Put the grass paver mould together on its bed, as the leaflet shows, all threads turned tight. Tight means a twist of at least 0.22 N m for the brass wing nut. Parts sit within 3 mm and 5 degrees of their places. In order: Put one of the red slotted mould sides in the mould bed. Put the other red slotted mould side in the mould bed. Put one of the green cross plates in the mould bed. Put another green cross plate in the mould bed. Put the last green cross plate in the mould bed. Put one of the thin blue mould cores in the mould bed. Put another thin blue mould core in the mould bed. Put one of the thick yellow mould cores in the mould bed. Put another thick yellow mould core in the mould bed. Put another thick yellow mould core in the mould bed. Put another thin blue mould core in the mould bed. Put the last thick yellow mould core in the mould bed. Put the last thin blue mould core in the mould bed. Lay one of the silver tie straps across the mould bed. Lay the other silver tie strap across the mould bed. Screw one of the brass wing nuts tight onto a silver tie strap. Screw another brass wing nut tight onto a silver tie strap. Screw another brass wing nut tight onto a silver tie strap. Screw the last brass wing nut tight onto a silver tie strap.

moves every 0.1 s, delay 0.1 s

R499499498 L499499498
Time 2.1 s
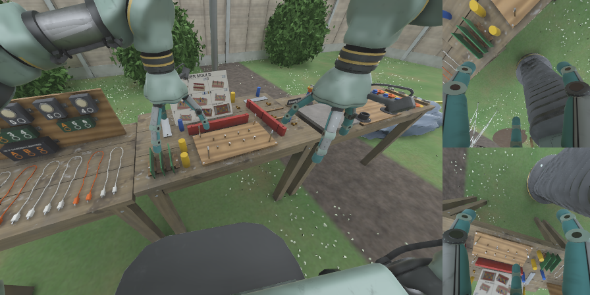C544 R557557321500600500401500483142t500418647i571541647m429541647e610488274 L468560332500600500599500517142t500582647i571459647m429459647e408516299 E490544

R500499499
R502498499500501500500
R506498498501502500500
R512497498501504501500
R518498497502506501500
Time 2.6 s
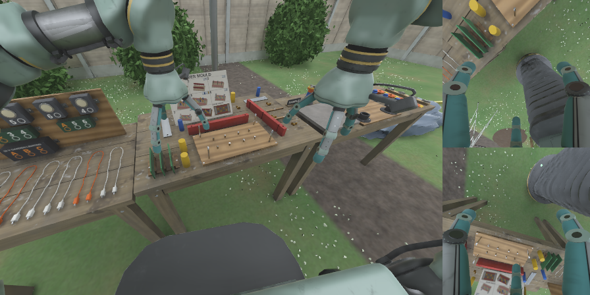C544 R559557321500600500401500485142t500418647i571541647m429541647e610489274 L468560332500600500599500517142t500582647i571459647m429459647e408516299 E490544

R524498496502507502500
R529499495502509502500
R533501494502510503500
R535504493502511504500
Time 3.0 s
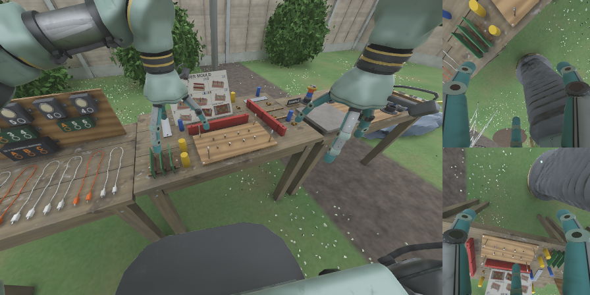C544 R567556320497600502400497493142t500418647i571541647m429541647e616492269 L469560332500600500599500517142t500582647i571459647m429459647e408516299 E490544

R537507491501511505500 L499499499
R537511490501511505500
R535515489500511506500
R532520489500511507500
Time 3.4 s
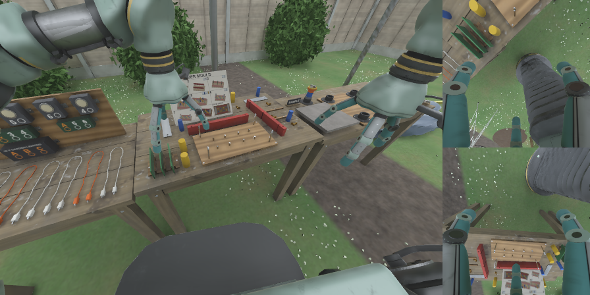C544 R579559318492600505401491506142t500418647i571541647m429541647e626501261 L468560332500600500599500517142t500582647i571459647m429459647e407516300 E490544

R528525489499510508500
R522529490498508509500
R514533492497506509500e522554496
R506536494496504509500e519559504
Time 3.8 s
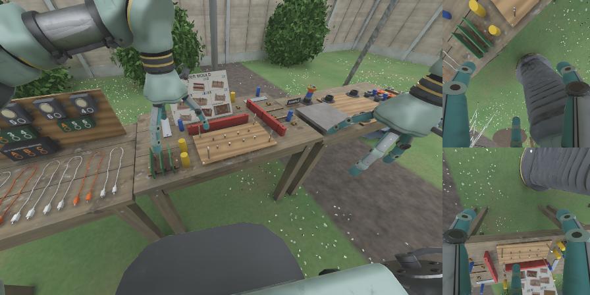C544 R588568315482598505403481517142t500418647i571541647m429541647e635516254 L468560332500600500599500517142t500582647i571459647m429459647e407516300 E490544

R498537497496501509500e515561511
R489538500496499508500e510561519
R481536503496496507500e505558527
R473534506496494506500
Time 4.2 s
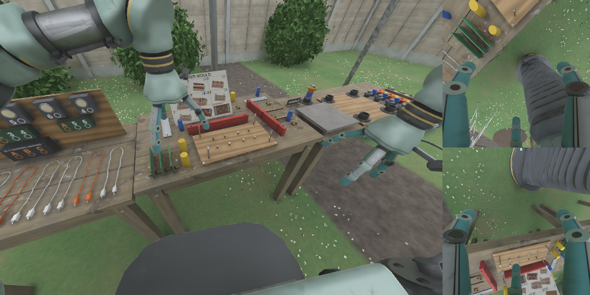C544 R587580315472596501406472519142t500418647i571541647m429541647e641535255 L468560332500600500599500517142t500582647i571459647m429459647e407516300 E490544

R467530508497491504500e493552542 Le502500501
R462526510497489503500e489547548
R459520511499488501500e483539551
R457515512500487498500e478529555
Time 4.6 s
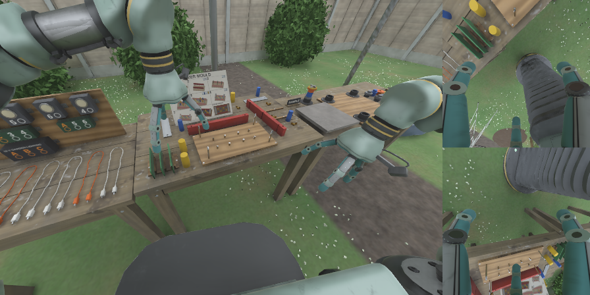C544 R576591318467594494406468511142t500418647i571541647m429541647e640552267 L468560332500600500599500517142t500582647i571459647m429459647e407516299 E490544

R456511512501486496500e475520555
R456506511502486494500e471511556
R458502510503486493500e470503553
R461499510504487492500e470497549
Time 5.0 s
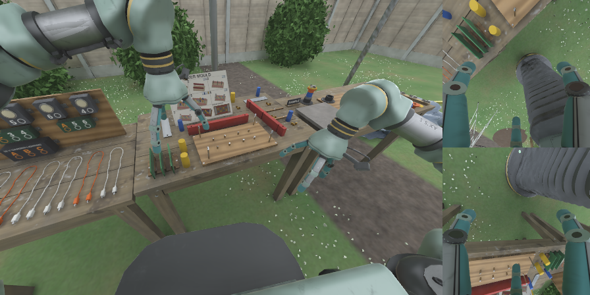C544 R563595322473596490404472496142t500418647i571541647m429541647e632561284 L468561332500600500599500517142t500582647i571459647m429459647e407516299 E490544

R465497509504488491500e470491545
R469495508505488490500e469489542
R473494507505489490500e470485537
R477493505506491490500e473482531
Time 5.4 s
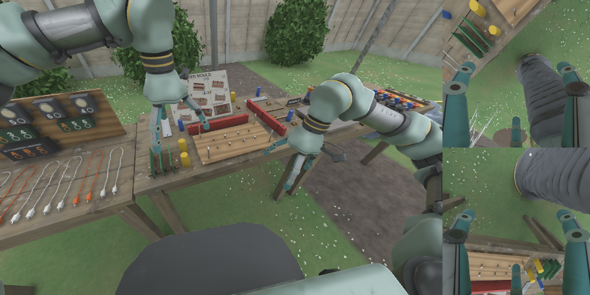C544 R553594325482598491403481483142t500418647i571541647m429541647e623558300 L468560332500600500599500517142t500582647i571459647m429459647e407515299 E490544

R480492505506492491500e476482526
R483493504506493492500e478484523
R486493503505494493500e480486518
R490494502504496494500e483486514
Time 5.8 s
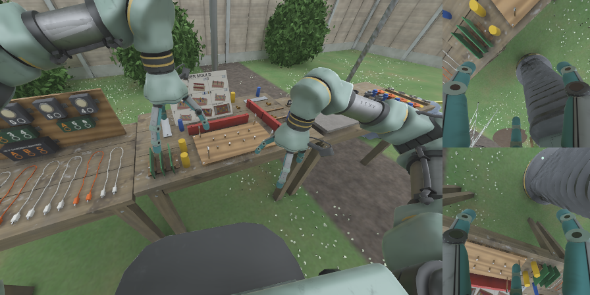C544 R546593327495600497404494472142t500418647i571541647m429541647e615553309 L469561332500600500599500517142t500582647i571459647m429459647e408516299 E490544

R493495501503497495500
R495496501
hold
hold
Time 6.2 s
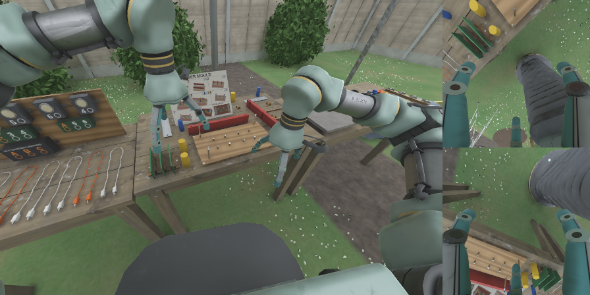C544 R544592328500600500405500468142t500418647i571541647m429541647e611549312 L469561332500600500599500517142t500582647i571459647m429459647e408516299 E490544

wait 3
R499498498
R498497497
hold
hold
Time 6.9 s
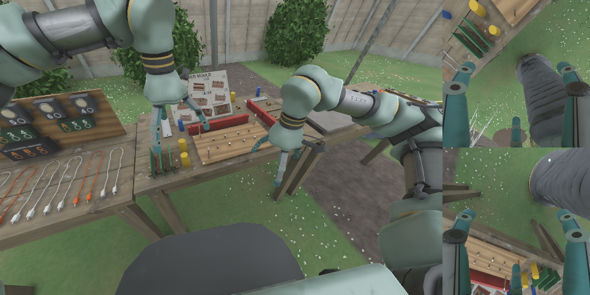C544 R544591328500600500405500468142t500418647i571541647m429541647e610549313 L469561332500600500599500517142t500582647i571459647m429459647e408516299 E490544

hold
hold
B503497501
B508492503
B515485505
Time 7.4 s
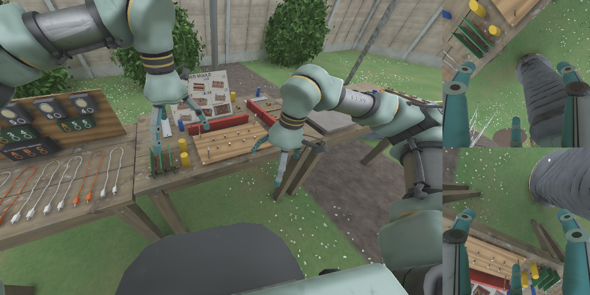C544 R544591328500600500405500468142t500418647i571541647m429541647e610549313 L469561332500600500599500517142t500582647i571459647m429459647e408516300 E490544

B521478507
R503501502 B528471510
B534466512
B539461513
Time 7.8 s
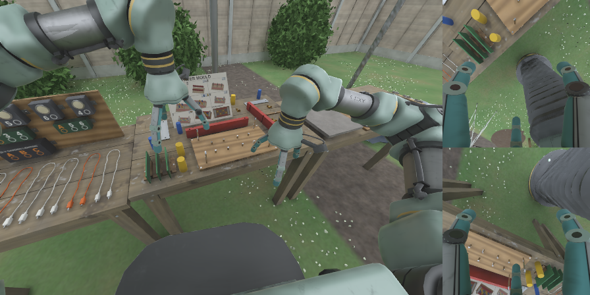C544 R544591329500600500405500468142t500418647i571541647m429541647e611549314 L469561333500600500599500517142t500582647i571459647m429459647e409516301 E490544

B543458515
B546455516
B548452517
B550450517
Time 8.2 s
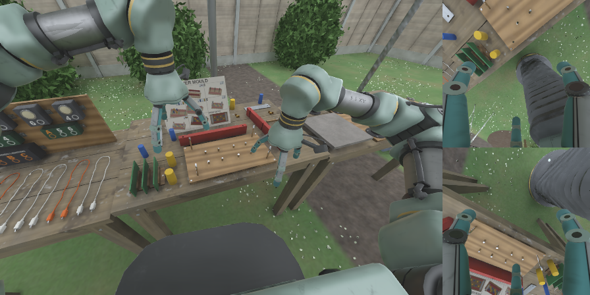C544 R544591328500600500405500468142t500418647i571541647m429541647e610549313 L469561332500600500599500517142t500582647i571459647m429459647e408516300 E490544

B551450518
B550451517
B548452517
B545455516
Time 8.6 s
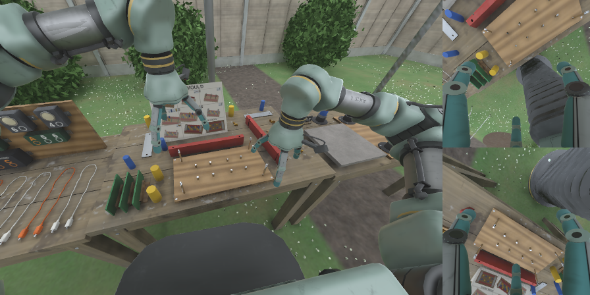C544 R544591328500600500405500468142t500418647i571541647m429541647e609549313 L468561332500600500599500517142t500582647i571459647m429459647e407516299 E490544

B541458514
B537463512
B532468511
B527474510
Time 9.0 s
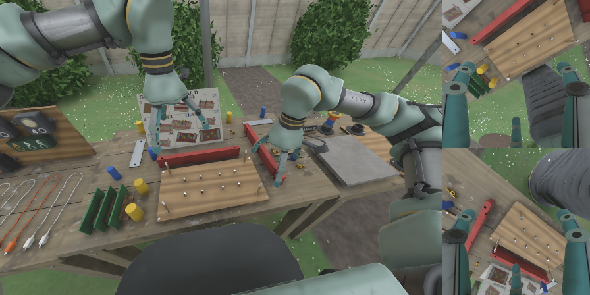C545 R543591327500600500405500468142t500418647i571541647m429541647e609548312 L468561331500600500599500517142t500582647i571459647m429459647e407516298 E490544

B520479507
B513486505
B506493502
hold
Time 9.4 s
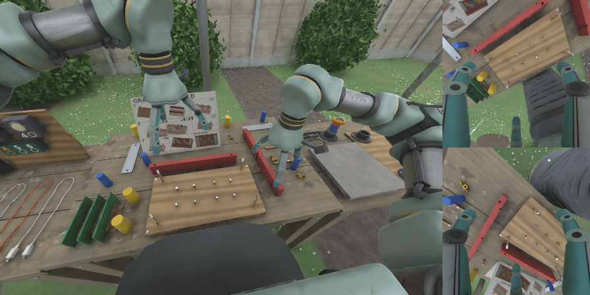C545 R543591327500600499405500468142t500418647i571541647m429541647e609548312 L468561331500600500599500517142t500582647i571459647m429459647e406516297 E490544

hold
hold
hold
hold
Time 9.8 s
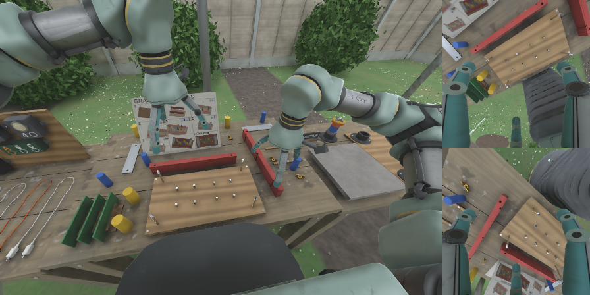C544 R544591328500600500405500468142t500418647i571541647m429541647e610548314 L468560331500600500599500517142t500582647i571459647m429459647e408516300 E490544

hold
hold
hold
hold
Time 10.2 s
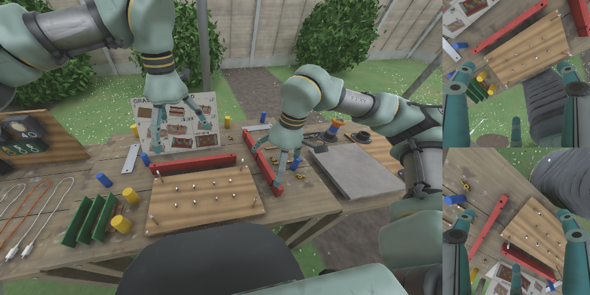C544 R544591328500600500405500468142t500418647i571541647m429541647e610549312 L469561332500600500599500517142t500582647i571459647m429459647e407516299 E490544

hold
hold
hold
R499500499 L499500499
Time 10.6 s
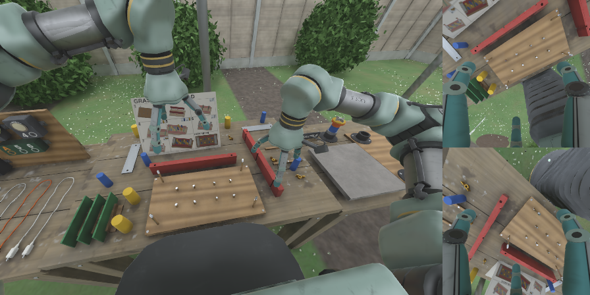C544 R544591328500600500405500468142t500418647i571541647m429541647e610549313 L469561332500600500599500517142t500582647i571459647m429459647e408516299 E490544

R499505498e499507501 L499505498e501508501
R499514498e499516501 L499514498e501516501
R499523498e499525501 L499524498e500525501
R499529499e499529501 L499529499e500530501
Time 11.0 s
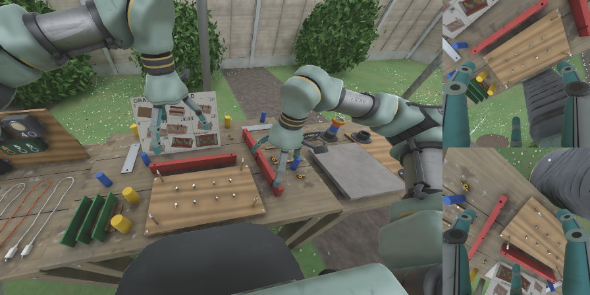C544 R544591328500600500405500468142t500418647i571541647m429541647e610549313 L469561332500600500599500517142t500582647i571459647m429459647e408516299 E490544

R499529499e499530501 L499530499e500531501
R500525499e499527501 L499525499e501528500
R500516498e499520501 L499516498e502520500
hold
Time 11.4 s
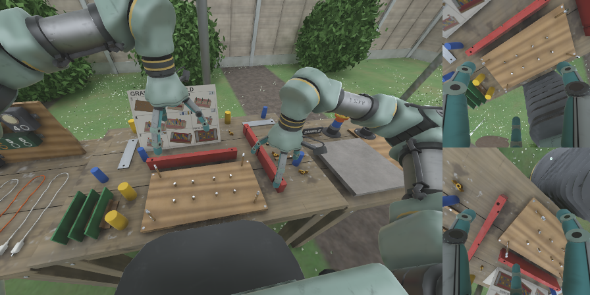C544 R544592328500600500405500468142t500418647i571541647m429541647e610549313 L468562332500600500599500516142t500582647i571459647m429459647e407516299 E490544

hold
R499499499
hold
hold
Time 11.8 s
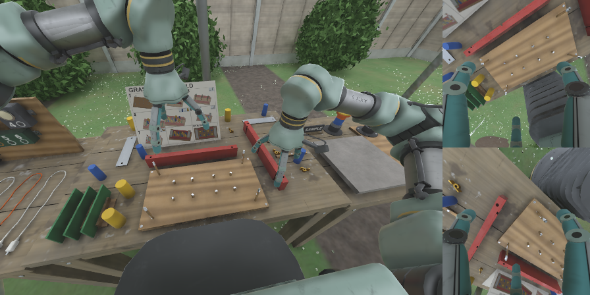C544 R544591328500600500405500468142t500418647i571541647m429541647e610549313 L468560332500600500599500517142t500582647i571459647m429459647e408516299 E490544

hold
L499513508500488500500t500495500i495503500m505503500
L498528518500475500500t500488500i489506500m511506500
L498545530500461500500t500488500i490506500m510506500
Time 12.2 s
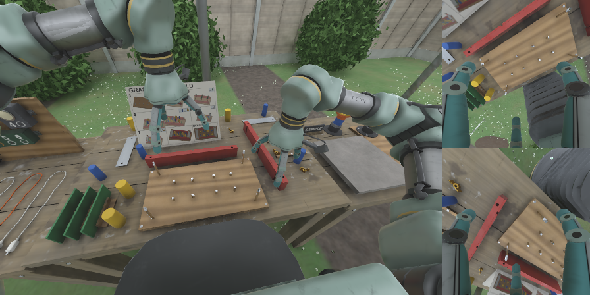C544 R544591328500600500405500468142t500418647i571541647m429541647e610549313 L468561332500600500598500519142t500581647i570460647m430460647e408516300 E490544

L497555537501452500500t500490500i491505500m509505500
L497561541501446500500t500494500i491506500m510506500
L497564541501444500500t500495500i490506500m510506500
L497564541501444500500t500495500i490506500m510506500
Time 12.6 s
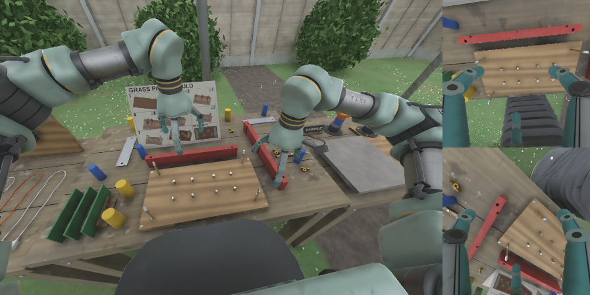C544 R544591328500600500405500468142t500418647i571541647m429541647e610549313 L468578343500600500578500563117t500567647i557467647m443467647e410529305 E490544

R499498498 L497563541501444500500t500494500i490505500m510506500e520555516
L497561540501445500500t500493500i491505500m509505500
L497558538501449500500t500492500i496502500m504502500
L498547530501458500500t500491500i496502500m504502500
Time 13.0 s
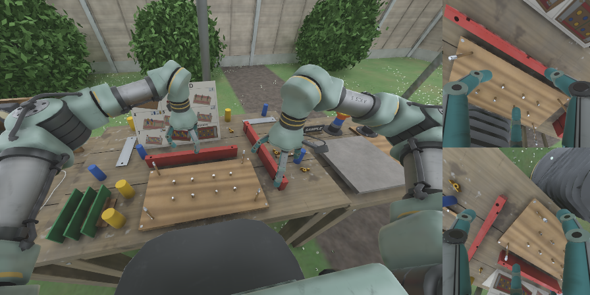C544 R544591328500600500405500468142t500418647i571541647m429541647e610549313 L467599357500600500525500597094t500560647i546474647m455474647e415546310 E490544

L498534522501469500500t500491500
L498519512501482500500t500500499i494503499m506503499
Lt500489499i481511496m519511496
Lt500498500i497502500m503502500
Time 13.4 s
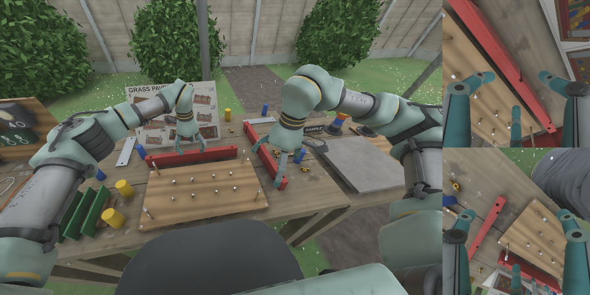C544 R544591328500600500405500468142t500418647i571541647m429541647e610549313 L467612366500600500485500599082t500551647i542476647m459476647e421556312 E490544

Lt500497500i504498501m495497501
L500499498500500500500
hold
hold
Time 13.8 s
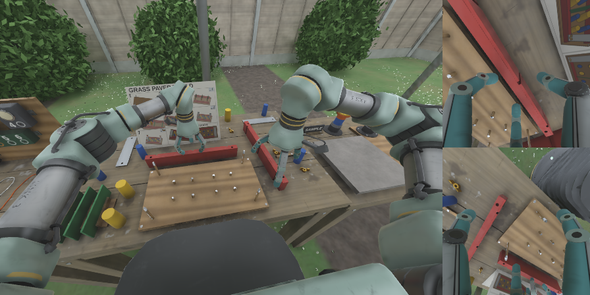C544 R544591328500600500405500468142t500418647i571541647m429541647e610549313 L467613367500600500483500599076t500548647i539477647m461477647e421556312 E490544

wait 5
L498498498
L498497498
hold
hold
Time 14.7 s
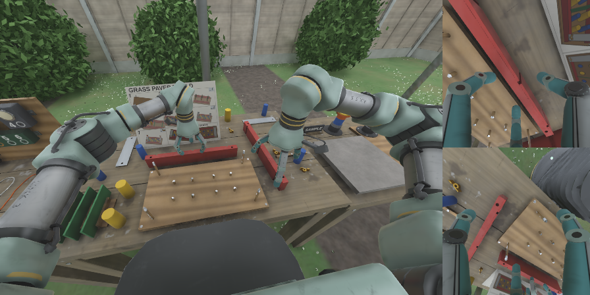C544 R544591328500600500405500468142t500418647i571541647m429541647e610549313 L467613367500600500483500599079t500548646i541476647m458476647e421556312 E490544

hold
L499501498
L500511498
L500523498
L500528498
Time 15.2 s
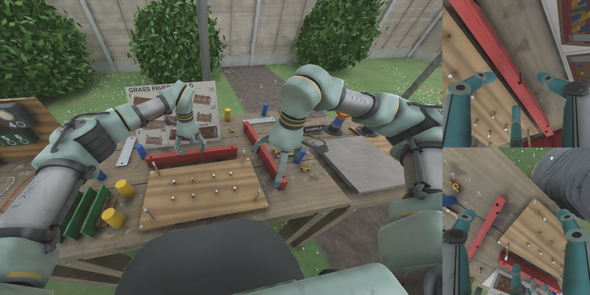C544 R544591328500600500405500468142t500418647i571541647m429541647e610549313 L467613367500600500483500599079t500548646i541476647m458476647e421557312 E490544

L500526498
L500516499
L499508499
hold
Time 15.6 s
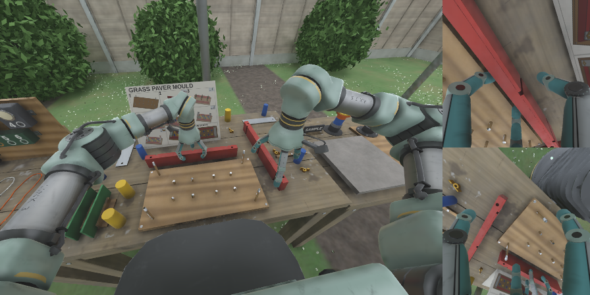C544 R544591328500600500405500468142t500418647i571541647m429541647e610549313 L467622366500600500483500599079t500548646i541476647m458476647e422562312 E490544

hold
hold
hold
Lt500481501i493504500m507504500
Lt500488504
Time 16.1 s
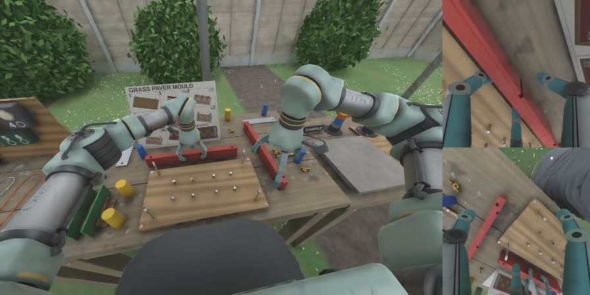C544 R544591328500600500405500468142t500418647i571541647m429541647e610549313 L467623366500600500483500599079t500548646i541476647m458476647e422563312 E490544

Lt500484502
Lt500482499
Lt500479496i497503499m503502499
Lt500479496i496503499m504503499
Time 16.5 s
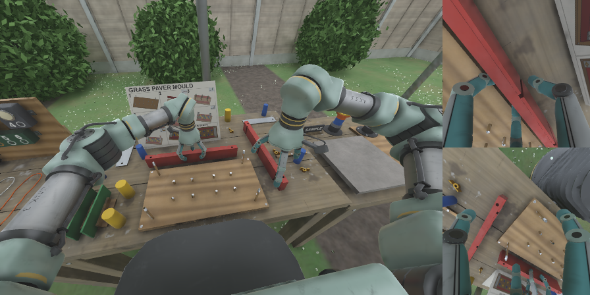C544 R544591328500600500405500468142t500418647i571541647m429541647e610549313 L467623366500600500483500599058t500529649i535479647m464479647e422563312 E490544

Lt500480494i496504498m505504498
Lt500480493i496504498m505504499
L500498498t500479491i496506498m505506499
Lt500478490i496510498m504509499
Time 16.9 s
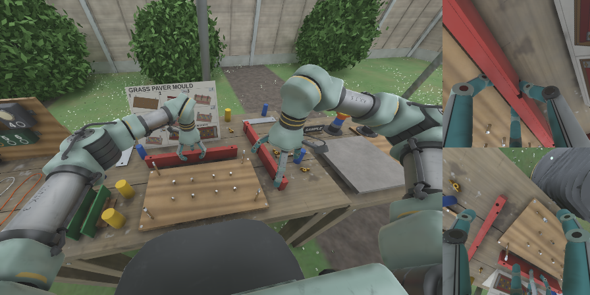C544 R544591328500600500405500468142t500418647i571541647m429541647e610549313 L467623367500600500483500599046t500512647i534477646m466478646e422563312 E490544

Lt500478489i495514499m503513499
Li495519498m502517498
hold
hold
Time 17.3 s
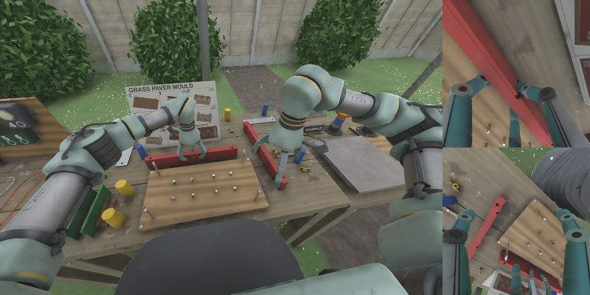C544 R544591328500600500405500468142t500418647i571541647m429541647e610549313 L467623366500600500483500599046t500509647i535476647m466476647e422563312 E490544

R500504511t500508500i493496500m507496500 L499486499
R501510525500501500500t500512500i490494500m510494500 L499471499
R503518540500502500500t500511500i490494500m510494500 L500449498
R504522550t500509499i491495499m509495499 L501431494
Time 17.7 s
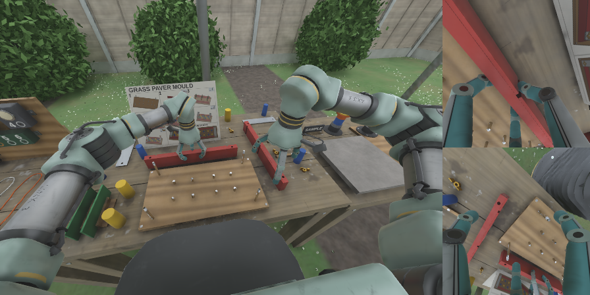C544 R544592331500600500405500469133t500425647i565537647m435537647e610549313 L467620366500600500483500599046t500510648i535477647m466478647e421561312 E490544

R505525556501503500500t500506500i491495500m509495500 L505424482
R505525559t500505500i490495500m509495500 L509428468499500500500e492460496
R505526560501503499500t500505500i490494500m510494500 L515445450
R505526560501503499500t500507500i490494500m510494500 L519463437
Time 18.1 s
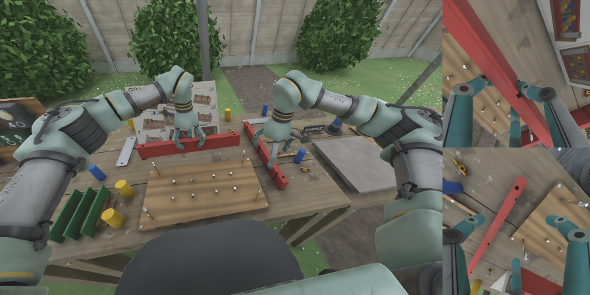C544 R545600348500600499404499471110t500435647i554531647m446531647e606552315 L468599362500600500483500599046t500510648i534477647m466478647e419547311 E490544

R504525557t500508500i491495500m509495500 L521480428498500499500
R503522552501502500500t500508500i496498500m504498500 L522491424
R503517541t500508500i497498500m503498500 L523498422
R502512530t500508500m502499500 L524501421
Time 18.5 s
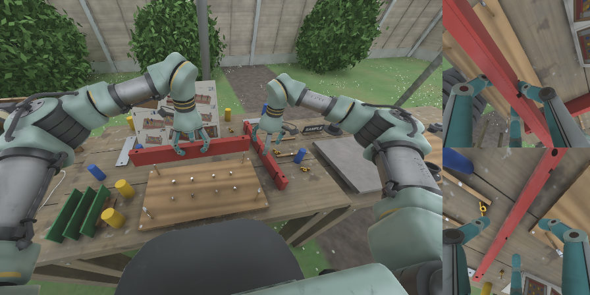C544 R547609368500600499403500474089t500444647i543525647m456525647e599555320 L475589341500600499483501599046t500510648i534477647m466478647e414544309 E490544

R501506517502501500500t500504500i489494499m511494499 L523503424498499500500e510521505
Rt500500499i499499500m501499500 L522504429e514522506
Rt500505499i495497499m505497499 L517507444
Rt500502500i504502500m496502500 L511509462
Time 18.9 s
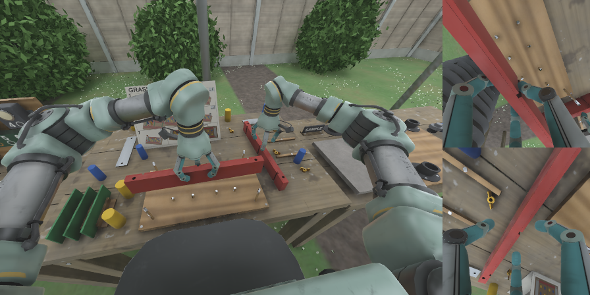C544 R548613376500600500403500475075t500450647i537522646m462522646e595557323 L483591317500600498482502598046t500510648i534477647m466478647e415550310 E490544

L505507479
hold
hold
hold
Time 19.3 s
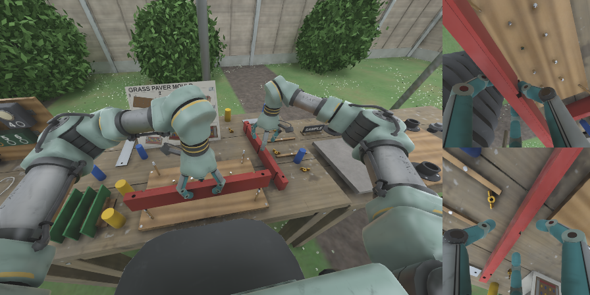C544 R548613376500600500403500475078t500452647i540523646m459523646e594557323 L485594308500600498482502598046t500510648i534477647m466478647e418554311 E490544

hold
hold
L500497497503502500500
L500496496507503501500
L500496496
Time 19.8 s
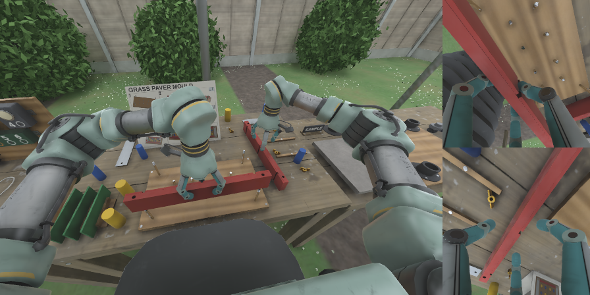C544 R548612376500600500403500475079t500452647i541524646m459524646e595557323 L486594307500600498482502598046t500510648i534477647m466478647e418554311 E490544

hold
hold
hold
hold
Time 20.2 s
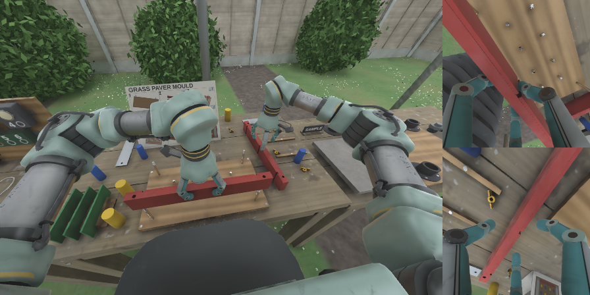C544 R548612376500600500403500475079t500452647i541524646m459524646e595557323 L486594307499600504485496599046t500510648i534477647m466478647e419552312 E490544

L499500498
L499502498
L499504498501500500500
L499504499
L499505499
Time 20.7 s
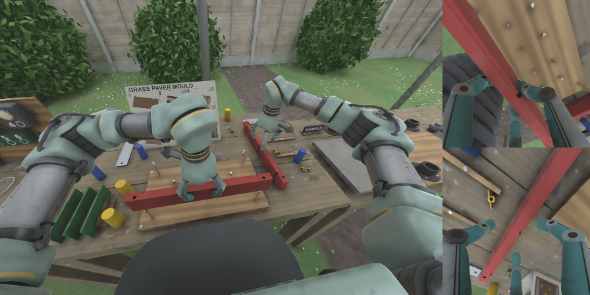C544 R548612376500600500403500475079t500452647i541524646m459524646e595557323 L486595307499600504485496599046t500510648i534477647m466478647e419553312 E490544

L499505499
L499505498
L499504498
L500504498
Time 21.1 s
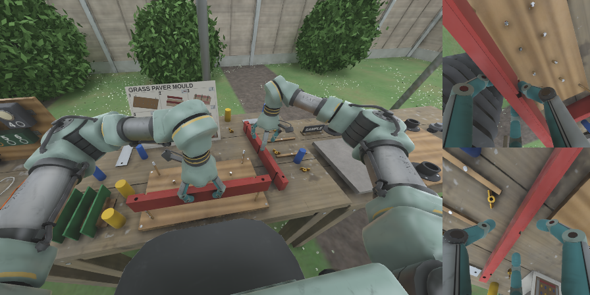C544 R548612376500600500403500475079t500452647i541524646m459524646e595557323 L486597307499600504485496599046t500510648i534477647m466478647e419555312 E490544

L500505499
L500505499
L500504499
L499502499
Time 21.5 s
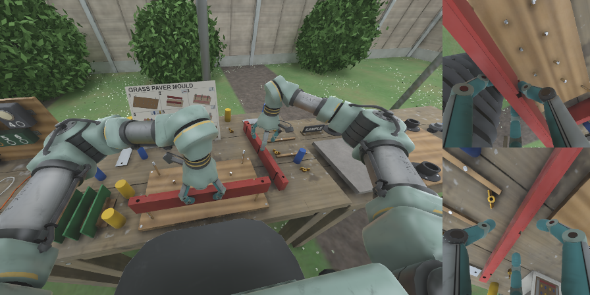C544 R548612376500600500403500475079t500452647i541524646m459524646e595557323 L486600307499600504485496599046t500510648i534477647m466478647e419556311 E490544

hold
L498499499
L498498498
L499498497
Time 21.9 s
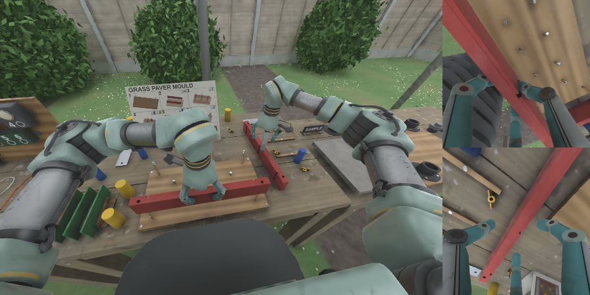C544 R548612376500600500403500475079t500452647i541524646m459524646e595557323 L486601307499600504485496599046t500510648i534477647m466478647e419557311 E490544

hold
L500499498
L500500499
hold
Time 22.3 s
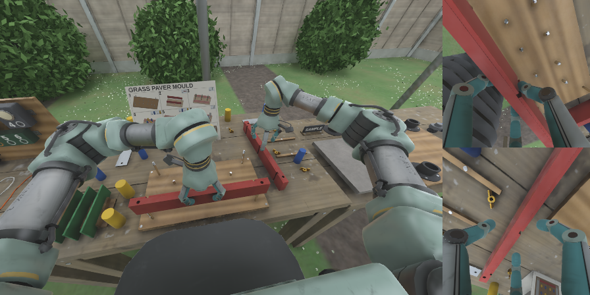C544 R548612376500600500403500475079t500452647i541524646m459524646e595557323 L486601307499600504485495599046t500510648i534477647m466478647e419557311 E490544

hold
hold
hold
L499508498
L499518498
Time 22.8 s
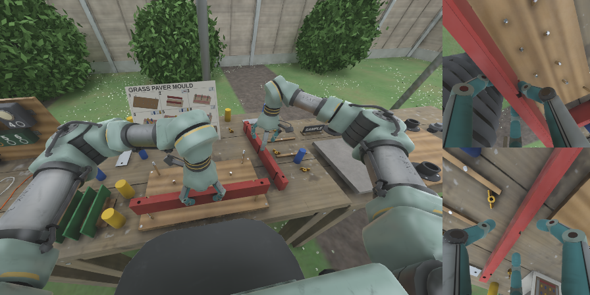C544 R548612376500600500403500475079t500452647i541524646m459524646e595557323 L486602307499600504485496599046t500510648i534477647m466478647e419558311 E490544

L499528498
L499531498
L499528498
L499523498
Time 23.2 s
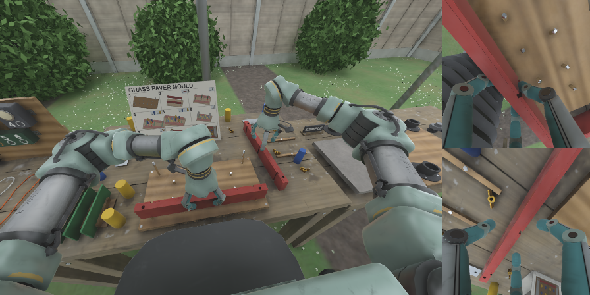C544 R548612376500600500403500475079t500452647i541524646m459524646e595557323 L486611307499600504485496599046t500511648i534477647m466478647e418563310 E490544

L499516498
L500510498
hold
hold
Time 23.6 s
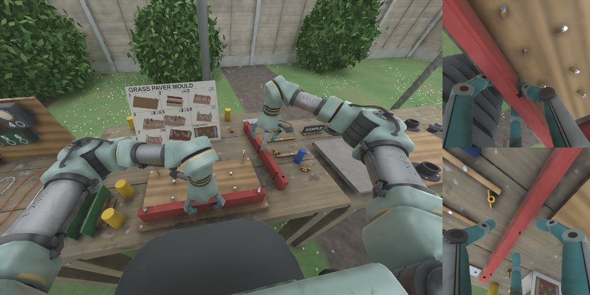C544 R548612376500600500403500475079t500452647i541524646m459524646e595557323 L486618307499600504485496599046t500511648i534477647m466478647e417568310 E490544

hold
R500511498 L500500497t500483491i500503500m500502500
R500523498499500500500 L500500495t500494497i500501500m500501500
R500529498 L500500494t500501500i501500500m499500500
R500525499 L500498492t500502500i502500500m498500500
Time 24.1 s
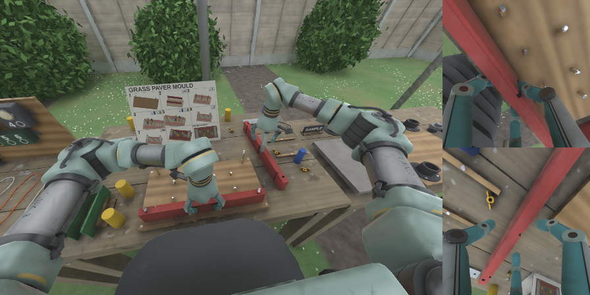C544 R548616376500600500403500475079t500452647i541524646m459524646e595558323 L486618307499600505485495599047t500511648i535476647m466477647e418569309 E490544

R499515499 L500491493t500502500i503499500m496499500
R499507498 L500483495t500502499i504498500m495498500
L500476496t500516497i510495500m489495500
L499474497t500533495i517492500m484492500
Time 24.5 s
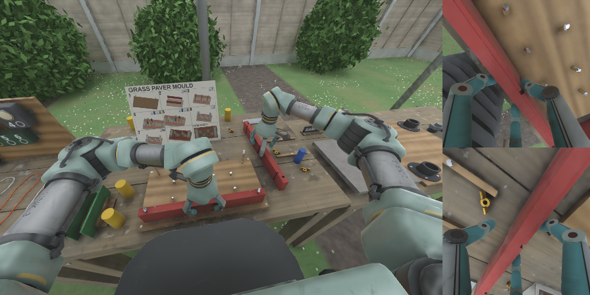C544 R548622376500600499403500475079t500452647i541524646m459524646e594562322 L486616305499600505485495599055t500518650i537476647m463477647e418568310 E490544

L499480498t500535495i516493500m485493500
Lt500519498i509497499m492496499
Lt500504500i501501499m499500499
Lt500497501i496503499m503502499
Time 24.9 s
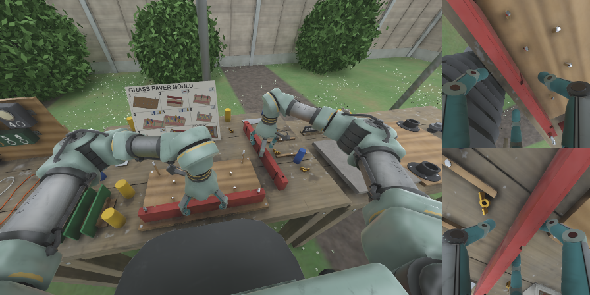C544 R548623376500600500403500475079t500452647i541524646m459524646e594563323 L486610305499600504485496599100t500551645i553468647m448469647e418563311 E490544

Lt500497501i495503500m505503500
Li494504500m506504500
Li494504500m506504500
Rt500518500i493496500m507496500 Li494504500m506504500
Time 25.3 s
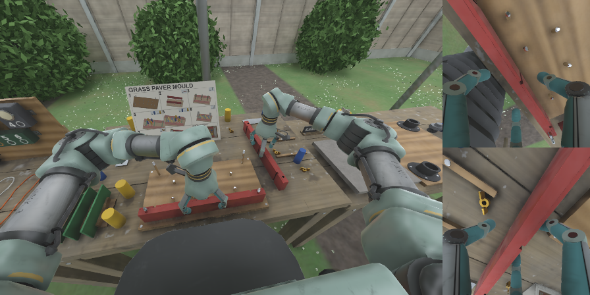C544 R548623376500600499403500475079t500452647i541524646m459524646e594563322 L486609305499600504485496599092t500548646i549471647m451471646e418563311 E490544

Rt500510505 Li495503500
Rt500515502
Rt500518500
Rt500522496i497498500m503498500
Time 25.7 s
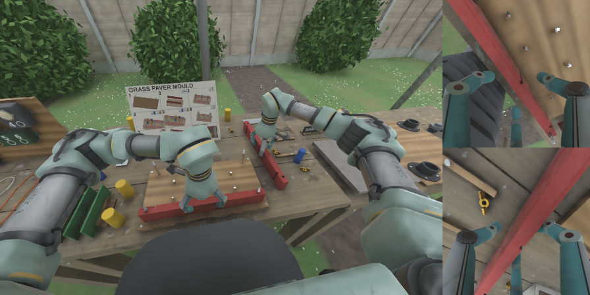C544 R548623376500600499403500475063t500464650i536521647m464521647e594563323 L486609305499600504485496599081t500548646i543476647m458475646e418563311 E490544

Rt500521496i496497500m504498500
Rt500521494i496497500m504497500
Rt500520493i496497500m504497500
Rt500522491i496495500m504495500
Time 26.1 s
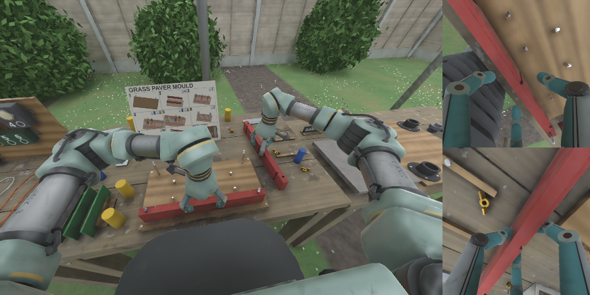C544 R548623376500600500403500475047t500485647i534521647m466521647e594563323 L486609305499600504485496599081t500548646i542476647m458476646e418563311 E490544

Rt500523489i497492499m503492499
Rt500524486i497487497m503487497 L499499499
Rt500524485i498483496m502482496
hold
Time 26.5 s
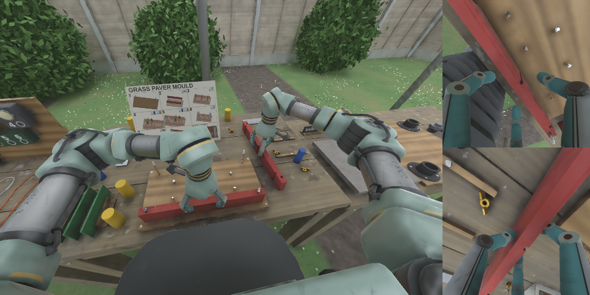C544 R548623376500600499403500475046t500491647i534525647m466525647e594563323 L486609305499600504485496599081t500548646i542476647m458476646e418563311 E490544

R499498499
R499496499i500494500m500494500 L499497499t500497500i497502500m503502500
R499487499i500489500m499489500 L494484498500498500500t500488500i490506500m510506500e496496499
R499473499i500484500m499484500 L485470498500494500500i490506500m510506500e488484498
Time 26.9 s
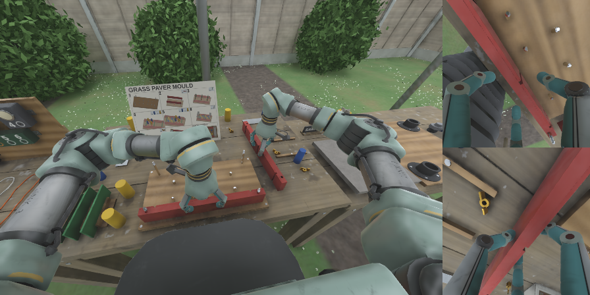C544 R548623376500600499403500475046t500491647i534525646m466525646e594563322 L486609305499600504485496599080t500547646i542476647m458476646e418563311 E490544

R497453498501499500500i497481500m503481500 L464468497500486500500t500488500i489506500m510506500e468486490
R493435496501496500500i494479498m506480498 L442477495500477500500t500488500i489506500m510506500e444491478
R480430491500485500500i492478497m508478497 L425489494499471499500t500488500i489506500m510506500e429502465
R465434486500473500500 L418498493499468499500t500499500i496502500m505502500
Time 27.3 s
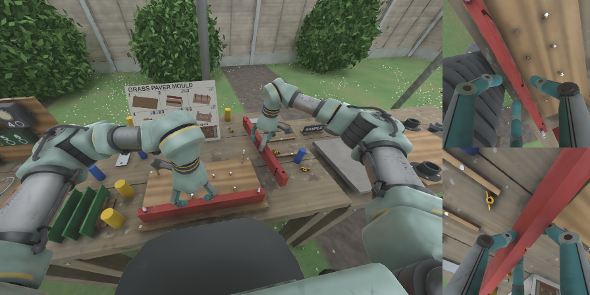C545 R547612376500600500403500474046t500492646i534526648m466526648e594556323 L477601305499600504472496596052t500533647i530483647m470483647e410559308 E490544

R448452479499463500500 L416505493499467499500t500493498i490506497m510506497
R438467476500459501500 L416506494499467500500t500497500i498501500m502501500
R432480474499458501500 L417506494499467500500t500493498i492505497m507504497
R430488473499458501500 L417506494499467500500t500485494i481511490m519511491
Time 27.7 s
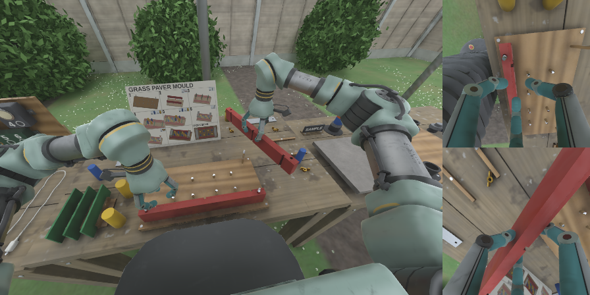C544 R534594371500600500418500442046t500491647i534525648m466524648e588544326 L450601303499600503440497580032t500525646i520488645m479488645e385561292 E490544

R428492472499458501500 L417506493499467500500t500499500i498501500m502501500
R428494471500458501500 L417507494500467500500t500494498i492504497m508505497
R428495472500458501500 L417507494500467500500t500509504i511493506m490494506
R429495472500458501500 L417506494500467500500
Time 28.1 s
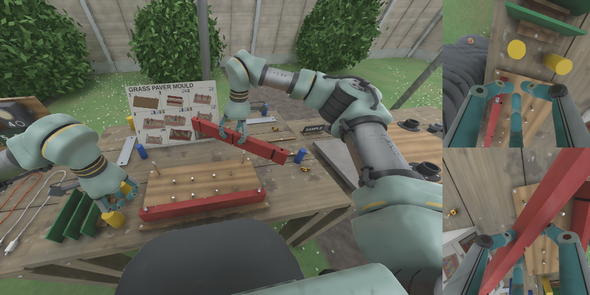C544 R510592362500600499454499411046t500491647i534525648m466524648e573541330 L423604302499600501415499552015t500518644i512493643m487492643e365562267 E490544

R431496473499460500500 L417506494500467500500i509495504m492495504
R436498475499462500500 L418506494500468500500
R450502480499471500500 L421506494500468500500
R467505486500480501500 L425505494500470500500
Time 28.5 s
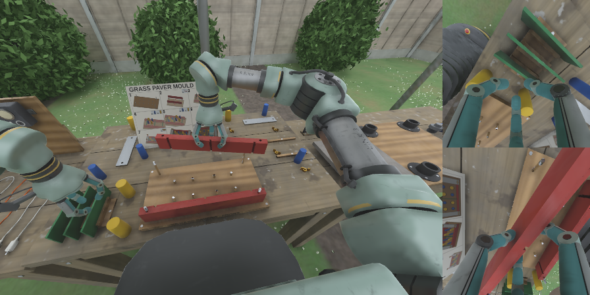C544 R488592354501600498499498400046t500491647i534525648m466524648e554538333 L396606301500600500401500517031t500524646i520488647m480488647e357560244 E490544

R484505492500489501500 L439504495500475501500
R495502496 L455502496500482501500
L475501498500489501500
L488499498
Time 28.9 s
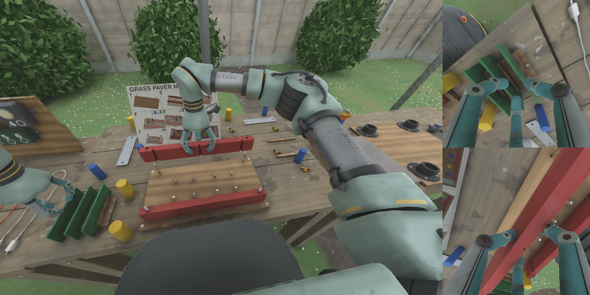C544 R479594351501600498517498401046t500491647i534525648m466524648e547539333 L376608299501600500401501489032t500524646i520488647m480488647e355558232 E490544

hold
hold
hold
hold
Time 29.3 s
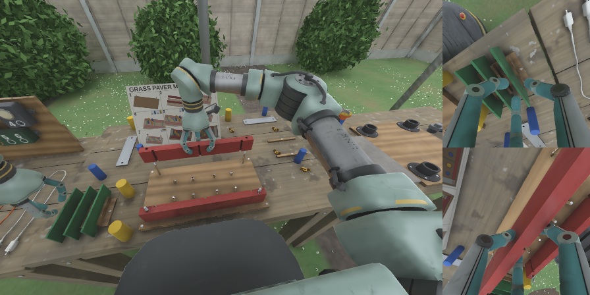C544 R479594351501600498518498402046t500491647i534525648m466524648e547539333 L371609299500600500402500482032t500524646i520488647m480488647e355558231 E490544

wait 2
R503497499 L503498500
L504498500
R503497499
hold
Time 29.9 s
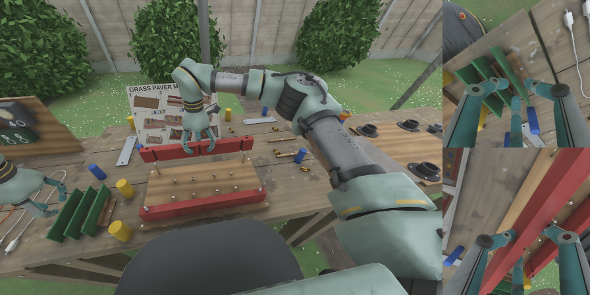C544 R479594351501600498517498402046t500491647i534525648m466524648e547539333 L372609299500600500402500482032t500524646i520488647m480488647e355558231 E490544

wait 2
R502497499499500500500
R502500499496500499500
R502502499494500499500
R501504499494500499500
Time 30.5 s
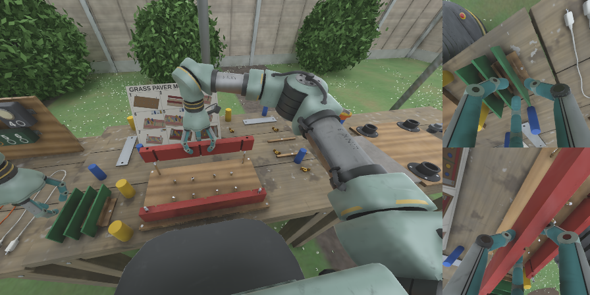C544 R479594351501600496517496402046t500491647i534525648m466524648e547539333 L372609299500600500402500482032t500524646i520488647m480488647e355558231 E490544

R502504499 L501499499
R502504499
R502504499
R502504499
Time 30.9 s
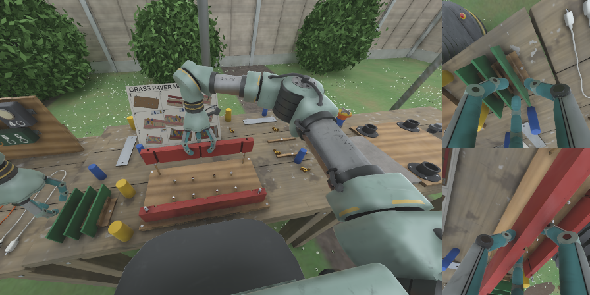C544 R480596351502600491517491402046t500491647i534525648m466524648e546540333 L372609299500600500402500482032t500524646i520488647m480488647e355558231 E490544

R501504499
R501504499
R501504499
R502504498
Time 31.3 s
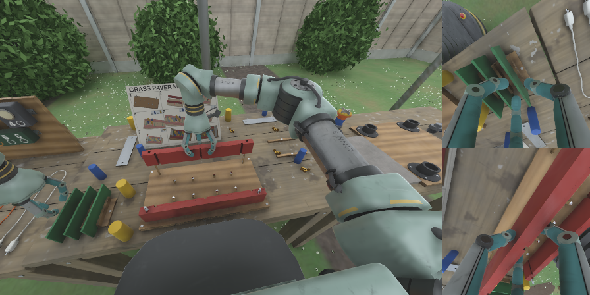C544 R480598351502600491517491402046t500491647i534525648m466524648e546542333 L372609299500600500402500482032t500524646i520488647m480488647e355558231 E490544

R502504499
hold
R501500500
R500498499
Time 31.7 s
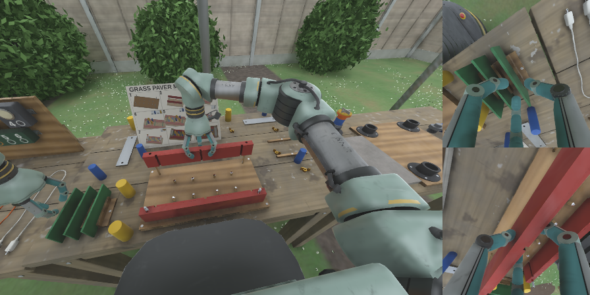C544 R480601351502600491517491402046t500491647i534525648m466524648e546543333 L372609299500600500402500482032t500524646i520488647m480488647e355558231 E490544

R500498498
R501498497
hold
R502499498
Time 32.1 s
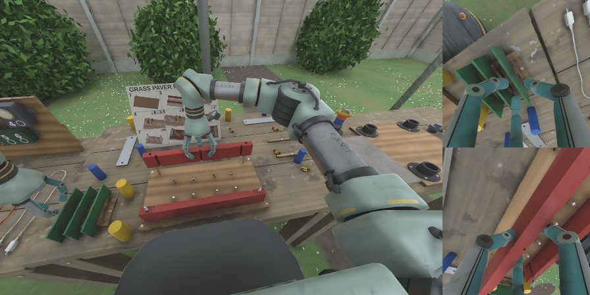C544 R479601351502600491517491402046t500491647i534524648m466524648e546543333 L372609299500600500402500482032t500524646i520488647m480488647e355558231 E490544

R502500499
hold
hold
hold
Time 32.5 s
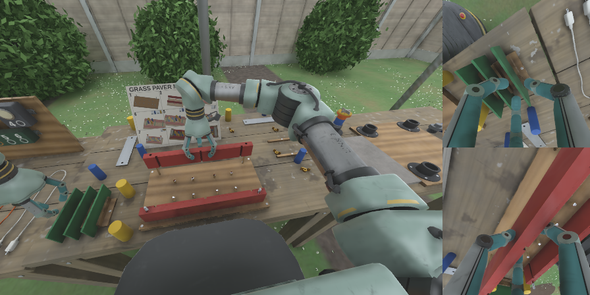C544 R480602351502600491517491402046t500491647i534524648m466524648e546544333 L372609299500600500402500482032t500524646i520488647m480488647e355558231 E490544

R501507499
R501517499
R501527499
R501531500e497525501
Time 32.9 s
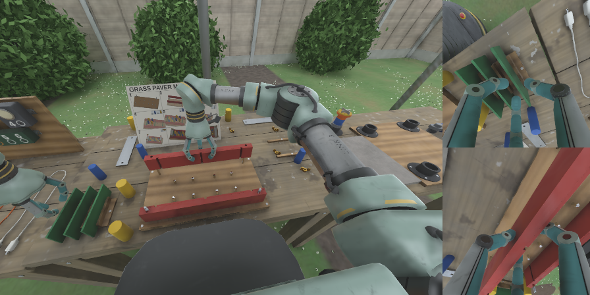C544 R480606351502600491517491402046t500491647i534524648m466524648e546546333 L372609299500600500402500482032t500524646i520488647m480488647e355558231 E490544

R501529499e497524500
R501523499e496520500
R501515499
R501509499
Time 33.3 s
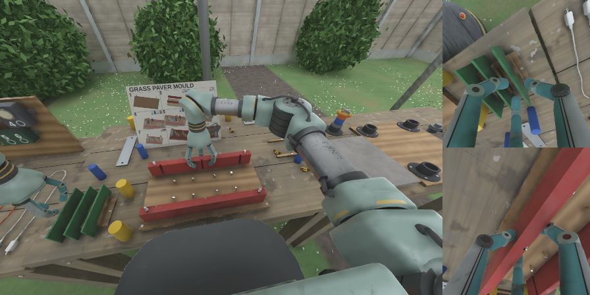C544 R479616351502600491517491402046t500491647i534524648m466524648e546553333 L372609299500600500402500482032t500524646i520488647m480488647e355558231 E490544

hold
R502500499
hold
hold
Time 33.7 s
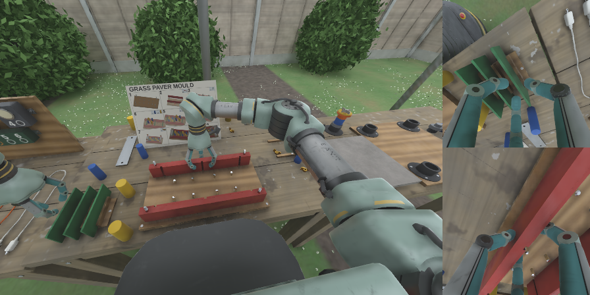C544 R480618351502600491517491402046t500491647i534524648m466524648e546555333 L372609299500600500402500482032t500524646i520488647m480488647e355558231 E490544

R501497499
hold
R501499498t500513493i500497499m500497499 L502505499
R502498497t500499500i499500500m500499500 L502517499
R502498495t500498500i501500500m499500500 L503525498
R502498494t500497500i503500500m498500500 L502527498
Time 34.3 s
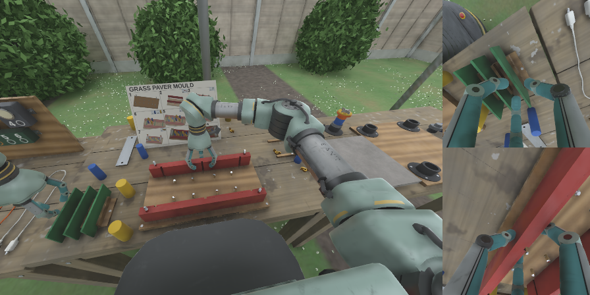C544 R480618351502600491517491402048t500491647i534526648m466526648e546555333 L372610299500600500402500482032t500524646i520488647m480488647e355558231 E490544

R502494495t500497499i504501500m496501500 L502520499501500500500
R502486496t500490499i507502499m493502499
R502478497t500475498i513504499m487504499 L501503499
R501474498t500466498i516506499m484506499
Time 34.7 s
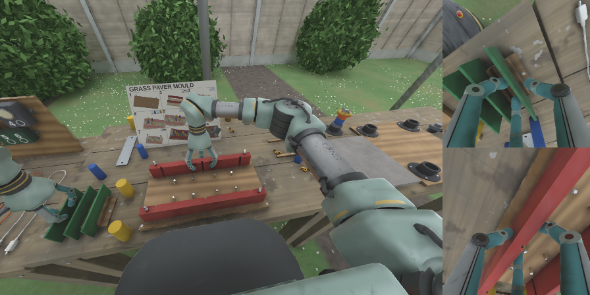C544 R480616350502600491517491402056t500483647i538527648m462526648e546554333 L372618299500600500402500482032t500524646i520488647m480488647e355560231 E490544

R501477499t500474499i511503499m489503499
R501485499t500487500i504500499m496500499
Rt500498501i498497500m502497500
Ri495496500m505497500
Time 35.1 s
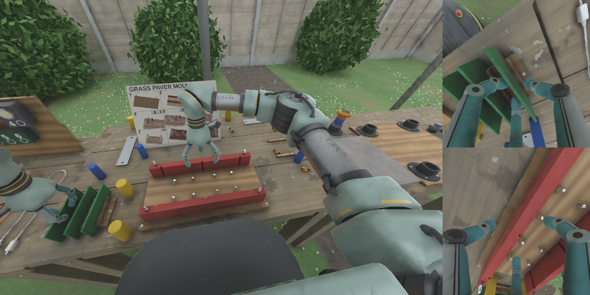C544 R480609350502600491517491402095t500452646i551530647m449530647e546550334 L372618299500600500402500482032t500524646i520488647m480488647e355560231 E490544

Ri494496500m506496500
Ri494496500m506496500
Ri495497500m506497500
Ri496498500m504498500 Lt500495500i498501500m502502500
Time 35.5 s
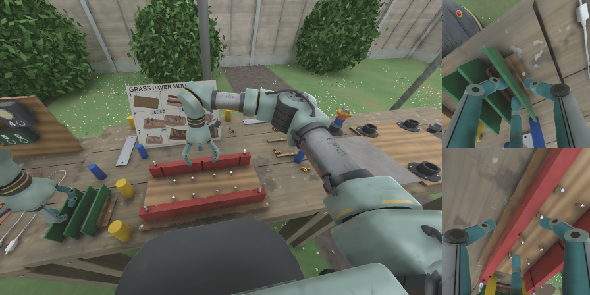C544 R480609350502600491517491402086t500452647i545526647m455526647e546549334 L372618299500600500402500482032t500524646i520488647m480488647e355560230 E490544

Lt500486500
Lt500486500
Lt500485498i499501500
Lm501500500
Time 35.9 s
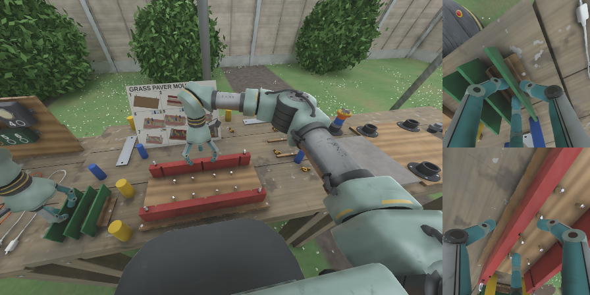C544 R480609350502600491517491402080t500452647i542524647m458524647e547549334 L372618299500600500402500482022t500513647i519489647m481490647e355560230 E490544

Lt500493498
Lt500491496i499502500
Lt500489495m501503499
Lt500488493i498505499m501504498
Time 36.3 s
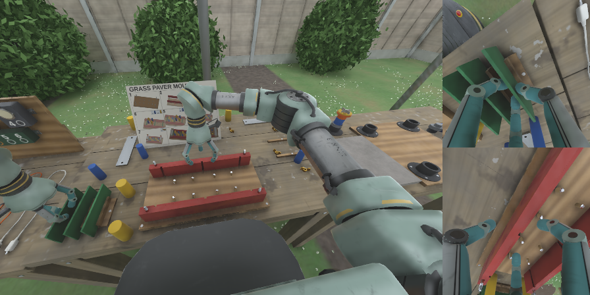C544 R480609350502600491517491402080t500452647i542524647m458524647e546549334 L372618299500600500402500482018t500506646i519488647m482488647e355560230 E490544

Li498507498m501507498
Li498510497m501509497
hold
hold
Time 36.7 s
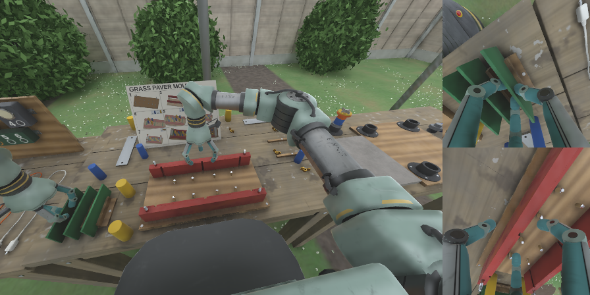C544 R480609350502600491517491402080t500452647i542524647m458524647e546549334 L372618299500600500402500482017t500504645i518487647m482487647e355560230 E490544

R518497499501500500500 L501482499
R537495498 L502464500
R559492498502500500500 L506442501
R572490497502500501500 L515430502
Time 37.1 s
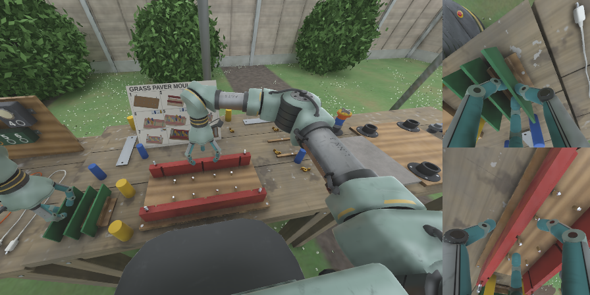C544 R484608350502600492517492402080t500452647i542524647m458524647e551549334 L372615299500600500402500482016t500505645i518488647m482488646e355559231 E490544

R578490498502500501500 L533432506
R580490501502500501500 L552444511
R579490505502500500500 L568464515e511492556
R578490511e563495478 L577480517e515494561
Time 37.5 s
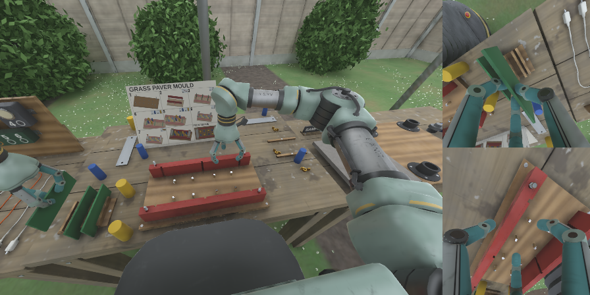C544 R507606350501600495517495402080t500452647i542524647m458524647e574547331 L380594301500600501402500482016t500505645i518488647m482488646e355555238 E490544

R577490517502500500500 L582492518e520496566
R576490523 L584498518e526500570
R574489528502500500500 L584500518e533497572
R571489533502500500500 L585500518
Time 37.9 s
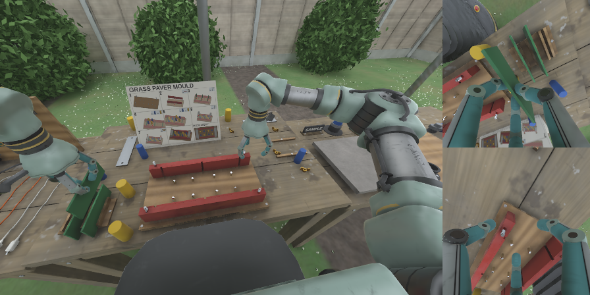C544 R532603355500600497517497402080t500452647i542524647m458524647e595545323 L405590308500600500402500482016t500505645i518488647m482488646e361554259 E490544

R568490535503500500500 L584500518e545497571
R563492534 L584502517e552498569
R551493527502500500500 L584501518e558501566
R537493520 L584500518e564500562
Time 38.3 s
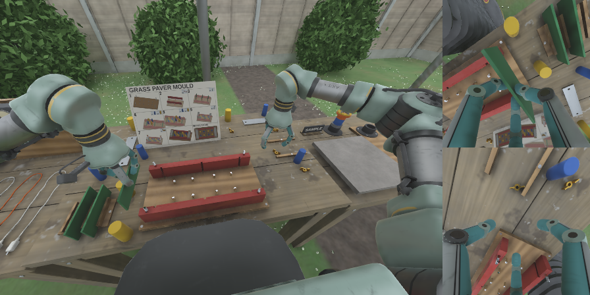C544 R552601365500600499517499402080t500452647i542524647m458524647e605543317 L429591313499600500402500483016t500505645i518488647m482488646e374554282 E490544

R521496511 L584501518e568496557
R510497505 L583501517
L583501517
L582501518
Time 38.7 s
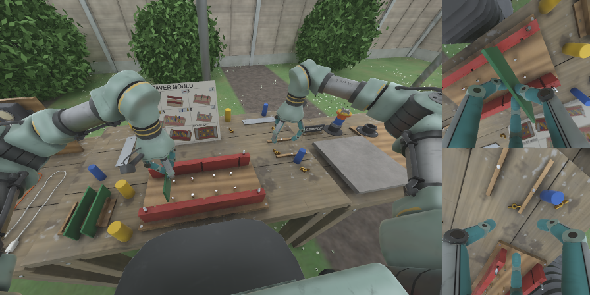C544 R564599371500600500518500402080t500452647i542524647m458524647e607542315 L457591319499600500402500482016t500505645i518488647m482488646e396552301 E490544

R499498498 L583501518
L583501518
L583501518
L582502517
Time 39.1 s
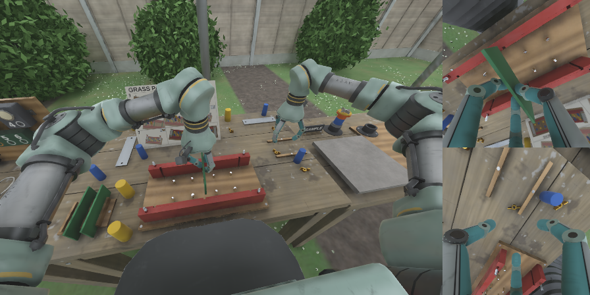C544 R564599371500600500518500402080t500452647i542524647m458524647e607542314 L487592326499600500402499482016t500505645i518488647m482488646e421551312 E490544

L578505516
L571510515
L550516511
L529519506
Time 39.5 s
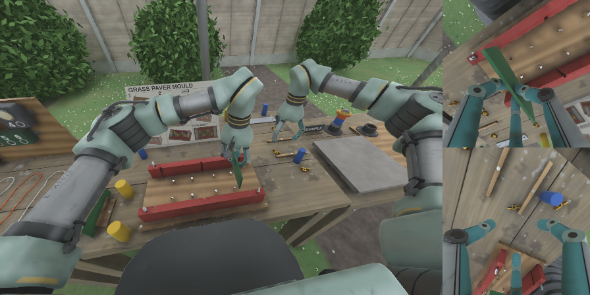C544 R564599371500600500518500402080t500452647i542524647m458524647e606542314 L513594332499600500402499482016t500505645i518488647m482488646e447550315 E490544

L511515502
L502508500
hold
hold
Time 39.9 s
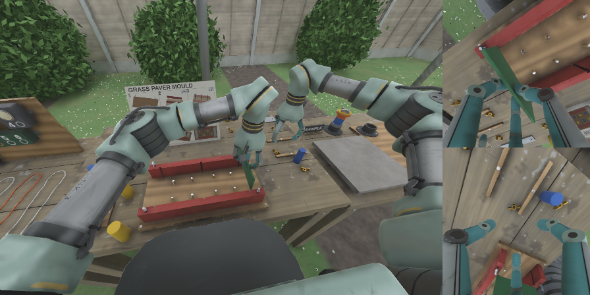C544 R564599371500600500517500402080t500452647i542524647m458524647e606542315 L521599334500600500402500482016t500505645i518488647m482488646e454553315 E490544

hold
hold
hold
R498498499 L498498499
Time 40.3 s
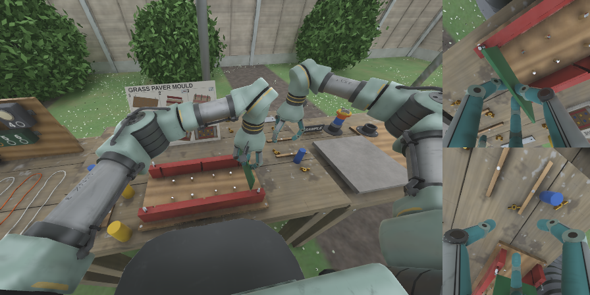C544 R564599371500600500518500402080t500452647i542524647m458524647e606542315 L521599334500600500402500482016t500505645i518488647m482488646e454553315 E490544

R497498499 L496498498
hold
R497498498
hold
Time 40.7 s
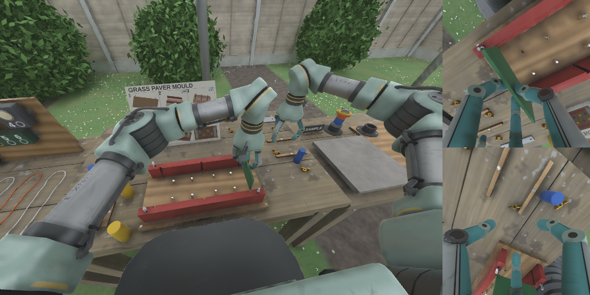C544 R564599371500600500517500402080t500452647i542524647m458524647e606542315 L520599334500600500402500482016t500505645i518488647m482488646e454553315 E490544

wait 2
L499499499
L499501499499500498500
L499503499499500496500
L499505499
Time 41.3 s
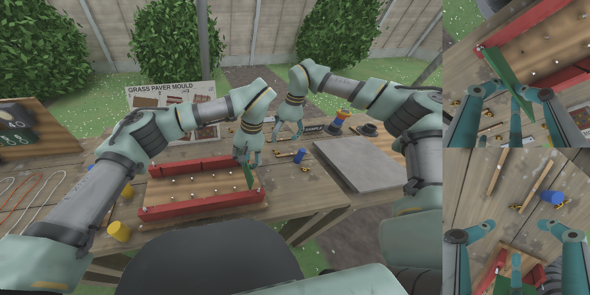C544 R563599371500600500517500402080t500452647i542524647m458524647e606542315 L520599334500600500402500482016t500505645i518488647m482488646e454554315 E490544

L499506498e497513499
L499506498
L499506498
L499506499
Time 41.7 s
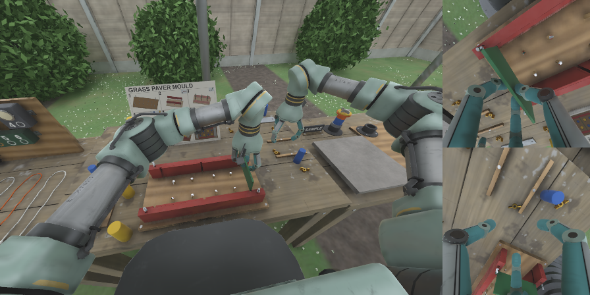C544 R563599371500600500517500402080t500452647i542524647m458524647e606542315 L521602334503600499402503482016t500505645i518488647m482488646e452558315 E490544

L499505499
L499503499
hold
hold
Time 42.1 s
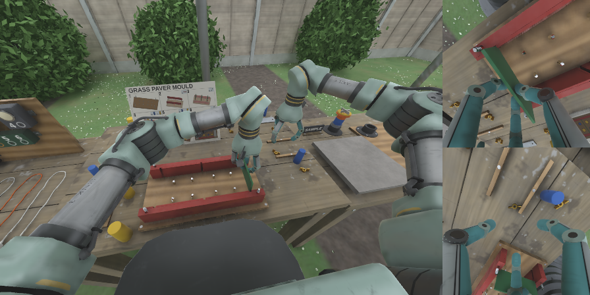C544 R563600371500600500517500402080t500452647i542524647m458524647e606542315 L521604334503600499402503483016t500505645i518488647m482488646e452560315 E490544

hold
L499507498
L499516498
L499524499
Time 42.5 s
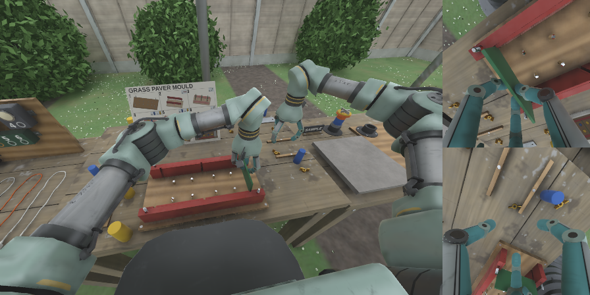C544 R563600371500600500517500402080t500452647i542524647m458524647e606542315 L521606334503600499402503482016t500505645i518488647m482488646e452560315 E490544

L499526499
L499523499e499514498
L499518498e499508499
L499512498e500503500
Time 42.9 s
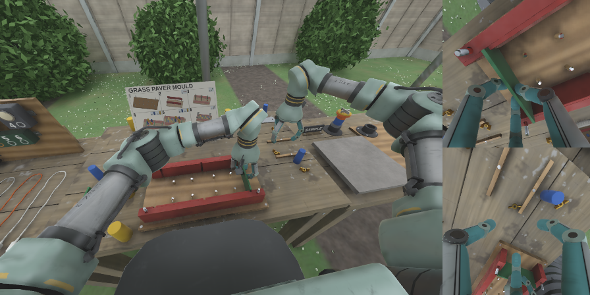C544 R563600371500600500517500402080t500452647i542524647m458524647e606542315 L521614334503600499402503482016t500505645i518488647m482488646e452566314 E490544

L499507499
L499503499
hold
hold
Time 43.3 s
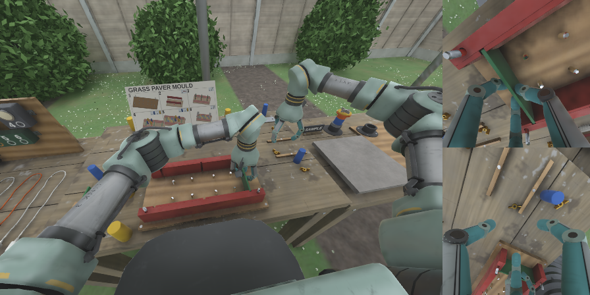C544 R563599371500600500517500402080t500452647i542524647m458524647e606542315 L521617334503600499402503482016t500505645i518488647m482488646e451566314 E490544

Lt500499500i500501500m500501501
Lt500499500m500501500
Lt500501500i501500500m499500500
L499497499t500502500i502500500m498500500
L499481498t500503500i503499500m496499500
L496463498t500504500i504498500m495498500
L482450494t500515500i507497499m492497499
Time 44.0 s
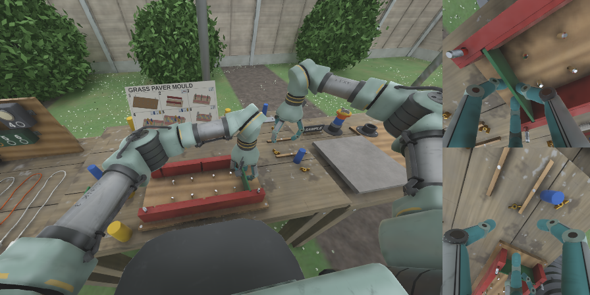C544 R563599371500600500517500402080t500452647i542524647m458524647e606542315 L520614334503600499402503482023t500508646i520486647m479486647e451565314 E490544

L463450489i505499500m494498500
L444463485t500511501i501501500m498500500
L431479483t500505501i497503500m502502501
L424493481500500501500i495503500m505503501
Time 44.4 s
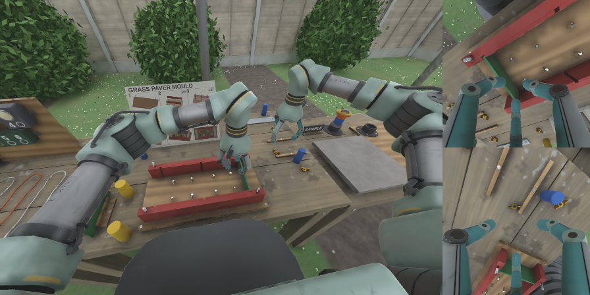C544 R563599371500600500517500402080t500452647i542524647m458524647e606542315 L508600331504600500402504482038t500522646i525485647m474484646e442556315 E490544

L422501480m505503500
L422504479i498501500
L422505479e427510474
L422505480m501501500
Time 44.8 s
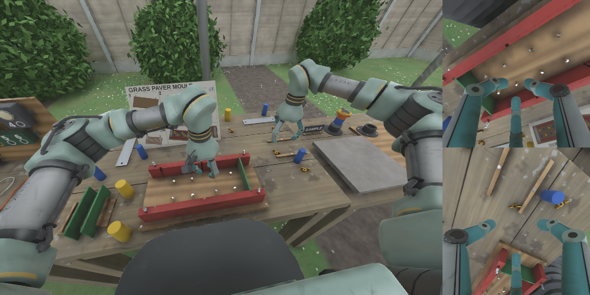C544 R563599371500600500517500402080t500452647i542524647m458524647e606542315 L484600325503600500402503482032t500524647i521488647m479487647e418556311 E490544

L422506480
L422506480
L422506480500500502500
L422505480
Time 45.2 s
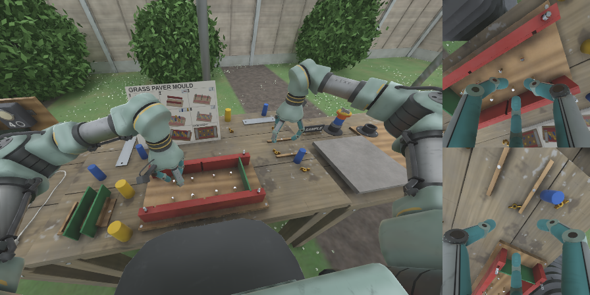C544 R564599371500600500517500402080t500452647i542524647m458524647e607542315 L458602319503600500402503482032t500524647i521488647m479488647e394558300 E490544

L422506480
L422506480
L422506480
R500499499 L422506479
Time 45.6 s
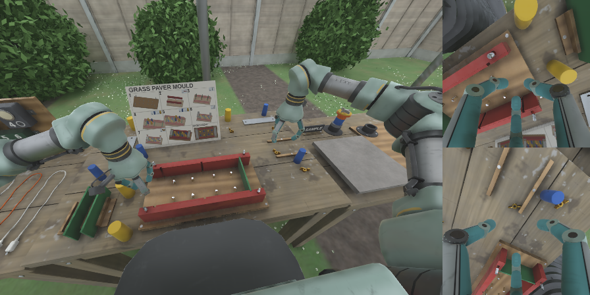C544 R564599371500600500517500402080t500452647i542524647m458524647e607542315 L433605313502600500402502482032t500524647i521488647m479488647e374558281 E490544

L422506480500501501500
L422506480
L423505480
L426505481500500501500
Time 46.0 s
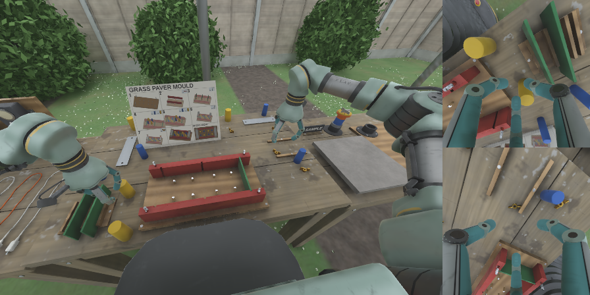C544 R564599372500600500517500402080t500452647i542524647m458524647e607542315 L407607307501600500401501483032t500524647i521488647m479488647e361557258 E490544

L432504482
L445504486
L461502489
L478501494500500501500
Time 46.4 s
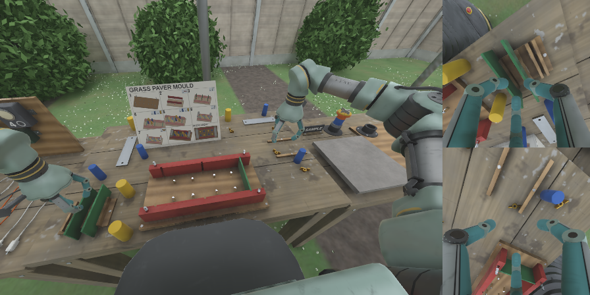C544 R564599372500600500517500402080t500452647i542524647m458524647e607542315 L386609302501600500401501483032t500524647i521488647m479488647e355555240 E490544

hold
hold
hold
hold
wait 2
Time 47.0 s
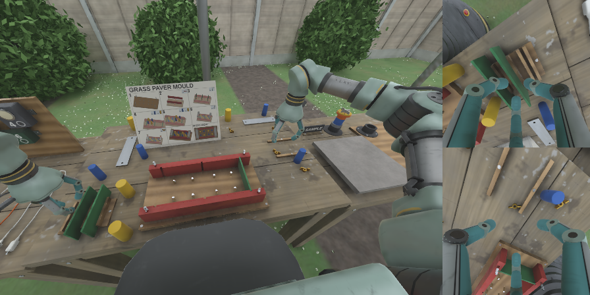C544 R564599372500600500517500402080t500452647i542524647m458524647e607542315 L382609301500600500401500483032t500524647i521488647m479488647e355555236 E490544

L502498499
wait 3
L501499499
hold
hold
L501511499
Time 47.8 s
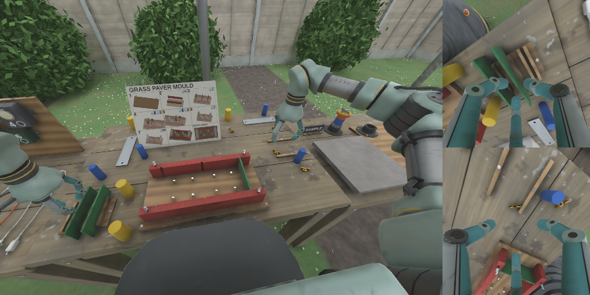C544 R564599372500600500517500402080t500452647i542524647m458524647e607542315 L382609301500600500401500483032t500524647i521488647m479488647e355555236 E490544

L501523499
L501529499
L501525499
L501516499
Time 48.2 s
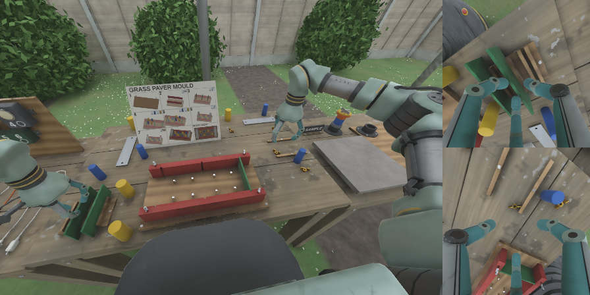C544 R564599372500600500517500402080t500452647i542524647m458524647e607542315 L383616301500600500401500483032t500524647i521488647m479488647e355556236 E490544

hold
hold
hold
hold
Lt500485499i497502500m503502500
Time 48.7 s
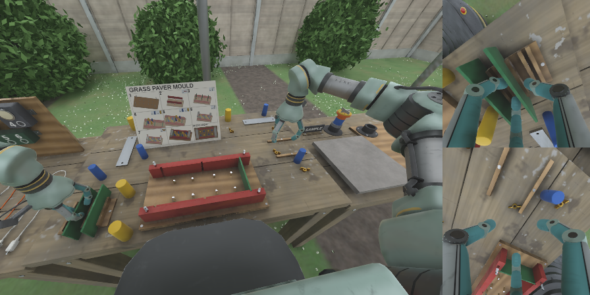C544 R564599372500600500517500402080t500452647i542524647m458524647e607542315 L383619301500600500401500483032t500524647i521488647m479488647e355558236 E490544

hold
Lt500484498
Lt500491498
Lt500493498
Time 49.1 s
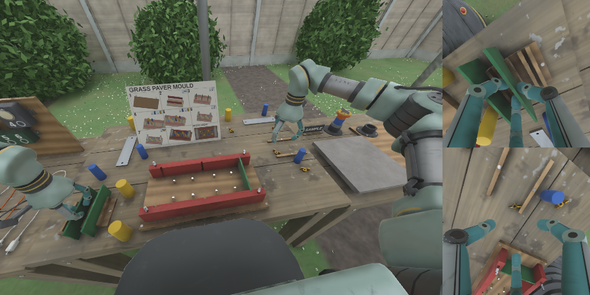C544 R564599372500600500517500402080t500452647i542524647m458524647e607542315 L383619301500600500401500483018t500509646i518489647m482489647e355558236 E490544

Lt500490497
Lt500488495i499503499m500502499
Lt500487494i499504499m500504499
Lt500489493i499507498m500507498
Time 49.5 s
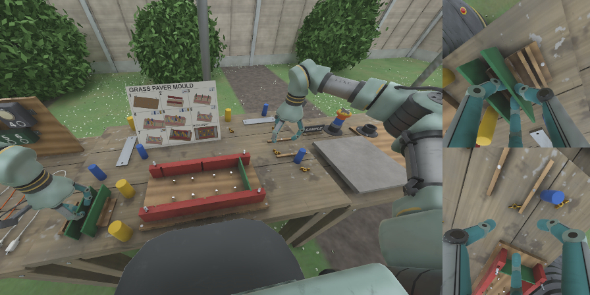C544 R564599372500600500517500402080t500452647i542524647m458524647e607542315 L383619301500600500401500483017t500504646i518487647m482486647e355558236 E490544

Lt500491493i499510497m501510497
L500498499500500501500t500493493i499513496m501513497
hold
hold
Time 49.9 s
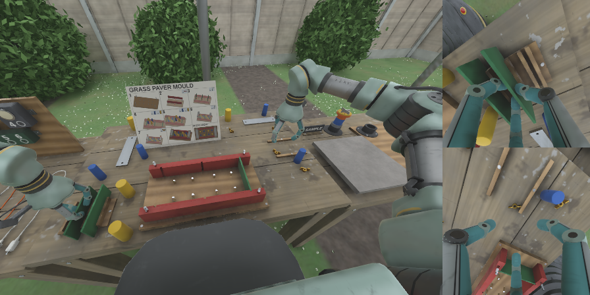C544 R564599372500600500517500402080t500452647i542524647m458524647e607542315 L383619301500600500401500483016t500506645i518489646m482489646e355558236 E490544

hold
L500486499
L502471500
L508451502
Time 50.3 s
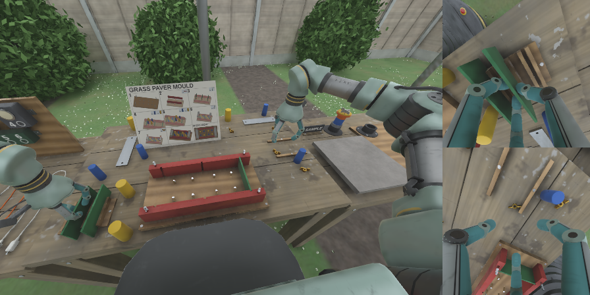C544 R564599372500600500517500402080t500452647i542524647m458524647e607542315 L383617301500600500401500483016t500508645i518491646m482491646e355557236 E490544

L518440505
L536441510
Re498502502 L552449516e511483549
L566463520
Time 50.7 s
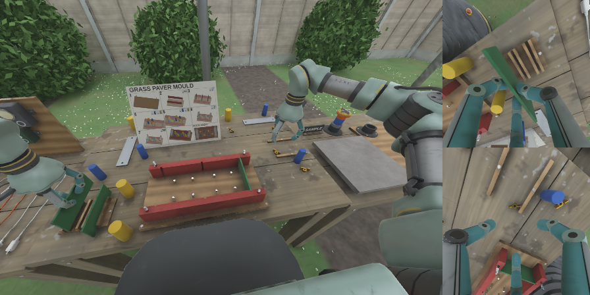C544 R564599372500600500517500402080t500452647i542524647m458524647e607542315 L387602303500600500401500483016t500508645i518491646m482491646e356553241 E490544

L572473522
L575481522
L576483523
L577487523
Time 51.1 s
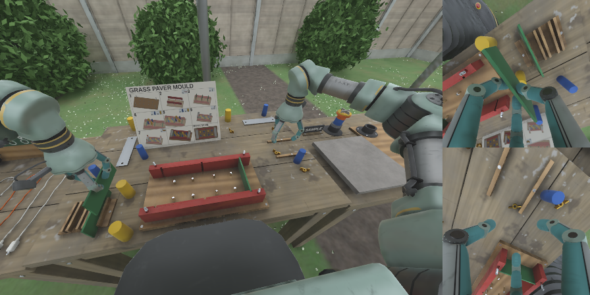C544 R564600372500600500517500402080t500452647i542524647m458524647e607543315 L412592311499600500401499483016t500508645i518491646m482491646e362550261 E490544

L576492522
L568507520
L556521516
L535530510
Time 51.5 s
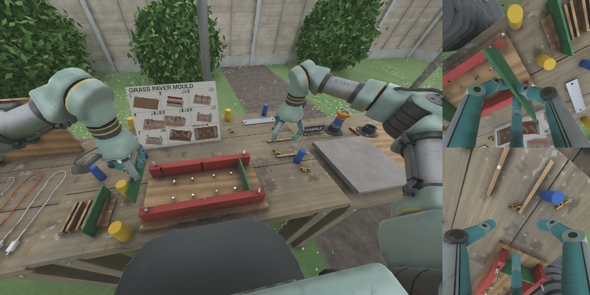C544 R564600371500600500517500402080t500452647i542524647m458524647e607543315 L436591318499600500401499483016t500508645i518491646m482491646e376549283 E490544

L517529504
L505520500
hold
hold
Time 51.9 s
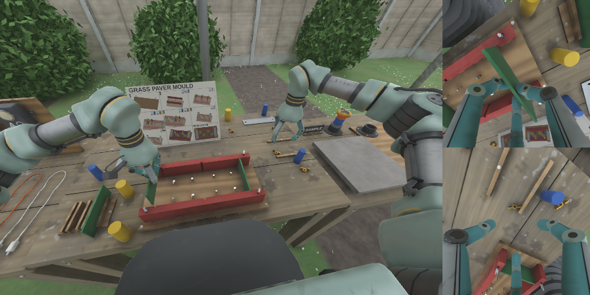C544 R564600371500600500518500402080t500452647i542524647m458524647e607543315 L443599320499600500401499483016t500508645i518491646m482491646e382556290 E490544

hold
hold
hold
hold
hold
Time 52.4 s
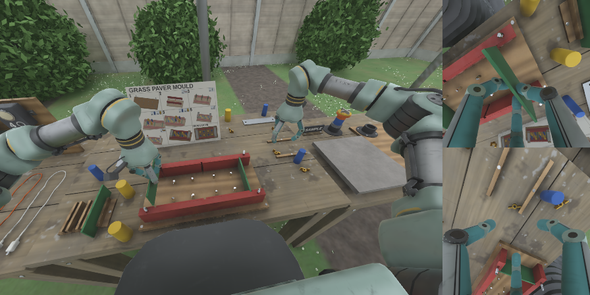C544 R564600371500600500517500402080t500452647i542524647m458524647e607543315 L443600320500600500401500483016t500508645i518491646m482491646e382557290 E490544

L498499499
hold
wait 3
L500500498
L502502498501500501500
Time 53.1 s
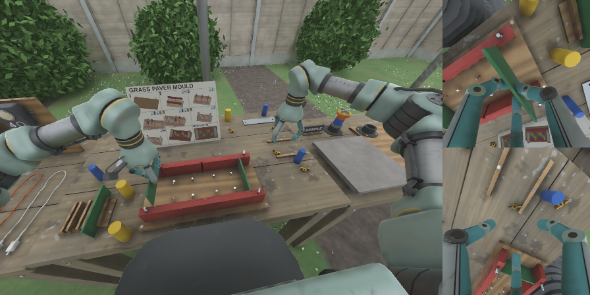C544 R564600371500600500517500402080t500452647i542524647m458524647e607543315 L442600321500600500401500483016t500508645i518491646m482491646e381557289 E490544

L503504498
L503505498
L501505499
L500506499
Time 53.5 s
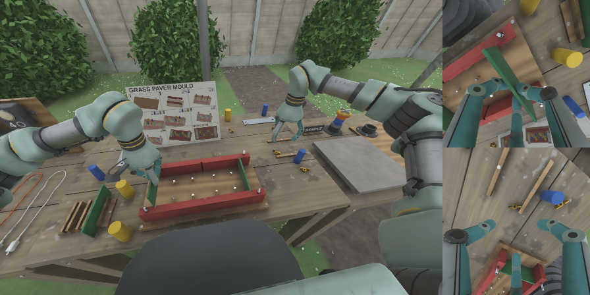C544 R564600371500600500517500402080t500452647i542524647m458524647e607543315 L443601320499600501401499483016t500508645i518491646m482491646e382557290 E490544

L499506499
L499507499
L500505499
hold
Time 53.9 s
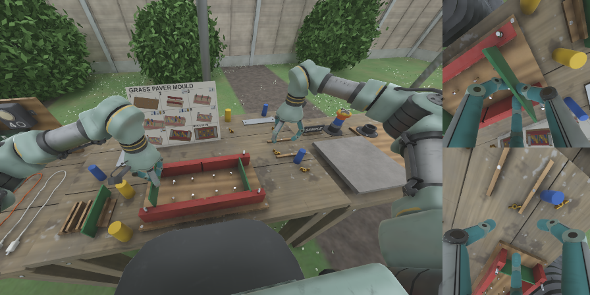C544 R564600371500600500517500402080t500452647i542524647m458524647e607543315 L443604320499600501401499483016t500508645i518491646m482491646e382559290 E490544

L500500499
hold
hold
L499507498
L500516498
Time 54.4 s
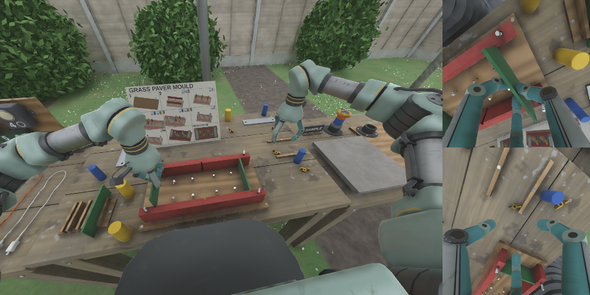C544 R564600371500600500517500402080t500452647i542524647m458524647e607543315 L443605320499600501401499483016t500508645i518491646m482491646e382560290 E490544

L500524498
L500526499
L499523499
L499519499
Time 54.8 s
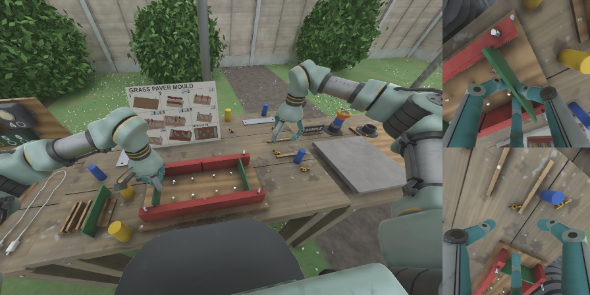C544 R564600371500600500517500402080t500452647i542524647m458524647e607543315 L443611320499600501401499483016t500508645i518491646m482491646e382564289 E490544

L499513499
L500508499
hold
L500501499
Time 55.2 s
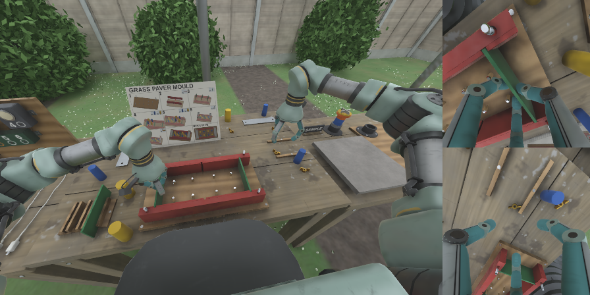C544 R564600371500600500517500402080t500452647i542524647m458524647e607543315 L443617320499600501401499483016t500508645i518491646m482491646e382568288 E490544

hold
hold
Lt500498500i500499501m500499501
Lt500500501i500500501m501500500
Lt500502500i501500500m499500500
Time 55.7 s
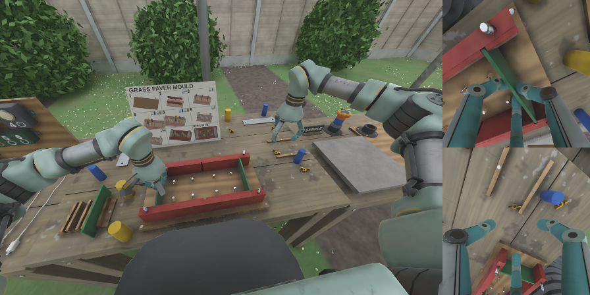C544 R564600371500600500517500402080t500452647i542524647m458524647e607543315 L443617320499600501401499483017t500508645i518490646m482490646e382568288 E490544

L499497499t500503499i503500499m497500499
L499482499t500504499i504499499m496499499
L496464498t500511500i507497500m494497500
L482453492t500512501i506496501m494496501
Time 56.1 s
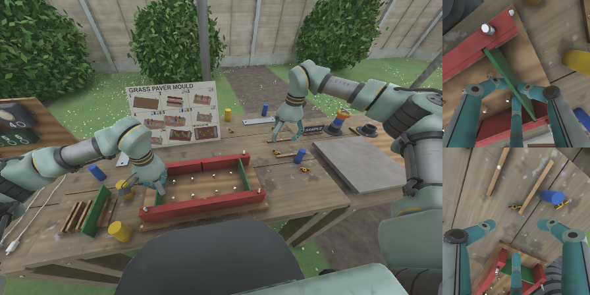C544 R564600371500600500517500402080t500452647i542524647m458524647e607543315 L443615320499600501401499483024t500512645i521489645m479489646e382567288 E490544

L464454485i503497501m497498501
L445471479t500505501i499499501m501500501
L432489475i497501500m504502500
L426505473499500499500i496502500
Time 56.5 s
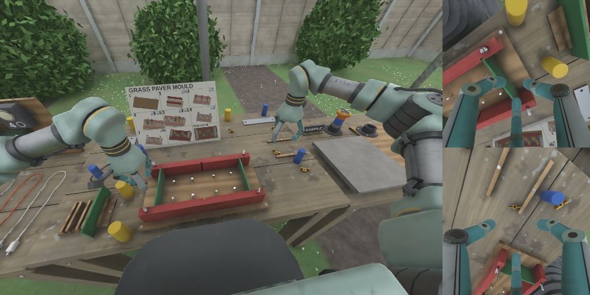C544 R564600371500600500517500402080t500452647i542524647m458524647e606543315 L431602316499600501401499483037t500523646i524486647m476487647e375558282 E490544

L424512472i497502500
L426515473
L431515474
L444513478
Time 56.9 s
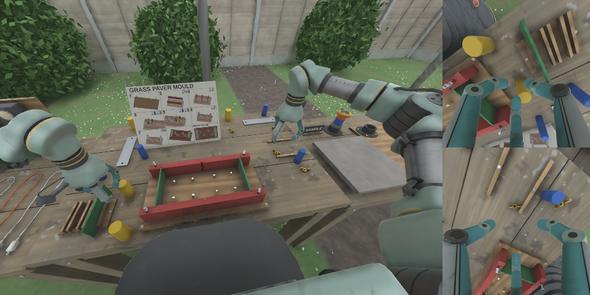C544 R564600372500600500517500402080t500452647i542524647m458524647e607543315 L410605309500600500401500483032t500524646i521488646m479488647e361557259 E490544

L459509484
L476505490500500500500
hold
hold
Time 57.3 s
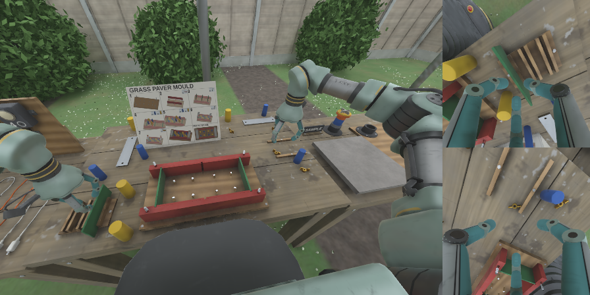C544 R564600372500600500517500402080t500452647i542524647m458524647e607543315 L394610303500600500401500483032t500524646i521488646m479488646e356557244 E490544

hold
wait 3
L501498500
hold
hold
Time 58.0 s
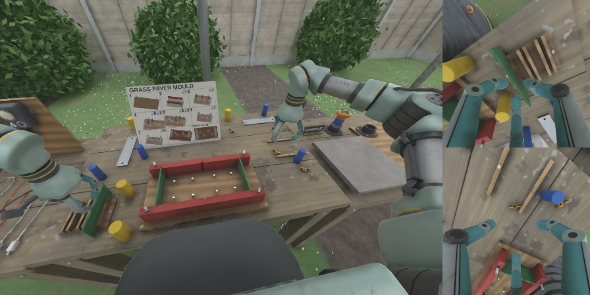C544 R564600372500600500517500402080t500452647i542524647m458524647e607543315 L393610303500600500401500483032t500524646i521488646m479488646e356557243 E490544

L501499499
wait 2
L501511499
L501522499
L501528499
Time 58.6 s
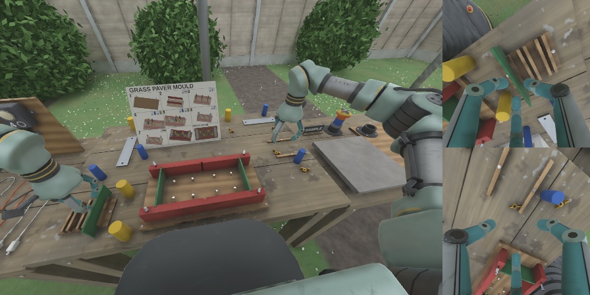C544 R564600372500600500517500402080t500452647i542524647m458524647e607543315 L393610303500600500401500483032t500524646i521488646m479488646e356557243 E490544

L501525499
L501516499
hold
hold
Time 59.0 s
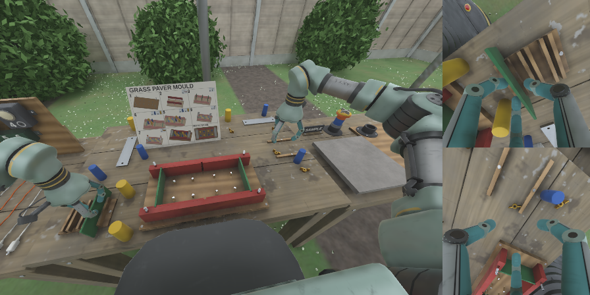C544 R564600372500600500517500402080t500452647i542524647m458524647e607543315 L394619303500600500401500483032t500524646i521488646m479488646e356560243 E490544

hold
hold
Lt500486500i497502500m503501500
hold
Lt500485499
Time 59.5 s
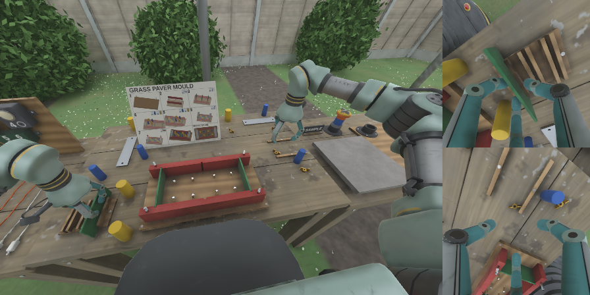C544 R564600372500600500517500402080t500452647i542524647m458524647e607543315 L394619303500600500401500483030t500521647i521488647m479488646e356561243 E490544

Lt500490498
hold
Lt500491496m500501500
Lt500489494i499502500m500503500
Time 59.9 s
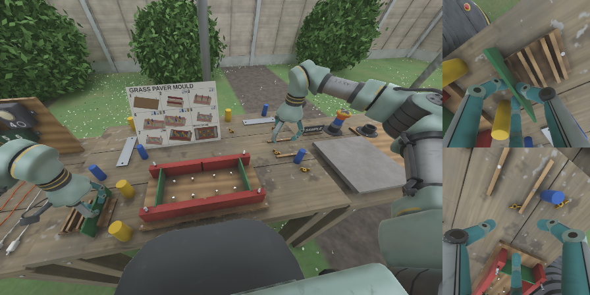C544 R564600372500600500517500402080t500452647i542524647m458524647e607543315 L394619303500600500401500483018t500508646i518489647m482488647e356561243 E490544

Lt500487493i499503500m501505500
Lt500488492i499506499m501507499
Lt500489493i499508498m501509498
Lt500490493i499511497m502511497
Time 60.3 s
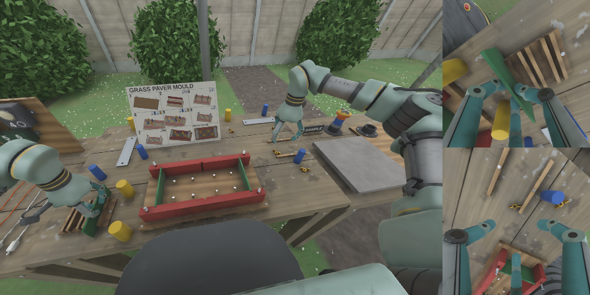C544 R564600372500600500517500402080t500452647i542524647m458524647e607543315 L394619303500600500401500483017t500504645i518487647m482487647e356561243 E490544

hold
hold
hold
R511501496t500508500i493496500m507496500 L500485499
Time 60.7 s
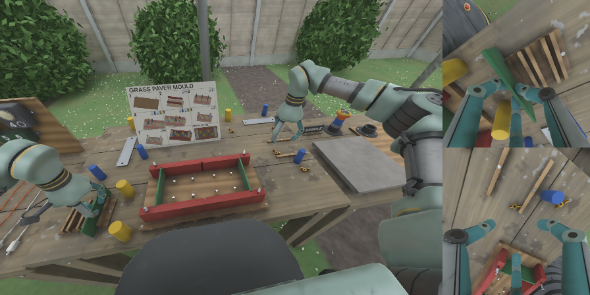C544 R564600372500600500517500402080t500452647i542524647m458524647e607543315 L394619303500600500401500483016t500506645i518489647m482489647e356561243 E490544

R523505492t500512500i490494500m510494500 L501469499
R539509488t500512500i490494500m510494500 L504448500
R549512484t500512500i489494500m511494500 L510434501
R552512484t500504499i495497499m505497499 L526433506
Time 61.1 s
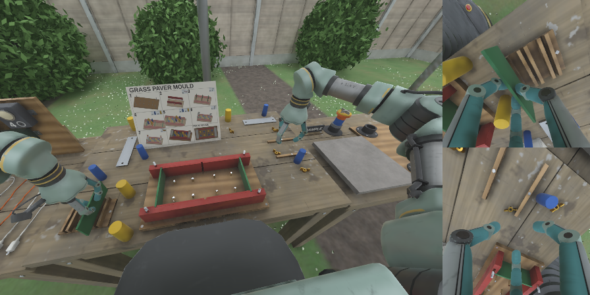C544 R570601370500600500518500402061t500462647i534520647m466520647e611544312 L394612303500600500401500483016t500506645i518489647m482489647e356558243 E490544

R549512485t500514496i483490494m518490494 L543441511
R539509488t500502499i498499499m502499499 L560460516
R529507491t500511497i487492495m513492495 L571477519
R517503494t500496502i504502503m496502503 L576491520
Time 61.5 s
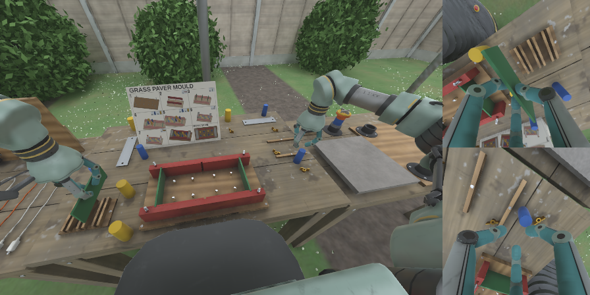C544 R585605366500600500517500402034t500474645i521512644m479512644e620546304 L405593307500600501401500483016t500506645i518489647m482489647e359552256 E490544

Rt500505499i492496498m508495498 L578498520
Rt500495502i506504503m494504503 L579501520
L579502520
L579502520
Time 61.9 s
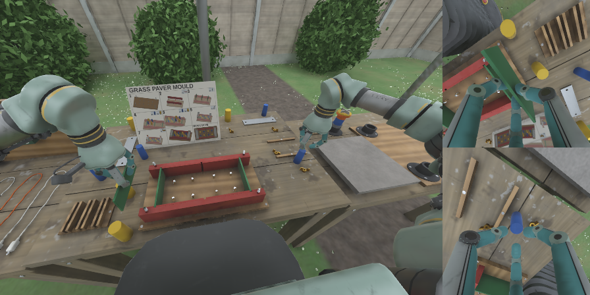C544 R589607364500600500518500402030t500475645i519511644m481511644e622547301 L427591313499600500401499483016t500506645i518489647m482489647e372552279 E490544

L579503520
L579503520
L578504519
L575507518
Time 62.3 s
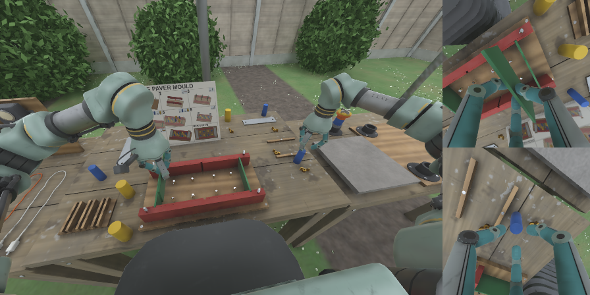C544 R589606364500600500517500402041t500471646i525515646m475514646e622546301 L456592320499600500401499483016t500506645i518489647m482489647e393553299 E490544

L568511517
L549517512
L528520507
L510516501
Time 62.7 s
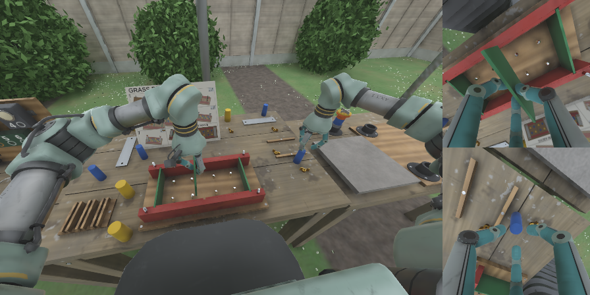C544 R589607364500600500517500402041t500471646i525515646m475515646e622546301 L479596326499600500401499483016t500506645i518489647m482489647e413555310 E490544

L502508500
hold
hold
R500499499
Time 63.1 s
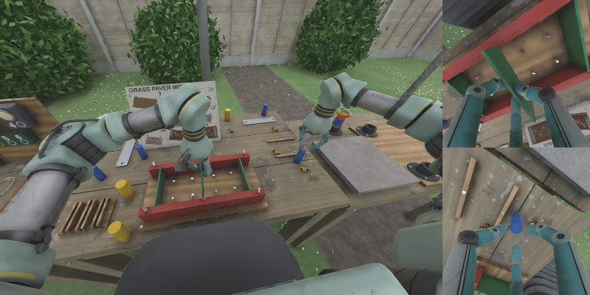C544 R589606364500600500518500402041t500471646i525515646m475515646e622546301 L482600327500600500401500483016t500506645i518489647m482489647e416558311 E490544

hold
hold
hold
L497499498
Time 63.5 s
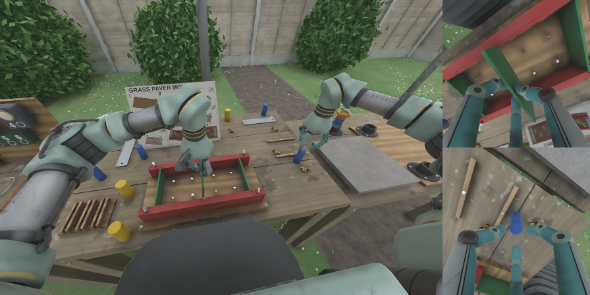C544 R589607364500600500517500402041t500471646i525515646m475515646e622546301 L482600327500600500401500483016t500506645i518489647m482489647e416558311 E490544

hold
hold
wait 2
L499499498500500498500
L499501498502500494500
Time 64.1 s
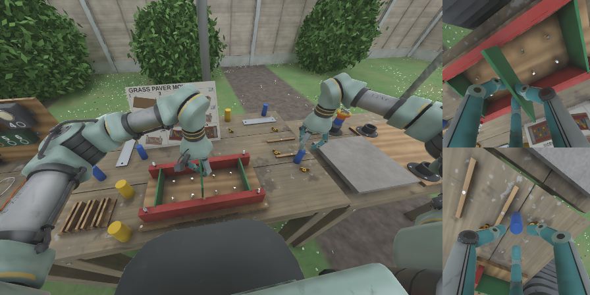C544 R589607364500600500517500402041t500471646i525515646m475515646e622546301 L481600327500600500401500483016t500506645i518489647m482489647e415558310 E490544

L499503498502500492500
L499505498
L499506498
L500506499
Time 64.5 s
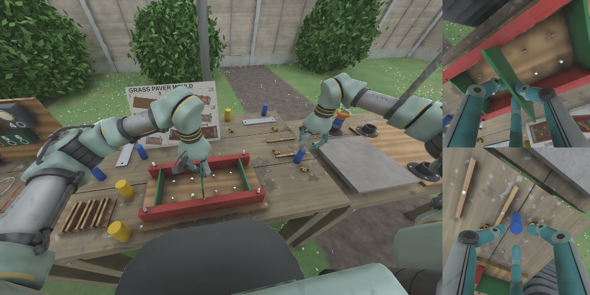C544 R589607364500600500517500402041t500471646i525515646m475515646e622546301 L481601327506600502402507483016t500506645i518489647m482489647e412562309 E490544

L500506499
L500506499
L499504498
hold
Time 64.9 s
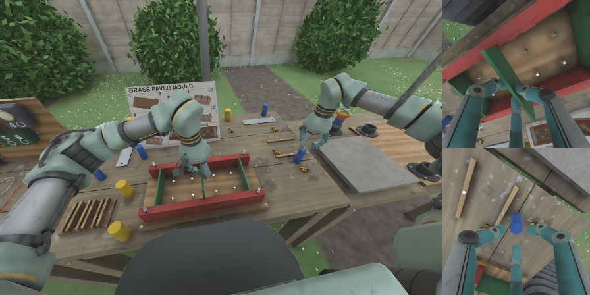C544 R589607364500600500517500402041t500471646i525515646m475515646e622546301 L482604327507600502402507483016t500506645i518489647m482489647e412564309 E490544

hold
hold
L499508499
L499516499
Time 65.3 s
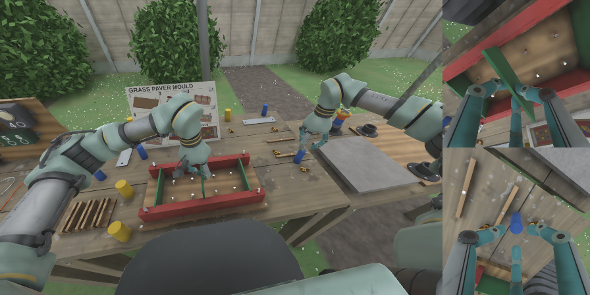C544 R589607364500600500517500402041t500471646i525515646m475515646e622546301 L481604327507600502402507483016t500506645i518489647m482489647e412565308 E490544

L499524499
L499526499
L499523499
L499519498
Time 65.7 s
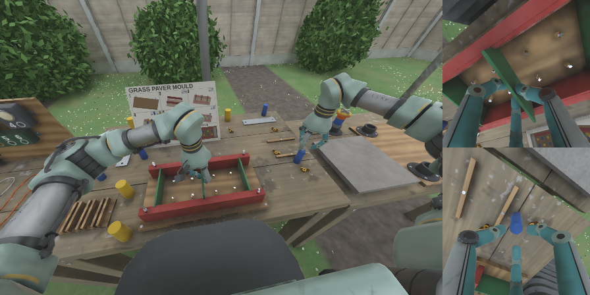C544 R589607364500600500517500402041t500471646i525515646m475515646e622546301 L481611327507600502402507483016t500506645i518489647m482489647e412570308 E490544

L499512498
L499508498
hold
L499501499
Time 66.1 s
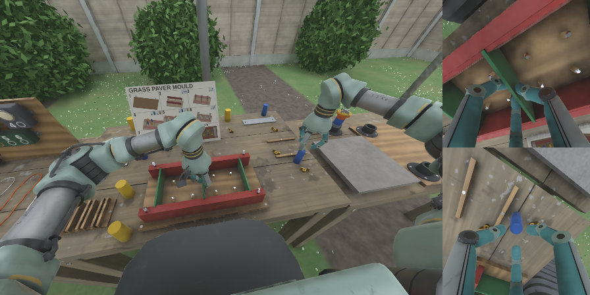C544 R589607364500600500517500402041t500471646i525515646m475515646e622546301 L481617327507600502402507483016t500506645i518489647m482489647e411573307 E490544

hold
hold
R499510499 Lt500499500i500501500m500501500
R499521499 Li500501500m500501500
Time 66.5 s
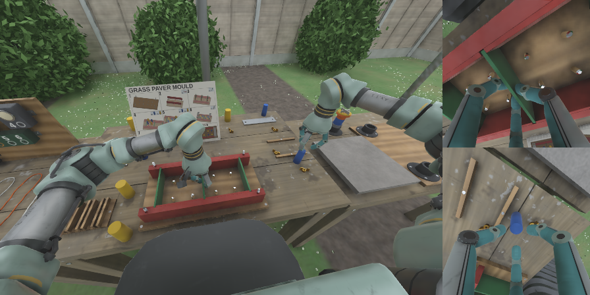C544 R589607364500600500517500402041t500471646i525515646m475515646e622546301 L481617327507600502402507483016t500506645i518489647m482489647e411574306 E490544

R499527499 Lt500501500i501500500m499500500
R500524499 L500498499t500502500i502500500m498500500
R500515498 L500491499t500503500i503499500m497499500
L499482499t500504500i505498500m495498500
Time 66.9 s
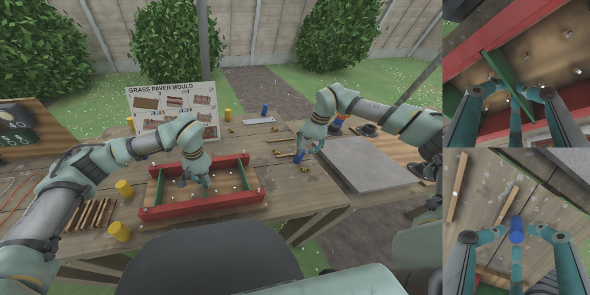C544 R589615364500600500518500402041t500471646i525515646m475515646e621550301 L481617327507600502402507483020t500508646i519488647m481487647e411574306 E490544

L499475499t500514500i507497499m493497499
L499474498t500513501i504498500m496498500
R499498499 L500481498t500511501i501500500m499500500
Li497502500m503502500
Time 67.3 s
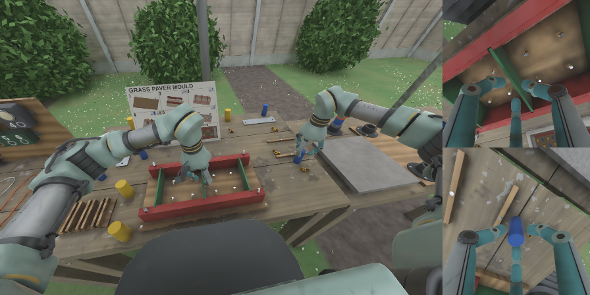C544 R589616364500600500517500402041t500471646i525515646m475515646e622551301 L481610327507600502402507483037t500521646i525485647m475485647e412569308 E490544

Li496503500m504503500
L499498499
hold
hold
Rt500508500i493496500m507496500
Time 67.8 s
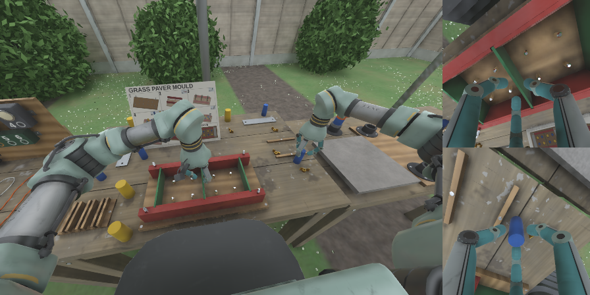C544 R589616364500600500517500402041t500471646i525515646m475515646e622551301 L482609327507600502402507483032t500524647i521488647m479488647e412568308 E490544

Rt500511500i490494500m510494500
Rt500506500i495497500m505497500
Rt500504499i494496498m506496498
Rt500507497i490494495m510494495
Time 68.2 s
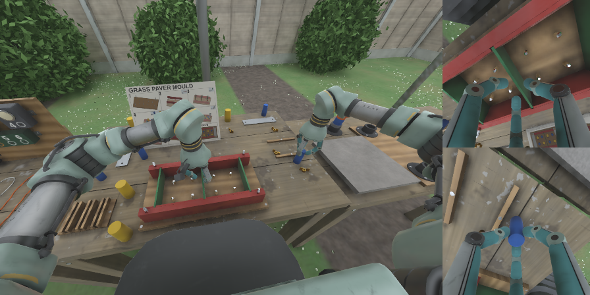C544 R589616364500600500517500402027t500479647i518511647m481511647e622551301 L482609327507600502402507483032t500524647i521488647m479488647e412568308 E490544

Rt500512494i484491491m516490491
Ri485492492m515491492
Rt500509496i489494495m512493494
Rt500507497i491495496m510495495
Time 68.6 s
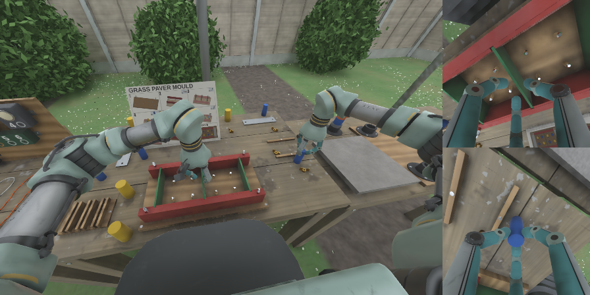C544 R589616364500600500517500402023t500480645i517510645m483510646e622551301 L482609327507600502402507483032t500524647i521488647m479488647e412568308 E490544

hold
Rm510494495
hold
R498496498 L496498498t500504500i503498500m497498500
R496484497501501500500 L482498497t500505500i504497500m496498500
R490471494501502500500 L464498495m496498500
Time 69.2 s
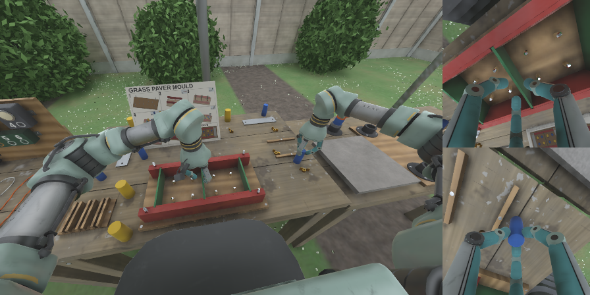C544 R589616364500600500517500402023t500480646i517510646m483510646e622551301 L481609327507600502402507483033t500524647i521488647m479488647e412568308 E490544

R471463486501506500500 L444498494500500501500
R451463476500511500500 L431498492
R435469469500514500500 L424497492
R428475465499516500500t500508497i489494495m511493495 L422497492500501502500
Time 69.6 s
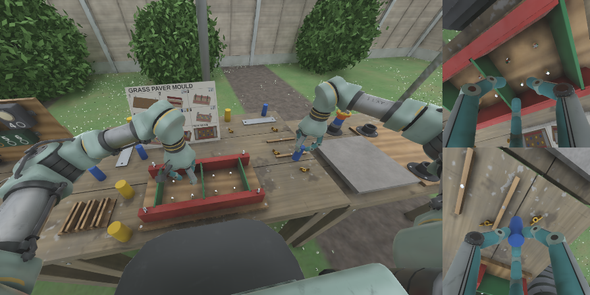C544 R584608362500600501514501401023t500480646i517510646m483510646e621547301 L469608326507600502402507483041t500529647i525485647m475486647e398567301 E490544

R426480464499516500500t500510496i488493494m513492493e476492524 L422497493
R426482463499516500500t500511495i486493493m514491492 L422497494499501502500
R425482465500516500500 L422498498
R424482466500516500500 L422498502499500502500
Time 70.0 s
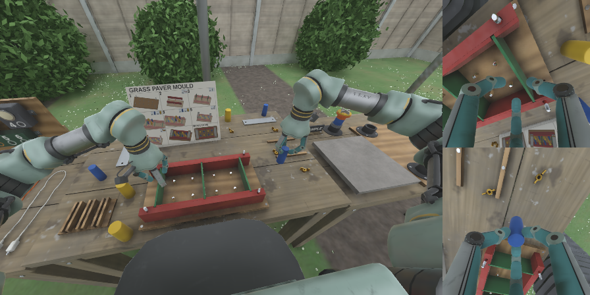C544 R559599350500600501494501400023t500480646i517510646m483510646e616544308 L442608324505600502401505484042t500529647i525485647m475486647e380564287 E490544

R422482471500516500500 L423498507
R421483475499516501500 L423497512500500502500
R420483480499517501500 L424497517500501502500
R419483484500517501500 L425497521
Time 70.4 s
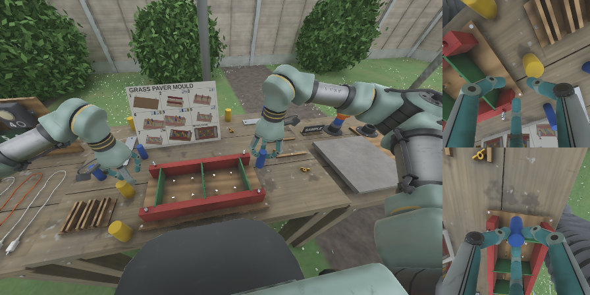C544 R537595341501600501479501402023t500480646i517510646m483510646e600542320 L420607325504600501401504484042t500529647i525485647m475486647e368560273 E490544

R419483489500517500500 L427497523500501502500
R418483492500516500500 L427497524
R418484494500516500500 L430497524500500502500
R418486494500516501500 L435497522500500503500
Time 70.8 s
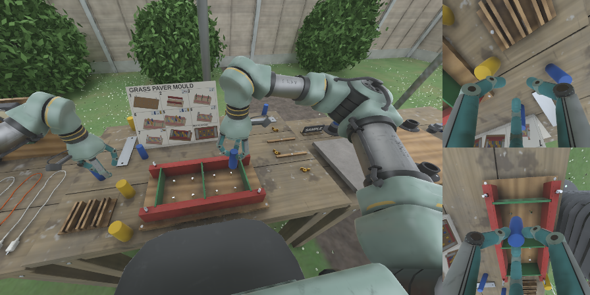C544 R507589336501600500459501409023t500480646i517510646m483510646e576540330 L392607333502600500401502485042t500529647i525485647m475486647e365556268 E490544

R419495495500516501500 L449497517
R424507495500515501500 L464497512
R442529496501513501500 L480498506
R463546497501510501500
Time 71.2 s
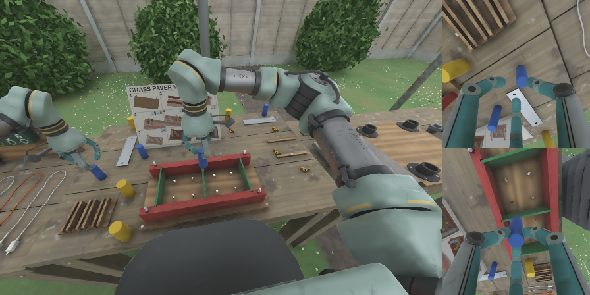C544 R480587335501600500443500418023t500480646i517510646m483510646e550539333 L374606340501600500401501485042t500529647i525485647m475486647e367553270 E490544

R483549498
R495540499 L502497500
R500524499
R501511499500500500500
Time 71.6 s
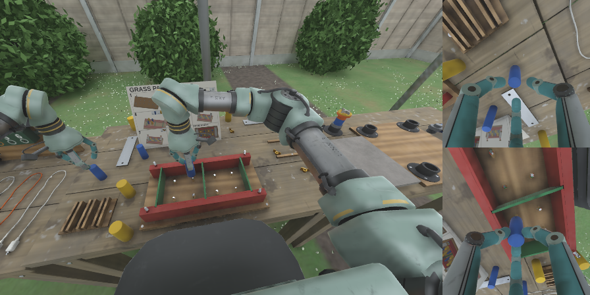C544 R471601334500600500436500423023t500480646i517510646m483510646e541549333 L371606341500600500401500485042t500529647i525485647m475486647e367553270 E490544

hold
hold
hold
hold
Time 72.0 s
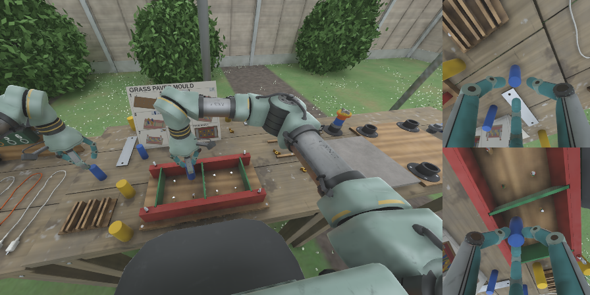C544 R470604334501600500436501423023t500480646i517510646m483510646e540551333 L371606341500600500401500485042t500529647i525485647m475486647e367553270 E490544

hold
hold
R503498499 L503498499
L504498500
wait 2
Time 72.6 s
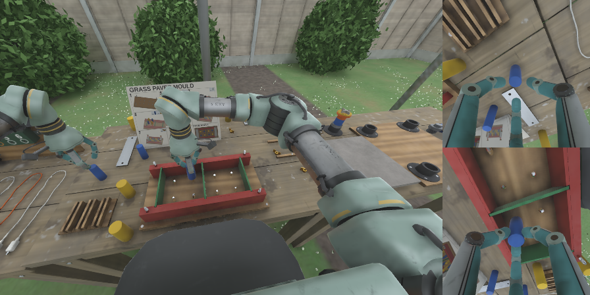C544 R471604334501600500436500423023t500480646i517510646m483510646e541551333 L372606341500600500401500485042t500529647i525485647m475486647e367553270 E490544

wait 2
R502500499
R502502499501500500500
R502505499
R501506498
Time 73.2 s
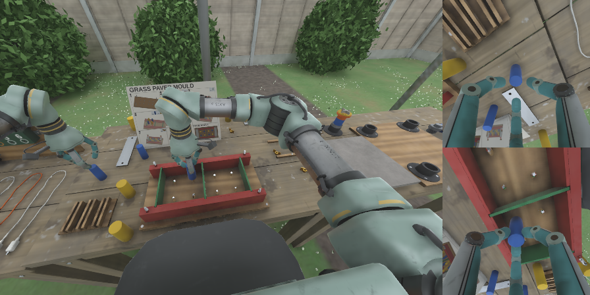C544 R471605334501600500436501423023t500480646i517510646m483510646e541551333 L372606341500600500401500485042t500529647i525485647m475486647e367553271 E490544

R501506498
R501506499
R501506499
R501506499
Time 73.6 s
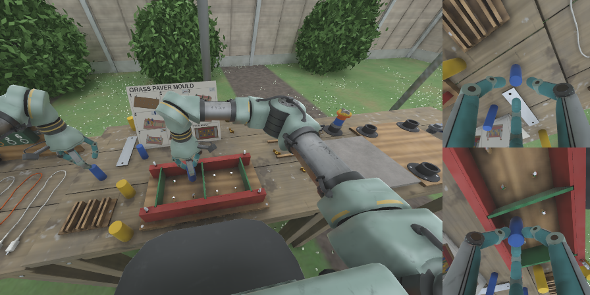C544 R471607334501600501436501423023t500480646i517510646m483510646e541553333 L372606341500600500401500485042t500529647i525485647m475486647e367553271 E490544

R502506499
R502506499
R502506499
R501506499
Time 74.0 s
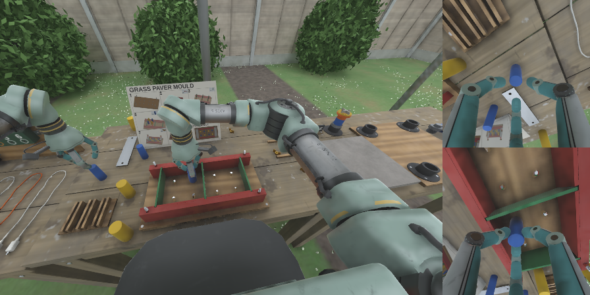C544 R471610334501600501436501423023t500480646i517510646m483510646e541555333 L372606341500600500401500485042t500529647i525485647m475486647e367553271 E490544

R501504499
R501502499
hold
hold
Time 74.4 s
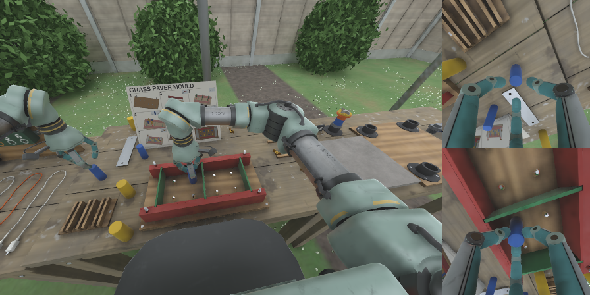C544 R471611334501600501436501423023t500480646i517510646m483510646e541556333 L372606341500600500401500485042t500529647i525485647m475486647e367553271 E490544

hold
Rt500508496i490494495m510493495 L502510498
R501498499t500503499i496498499m504498499 L502521498500501500500
R501491499t500499500i501500500m499500500 L501527498
R501484499t500498500i502501500m498501500 L501524499
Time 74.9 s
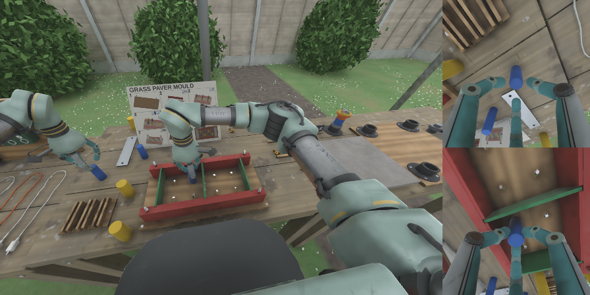C544 R471611334501600501436501423024t500480646i517510646m482510646e541556333 L372610341500600500401500486042t500529647i525485647m475486647e367554270 E490544

R501477499t500497500i503502500m497502500 L501515499
R501476499t500496500i503502500m497502500
R501482499t500494500i505503500m495503500
R501489499i505503500
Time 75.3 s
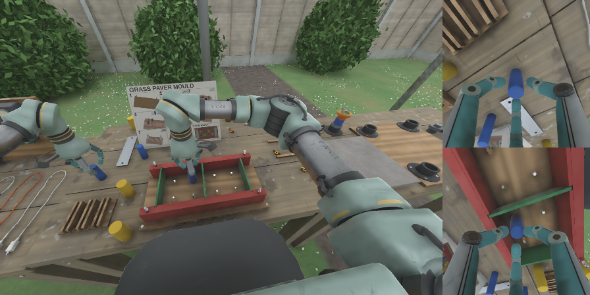C544 R471606334501600501436501423030t500477646i520511646m480512646e541552333 L372616341500600500401500486042t500529647i525485647m475486647e367558270 E490544

hold
Rt500498501
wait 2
Lt500492500i493505500m508504500
Lt500498499i498502499m503501499
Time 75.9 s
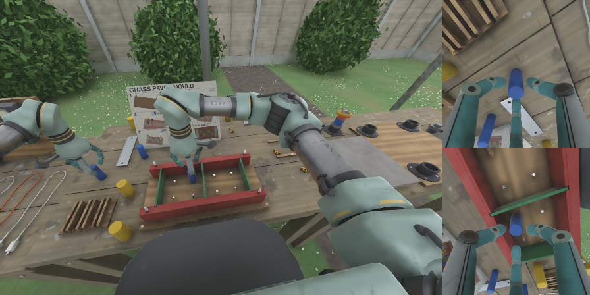C544 R471604334501600501436501423041t500471647i525514646m476514646e541550333 L372616341500600500401500486042t500529647i525485647m475486647e367558270 E490544

Lt500494498i492505497m508505497
Lt500495500i495502500m505503500
Lt500497501i497501501m503502501
Lt500498501i503498501m498499501
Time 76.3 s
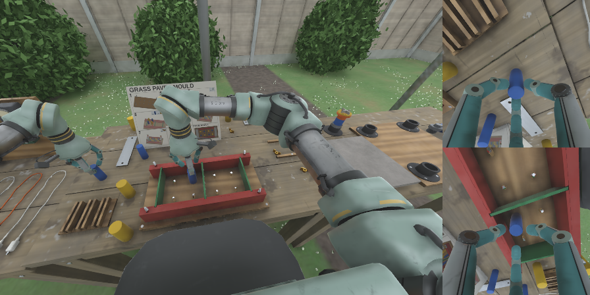C544 R471604334501600501436501423041t500471647i525514646m476514646e541550333 L372616341500600500401500486027t500522645i519489645m482489645e367558270 E490544

Lt500499499i497502498m503502498
Lt500493497i491505496m510506495
Lt500491495i486508493m514508493
Lt500493497i491505496m510506496
Li491505496
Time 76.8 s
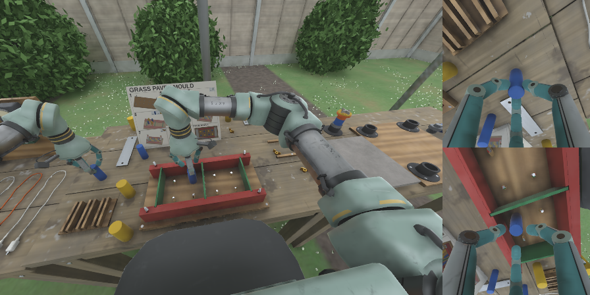C544 R471604334501600501436501423041t500471647i525514646m476514646e541550333 L372616341500600500401500486024t500520646i517490645m483491646e367558270 E490544

Lm510505495
Lt500493497i490505496m510506495
Lm511506495
Lt500492497i490506495
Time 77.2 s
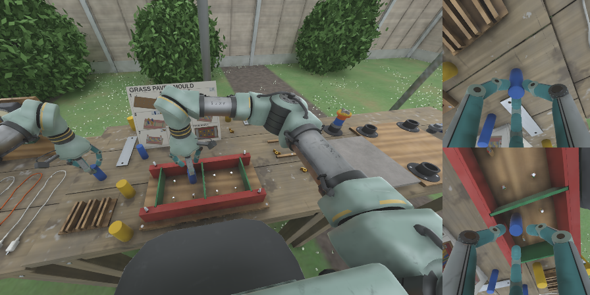C544 R471604334501600501436501423041t500471647i525514646m476514646e541550333 L372616341500600500401500486024t500520645i517490645m483491646e367558270 E490544

Li489506495
R504498500 L502496499m512507494
R517497503e513505502 L506487499t500491496
R532495508e529502503 L515477498i488506494e502494504
R551493513 L534470498e504490508
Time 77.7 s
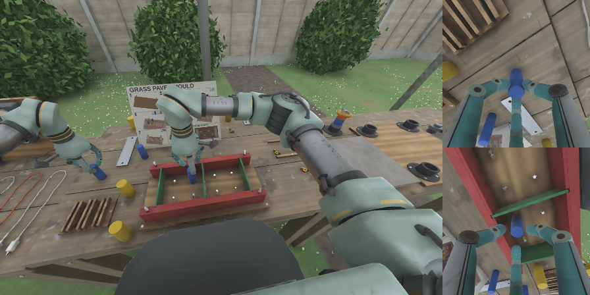C544 R474603335501600501436501423041t500471647i525514646m476514646e542551333 L373614341500600500401500486023t500520646i517491645m483491646e368558270 E490544

R563492517 L554467497
R568491519499500501500 L568468497i488507494m513508493
R566491518 L574471495t500490495i487507493m514508492
R555492515 L575474493
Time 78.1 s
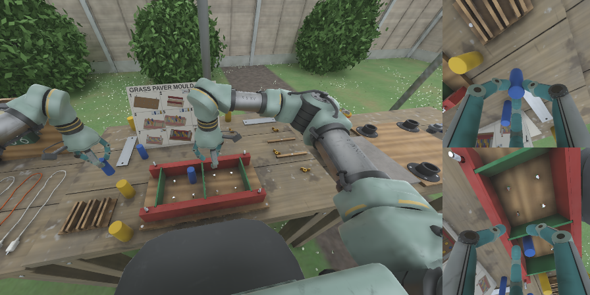C544 R493601341500600501436500423041t500471647i525514646m476514646e560550333 L389604341500600500401500486023t500520646i517491645m483491646e368554272 E490544

R540494510 L575476489m514508493
R524496505 L574475484
L573475479
L572475473
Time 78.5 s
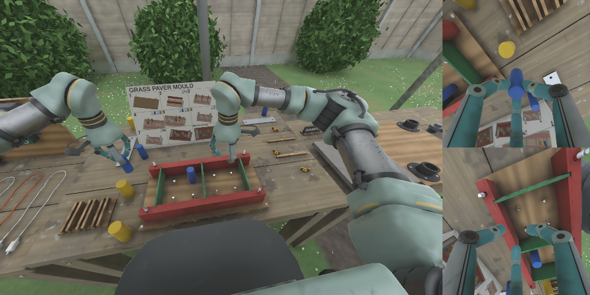C544 R505600344500600500436500423041t500471647i525514646m476514646e573548331 L413597337500600500401500486023t500520645i517491645m483491646e373552279 E490544

L570475468
L568476463
L566479460
L564490458
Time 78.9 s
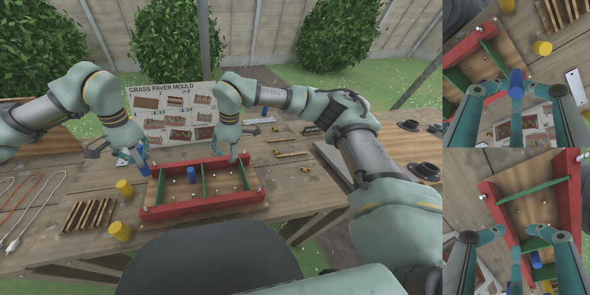C544 R505600344500600500436500423041t500471647i525514646m476514646e574548331 L436589327500600500401500486023t500520645i517491645m483491646e379549287 E490544

L560503459
L546526468
L529543479
L514546489
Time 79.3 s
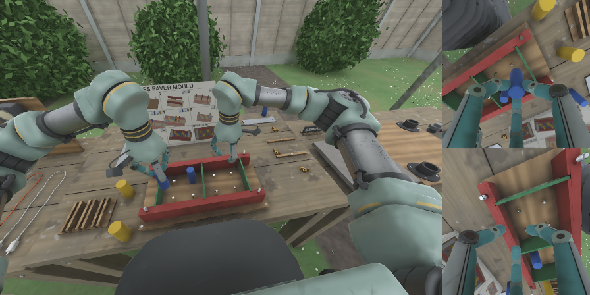C544 R505599344500600500436500423041t500471647i525514646m476514646e574548331 L452590316499600500401499486023t500520645i517491645m483491646e389552296 E490544

L505538495
L501522498
hold
hold
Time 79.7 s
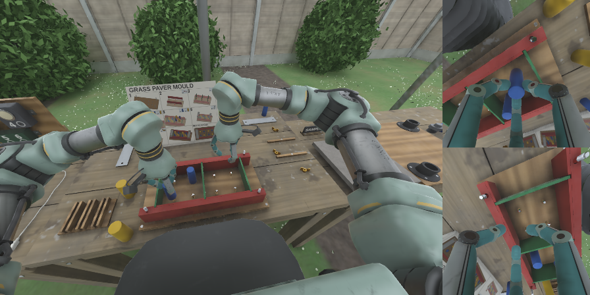C544 R505600344500600500436500423041t500471647i525514646m476514646e574548331 L456604314500600500401500486023t500520645i517491645m483491646e391562297 E490544

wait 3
R500499499
R499499499 L499499499
hold
hold
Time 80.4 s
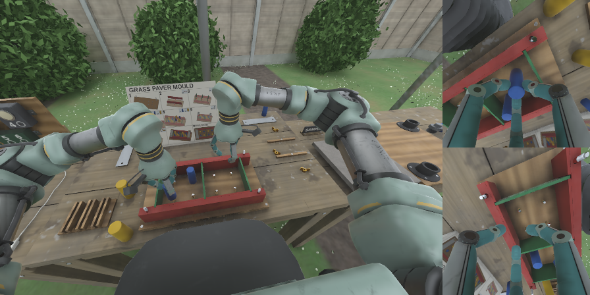C544 R505600344500600500436500423041t500471647i525514646m476514646e574548331 L456604314500600500401500486023t500520645i517491645m483491646e391563296 E490544

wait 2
L500500498
L501502499
L501504499t500491496i487508493m514509492
L501506499500500499500
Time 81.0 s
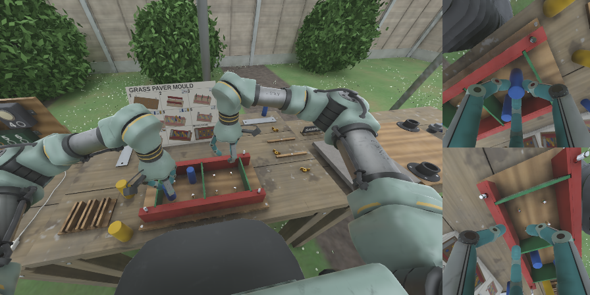C544 R505600344500600500436500423041t500471647i525514646m476514646e574548331 L456605314500600500401500486023t500520645i517491645m483491646e390563296 E490544

L500506499
L500506499
L500506499501500500500
L501506499
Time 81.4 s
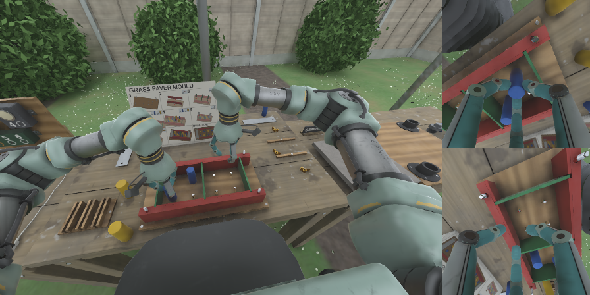C544 R505600344500600500436500423041t500471647i525514646m476514646e574548331 L456607314501600500401501486023t500520645i517491645m483491645e390565296 E490544

L501506499
L501506499
L500506498
L500506498
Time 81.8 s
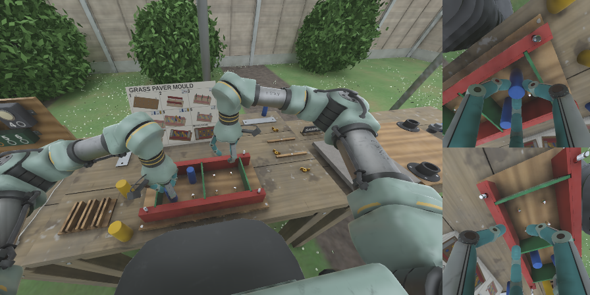C544 R505600344500600500436500423041t500471647i525514646m476514646e574548331 L456610314501600500401501486023t500520645i517491645m483491645e390567295 E490544

L500505499
hold
hold
hold
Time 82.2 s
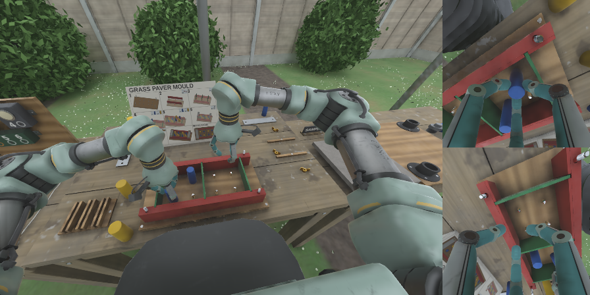C544 R505600344500600500436500423041t500471647i525514646m476514646e574548331 L456612314501600500401501486023t500520645i517491645m483491645e390568295 E490544

Lt500493497i490506495m510506495
Lt500498499i497502498m504502498
Lt500501500i501500500m499500500
Lt500502500i502499500m498499500
Lt500503500i503498500m497499500
Lt500504500i503498500m497498500
Lt500508501i507495501m492495501
Lt500507501i507495501m493495501
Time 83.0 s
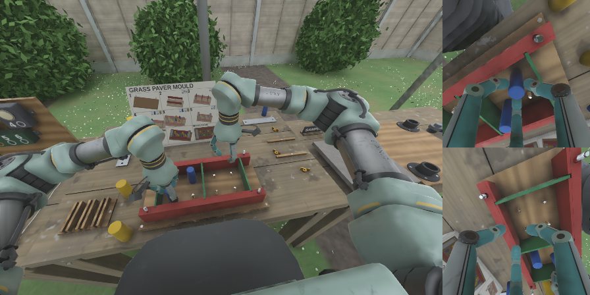C544 R505600344500600500436500423041t500471647i525514646m476514646e574548331 L456612314501600500401501486030t500524645i520489645m480490646e390568295 E490544

hold
Lt500503500
L500497499m498499500
L500484499t500501500m499499500
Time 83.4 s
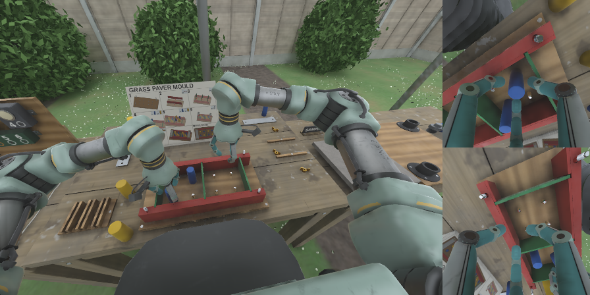C544 R505600344500600500436500423041t500471647i525514646m476514646e574548331 L456612314501600500401501486045t500531646i527485646m474485647e390568295 E490544

L496470499
L481463502500501500500
L462467505500502500500
L445481509500502500500
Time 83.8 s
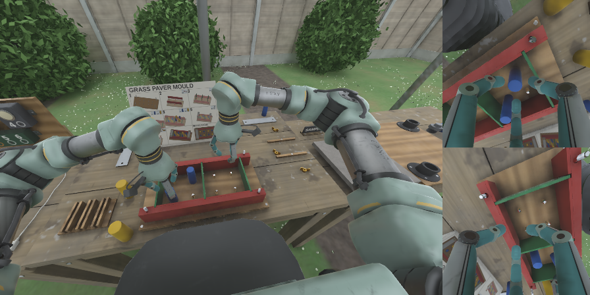C544 R505600344500600500436500423041t500471647i525514646m476514646e574548331 L455606314501600500401501486047t500532646i527485646m473484647e389563295 E490544

L435494510500503500500
L431505511500503501500
L430510511500503501500
L434512511500503501500
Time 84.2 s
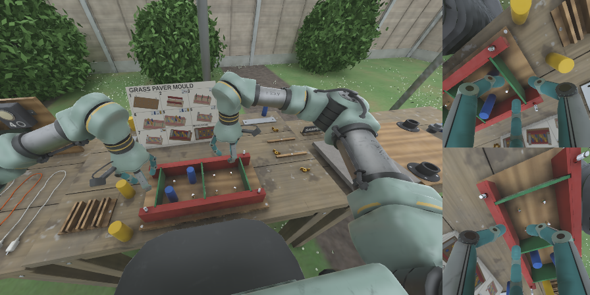C544 R505600344500600500436500423041t500471647i525514646m476514646e574548331 L435601317501600500401501489047t500532646i527485646m473484647e376558283 E490544

L439512510500503501500
L451510507
L464507505500502501500
L480503502
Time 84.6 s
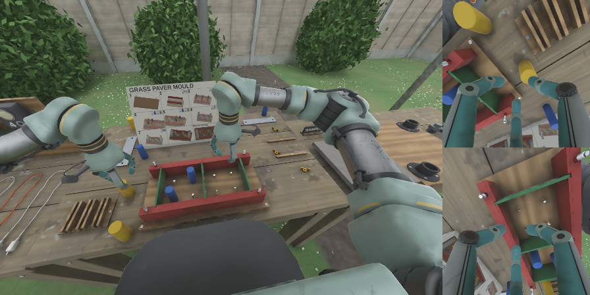C544 R505600345500600500436500423041t500471647i525514646m476514646e574548331 L414605321500600500400500492047t500532646i527485646m473484647e367557270 E490544

R501499499 L491501501
L498499500
hold
hold
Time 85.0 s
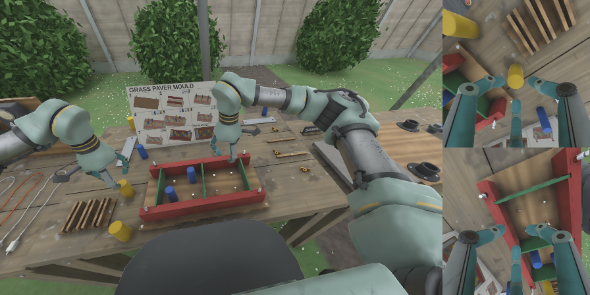C544 R505600345500600500436500423041t500471647i525514646m476514646e574548331 L409606322500600500400500494047t500532646i527484646m473484647e365557268 E490544

hold
hold
L502498499
L503498499
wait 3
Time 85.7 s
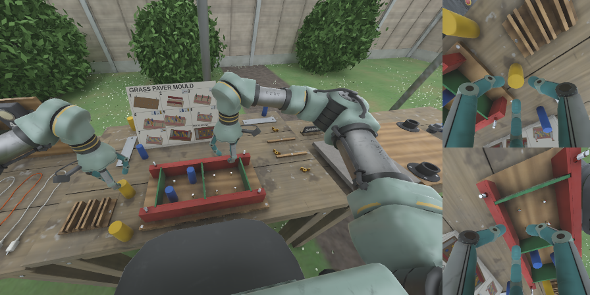C544 R505600344500600500436500423041t500471647i525514646m476514646e574548331 L409606322500600500400500493047t500532646i527484646m473484647e366557268 E490544

hold
L501511499
L501522499
L501527499
L501524499
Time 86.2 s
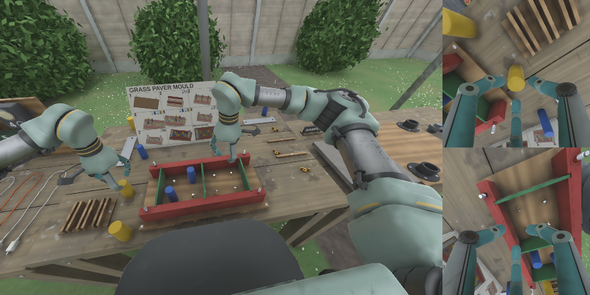C544 R505600345500600500436500423041t500471647i525514646m476514646e574548331 L409611322500600500400500494047t500532646i527484646m473484647e366559268 E490544

L501515499
hold
hold
hold
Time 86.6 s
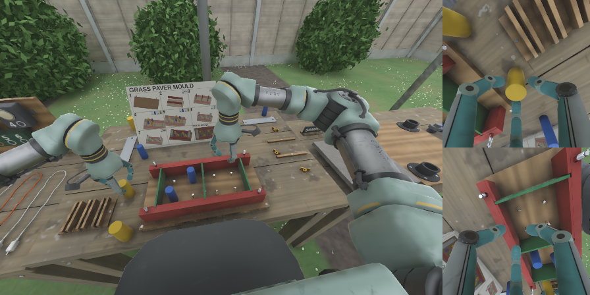C544 R505600344500600500436500423041t500471647i525514646m476514646e574548331 L409616322500600500400500493047t500532646i527484646m473484647e366563267 E490544

hold
Lt500492500i494504500m507504500
Lt500499500i499501500m502501500
Lt500495499i493504498m508504498
Lt500496500i496502500m505502500
Lt500496500m504502500
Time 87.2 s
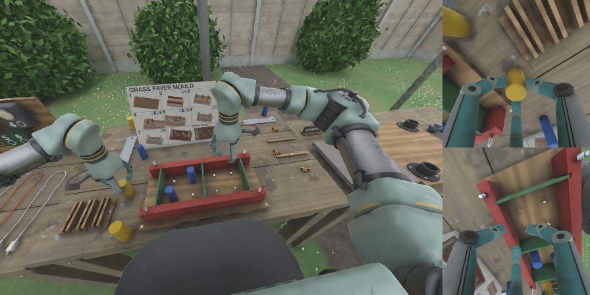C544 R505600345500600500436500423041t500471647i525514646m476514646e574548331 L409616322500600500400500493039t500528646i524487646m476486646e366563267 E490544

Lt500497501i502498501m498499501
Lt500498499i497501499m503502498
Lt500493497i491505496m510506495
Lt500489495i485509493m517510492
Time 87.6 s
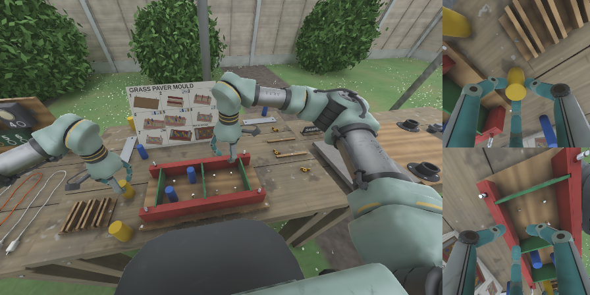C544 R505600345500600500436500423041t500471647i525514646m476514646e574548331 L409616322500600500400500493034t500525646i522487646m479488646e366563267 E490544

Lt500489495i485509493
hold
Li485507494
hold
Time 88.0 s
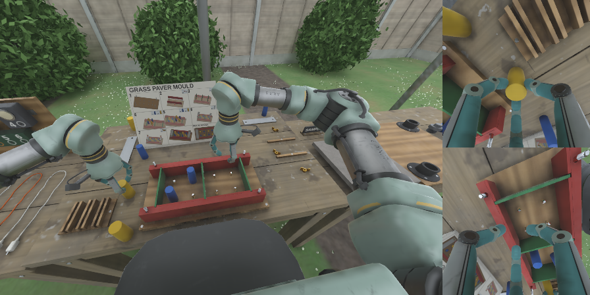C544 R505600344500600500436500423041t500471647i525514646m476514646e574548331 L409616322500600500400500493031t500524646i521489645m480489646e366563267 E490544

hold
R501489499 L502487497
R501481499 L504474494
R501481499 L509455486
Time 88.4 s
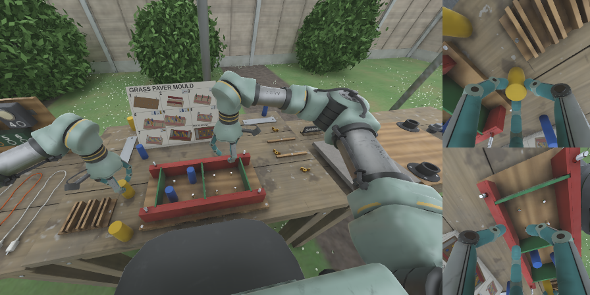C544 R505598344500600500436500423041t500471647i525514646m476514646e574548331 L410614322500600500400500493031t500524645i521488646m480489646e366562267 E490544

L515442477
R501495498 L519436469
L520437467
L518448471
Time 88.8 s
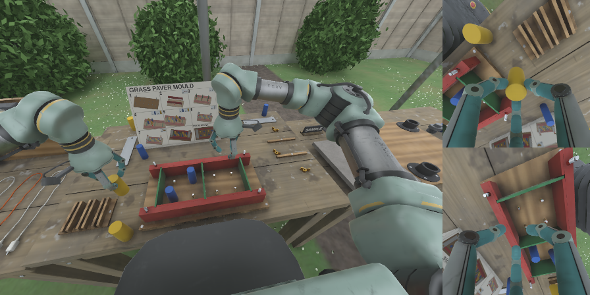C544 R505595344500600500436500423041t500471647i525514646m476514646e574545331 L414597315500600500400500493031t500524645i521488646m480489646e365554267 E490544

L514461478
L509477487
hold
hold
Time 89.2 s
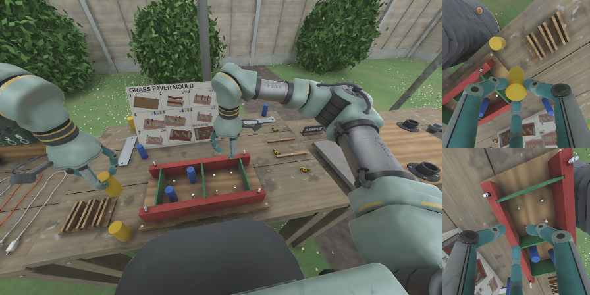C544 R505595344500600500436500423041t500471647i525514646m476514646e573545331 L418585308500600500400500493031t500524645i521488646m480489646e365547267 E490544

L501498498500500499500
hold
hold
L501498499
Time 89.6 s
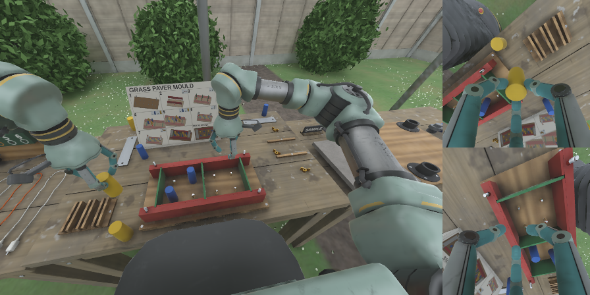C544 R505595344500600500436500423041t500471647i525514646m476514646e574545331 L418585308500600500400500493031t500524645i521488646m480489646e365547267 E490544

hold
hold
R502499500
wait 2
Li485506493
hold
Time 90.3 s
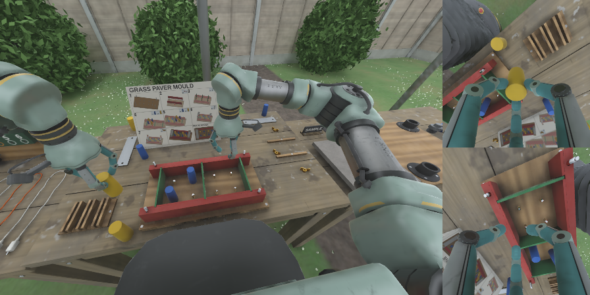C544 R505595345500600500436500423041t500471647i525514646m476514646e574545331 L418585308501600500400501493031t500523645i521488646m480489646e365547267 E490544

hold
B500501498
B498503493
B496506484
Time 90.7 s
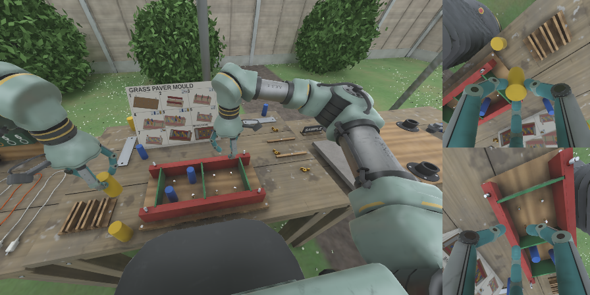C544 R505595345500600500436500423041t500471647i525514646m476514646e573545331 L418585308500600500400500493031t500523645i520488646m480489646e365547267 E490544

R501498498 B494509475
B492513467
B490516459
B489519451
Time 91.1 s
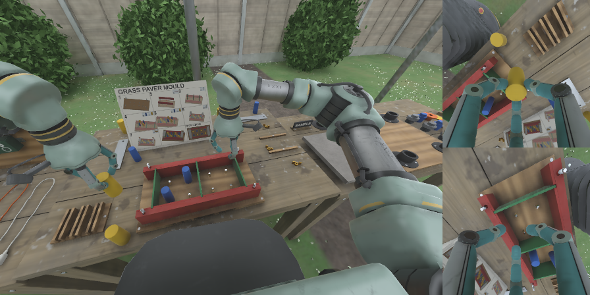C544 R505595344500600500436500423041t500471647i525514646m476514646e573544332 L418585308500600500400500493031t500523645i520488646m480489646e365547265 E490544

B488522444
B487525438
B485527433
B484529428
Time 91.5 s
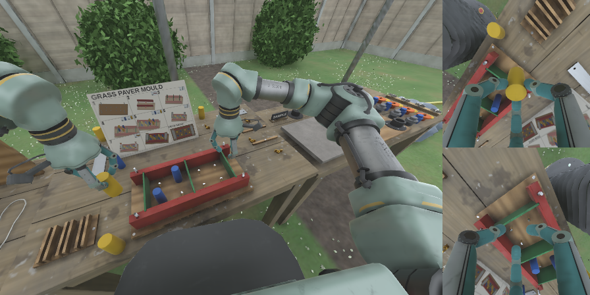C544 R505595345500600500436500423041t500471647i525514646m476514646e572544334 L418585308500600500400500493031t500523645i520488646m480489646e365547264 E490544

Lm516508493 B483530424
B483531420
B483533417
B482534416
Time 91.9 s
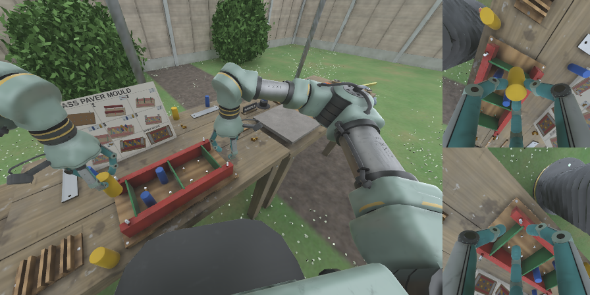C544 R505594345500600500436500423041t500471647i525514646m476514646e572545335 L418585308500600500400500493031t500523645i520488646m480489646e365547264 E490544

B482534416
B482533416
B482533416
R501499499 B483532419
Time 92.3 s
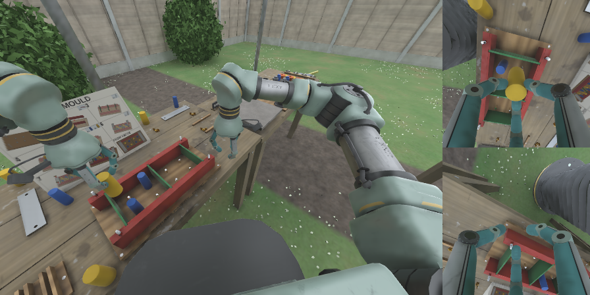C544 R505595345500600500436500423041t500471647i525514646m476514646e572545335 L418585308501600500400501493031t500523645i520488646m480489646e365547264 E490544

B483531422
Li486507494m517508492 B484529426
B485528430
B486526435
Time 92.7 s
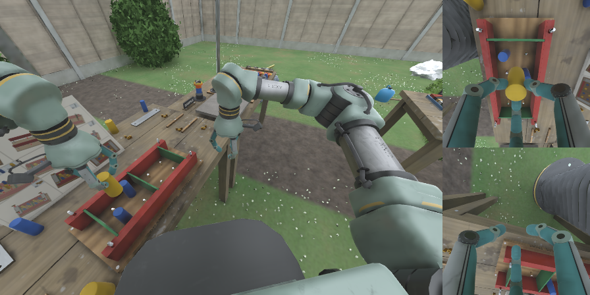C544 R505595345500600500436500423041t500471647i525514646m476514646e574545331 L418585308501600500400501493031t500523645i520488646m480488646e365547267 E490544

B487523441
B488520448
B490517456
B492514463
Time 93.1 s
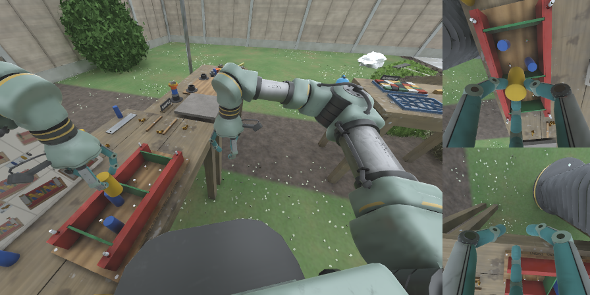C544 R505595345500600500436500423041t500471647i525514646m476514646e573545333 L418585308501600500400501493031t500523645i521488646m480488646e365547266 E490544

B494511471
B495508480
B497505489
hold
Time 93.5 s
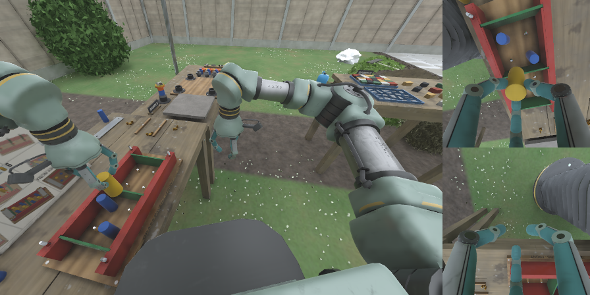C544 R505595345500600500436500423041t500471647i525514646m476514646e574545332 L418585308501600500400501493031t500523645i521488646m480488646e365547267 E490544

hold
hold
hold
hold
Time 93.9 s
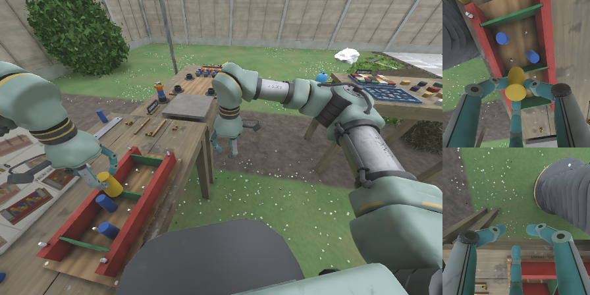C544 R505595345500600500436500423041t500471647i525514646m476514646e574545331 L418585308500600500400500493031t500523645i521488646m480488646e365547267 E490544

hold
E513501
E540503
E575506
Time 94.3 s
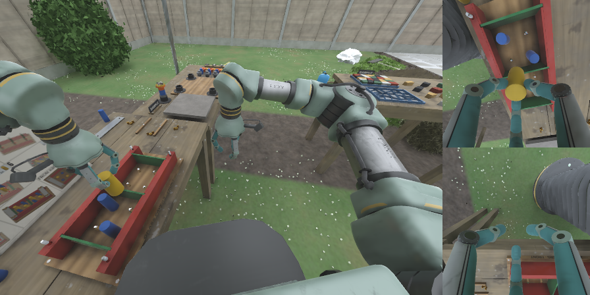C544 R508595344500600500434500425041t500471647i525514646m476514646e576544329 L420585310501600500400501496031t500523645i521488646m480488646e366547270 E492544

E606509
E624510
E625510
E608509
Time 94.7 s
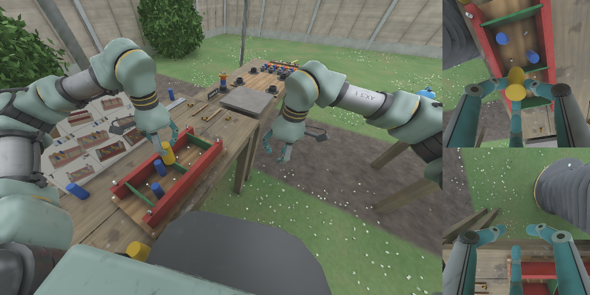C547 R555594331500600500409500459041t500471647i525514646m476514646e611544288 L461584336500600500408501538031t500523645i521488646m480488646e395546323 E517546

E577506
hold
hold
hold
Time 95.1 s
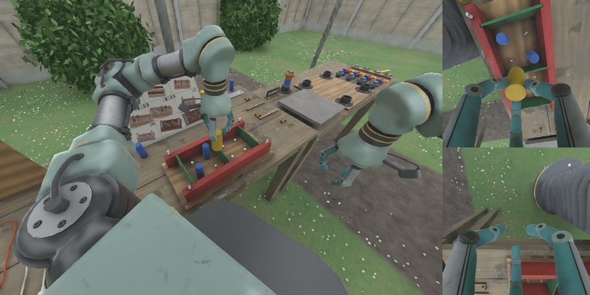C548 R584593309500600500401500490041t500471647i525514646m476514646e623543251 L496583343500600500424501565031t500523645i521488646m480488646e429545351 E535548

hold
hold
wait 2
L497509490500515500500
L495521482500530500500
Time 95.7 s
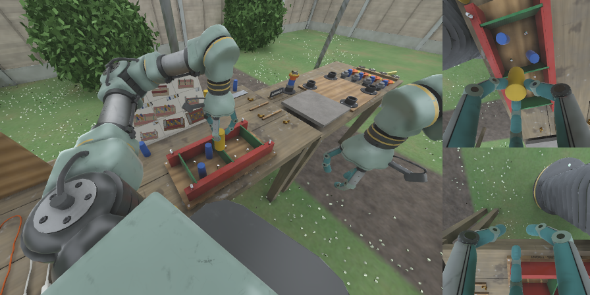C548 R585593307500600500400500492041t500471647i525514646m476514646e624543249 L498583343500600500426501567031t500523645i521488646m480488646e432545352 E536548

L494537480499541500500
L495545484499542500500
L497544491499531500500
L499536495
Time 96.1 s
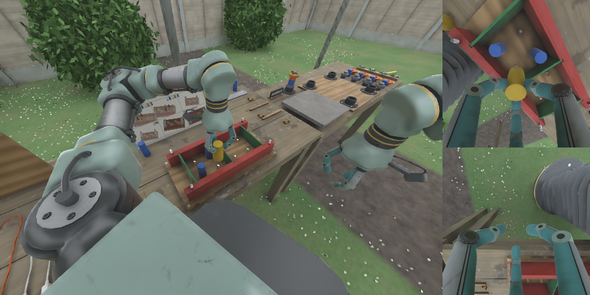C548 R585593307500600500400500492041t500471647i525514646m476514646e624543249 L496595338500600499460501591031t500523645i521488646m480488646e429550352 E536548

L500522498
L500510498
hold
hold
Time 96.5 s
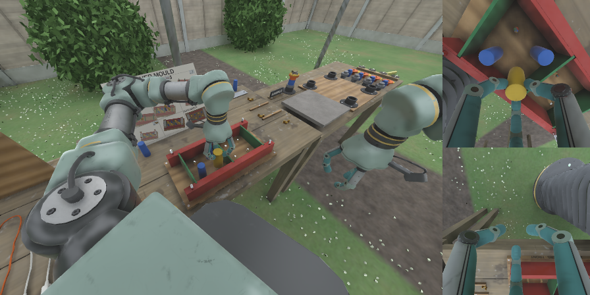C548 R585593307500600500400500492041t500471647i525514646m476514646e624543249 L496603338500600498469501595031t500523645i521488646m480488646e428555351 E536548

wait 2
L500500499
L501503499
L501505499t499491496i485506493m518509491
L501506499
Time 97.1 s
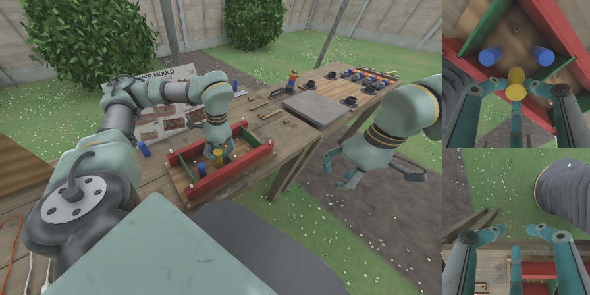C548 R585593307500600500400500492041t500471647i525514646m476514646e624543249 L496604338500600498468501595031t500523645i521488646m480488646e428555351 E536548

L500505499
L500505499
L500505499
L500506498
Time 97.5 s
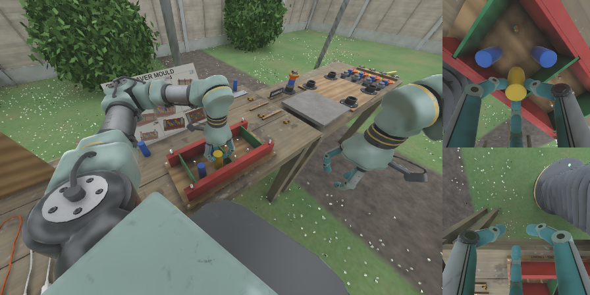C548 R585593307500600500400500492041t500471647i525514646m476514646e624543249 L496606338500600499468501595031t500523645i521488646m480488646e428556351 E536548

L500506498
L500506498
L500505499
L500505499
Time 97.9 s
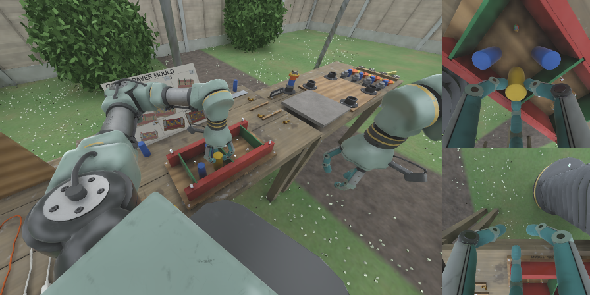C548 R585593307500600500400500492041t500471647i525514646m476514646e624543249 L496608338500600498468502595031t500523645i521488646m480488646e428558351 E536548

L500503499500500500500
hold
hold
hold
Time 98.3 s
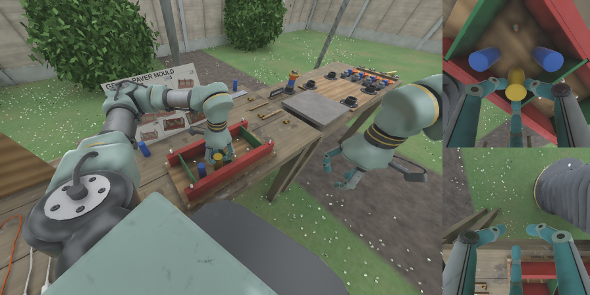C548 R585593307500600500400500492041t500471647i525514646m476514646e624543249 L496610338500600498468502595031t500524645i521488646m480488646e428559351 E536548

Lt499493498i489504496m513507494
Lt500498499i496502499m505502498
Lt500501500i501500500m499500500
Lt500502500i502499500m498499500
Lt500503500i503498500m498498500
Lt500504500i503498500m497498500
Lt500505500i504497500m495497500
hold
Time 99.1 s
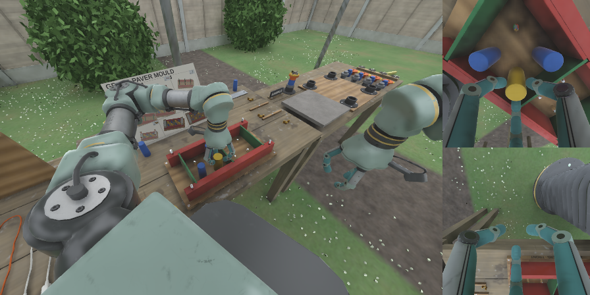C548 R585593307500600500400500492041t500471647i525514646m476514646e624543249 L496610338500600498468502595039t500528646i524486646m477486646e428559351 E536548

Lt500503501
hold
L500496499i501500501
L500480499
L496462499
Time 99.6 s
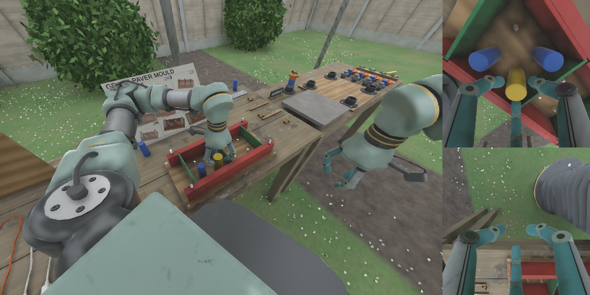C548 R585593307500600500400500492041t500471647i525514646m476514646e624543249 L496610338500600498468502595047t500532647i527484646m473484646e428559351 E536548

L480451502
L460452505
L441464509
L429477511
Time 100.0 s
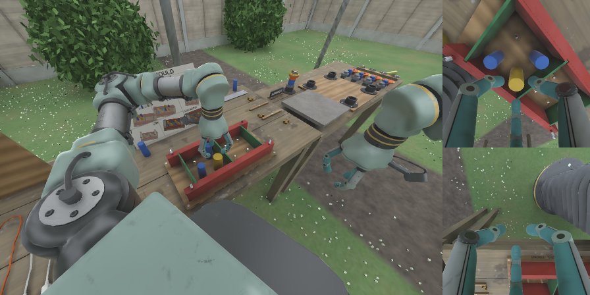C548 R585593307500600500400500492041t500471647i525514646m476514646e623543249 L491598339500600499468501595047t500532647i528484647m473484646e422551349 E536548

L423489512
L421495512
L421498512
L421499512
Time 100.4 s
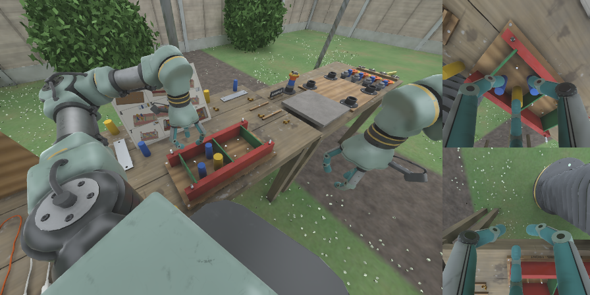C548 R585593307500600500400500492041t500471647i525514646m476514646e624543249 L468592343501600498468502595047t500532647i528484647m473484646e399548335 E536548

L421499513
L421499513m499500501
L421499513e466501447
L421499513501501502500
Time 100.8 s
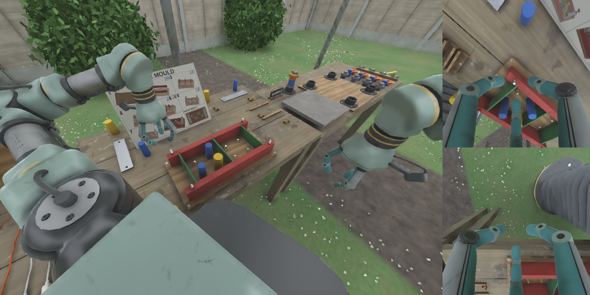C548 R586593307500600500400500492041t500471647i525514646m476514646e624543249 L442592348501600498468502595047t500532647i528484647m473484646e382549315 E536548

L421500515503501502500
L422501518504502503500
L424503522505502504500e489494472
L426506527506503505500e493497481
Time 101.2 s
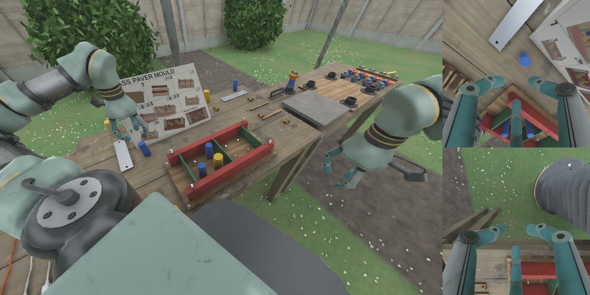C548 R586593307500600500400500492041t500471647i525514646m476514646e624543249 L416593354500600500469500595048t500532647i528484647m472484647e373548299 E536548

L428509531506502505500e497501492
L430511536506502505500
L433513540506502504500
L436514544506503504500
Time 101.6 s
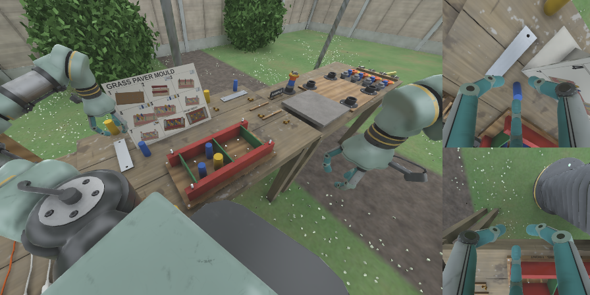C548 R586593307500600500400500492041t500471647i525514646m476514646e624543249 L392596364495600506471493596048t500532647i528484647m472484647e372547294 E536548

L440515548506503504500
L444515551506502504500e516507538
L451515553506502504500e521509546
L459514553506502504500
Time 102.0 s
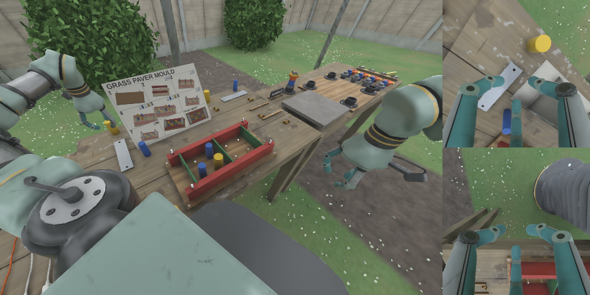C548 R586593307500600500400500492041t500471647i525514646m476514646e625544249 L371601379492599511475487596048t500532647i528484647m472484647e375548302 E536548

L470511545
L481507533
L491503519
hold
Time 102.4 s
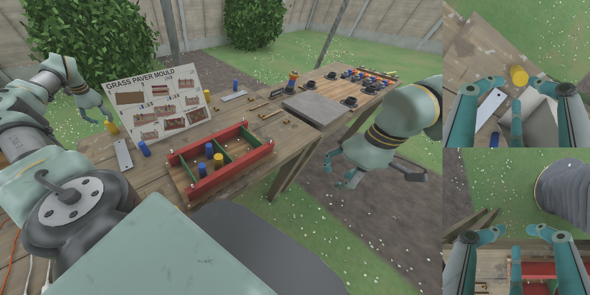C548 R586593307500600500400500492041t500471647i525514646m476514646e625543248 L359605394489598516477482596048t500532647i528484647m472484647e383550316 E536548

L500499503501500501500
L501498500
hold
hold
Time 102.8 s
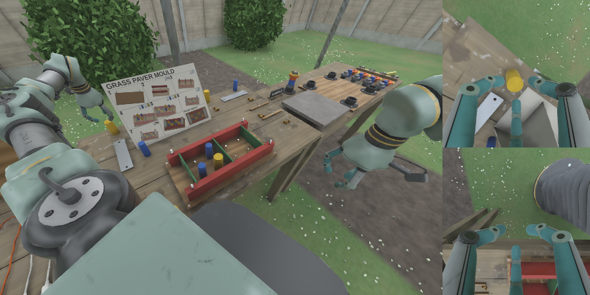C548 R586593307500600500400500492041t500471647i525514646m476514646e625543248 L358606397488598517477481595048t500532647i528484647m472484647e385550319 E536548

L501510499499500499500
L501521499498500498500
L501526499498500498500
L500522499
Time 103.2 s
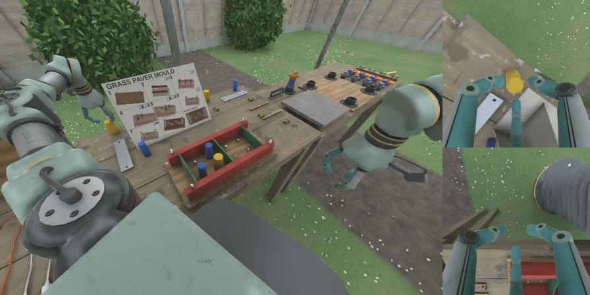C548 R586593307500600500400500492041t500471647i525514646m476514646e625543249 L358609397489598516477482596048t500532647i528484647m472484647e385550320 E536548

L500513498
hold
hold
L501499498
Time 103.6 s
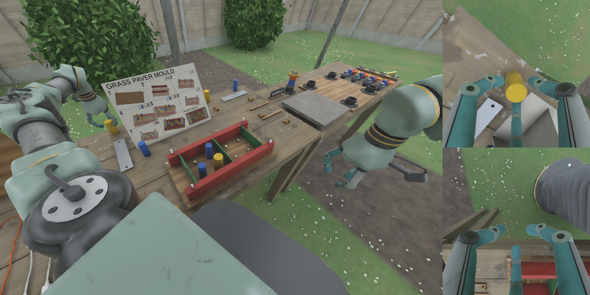C548 R586593307500600500400500492041t500471647i525514646m476514646e625543248 L358615397490598515477483596048t500532647i528484647m472484647e386551321 E536548

hold
hold
Lt500492500i495503500m508504500
Lt500489500m510505500
Lt500495500i495503500m506503500
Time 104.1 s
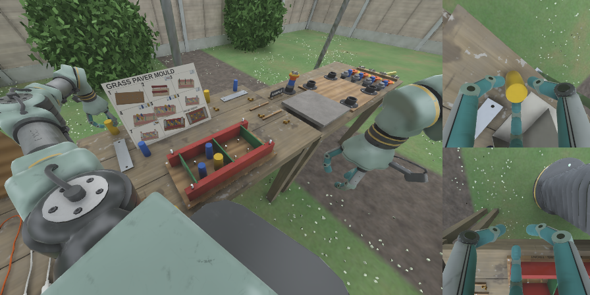C548 R586593307500600500400500492041t500471647i525514646m476514646e625543248 L358615397490598515477483596042t500528647i526485647m475486647e386551321 E536548

Lt500495500i495503500m505503500
Lt500498499i498501499m503502498
Lt500492498i492504497m509506496
Lt500488495i487507493m515509492
Lt500489496i488507495m513509494
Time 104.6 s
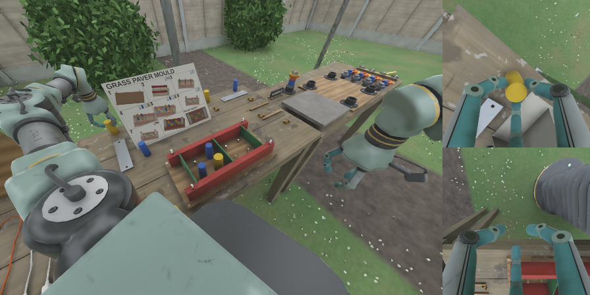C548 R586593307500600500400500492041t500471647i525514646m476514646e625543248 L358615397490598515477483596033t500524647i522487647m479487647e386551321 E536548

hold
hold
hold
L504487494
L508478487
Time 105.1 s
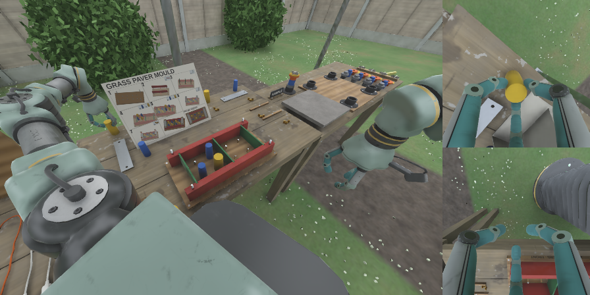C548 R586593307500600500400500492041t500471647i525514646m476514646e625543248 L358616397490598515477483596032t500523647i522488646m479488647e386551321 E536548

L516473475
L523475463
L530478454t500489495i487507494m514509493e472495452
L536480446t500488494i486508493m516510492e474496449
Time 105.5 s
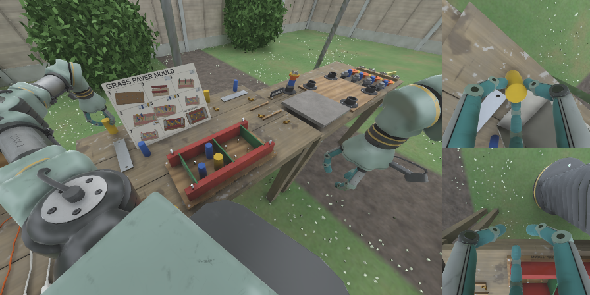C548 R586593307500600500400500492041t500471647i525514646m476514646e625543248 L361610393490598515477483596032t500523647i522488646m479488647e380549312 E536548

L544481443t500487494i484509492m518511491e478497450
L552481444e483496456
L560481452e490496471
L567480466e497497491
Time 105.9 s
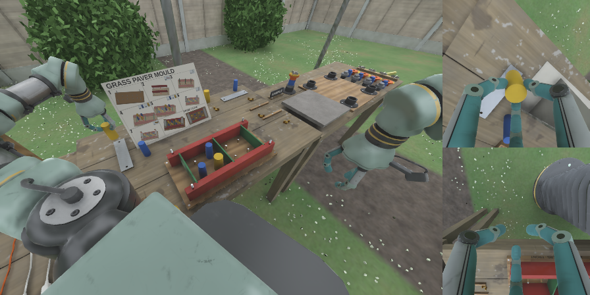C548 R586593307500600500400500492041t500471647i525514646m476514646e625543249 L375603374489598515477483596031t500522646i521488646m479488647e372547295 E536548

L572480482e504498512
L575480498e511500532
L576481509
L575481517
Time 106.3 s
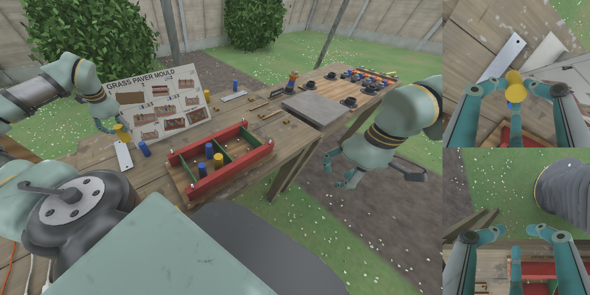C548 R586593307500600500400500492041t500471647i525514646m476514646e624544249 L397597367490598515477483596031t500522646i521488646m479488647e372547295 E536548

L574481520
L574481521
L574481521
L575481520
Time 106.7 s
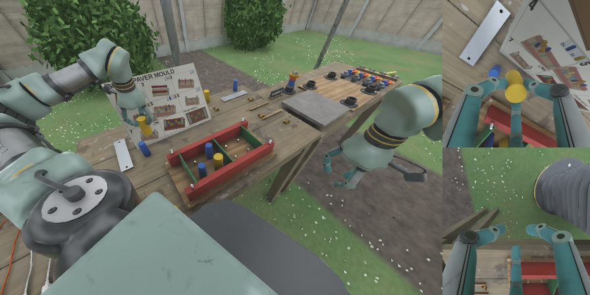C548 R586593307500600500400500492041t500471647i525514646m476514646e624543249 L422591373490598515477483596031t500522646i521488646m479488647e381547313 E536548

L574482514
Re499500501 L570483503e547502547
L558486491e538497534
L538489481e521492517
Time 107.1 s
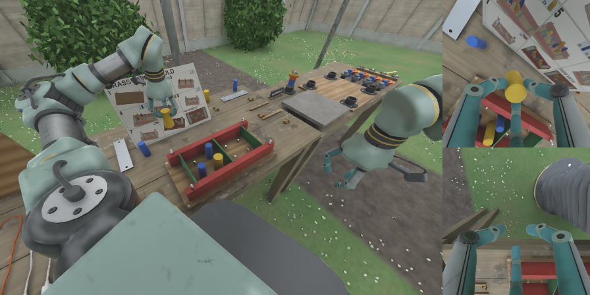C548 R586593307500600500400500492041t500471647i525514646m476514646e624543248 L445586378490598514477484596031t500522646i521488646m479488647e396549332 E536548

L520494479e508492506
L507497484e501496501
hold
hold
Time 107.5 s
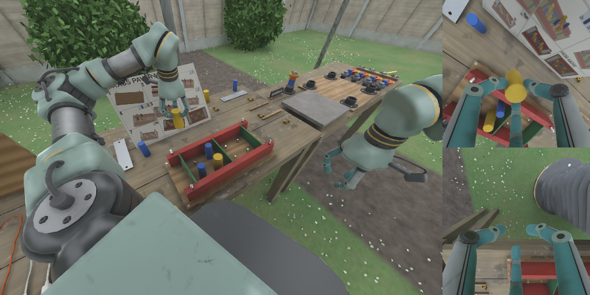C548 R585593307500600500400500492041t500471647i525514646m476514646e624543248 L455584373490598515477483596031t500522646i521488646m479488647e400547336 E536548

hold
hold
hold
B498500509
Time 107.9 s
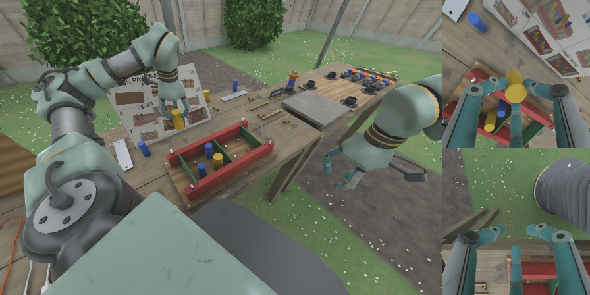C548 R586593307500600500400500492041t500471647i525514646m476514646e624543248 L455584372490598515477483596031t500522646i521488646m479488647e400547336 E536548

B493500525
B489501540
B487501544
B489501536
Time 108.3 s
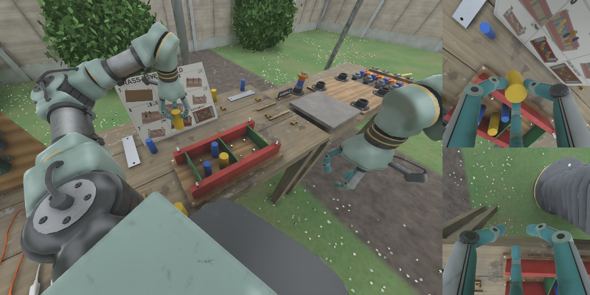C548 R585594307500600500400500492041t500471647i525514646m476514646e623543248 L455584372490598515477483596031t500522646i521488646m479488647e399547335 E536548

B494500519
B497501512
Li485509493m517512491 B495502521
B491503538
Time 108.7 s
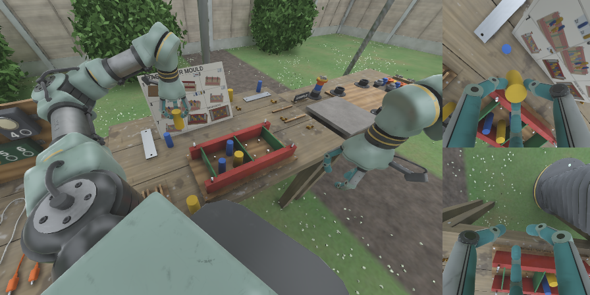C548 R586593307500600500400500492041t500471647i525514646m476514646e625543249 L456584373490598515477483596031t500522646i521488646m479488647e402547337 E536548

B486504553
B483506563
B481506569
B481506569
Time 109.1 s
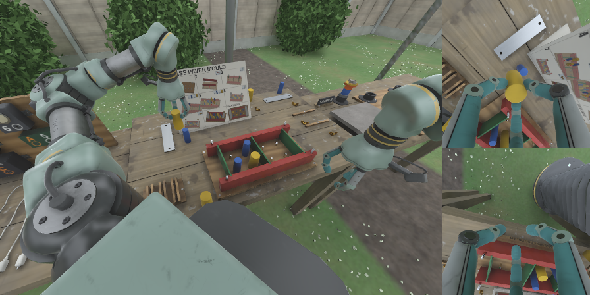C548 R585593307500600500400500492041t500471647i525514646m476514646e623543248 L455584372490598515477483596031t500522646i521488646m479488647e399547335 E536548

B483505564
B486504555
B489503542
B493502526
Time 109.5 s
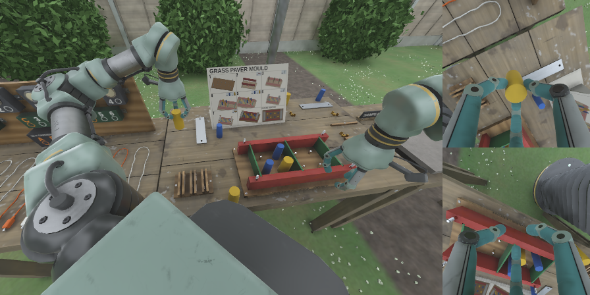C548 R586593307500600500400500492041t500471647i525514646m476514646e625543248 L456584372490598515477483596031t500522646i521488646m479488647e401547336 E536548

hold
hold
L502498499
hold
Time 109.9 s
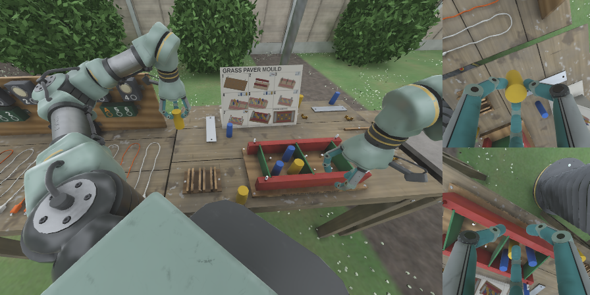C548 R586593307500600500400500492041t500471647i525514646m476514646e625543249 L456584373490598515477483596031t500522646i521488646m479488647e401547336 E536548

hold
hold
hold
hold
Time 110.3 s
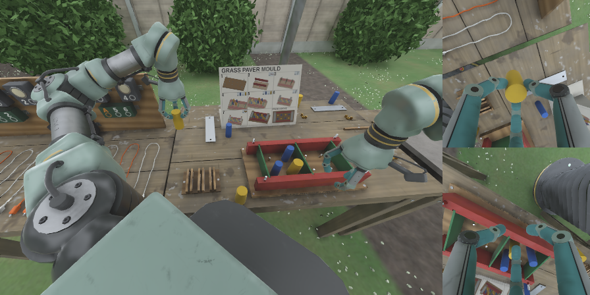C548 R585593307500600500400500492041t500471647i525514646m476514646e624543248 L455584372490598515477483596031t500522646i521488646m479488647e400547336 E536548

hold
E496500
E476500
E445500
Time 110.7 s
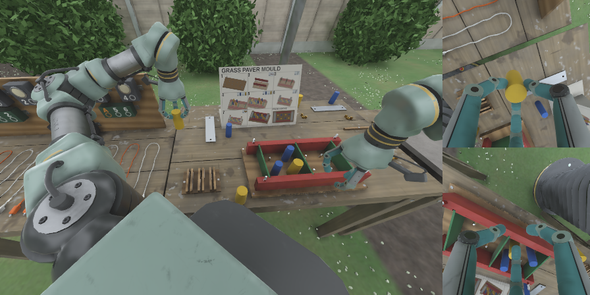C548 R586593307500600500400500492041t500471647i525514646m476514646e624543249 L455584372490598515477483596031t500522646i521488646m479488647e400547336 E536548

E415500
E400500
E406500
E433500
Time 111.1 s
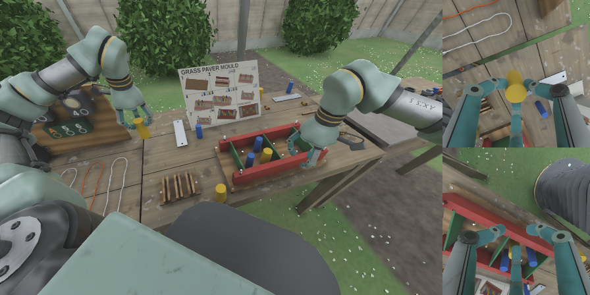C548 R566593325500600500405500469041t500471647i525514646m476514646e617543277 L424584358487598512455483588031t500522646i521488646m479488647e379547310 E522548

hold
hold
hold
hold
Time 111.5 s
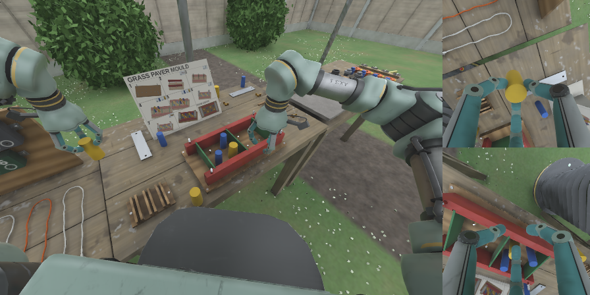C548 R536593340500600500418500443041t500471647i525514646m476514646e599543308 L391584332484598508432483572031t500522646i521488646m479488647e361547273 E506548

hold
hold
R484501488t500499500i502501501m498501501 L520498504
R467503478t500497500i503502501m497502501 L540499510e514493531
R447506466i503502500m497502500 L562499516e523486547
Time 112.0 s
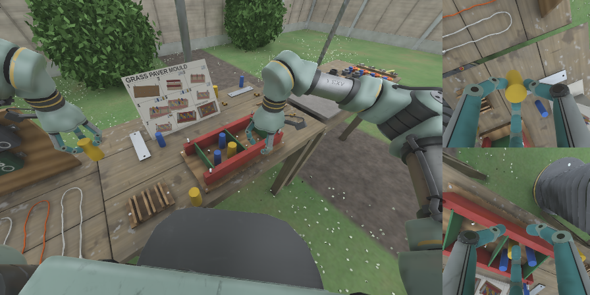C548 R533594338500600500418500443043t500470647i525515647m475514647e598543309 L393584332484598508432483571031t500522646i521488646m479488647e361547273 E506548

R437508460 L574499520500500499500e532484557
R431509456 L580499521e540488563
R428509454500501500500 L583499521e547488564
R428510453 L584499521e553490563
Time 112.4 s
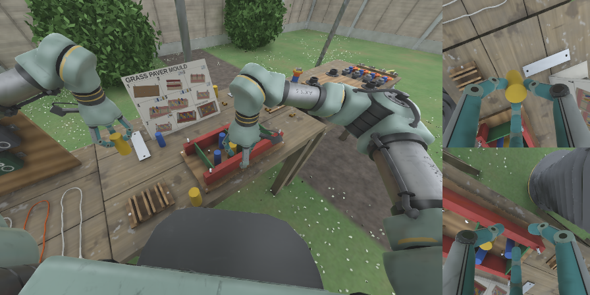C548 R513596326500600500418500443048t500468647i528516646m473516646e584547315 L416584339485599508432484571031t500522646i521488646m479488647e370543289 E506548

R428510453 L584499521500500499500
R430510454 L584499522
R434512457 L584500521
R449514466500501501500 L584500521500500499500e569494545
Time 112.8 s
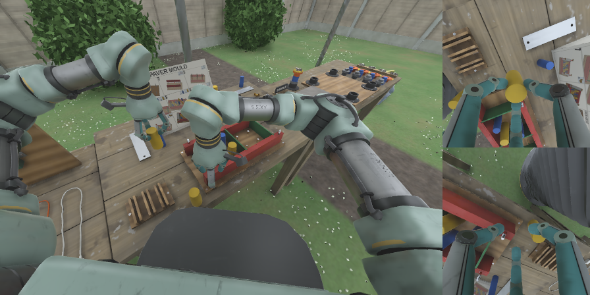C548 R489600311501600500417501444048t500468647i528516646m472516646e560551320 L443585346485599507432484571031t500522646i521488646m479488647e388540309 E506548

R466515477 L584500521
R483511487 L583505521500500498500t499487495i486510493m518512491
L580512521
L566530517
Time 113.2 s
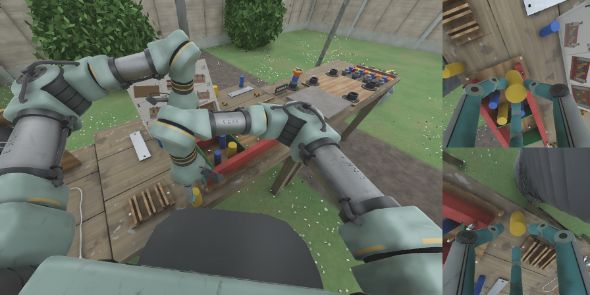C548 R478605304500600500417500445048t500468647i528516646m472516646e545556319 L470586354486599507431486571031t500522646i521488646m479488647e412538323 E506548

L549544512
L528547506
R499499499 L513540502
L504524500
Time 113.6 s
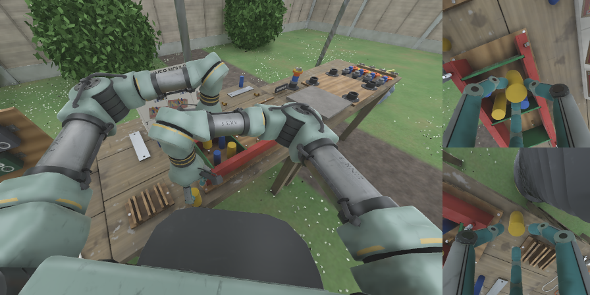C548 R477605304500600500417500445048t500468647i528516646m472516646e544556319 L486599358487599506431486571031t500523646i522488646m480488647e428546329 E506548

L501511498
hold
hold
hold
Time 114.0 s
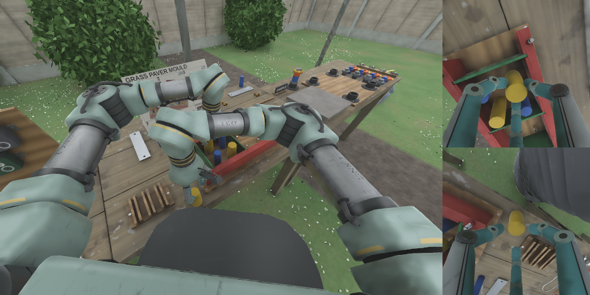C548 R477605304500600500417500444048t500468647i528516646m472516646e544556319 L486604358487599507431486571031t500523646i522488646m480488647e428551329 E506548

hold
L500501499
L500503499
L500505498t499487494i485508493
L500505498
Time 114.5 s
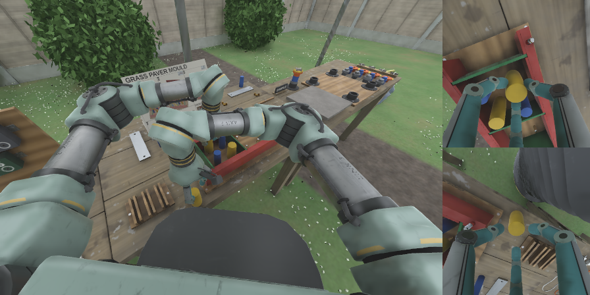C548 R477605304500600500417500444048t500468647i528516646m472516646e544556319 L486605358487599507431486571031t500523646i522488646m480488647e428551329 E506548

L500505498
L500506499
L501506499
L501506499
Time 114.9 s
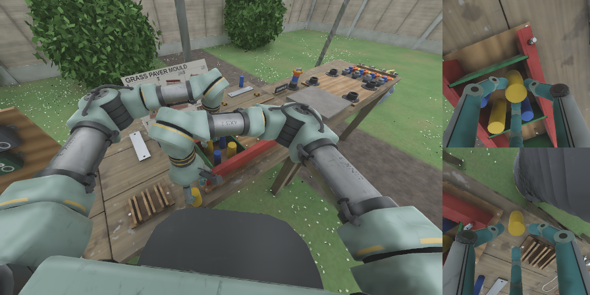C548 R477605304500600500417500444048t500468647i528516646m472516646e544556319 L486607358487599507431486571031t500523646i522488646m480488647e428553329 E506548

L501505499
L501505499
L501505499
L501505498
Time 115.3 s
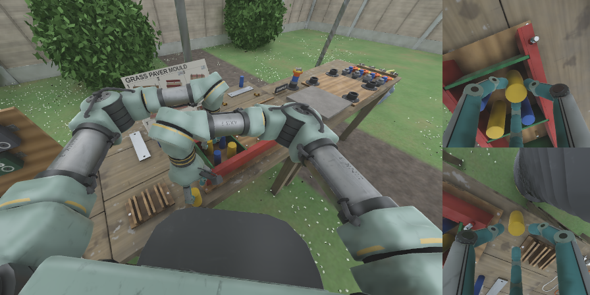C548 R477605304500600500417500444048t500468647i528516646m472516646e544556319 L486610358487599507431486571031t500523646i522488646m480488647e428554329 E506548

L501504498
hold
hold
hold
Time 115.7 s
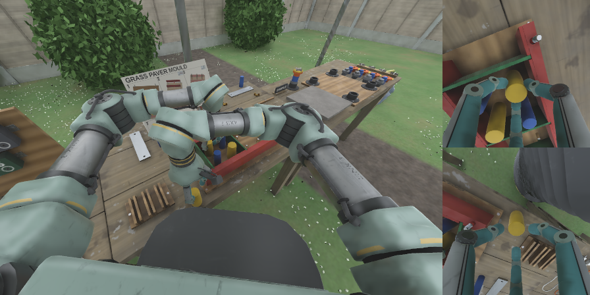C548 R477605304500600500417500444048t500468647i528516646m472516646e544556319 L486611358487599507431486571031t500523646i522488646m480488647e428556329 E506548

R501511499 Lt499490496i489506496m513509494
R501522499500499500500 L501497499t500497499i496502499m505503498
R501527499 L501491499t500501500i501500500m499500500
R501524498 L501483499t500502500i502499500m498499500
R501515499 L501477499t500503500i503498500m497499500
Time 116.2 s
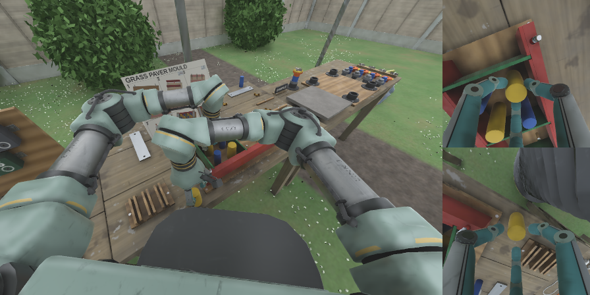C548 R477610304500600500417500444048t500468647i528516646m472516646e545560319 L486611358487599507431486571033t500523646i522488647m479488647e428555329 E506548

L501475498t500504500i503498500m497498500
L500481499t500506500i504497500m495497500
Lt500505500i503498500
hold
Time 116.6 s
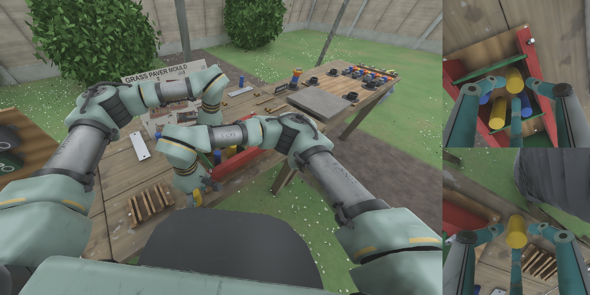C548 R477615304500600500417500444048t500468647i528516646m472516646e545563319 L486604358487599507431486571042t500528647i526485647m475485647e428551329 E506548

hold
hold
hold
Rt500509499i493496500m507496500
Rt500503499i498499500m502499500
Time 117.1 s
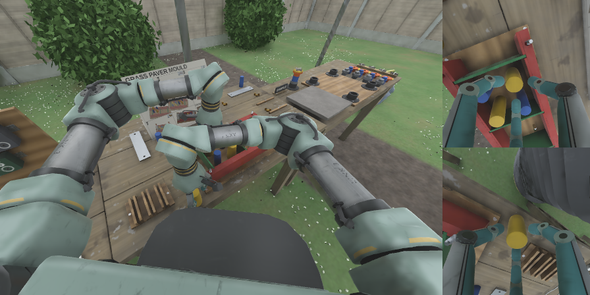C548 R477615304500600500417500444048t500468647i528516646m473516646e545563319 L486603358487599507431486571047t500531647i528484647m472484647e428550329 E506548

Rt500507498i493496498m507496498
Rt500504500i496498500m504498500
Rt500503501
Rt500502501i502501501m498501501
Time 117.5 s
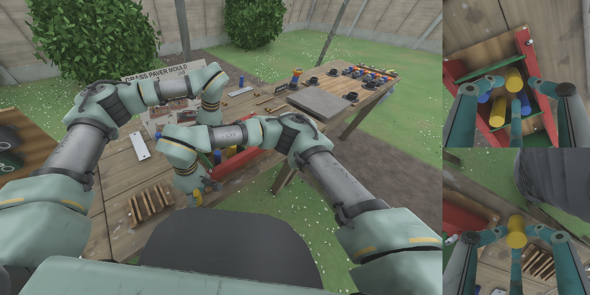C548 R477615304500600500417500444034t500475646i522513646m478513646e545563319 L486603358487599507431486571047t500531647i528484647m472484647e428550329 E506548

Rt500502499i496498498m504498498
Rt500507496i489494495m511494495
Rt500511495i484491493m516491493
hold
Ri487492494m514492494
hold
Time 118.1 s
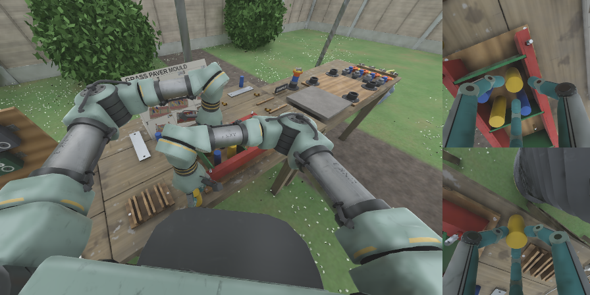C548 R477615304500600500417500444031t500477645i521512645m479512646e545563319 L486603358487599507431486571047t500531647i528484647m472484647e428550329 E506548

hold
R501485499 L492488501t500498500i497502499m504502499
R504471500500501501500 L480479504499500499500t500494498i491505497m509505497
R520459506500504501500 L459480510499501498500t500498499i497502499m504503498
R539456512500509500500 L441490515498501496500t500493498i492505497m508505497
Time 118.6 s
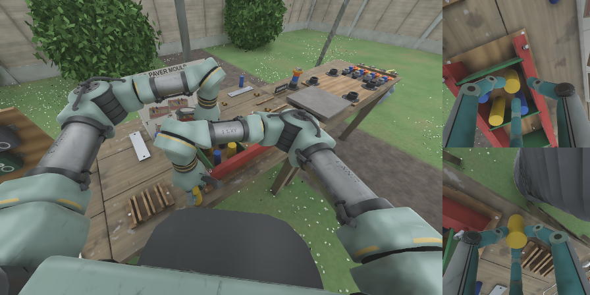C548 R478610304500600500417500444031t500477645i521511645m479512646e545561319 L482600359488599506431487571038t500528646i523487645m477487646e426548328 E506548

R558462519500512500500 L429501519498501496500t500502501i503498501m497498501e445509481
R568471523500514500500 L424508520497501495500i503498502m496498502e446511478
R574480526500514500500 L423511521497501496500e452511478
R575484527500514500500 L424510520498501496500t500501501
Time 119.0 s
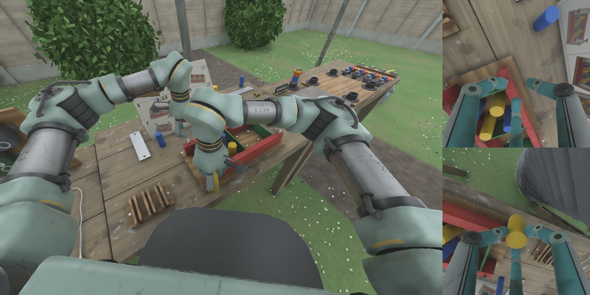C548 R496599311499600500410499456031t500477645i521511645m479512646e561553320 L460600365493600504432492573039t500528646i524486646m476486646e410548323 E506548

R574485531500514499500 L426510519498501496500
R570485537500515499500e566490479 L429509518498501496500
R563485546500515499500e553490480 L442508514498501496500
R556485554500515500500e539489483 L457506510
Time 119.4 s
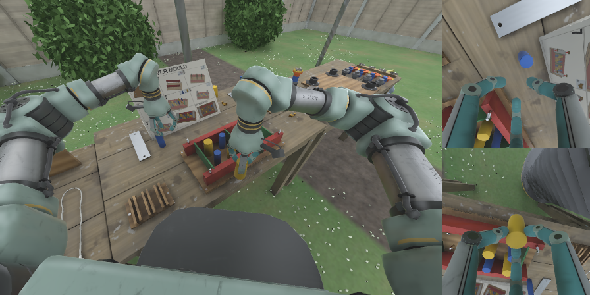C548 R519594322499600500404499471031t500477645i521511645m479511646e585549315 L436604372498600501432498574041t500529647i525486647m475486647e396550316 E506548

R546485563501514500500 L476502506
R538486568501514500500
R531487572501514499500
R526488574501515499500
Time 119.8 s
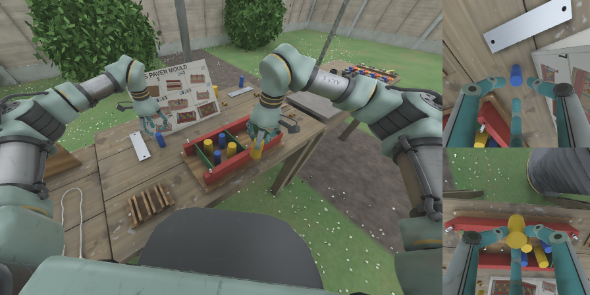C548 R534590342499600500401499487031t500477645i521511645m479511646e595545310 L427606374500600500433500574041t500529647i525486647m475486647e392551313 E506548

R524494575501515499500
R522503573501514500500
R517522559501512500500
R512538542501510500500
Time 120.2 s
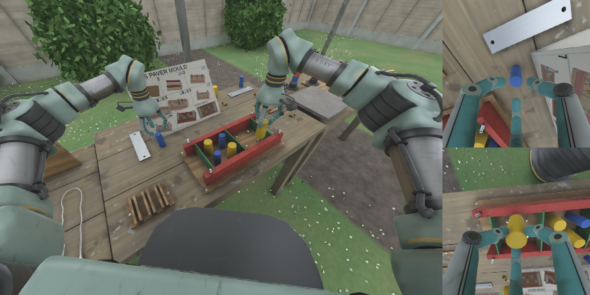C548 R542589367499600499400499503031t500477645i521511645m479511646e588541313 L427606374499600500433500574041t500529647i525486647m475486647e392551313 E506548

R507543522t500511495i487494494m513492494
R503537509 L501498498
R501522502
R500510499
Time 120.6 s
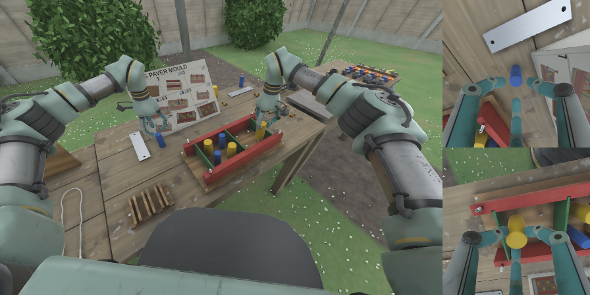C548 R544602375500600500401500510031t500477645i521512645m479511646e582547315 L427606374499600500433500574041t500529647i525486647m475486647e392551312 E506548

hold
hold
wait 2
R501500498
R501502498501500501500i488492495
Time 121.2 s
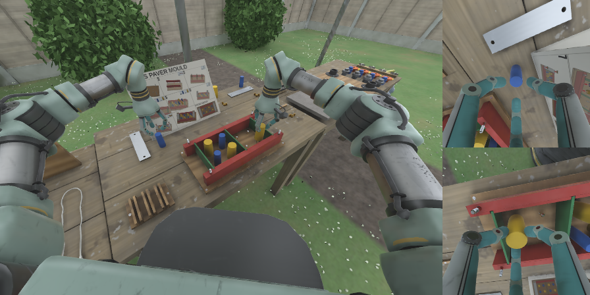C548 R544604375500600500401500510031t500477645i521512645m479511646e582549315 L427606374500600500433500574041t500529647i525486647m475486647e392551313 E506548

R501504498
R501506498
R501506499501500501500
R501506499
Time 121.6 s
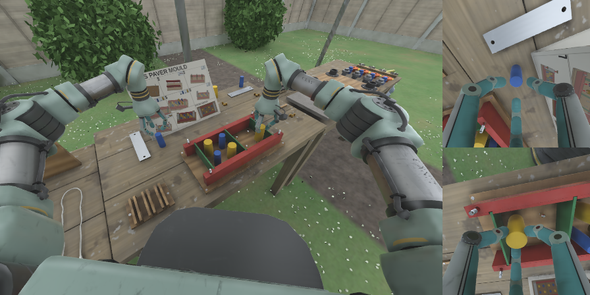C548 R544605375499600501401499510031t500477645i521512646m479512646e583551315 L427606374499600500433500574041t500529647i525486647m475486647e392551313 E506548

R501506499
R501506498
R500506498
R500506498
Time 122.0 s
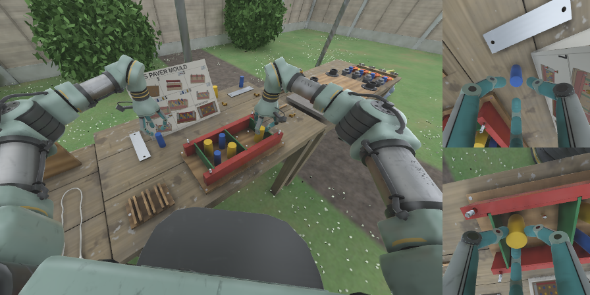C548 R544608376498600501401498510031t500477645i521512646m479512646e583553315 L427606374499600500433500574041t500529647i525486647m475486647e392551313 E506548

R500506498
R501506499
R501505499
hold
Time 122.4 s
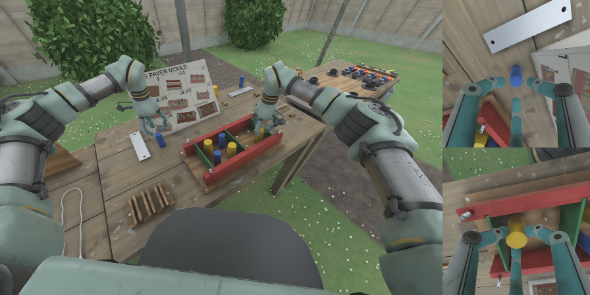C548 R544610375498600501401498510031t500477645i521512646m479512646e583554315 L427606374499600500433500574041t500529647i525486647m475486647e392551313 E506548

hold
hold
Rt500506498i493496498m507496498 L501510499
R501499498t500499500i499500500m501500500 L501521499
R501492498t500498500i501501500m499501500 L501527499
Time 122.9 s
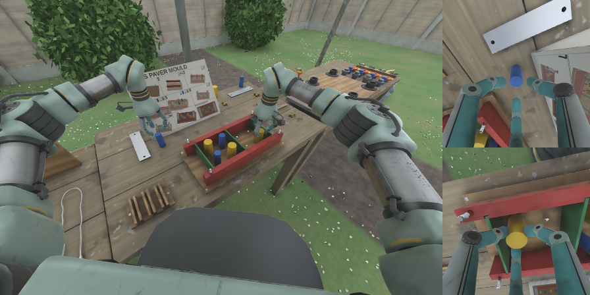C548 R544611376498600502401498510031t500477645i521512646m479512646e583555315 L427606374500600500433500574041t500529647i525486647m475486647e392552313 E506548

R501485498t500497500i503501500m498501500 L500524499500500499500
R501478498t500497500i503502500m497502500 L500515499
R501475498t500496500i504502500m496502500
R500481498t500496501i504502500m496503500
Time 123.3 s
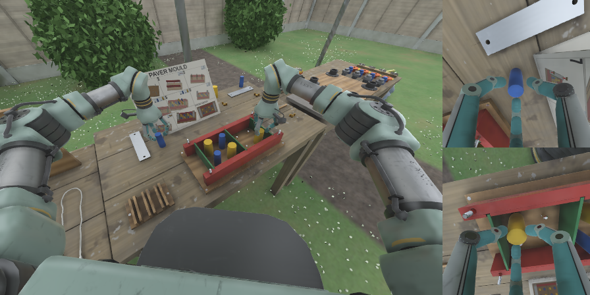C548 R544608375498600502401498510037t500474645i524513646m477513646e583552315 L427615374500600500433500574041t500529647i525486647m475486647e392556312 E506548

Rt500496501i503502500m497502500
hold
hold
Rt500499500
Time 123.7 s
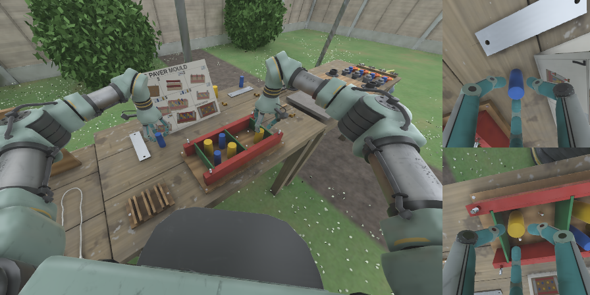C548 R544603376498600502401498510046t500469646i527516646m473516646e583550315 L427615374500600500433500574041t500529647i525486647m475486647e391557312 E506548

hold
Lt500491500i492504500m508504500
Lt500498499i497501499m502501499
Lt500494498i492505497m508505497
Lt500495500i495503500m505503500
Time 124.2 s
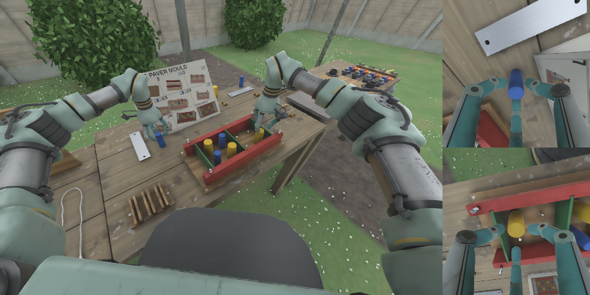C548 R544603375498600502401498510047t500468646i527516646m473516646e583550315 L427615374500600500433500574032t500524647i521488647m479488647e391557312 E506548

Lt500497501i497502501m503501501
Lt500497501i502499501m497498501
Lt500498499i496502498m504502498
Lt500493496i490506494m511506494
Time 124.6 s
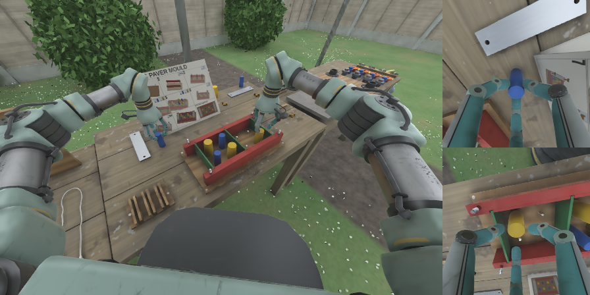C548 R544603376498600502401498510047t500468646i527516646m473516646e583550315 L427615374500600500433500574027t500521647i519489647m480489647e391557312 E506548

Lt500491495i486508493m514508493
Lt500493497i490506496m510505496
Li490505496m509505496
hold
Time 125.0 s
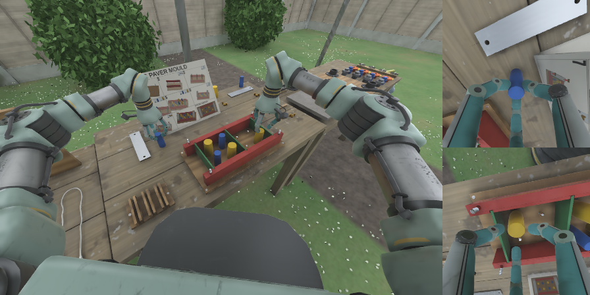C548 R544603375498600502401498510047t500468646i527516646m473516646e583550315 L427615374500600500433500574024t500520646i517491646m482490645e391557312 E506548

Lt500493497i490505495m510506495
hold
Li489506495
Lt500492497m511506495
R504498497 L501496498t500492496i489506494
R516497490 L501484498m512507494
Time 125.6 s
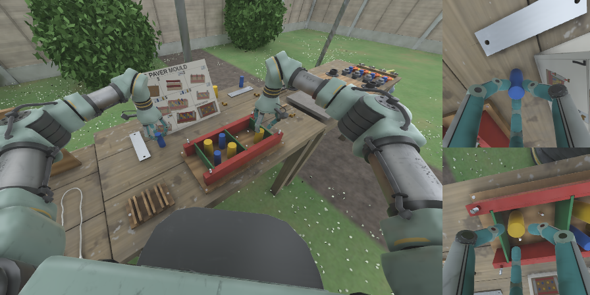C548 R544603375498600502401498510047t500468646i527516646m473516646e583550315 L427615374500600500433500574023t500520646i517491646m482490645e391557312 E506548

R532495481 L504469498t500491496i488507494
R550493471499500499500 L517454497
R562491464 L534447495
R567490461 L554452494i488507494m513507494
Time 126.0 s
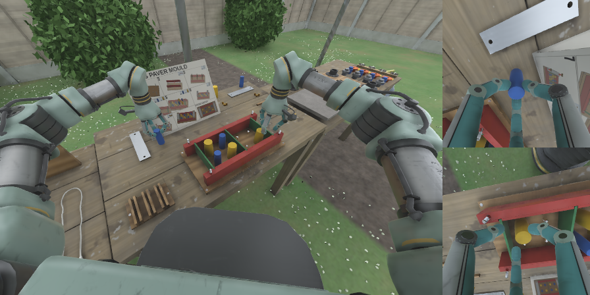C548 R552602371499600502401499510047t500468646i527516646m473516646e593549311 L428608374501600500433500574023t500520645i517491645m482490645e392553312 E506548

R566491462e553498466 L568462493t500490496i487507493m514508493
R554492469499500499500e541501470 L576474492
R540494476e528501478 L579481492
R523496486e515499487 L580484492
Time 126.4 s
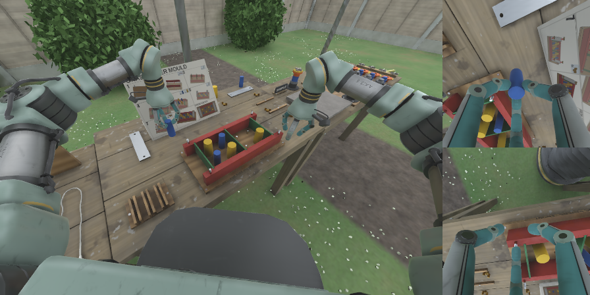C548 R572599360499600501401499510047t500468646i527516646m473516646e611548300 L447594372500600500433500574023t500520646i517491645m483491645e401545319 E506548

L580486492
L580486491
R500498498 L580486491
L581485491
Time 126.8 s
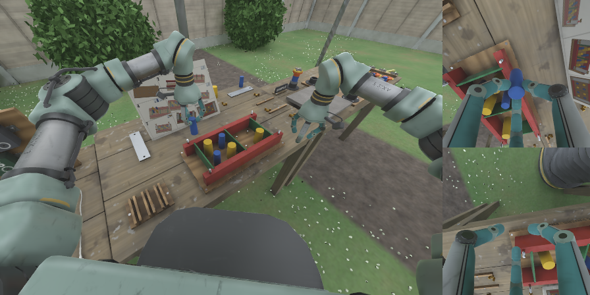C548 R578599356500600500400500510047t500468646i527516646m473516646e615548296 L473590370500600500433500574023t500520646i517491645m483491645e419543326 E506548

L581485491
L581486491e578493505
L580489491e581495500
L578499491
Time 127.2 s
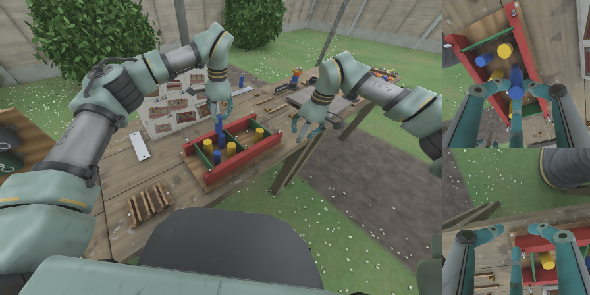C548 R578599356500600500401500510047t500468646i527516646m473516646e615548296 L500586368500600500433500574023t500520646i517491645m483491645e441539330 E506548

L573511492
L555532493
L535548495
L515549497
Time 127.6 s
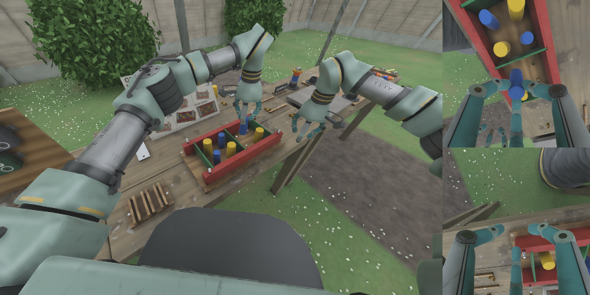C548 R578598356500600500401500510047t500468646i527516646m473516646e614547296 L524588366500600500433500574023t500520646i517491645m483491645e465540328 E506548

L505539499
L500523499
hold
hold
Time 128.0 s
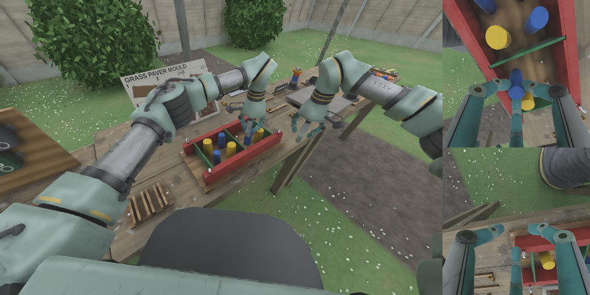C548 R578598356500600500401500510047t500468646i527516646m473516646e615547296 L529602365500600500433500574023t500520646i517491645m483491645e469549328 E506548

hold
hold
hold
Li487508494m513509493
hold
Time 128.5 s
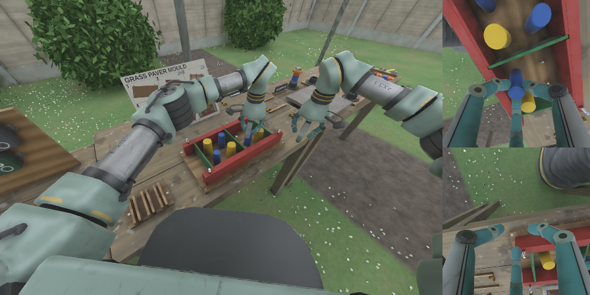C548 R578598356500600500401500510047t500468646i527516646m473516646e614547296 L529603365500600500433500574023t500520646i517491645m483491645e468550328 E506548

R497498499 L497498498
L496498498
hold
hold
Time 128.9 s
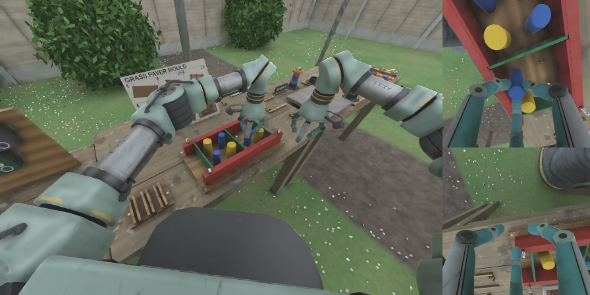C548 R577598356500600500401500510047t500468646i527516646m473516646e614547296 L528603365500600500433500574023t500520646i517491646m482491645e468550328 E506548

R498498499
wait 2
L499499499500500501500
L499501498
L499503498
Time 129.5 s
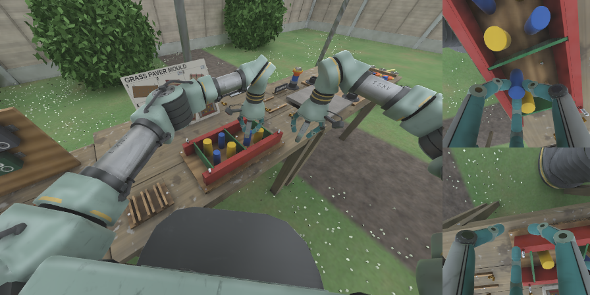C548 R577598356500600500401500510047t500468646i527516646m473516646e614547296 L528603365500600500433500574023t500520646i517491646m482491645e468550328 E506548

L499505498500500501500
L499506499
L498506499
L498506499
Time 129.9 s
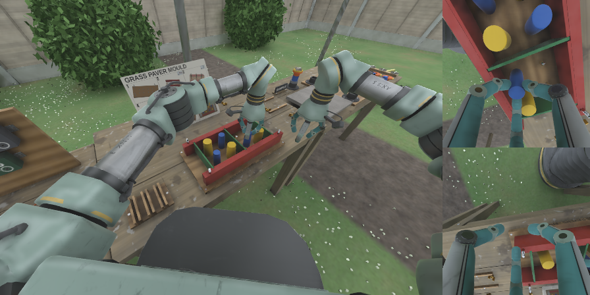C548 R577598356500600500401500510047t500468646i527516646m473516646e614547296 L528605365499600500433499574023t500520646i517491646m482491645e469551328 E506548

L498506498
L498506498i488508493m514508493
L498506499
L499506499
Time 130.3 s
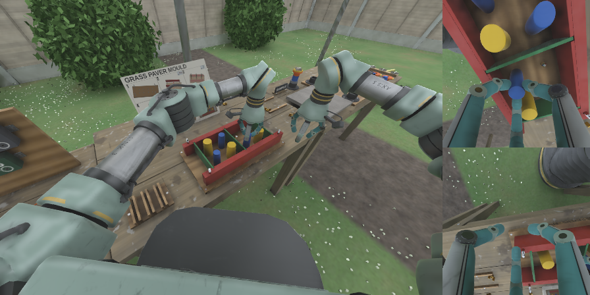C548 R577598356500600500401500510047t500468646i527516646m473516646e614547296 L528607365499600500433499574023t500520646i517491646m482491645e469553328 E506548

L499505499
L499505498
hold
hold
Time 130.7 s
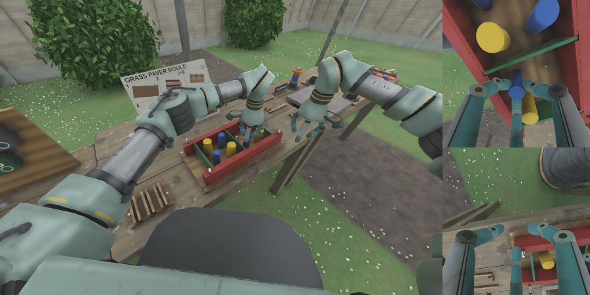C548 R577598356500600500401500510047t500468646i527516646m473516646e614547296 L528609365499600500433499574023t500520646i517492646m483491645e469554328 E506548

hold
R499497499 Lm512508493
R499489499 Lt500495498i494504497m506504497
R499481499 L499497499t500501500i500500501m500500501
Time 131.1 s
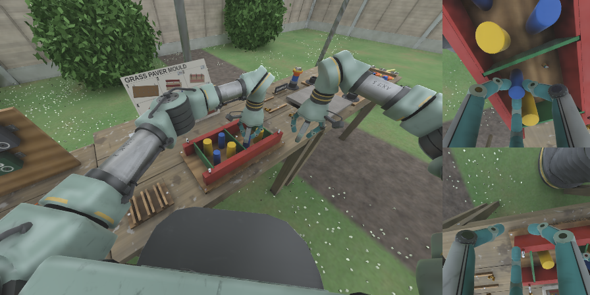C548 R577598356500600500401500510047t500468646i527516646m473516646e614547296 L528610365499600500433499574023t500520646i517492646m483491645e469554328 E506548

R499481499 L498487499t500502500i501499500m499499500
L498475499t500503500i502499500m498499500
L498462499t500503499i503498499m497498499
L499455498t500505500i506496500m495497500
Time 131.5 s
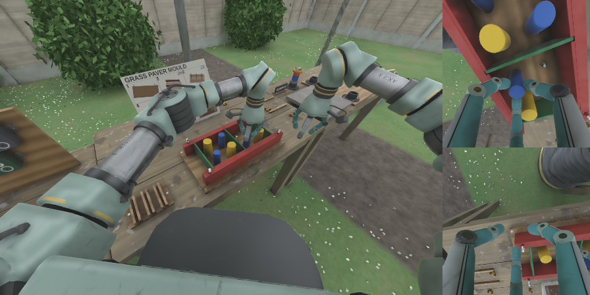C548 R577593356500600500401500510047t500468646i527516646m473516646e614544296 L528606365499600500433499574028t500523646i519491646m481490646e469552328 E506548

L499459498m495496501
L499467498t500504501i504496501
L499480498
hold
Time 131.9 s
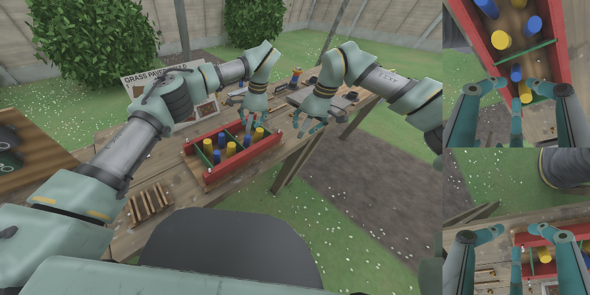C548 R577593356500600500401500510047t500468646i527516646m473516646e614544297 L528593365499600500433499574039t500528646i524487646m476486646e469544327 E506548

Lm499499500
hold
hold
B500499501
B499496505
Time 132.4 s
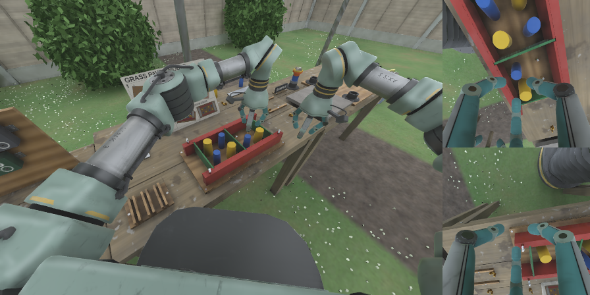C548 R577593356500600500401500510047t500468646i527516646m473516646e614544296 L528592365499600500433499574041t500529647i524486647m475486646e470542327 E506548

B498492511
B497488518
B497484523
B496479529
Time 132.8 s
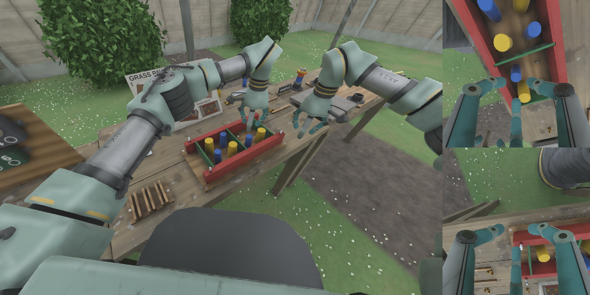C548 R578593356500600500401500510047t500468646i527516646m473516646e614544296 L528592365499600500433499574041t500529647i524486647m475485646e470542328 E506548

B495475534
B495471540
B494468545
B494464550
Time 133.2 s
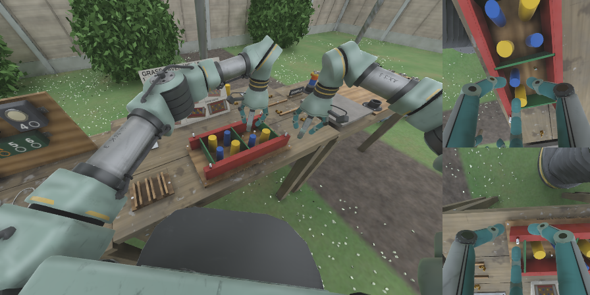C548 R578593356500600500401500510047t500468646i527516646m473516646e614544295 L528592365499600500433499574041t500529647i524486647m475485646e470542328 E506548

B493460555
B493457560
B492454564
B492451568
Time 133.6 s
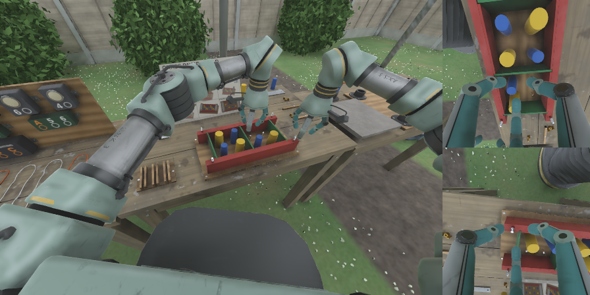C548 R577593356500600500401500510047t500468646i527516646m473516646e614544295 L528592365499600500433499574041t500529647i524486647m475485646e470542329 E506548

B492449572
B492447575
B492444578
B492442580
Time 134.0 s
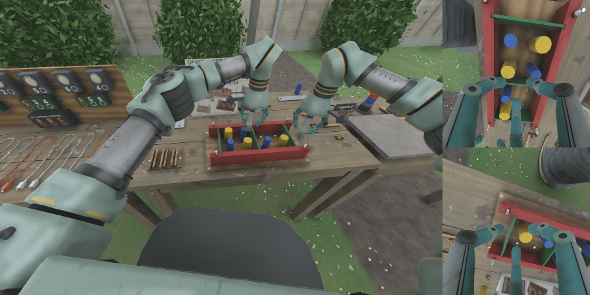C548 R577593357500600500401500510047t500468646i527516646m473516646e613544294 L528592365499600500433499574041t500529647i524486647m475485646e470542329 E506548

B491440583
B491439584
B491438586
B491438587
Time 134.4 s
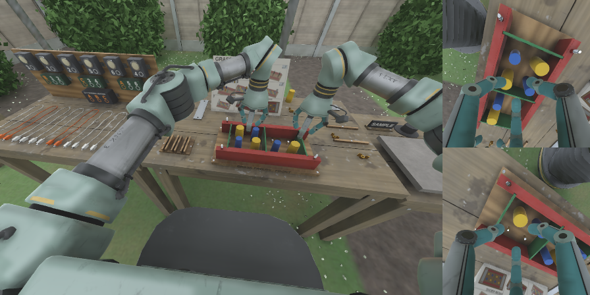C548 R577593357500600500401500510047t500468646i527516646m473516646e614544297 L528592365499600500433499574041t500529647i524486647m475485646e470542327 E506548

B491437588
R498499499 B491437588
B491437587
B491437587
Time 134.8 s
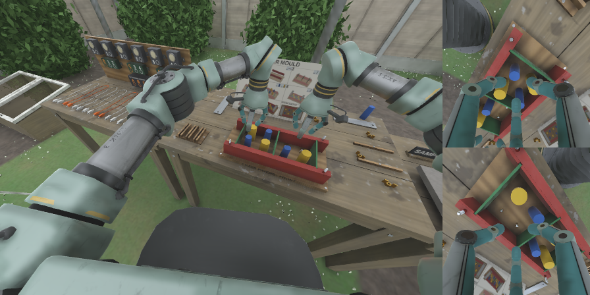C548 R577593357500600500401500510047t500468646i527516646m473516646e613544294 L528592365499600500433499574041t500529647i524486647m475485646e470542329 E506548

B491438586
B492439585
B492441582
B492442580
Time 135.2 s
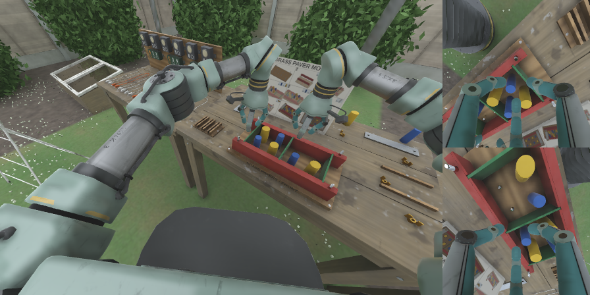C548 R577593357500600500401500510047t500468646i527516646m473516646e613544295 L528592366499600500433499574041t500529647i524486647m475485646e470542330 E506548

B491444578
B491446575
B492449571
B493452568
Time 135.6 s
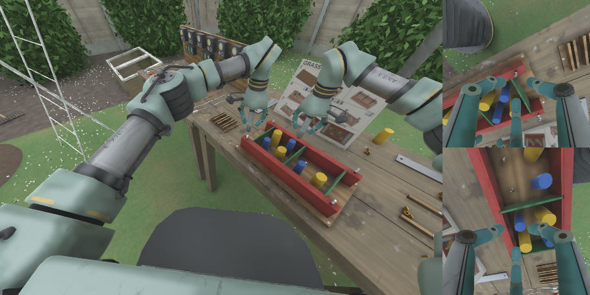C548 R577593356500600500401500510047t500468646i527516646m473516646e613544295 L528592365499600500433499574041t500529647i524486647m475485646e470542329 E506548

B493454564
B493457559
B493461555
B493465550
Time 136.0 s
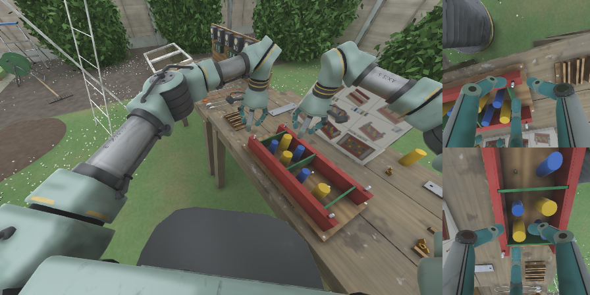C548 R577593356500600500400500510047t500468646i527516646m473516646e613544295 L528592365499600500433499574041t500529647i524486647m475485646e469542328 E506548

B494468545
B495471540
B496475535
B496480529
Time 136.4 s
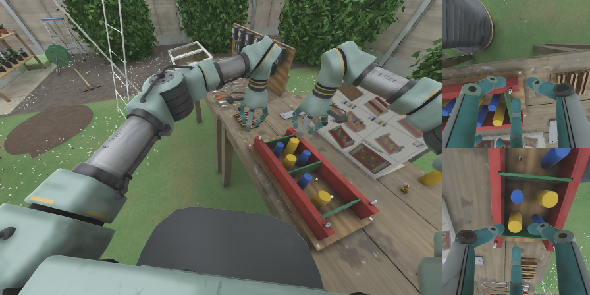C548 R577593356500600500401500510047t500468646i527516646m473516646e614544297 L528592365499600500433499574041t500529647i524486647m475485646e469542328 E506548

B497484522
B497488516
B498492511
hold
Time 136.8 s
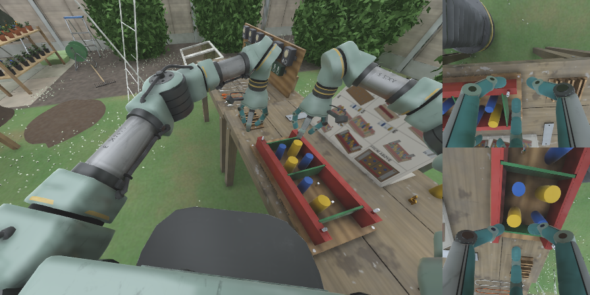C548 R577593356500600500400500510047t500468646i527516646m473516646e613544297 L528592365499600500433499574041t500529647i524486647m475485646e469542327 E506548

hold
hold
hold
hold
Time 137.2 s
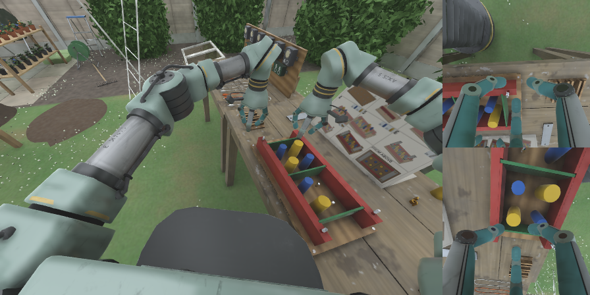C548 R577593356500600500401500510047t500468646i527516646m473516646e614544297 L528592365499600500433499574041t500529647i524486647m475485646e470542327 E506548

hold
E495500
E476500
E445500
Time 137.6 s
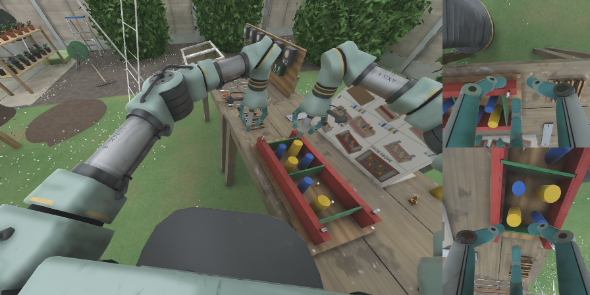C548 R576593357500600500400500509047t500468646i527516646m473516646e613544298 L527592365498600500432499573041t500529647i524486647m475485646e469542327 E505548

E410500
E381500
E364500
E360500
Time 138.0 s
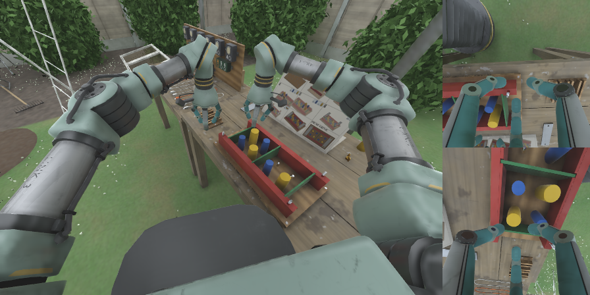C548 R524593376500600500404500472047t500468646i527516646m473516646e581544335 L475592366499600499410499543041t500529647i524486647m475485646e435542309 E484548

E371500
E396500
E432500
hold
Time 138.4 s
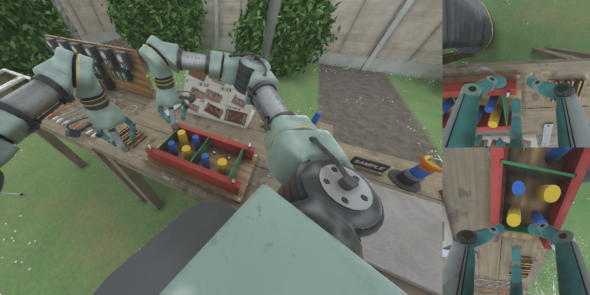C548 R447593369500600500431500427047t500468646i527516646m473516646e517544361 L410592335499600499400499492041t500529647i524486647m475485646e405542266 E453548

hold
hold
hold
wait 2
R519500496501500500500
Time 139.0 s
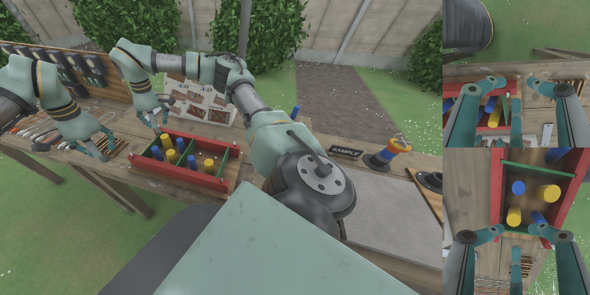C548 R436593364500600500437500422047t500468646i527516646m473516646e506544362 L402592328499600499401499484041t500529647i524486647m475485646e402542258 E449548

R539501495502500500500
R561503493503501499500
R573503492503501499500
R579504490503501499500
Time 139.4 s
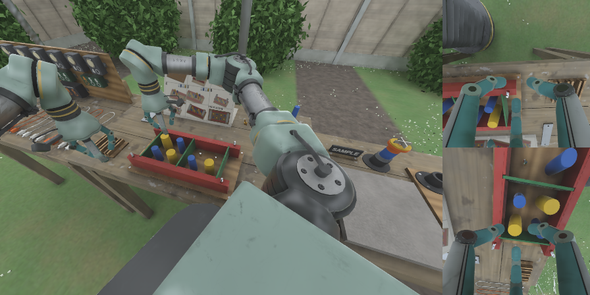C548 R446594363500600502437502422047t500468646i527516646m473516646e516545364 L402592328500600499401499484041t500529647i524486647m475485646e402542258 E449548

R581504490503500499500
R581505490503500498500
R581505490503500498500
R581505490504501498500
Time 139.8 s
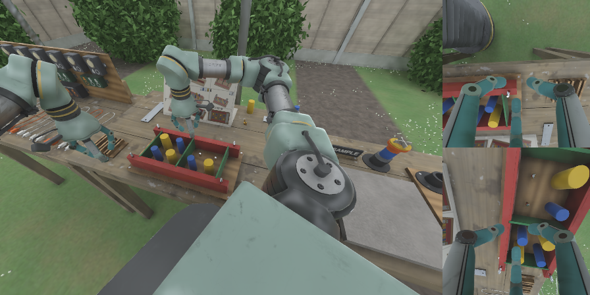C548 R472596361501600506437505423047t500468646i527516646m473516646e541547365 L402592328499600499401499484041t500529647i524486647m475485646e402542258 E449548

R582504490504501498500
R582504492
R581504496503500498500
R577505509503500498500
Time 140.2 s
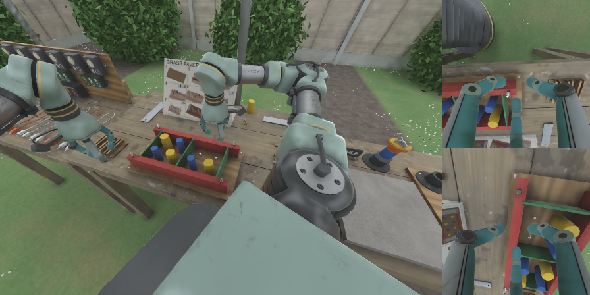C548 R495598359502599510436509423047t500468646i527516646m473516646e567548358 L402592328499600499401499484041t500529647i524486647m475485646e402542258 E449548

R572506523504501498500
R560506541504501498500
R548505556504501499500
R535505568504500499500
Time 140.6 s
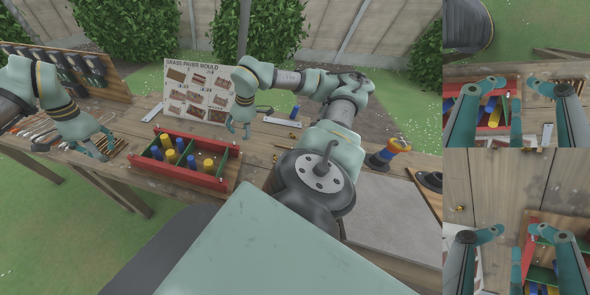C548 R522600365504599514436513424047t500468646i527516646m473516646e589550345 L401592328499600499401499484041t500529647i524486647m475485646e401542258 E449548

R525504575504501499500
R520504577504501498500
R517504578504501498500
R516504578505500498500
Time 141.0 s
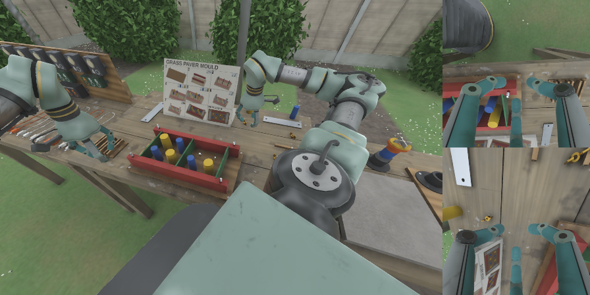C548 R532602388505598517436516425047t500468646i527516646m473516646e590549343 L401592328499600499401499484041t500529647i524486647m475485646e401542258 E449548

R516504579505500499500
R516504579505500499500
R515504578505501499500
R514504574505501499500e451501528 Le504500503
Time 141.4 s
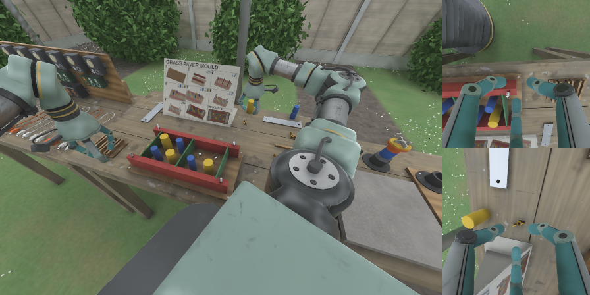C548 R538604415506598521436520426047t500468646i527516646m473516646e582550350 L402592328499600499401499484041t500529647i524486647m475485646e401542258 E449548

R513503568505501499500
R510501554
R507499539
R503498522503500499500
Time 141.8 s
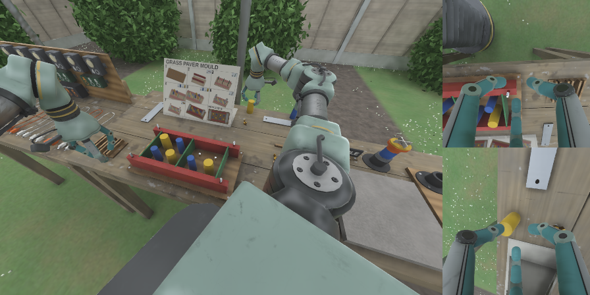C548 R543606435507597524435523427047t500468646i527516646m473516646e567550358 L402592328499600499401499484041t500529647i524486647m475485646e401542258 E449548

R500498510502500499500
hold
R499498499
hold
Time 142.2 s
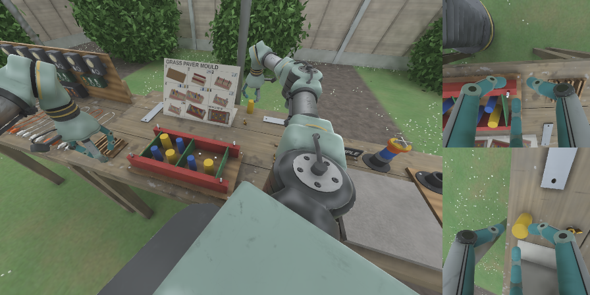C548 R544606444508596526435525428047t500468646i527516646m473516646e561550360 L402592328499600499401499484041t500529647i524486647m475485646e401542258 E449548

hold
hold
hold
R499497498
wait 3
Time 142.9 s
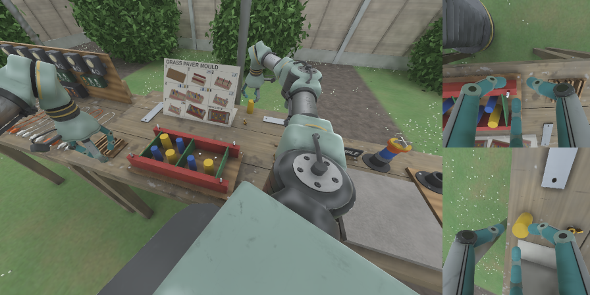C548 R544606444508596526435525428047t500468646i527516646m473516646e561550360 L402592328499600499401499484041t500529647i524486647m475485646e401542258 E449548

R500509498
R500520497
R500526497
R500523497
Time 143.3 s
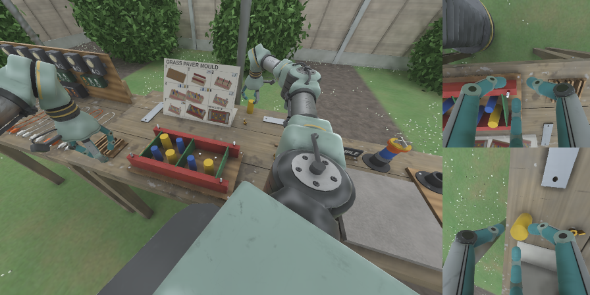C548 R544610444508596526435525428047t500468646i527516646m473516646e561551360 L402592328499600499401499484041t500529647i524486647m475485646e401542258 E449548

R500514498
R500506498
hold
hold
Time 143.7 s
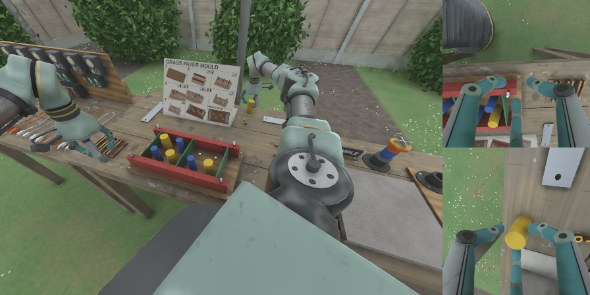C548 R544615444508596526435525428047t500468646i527516646m473516646e561554360 L402592328499600499401499484041t500529647i524486647m475485646e401542258 E449548

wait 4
R501498497
hold
hold
R500498498
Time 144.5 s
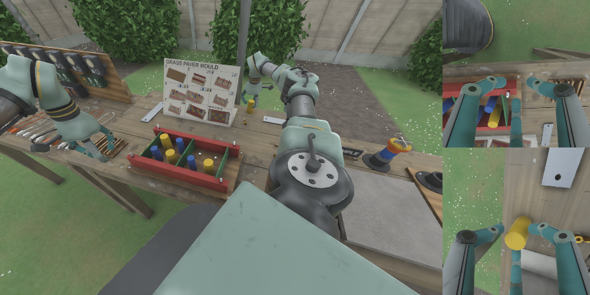C548 R544615444508596526435525428047t500468646i527516646m473516646e561554360 L402592328499600499401499484041t500529647i524486647m475485646e401542258 E449548

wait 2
Rt500508500i493496500m507496500
Rt500501500i499499500m502499500
Rt500506499i493496498m507496498
Rt500505500i496498500m504498500
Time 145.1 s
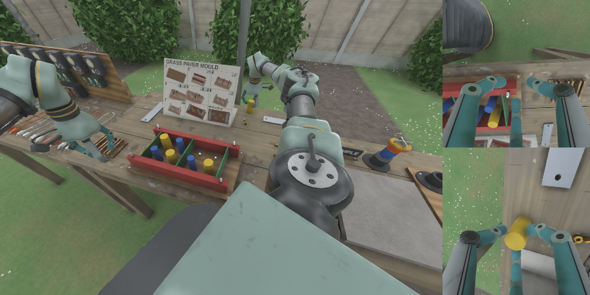C548 R544615444508596526435525428040t500472646i524514646m476514646e561554360 L402592328499600499401499484041t500529647i524486647m475485646e401542258 E449548

Rt500504500i497498500
Rt500499501i501501501m499501501
Rt500503498i495497498m506497497
Rt500509496i488494495m512493494
Rt500513494i484491492m516491492
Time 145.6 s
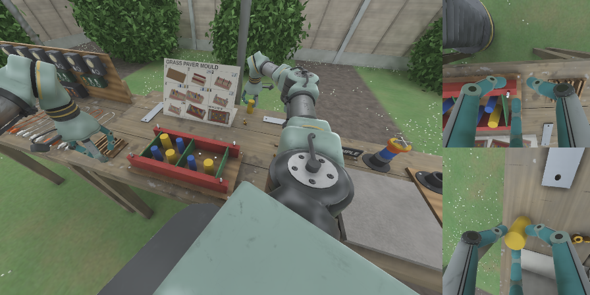C548 R544615444508596526435525428036t500474647i523513646m478513647e561554360 L402592328499600499401499484041t500529647i524486647m475485646e401542258 E449548

Rt500511495i485492493
Rt500510496
hold
hold
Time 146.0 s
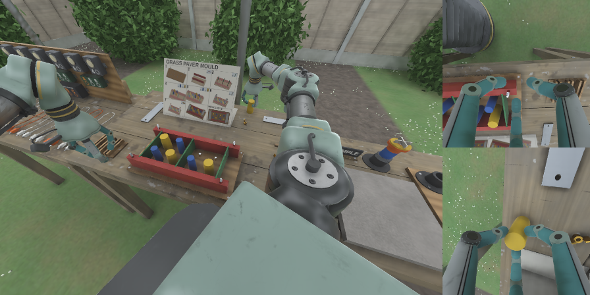C548 R544615444508596526435525428032t500476645i521512645m479512646e561554360 L402592328499600499401499484041t500529647i524486647m475485646e401542258 E449548

R499488492500499500500
R497478484500497500500
R494473468500493501500
R491474454500489501500
R488477441500485500500
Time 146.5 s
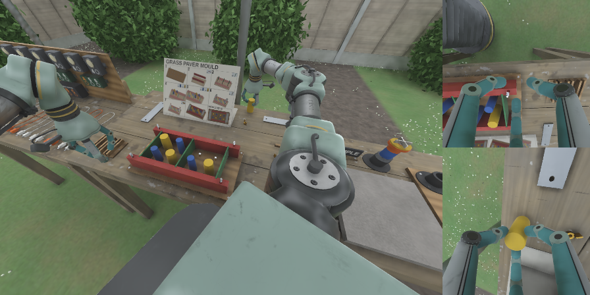C548 R543611440508596526438525426032t500476645i521512645m479512646e566552358 L402592328499600499401499484041t500529647i524486647m475485646e401542257 E449548

R486479432500483500500
R484481426500482500500
R483483423500481500500
R481483422499481500500 L500499498
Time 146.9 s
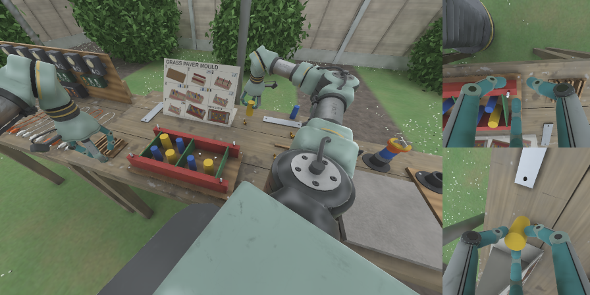C548 R539605423503596528449526418032t500476645i521512645m479512646e583550349 L401592328499600499401499484041t500529647i524486647m475485646e401542258 E449548

R478483423499481500500
R472483426499481500500
R465483430499481500500
R457483436499481500500
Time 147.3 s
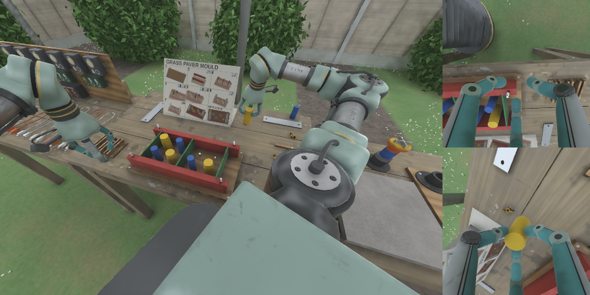C548 R531599396497596528470526408032t500476645i521512645m479512646e592549341 L401592328499600499401499484041t500529647i524486647m475485646e401542258 E449548

R449483442499481500500
R442483448499480500500
R437483454499480500500
R435483457499480500500
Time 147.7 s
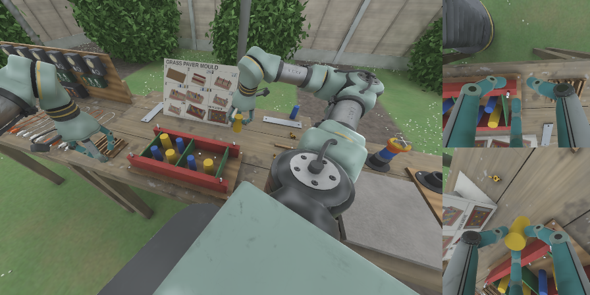C548 R516594377491596527490526404032t500476645i521512645m479512646e588549345 L401592328499600499401499484041t500529647i524486647m475485646e401542258 E449548

R433483459499481501500
R433488460499481501500e435496534 Le503500502
R433495460500481500500e431494530
R442509465500483500500e439499523
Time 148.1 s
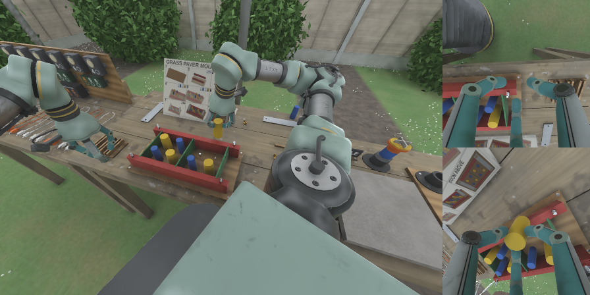C548 R494589363485596523512525404032t500476645i521512645m479512646e570549356 L402592328499600499401499484041t500529647i524486647m475485646e402542258 E449548

R456528473500486500500
R473539483500490501500
R488539490
R496527495
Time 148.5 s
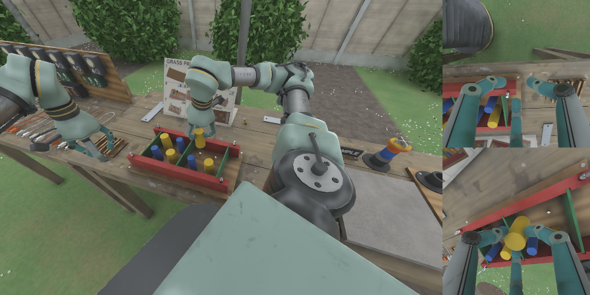C548 R478596354482596521528525407032t500476645i521512645m479512646e554550363 L402592328499600499401499484041t500529647i524486647m475485646e402541258 E449548

R500514497
hold
hold
hold
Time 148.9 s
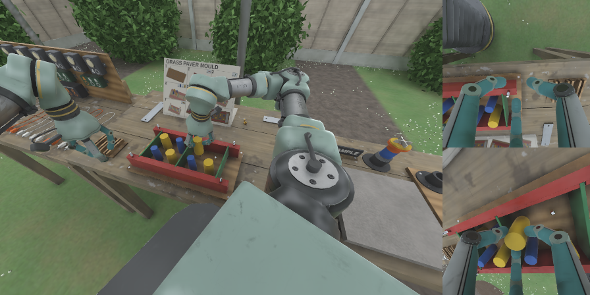C548 R476603353481596520530525408032t500476645i521512645m479512646e554553363 L402592328499600499401499484041t500529647i524486647m475485646e402541258 E449548

hold
hold
hold
R500499499t500509497m515493493
hold
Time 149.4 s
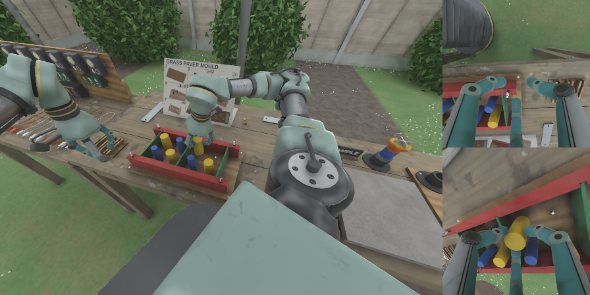C548 R477603353481596520530525408032t500476645i521512645m479512646e554553363 L402592328499600499401499484041t500529647i524486647m475485646e402541258 E449548

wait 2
R500498499500500499500
R500500499499500498500
R500502499498500497500
R500504499
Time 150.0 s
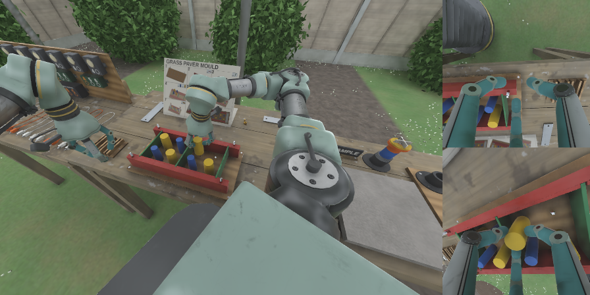C548 R477604353482596520530525408032t500476646i521512645m479512645e554553363 L402592328499600499401499484041t500529647i524486647m475485646e402541258 E449548

R500505499
R500506499
R500506498
R500506498
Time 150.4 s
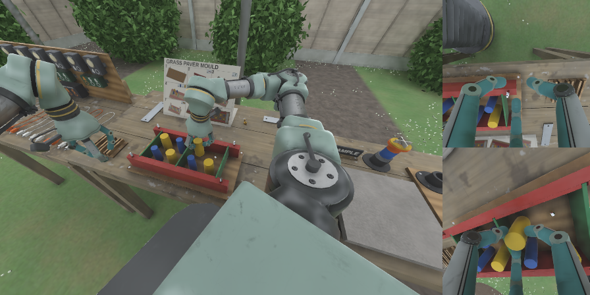C548 R477606353484597518530523407032t500476646i521512645m479512645e553554363 L402592328499600499401499484041t500529647i524486647m475485646e402541258 E449548

R500505498
R500505498
R500506499
R500506499
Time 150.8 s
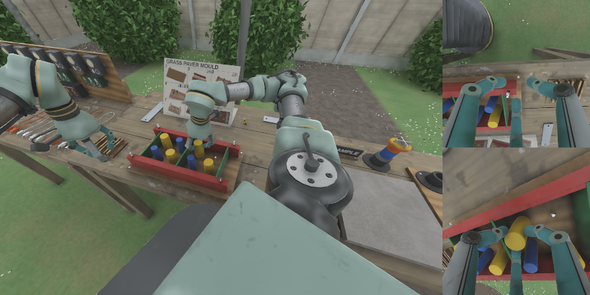C548 R476608353484597518530523407032t500476646i521512645m479512645e553555363 L402592328499600499401499484041t500529647i524486647m475485646e402541258 E449548

R500505499
R501503498
hold
hold
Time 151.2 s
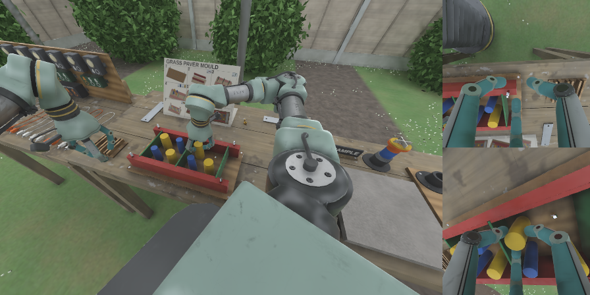C548 R476611353484597518530523407032t500476646i521512645m479512645e553556363 L402592328499600499401499484041t500529647i524486647m475485646e402541258 E449548

hold
R500499499t500507498i488494495m511494496
Rt500502500i496498499m504498499
Rt500499500i501500500m499500500
Rt500498500i502501500m498501500
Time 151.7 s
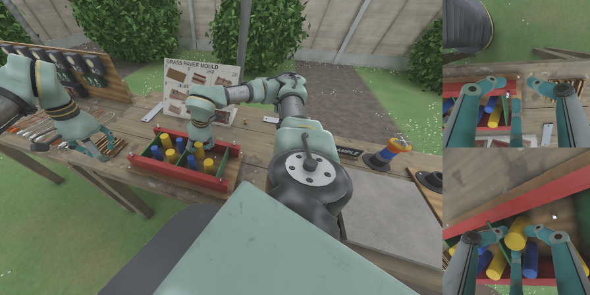C548 R476611353484597518530523407034t500475646i522512646m478512646e553556363 L402592328499600499401499484041t500529647i524486647m475485646e402541258 E449548

Rt500497500i503502500m497502500
Rt500496500i503502500m497502500
hold
Rt500497500i502502500m498502500
Rt500498500i502502500m498501500
Rt500498500
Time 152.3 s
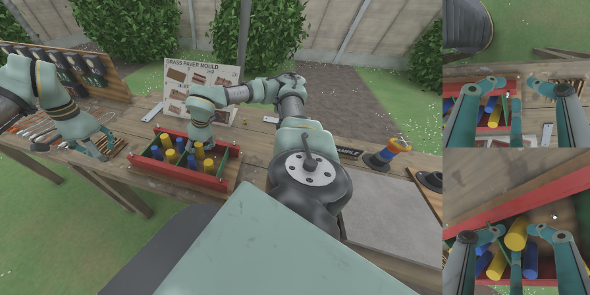C548 R476611353484597518530523407043t500470646i526515646m474515646e553556363 L402592328499600499401499484041t500529647i524486647m475485646e402541258 E449548

R500495498i502501501m498501501
R501479499
R504461501
R518450510501501499500
R536452519501501497500
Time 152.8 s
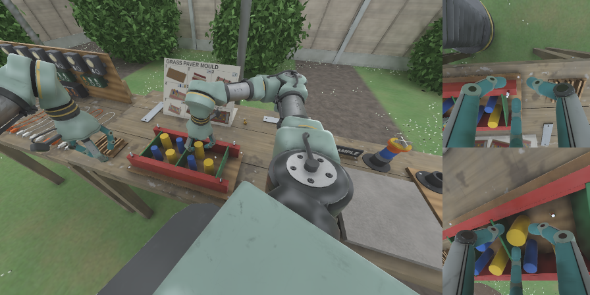C548 R477606353484597518530523407048t500469646i528516647m472516647e553554363 L402592328499600499401499484041t500529647i524486647m475485646e402541258 E449548

R554467530501501496500
R565483536501501496500
R570496539502501496500
R571502540502501496500
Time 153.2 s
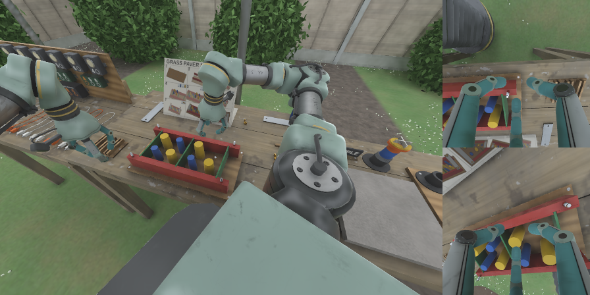C548 R491594362487597520530523407048t500469646i528516647m472516647e568549358 L402592328499600499401499484041t500529647i524486647m475485646e402541258 E449548

R571505540502501496500
R571506540502501496500
R571506540502501496500
R571506540503501496500
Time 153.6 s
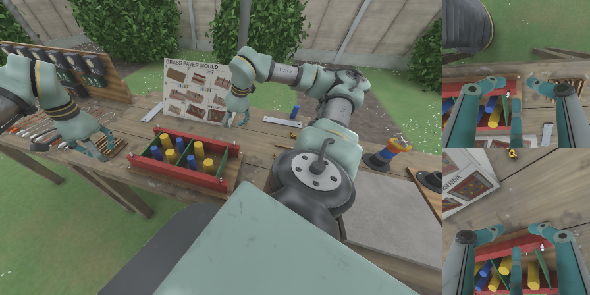C548 R514596376491597521530523407048t500469646i528516647m472516647e587549346 L401592328499600499401499484041t500529647i524486647m475485646e401541258 E449548

R572506540503501496500e529499472
R572506541503501495500e523500476
R572506541e517501481
R571506541502501495500e513500485
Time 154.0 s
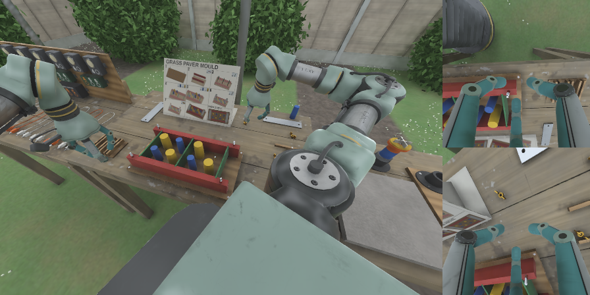C548 R537598390496597524530524408048t500469646i528516647m472516647e598548336 L401592328499600499401499484041t500529647i524486647m475485646e401542258 E449548

R571506540502501495500
R571505540503501495500
R572506540503501496500
R572506540503501496500
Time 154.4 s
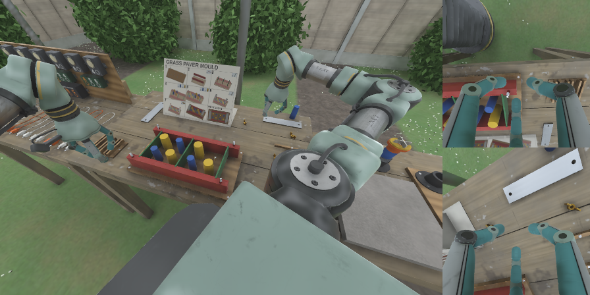C548 R561601404501597525531524408048t500469646i528516647m472516647e602548331 L401592328499600499401499484041t500529647i524486647m475485646e401542258 E449548

R571506540502501496500e492504510
R570505540502501495500
R568505539502501496500
R563505536503501496500
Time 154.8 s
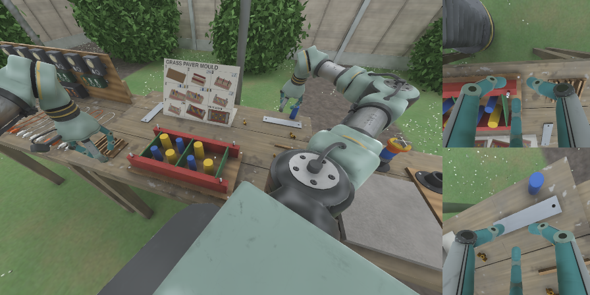C548 R584604417505596527531524408048t500469646i528516647m472516647e600548333 L401592328499600499401499484041t500529647i524486647m475485646e401542258 E449548

R551503528503500496500
R536501520502500497500
R520499511
hold
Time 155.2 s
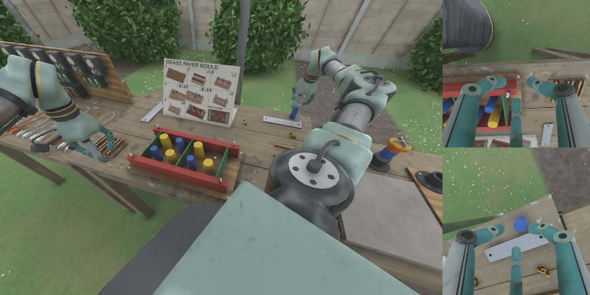C548 R603606428508595529531525408048t500469646i528516647m472516647e594549340 L401592328499600499401499484041t500529647i524486647m475485646e401542258 E449548

R502498500
hold
hold
hold
hold
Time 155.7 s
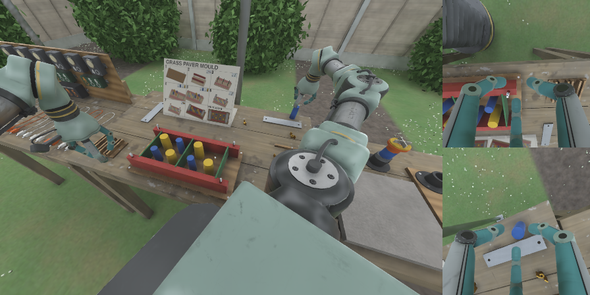C548 R605606429509595529531525408048t500469646i528516647m472516647e592549341 L401592328499600499401499484041t500529647i524486647m475485646e401542258 E449548

hold
R499498498
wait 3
R500510499498500500500
R500521499497500501500
R499526499
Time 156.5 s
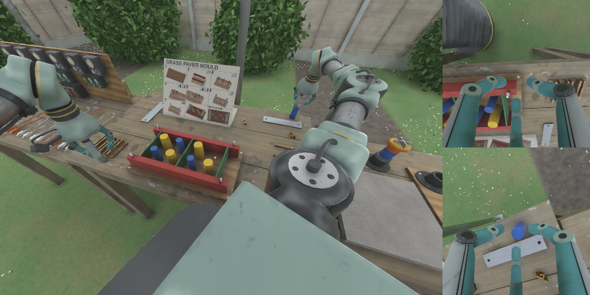C548 R605607430509596528531524408048t500469646i528516647m472516647e592549342 L401592328499600499401499484041t500529647i524486647m475485646e401542258 E449548

R500522498
R500513497
hold
R500500497
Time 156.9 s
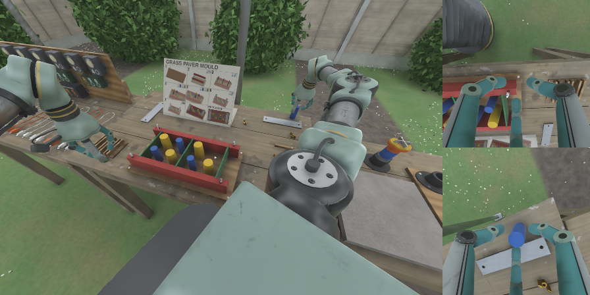C548 R605615429508596526531523408048t500469646i528516647m472516647e589551344 L401592328499600499401499484041t500529647i524486647m475485646e401542258 E449548

hold
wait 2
Rt500507501i492496500m508496500
Rt500511501i489494500m511494500
Rt500511500i489494500m511494500
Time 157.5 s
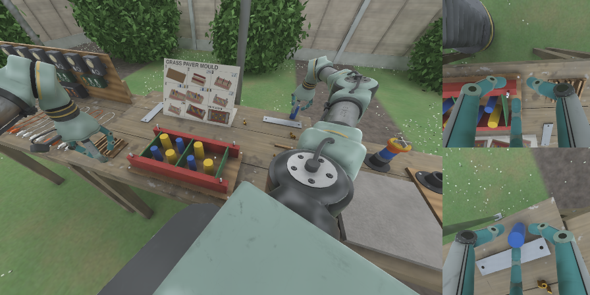C548 R605615429508596526531523408046t500470646i527516647m473515647e589551344 L401592328499600499401499484041t500529647i524486647m475485646e401542258 E449548

Rt500503499i496498499m504498499
Rt500507497i491495496m509495496
Rt500511495i486492492m514492492
Rt500514494i483490491m517490491
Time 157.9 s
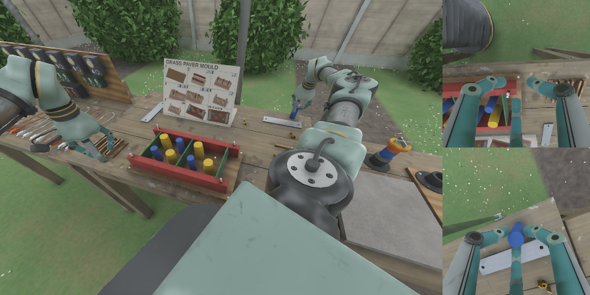C548 R605615429508596526531523408027t500479646i518511646m482511647e589551344 L401592328499600499401499484041t500529647i524486647m475485646e401542258 E449548

Rt500512495
hold
hold
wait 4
R493487495500501500500
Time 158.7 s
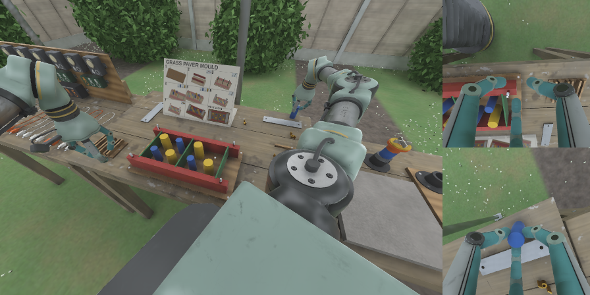C548 R605615429508596526531523408024t500480646i517510646m483510646e589551344 L401592328499600499401499484041t500529647i524486647m475485646e401542258 E449548

R484477493500502500500
R465472487500505500500
R448472483500507500500e511496490
R434476479500509500500e507499494
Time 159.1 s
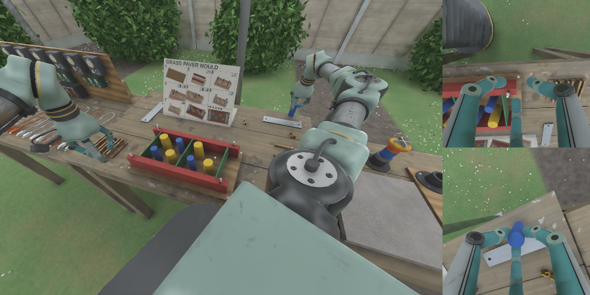C548 R598609427509596526528523407024t500480646i517510646m483510646e592549341 L401592328499600499401499484041t500529647i524486647m475485646e401542258 E449548

R428479478500510500500
R425481477500511500500
R424483476500511500500
R424484476500511500500
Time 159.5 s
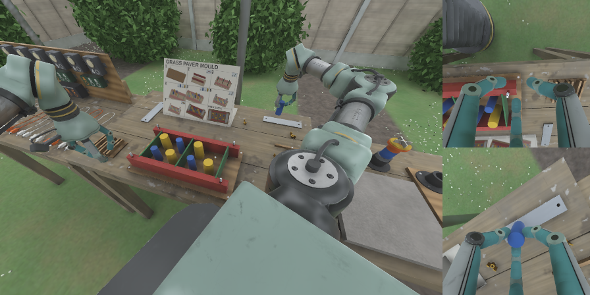C548 R575603421512596525517523404024t500480646i517510646m483510646e594548339 L401592328499600499401499484041t500529647i524486647m475485646e401542258 E449548

R425484475500511500500
R426483473500510501500
R427483469499510501500m516492492
R430482463499510501500
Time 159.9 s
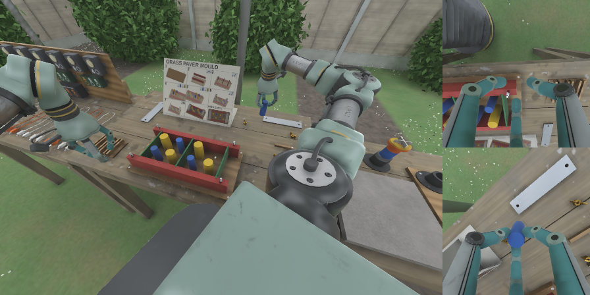C548 R551598413515596524506523403024t500480646i517510646m483510646e589548344 L401592328499600499401499484041t500529647i524486647m475485646e401542258 E449548

R434483457500511500500
R440483450500511500500
R445483444500511500500
R449483439499511500500e471497517 Le504501503
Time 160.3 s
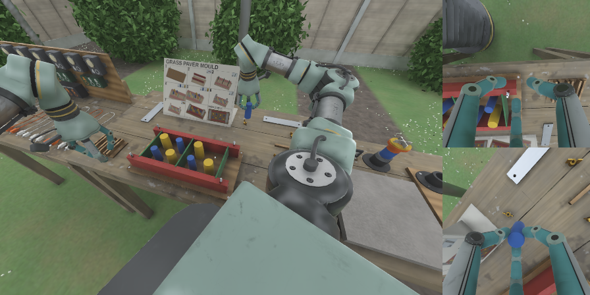C548 R529593399518596522494523403024t500481646i517510646m483510646e580550351 L401592328499600499401499484041t500529647i524486647m475485646e401542258 E449548

R452483436499511500500e468492516
R455483434499510500500e466486516
R456483434500510500500e463479516
R457484433500510500500e458475516
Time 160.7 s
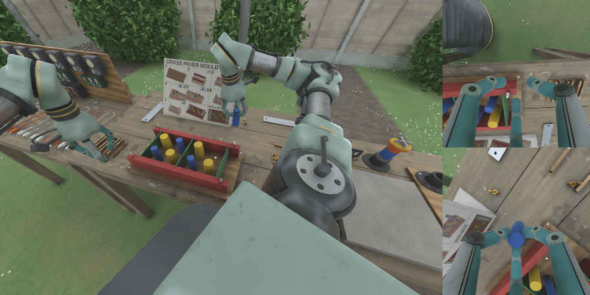C548 R515589381520596519484523404024t500481646i517510646m483510646e571548356 L402592328499600499401499484041t500529647i524486647m475485646e401542258 E449548

R457486433499511500500e452474516
R458497435499511500500e448479515
R460511439499511500500e444486513
R470531452499509500500e456504511
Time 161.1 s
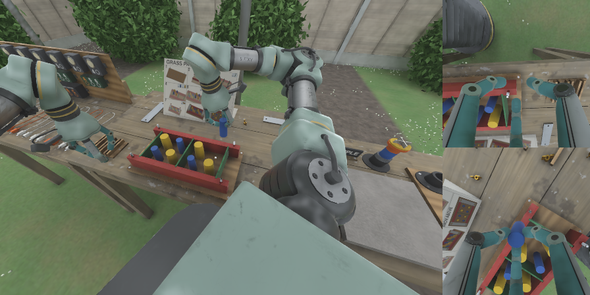C548 R499585358522596517471523407024t500481646i517510646m483510646e556540361 L402592328499600499401499484041t500529647i524486647m475485646e402542258 E449548

R481546468499506500500e469519508
R491548483e484524505
R497539493e494523503
R499523497e497513501
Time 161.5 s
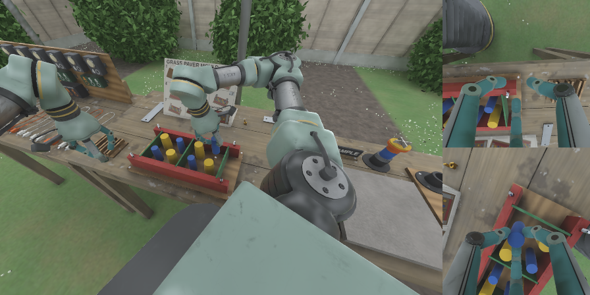C548 R493599348524596515465523409024t500481646i517510646m483510646e545543364 L402592328499600499401499484041t500529647i524486647m475485646e402542258 E449548

R500510498e498508500
hold
hold
hold
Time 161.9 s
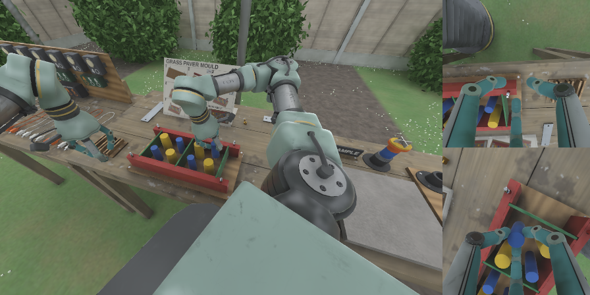C548 R493603348523596515465523409024t500481646i517510646m483510646e544546365 L402592328499600499401499484041t500529647i524486647m475485646e402541258 E449548

hold
Rt500512495i484492492m516492492
hold
R501499499
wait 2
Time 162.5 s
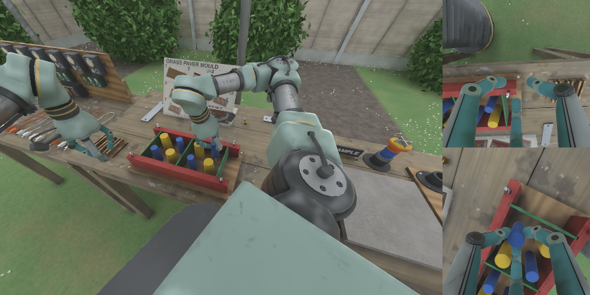C548 R493603348523596515465523409024t500481646i517511646m483510646e544546365 L402591328499600499401499484041t500529647i524486647m475485646e402541258 E449548

hold
R500499499
R500501499499501502500
R501503500497500504500
R501504500497500504500
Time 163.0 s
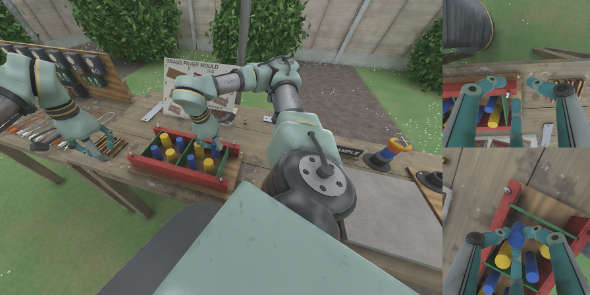C548 R493603348523596515465522409024t500481646i517511646m483510646e545546365 L402591328499600499401499484041t500529647i524486647m475485646e402541258 E449548

R501505499
R500506498
R500506498
R500506498
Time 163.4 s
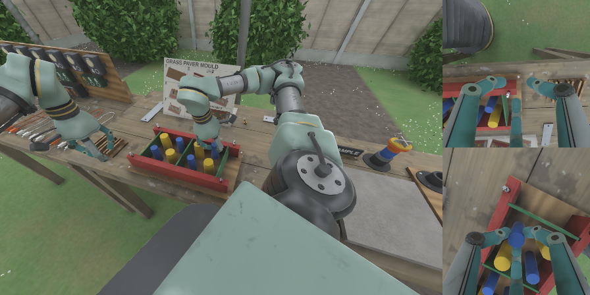C548 R493605348520597512464518409024t500481646i517511646m483510646e547548364 L402591328499600499401499484041t500529647i524486647m475485646e402541258 E449548

R500506499
R500506499
R500506499
R500506498
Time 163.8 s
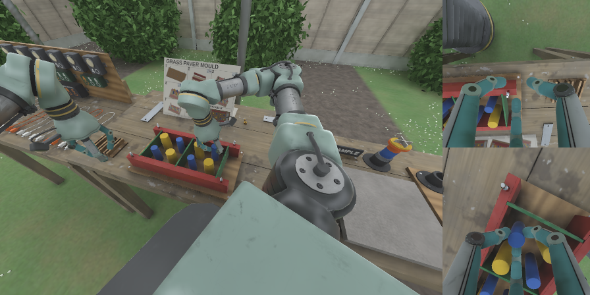C548 R493608348519597512464518409024t500481646i517511646m483510646e548549364 L402591328499600499401499484041t500529647i524486647m475485646e402541258 E449548

R500506498
hold
hold
hold
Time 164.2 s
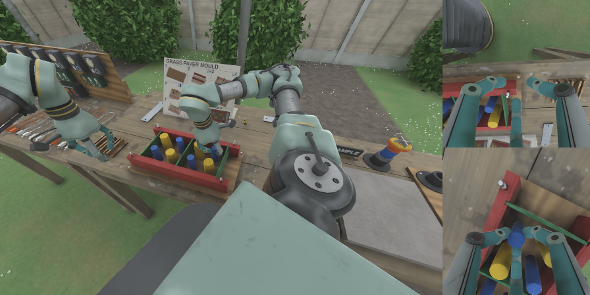C548 R493610348519597512464518409024t500481646i517511646m483510646e548550364 L402591328499600499401499484041t500529647i524486647m475485646e402541258 E449548

hold
R501499499t500506497i491495496m510496496
Rt500501500i499499500m501500500
Rt500499500i501501500m499501500
Rt500497500i502501500m498501500
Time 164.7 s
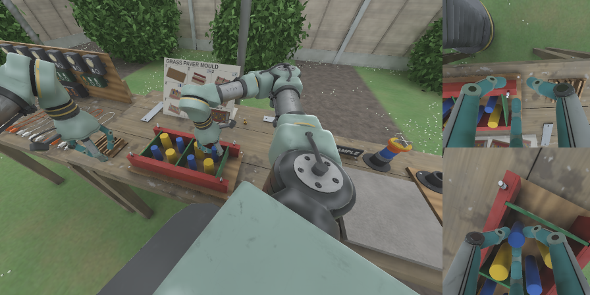C548 R493610348519597512464518409026t500480646i518511646m482511646e548550364 L402591328499600499401499484041t500529647i524486647m475485646e402541258 E449548

Rt500496500i503502500m497502500
Rt500493500i506504500m493504500
Rt500485500i513507500m486507500
Ri511506500m488506500
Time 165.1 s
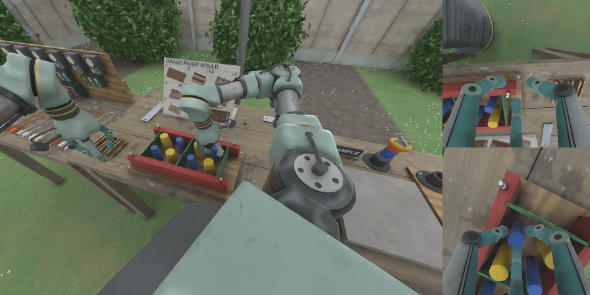C548 R493610348519597512464518409033t500476646i521513646m479513646e548551364 L402591328499600499401499484041t500529647i524486647m475485646e402541258 E449548

Rt500491500
hold
hold
Ri501500500
R500491498
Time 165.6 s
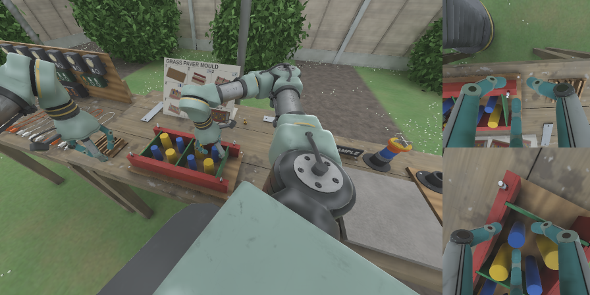C548 R493610348519597512464518409059t500463646i532519646m467519647e548551364 L402591328499600499401499484041t500529647i524486647m475485646e402541258 E449548

R500474498
R506460505
R518454518500500501500
R532463532500499502500
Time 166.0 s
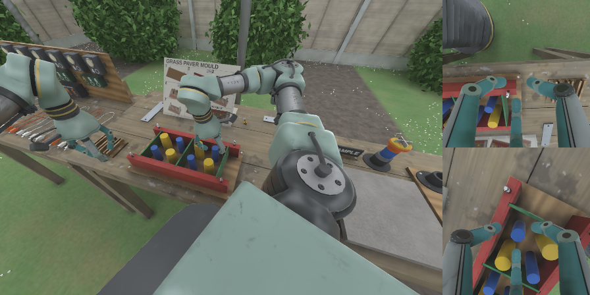C548 R494603349519597512464519409059t500463646i533519646m467519647e548548364 L402592328499600499401499484041t500529647i524486647m475485646e402541258 E449548

R544480544
R550498550500498503500
R552510553
R553515553500498503500
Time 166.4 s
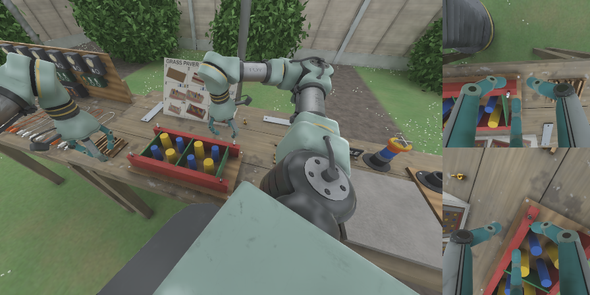C548 R505596361517598512464517408059t500463646i533519646m467519647e565545359 L402591328499600499401499484041t500529647i524486647m475485646e402541258 E449548

R554517552501498502500
R557517550501498503500
R559518547501498502500
R562518543501498503500
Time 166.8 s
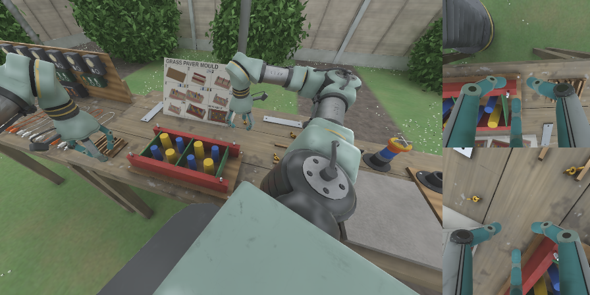C548 R525603381513598512466515407059t500463646i533519646m467519647e581550350 L401591328499600499401499484041t500529647i524486647m475485646e402541258 E449548

R565518540501498503500
R567517536501498503500
R569517531
R570517528501498502500e519508479
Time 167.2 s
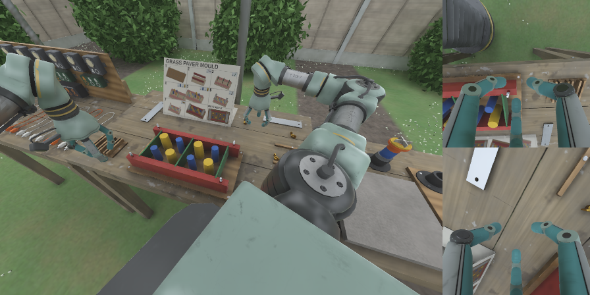C548 R546609394509599512468514406059t500463646i533519646m467519647e592552341 L401591328499600499401499484041t500529647i524486647m475485646e401541258 E449548

R571517527501498502500
R570517526501498503500
R567517524500499503500
R559514520500499502500
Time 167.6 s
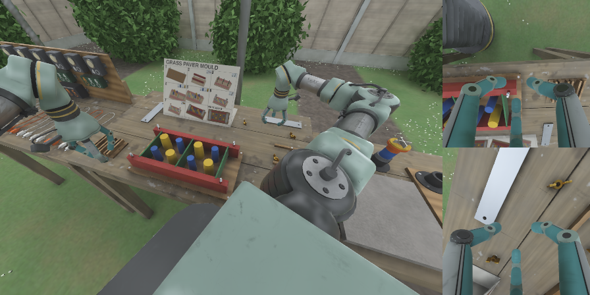C548 R568616404506599512469513406059t500463646i533519646m467519647e598555335 L401592328499600499401499484041t500529647i524486647m475485646e401542258 E449548

R546510515
R531505510501499501500
hold
hold
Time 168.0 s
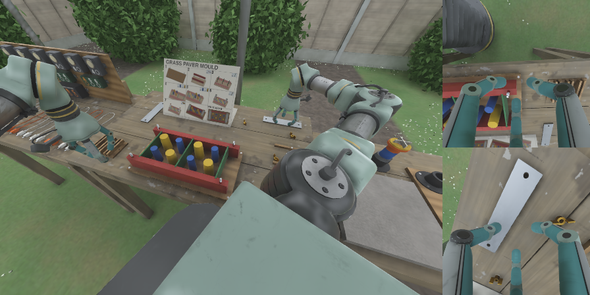C548 R583620409504599512470512405059t500463646i533519646m467519647e599555334 L401592328499600499401499484041t500529647i524486647m475485646e401542258 E449548

hold
hold
Rt500490500i495497500m505497500
Rt500488501i497498501m503498501
Rt500488501i492495498m508495498
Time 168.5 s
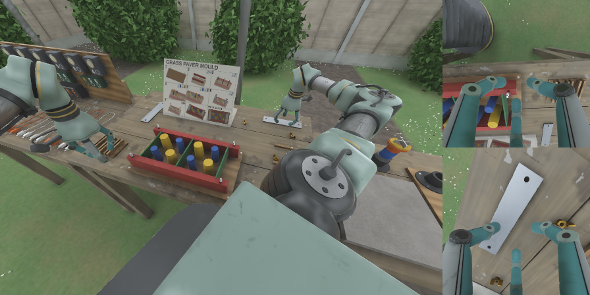C548 R584620409504599512470513405059t500458646i531518647m469518647e599555334 L401592328499600499401499484041t500529647i524486647m475485646e401542258 E449548

Rt500488500i492495498m508495498
Rt500488499i492496497m508495497
Rt500489499i492496497m508496497
Rt500492500i492496497m508496497
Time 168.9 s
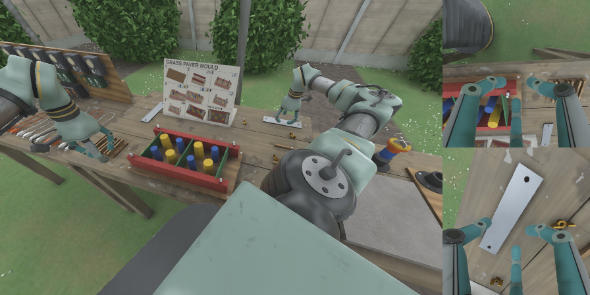C548 R584620409504599512470513405057t500443646i523513644m478513644e599555334 L401592328499600499401499484041t500529647i524486647m475485646e401542258 E449548

Ri492496496m508496496
Rt500496500i493496496m507496496
Rt500496501i493496497m507496497
Rt500496500i494496498m506496498
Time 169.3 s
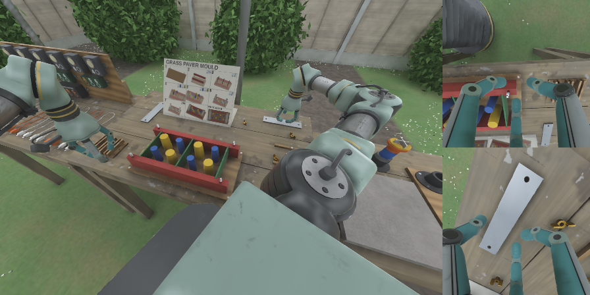C548 R584620409504599512470513405048t500436646i514508640m486508640e599555334 L401592328499600499401499484041t500529647i524486647m475485646e401542258 E449548

Rt500496500i495497498m505497498
Rt500496500i495497498m505497498
Rt500496500i495497498m506497498
R500505499t500496500i494496497m506496497
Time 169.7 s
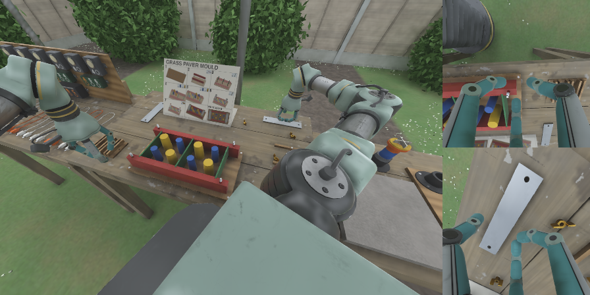C548 R584620409504599512470513405042t500431647i508505638m492504638e599555334 L401592328499600499401499484041t500529647i524486647m475485646e401542258 E449548

R501515499t500496500i494496497m507496497e496507504
R501524499i493497497m507496496
R500527499t500498500i493497497m507497496
R500524499i492498496m508498496
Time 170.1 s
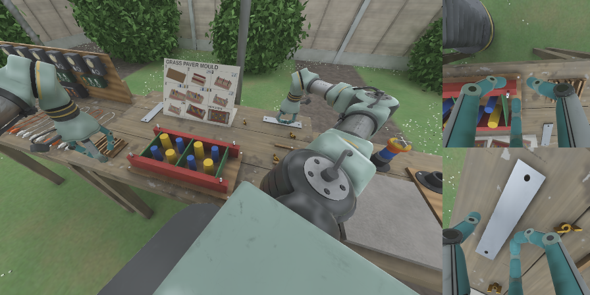C548 R584625410504599512470513405041t500426647i506501638m494501637e599557334 L401592328499600499401499484041t500529647i524486647m475485646e401542258 E449548

R500517498
R500510498i491498495m509498495
R500504498
hold
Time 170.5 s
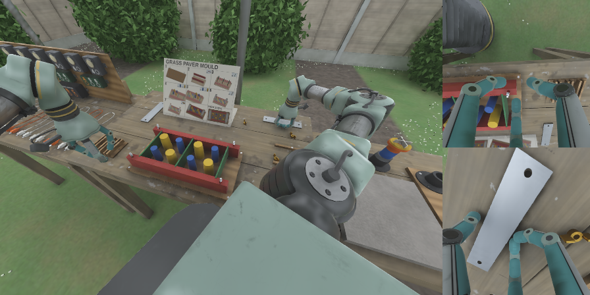C548 R584632410504599512470513405041t500426647i506500637m494500637e598558335 L401592328499600499401499484041t500529647i524486647m475485646e401542258 E449548

hold
R500500499500500499500
hold
hold
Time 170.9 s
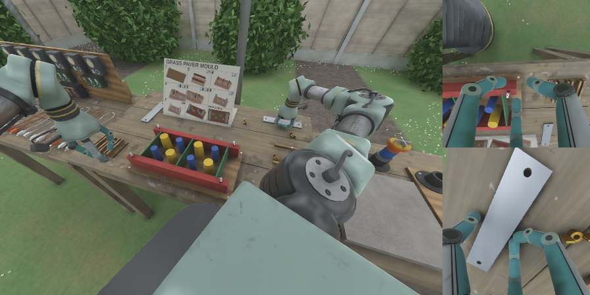C548 R584632410504599512470513406041t500426647i506500637m494499637e598558335 L401592328499600499401499484041t500529647i524486647m475485646e401542258 E449548

Rt500509500
Rt500518503
Rt500518502
Rt500517501
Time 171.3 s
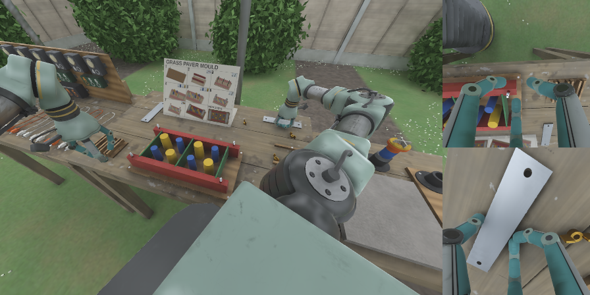C548 R584632410504599512470513406035t500435648i506500637m494499637e598558335 L401592328499600499401499484041t500529647i524486647m475485646e401542259 E449548

Rt500518501
Rt500518500
Rt500518500
Rt500518500m507498496
Rt500517500i492497495
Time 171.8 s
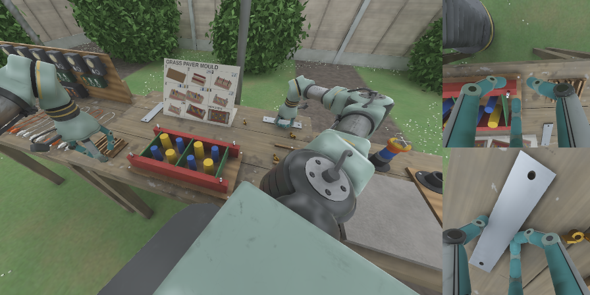C548 R584631410505599513470514406032t500440648i506502638m494501638e598558335 L401592328499600499401499484041t500529647i524486647m475485646e401542258 E449548

hold
Rt500516500
hold
Rt500517500m506497496
hold
R500497497
R500491497
R493483492t500516500
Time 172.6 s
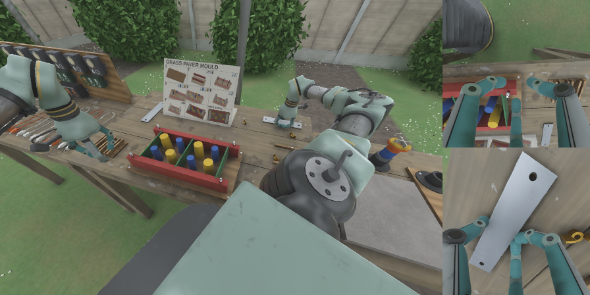C548 R584631410505599513470513406032t500442648i505503638m494503638e598558335 L401592328499600499401499484041t500529647i524486647m475485646e401542258 E449548

R481474484
R467470473e509500489
R455471463
R446475458
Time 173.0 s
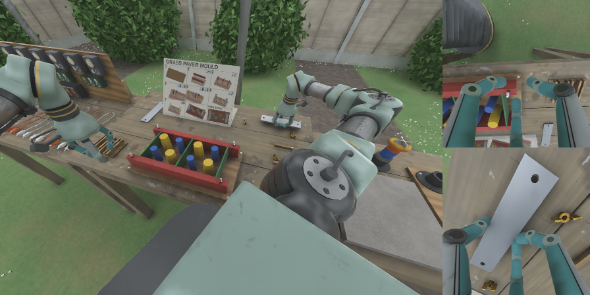C548 R577625404505599512470513405032t500444648i505505639m493505639e600557332 L401592328499600499401499484041t500529647i524486647m475485646e401542258 E449548

R442479455
R442481455
R444483455e496500505
R451485461
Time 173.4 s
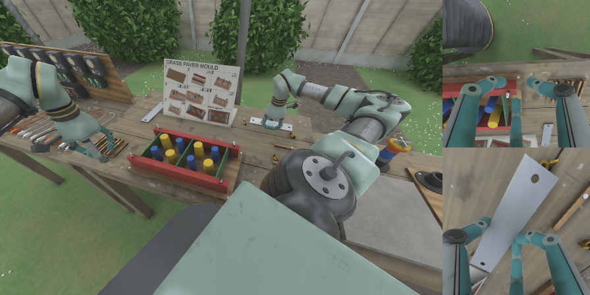C548 R559618391505599513470513406032t500444648i505505639m493505639e602557330 L401593328499600499401499484041t500529647i524486647m475485646e401542258 E449548

R462487469
R475491479
R487494488
hold
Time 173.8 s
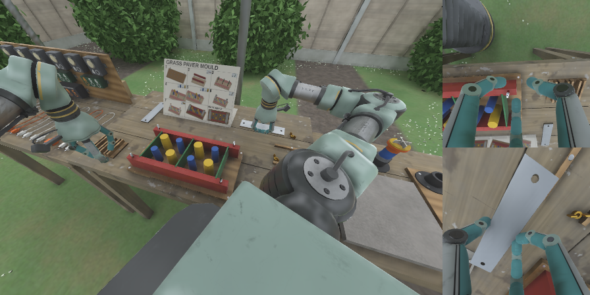C548 R547615382505599512470513406032t500444648i505505639m493505639e601557332 L401593328499600499401499484041t500529647i524486647m475485646e401542258 E449548

hold
hold
hold
B501502497
B502505490
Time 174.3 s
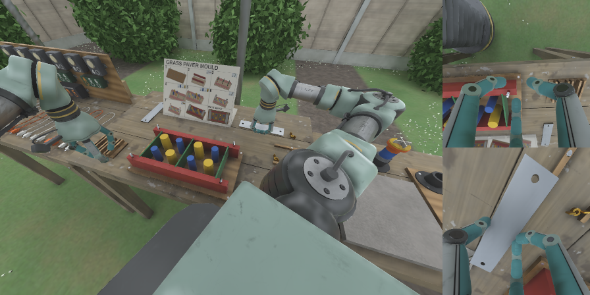C548 R546615381504599512470513405032t500444648i505505639m493505639e601556332 L401593328499600499401499484041t500529647i524486647m475485646e401542258 E449548

B504510482
B506514475
B508517469
B510520462
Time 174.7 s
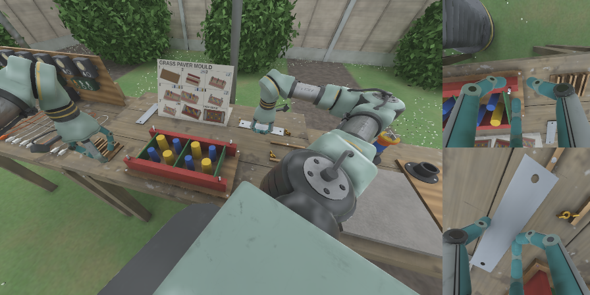C548 R546615381504599512470513405032t500444648i505505639m493505639e600556334 L401592328499600499401499484041t500529647i524486647m475485646e401542257 E449548

B512524455
B514527449
B515530443
B516533438
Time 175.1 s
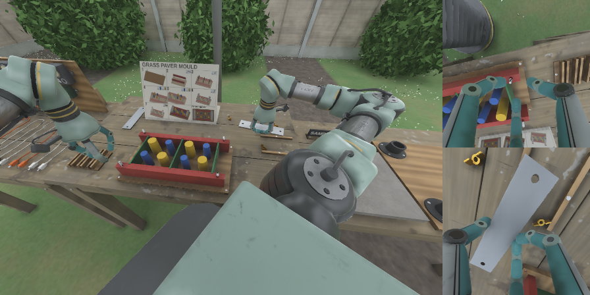C548 R546615381504599512470513405032t500444648i505505639m493505639e600556335 L401593328499600499401499484041t500529647i524486647m475485646e402542257 E449548

B518536433
B520538428
B521539424
B522541421
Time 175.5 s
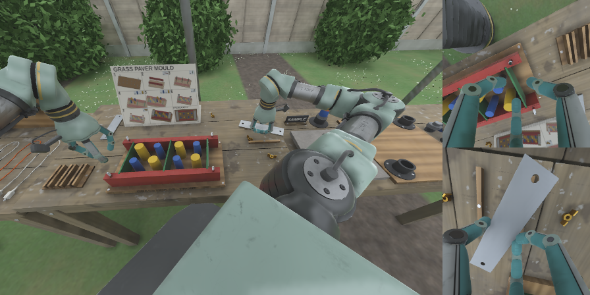C548 R546615381504599512470513405032t500444648i505505639m493505639e599556336 L401592328499600499401499484041t500529647i524486647m475485646e402542256 E449548

B522543419
B523544417
B524544415
B524545414
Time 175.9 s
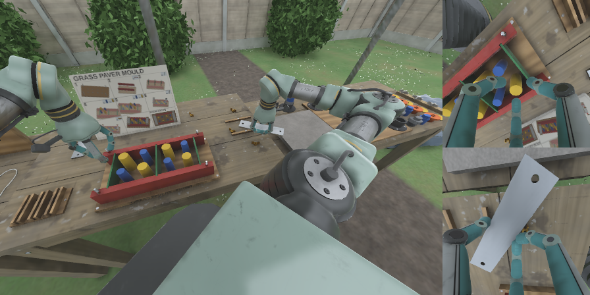C548 R546615381504599512470513405032t500444648i505505639m493505639e599556337 L401592328499600499401499484041t500529647i524486647m475485646e402542256 E449548

B524545413
B524545414
B524544415
B523543417
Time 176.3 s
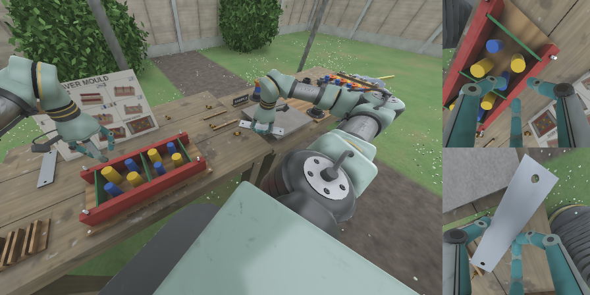C548 R546615381504599512470513405032t500444648i505505639m493505639e599556337 L401593328499600499401499484041t500529647i524486647m475485646e403542257 E449548

B522542419
B522541422
B521540425
B519538429
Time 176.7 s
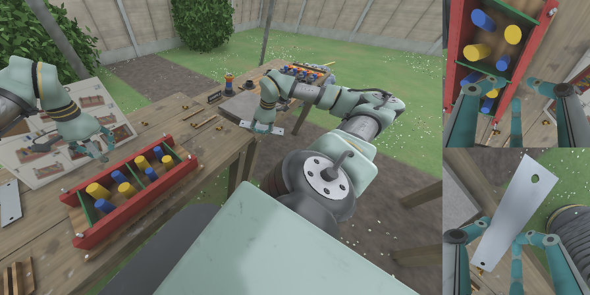C548 R546615381504599512470513405032t500444648i505505639m493505639e600556336 L401592328499600499401499484041t500529647i524486647m475485646e403542257 E449548

B517535433
B516532439
B515529444
B514527450
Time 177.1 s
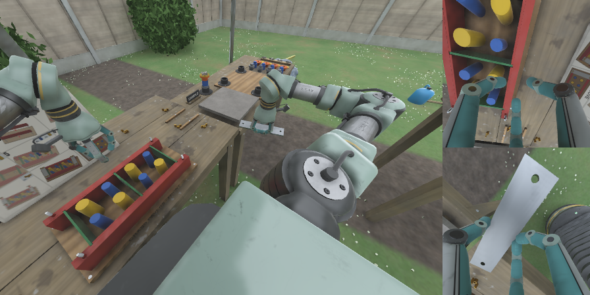C548 R546615381504599512470513405032t500444648i505505639m493505639e601556333 L401593328499600499401499484041t500529647i524486647m475485646e402542259 E449548

B512524456
B510520463
B507516469
B506512476
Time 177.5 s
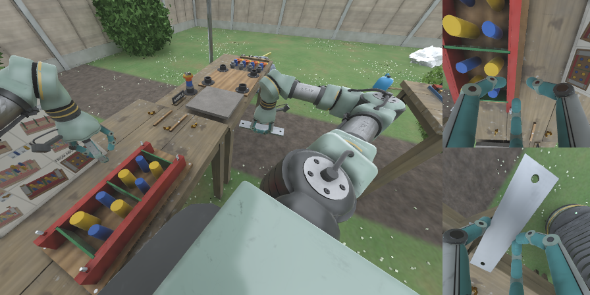C548 R546615381504599512470513405032t500444648i505505639m493505639e601556334 L402593328500600499401499484041t500529647i524486647m475485646e403542258 E449548

B504509483
B502505491
hold
hold
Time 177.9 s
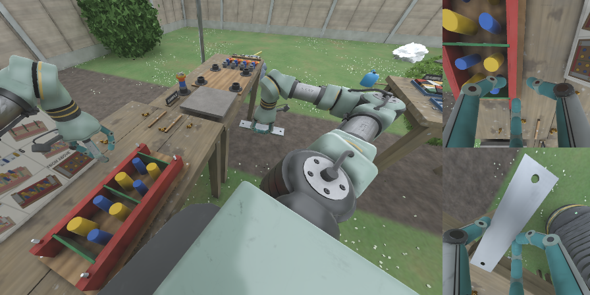C548 R546615381504599512470513405032t500444648i505505639m493505639e601556332 L402593328499600499401499484041t500529647i524486647m475485646e402542258 E449548

hold
hold
hold
R500498498 E501500
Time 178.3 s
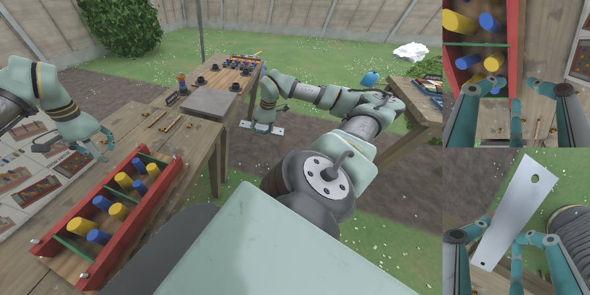C548 R546615381504599512470513405032t500444648i505505639m493505639e601556332 L401593328499600499401499484041t500529647i524486647m475485646e401542258 E449548

E516500
E544500
E578500
E604500
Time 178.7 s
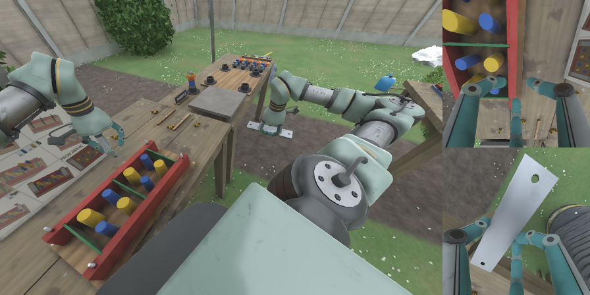C548 R560615376506599511461513409032t500444648i505505639m493505639e610556322 L411593337499600499400499493041t500529647i524486647m475485646e404542267 E454548

E614500
E605500
E577500
hold
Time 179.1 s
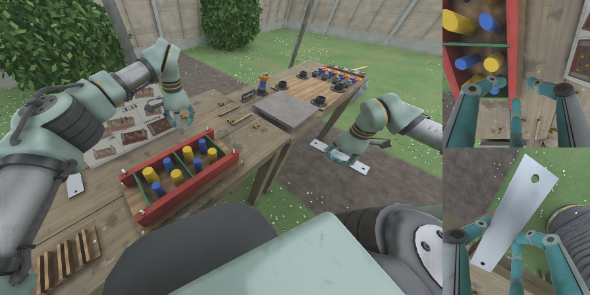C548 R618615334510599508425513435032t500444648i505505639m493505639e639556264 L467593365499600499407499538041t500529647i524486647m475485646e430542305 E480548

hold
hold
hold
hold
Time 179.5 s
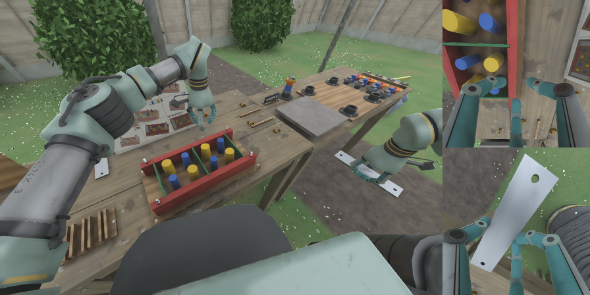C548 R628615321511599507419513443032t500444648i505505639m493505639e642556249 L481593367499600499412499547041t500529647i524486647m475485646e438542312 E486548

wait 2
R483495506500486500500 L482502495500508500500t500508500i508496500m493496500
R465492513500471500500 L463507492500517501500t500509500i508495500m492496500
R445488521500455500500 L442511489501527502500m493496500
R433486525500446500500 L430514488501533502500
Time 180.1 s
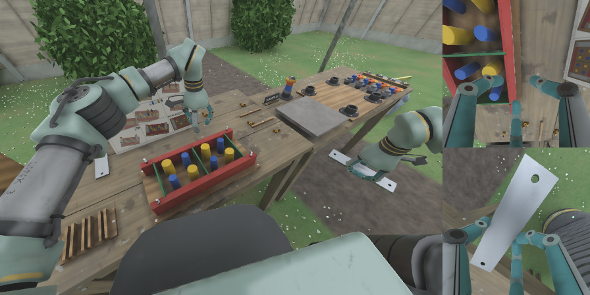C548 R622614324509599509430512429032t500444648i505505639m493505639e641556252 L474594367498600500417498556055t500536647i531482647m469482646e433542312 E486548

R428485527500440500500 L424516486501536502500
R427485528499438500500 L423516485500537502500i501500500
R427486528499438500500 L423516485501538502500
R427486529499438501500 L423515485501538502500
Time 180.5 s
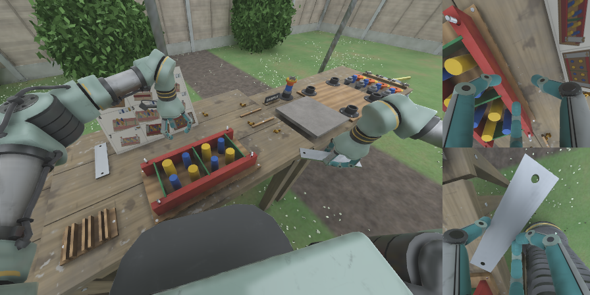C548 R599610333503599511489512401032t500444648i505505639m493505639e640552267 L451599363496600502446496584060t500538647i533481647m467481647e412544306 E486548

R426486529500438501500e473487565 L422516485501538502500
R426485529500437501500e468484567 L422516485502537502500e449509467
R426484529500437500500e462482567 L422516485502537501500
R427485529500437500500e457481565 L422516485502537501500
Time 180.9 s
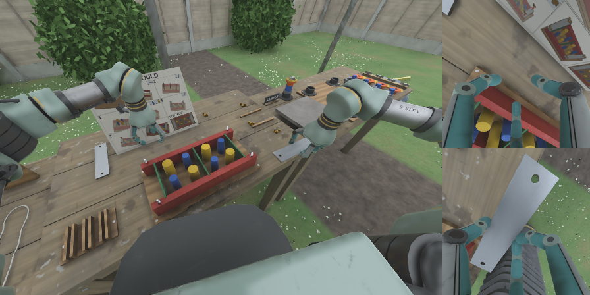C548 R575607343494599509556511418032t500444648i505505639m493505639e632548288 L426605358495600506486494599060t500538647i533481647m467481647e393545296 E486548

R426485529500438500500 L422515486502538501500
R426485529501438500500 L422515486502538501500
R426486529501438500500 L422516486503538500500
R426487529501438500500 L421516485503538500500
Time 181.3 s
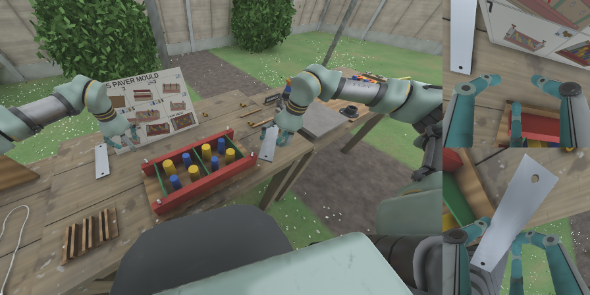C548 R554603352491600503593510465032t500444648i505505639m493505639e617542309 L404610355498600509523492597060t500538647i533481647m467481647e379548284 E486548

R428491528501439500500 L421516485503538500500
R434496525501444500500 L422515486503538500500
R452506518500459500500 L425515486502536500500
R473513510500476500500 L431513487502534500500
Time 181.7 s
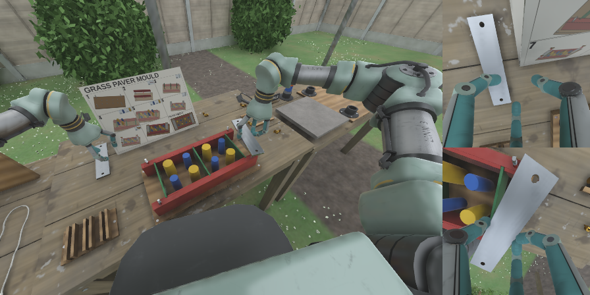C548 R529601362492600497592509539032t500444648i505505639m493505639e596537325 L375617350503599512565489575060t500538647i533481647m467481647e371551273 E486548

R490512504500489501500 L446510489502527500500
R498507501 L461506492502520500500
L479502495501512500500
hold
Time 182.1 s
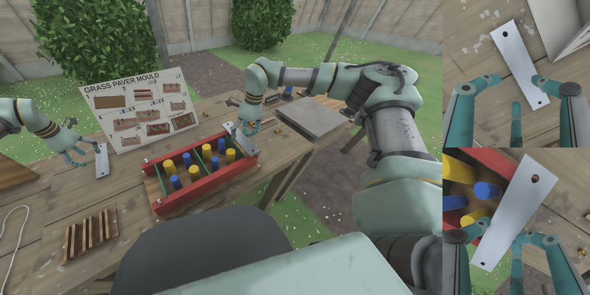C548 R524605364492600495585509552032t500444648i505505639m493505639e589539329 L359620347507599512583487555060t500538647i533481647m467481647e370553271 E486548

hold
hold
L501499499
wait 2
R502499498
R502501499500500499500
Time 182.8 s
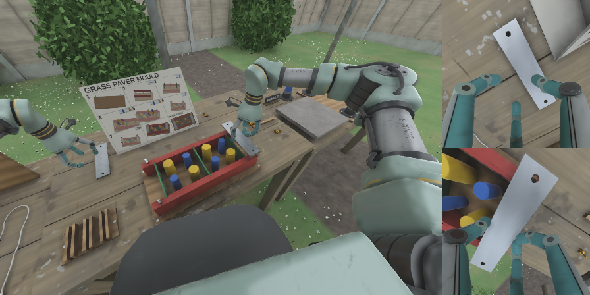C548 R524605364492600495585510552032t500444648i505505639m493505639e589539329 L356621347508599512586487550060t500538647i533481647m467481647e370553272 E486548

R503503499
R502504499
R501504499
R501505499
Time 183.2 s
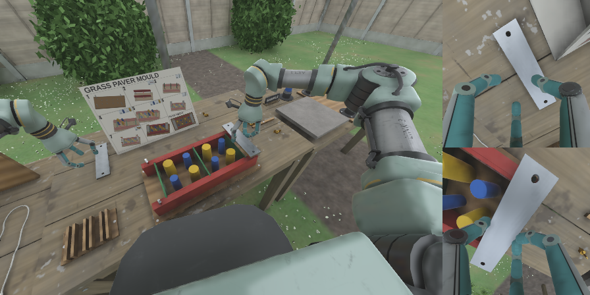C548 R524606364493600495585509552032t500444648i505505639m493505639e589539329 L356621347508599512586487550060t500538647i533481647m467481647e370553272 E486548

R501505499501499500500
R501505499
R501505499
R501505499500500500500
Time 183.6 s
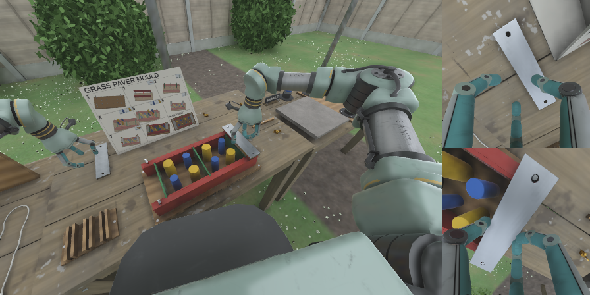C548 R524608364493600496585508553032t500444648i505505639m493505639e589540329 L356621347508599512586487550060t500538647i533481647m467481647e370553272 E486548

R501505499
R501505499
R500505499
R501506498
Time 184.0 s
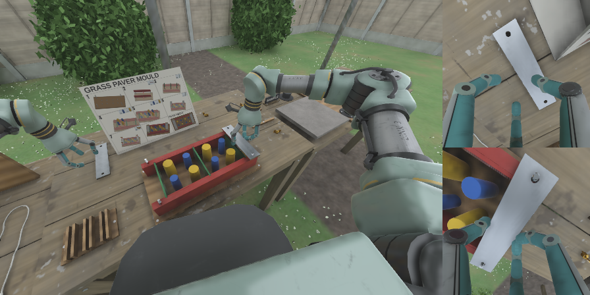C548 R524611364493600496585508553032t500444648i505505639m493505639e589542330 L356621347508599512586487550060t500538647i533481647m467481647e370553272 E486548

R501504498
hold
R501500499
hold
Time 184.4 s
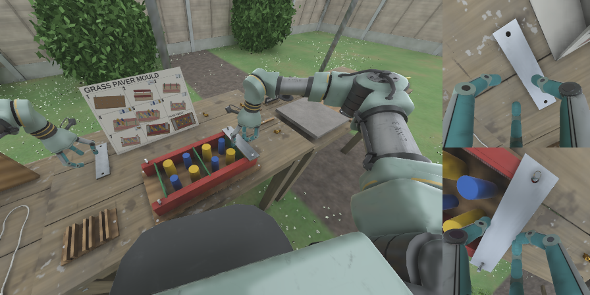C548 R525612364493600496585508553032t500444648i505505639m493505639e589543330 L356621347508599512586487550060t500538647i533481647m467481647e370553272 E486548

hold
hold
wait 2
R502500499
hold
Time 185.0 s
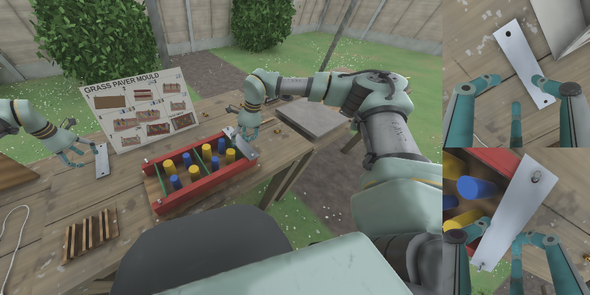C548 R525612364493600496585508553032t500444648i505505639m493505639e589543330 L356621347508599512586487550060t500538647i533481647m467481647e370553272 E486548

hold
Lt500512501i496502502m503502502
Li494503500m506503500
Lt500512501i492505498m508505498
Lt500512500i492505498m508505498
Lt500512499i492505497m508505497
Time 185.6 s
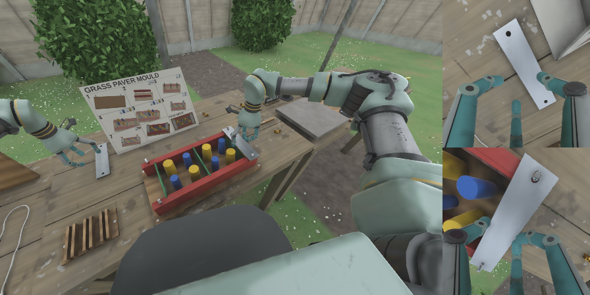C548 R525612364493600496585508553032t500444648i505505639m493505639e589543330 L356621347508599512586487550060t500549648i528484647m472484647e370553272 E486548

Lt500512499i492504497m508504497
Lt500509499i492504497m508504497
Lt500506500i492504497m508504497
Lt500505500i492504496m508504496
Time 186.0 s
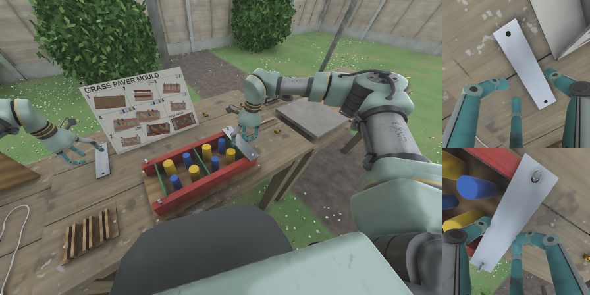C548 R525612364493600496585508553032t500444648i505505639m493505639e589543330 L356621347508599512586487550055t500563647i519489644m481489643e370553272 E486548

Lt500504500i493504496m507504496
Lt500504500i493504496m507504497
Lt500504500i494504497m506504498
Lt500504500i494504497m505503498
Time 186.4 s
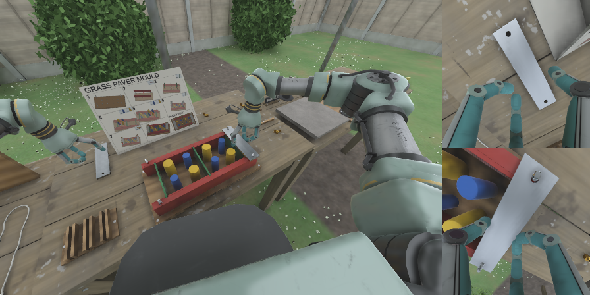C548 R525612364493600496585508553032t500444648i505505639m493505639e589543330 L356621347508599512586487550046t500568647i510494639m489493639e370553272 E486548

Lt500504500i495503498m505503498
Lt500504500i495503497m506503497
Li494503497m506503497
L503498499m506503497
L504498499i494502497m506502497
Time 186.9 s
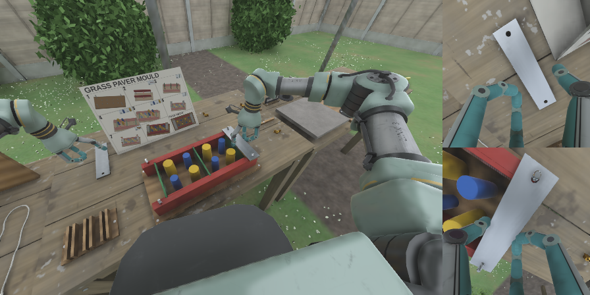C548 R525612364493600496585508553032t500444648i505505639m493505639e589543330 L356621347508599512586487550042t500575647i506498637m494498638e370553272 E486548

Li493502497
Lm507502496
hold
Li493502496
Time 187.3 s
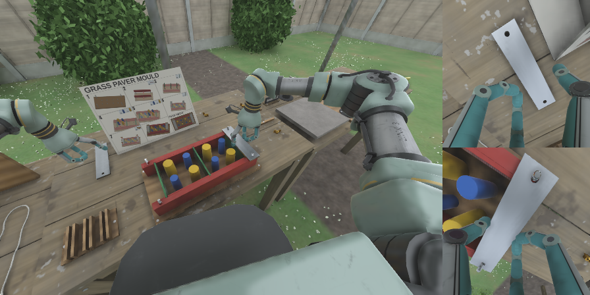C548 R525612364493600496585508553032t500444648i505505639m493505639e589543330 L357621347508599512586487550042t500575647i505500637m494499638e370553272 E486548

hold
Rt500514498i515506505m485507505 L502501499t500499500i491502495m509502496
Rt500507498i539520509m461521508 L503511499499500499500
Rt500498498i543523509m454525507 L504521500498500499500m509502495
Rt500490498i544525502m458524502 L504527500
Rt500489499i524514499m478513499 L504526500
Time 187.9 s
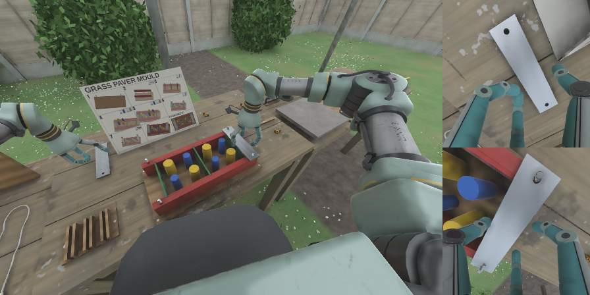C548 R525613364493600496585508553085t500443647i540523648m458524648e589543330 L357625348509599511585487550041t500574647i505501637m494500638e371555273 E486548

Rt500490499i512507498 L502520498
R500496498t500496500m498501500 L501514498
R500489498t500500501 Lm509502495
R500481499
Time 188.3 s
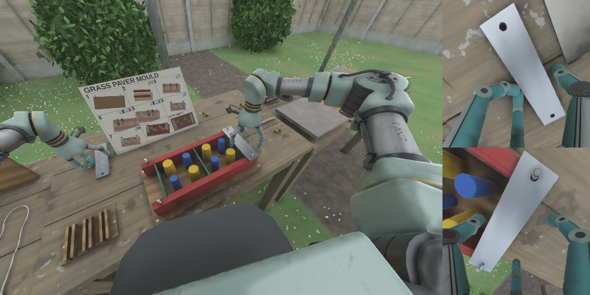C548 R525612364493600496585508553116t500433646i557533646m443533646e589543330 L357632347509599510585487550041t500574647i505501637m494500638e372559275 E486548

R501475499
R501475500 Li491501495
R501482499
hold
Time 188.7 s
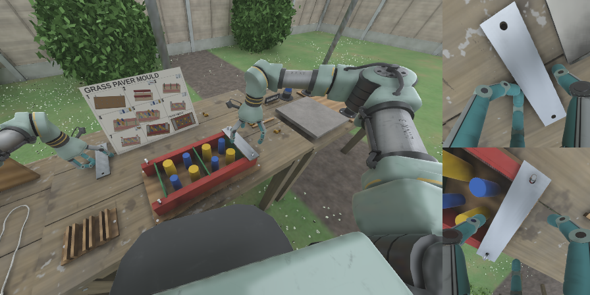C548 R525606364493600496585508553116t500434647i557533646m443533647e589539329 L357633348509599510585487550041t500574647i505501637m494501638e373560275 E486548

hold
R500498499
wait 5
R500498499
hold
hold
hold
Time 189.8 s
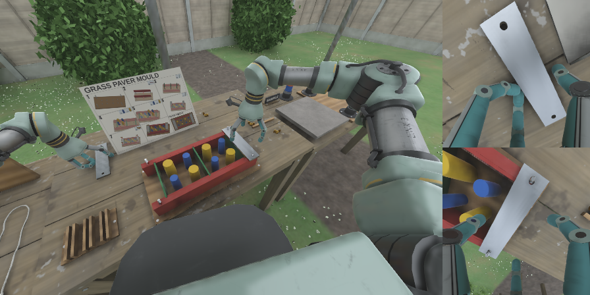C548 R525604364493600496585508553116t500434647i557533646m443533647e589538329 L357633348509599510585487550041t500574647i505501637m494501638e373560275 E486548

Lt500498500
Lt500483503
Lt500482503
Lt500482502
Lt500482501
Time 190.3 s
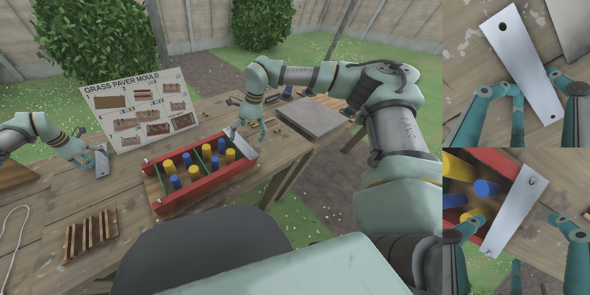C548 R525604364493600496585508553116t500434647i557533646m443533647e589538329 L357632348509599510585487550034t500564649i505501637m494501638e373560275 E486548

Lt500481500
Lt500481500
Lt500481500
R500499499 Lt500481499m509503494
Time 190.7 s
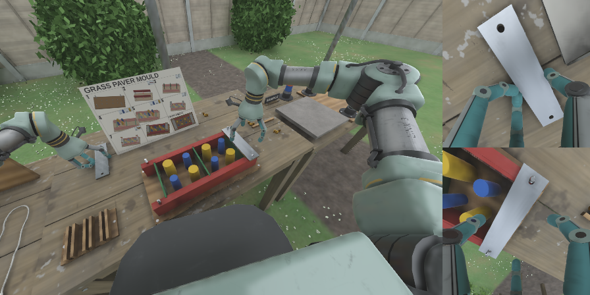C548 R525604364493600496585508553116t500434647i557533646m443533647e588538329 L357632348509599511585487550031t500560649i505498638m494498639e372560275 E486548

Lt500481499i492504494
Lt500481499
Li492505495m508504495
Li493505495
hold
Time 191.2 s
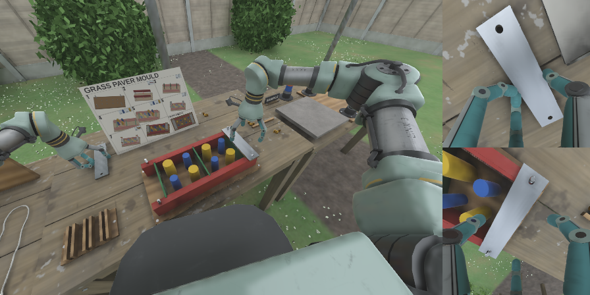C548 R525604364493600496585508553116t500434647i557533646m443533647e588538329 L357632348509599511585487550031t500557649i505496638m494496639e372560275 E486548

hold
R506496503t500509500i492495500m508496500 L499494497
R514494509t500512500i489494500m511494500 L501485496
R527498517501499499500i489494500m511494500 L511471488
R537505523501497499500t500506500i489494500m510494500 L524459478500500500500
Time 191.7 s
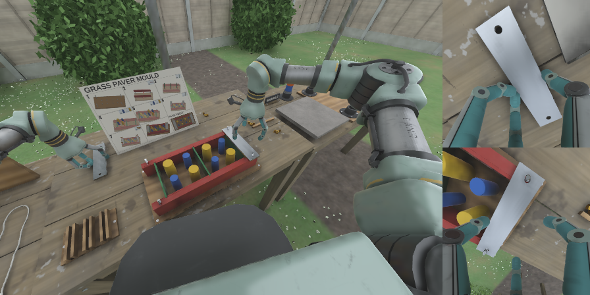C548 R527603366493600496585508553098t500444647i549529646m450529647e590538329 L358631347509599510585487550032t500555649i505494639m494494640e373559274 E486548

R543511526501497498500t500503500i489494500m510494500 L538457466m507507494
R545515527501497498500t500504500i489494500m510494500 L547463457
R546517528502497498500t500506500i490494500m510494500 L554470452499500500500
R546518529502497498500t500508500i490494500m510494500 L559475450
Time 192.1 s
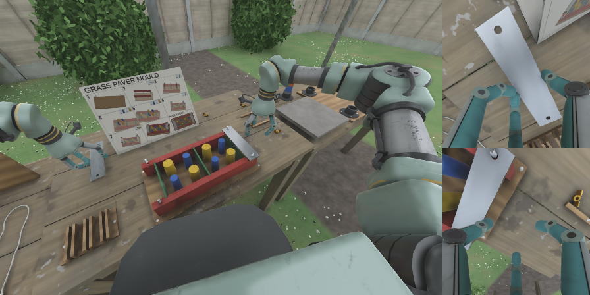C548 R540607375495600496583506555077t500449647i537522646m462522647e593539327 L369618337508599510585488550032t500555649i505494639m494494640e364552262 E486548

R547519530502497498500t500511500i490494500m510494500 L565477452499500500500
R548519530502497498500t500512500i490494500m511494500 L569477455499500500500
R548519531502496498500t500512500i490494500m511494500 L573476461
R548519530502496498500t500513500i496497500m505497500 L575476467499500500500
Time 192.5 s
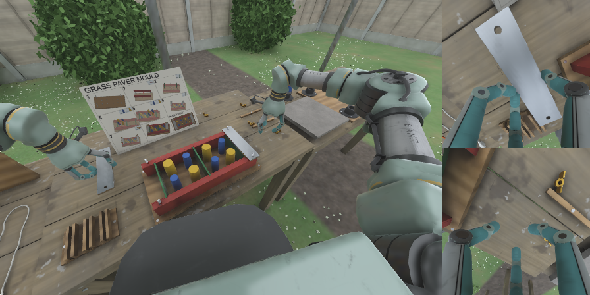C548 R556613385497600498581504558050t500461647i526515647m473515647e595542327 L390611322507599509586489551032t500555649i505494639m494494640e360548251 E486548

R545518528502497498500t500513500i496497500m505497500 L578477474
R541516525502497498500t500503499i496497499m505497499 L579478480499500500500
R533512520t500501500i499500500m501499500 L579481483
R524509515t500504499i497498499m504498499 L577486485499500500500
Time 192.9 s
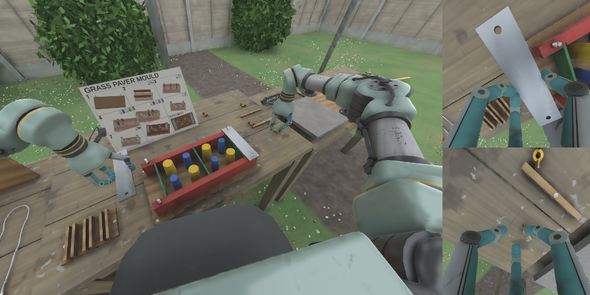C548 R570619395499600499579501562033t500473646i520512646m480512646e593547328 L415604314507599509586490551032t500555649i505494639m494494640e361546256 E486548

R515505508501499499500t500511497i490495496m510494496 L561496488
Rt500504500i500500501m499500500 L539508491
R502499500i502501501m497502501 L519512495
hold
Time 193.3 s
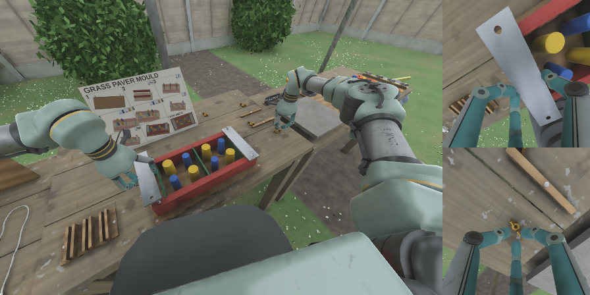C548 R575622398500600500578500563023t500479645i516510645m484509645e590549329 L433604310506599508586491551032t500555649i505494639m494494640e368545269 E486548

hold
hold
hold
hold
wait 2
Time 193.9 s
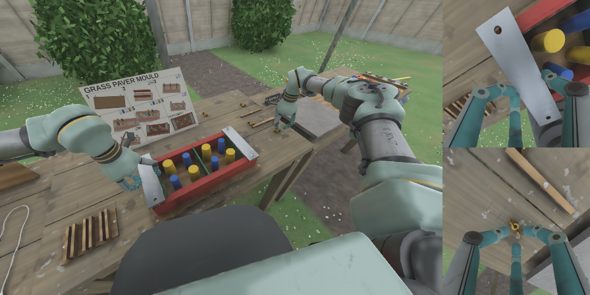C548 R575622398500600500578500563030t500477646i520511646m480512646e590549329 L434606310507599508586490551032t500555649i505494639m494494640e369546271 E486548

R499498497
hold
hold
hold
hold
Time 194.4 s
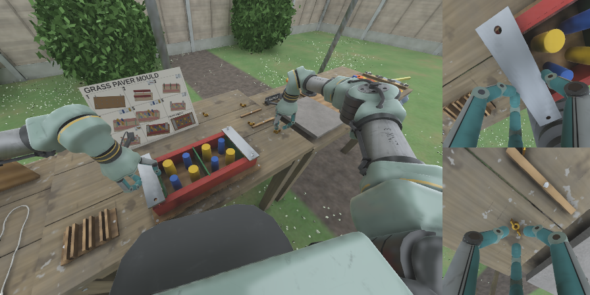C548 R575621398500600500578500563030t500477646i520511646m480512646e590549329 L434606310507599508586490551032t500555649i505494639m494494640e369547271 E486548

L501499500500500501500
L502500501499500502500
L502502501
L502503500
L501504499
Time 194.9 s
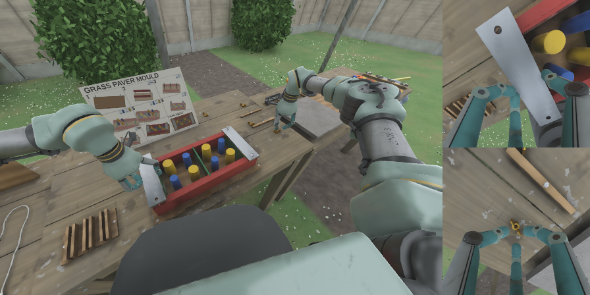C548 R575621398500600500578500563030t500477646i520511646m480512646e590549329 L435606311505600507586492551032t500555649i505494639m494494640e370546272 E486548

L500505498
L500505498
L500505498
L500505499
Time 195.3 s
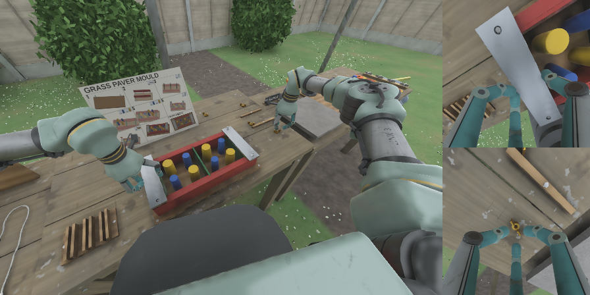C548 R575621398500600500578500563030t500477646i520511646m480512646e590549329 L435608311505600507586492551032t500555649i505494639m494494640e370547273 E486548

L500505499
L500505499
L500505499
L500505499
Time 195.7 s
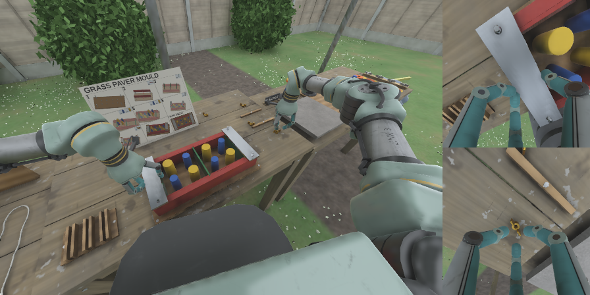C548 R575621398500600500578500563030t500477646i520511646m480512646e590549329 L435611311505600507586492551032t500555649i505494639m494494640e370549273 E486548

L500504499i493507494
hold
hold
hold
hold
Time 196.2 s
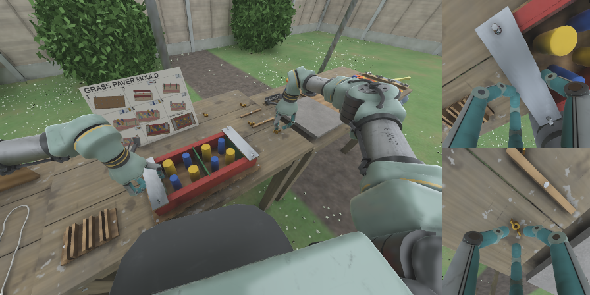C548 R575621398500600500578500563030t500477646i520511646m480512646e590549329 L435612311505600507586492551032t500555649i505494639m494494640e370550273 E486548

L499500498
L498501498
hold
L498501499
hold
R499498499
hold
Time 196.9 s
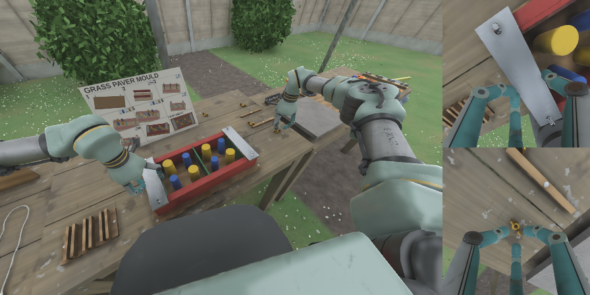C548 R575622398500600500578500563030t500477646i520511646m480512646e590549330 L435612311505600507586492551031t500555648i505494639m494494639e370550273 E486548

Li497505498m504504497
R499504498 Lt500491497i536482508m464482507
R498513498 Lt500499498i541480509m459479508
R497519498 Lt500509497i549475506m451474505
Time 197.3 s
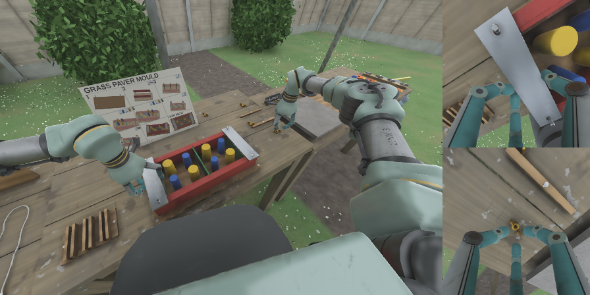C548 R575622398500600500578500563030t500477646i520511646m480512646e589549330 L435612311505600507586492551049t500554647i518488644m481488644e370550273 E486548

R497520498 Lt500512499i531483500
R498516497 Lt500512499i516491499m485491499
R500512498 Lt500505500
R500507498 L500493499t500501501
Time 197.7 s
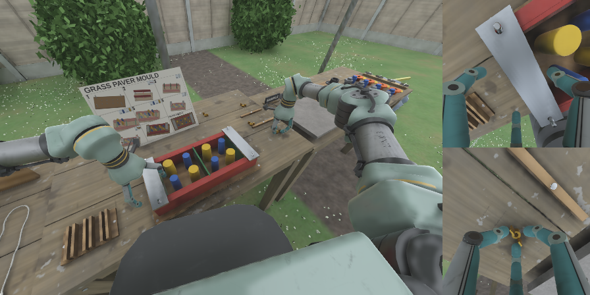C548 R574629398500600500578500563030t500477646i520511646m480512646e589553330 L434613311505600507586492551115t500566646i556468647m443467647e370550273 E486548

L500485499t500499501
L500478499m501501500
Rt500499500 L500474499t500499500
L500478499
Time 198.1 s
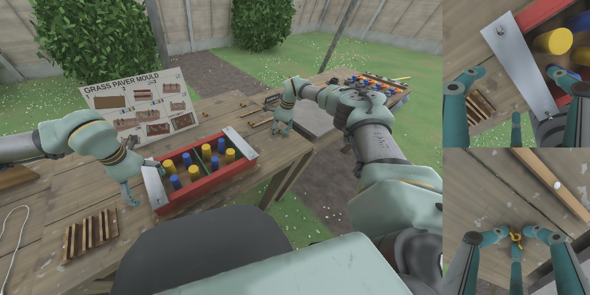C548 R574630398500600500578500562030t500477646i520511646m480512646e588554330 L434608311505600507586492551116t500566647i557468647m443467647e370548272 E486548

L500485499
hold
hold
hold
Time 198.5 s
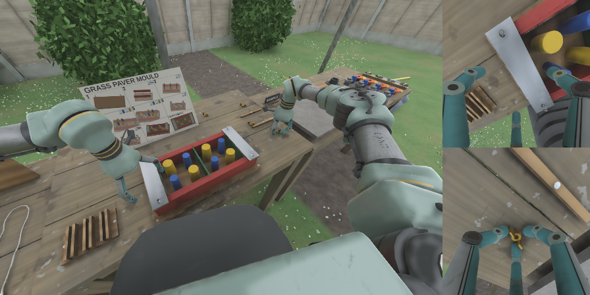C548 R574630398500600500578500563030t500477646i520511646m480512646e588554330 L434604311505600507586492551115t500565647i557468647m443467647e370545272 E486548

hold
Ri501501501m499500501
Rt500504500i496498500m504498500
hold
R500500498t500505500i496498500m504497500
Rt500504500i496498500m504497500
Rt500504500i496498500m504498500
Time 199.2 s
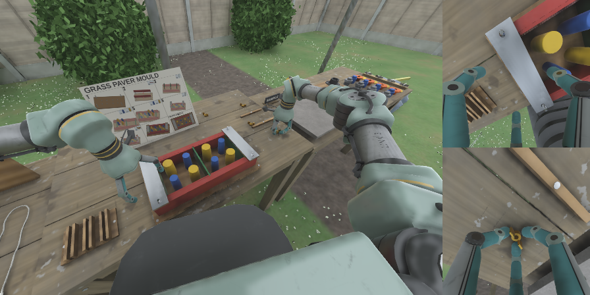C548 R574630398500600500578500563023t500480646i517510646m483510646e588554330 L434604311505600507586492551115t500565647i557468647m443467647e370545272 E486548

Rt500505500i496498500m504498500
Rt500505500i496497500m504498500
Rt500501500i500499500m504498500
Rt500499500m505497500
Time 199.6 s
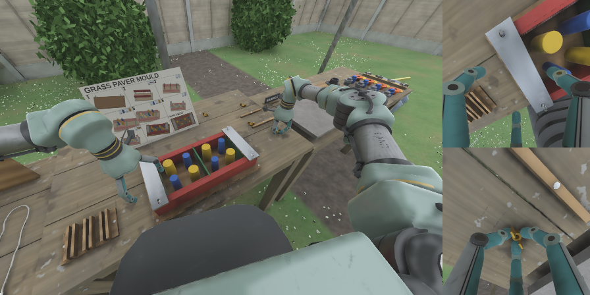C548 R574630398500600500578500563016t500485647i514509647m486508647e588554330 L434604311505600507586492551115t500565647i557468647m443467647e370545272 E486548

Rm505497500
Rt500502499i498499499m502499499
Rt500506498i493497497m505497497
Rt500509496i489495494m509495494
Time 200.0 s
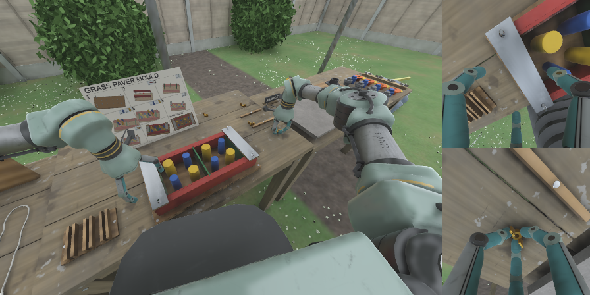C548 R574630398500600500578500562015t500484647i515508647m489506647e588554330 L434604311505600507586492551115t500565647i557468647m443467647e370545273 E486548

Ri488494494m510495494
Ri489493495
Ri490493495
hold
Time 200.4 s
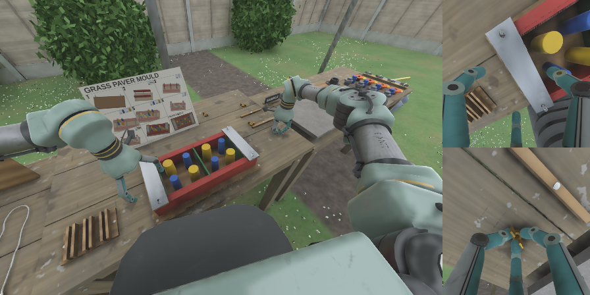C548 R574630398500600500578500563012t500486646i514508646m490506646e588554330 L434604311505600507586492551115t500565647i557468647m443467647e370545272 E486548

hold
R498489494
R494478489
R484468477t500506498i491494496m507497497
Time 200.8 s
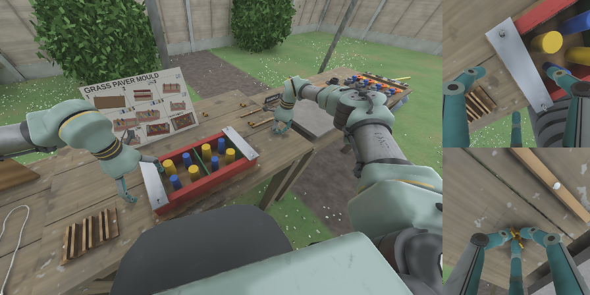C548 R574630398500600500578500563012t500486646i514508646m490506646e589554330 L434604311505600507586492551115t500565647i557468647m443467647e370545272 E486548

R473465464t500504499i493495497m505498498 L500499498
R464465452t500505498i492495496
R459466446501500500500
R457468442t500506497i491494496m507497497
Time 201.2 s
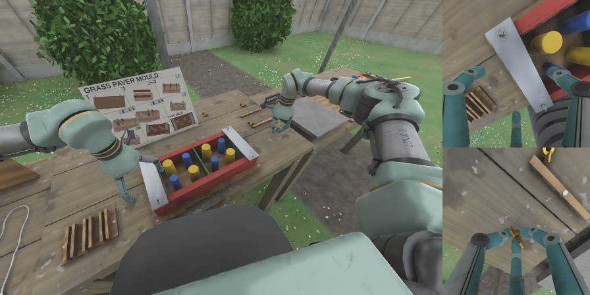C548 R567620389500600501578500563012t500486647i514508647m490506646e597546325 L434604311505600507586492551115t500565647i557468647m443467647e370545272 E486548

R456469441i490494495m508497496
R456469441t500507496i489493494m509496495
R456469441
R456469441500500501500t500507497m508496496
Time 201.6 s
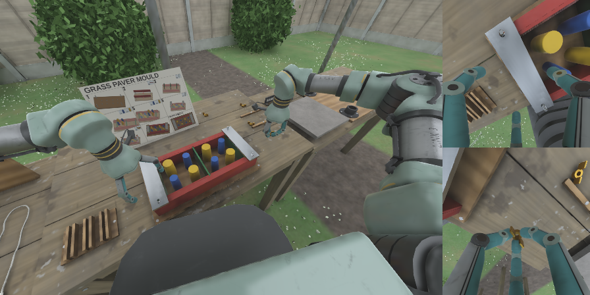C548 R553610370500600502578499562012t500486646i514508647m490506646e603540321 L434604311505600507586492551115t500565647i557468647m443467647e370545272 E486548

R456471441
R457476442
R458482445500500500500
R468495458
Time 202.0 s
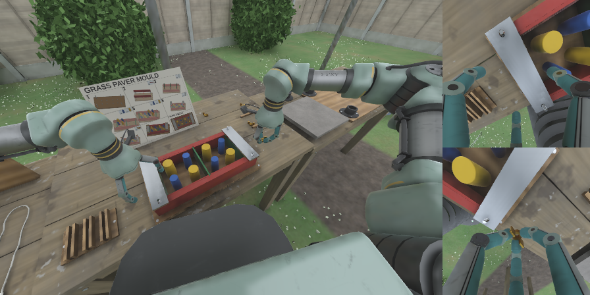C548 R538601352500600503578499562012t500486646i514508647m490506646e603535321 L434604311505600507586492551115t500565647i557468647m443467647e370545272 E486548

R481507474
R492511488
R498508495
hold
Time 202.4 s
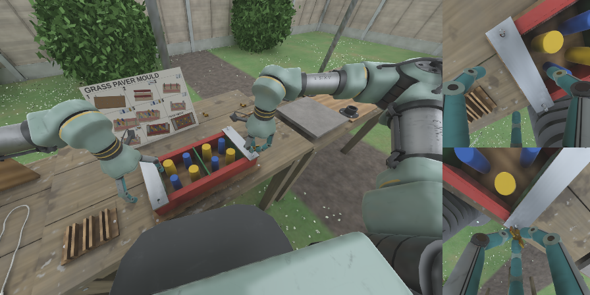C548 R530601341500600503578498562012t500486646i514508647m490506646e599535324 L434604311505600507586492551115t500565647i557468647m443467647e370545273 E486548

hold
hold
R500499499
R500501499501500500500
R501503500
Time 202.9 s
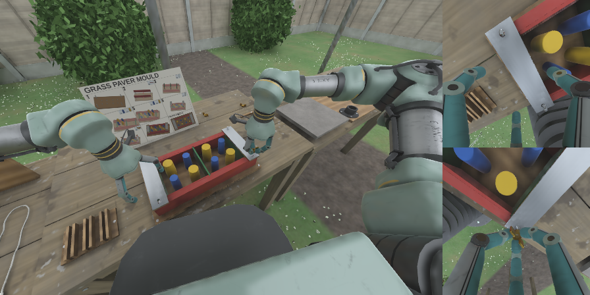C548 R530602341500600502578499562012t500486646i514508647m490506646e599535324 L434604311505600507586492551115t500565647i557468647m443467647e370545273 E486548

R501505499
R501505499501500499500
R501506499
R500506499
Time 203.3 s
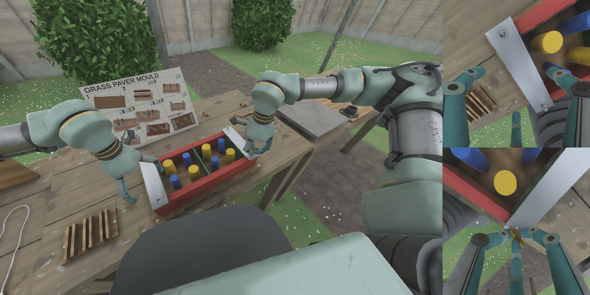C548 R530604341500600503578498562012t500486646i514508647m490506646e599536324 L434604311505600507586492551115t500565647i557468647m443467647e370545272 E486548

R500506499
R500505499m507497496
R501505499
R500505499
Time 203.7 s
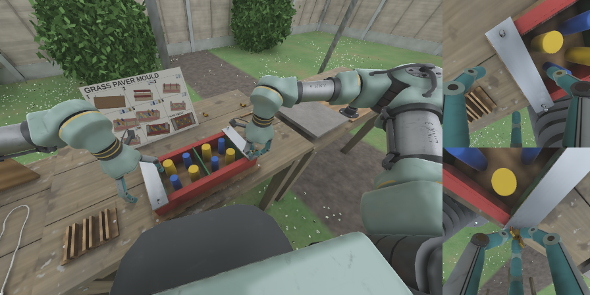C548 R530606341501600504578497562012t500486646i514508647m490506646e598537324 L434604311505600507586492551115t500565647i557468647m443467647e370545272 E486548

R500504499
hold
hold
Rt500506497i490494495m506498498
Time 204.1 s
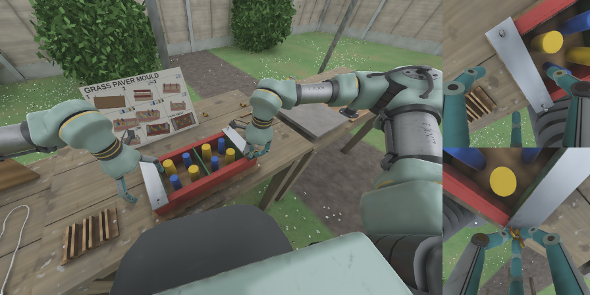C548 R530608341501600504578497562012t500487646i514508647m490506646e598538324 L434604311505600507586492551115t500565647i557468647m443467647e370545272 E486548

R501499498501500499500t500502499i496497498m503499499
R501498499502500497500t500499500i501500500m499500500
R501496499503500495500t500498500i502501500m498501500
R501495500504500494500t500497500i502502500m497502500
R501493501505500493500t500496500i503502500m496502500
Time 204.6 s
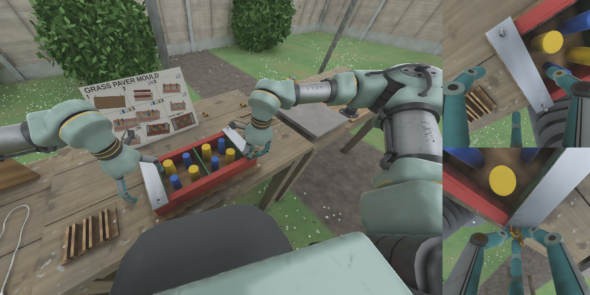C548 R531607341504600506578493562016t500484647i516509647m489507646e597537325 L434604311505600507586492551115t500565647i557468647m443467647e370545272 E486548

R502492503505500492500t500489500i508505500m490506500
R503492503504500492500t500486500i508505500m488507501
R503493503504500493500
R502495503503500495500t500496500
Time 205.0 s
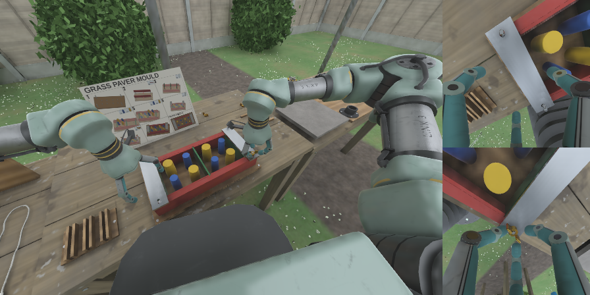C548 R532605342512599511577483562037t500472647i523513647m479512646e593534326 L434604311505600507586492551115t500565647i557468647m443467647e370545272 E486548

R499497505502499497500
R496498509501497498500t500502500
R496498516501496499500
R499498522501495500500
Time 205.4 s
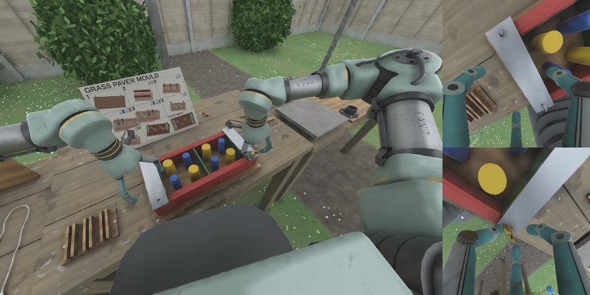C548 R531605344516598513575479563042t500470647i525515647m475514647e590532327 L434604311505600507586492551115t500565647i557468647m443467647e370545273 E486548

R509499522501495500500
R519499517500495500500
R526499505500495500500t500503499
R527499492500495500500t500504499
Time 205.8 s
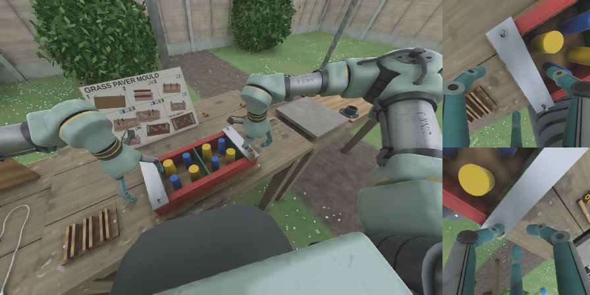C548 R534604351515598514571479567043t500468647i525515647m475515647e591531327 L435604311505600507586492551115t500565647i557468647m443467647e371545272 E486548

R520500480500495500500t500505499
R510500472500495500500
R496500470500495500500
R484500475500495500500
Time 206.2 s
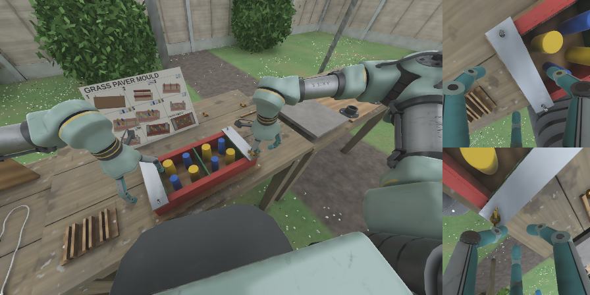C548 R539604346514598516568479571039t500476646i525515647m475515647e598531323 L434604311505600507586492551115t500565647i557468647m443467647e370545272 E486548

R474500487500495500500t500496501
R470500500500495500500t500495501
R475500513500495500500t500494501
R483499522500495500500t500495501
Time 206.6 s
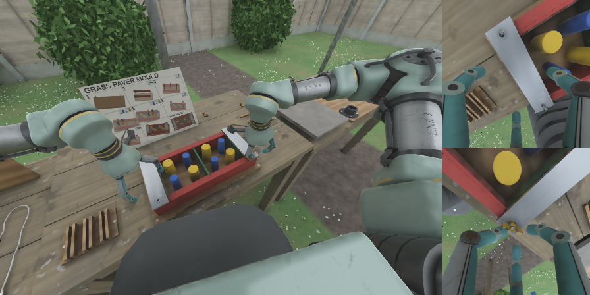C548 R532605343513598516563479574040t500474646i525515647m475515647e593531326 L434604311505600507586492551115t500565647i557468647m443467647e370545273 E486548

R497499527500495500500t500496501
R509499526500495500500
R521499517500495500500
R527499507500495500500
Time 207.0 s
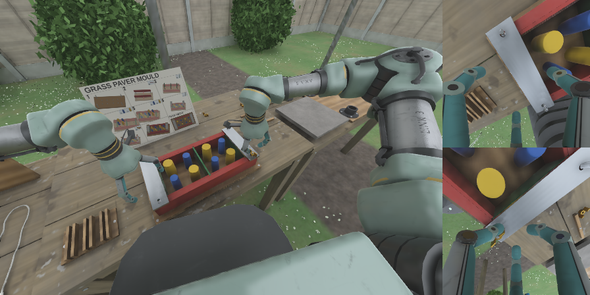C548 R531605351513598516559479578044t500467647i525515647m475515647e590531327 L435604311505600507586492551115t500565647i557468647m443467647e371545273 E486548

R526499493501495500500t500504499
R522500481500495500500t500505499
R511500472500495500500t500505499
R499500469500495500500t500501500
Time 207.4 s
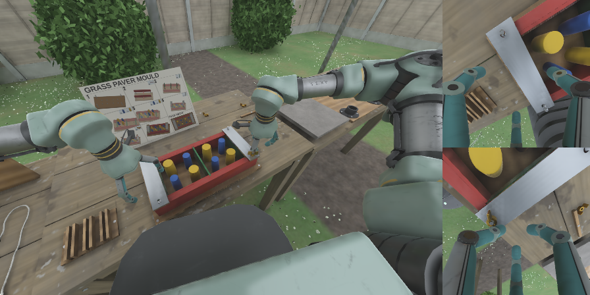C548 R538605349511598518555479581041t500473646i525515647m475515647e598531323 L435604311505600507586492551115t500565647i557468647m443467647e370545272 E486548

R485500475500495499500
R475500484500495499500t500496501
R471500499500495499500
R473500511500495500500t500495502
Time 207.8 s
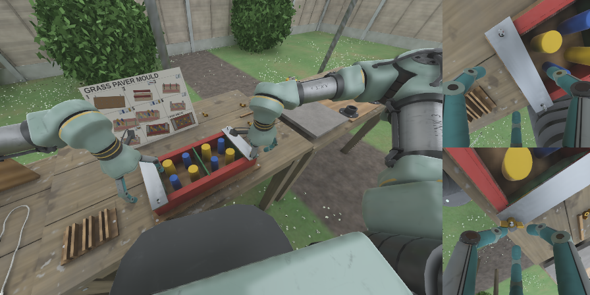C548 R533605343511598518550479584040t500474646i525515647m475515647e596531324 L434604311505600507586492551115t500565647i557468647m443467647e370545273 E486548

R483499522500495500500
R494499527500495501500t500497501
R508499525500495501500
R519499519500495501500
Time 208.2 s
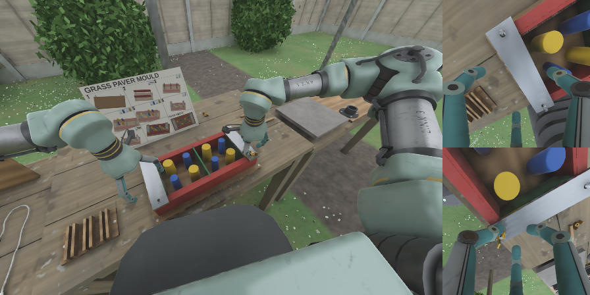C548 R529605349510598518545479587044t500468648i525515647m475515647e590531327 L434604311505600507586492551115t500565647i557468647m443467647e370545273 E486548

R526499507501495500500t500503499
R528499495501495500500
R522500482500495500500t500505499
R514500473500495499500t500504499
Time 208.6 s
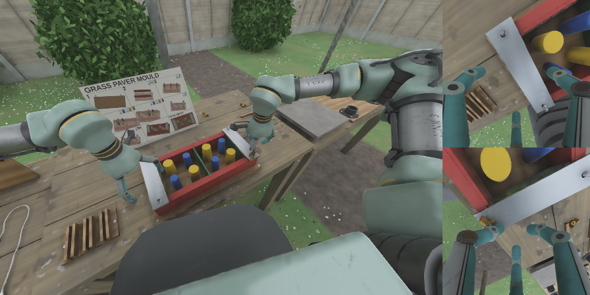C548 R536605352508598520540479589042t500470647i525515647m475515647e597531324 L435604311505600507586492551115t500565647i557468647m443467647e371545272 E486548

R499500469500495499500
R487500472500495499500
R476500483500494500500t500496501
R471500496499494500500t500495501
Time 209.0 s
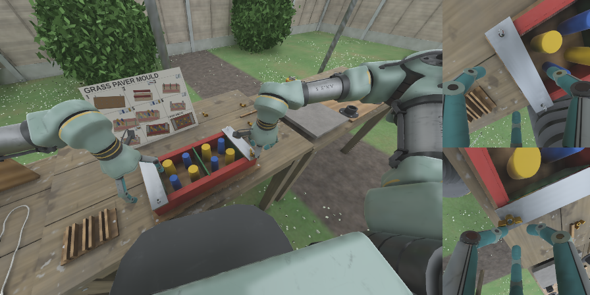C548 R535605344507598520535479591039t500475645i525515647m475515647e599531322 L434604311505600507586492551115t500565647i557468647m443467647e370545272 E486548

R473499511500495500500t500495502
R480499521500495500500t500495501
R493499526500495500500
R506499526500495500500
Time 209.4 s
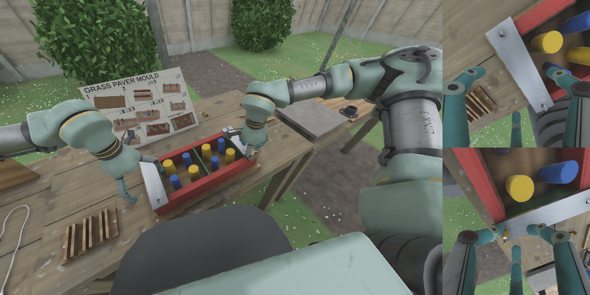C548 R527605347506598520529479593044t500468647i525515647m475515647e592530326 L434604311505600507586492551115t500565647i557468647m443467647e370545273 E486548

R519499519500495500500t500502500
R526499509501495501500
R527499496501496501500t500505499
R524500483500495500500t500505499
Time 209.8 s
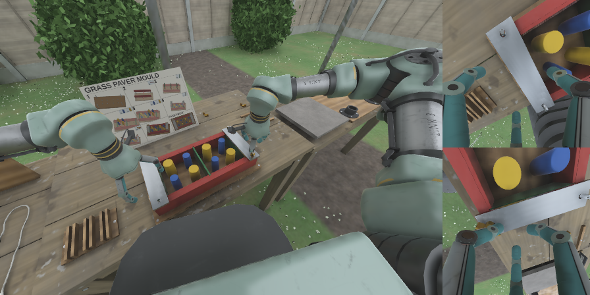C548 R531605353505598520525479595045t500467648i525515647m475515647e595531325 L435604311505600507586492551115t500565647i557468647m443467647e371545273 E486548

R514500473500495499500t500504499
R502501469500495499500
R488501474500495500500t500497501
R477500482500495500500
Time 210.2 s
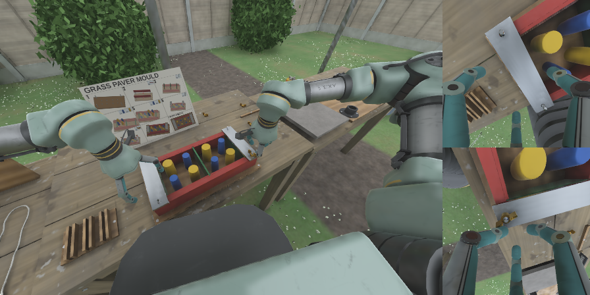C548 R535605346504598521519479596038t500476645i525515647m475515647e600531321 L434604311505600507586492551115t500565647i557468647m443467647e370545272 E486548

R474500495500495500500t500494502
R477499505499495500500t500494502
R484499511497495500500t500495501
R491499512494495501500
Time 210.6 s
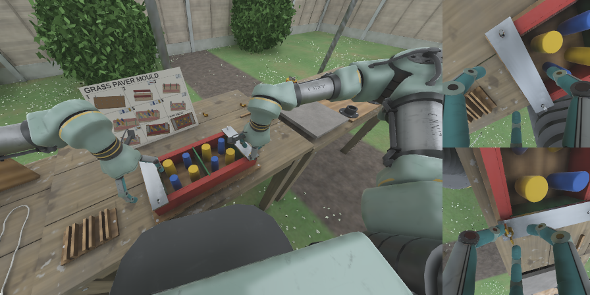C548 R528606345503598520514480597043t500470647i525515647m475515647e595531325 L434604311505600507586492551115t500565647i557468647m443467647e370545273 E486548

R497495505491496502500
R501491497489498502500
R503489491487500502500t500503499
R504490488487500501500t500503499
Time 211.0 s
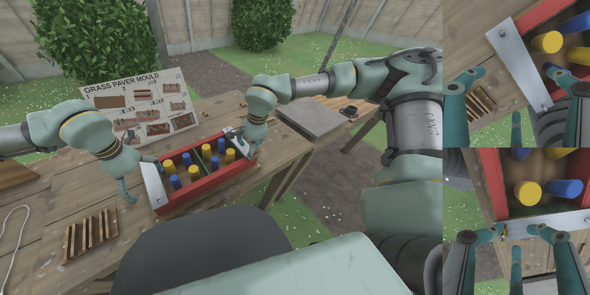C548 R527605346501599510510490599044t500468647i525515647m475515647e594531325 L434604311505600507586492551115t500565647i557468647m443467647e370545272 E486548

R503493490491500501500
Rt500502500
Rt500501500
hold
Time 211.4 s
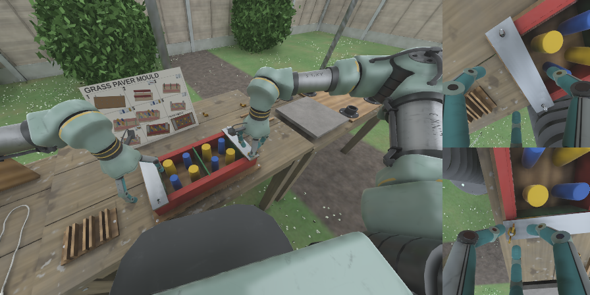C548 R528603343499600501510499600042t500471647i525515647m475515647e595530325 L434604311505600507586492551115t500565647i557468647m443467647e370545272 E486548

hold
hold
R501499499
R502500499
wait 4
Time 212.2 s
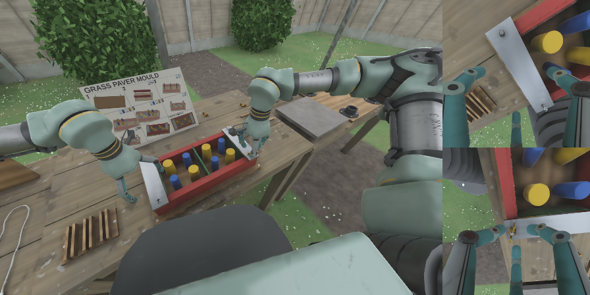C548 R528603343500600500510500600042t500471647i525515647m475515647e595531324 L434604311505600507586492551115t500565647i557468647m443467647e370545272 E486548

Rt500505500i495497500m505497500
hold
Rt500505500i495497500m505497500
Rt500505500i495497500m504497500
Rt500503499i495497498m504497498
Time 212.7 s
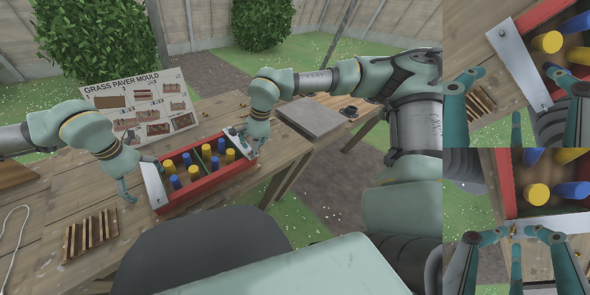C548 R528603343500600500510500600031t500476647i520512647m480512647e595531324 L434604311505600507586492551115t500565647i557468647m443467647e370545272 E486548

Rt500511496i486492493m514492493
Rt500503499i496498498m504498498
Rt500507497i491495496m509495496
Rt500496503i506504504m494504504
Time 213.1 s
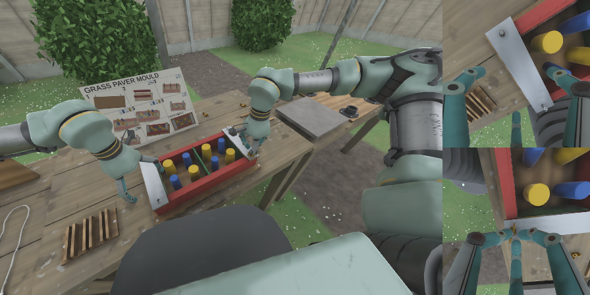C548 R528603343500600500510500600012t500484644i511506643m489506643e595531324 L434604311505600507586492551115t500565647i557468647m443467647e370545272 E486548

hold
hold
hold
R500504499
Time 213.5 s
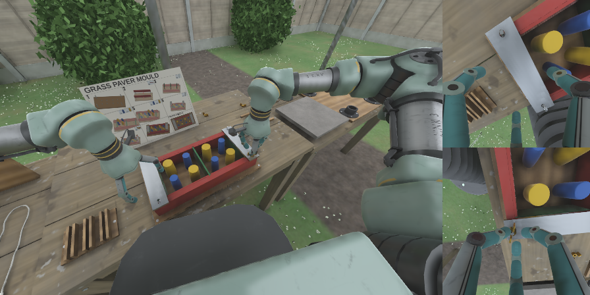C548 R528603343500600500510500600022t500480647i516510647m484510647e595531324 L434604311505600507586492551115t500565647i557468647m443467647e370545272 E486548

R499509499i501500500m499500500
R499512499
R500511499499501500500
R500508500500505500500
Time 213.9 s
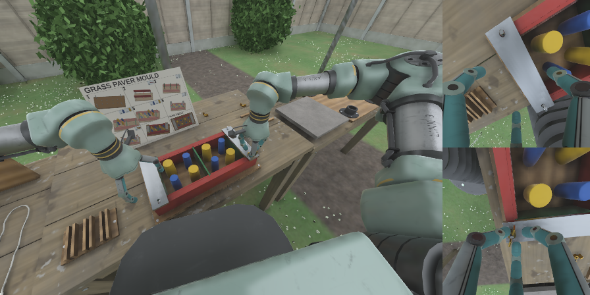C548 R528606343500600500510500600024t500480647i517510647m483510647e595532325 L434604311505600507586492551115t500565647i557468647m443467647e370545272 E486548

R501505500500510500500
R501501500500518500500
R502500500500526500500
R503499501500536500500
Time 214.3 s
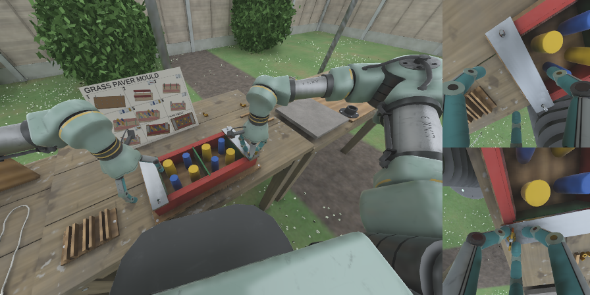C548 R528608343500600500523500597024t500480647i517510647m483510647e595534325 L434604311505600507586492551115t500565647i557468647m443467647e370545272 E486548

R504499501500543500500e500504500
R505499501500551500500t500501499
R505499500500557500500t500501499
R505499500500562500500
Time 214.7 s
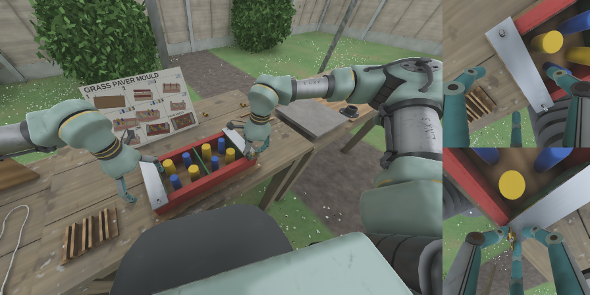C548 R529608344500600500566500575025t500478647i517510647m484512647e596535325 L434604311505600507586492551115t500565647i557468647m443467647e370545273 E486548

R505499499500565500500t500503499m498497500
R506499498500566500500m497497500
R505498497500566500500t500504499m498497500
R505498496500563499500m498497500
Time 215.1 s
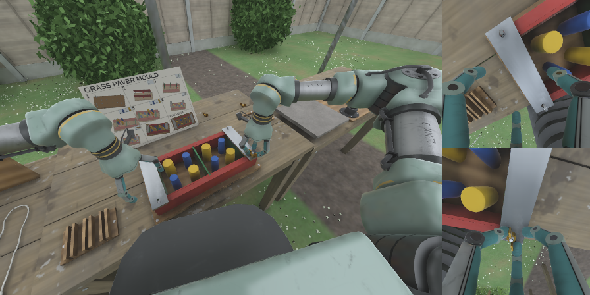C548 R531608344500600500599501513025t500478647i517510647m483511647e598538324 L434603311505600507586492551115t500565647i557468647m443467647e370545272 E486548

R504498495500559499500t500504498
R503499495500553499500t500505498
R502499496500547500500m497495500
R502499497500538500500
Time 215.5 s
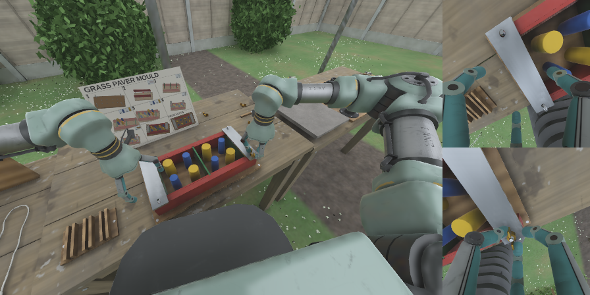C548 R532608343500600500587500451025t500477647i517510647m485513646e600541324 L434604311505600507586492551115t500565647i557468647m443467647e370545272 E486548

R502499497500530500500t500507497m495494500
R502499498500519500500t500508497
Rm494493501
Rt500509497m493493501
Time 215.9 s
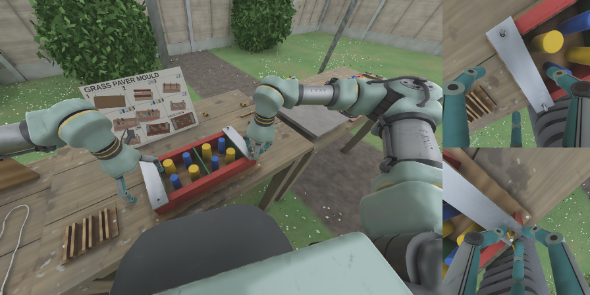C548 R532608342500600500568500427026t500477647i517510647m487514646e601544324 L434604311505600507586492551115t500565647i557468647m443467647e370545273 E486548

Rt500510497m492493501
Rt500511496m492492500
Rm491492501
R502498500500494499500t500512496m491491501 L501493499
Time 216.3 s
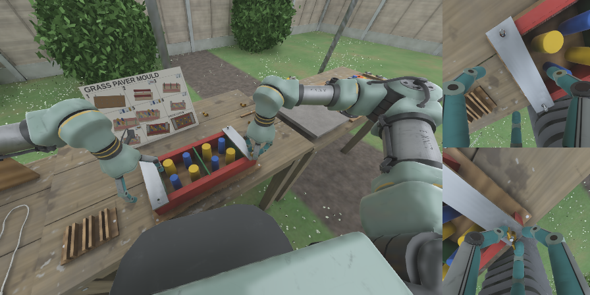C548 R532608342500600500567500426025t500477648i517510647m486514646e601544324 L434604311505600507586492551115t500565647i557468647m443467647e370545273 E486548

R501498501500481499500t500512496m490491501 L501484499
R501490501500476500500t500512495m490490500 L501480499
R501477501500481500500t500512495m490489500 L501485499
R501466500m491489500
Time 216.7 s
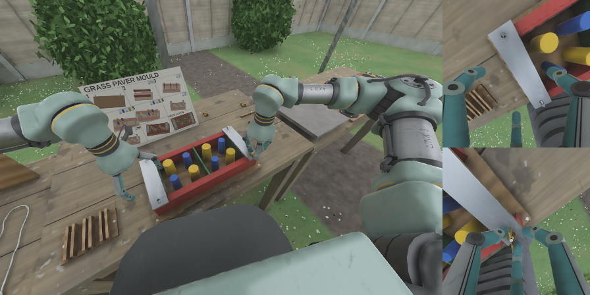C548 R532607342500600500579500439026t500479647i517510647m482511647e600543324 L434599311505600507586492551115t500565647i557468647m443467647e370543272 E486548

R500461499m494490499
R499469498t500505498m496492499
R499482498t500494503m505504500
Rt500491504m506506500
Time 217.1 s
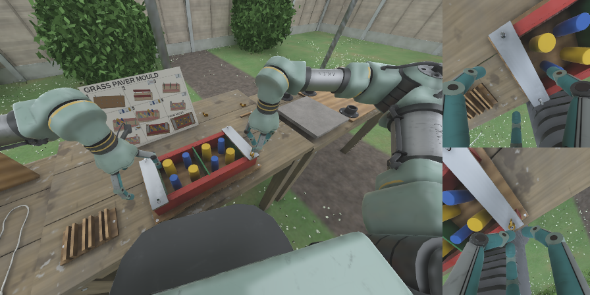C548 R532597343500600500582500443021t500489643i517510647m475501647e600536323 L434598311505600507586492551115t500565647i557468647m443467647e370542272 E486548

Rm506507500
Rt500496501m504504500
hold
hold
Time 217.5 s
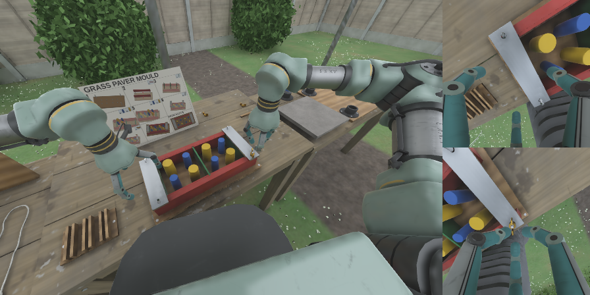C548 R532595342500600500582500443024t500481647i517510647m482509647e600535323 L434599311505600507586492551115t500565647i557468647m443467647e370542272 E486548

hold
B500499502
B499495509
B498490519
B497484529
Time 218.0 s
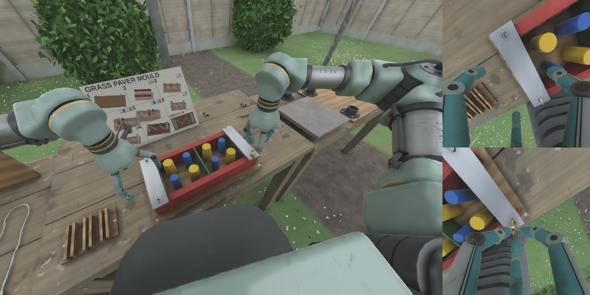C548 R533595342500600500582500443024t500480647i517510647m483510647e600535323 L435599311505600507586492551115t500565647i557468647m443467647e371542272 E486548

B496478538
B495473547
B495469556
B495465563
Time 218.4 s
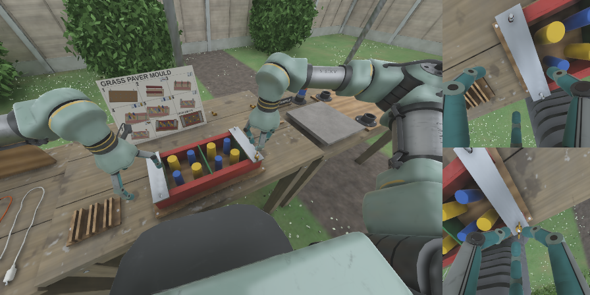C548 R533595342500600500582500443024t500480647i517510647m483510647e601535323 L435599311505600507586492551115t500565647i557468647m443467647e371542272 E486548

B494462569
B494459574
B494457578
B494455581
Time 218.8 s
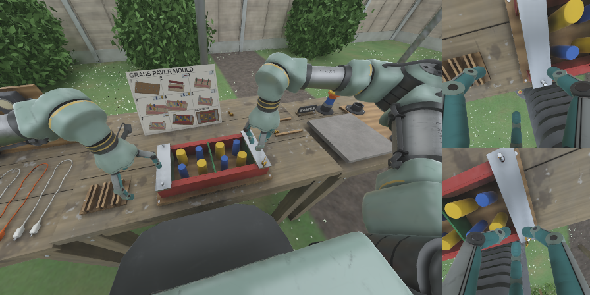C548 R532595343500600500582500443024t500480647i517510647m483510647e600535323 L435599311505600507586492551115t500565647i557468647m443467647e371542272 E486548

B493454582
R501499500 B493454582
B494455581
B494456579
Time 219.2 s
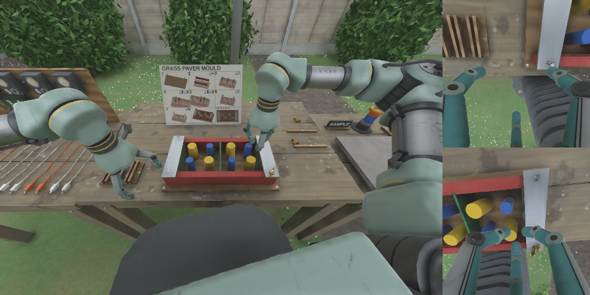C548 R532595343500600500582500443024t500480647i517510647m483510647e600535323 L434599311505600507586492551115t500565647i557468647m443467647e370542273 E486548

B494458576
B494461571
B495464564
B495468557
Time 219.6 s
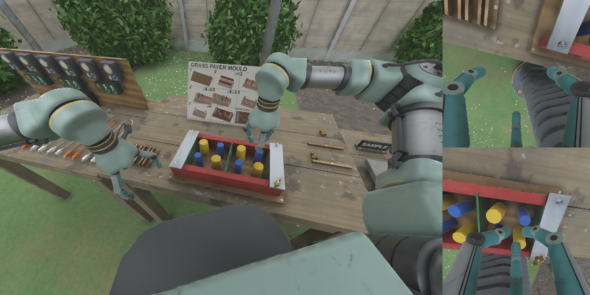C548 R532595343500600500582500443024t500480647i517510647m483510647e599535323 L434599311505600507586492551115t500565647i557468647m443467647e370542272 E486548

B495473550
B496478541
B497483531
B498488522
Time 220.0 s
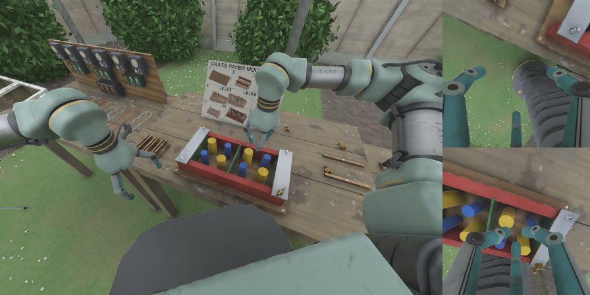C548 R532595343500600500582500443024t500480647i517510647m483510647e599535323 L434598311505600507586492551115t500565647i557468647m443467647e370542272 E486548

B499493512
hold
hold
hold
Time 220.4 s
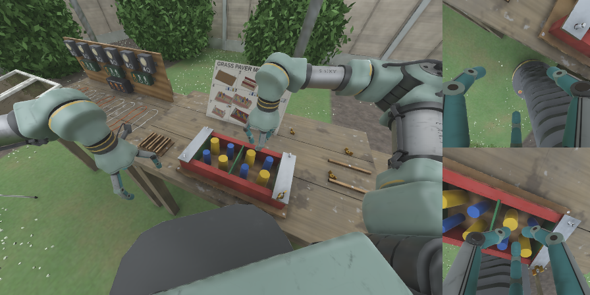C548 R532595343500600500582500443024t500480647i517510647m483510647e599535323 L434598311505600507586492551115t500565647i557468647m443467647e370542272 E486548

hold
hold
hold
E497500
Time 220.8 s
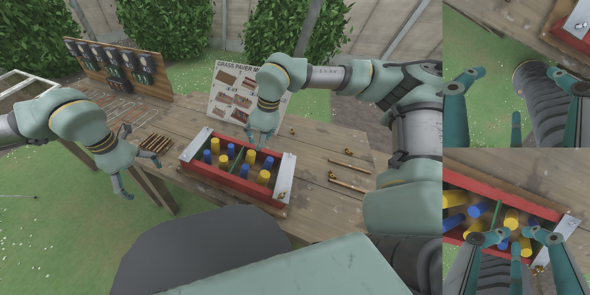C548 R533595343500600500582500443024t500480647i517510647m483510647e600535323 L434599311505600507586492551115t500565647i557468647m443467647e371542272 E486548

E481500
E452500
E419500
E396500
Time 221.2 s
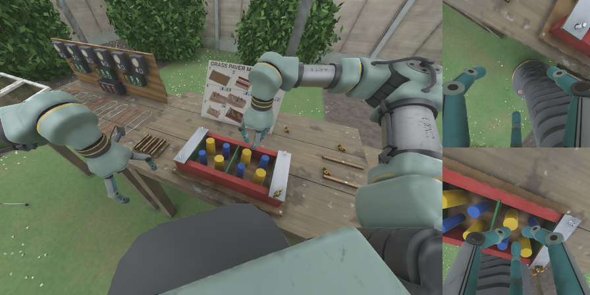C548 R528595344500600500584500446024t500480647i517510647m483510647e596535326 L431599308505600507584492554115t500565647i557468647m443467647e369542267 E484548

E392500
E409500
E441500
hold
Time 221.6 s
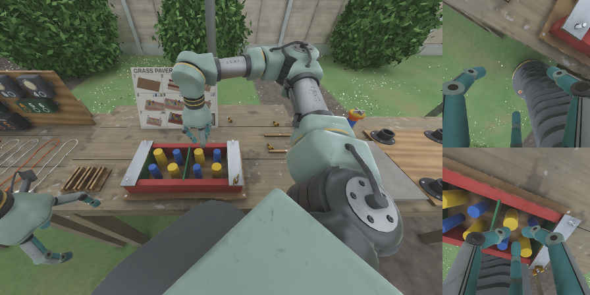C548 R475595345500600500599500489024t500480647i517510647m483510647e544535359 L404599270501600508551492586115t500565647i557468647m443467647e366542206 E458548

hold
hold
hold
hold
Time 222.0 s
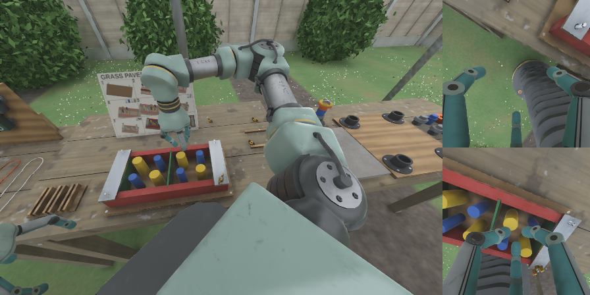C548 R463595342500600500600500500024t500480647i517510647m483510647e530535363 L400599260500600508542492590115t500565647i557468647m443467647e369542192 E452548

hold
R511503514500501500500t500496500i503502500m497502500
R522507531500502500500
R535512549500503500500
R542514559500503500500
R546516565500503500500
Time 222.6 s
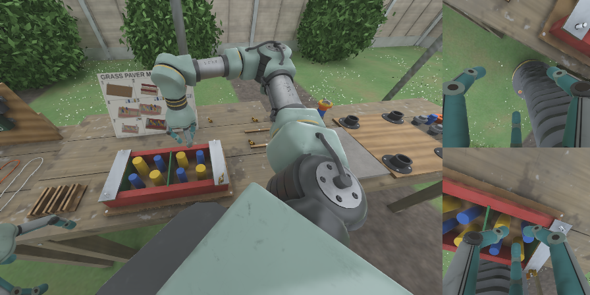C548 R469597350500600500600500498030t500477647i520512647m480511647e538537364 L400599260500600509542492590115t500565647i557468647m443467647e370542192 E452548

R547516566501504500500
R548516566501504500500
R549516564501504500500
R552516562501503500500
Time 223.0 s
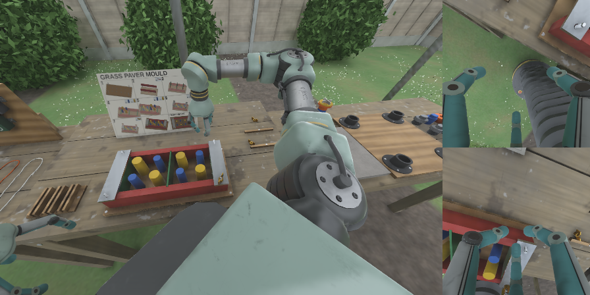C548 R481602368500600499600500494031t500476647i520512647m480511647e553541362 L400598260500600508542492590115t500565647i557468647m443467647e369542192 E452548

R555517559501503500500
R559516556501504500500
R562516552500504500500
R566516548500504500500
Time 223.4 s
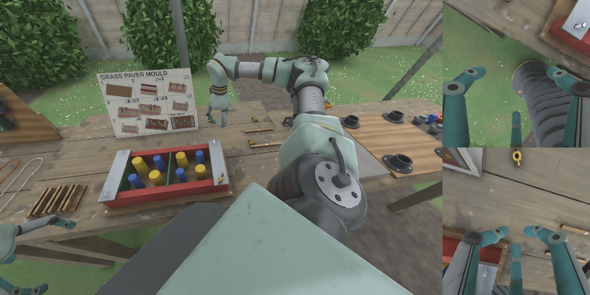C548 R500609391500600500599500490031t500476647i520512647m480511647e563545359 L400599260500600508542492590115t500565647i557468647m443467647e369542192 E452548

R568516544501504500500
R569516542501504500500
R569515541
R567515540501503499500
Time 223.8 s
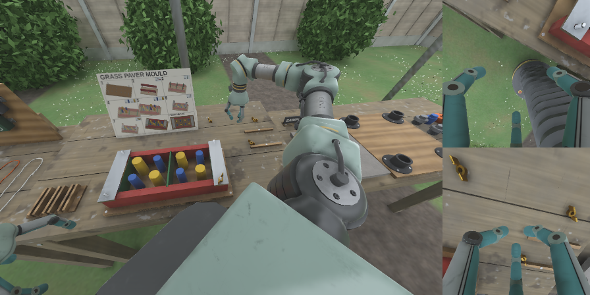C548 R522615407499600499599500485031t500476647i520512647m480511647e571548356 L400598260500600508542492590115t500565647i557468647m443467647e369542192 E452548

R563514538501503499500
R551511530501503499500
R538507522
R522503512501501500500
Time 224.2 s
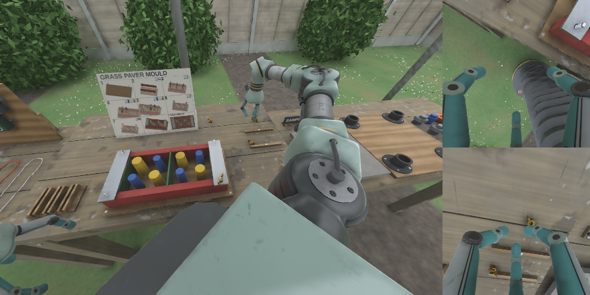C548 R543620420500600499598500482031t500476647i520512647m480511647e571550356 L400598260500600508542492590115t500565647i557468647m443467647e369542192 E452548

hold
hold
hold
hold
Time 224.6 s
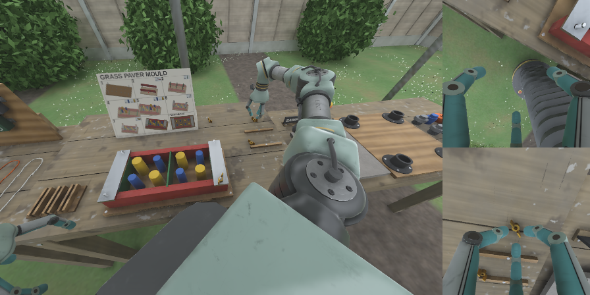C548 R548621423500600500598500481031t500476647i520512647m480511647e570551357 L400599260500600508542492590115t500565647i557468647m443467647e369542192 E452548

R500498498
hold
R499503498
R499511498
R498518497
R499520498e492505504
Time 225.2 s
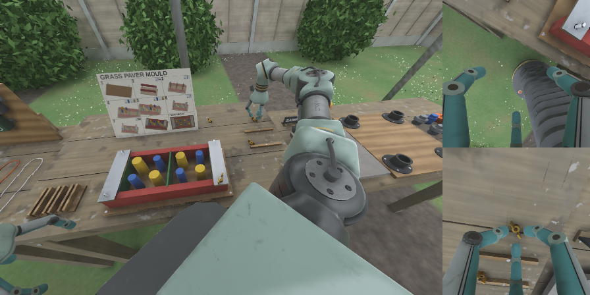C548 R548624423500600500598500481031t500476647i520512647m480511647e570551357 L400599260500600508542492590115t500565647i557468647m443467647e369542192 E452548

R499517498
R500511499
R499506498
R500502498
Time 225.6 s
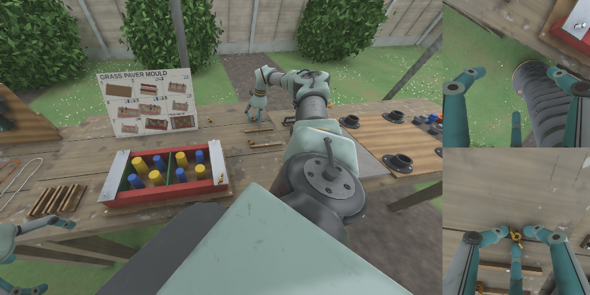C548 R548629423500600500598500481031t500476647i520512647m480511647e568553357 L400598260500600508542492590115t500565647i557468647m443467647e369542192 E452548

hold
hold
hold
Rt500505500i496497500m504498500
hold
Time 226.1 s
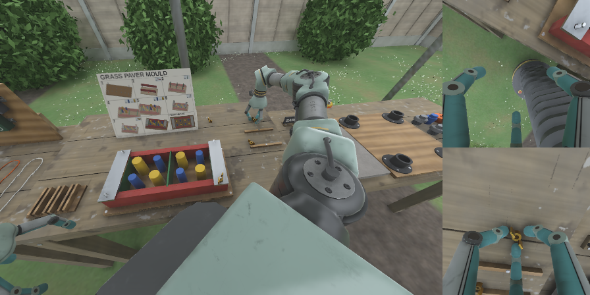C548 R548630423500600500598500481031t500476647i520512647m480511647e568553358 L400598260500600508542492590115t500565647i557468647m443467647e369542192 E452548

Rt500505500i496497500
Rt500505500i496498500m504498500
Rt500505500i496498500m504498500
Rt500505500i496498500m504498500
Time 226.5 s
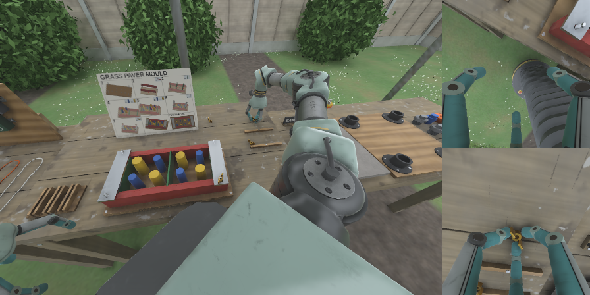C548 R548630423500600500598500481020t500483647i516509647m484509647e568553358 L400598260500600508542492590115t500565647i557468647m443467647e369542192 E452548

Rt500505500i496497500m504497500
Rt500503500i500499500m504497500
Rt500499500m505497500
Rt500502499i498498499m502499499
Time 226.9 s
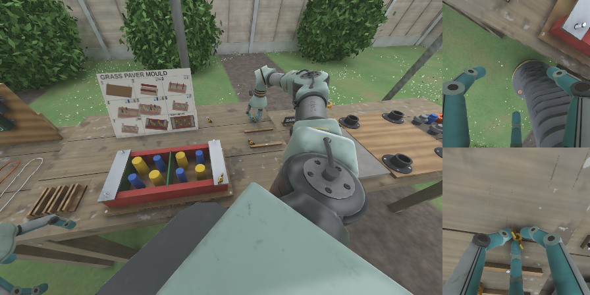C548 R548630423500600500598500481015t500487647i515509647m487507647e568553358 L400598260500600508542492590115t500565647i557468647m443467647e369542192 E452548

Rt500506498i492496497m505497497
Rt500510496i488494495m508495495
Ri488494494m509495495
Rm510495495
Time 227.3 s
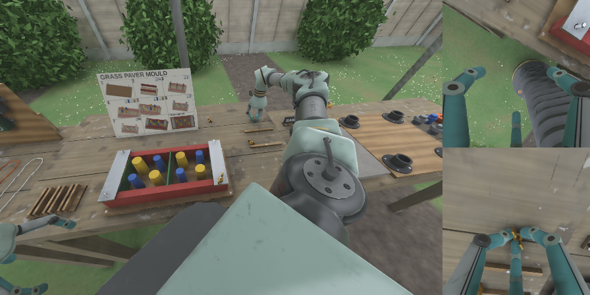C548 R548630423500600500598500481012t500488647i514508647m488506646e568553358 L400598260500600508542492590115t500565647i557468647m443467647e369542192 E452548

Ri490493495
hold
hold
R497486496 L497499487499500500500
R491473491 L493499475497500500500
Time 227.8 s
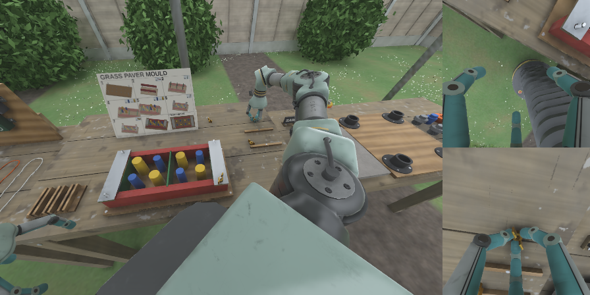C548 R548630423500600500598500481012t500488646i514508646m488506646e568553358 L400598260500600508542492590115t500565647i557468647m443467647e369542192 E452548

R474464480 L489499462495500500500
R456465467 L487499455494500500500
R442472458 L488499459495500500500
R435479455500500499500i489494494m510497495 L491499468496500500500
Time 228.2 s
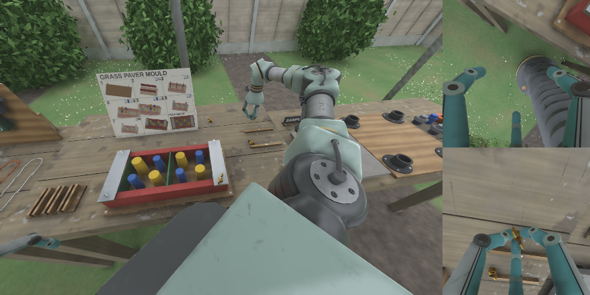C548 R538620417500600500598500481012t500488646i514508647m488506646e572550355 L396598249500600503542497591115t500565647i557468647m443467647e369541183 E452548

R433484454 L495499481
R432486454
R433487453500500500500
R433487452e472492511
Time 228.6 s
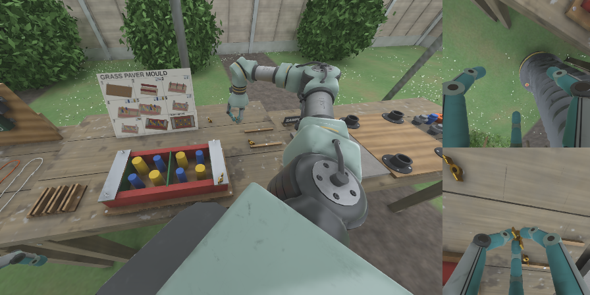C548 R517615402501600500598499481012t500488646i514508647m488507646e571548356 L395598243500600501542499591115t500565647i557468647m443467647e371541176 E452548

R433487452e464490513
R433486452
R433487452500500500500
R433487451
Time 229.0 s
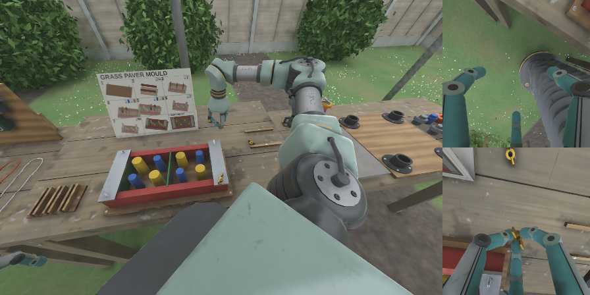C548 R495611387501600501598499481012t500488646i514508647m488507646e561545360 L395598242500600500542500591115t500565647i557468647m443467647e371541176 E452548

R435487449
R436487447
R439487445
R441487443500500500500
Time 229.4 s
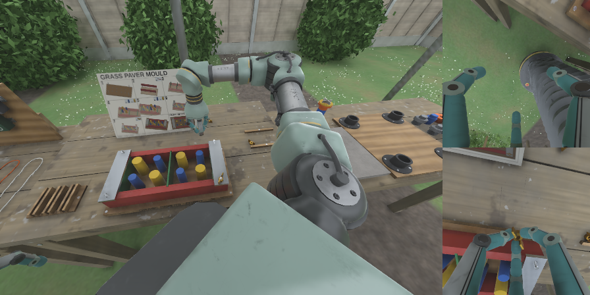C548 R473608371501600501598499481012t500488646i514508647m488507646e545543363 L395598242500600500542500591115t500565647i557468647m443467647e371541176 E452548

R443487441
R445487439
R446487438
R447487437
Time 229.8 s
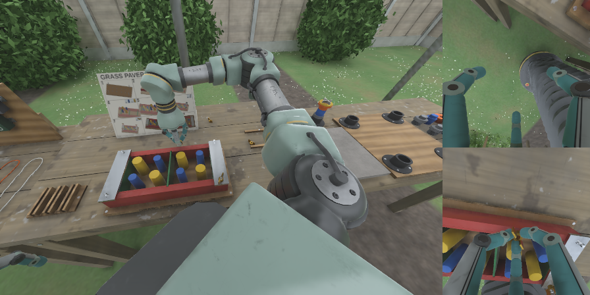C548 R454604352502600501598499481012t500488646i514508647m488507646e526541364 L395598242500600500542500591115t500565647i557468647m443467647e371541176 E452548

R448488437
R448488437500500500500
R448488437
R448487436
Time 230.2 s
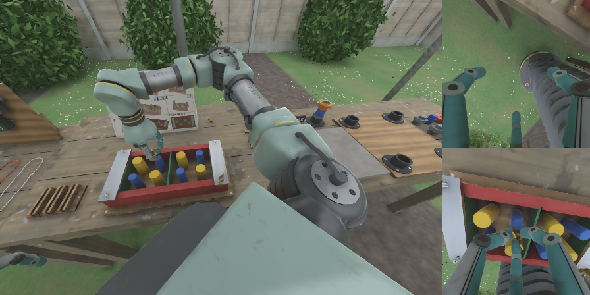C548 R439601334502600501598499481012t500488646i514508647m488507646e504539359 L395599242500600500542500591115t500565647i557468647m443467647e371541176 E452548

R448488437
R448489437
R451495441501500500500
R456502446
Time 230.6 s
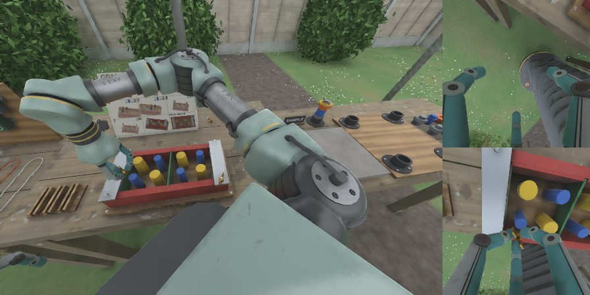C548 R422597314502600501598498481012t500488646i514508647m488507646e482536348 L395599242500600500542499591115t500565647i557468647m443467647e371541176 E452548

R470510462
R484516479
R495514493
hold
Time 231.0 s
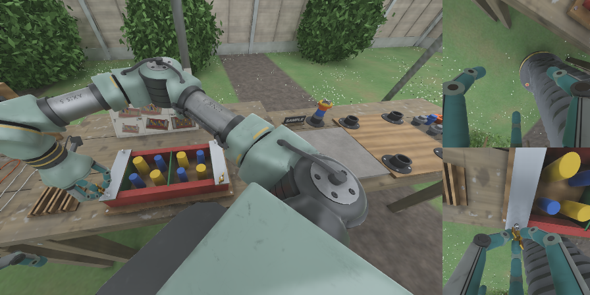C548 R410600300503600503598498481012t500488646i514508647m488507646e468538336 L396599243500600501542499591115t500565647i557468647m443467647e372541177 E452548

hold
hold
hold
hold
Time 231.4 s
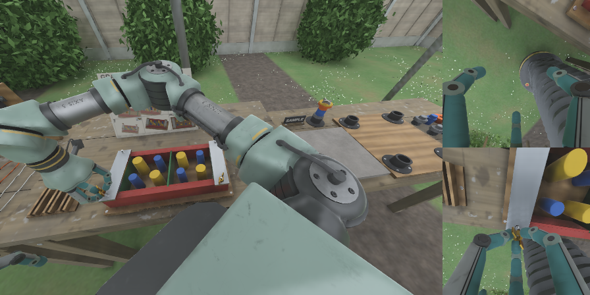C548 R409602299502600502598498481012t500488646i514508647m488507646e467539336 L395599242500600500542499591115t500565647i557468647m443467647e371541176 E452548

hold
L502498501
R502498501
L502498501
hold
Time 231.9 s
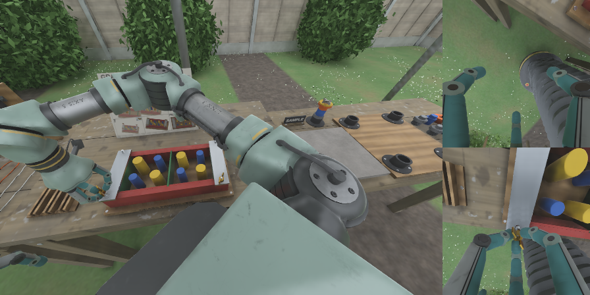C548 R409602299502600502598498481012t500488646i514508647m488507646e467539336 L395598243500600500542499591115t500565647i557468647m443467647e371541177 E452548

Rt501506497i488495494m509497496
hold
hold
R502500501
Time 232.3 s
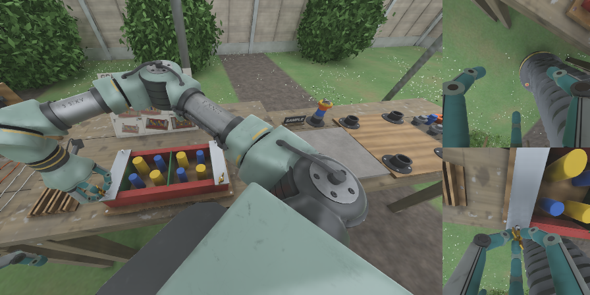C548 R409602299502600502598498481012t500488646i514509647m488507647e467539336 L395598243500600501542499591115t500565647i557468647m443467647e371540177 E452548

R503502501499500501500
R503504501499500502500
R503506501
R502506501
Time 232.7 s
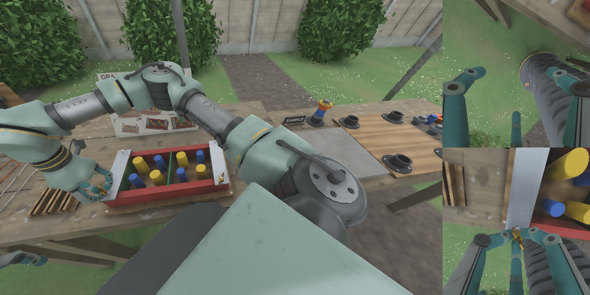C548 R409602300502600502598499481012t500489646i514509647m488507647e468540337 L396598243500600501542499591115t500565647i557468647m443467647e371540177 E452548

R502506500
R502506500
R502506500
R502506500
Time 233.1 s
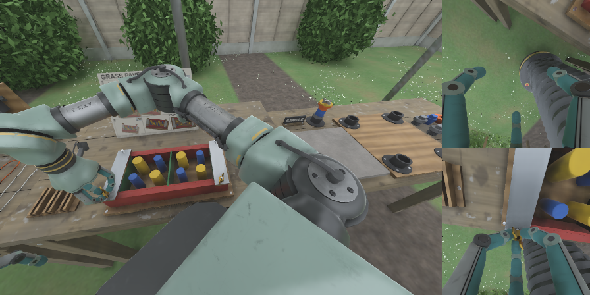C548 R410605300501600501598500481012t500489646i514509647m488507647e468542337 L396598243500600501542499591115t500565647i557468647m443467647e371540177 E452548

R501506500
R501505500
hold
R502501500
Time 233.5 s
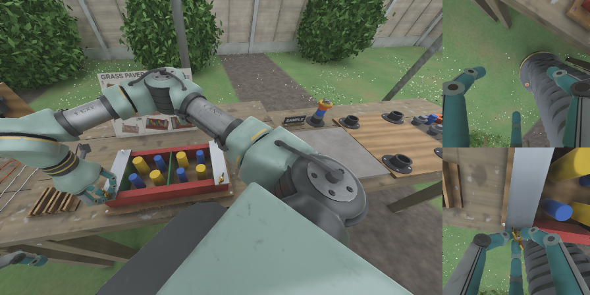C548 R409607300501600501598500481012t500489646i513509647m488507647e468543338 L395598243500600501542499591115t500565647i557468647m443467647e371541177 E452548

hold
hold
R501499500
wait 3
Rt501503499i493496497m506499498
R502500500500500499500t500501500i499499500m501500500
R502499500499500497500t500499500i501501500m499501500
R502497500498500494500t500498500i502501500m498501500
R504495500498500492500t500496500i503502500m497502500
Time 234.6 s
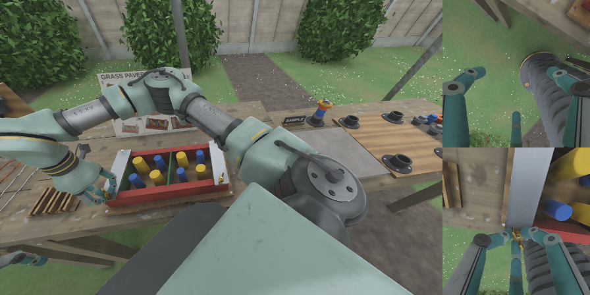C548 R409607300502600501598499481014t500488647i514509647m487507647e468543337 L395598243500600501542499591115t500565647i557468647m443467647e371541177 E452548

R505494500497500491500t500492500i505503500m495504500
R507493500497500491500t500483499i511506499m487508499
R508493499497500491500t500486499i508504500m487509499
R508493499498500492500t500492500m488508499
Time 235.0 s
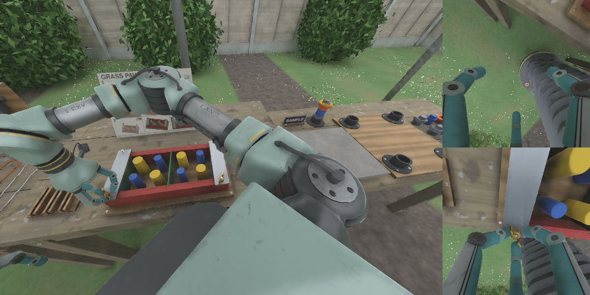C548 R410606300510600499598490481023t500481647i518511647m483509647e466542335 L396598243500600501542499591115t500565647i557468647m443467647e372540177 E452548

R507494500498500493500m497502500
R506496504499499496500i501500500m502499501
R506498509499497498500
R512499514500496499500
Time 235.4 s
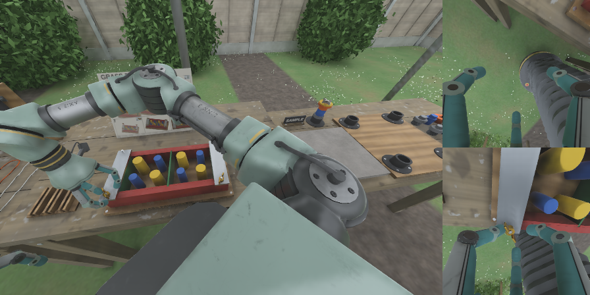C548 R413604300519598496596480482044t500470647i525514647m472516646e465540333 L396598243500600501542499591115t500565647i557468647m443467647e371540177 E452548

R519499516500496500500t500501500
R525499509501496500500
R528499498500496500500
R522499484500496500500t500503499
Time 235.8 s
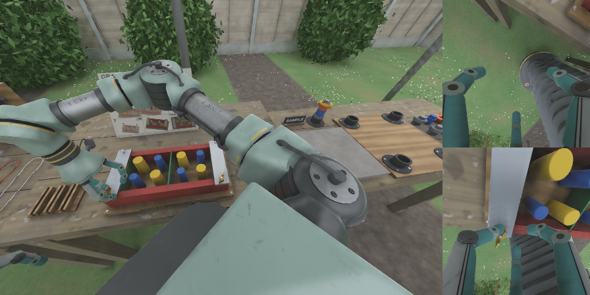C548 R416604304520598497597480486044t500469647i525514647m475515647e469539337 L396598243500600501542499591115t500565647i557468647m443467647e372540177 E452548

R513499475500496500500t500504499
R499499472500496500500t500505499
R487499476500495500500t500504499
R477500486500495500500
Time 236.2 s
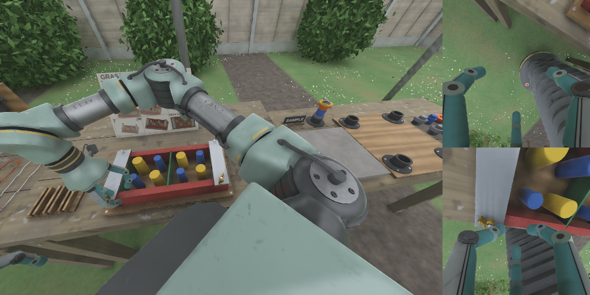C548 R422604298520598498597480490041t500472646i525514647m475515647e469539337 L395598243500600500542499591115t500565647i557468647m443467647e371540176 E452548

R472500499500495500500 L501499500
R476500513500495500500t500496501
R484500524500495500500t500495501
R498499529500496500500t500494501
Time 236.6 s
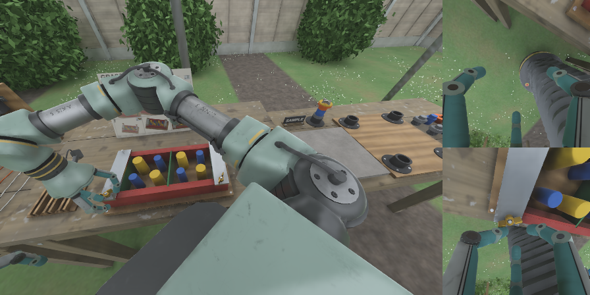C548 R414605296521598499598479496039t500476645i525514647m475515647e463539331 L395598243500600501542499591115t500565647i557468647m443467647e371541177 E452548

R510499528500496500500t500495501
R522499521500496501500t500496501
R529499510500496501500
R529499496500496500500
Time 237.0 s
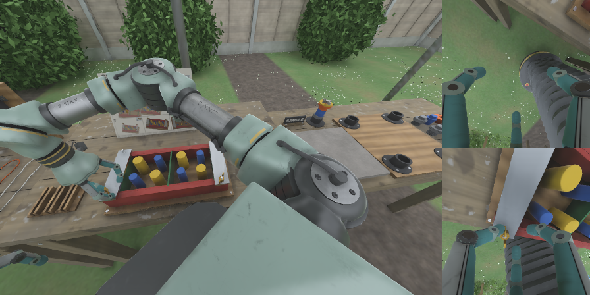C548 R415605305521598500598479501044t500468647i525514647m475515647e466538334 L396599243500600500542499591115t500565647i557468647m443467647e372540177 E452548

R524499484500496500500t500503500
R512499475500496499500
R501499472500495499500t500506499
R487499475500495500500t500505499
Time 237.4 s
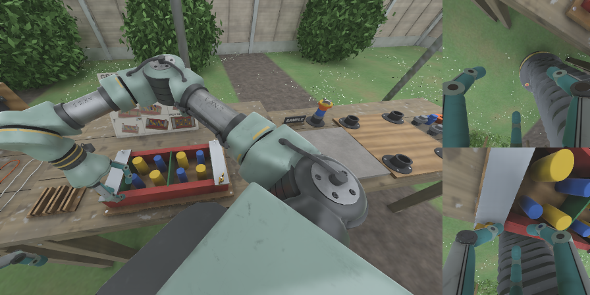C548 R422605302520598501598480505044t500468647i525514647m475515647e470537338 L396598243500600500542499591115t500565647i557468647m443467647e371540176 E452548

R478499483500495500500
R473500498500495500500
R474500511500495500500t500496501
R483500523499495500500t500495501
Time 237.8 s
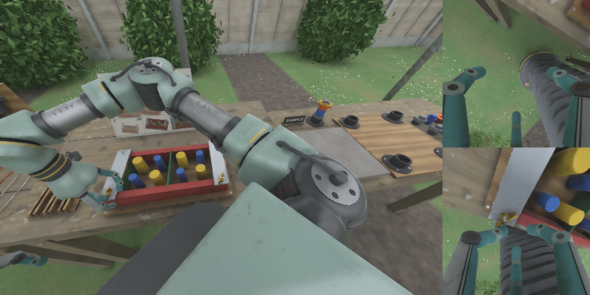C548 R416605296521598502597479510039t500476646i525514647m475515647e464537332 L395598243500600501542499591115t500565647i557468647m443467647e371541177 E452548

R495500529500496500500t500495501e505504506
R510499528500496501500t500495501e512501515
R521499522500496501500e517501520
R528499510500496501500
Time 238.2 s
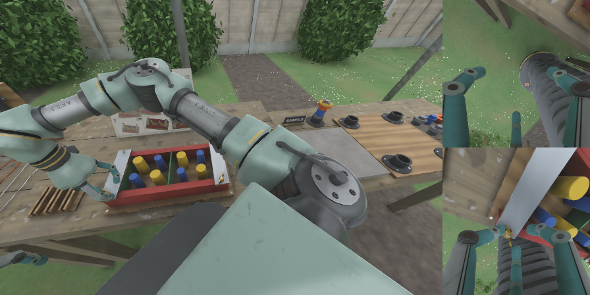C548 R412605303521598503597479515042t500471647i525514647m475515647e464537332 L396599243500600501542499591115t500565647i557468647m443467647e372541177 E452548

R529499497500496500500
R523499484500496500500t500503500
R514499475500495499500t500505499
R501499472500495499500t500506499
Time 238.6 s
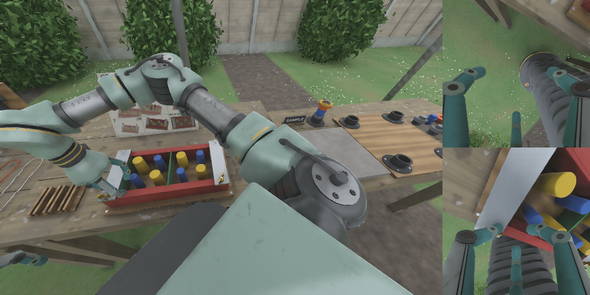C548 R421605305519598504596480519045t500466648i525514647m475515647e470536337 L396598243500600500542499591115t500565647i557468647m443467647e371540177 E452548

R489499473500495499500
R478499483500495500500
R472500496500495500500
R475500511500495500500t500496501
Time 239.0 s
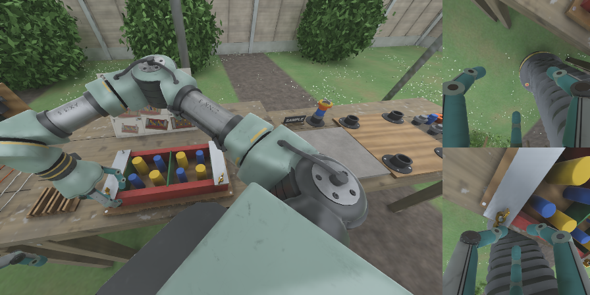C548 R418605297520598505595479524039t500475646i525514647m475515647e465536333 L395598243500600501542499591115t500565647i557468647m443467647e371540177 E452548

R482500522500495500500t500495501
R496499528500496501500t500495501
R508499529500496501500t500496501
R520499522500496501500
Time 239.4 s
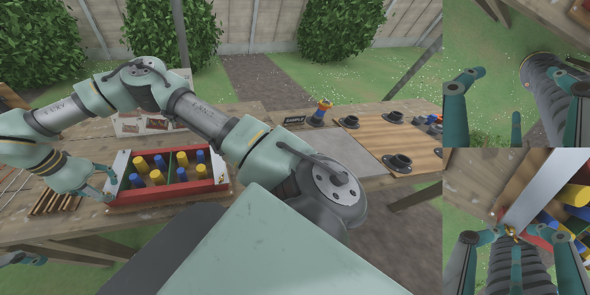C548 R412605301520598506593479529041t500472646i525514647m475515647e463536330 L396598243500600501542499591115t500565647i557468647m443467647e371540177 E452548

R528499511500496500500
R529499497500496500500
R525499485500496500500t500503499
R514499476500495500500t500505499
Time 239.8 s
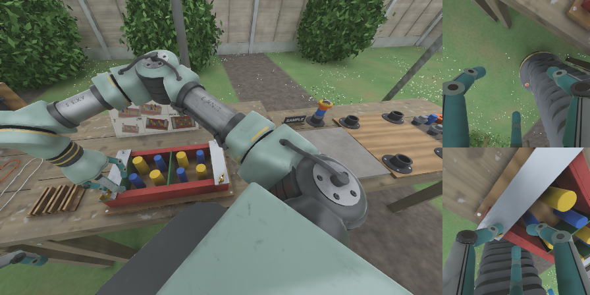C548 R418605307519598507592480534045t500466648i525514647m475515647e469535336 L396598243500600500542499591115t500565647i557468647m443467647e371540177 E452548

R502499472500495499500t500506499
R488499474500495499500t500503499
R478500482500495500500
R473500496500495500500
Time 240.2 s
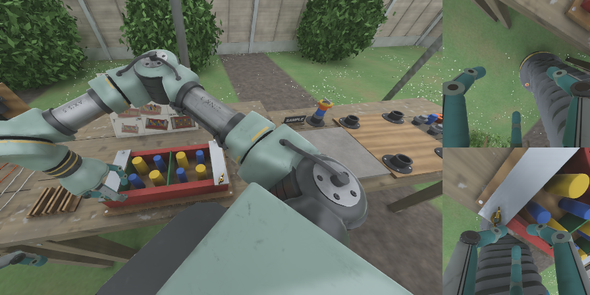C548 R420605300519598508590480538040t500475646i525514647m475515647e466534334 L395598243500600500542499591115t500565647i557468647m443467647e371540176 E452548

R475500509500495500500t500495502
R484500519500496500500t500494502
R494499523500496501500
R503500521499496503500t500496501
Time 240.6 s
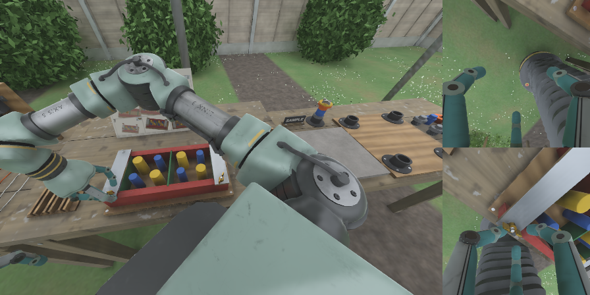C548 R412605301519598509588479543041t500473646i525514647m475515647e462534329 L395598243500600501542499591115t500565647i557468647m443467647e371540177 E452548

R507499516497496506500
R505496506495497509500e516508521
R501491498494498511500
R497489492494500512500t500503499
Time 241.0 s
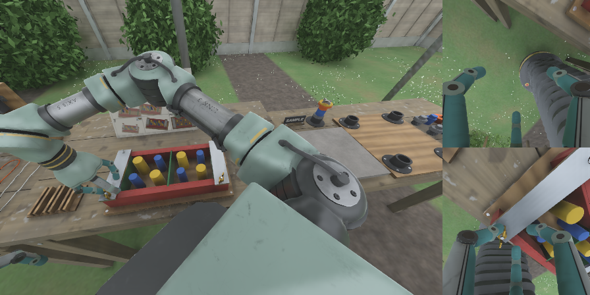C548 R413606306514599507587485548045t500467648i525514647m475515647e467535334 L396598243500600501542499591115t500565647i557468647m443467647e371540177 E452548

R495490490494500511500
R496493492495500508500
Rt500501500
R500498498499500502500
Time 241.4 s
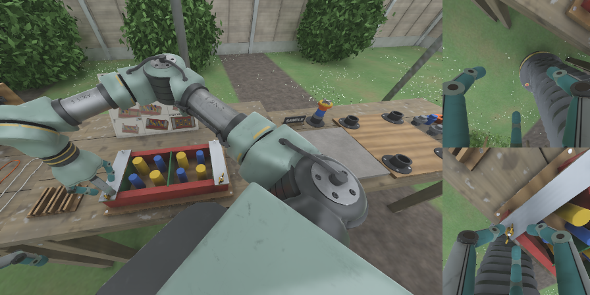C548 R411603303501600501587498548043t500470647i525514647m475515647e470537338 L396599243500600501542499591115t500565647i557468647m443467647e371541177 E452548

hold
hold
R502499500
Rt500505500i495497500m505497500
hold
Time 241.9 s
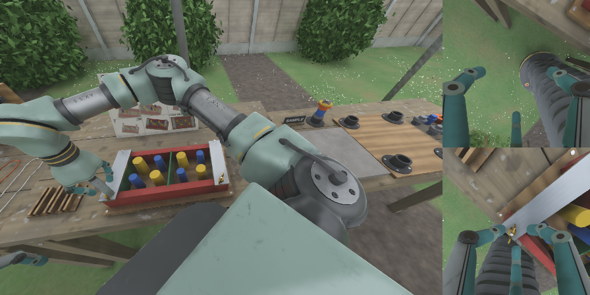C548 R410603303500600500587500548042t500471647i525514647m475515647e471537339 L396599243500600501542499591115t500565647i557468647m443467647e371541177 E452548

Rt500505500m505497500
Rt500505500i495497500m505497500
Rt500504499i495497498m505497498
Rt500513495i484491492m516491492
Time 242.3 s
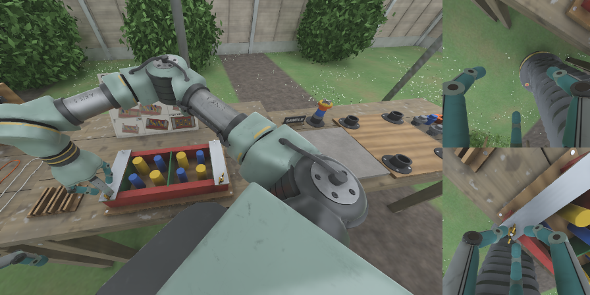C548 R410603303500600500587500548030t500477647i520512647m480512647e471537339 L396599243500600501542499591115t500565647i557468647m443467647e371541177 E452548

Rt500504499i495497498m505497498
Rt500509496i490494495m511494495
Rt500495503i507504504m493504504
Ri507504504
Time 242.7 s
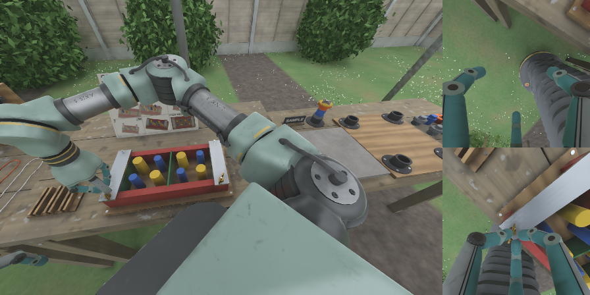C548 R410603303500600500587500548010t500485644i510506643m490506643e471537339 L396599243500600501542499591115t500565647i557468647m443467647e371541177 E452548

hold
hold
R501504500
R501509499
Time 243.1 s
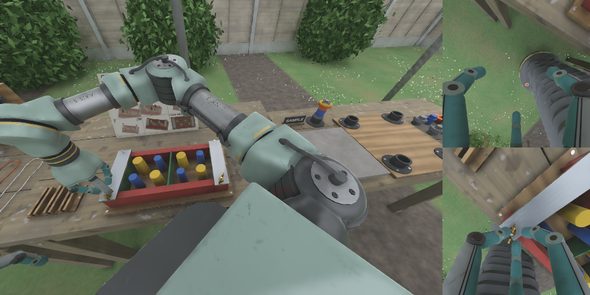C548 R410603303500600500587500548022t500481647i516509646m484509646e471537339 L396599243500600501542499591115t500565647i557468647m443467647e371541177 E452548

R502512499
R502511500
R502508500500504500500
R503505500500509500500
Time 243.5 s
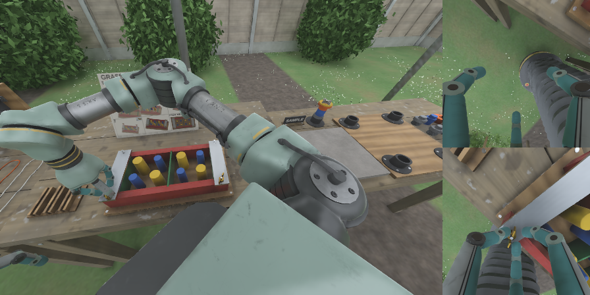C548 R410606303500600500587500548023t500480647i517510647m483510646e471540339 L396599243500600501542499591115t500565647i557468647m443467647e371541177 E452548

R503502500500518500500
R504499499500526500500
R504499499500536500500
R505498498500544500500
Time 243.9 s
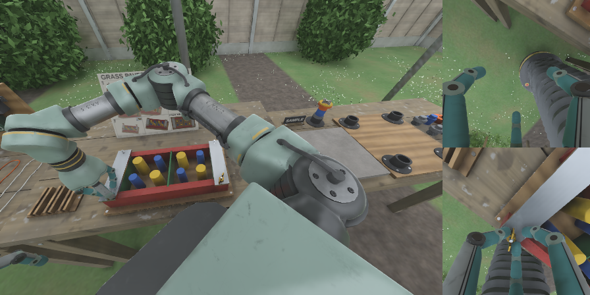C548 R411608303500600500594500534023t500480647i517510647m483510646e471541339 L396599243500600501542499591115t500565647i557468647m443467647e371541177 E452548

R505499497500551500500
R506499497500557500500
R505499496500562500500m498499500e500516501
R505499495500565500500t500501499e500519501
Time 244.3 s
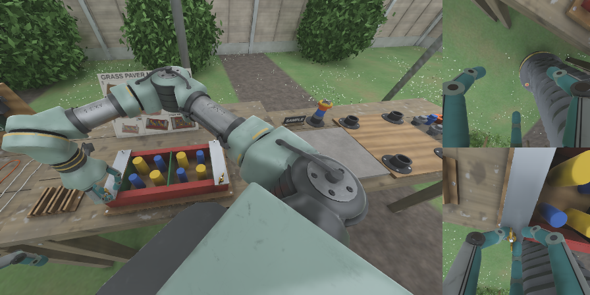C548 R412608302500600500598500481023t500479647i517510647m484511646e471544340 L396599243500600501542499591115t500565647i557468647m443467647e371541177 E452548

R504499495500566500500e497520499
R503498495500566500500
R502499495500563500500
R501499495500559500500t500503499m499498501
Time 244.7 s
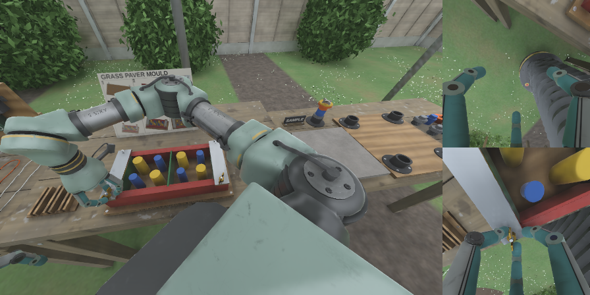C548 R413608300500600500560500420025t500478647i517510647m483511646e471550340 L396599243500600501542499591115t500565647i557468647m443467647e371541177 E452548

R500499495500553500500
R500499496500547500500t500504499m498496501
R500499497500538500500t500505498m496495500
R501499498500529499500t500506498
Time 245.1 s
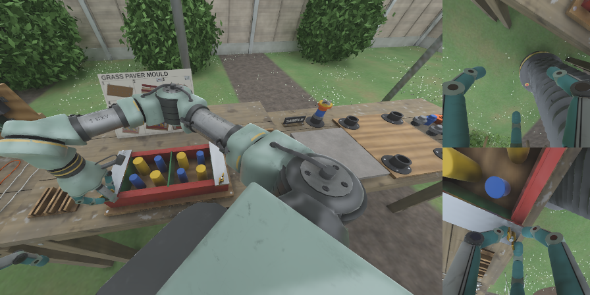C548 R412608299499600500503500400025t500477647i517510647m485513647e470555339 L396599243500600500542499591115t500565647i557468647m443467647e371541177 E452548

R502499499500518499500t500507498
Rt500508497
R503499499500504500500m494494501
Rt500509497m493493501
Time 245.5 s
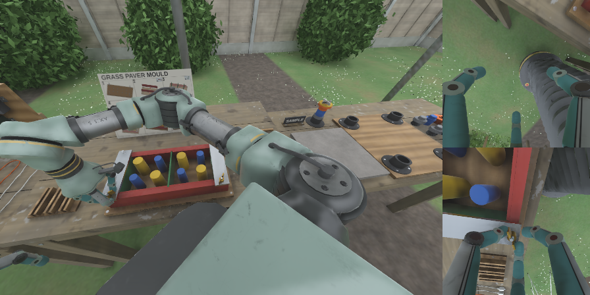C548 R412608298500600500478500403025t500477648i517510647m486514646e469556338 L396599243500600500542499591115t500565647i557468647m443467647e372541177 E452548

hold
Rt500510497m492492501
R503499500500494500500t500506496i503502500m488494500
R504498501500481500500m487494500
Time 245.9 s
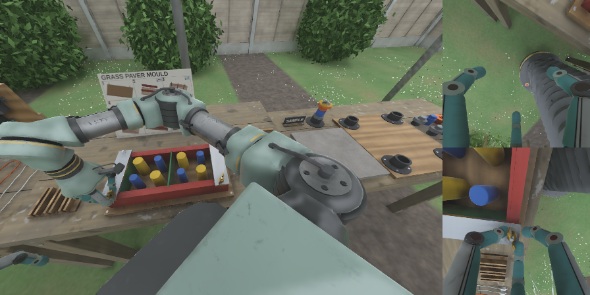C548 R412608298500600501477500403025t500477648i517510647m486514646e469556338 L396599243500600500542499591115t500565647i557468647m443467647e372541177 E452548

R508489503500477500500i503502500m486493500
R514473506500485500500m486492501
R529465512500500500500t500505498
R549469520500515500500t500504498
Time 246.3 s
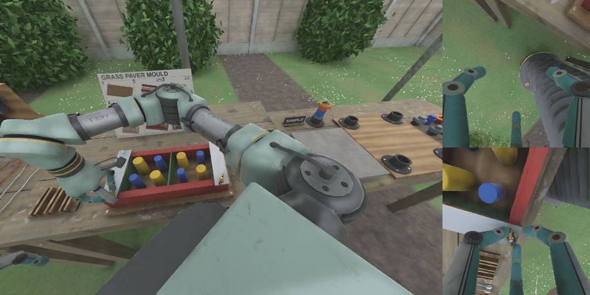C548 R414606299500600500496500400032t500478646i520512647m477513647e471553340 L396599243500600501542499591115t500565647i557468647m443467647e372541177 E452548

R567483528500524500500t500498501m500497500e550504539
R576495531499528500500t500495502m507504500
R580501533499529500500t500495502m508505500
R580503532500530499500m507504500
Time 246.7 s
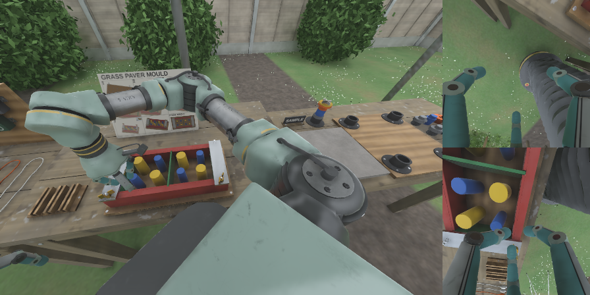C548 R431598307499600500476500403032t500480645i520512647m473507647e485551351 L396598243500600501542499591115t500565647i557468647m443467647e371541177 E452548

R581504532500530499500
R580505532500530499500m502501500
R580505534500530499500
R578505536500529499500
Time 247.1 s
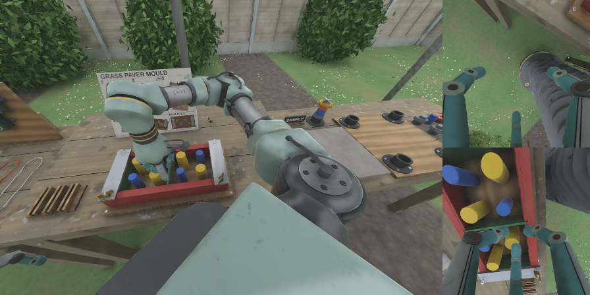C548 R457599317499600500445500416031t500477646i520512647m479511647e509556362 L395598243500600501542499591115t500565647i557468647m443467647e371540177 E452548

R576504540500529499500
R574504543500529499500
R572504546500530499500
R569504549500530499500
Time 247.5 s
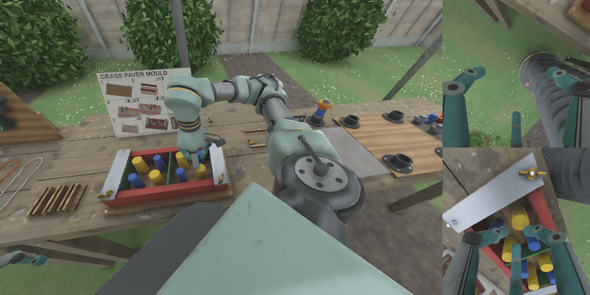C548 R481601330500600500421500439031t500477646i520512647m480512647e541558364 L395598243500600501542499591115t500565647i557468647m443467647e371540176 E452548

R567504552500529500500
R565504554501529500500
R565504555501529500500
R565504556501530499500
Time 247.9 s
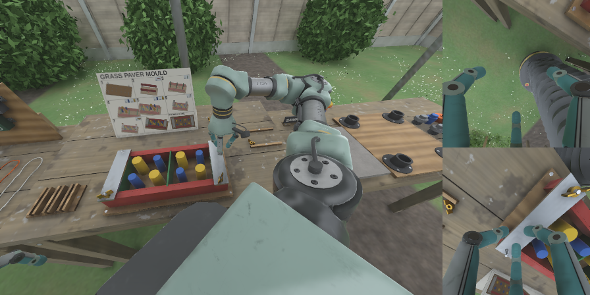C548 R503603347500600499405499469031t500477646i520512647m480512647e572555356 L395598243500600500542499591115t500565647i557468647m443467647e371540177 E452548

R564506556500530499500
R564509555500530499500
R558519550501528500500
R549532541501525500500
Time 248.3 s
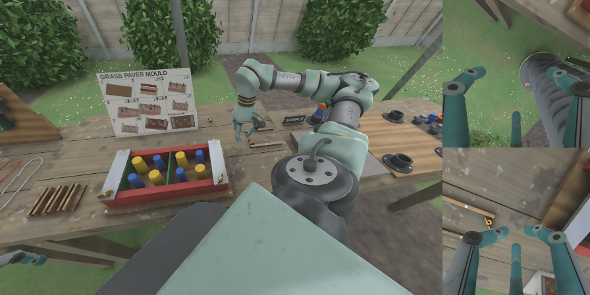C548 R524605366500600499400500502031t500477646i520512647m480512647e590549344 L395598243500600500542499591115t500565647i557468647m443467647e370540177 E452548

R535540528501519500500
R520538515
R508527506
R502515501
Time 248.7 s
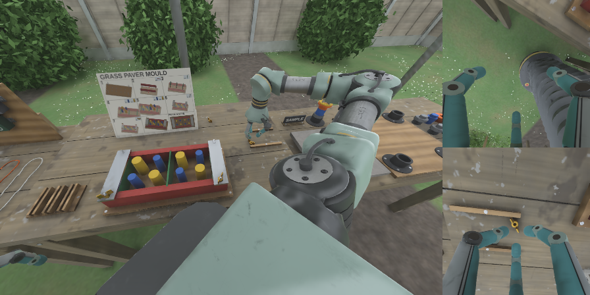C548 R537617377500600499403500526031t500477646i520512647m480512647e595547339 L395598243500600500542500591115t500565647i557468647m443467647e370540177 E452548

hold
hold
hold
R500498498
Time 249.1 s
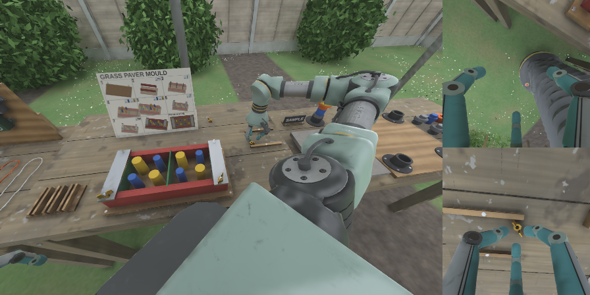C548 R537621378500600500404500527031t500477646i520512647m480512647e595547340 L395598243500600500542500591115t500565647i557468647m443467647e370540177 E452548

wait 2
R499498498
R498498497
hold
R499498498
hold
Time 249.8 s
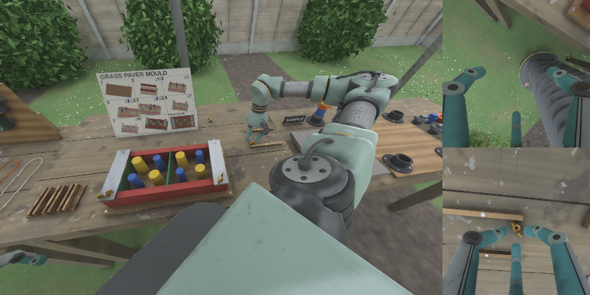C548 R537621377500600500404500526031t500477646i520512647m480512647e595547340 L395598243500600500542500591115t500565647i557468647m443467647e370540177 E452548

hold
R494500500503500508500
R489502502505500515500
R487505502505500517500
R489507502504499515500
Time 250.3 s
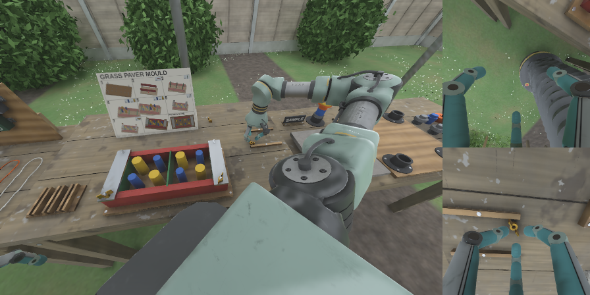C548 R536621377496600501404496526031t500477646i520512647m480512647e597546338 L395598243500600500542500591115t500565647i557468647m443467647e370540177 E452548

R492508501
R496507501502500505500
hold
hold
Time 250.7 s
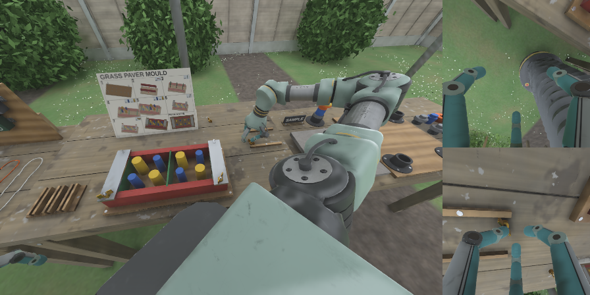C548 R532624379481598505405480525031t500477646i520512647m480512647e598546337 L395598243500600500542500591115t500565647i557468647m443467647e370540177 E452548

R500500501t500499501
R499500503
R498500505
R498499506
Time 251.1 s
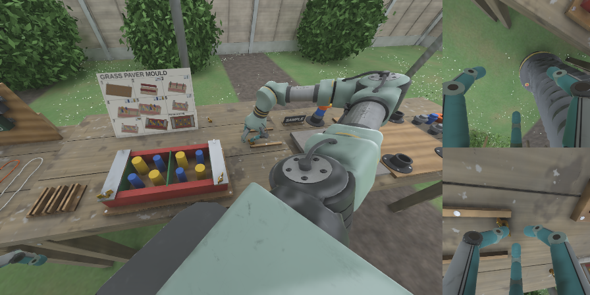C548 R532625379480598506406479525030t500477646i520512647m480512647e598546337 L395598243500600500542500591115t500565647i557468647m443467647e370540177 E452548

Rt500498501
R499498502500500499500
R502493500499500496500
R506487498498500492500
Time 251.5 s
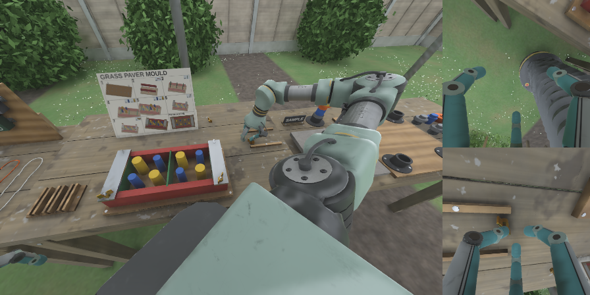C548 R531624381481598506405480526031t500477647i520512647m480512647e597546338 L395598243500600500542500591115t500565647i557468647m443467647e370540177 E452548

R511486496496499486500
R514489495496500483500
R512493495497500486500t500501500
R507496497498500492500
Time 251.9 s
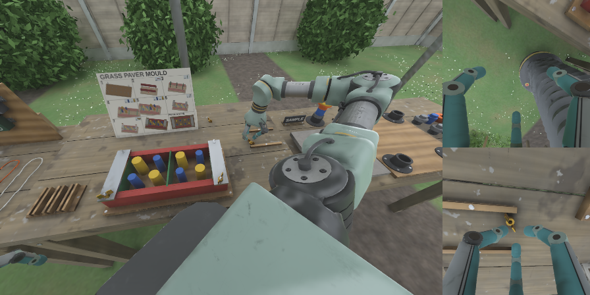C548 R534621380493600502404493526031t500476647i520512647m480512647e595547340 L395598243500600500542500591115t500565647i557468647m443467647e370540177 E452548

R503498498
hold
hold
hold
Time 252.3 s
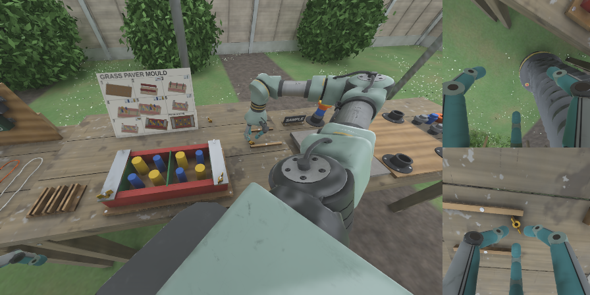C548 R536621380500600500403500526031t500477647i520512647m480512647e594548341 L395598243500600500542500591115t500565647i557468647m443467647e370540177 E452548

R495499498502501508500
R491501497504502515500
R490504496505503518500
R491507496504503515500
R494508497503502509500
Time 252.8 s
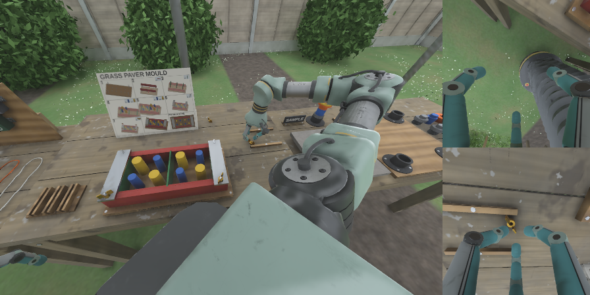C548 R534622379488599504404488527031t500477647i520512647m480512647e597546338 L395598243500600500542500591115t500565647i557468647m443467647e371540177 E452548

R496508498
hold
hold
R500500501t500499500
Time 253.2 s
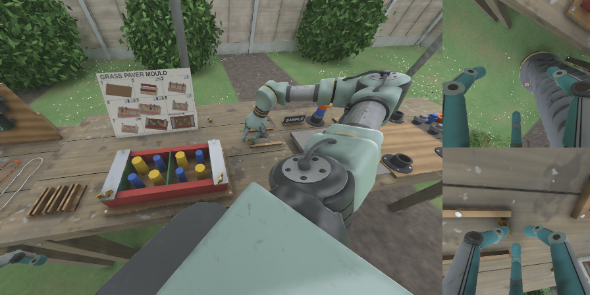C548 R532624379481598506406480528030t500478647i520512647m480512647e598545337 L395598243500600500542500591115t500565647i557468647m443467647e370540177 E452548

R499499503
R499499506t500498500
R498499506t500498500
hold
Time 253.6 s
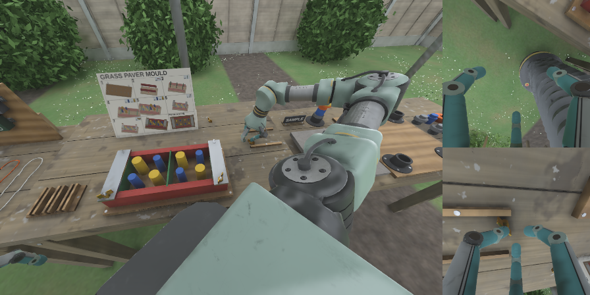C548 R532624380481598506406480528030t500477647i520512647m480512647e598546337 L395598243500600500542500591115t500565647i557468647m443467647e370540177 E452548

R499499502
R502493500499500497500
R506487498498500492500
R511486496496500486500
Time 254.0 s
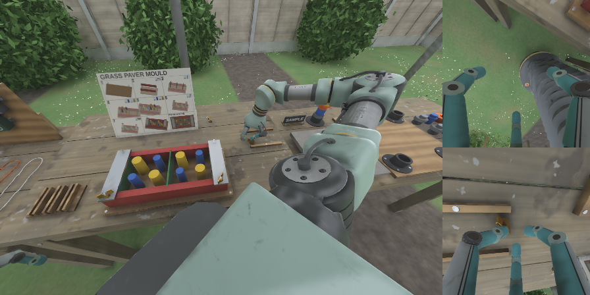C548 R531624381481598506406481528031t500476646i520512647m480512647e597546338 L395598243500600500542500591115t500565647i557468647m443467647e370540177 E452548

R514489495495500483500
R511493495496500486500t500501500
hold
hold
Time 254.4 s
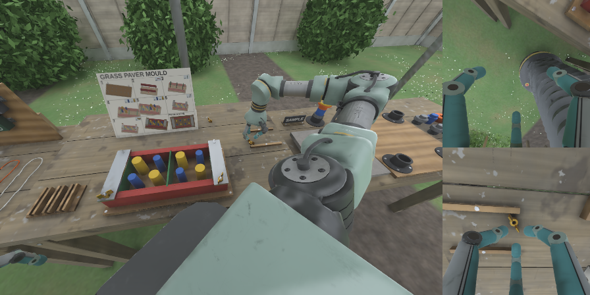C548 R536621380497600501404497529031t500476647i520512647m480512647e594547341 L395598243500600500542500591115t500565647i557468647m443467647e370540177 E452548

hold
hold
R500499499
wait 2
R500499499
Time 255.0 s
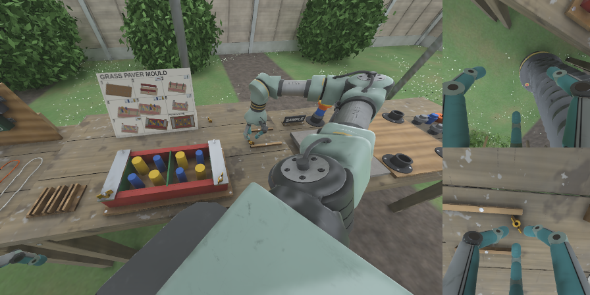C548 R536621380500600500404500529031t500477646i520512647m480512647e594548341 L395598243500600500542500591115t500565647i557468647m443467647e370540177 E452548

hold
R500499499
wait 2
R496500498502500508500
R491502496505500515500
R489505495505500517500
R490507495505500515500e511499490
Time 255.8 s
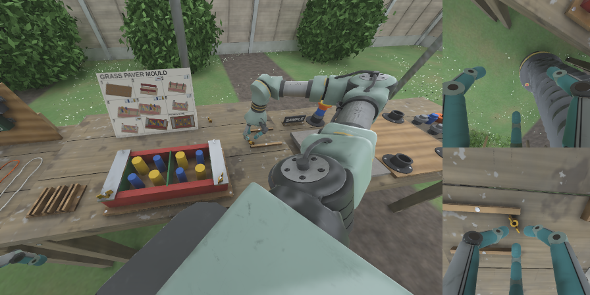C548 R535621380494600502404493529031t500477646i520512647m480512647e596547339 L395598243500600500542500591115t500565647i557468647m443467647e371540176 E452548

R493507497
R496507498
hold
R500502499
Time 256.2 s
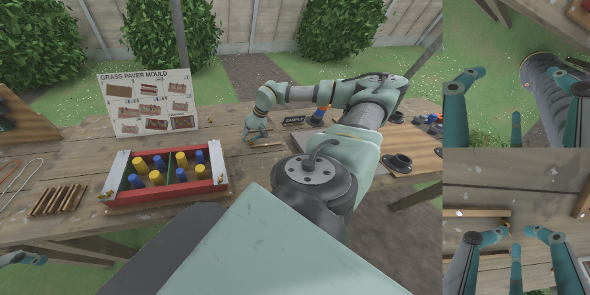C548 R532625379481598506406480528031t500477646i520512647m480512647e598547337 L395598243500600500542500591115t500565647i557468647m443467647e370541177 E452548

R499500501
R499499504t500499501
R498499506t500498501
R498499506
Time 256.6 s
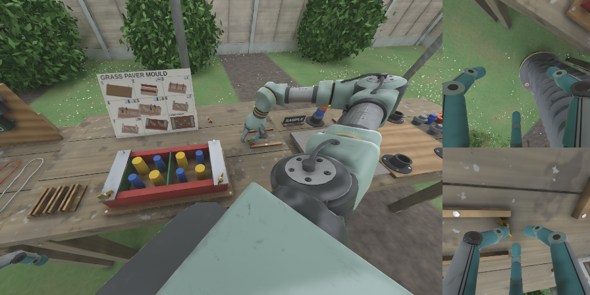C548 R531625380481598506406480528030t500478646i520512647m480512647e598547337 L395599243500600500542500591115t500565647i557468647m443467647e370541177 E452548

R499500504
R500499502500500500500
R503493500499500497500
R506487498498500492500t500498501
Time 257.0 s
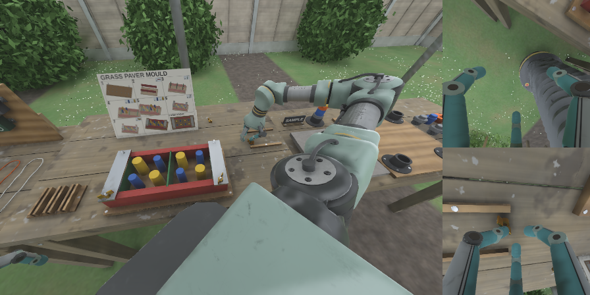C548 R531625382481598506406480528031t500477646i520512647m480512647e597548338 L395599243500600500542500591115t500565647i557468647m443467647e370541177 E452548

R510486496496500486500
R513489494495500483500t500500499
R511494495496500486500
hold
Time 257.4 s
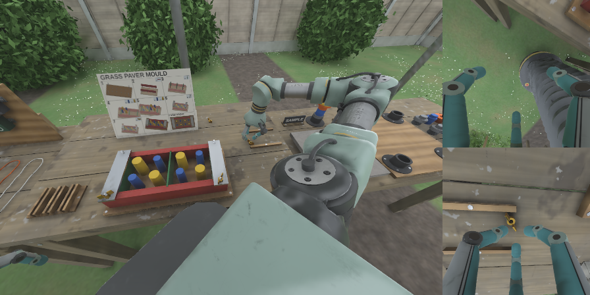C548 R534622381493600502404493529032t500475647i520512647m480512647e595548340 L395599243500600500542500591115t500565647i557468647m443467647e370541177 E452548

Rt500501500
hold
hold
hold
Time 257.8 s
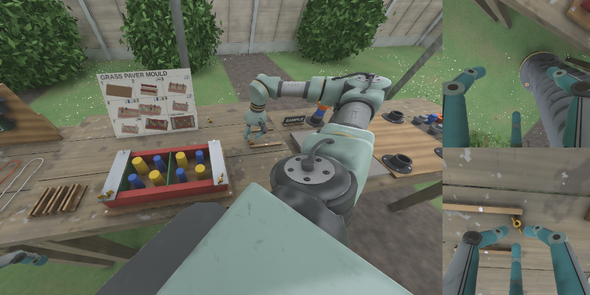C548 R536622380500600501404500529031t500476646i520512647m480512647e594549341 L395598243500600500542500591115t500565647i557468647m443467647e370541177 E452548

R495499497502501508500
R490501496504502515500
R489504495505503517500
R490507496505502515500
R493508497
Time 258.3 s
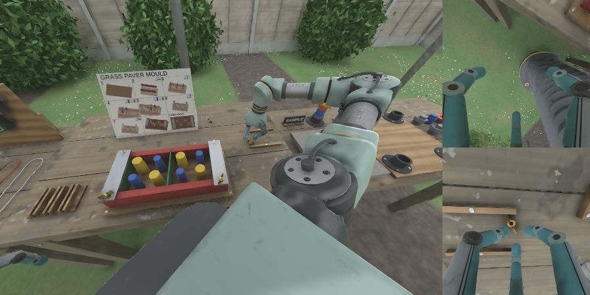C548 R534622380489599504405488530031t500477646i520512647m480512647e597547338 L395599243500600500542500591115t500565647i557468647m443467647e370541177 E452548

R496507498502501505500
R498504498
R500502499
R500500501
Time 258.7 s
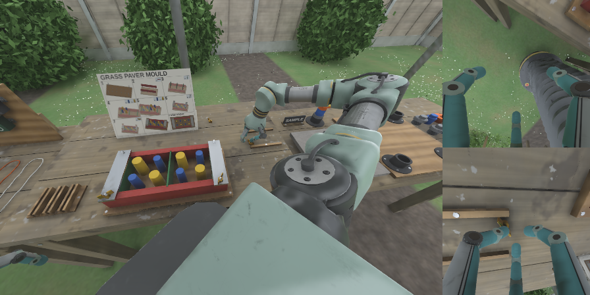C548 R531625379481598507407479531030t500477646i520512647m480512647e598547337 L395599243500600500542500591115t500565647i557468647m443467647e370541177 E452548

R500499504t500499501
R499499505
R498499506t500498501
hold
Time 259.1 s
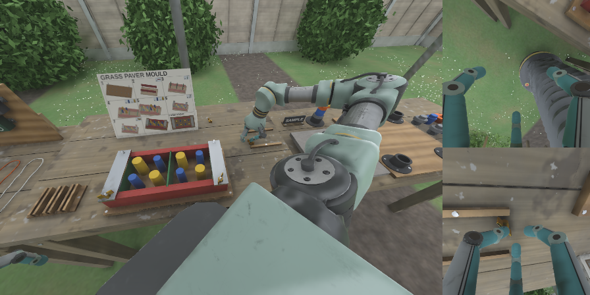C548 R531625381481598507407479531030t500478646i520512647m480512647e598547337 L395599243500600500542500591115t500565647i557468647m443467647e370541177 E452548

R500499502500500499500
R503493500499500496500
R506487498497500492500
R510486496495500487500
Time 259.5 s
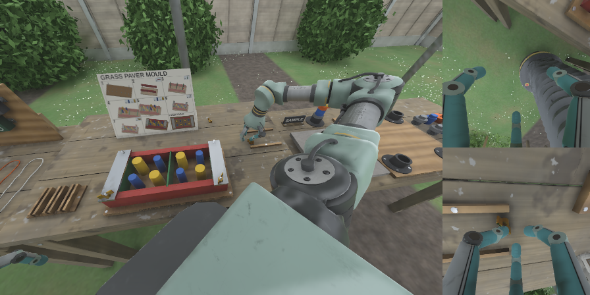C548 R531625382482598506407481531031t500476647i520512647m480512647e597547338 L395599243500600500542500591115t500565647i557468647m443467647e370541177 E452548

R513489494494500483500
R510494495496500486500t500501500
hold
R503498498
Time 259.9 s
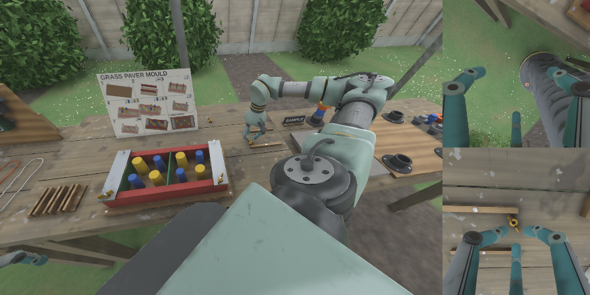C548 R535622380497600501405497532031t500476647i520512647m480512647e594548341 L395599243500600500542500591115t500565647i557468647m443467647e370541177 E452548

hold
hold
hold
hold
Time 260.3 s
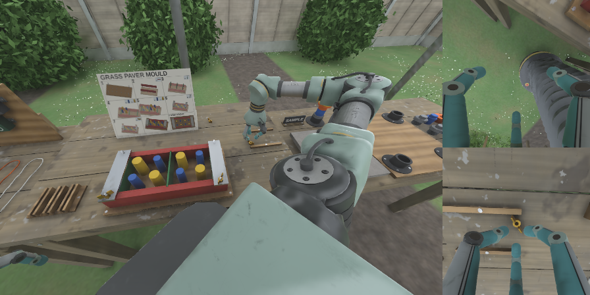C548 R536621380500600500405500532031t500477647i520512647m480512647e594549341 L395598243500600500542500591115t500565647i557468647m443467647e370541177 E452548

R500499495500499500500
R500501491500498500500
R501505491
R501510494
R501516497
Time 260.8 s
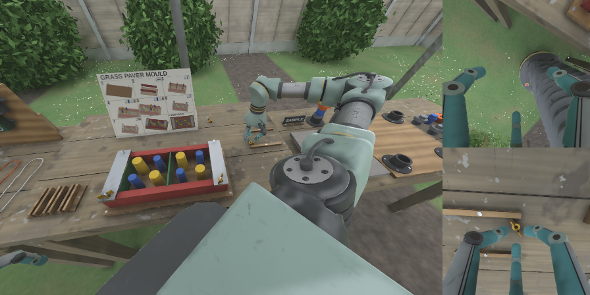C548 R536623378500600500405500530031t500477647i520512647m480512647e594548341 L395598243500600500542500591115t500565647i557468647m443467647e370541177 E452548

R500520498
R500518499
R500513499
R500507499
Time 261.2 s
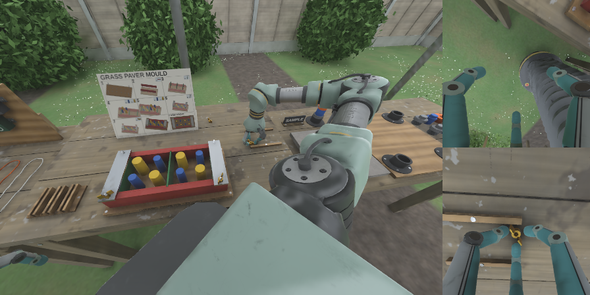C548 R536629378500600500405500530031t500477647i520512647m480512647e593549342 L395599243500600500542500591115t500565647i557468647m443467647e370541177 E452548

R500503498
hold
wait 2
Rt500506500i496497500m505497500
hold
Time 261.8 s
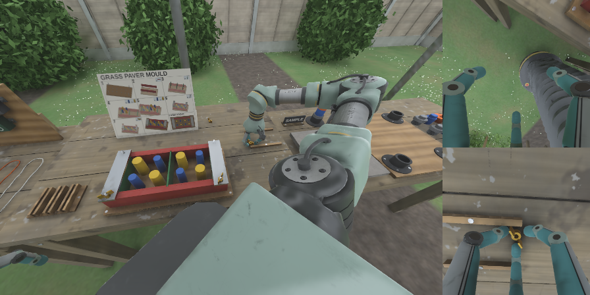C548 R536630378500600501405500530031t500477647i520512647m480512647e593550342 L395599243500600500542500591115t500565647i557468647m443467647e370541177 E452548

hold
Rt500506500i496498500m505497500
Rt500506500i496498500m505497500
R500501499t500506500i496498500m505497500
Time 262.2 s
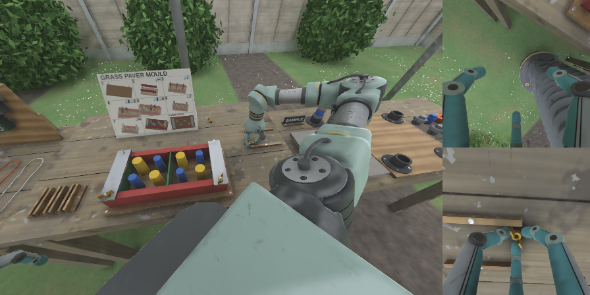C548 R536630378500600500405500530021t500482647i517509647m484509647e593550342 L395599243500600500542500591115t500565647i557468647m443467647e370541177 E452548

Ri498499500m505497500
Rt500501499i500500499m506497499
Rt500504498i496498498m504498498
Rt500507497i491495496m507497496
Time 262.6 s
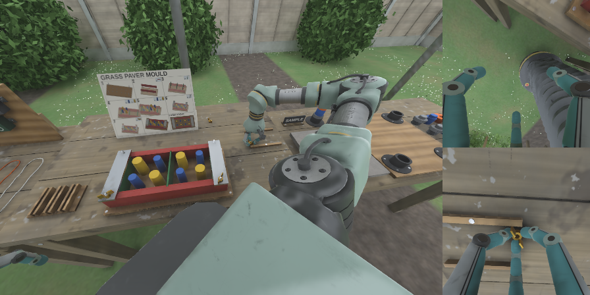C548 R536630378500600501405500530014t500486648i515509647m488506648e593550342 L395599243500600500542499591115t500565647i557468647m443467647e370541177 E452548

Rt500510495i488493494m509495494
Rt500509496
Rm509495495
Ri490493495
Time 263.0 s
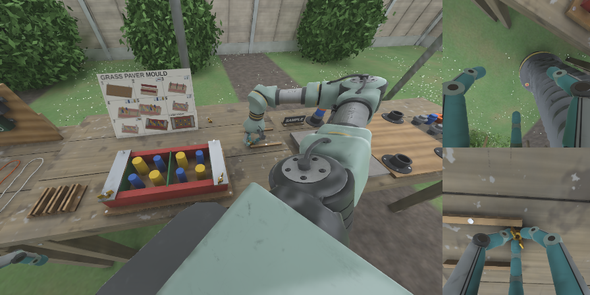C548 R536630378500600500405500530012t500487646i514509646m489506646e593550342 L395599243500600500542500591115t500565647i557468647m443467647e370541177 E452548

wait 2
R497489497500499500500
R490477495500497500500
R474463489500493501500
R459455481499490501500
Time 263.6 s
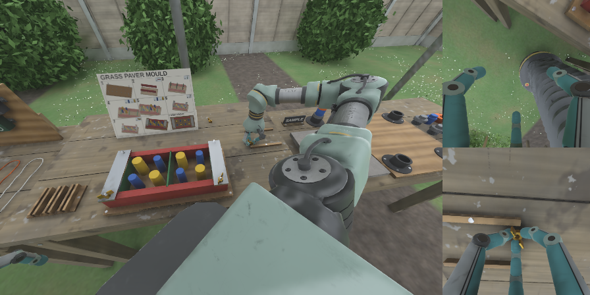C548 R535628377500600500404500529012t500487647i514508647m489506646e593549342 L395598243500600500542500591115t500565647i557468647m443467647e370541177 E452548

R446452475499487501500
R440453472499486500500m509497496
R437455472499486500500
R437457472499486500500
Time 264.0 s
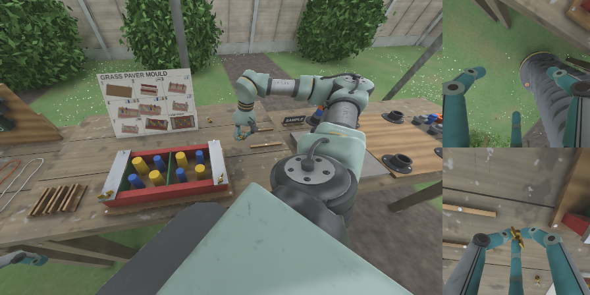C548 R522615372499600499402499519012t500487647i514508647m489506646e586552347 L395598243500600500542500591115t500565647i557468647m443467647e370541177 E452548

R437461472499486501500e442506531
R441468472499487501500e442502527
R456485478499490501500e454501519
R473502486
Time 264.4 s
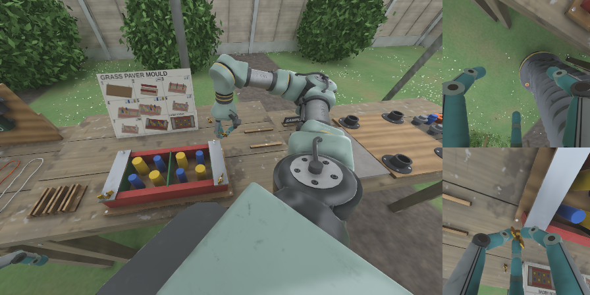C548 R499601362499600498400499501012t500487646i514509647m490507646e569555357 L395599243500600500542500591115t500565647i557468647m443467647e371541177 E452548

R489509493500497500500
hold
hold
hold
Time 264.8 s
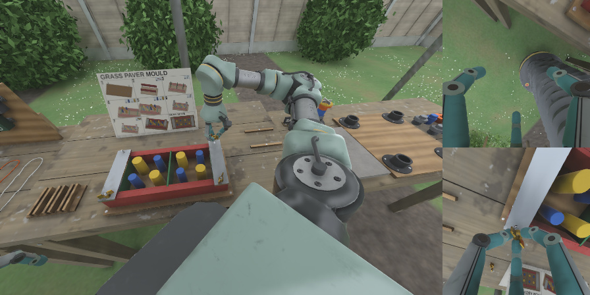C548 R493602359499600498400499496012t500487646i514509647m490507646e562556360 L395598243500600500542500591115t500565647i557468647m443467647e371540176 E452548

hold
R500499500
R501501500500500501500
R501503500500500502500
R501505500i489492494
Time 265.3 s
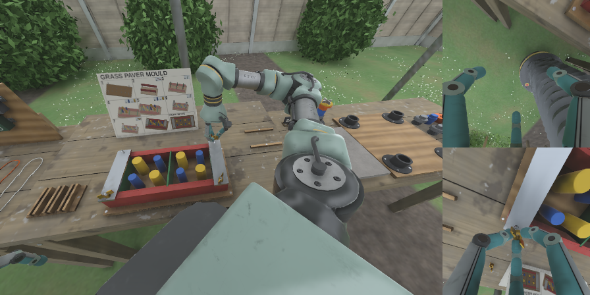C548 R492602359499600498400499495012t500487646i514509647m490507646e562556360 L395598243500600500542500591115t500565647i557468647m443467647e371540177 E452548

R501506499500500502500
R501506499
R501506499
R500506499
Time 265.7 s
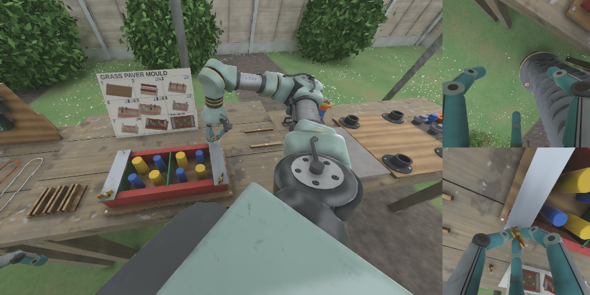C548 R493604359497600498400497495012t500487646i515508647m490507646e564557359 L395598243500600500542500591115t500565647i557468647m443467647e371540177 E452548

R500505499
R500506499
R500505499
R501504499
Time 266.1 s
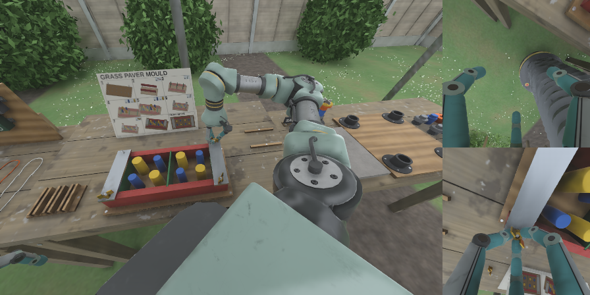C548 R493606359497600498400496495012t500487646i515508647m490507646e564558359 L395598243500600500542500591115t500565647i557468647m443467647e371540177 E452548

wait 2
R500499499
hold
Rt501507497i488493494m507495496
hold
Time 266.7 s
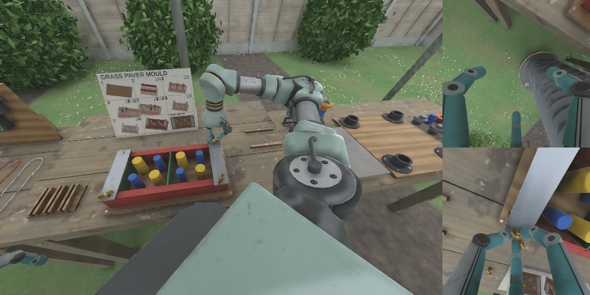C548 R492607359496600498400496495012t500487646i515508647m490507646e564558359 L395598243500600500542500591115t500565647i557468647m443467647e371541177 E452548

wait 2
R501499499t501507497i490493495m507497497
R501499499500500501500t500503499i495497498m503499499
R501498499500500503500t500499500i501500500m499500500
R500496498500500505500t500498500i501501500m498501500
R499495498501500507500t500497500i502501500m497501500
R498494497501500509500t500496500i503502500m497502500
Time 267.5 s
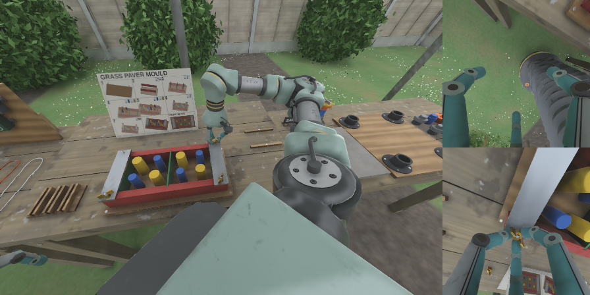C548 R492607359494600498400494495015t500486647i516509647m488507647e566558358 L395598243500600500542500591115t500565647i557468647m443467647e371541177 E452548

R496493497501500509500t500490500i508505500m491505500
R495493497501500509500t500485499i510506500m488507500
R495494497500500507500t500485499i507504500
R495495496500499506500t500491499
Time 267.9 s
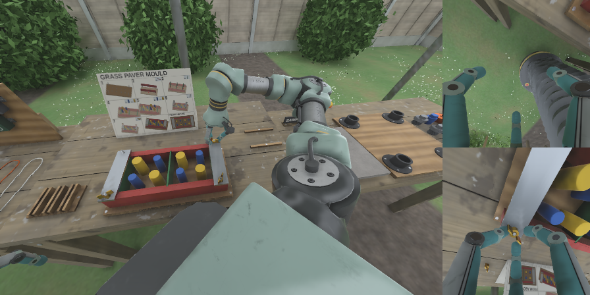C548 R491605359485599499401485495032t500475647i522513647m481511647e570558357 L395598243500600500542500591115t500565647i557468647m443467647e371540176 E452548

R497497492500493504500t500499500
R499498486500485502500t500504500
R495499479500479501500t500505500
R489499476500476500500t500505500
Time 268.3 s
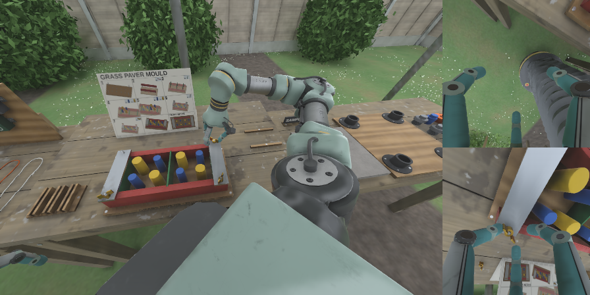C548 R490604357479598497403479489044t500467647i525515647m475514647e571557356 L395598243500600500542500591115t500565647i557468647m443467647e371540176 E452548

R480499481500476500500
R476499492500475500500t500504500
R478499506500475500500t500504499
R485499516500475500500t500505499
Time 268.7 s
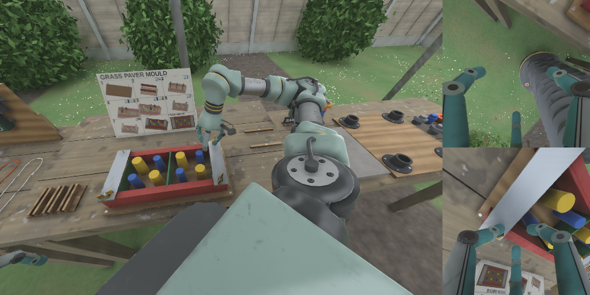C548 R485605351481598492409479463043t500469647i525515647m475514647e565559358 L395598243500600500542500591115t500565647i557468647m443467647e370541177 E452548

R499499522500476500500
R511499522501476501500
R524499515500475501500t500498500
R532500505500475501500t500496501
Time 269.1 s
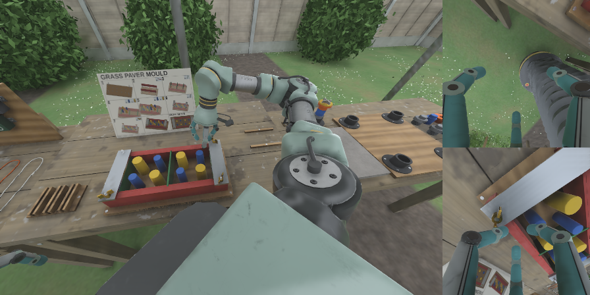C548 R483604357484598487423479440038t500477646i525515647m475514647e562559360 L395598243500600500542499591115t500565647i557468647m443467647e371541177 E452548

R533500491500475500500t500494501
R529500479500475500500t500493502
R517499471500476500500t500493501
R505499468500476499500
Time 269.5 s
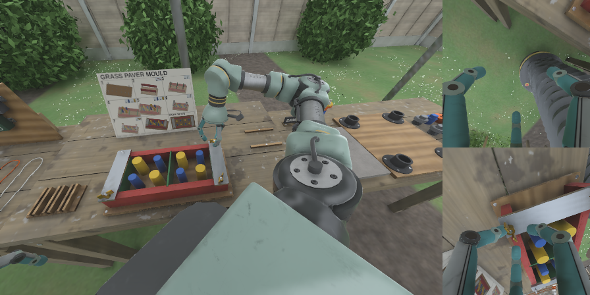C548 R492605356488598483443479420041t500472646i525515647m475514647e569556357 L395598243500600500542500591115t500565647i557468647m443467647e371540176 E452548

R491499473500476499500
R482499481500475500500t500502500
R478499495500475500500t500504500
R479499508500475500500t500505499
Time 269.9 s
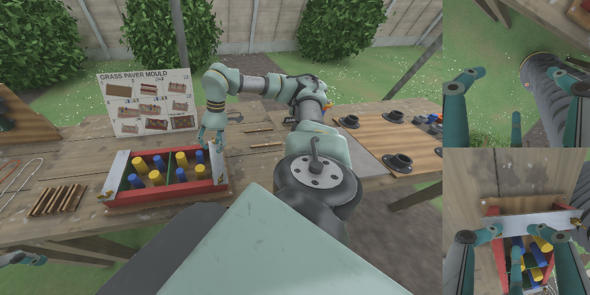C548 R492605348493598481464479409046t500466647i525515647m475514647e565557359 L395598243500600500542500591115t500565647i557468647m443467647e370540177 E452548

R487499520500475501500t500505499
R497499527500475501500t500501500
R512500527500475501500
R524500521500476500500t500497501
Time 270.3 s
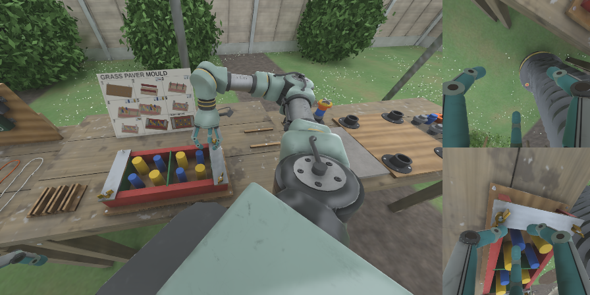C548 R487605352499598479494479402040t500475646i525515647m475514647e558556362 L395598243500600500542499591115t500565647i557468647m443467647e371541177 E452548

R533499509500476500500t500496501
R535499497501476500500t500495501
R529499485501475500500
R519499476500475500500
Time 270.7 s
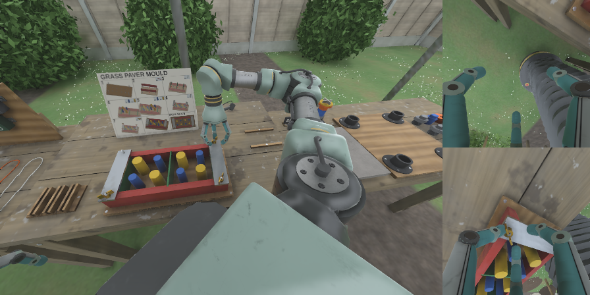C548 R496605356504598480521479404043t500471647i525515647m475514647e563554359 L395598243500600500542500591115t500565647i557468647m443467647e371540176 E452548

R505499473500475500500
R492499476500476500500
R482499486500475500500t500504499
R477499498500475500500t500505499
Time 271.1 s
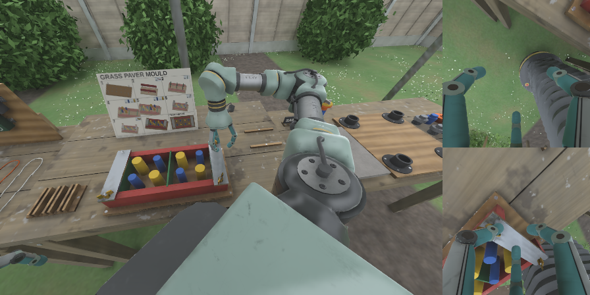C548 R499605349510598482547480414045t500467647i525515647m475514647e564553359 L395598243500600500542500591115t500565647i557468647m443467647e370540176 E452548

R477499512500475500500
R483499523500475500500
R495499530500475500500
R509500531500475500500t500496501
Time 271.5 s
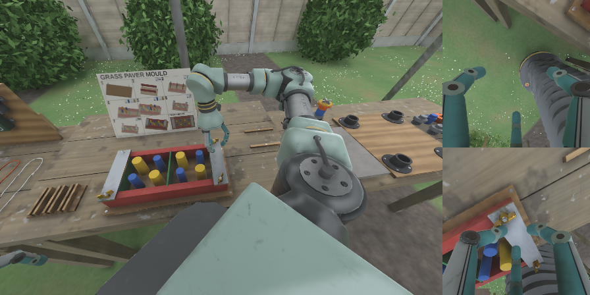C548 R493605351514598485569479430040t500475646i525515647m475514647e555552362 L395598243500600500542499591115t500565647i557468647m443467647e371541177 E452548

R522499525500475500500t500496501
R530499515500476500500t500496501
R531499501500476500500
R527499490501476500500
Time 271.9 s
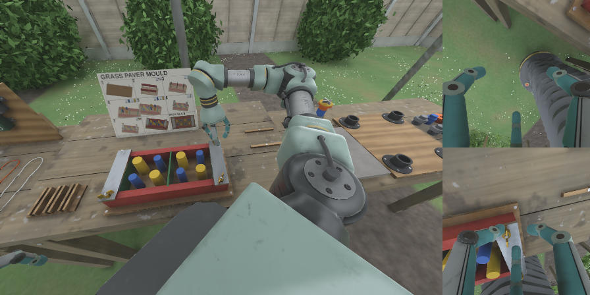C548 R498605360518598490585479452043t500469647i525515647m475514647e558549361 L395598243500600500542499591115t500565647i557468647m443467647e371540176 E452548

R516499480500475500500
R504499476500475500500t500504499
R490499479500475500500t500505499
R479499485500475499500t500504499
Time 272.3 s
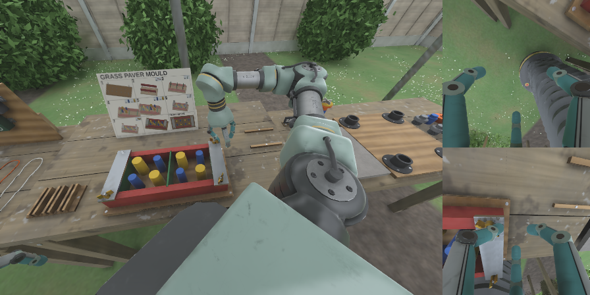C548 R504605356520598496595480477044t500468647i525515647m475514647e563548359 L395598243500600500542500591115t500565647i557468647m443467647e371540176 E452548

R472499499500475500500e468493509
R471500511500475500500t500498501e469490507
R479500524500475500500e479490505
R490500531500475500500t500496502
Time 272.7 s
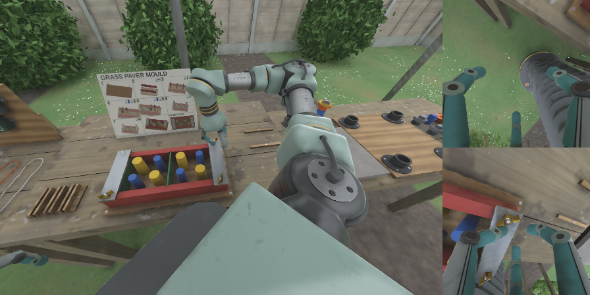C548 R497606355521598501598479505040t500475645i525515647m475514647e555547362 L395599243500600500542500591115t500565647i557468647m443467647e371541177 E452548

R504498532500476500500t500496501
R516499527500476500500t500496501
R524499515501476500500
R526499503501475500500
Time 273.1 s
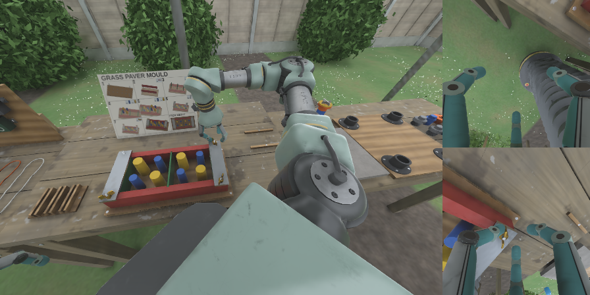C548 R496607364520598506593479532044t500469648i525515647m475514647e555545362 L395600243500600500542500591115t500565647i557468647m443467647e371541177 E452548

R519499492501475500500t500503499
R512500486500475500500t500505498
R503500484498475502500t500505498
R498499486495476504500
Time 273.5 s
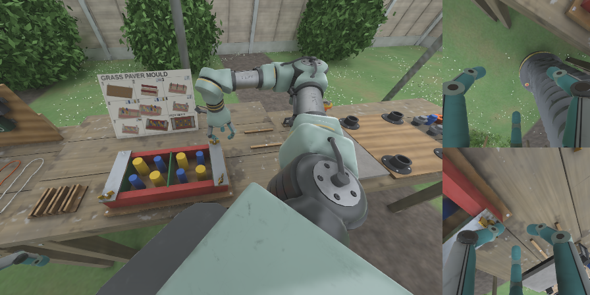C548 R502607365517598513580479556043t500469647i525515647m475514647e562545359 L395599243500600500542500591115t500565647i557468647m443467647e371541176 E452548

R488493489493483507500
R480486493491490508500t500497501
R474487495490496509500t500495502
R472492496490499509500
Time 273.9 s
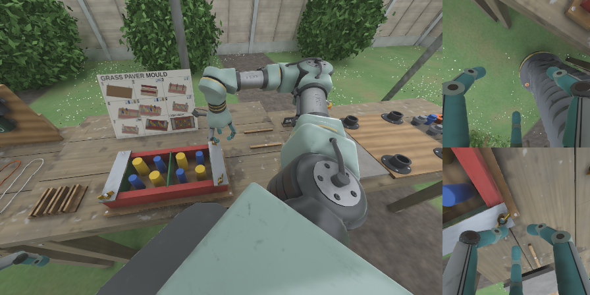C548 R499605362508599509568488572039t500477644i525515647m475514647e564545359 L395599243500600500542500591115t500565647i557468647m443467647e370541177 E452548

R479498496t500492503
R489499497496501504500t500498501
hold
Rt500501500
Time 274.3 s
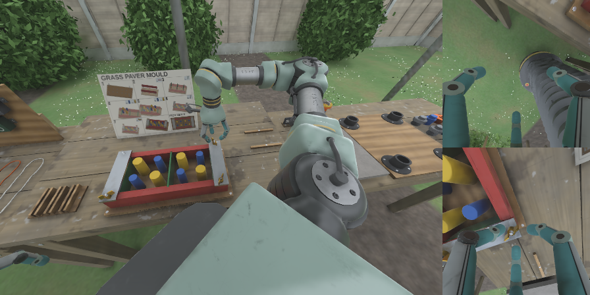C548 R492604361501600500568499574043t500470647i525515647m475514647e562545360 L395600243500600500542500591115t500565647i557468647m443467647e371541177 E452548

hold
hold
Rt500507500i495497500m505498500
hold
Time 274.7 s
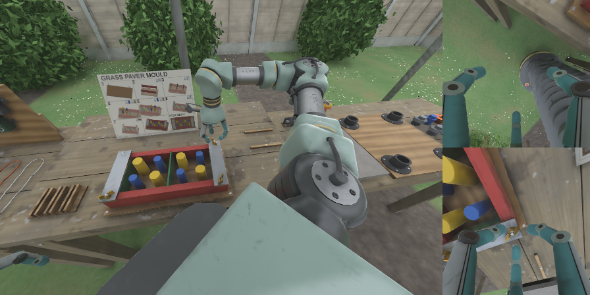C548 R492604361500600500568500573042t500471647i525515647m475514647e562546360 L395599243500600500542500591115t500565647i557468647m443467647e371541177 E452548

Rt500507500i495497500m505497500
Rt500505500i495497500m505497500
Rt500504498i496497498m503498498
Rt500509496i489493495m510494495
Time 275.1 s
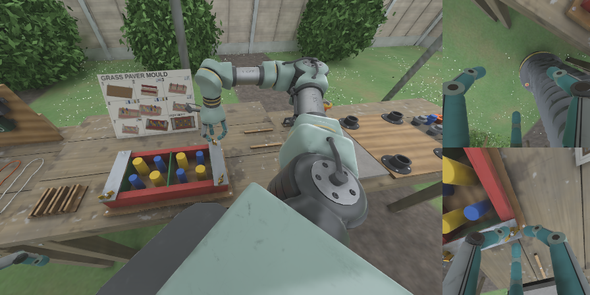C548 R492604361500600500568500573028t500479647i519511647m481511647e562546360 L395599243500600500542500591115t500565647i557468647m443467647e371541177 E452548

Rt500500499i499499500m501499500
Rt500498501
hold
hold
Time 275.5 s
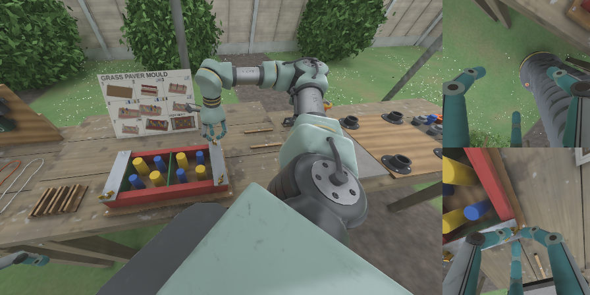C548 R492604361500600500568500573022t500481646i516509646m483509646e562546360 L395599243500600500542500591115t500565647i557468647m443467647e371541177 E452548

R500504499500499500500
R500509500
R501512500
R501511500
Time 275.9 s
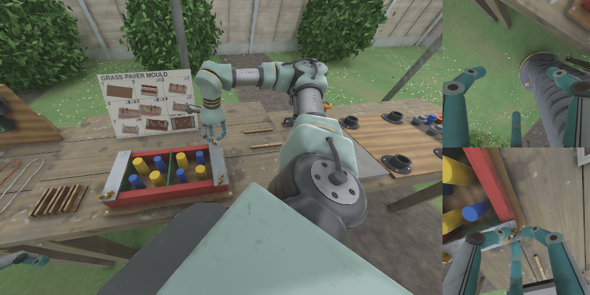C548 R492606361500600500567500574023t500480646i517510647m483510646e562546360 L395599243500600500542500591115t500565647i557468647m443467647e371541177 E452548

R501507499501504500500
R501504499501510500500
R502501499500518500500
R503500499500526500500
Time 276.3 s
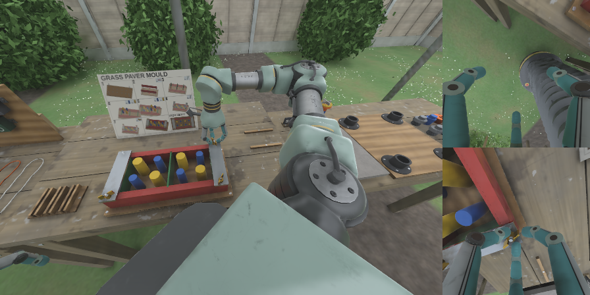C548 R492609361500600500572500570024t500480646i517510647m483510646e562547360 L395599243500600500542500591115t500565647i557468647m443467647e371541177 E452548

R504499499500536500500
R504499498500544500500
R505499498500551500500
R505498497500557500500
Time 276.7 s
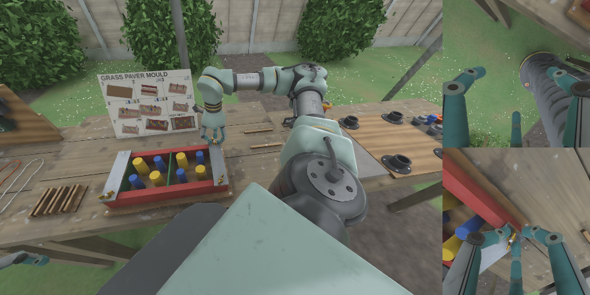C548 R493609361500600500593500536024t500480646i517510647m483510646e563549359 L395599243500600500542500591115t500565647i557468647m443467647e371541177 E452548

R505499496500562500500
R505498495500565500500
R504499495500566500500
R503499495500565500500
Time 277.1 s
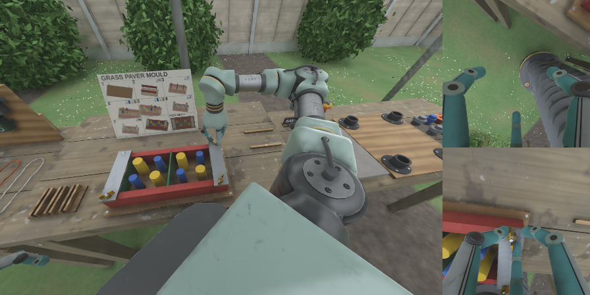C548 R494609360500600500595500468025t500479647i517510647m483511646e565550359 L395599243500600500542500591115t500565647i557468647m443467647e371541177 E452548

R502499494500563499500
R502499494500559499500t500503499m499498500e499503501
R501499495500553500500m498497500e498500501
R501499495500547500500t500504499m497496501e498502500
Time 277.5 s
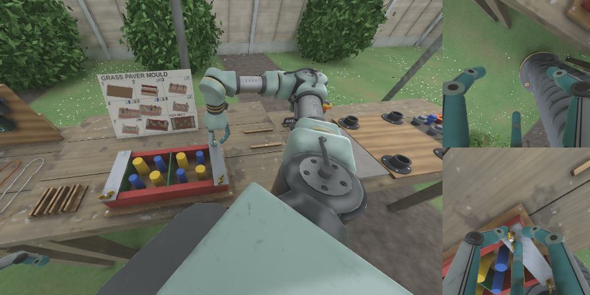C548 R495609359500600500559500419025t500478647i517510647m485513646e565552359 L395599243500600500542499591115t500565647i557468647m443467647e371541177 E452548

R501499496500538500500t500505499e498502501
R501499497500530500500
R502499498500519500500t500507498m495495501
Rm494495501
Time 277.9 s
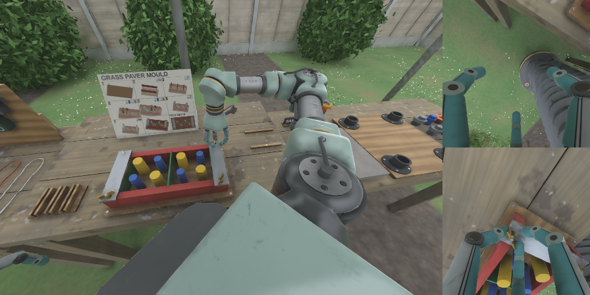C548 R494609358500600500517500401025t500477648i517510647m487514646e565552359 L395599243500600500542499591115t500565647i557468647m443467647e371541177 E452548

Rt500508497m491491500
Rt500509497m490491500
Rm490490501
Rt500510496m491492501
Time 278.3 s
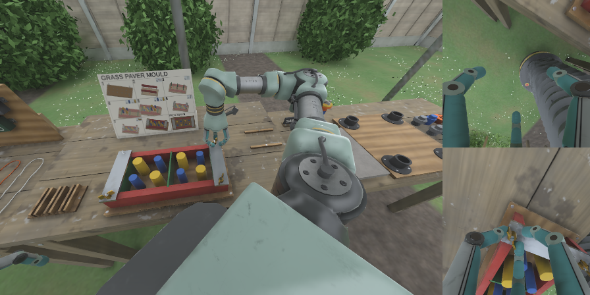C548 R494608357499600500509501400025t500477648i517510647m487514646e565552359 L395599243500600500542499591115t500565647i557468647m443467647e371541176 E452548

Rm491491501
R502499499499498499500t500507496i503502500m487493500
R503499500499486499500t500506496m486492500
R503495502499476499500m485492500
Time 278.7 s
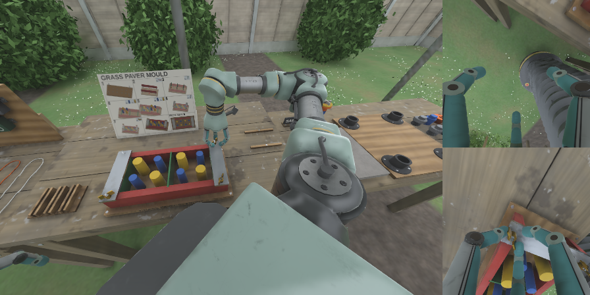C548 R494609357500600500511500401027t500477647i518510647m485514646e565552359 L395599243500600500542500591115t500565647i557468647m443467647e371541176 E452548

R502483506500477500500m485492501
R499473514500483500500m486492501
R494477533501484500500
R488490553501480501500t500503499
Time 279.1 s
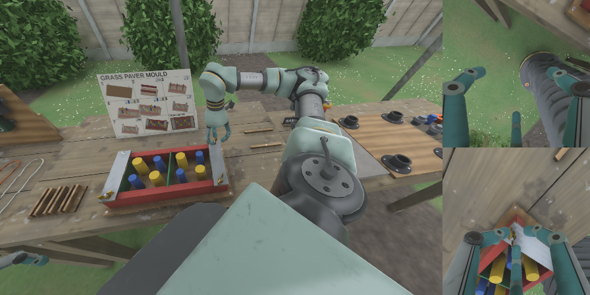C548 R495604360501600499535499406031t500482644i520511647m475515648e565551359 L395599243500600500542500591115t500565647i557468647m443467647e370541176 E452548

R485507569502475501500t500496502m496485498
R487519571501473500500t500494503m507501500
R489524571502472500500m509504500
R489525569502472500500t500497501m509506500
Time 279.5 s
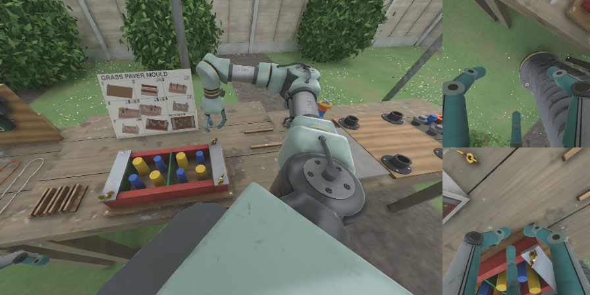C548 R491607381501600500558499419033t500479646i520511647m472506647e559550361 L395599243500600500542500591115t500565647i557468647m443467647e371541176 E452548

R489526569502472500500m505504500
R489526568503472500500
R489525567503473500500
R490523561503475500500m501500500
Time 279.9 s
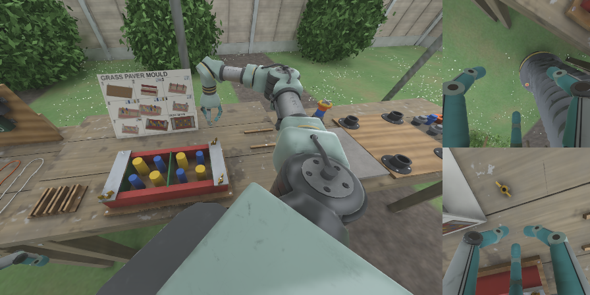C548 R487615404500600501581500441031t500477647i520511647m479512647e547552364 L395599243500600500542500591115t500565647i557468647m443467647e371541176 E452548

R492518549502479500500
R495513534502485500500
R497506519502491500500
R499502508
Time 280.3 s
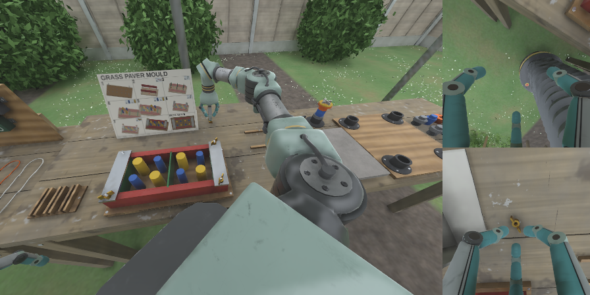C548 R484621420500600502592501460031t500477647i520511647m480511647e532555364 L395599243500600500542500591115t500565647i557468647m443467647e371541176 E452548

hold
hold
hold
R500500498
R500508498500500501500
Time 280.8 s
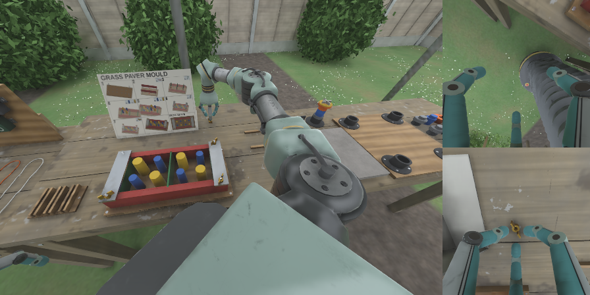C548 R484622421500600503592501462031t500477647i520511647m480511647e529555364 L395599243500600500542500591115t500565647i557468647m443467647e371541176 E452548

R500516498
R500520498
R500519498
R500515498
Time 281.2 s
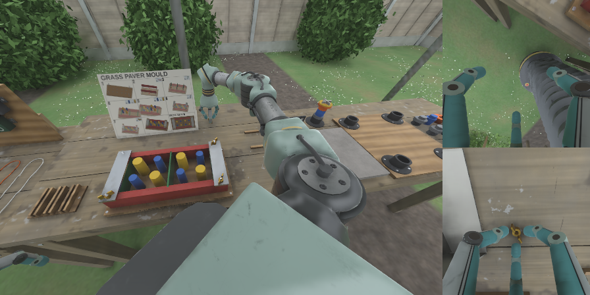C548 R484627421499600503593502462031t500477647i520511647m480511647e528558364 L395599243500600500542500591115t500565647i557468647m443467647e371541176 E452548

R501510498
hold
hold
hold
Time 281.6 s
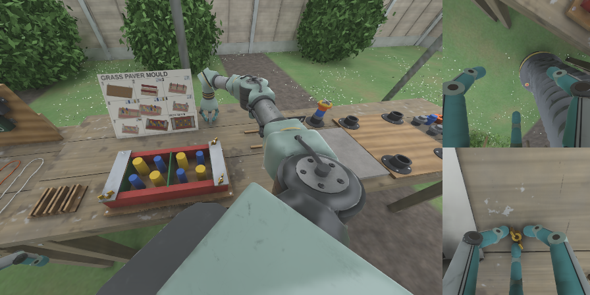C548 R484631421499600503592502462030t500477647i520512647m480511646e528560364 L395599243500600500542499591115t500565647i557468647m443467647e371541176 E452548

Rm499501500
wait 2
R500500499t500505500i496497500m503499501
hold
Rt500505500i496497500m503498501
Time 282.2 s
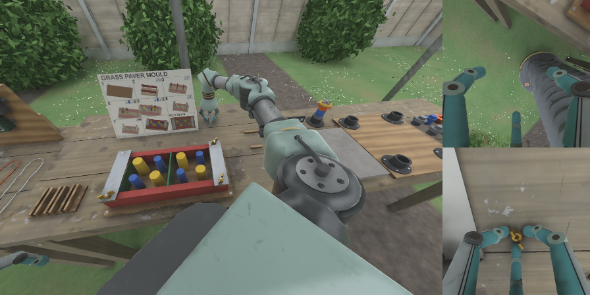C548 R484631421499600503592502462027t500479647i519511647m481511646e527560364 L395599243500600500542499591115t500565647i557468647m443467647e371541177 E452548

Rt500505500i495497500m504497500
Rt500505500i495498500m504497500
Rt500505500i495498500m504497500
Ri499500500m504498500
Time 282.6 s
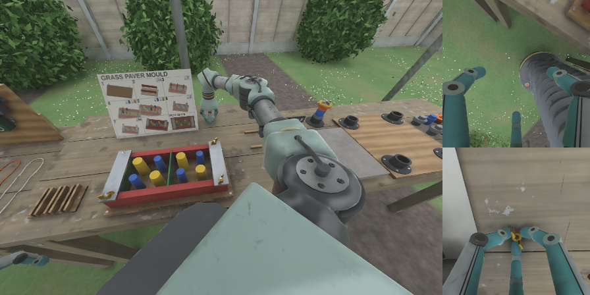C548 R484631421499600503592502462017t500485647i514508647m485509647e527560364 L395599243500600500542499591115t500565647i557468647m443467647e371541177 E452548

Rt500499500m505498500
hold
Rm505497499
Rt500502499i497498499m502499499
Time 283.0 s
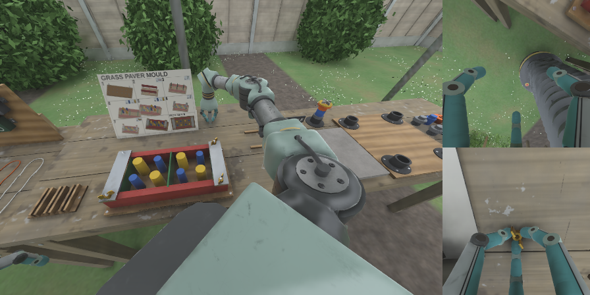C548 R483630421499600503592502462016t500484647i515508647m487507647e527560364 L395599243500600500542499591115t500565647i557468647m443467647e371541177 E452548

Rt500506498i493496497m506497497
Rt500509496i489494494m509495495
Ri488493494m510495494
Rm510495495
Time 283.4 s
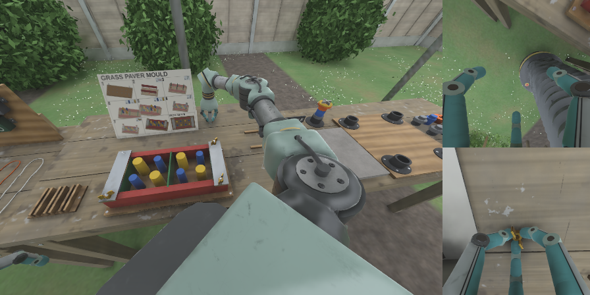C548 R484631421499600503592502462012t500487646i514508647m488506646e527560364 L395599243500600500542500591115t500565647i557468647m443467647e371541177 E452548

hold
Ri489494495
Rm510496495
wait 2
R501485498
R501468498
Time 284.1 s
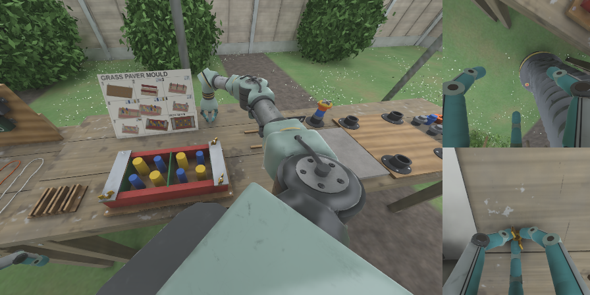C548 R484631421499600503592502462012t500487646i513508647m488506646e527560364 L395599243500600500542500591115t500565647i557468647m443467647e371541177 E452548

R501445499
R501430498
R500421498m511497495
R500418498
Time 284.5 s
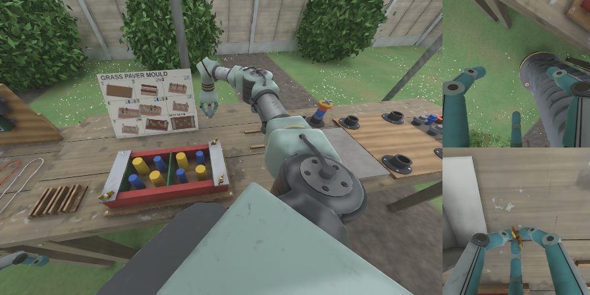C548 R484617421499600503593502462012t500487646i514508647m488506646e530553364 L395599243500600500542500591115t500565647i557468647m443467647e371541176 E452548

R500417498500498500500
R500417498500495500500
R498417496500489500500i488495494
R494420491500483500500
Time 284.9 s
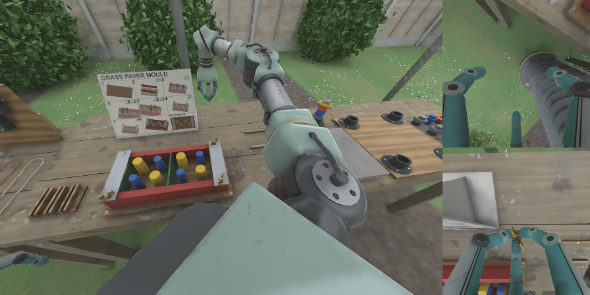C548 R484591421499600504593502464012t500487646i514507647m488507646e528538364 L395599243500600500542500591115t500565647i557468647m443467647e371541176 E452548

R482430479500479500500
R469446466501477499500
R457472455501476499500
R450496449500476499500
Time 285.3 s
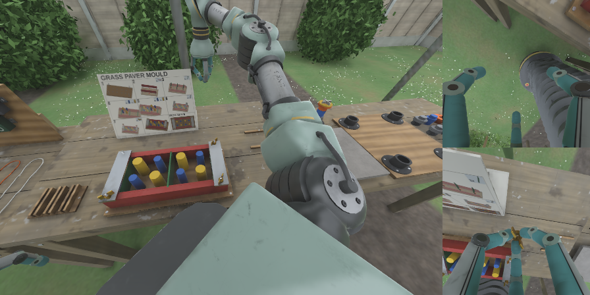C548 R479568417498600503599503484012t500487646i514508647m488507646e523524360 L395599243500600500542500591115t500565647i557468647m443467647e371541176 E452548

R447514446500476500500
R445523446500477500500
R446526446500477500500
R446527445500477500500
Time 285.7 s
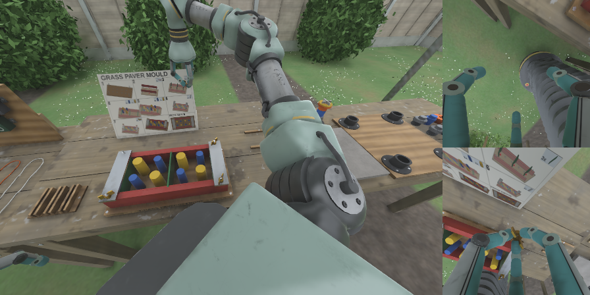C548 R462569400498600504599501511012t500487646i514508647m488507646e521524360 L395599243500600500542500591115t500565647i557468647m443467647e371541176 E452548

R446527445500476500500t500505498i487495494
R446527445500476501500
R446527446500476501500
R446527446500476501500e455519491
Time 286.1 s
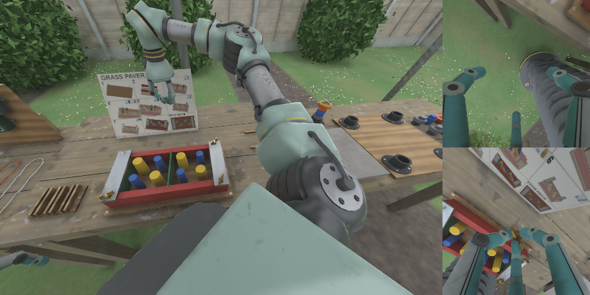C548 R444578383498600504593501537012t500487646i513508647m488507646e512528359 L395599243500600500542500591115t500565647i557468647m443467647e371541176 E452548

R446527447500476500500m510498496e452520487
R446527447500476500500
R447527446500477500500
R447527447500477501500m511497495
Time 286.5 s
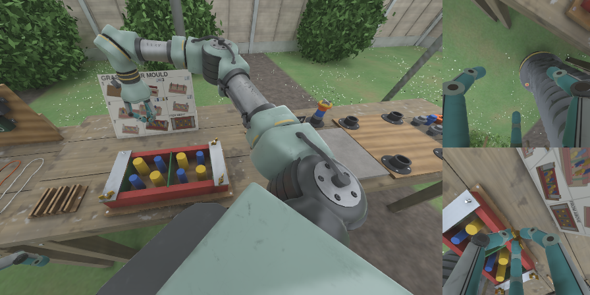C548 R426588366497600503579501561012t500487646i513508647m488507646e498534356 L395600243500600500542500591115t500565647i557468647m443467647e371541176 E452548

R450527449500478501500
R455527454500479501500
R467525466500484501500
R480521479500490501500
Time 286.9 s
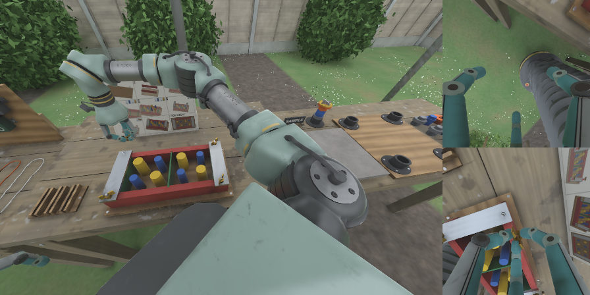C548 R409597349496600502561501579012t500487646i513508647m488507646e482539348 L396600243500600500542499591115t500565647i557468647m443467647e371541177 E452548

R492514490
hold
hold
hold
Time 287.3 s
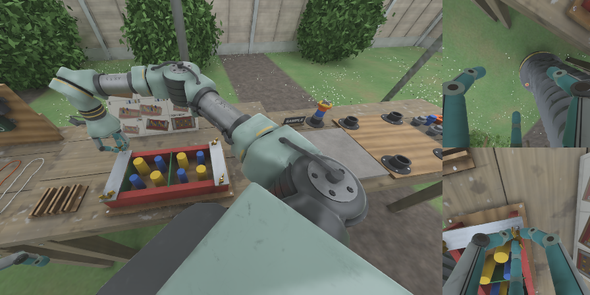C548 R403603344496600502554501584012t500487646i513508647m488507646e477543345 L396600243500600500542499591115t500565647i557468647m443467647e371541177 E452548

hold
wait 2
R503498501
hold
hold
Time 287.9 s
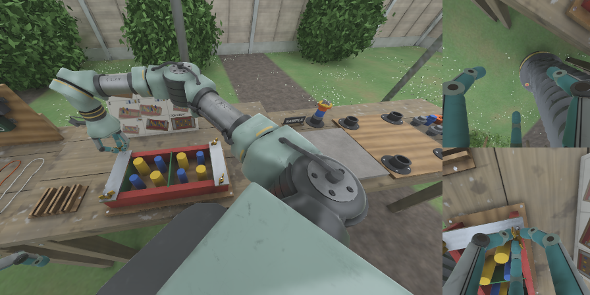C548 R403603344495600502554501584012t500487646i513508647m488507646e477543345 L396600243500600501542499591115t500565647i557468647m443467647e371541177 E452548

hold
hold
R502500500501500500500t500504498i487495493m512498494
R502502500
R501504500502500499500
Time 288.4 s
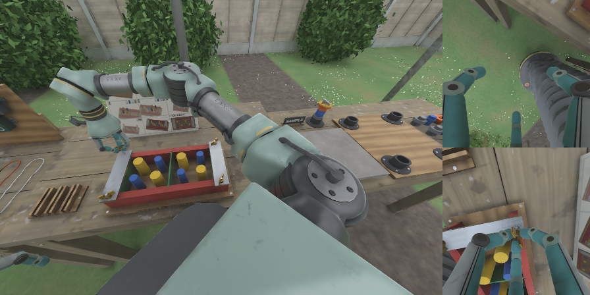C548 R403603344495600502554501584012t500487646i513508647m488507646e477543345 L396600243500600501542499591115t500565647i557468647m443467647e371541177 E452548

R501505499
R501505499
R502506499
R502506500
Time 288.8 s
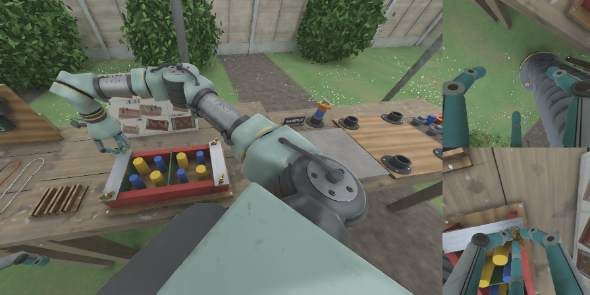C548 R403605344496600503554499584012t500487646i513509647m489507646e476544345 L396600243500600501542499591115t500565647i557468647m443467647e371541177 E452548

R502506500i487494493m510498495
R502505500
R502505500
R502504500
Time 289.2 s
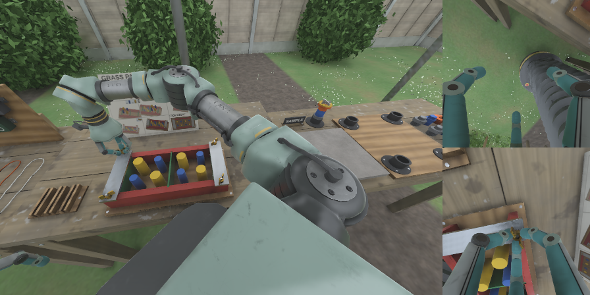C548 R403607344496600503554499584012t500487646i513509647m489507646e476545345 L396600243500600501542499591115t500565647i557468647m443467647e371541176 E452548

hold
hold
Rt500503499i490495495m508498497
R502500500501500499500t500501499i496498498m503499499
R502498500502500497500t500499500i501500500m499500500
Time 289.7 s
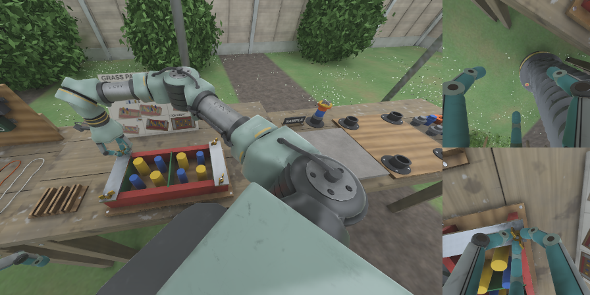C548 R403609344496600503554499584012t500487646i513509647m489507646e476546345 L396600243500600501542499591115t500565647i557468647m443467647e371541177 E452548

R502497500504500495500t500498500i501501500m498501500
R502495502506500494500t500497500i502502500m497502500
R502493503507500493500t500496500i503503500m496503500
R503492504507500493500t500486500i510506499m488508500
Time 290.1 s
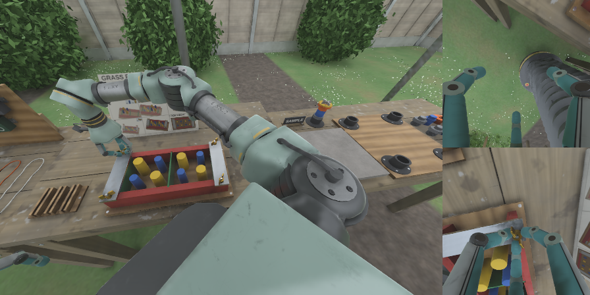C548 R403608344501600507554494584017t500484646i515509647m487508646e474544343 L396600243500600501542499591115t500565647i557468647m443467647e371541177 E452548

R504492505507500493500t500485500m486509500
R504493505506500494500t500486500i507503500m486508500
R503494505505500495500t500496500m495502500
R499495505503499497500t500501500m501499500
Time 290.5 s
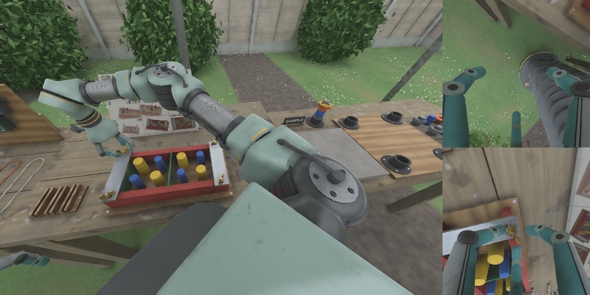C548 R404606346509599515553483583044t500469646i524515646m474516646e470541339 L396600243500600501542499591115t500565647i557468647m443467647e371541177 E452548

R495497508502498499500t500503500
R493498514501496500500t500503500
R494499522501496500500t500503500m501499501
R504499525500496500500t500503500
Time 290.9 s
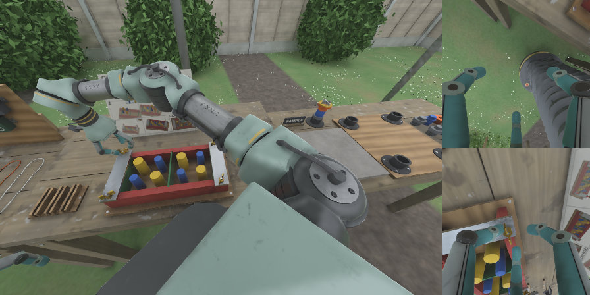C548 R403605348511598518551479584044t500469647i525514647m474515646e467540336 L396600243500600501542499591115t500565647i557468647m443467647e371541177 E452548

R515500522500496500500
R525500513500496500500t500504499
R530499502500495501500
R527499488500495501500t500505499e524500522
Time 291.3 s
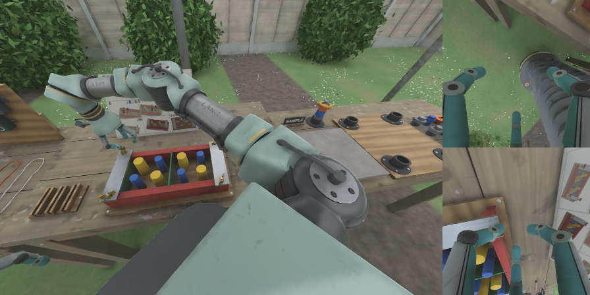C548 R405606355510598518547479586044t500469647i525514647m475514647e470540338 L396600243500600501542499591115t500565647i557468647m443467647e372541177 E452548

R519498477500495500500t500504499
R505499471500496500500
R492499472500496500500t500498500
R480499481500495500500t500496501
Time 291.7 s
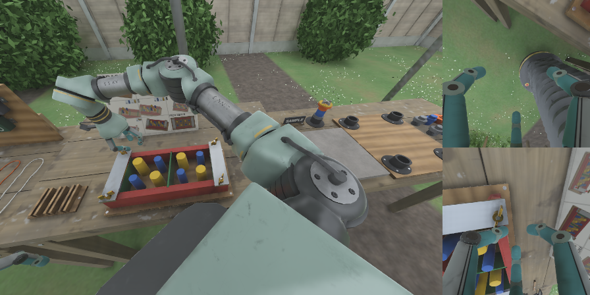C548 R411605350509598519542479588039t500476645i525514647m475514647e476539344 L396599242500600500542499591115t500565647i557468647m443467647e371541176 E452548

R474500491500495500500t500495502
R474500506500495500500t500493502
R479500517500496500500
R490499526500496500500t500495501
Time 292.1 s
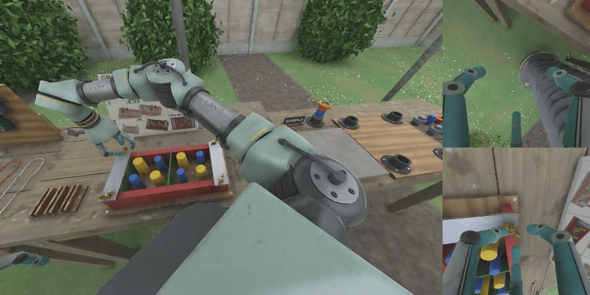C548 R404605346508598519538479590041t500473646i525514647m475514647e469540338 L395599243500600501542499591115t500565647i557468647m443467647e371541177 E452548

R502499529500496500500
R516499525500496500500
R526499516500495501500t500502499
R530499502501495501500t500504499
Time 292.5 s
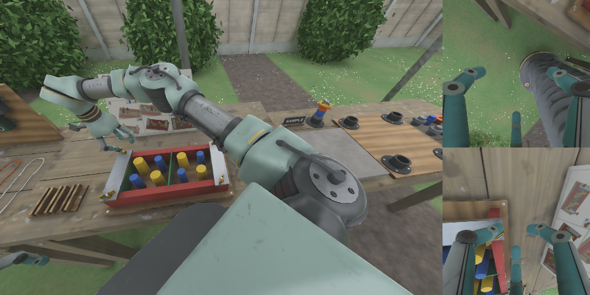C548 R402606354508598519533479592045t500466648i525514647m475514647e468541337 L396600243500600501542499591115t500565647i557468647m443467647e372541177 E452548

R528499489500496500500t500506499
R519499477500496500500t500505499
R507500471500495500500
R493500472500495500500
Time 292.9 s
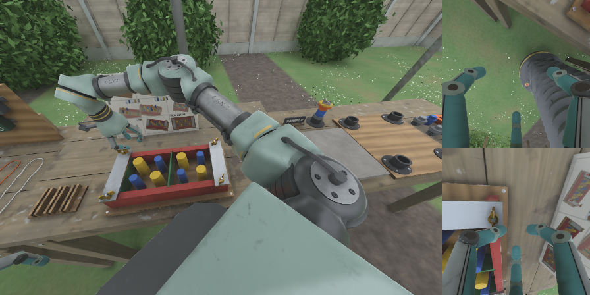C548 R410605353506598520529479593041t500473646i525514647m475514647e477539344 L396599243500600500542499591115t500565647i557468647m443467647e371541176 E452548

R481500478500495499500t500497501
R474500491500496499500t500496501
R472499504500495500500t500495501
R479499517500496501500
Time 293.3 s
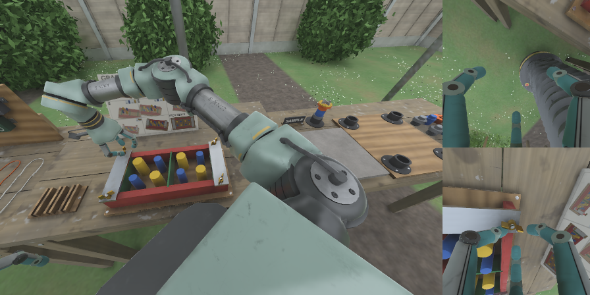C548 R405606346506598520524479595040t500474646i525514647m475514647e472539340 L395599243500600501542499591115t500565647i557468647m443467647e371541177 E452548

R489498526500496501500t500497501
R503499529500496501500
R515499526500496500500t500501500
R525499515500496500500t500503500
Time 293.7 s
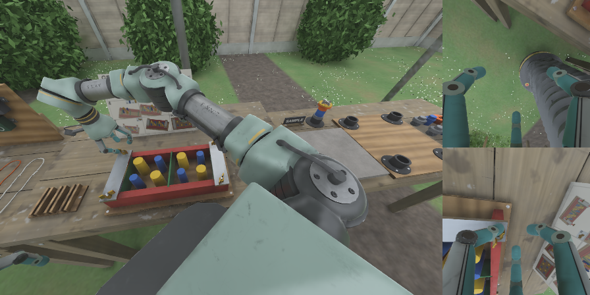C548 R400606353504598520519480596045t500467647i525514647m475514647e468540337 L396600243500600501542499591115t500565647i557468647m443467647e371541177 E452548

R529499503501495500500t500504499
R527499489501495500500t500505499e523499520
R521499478500495500500t500504499
R508500471500495500500
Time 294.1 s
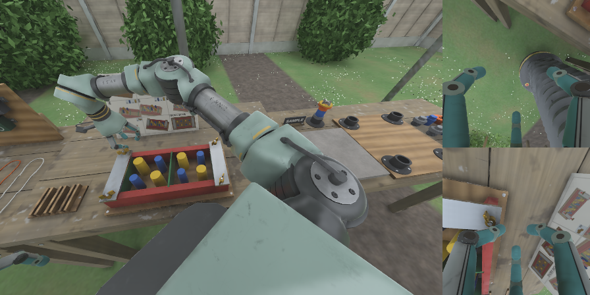C548 R407606356503598521514479597042t500472646i525514647m475514647e476539343 L396600243500600500542499591115t500565647i557468647m443467647e372541177 E452548

R495500471500495500500
R481500478500496500500t500496501
R474500489500496500500t500495501
R473499504500496500500t500495501
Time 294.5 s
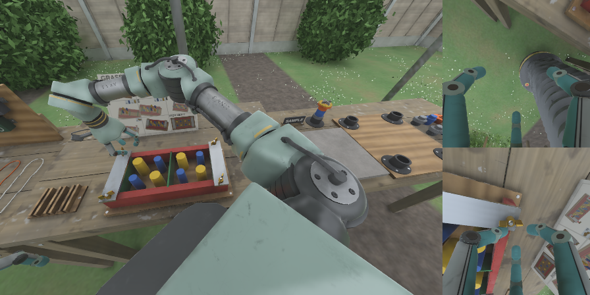C548 R406606347502598521509479597040t500475646i525514647m475514647e475539343 L395599243500600501542499591115t500565647i557468647m443467647e371541176 E452548

R478499516500495500500t500495501
R489499525500495500500
R501499529500496501500
R515499525500496501500t500502500
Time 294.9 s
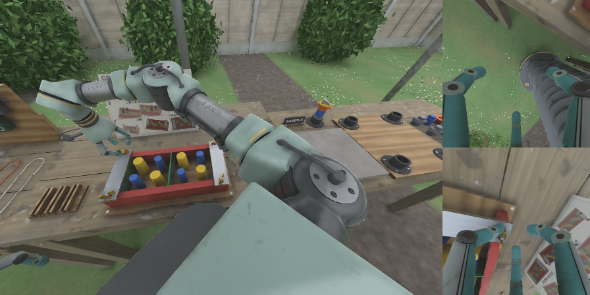C548 R399606350502598521504479598044t500468647i525514647m475514647e469541337 L396600243500600501542499591115t500565647i557468647m443467647e371541177 E452548

R525499517500496501500t500504500
R529499504500496500500t500505499
R529499491500496500500t500505499
R521500479500495500500t500503499
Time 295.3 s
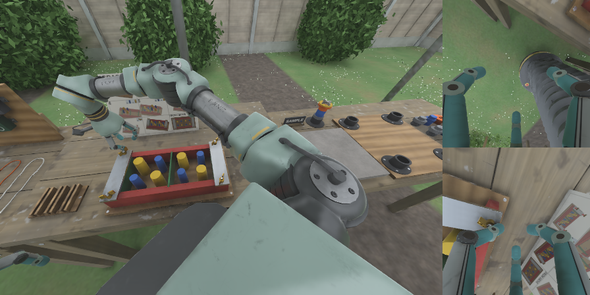C548 R403606356500598521500479598043t500470647i525514647m475514647e475540342 L396600243500600500542499591115t500565647i557468647m443467647e372541177 E452548

R510500471500495500500
R494500472500495500500t500498501
R483500478500496499500t500496501
R477500490500496499500t500495502
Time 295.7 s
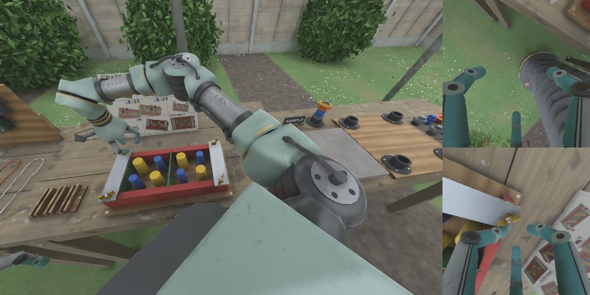C548 R407606349498598521494479598039t500476645i525514647m475514647e477539345 L395599243500600501542499591115t500565647i557468647m443467647e371541176 E452548

R478499500500496500500t500495501
R483499508497495500500t500495501
R490499511494496500500
R498495506491497500500
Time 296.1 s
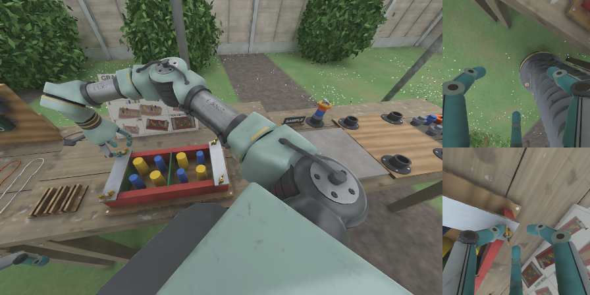C548 R400607348499598520489480597043t500469647i525514647m475514647e471540340 L395600243500600501542499591115t500565647i557468647m443467647e371541177 E452548

R503491499489498499500t500501500
R507489493487499499500t500503500
R508490490487500499500
R507493492491500499500t500502500
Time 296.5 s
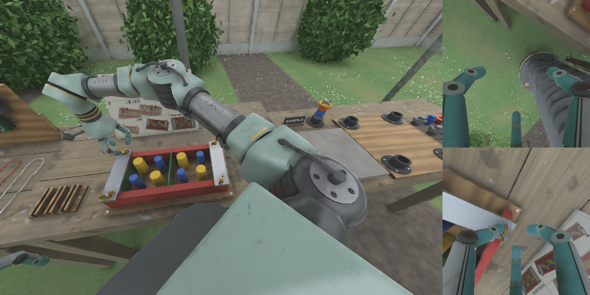C548 R399605348499600508486492599044t500469647i525514647m475514647e471540339 L396600243500600500542499591115t500565647i557468647m443467647e371541177 E452548

R505496495
R503498498498500500500
hold
hold
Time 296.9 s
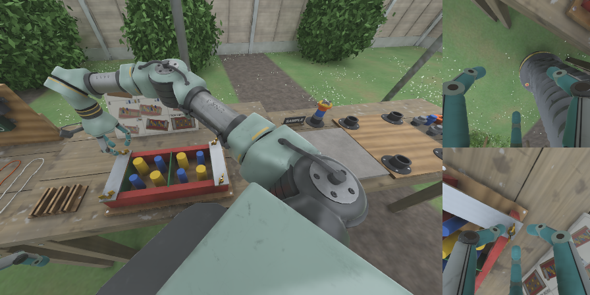C548 R401604346500600500486500599042t500470647i525514647m475514647e471540340 L396600243500600501542499591115t500565647i557468647m443467647e371541177 E452548

Rt500506500i496498500m504498500
Rt500507500i495497500m505497500
Rt500507500m505497500
Rt500505500i495497500m505497500
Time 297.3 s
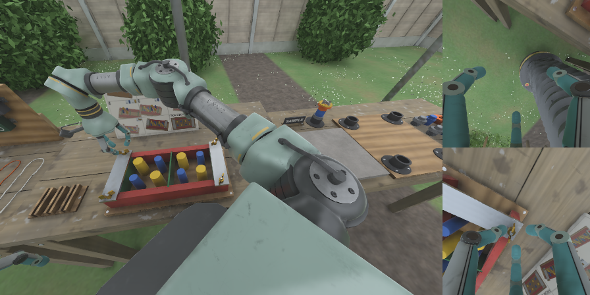C548 R401604346500600500486500599036t500475647i523513647m477513647e472540340 L396600243500600501542499591115t500565647i557468647m443467647e371541177 E452548

Rt500505498i495497498m505497498
Rt500510496i488493495m512493495
Rt500501500i499499500m501499500
Rt500498501
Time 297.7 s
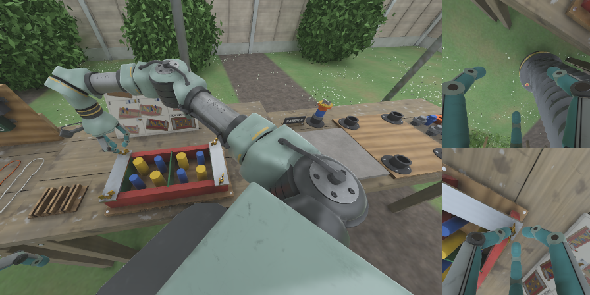C548 R401604346500600500486500599020t500482646i516509645m484509645e472540340 L396600243500600501542499591115t500565647i557468647m443467647e371541177 E452548

hold
hold
R502504499
R502509499500501500500
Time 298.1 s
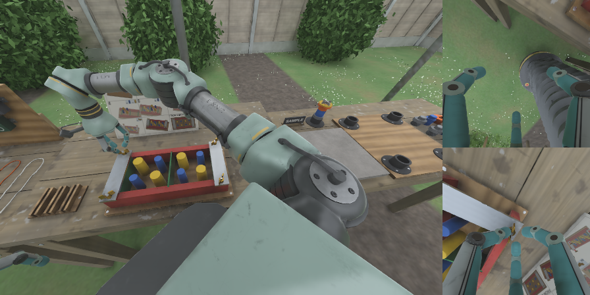C548 R401604346500600500486500599023t500480647i517510646m483509647e472540340 L396600243500600501542499591115t500565647i557468647m443467647e371541177 E452548

R502513500
R502512500
R502508500500504500500
R503504500500509500500
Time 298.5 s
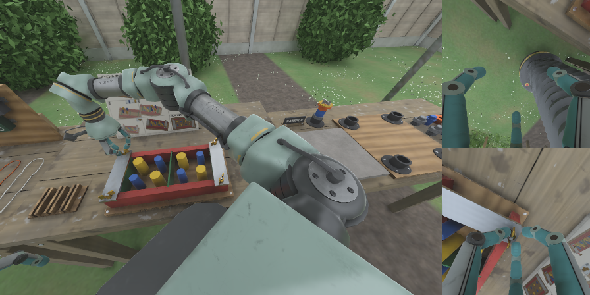C548 R401608346500600500487500599024t500480647i517510647m483510647e471542340 L396600243500600501542499591115t500565647i557468647m443467647e371541177 E452548

R503501501500518500500
R504500502500526500500
R504499503500536500500
R505499503500544500500e500509501
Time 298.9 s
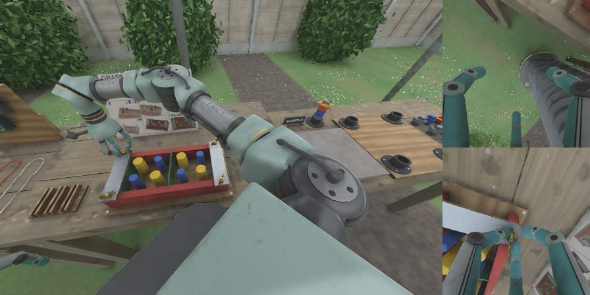C548 R401609346500600500508500600024t500480647i517510647m483510647e472543340 L396600243500600501542499591115t500565647i557468647m443467647e371541177 E452548

R506499502500552500500
R506499502500557500500
R507499501500562500500
R507499501500565500500
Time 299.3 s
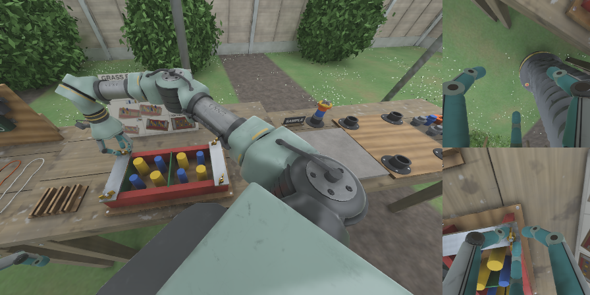C548 R402609347500600500561500579024t500479647i517510647m483510647e473546342 L396600243500600501542499591115t500565647i557468647m443467647e371541177 E452548

R508499500500566500500
R507499499500566500500
R507499498501563500500t500502499
R506499498501559500500
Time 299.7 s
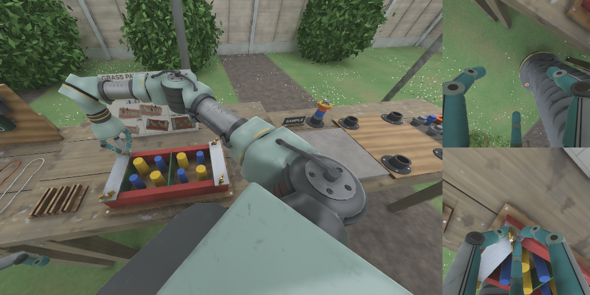C548 R404609347500600499598500518025t500478647i517510647m484512647e475547344 L396600243500600501542499591115t500565647i557468647m443467647e371541177 E452548

R506499498500553500500t500503499
R505499498500547500500t500504499m497496500e501510501
R504499498500538500500
R504499499500529500500t500506498
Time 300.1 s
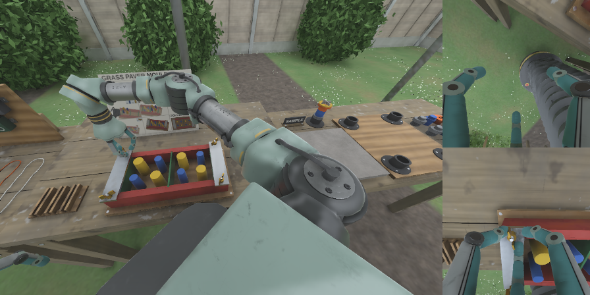C548 R405609346500600500594500466025t500477647i517510647m486513646e476549345 L396600243500600501542499591115t500565647i557468647m443467647e371541177 E452548

R503499500500519500500m494495501
Rt500507497
Rt500508497
Rm491492501
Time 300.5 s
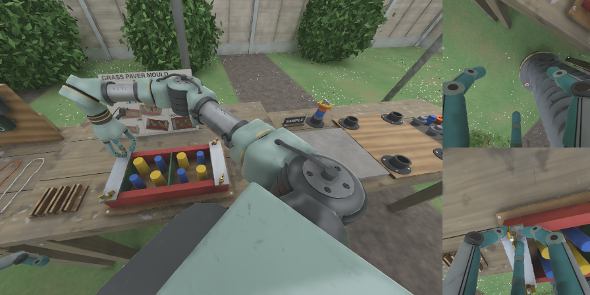C548 R405609345499600500582500443026t500477647i517510647m487515646e477551345 L396600243500600501542499591115t500565647i557468647m443467647e371541177 E452548

Rt500509497m490491501
Rm490490501
R503499502500494500500t500504497i504503500m485495501
R502498503500481500500m484495500
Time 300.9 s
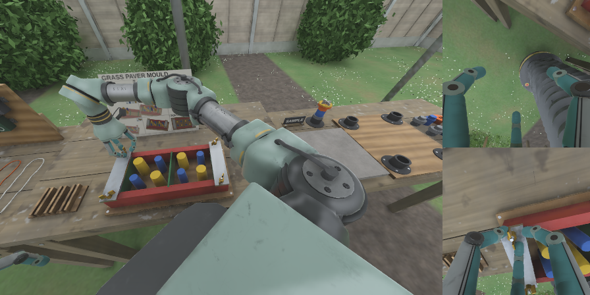C548 R405609345500600500582500443025t500477647i517510647m486514646e477551345 L396600243500600501542499591115t500565647i557468647m443467647e371541177 E452548

R505488503500476500500t500503497m483495500
R510471503500481500500i502501500m483494501
R525457502t500503498
R546451502
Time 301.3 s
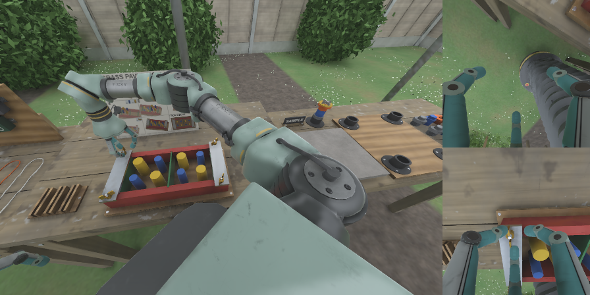C548 R407605346500600500593500462037t500476646i521512647m470509647e478548345 L396600243500600500542499591115t500565647i557468647m443467647e372541176 E452548

R565456502t500501500i496498499m506503499
R577462503t500503499i491495496m515502496
R582467503t500496502i501500500m509505500
R583470503m505502501e571488524
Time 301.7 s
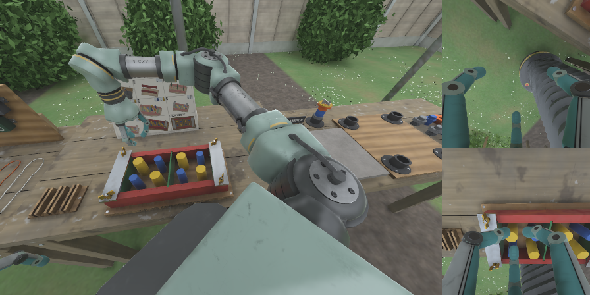C548 R426590347499600500593501463027t500480644i517510645m477510645e494539355 L396600243500600501542499591115t500565647i557468647m443467647e371541177 E452548

R583471502t500495502m500502502e573490519
R581472502e570490513
R572475502e563491508
R558481501
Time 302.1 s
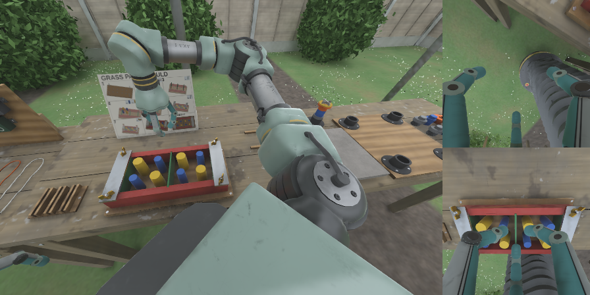C548 R452581348499600500593501463034t500475646i522512646m478512646e518535362 L395600243500600501542499591115t500565647i557468647m443467647e371541176 E452548

R539487500
hold
R508496500
hold
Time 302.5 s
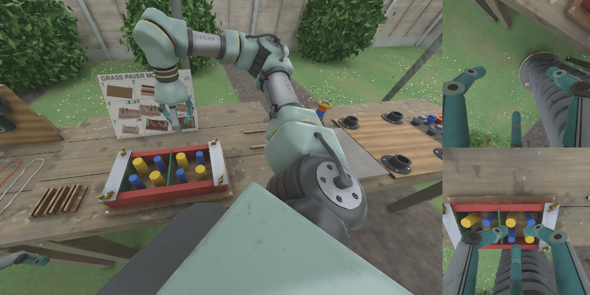C548 R464578349499600500593501463034t500475646i522512646m478513646e532534363 L395600243500600500542499591115t500565647i557468647m443467647e371541177 E452548

hold
hold
hold
R501499499
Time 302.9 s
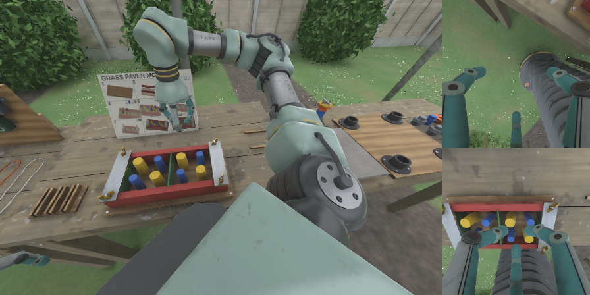C548 R465577349500600500593500463034t500475646i522512646m478513646e532533363 L395600243500600500542500591115t500565647i557468647m443467647e371541177 E452548

hold
hold
hold
hold
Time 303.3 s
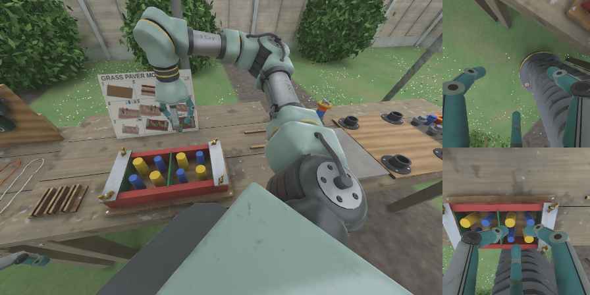C548 R465577349500600500593500463034t500475646i522512646m478513646e532533363 L395600243500600500542499591115t500565647i557468647m443467647e371541177 E452548

done
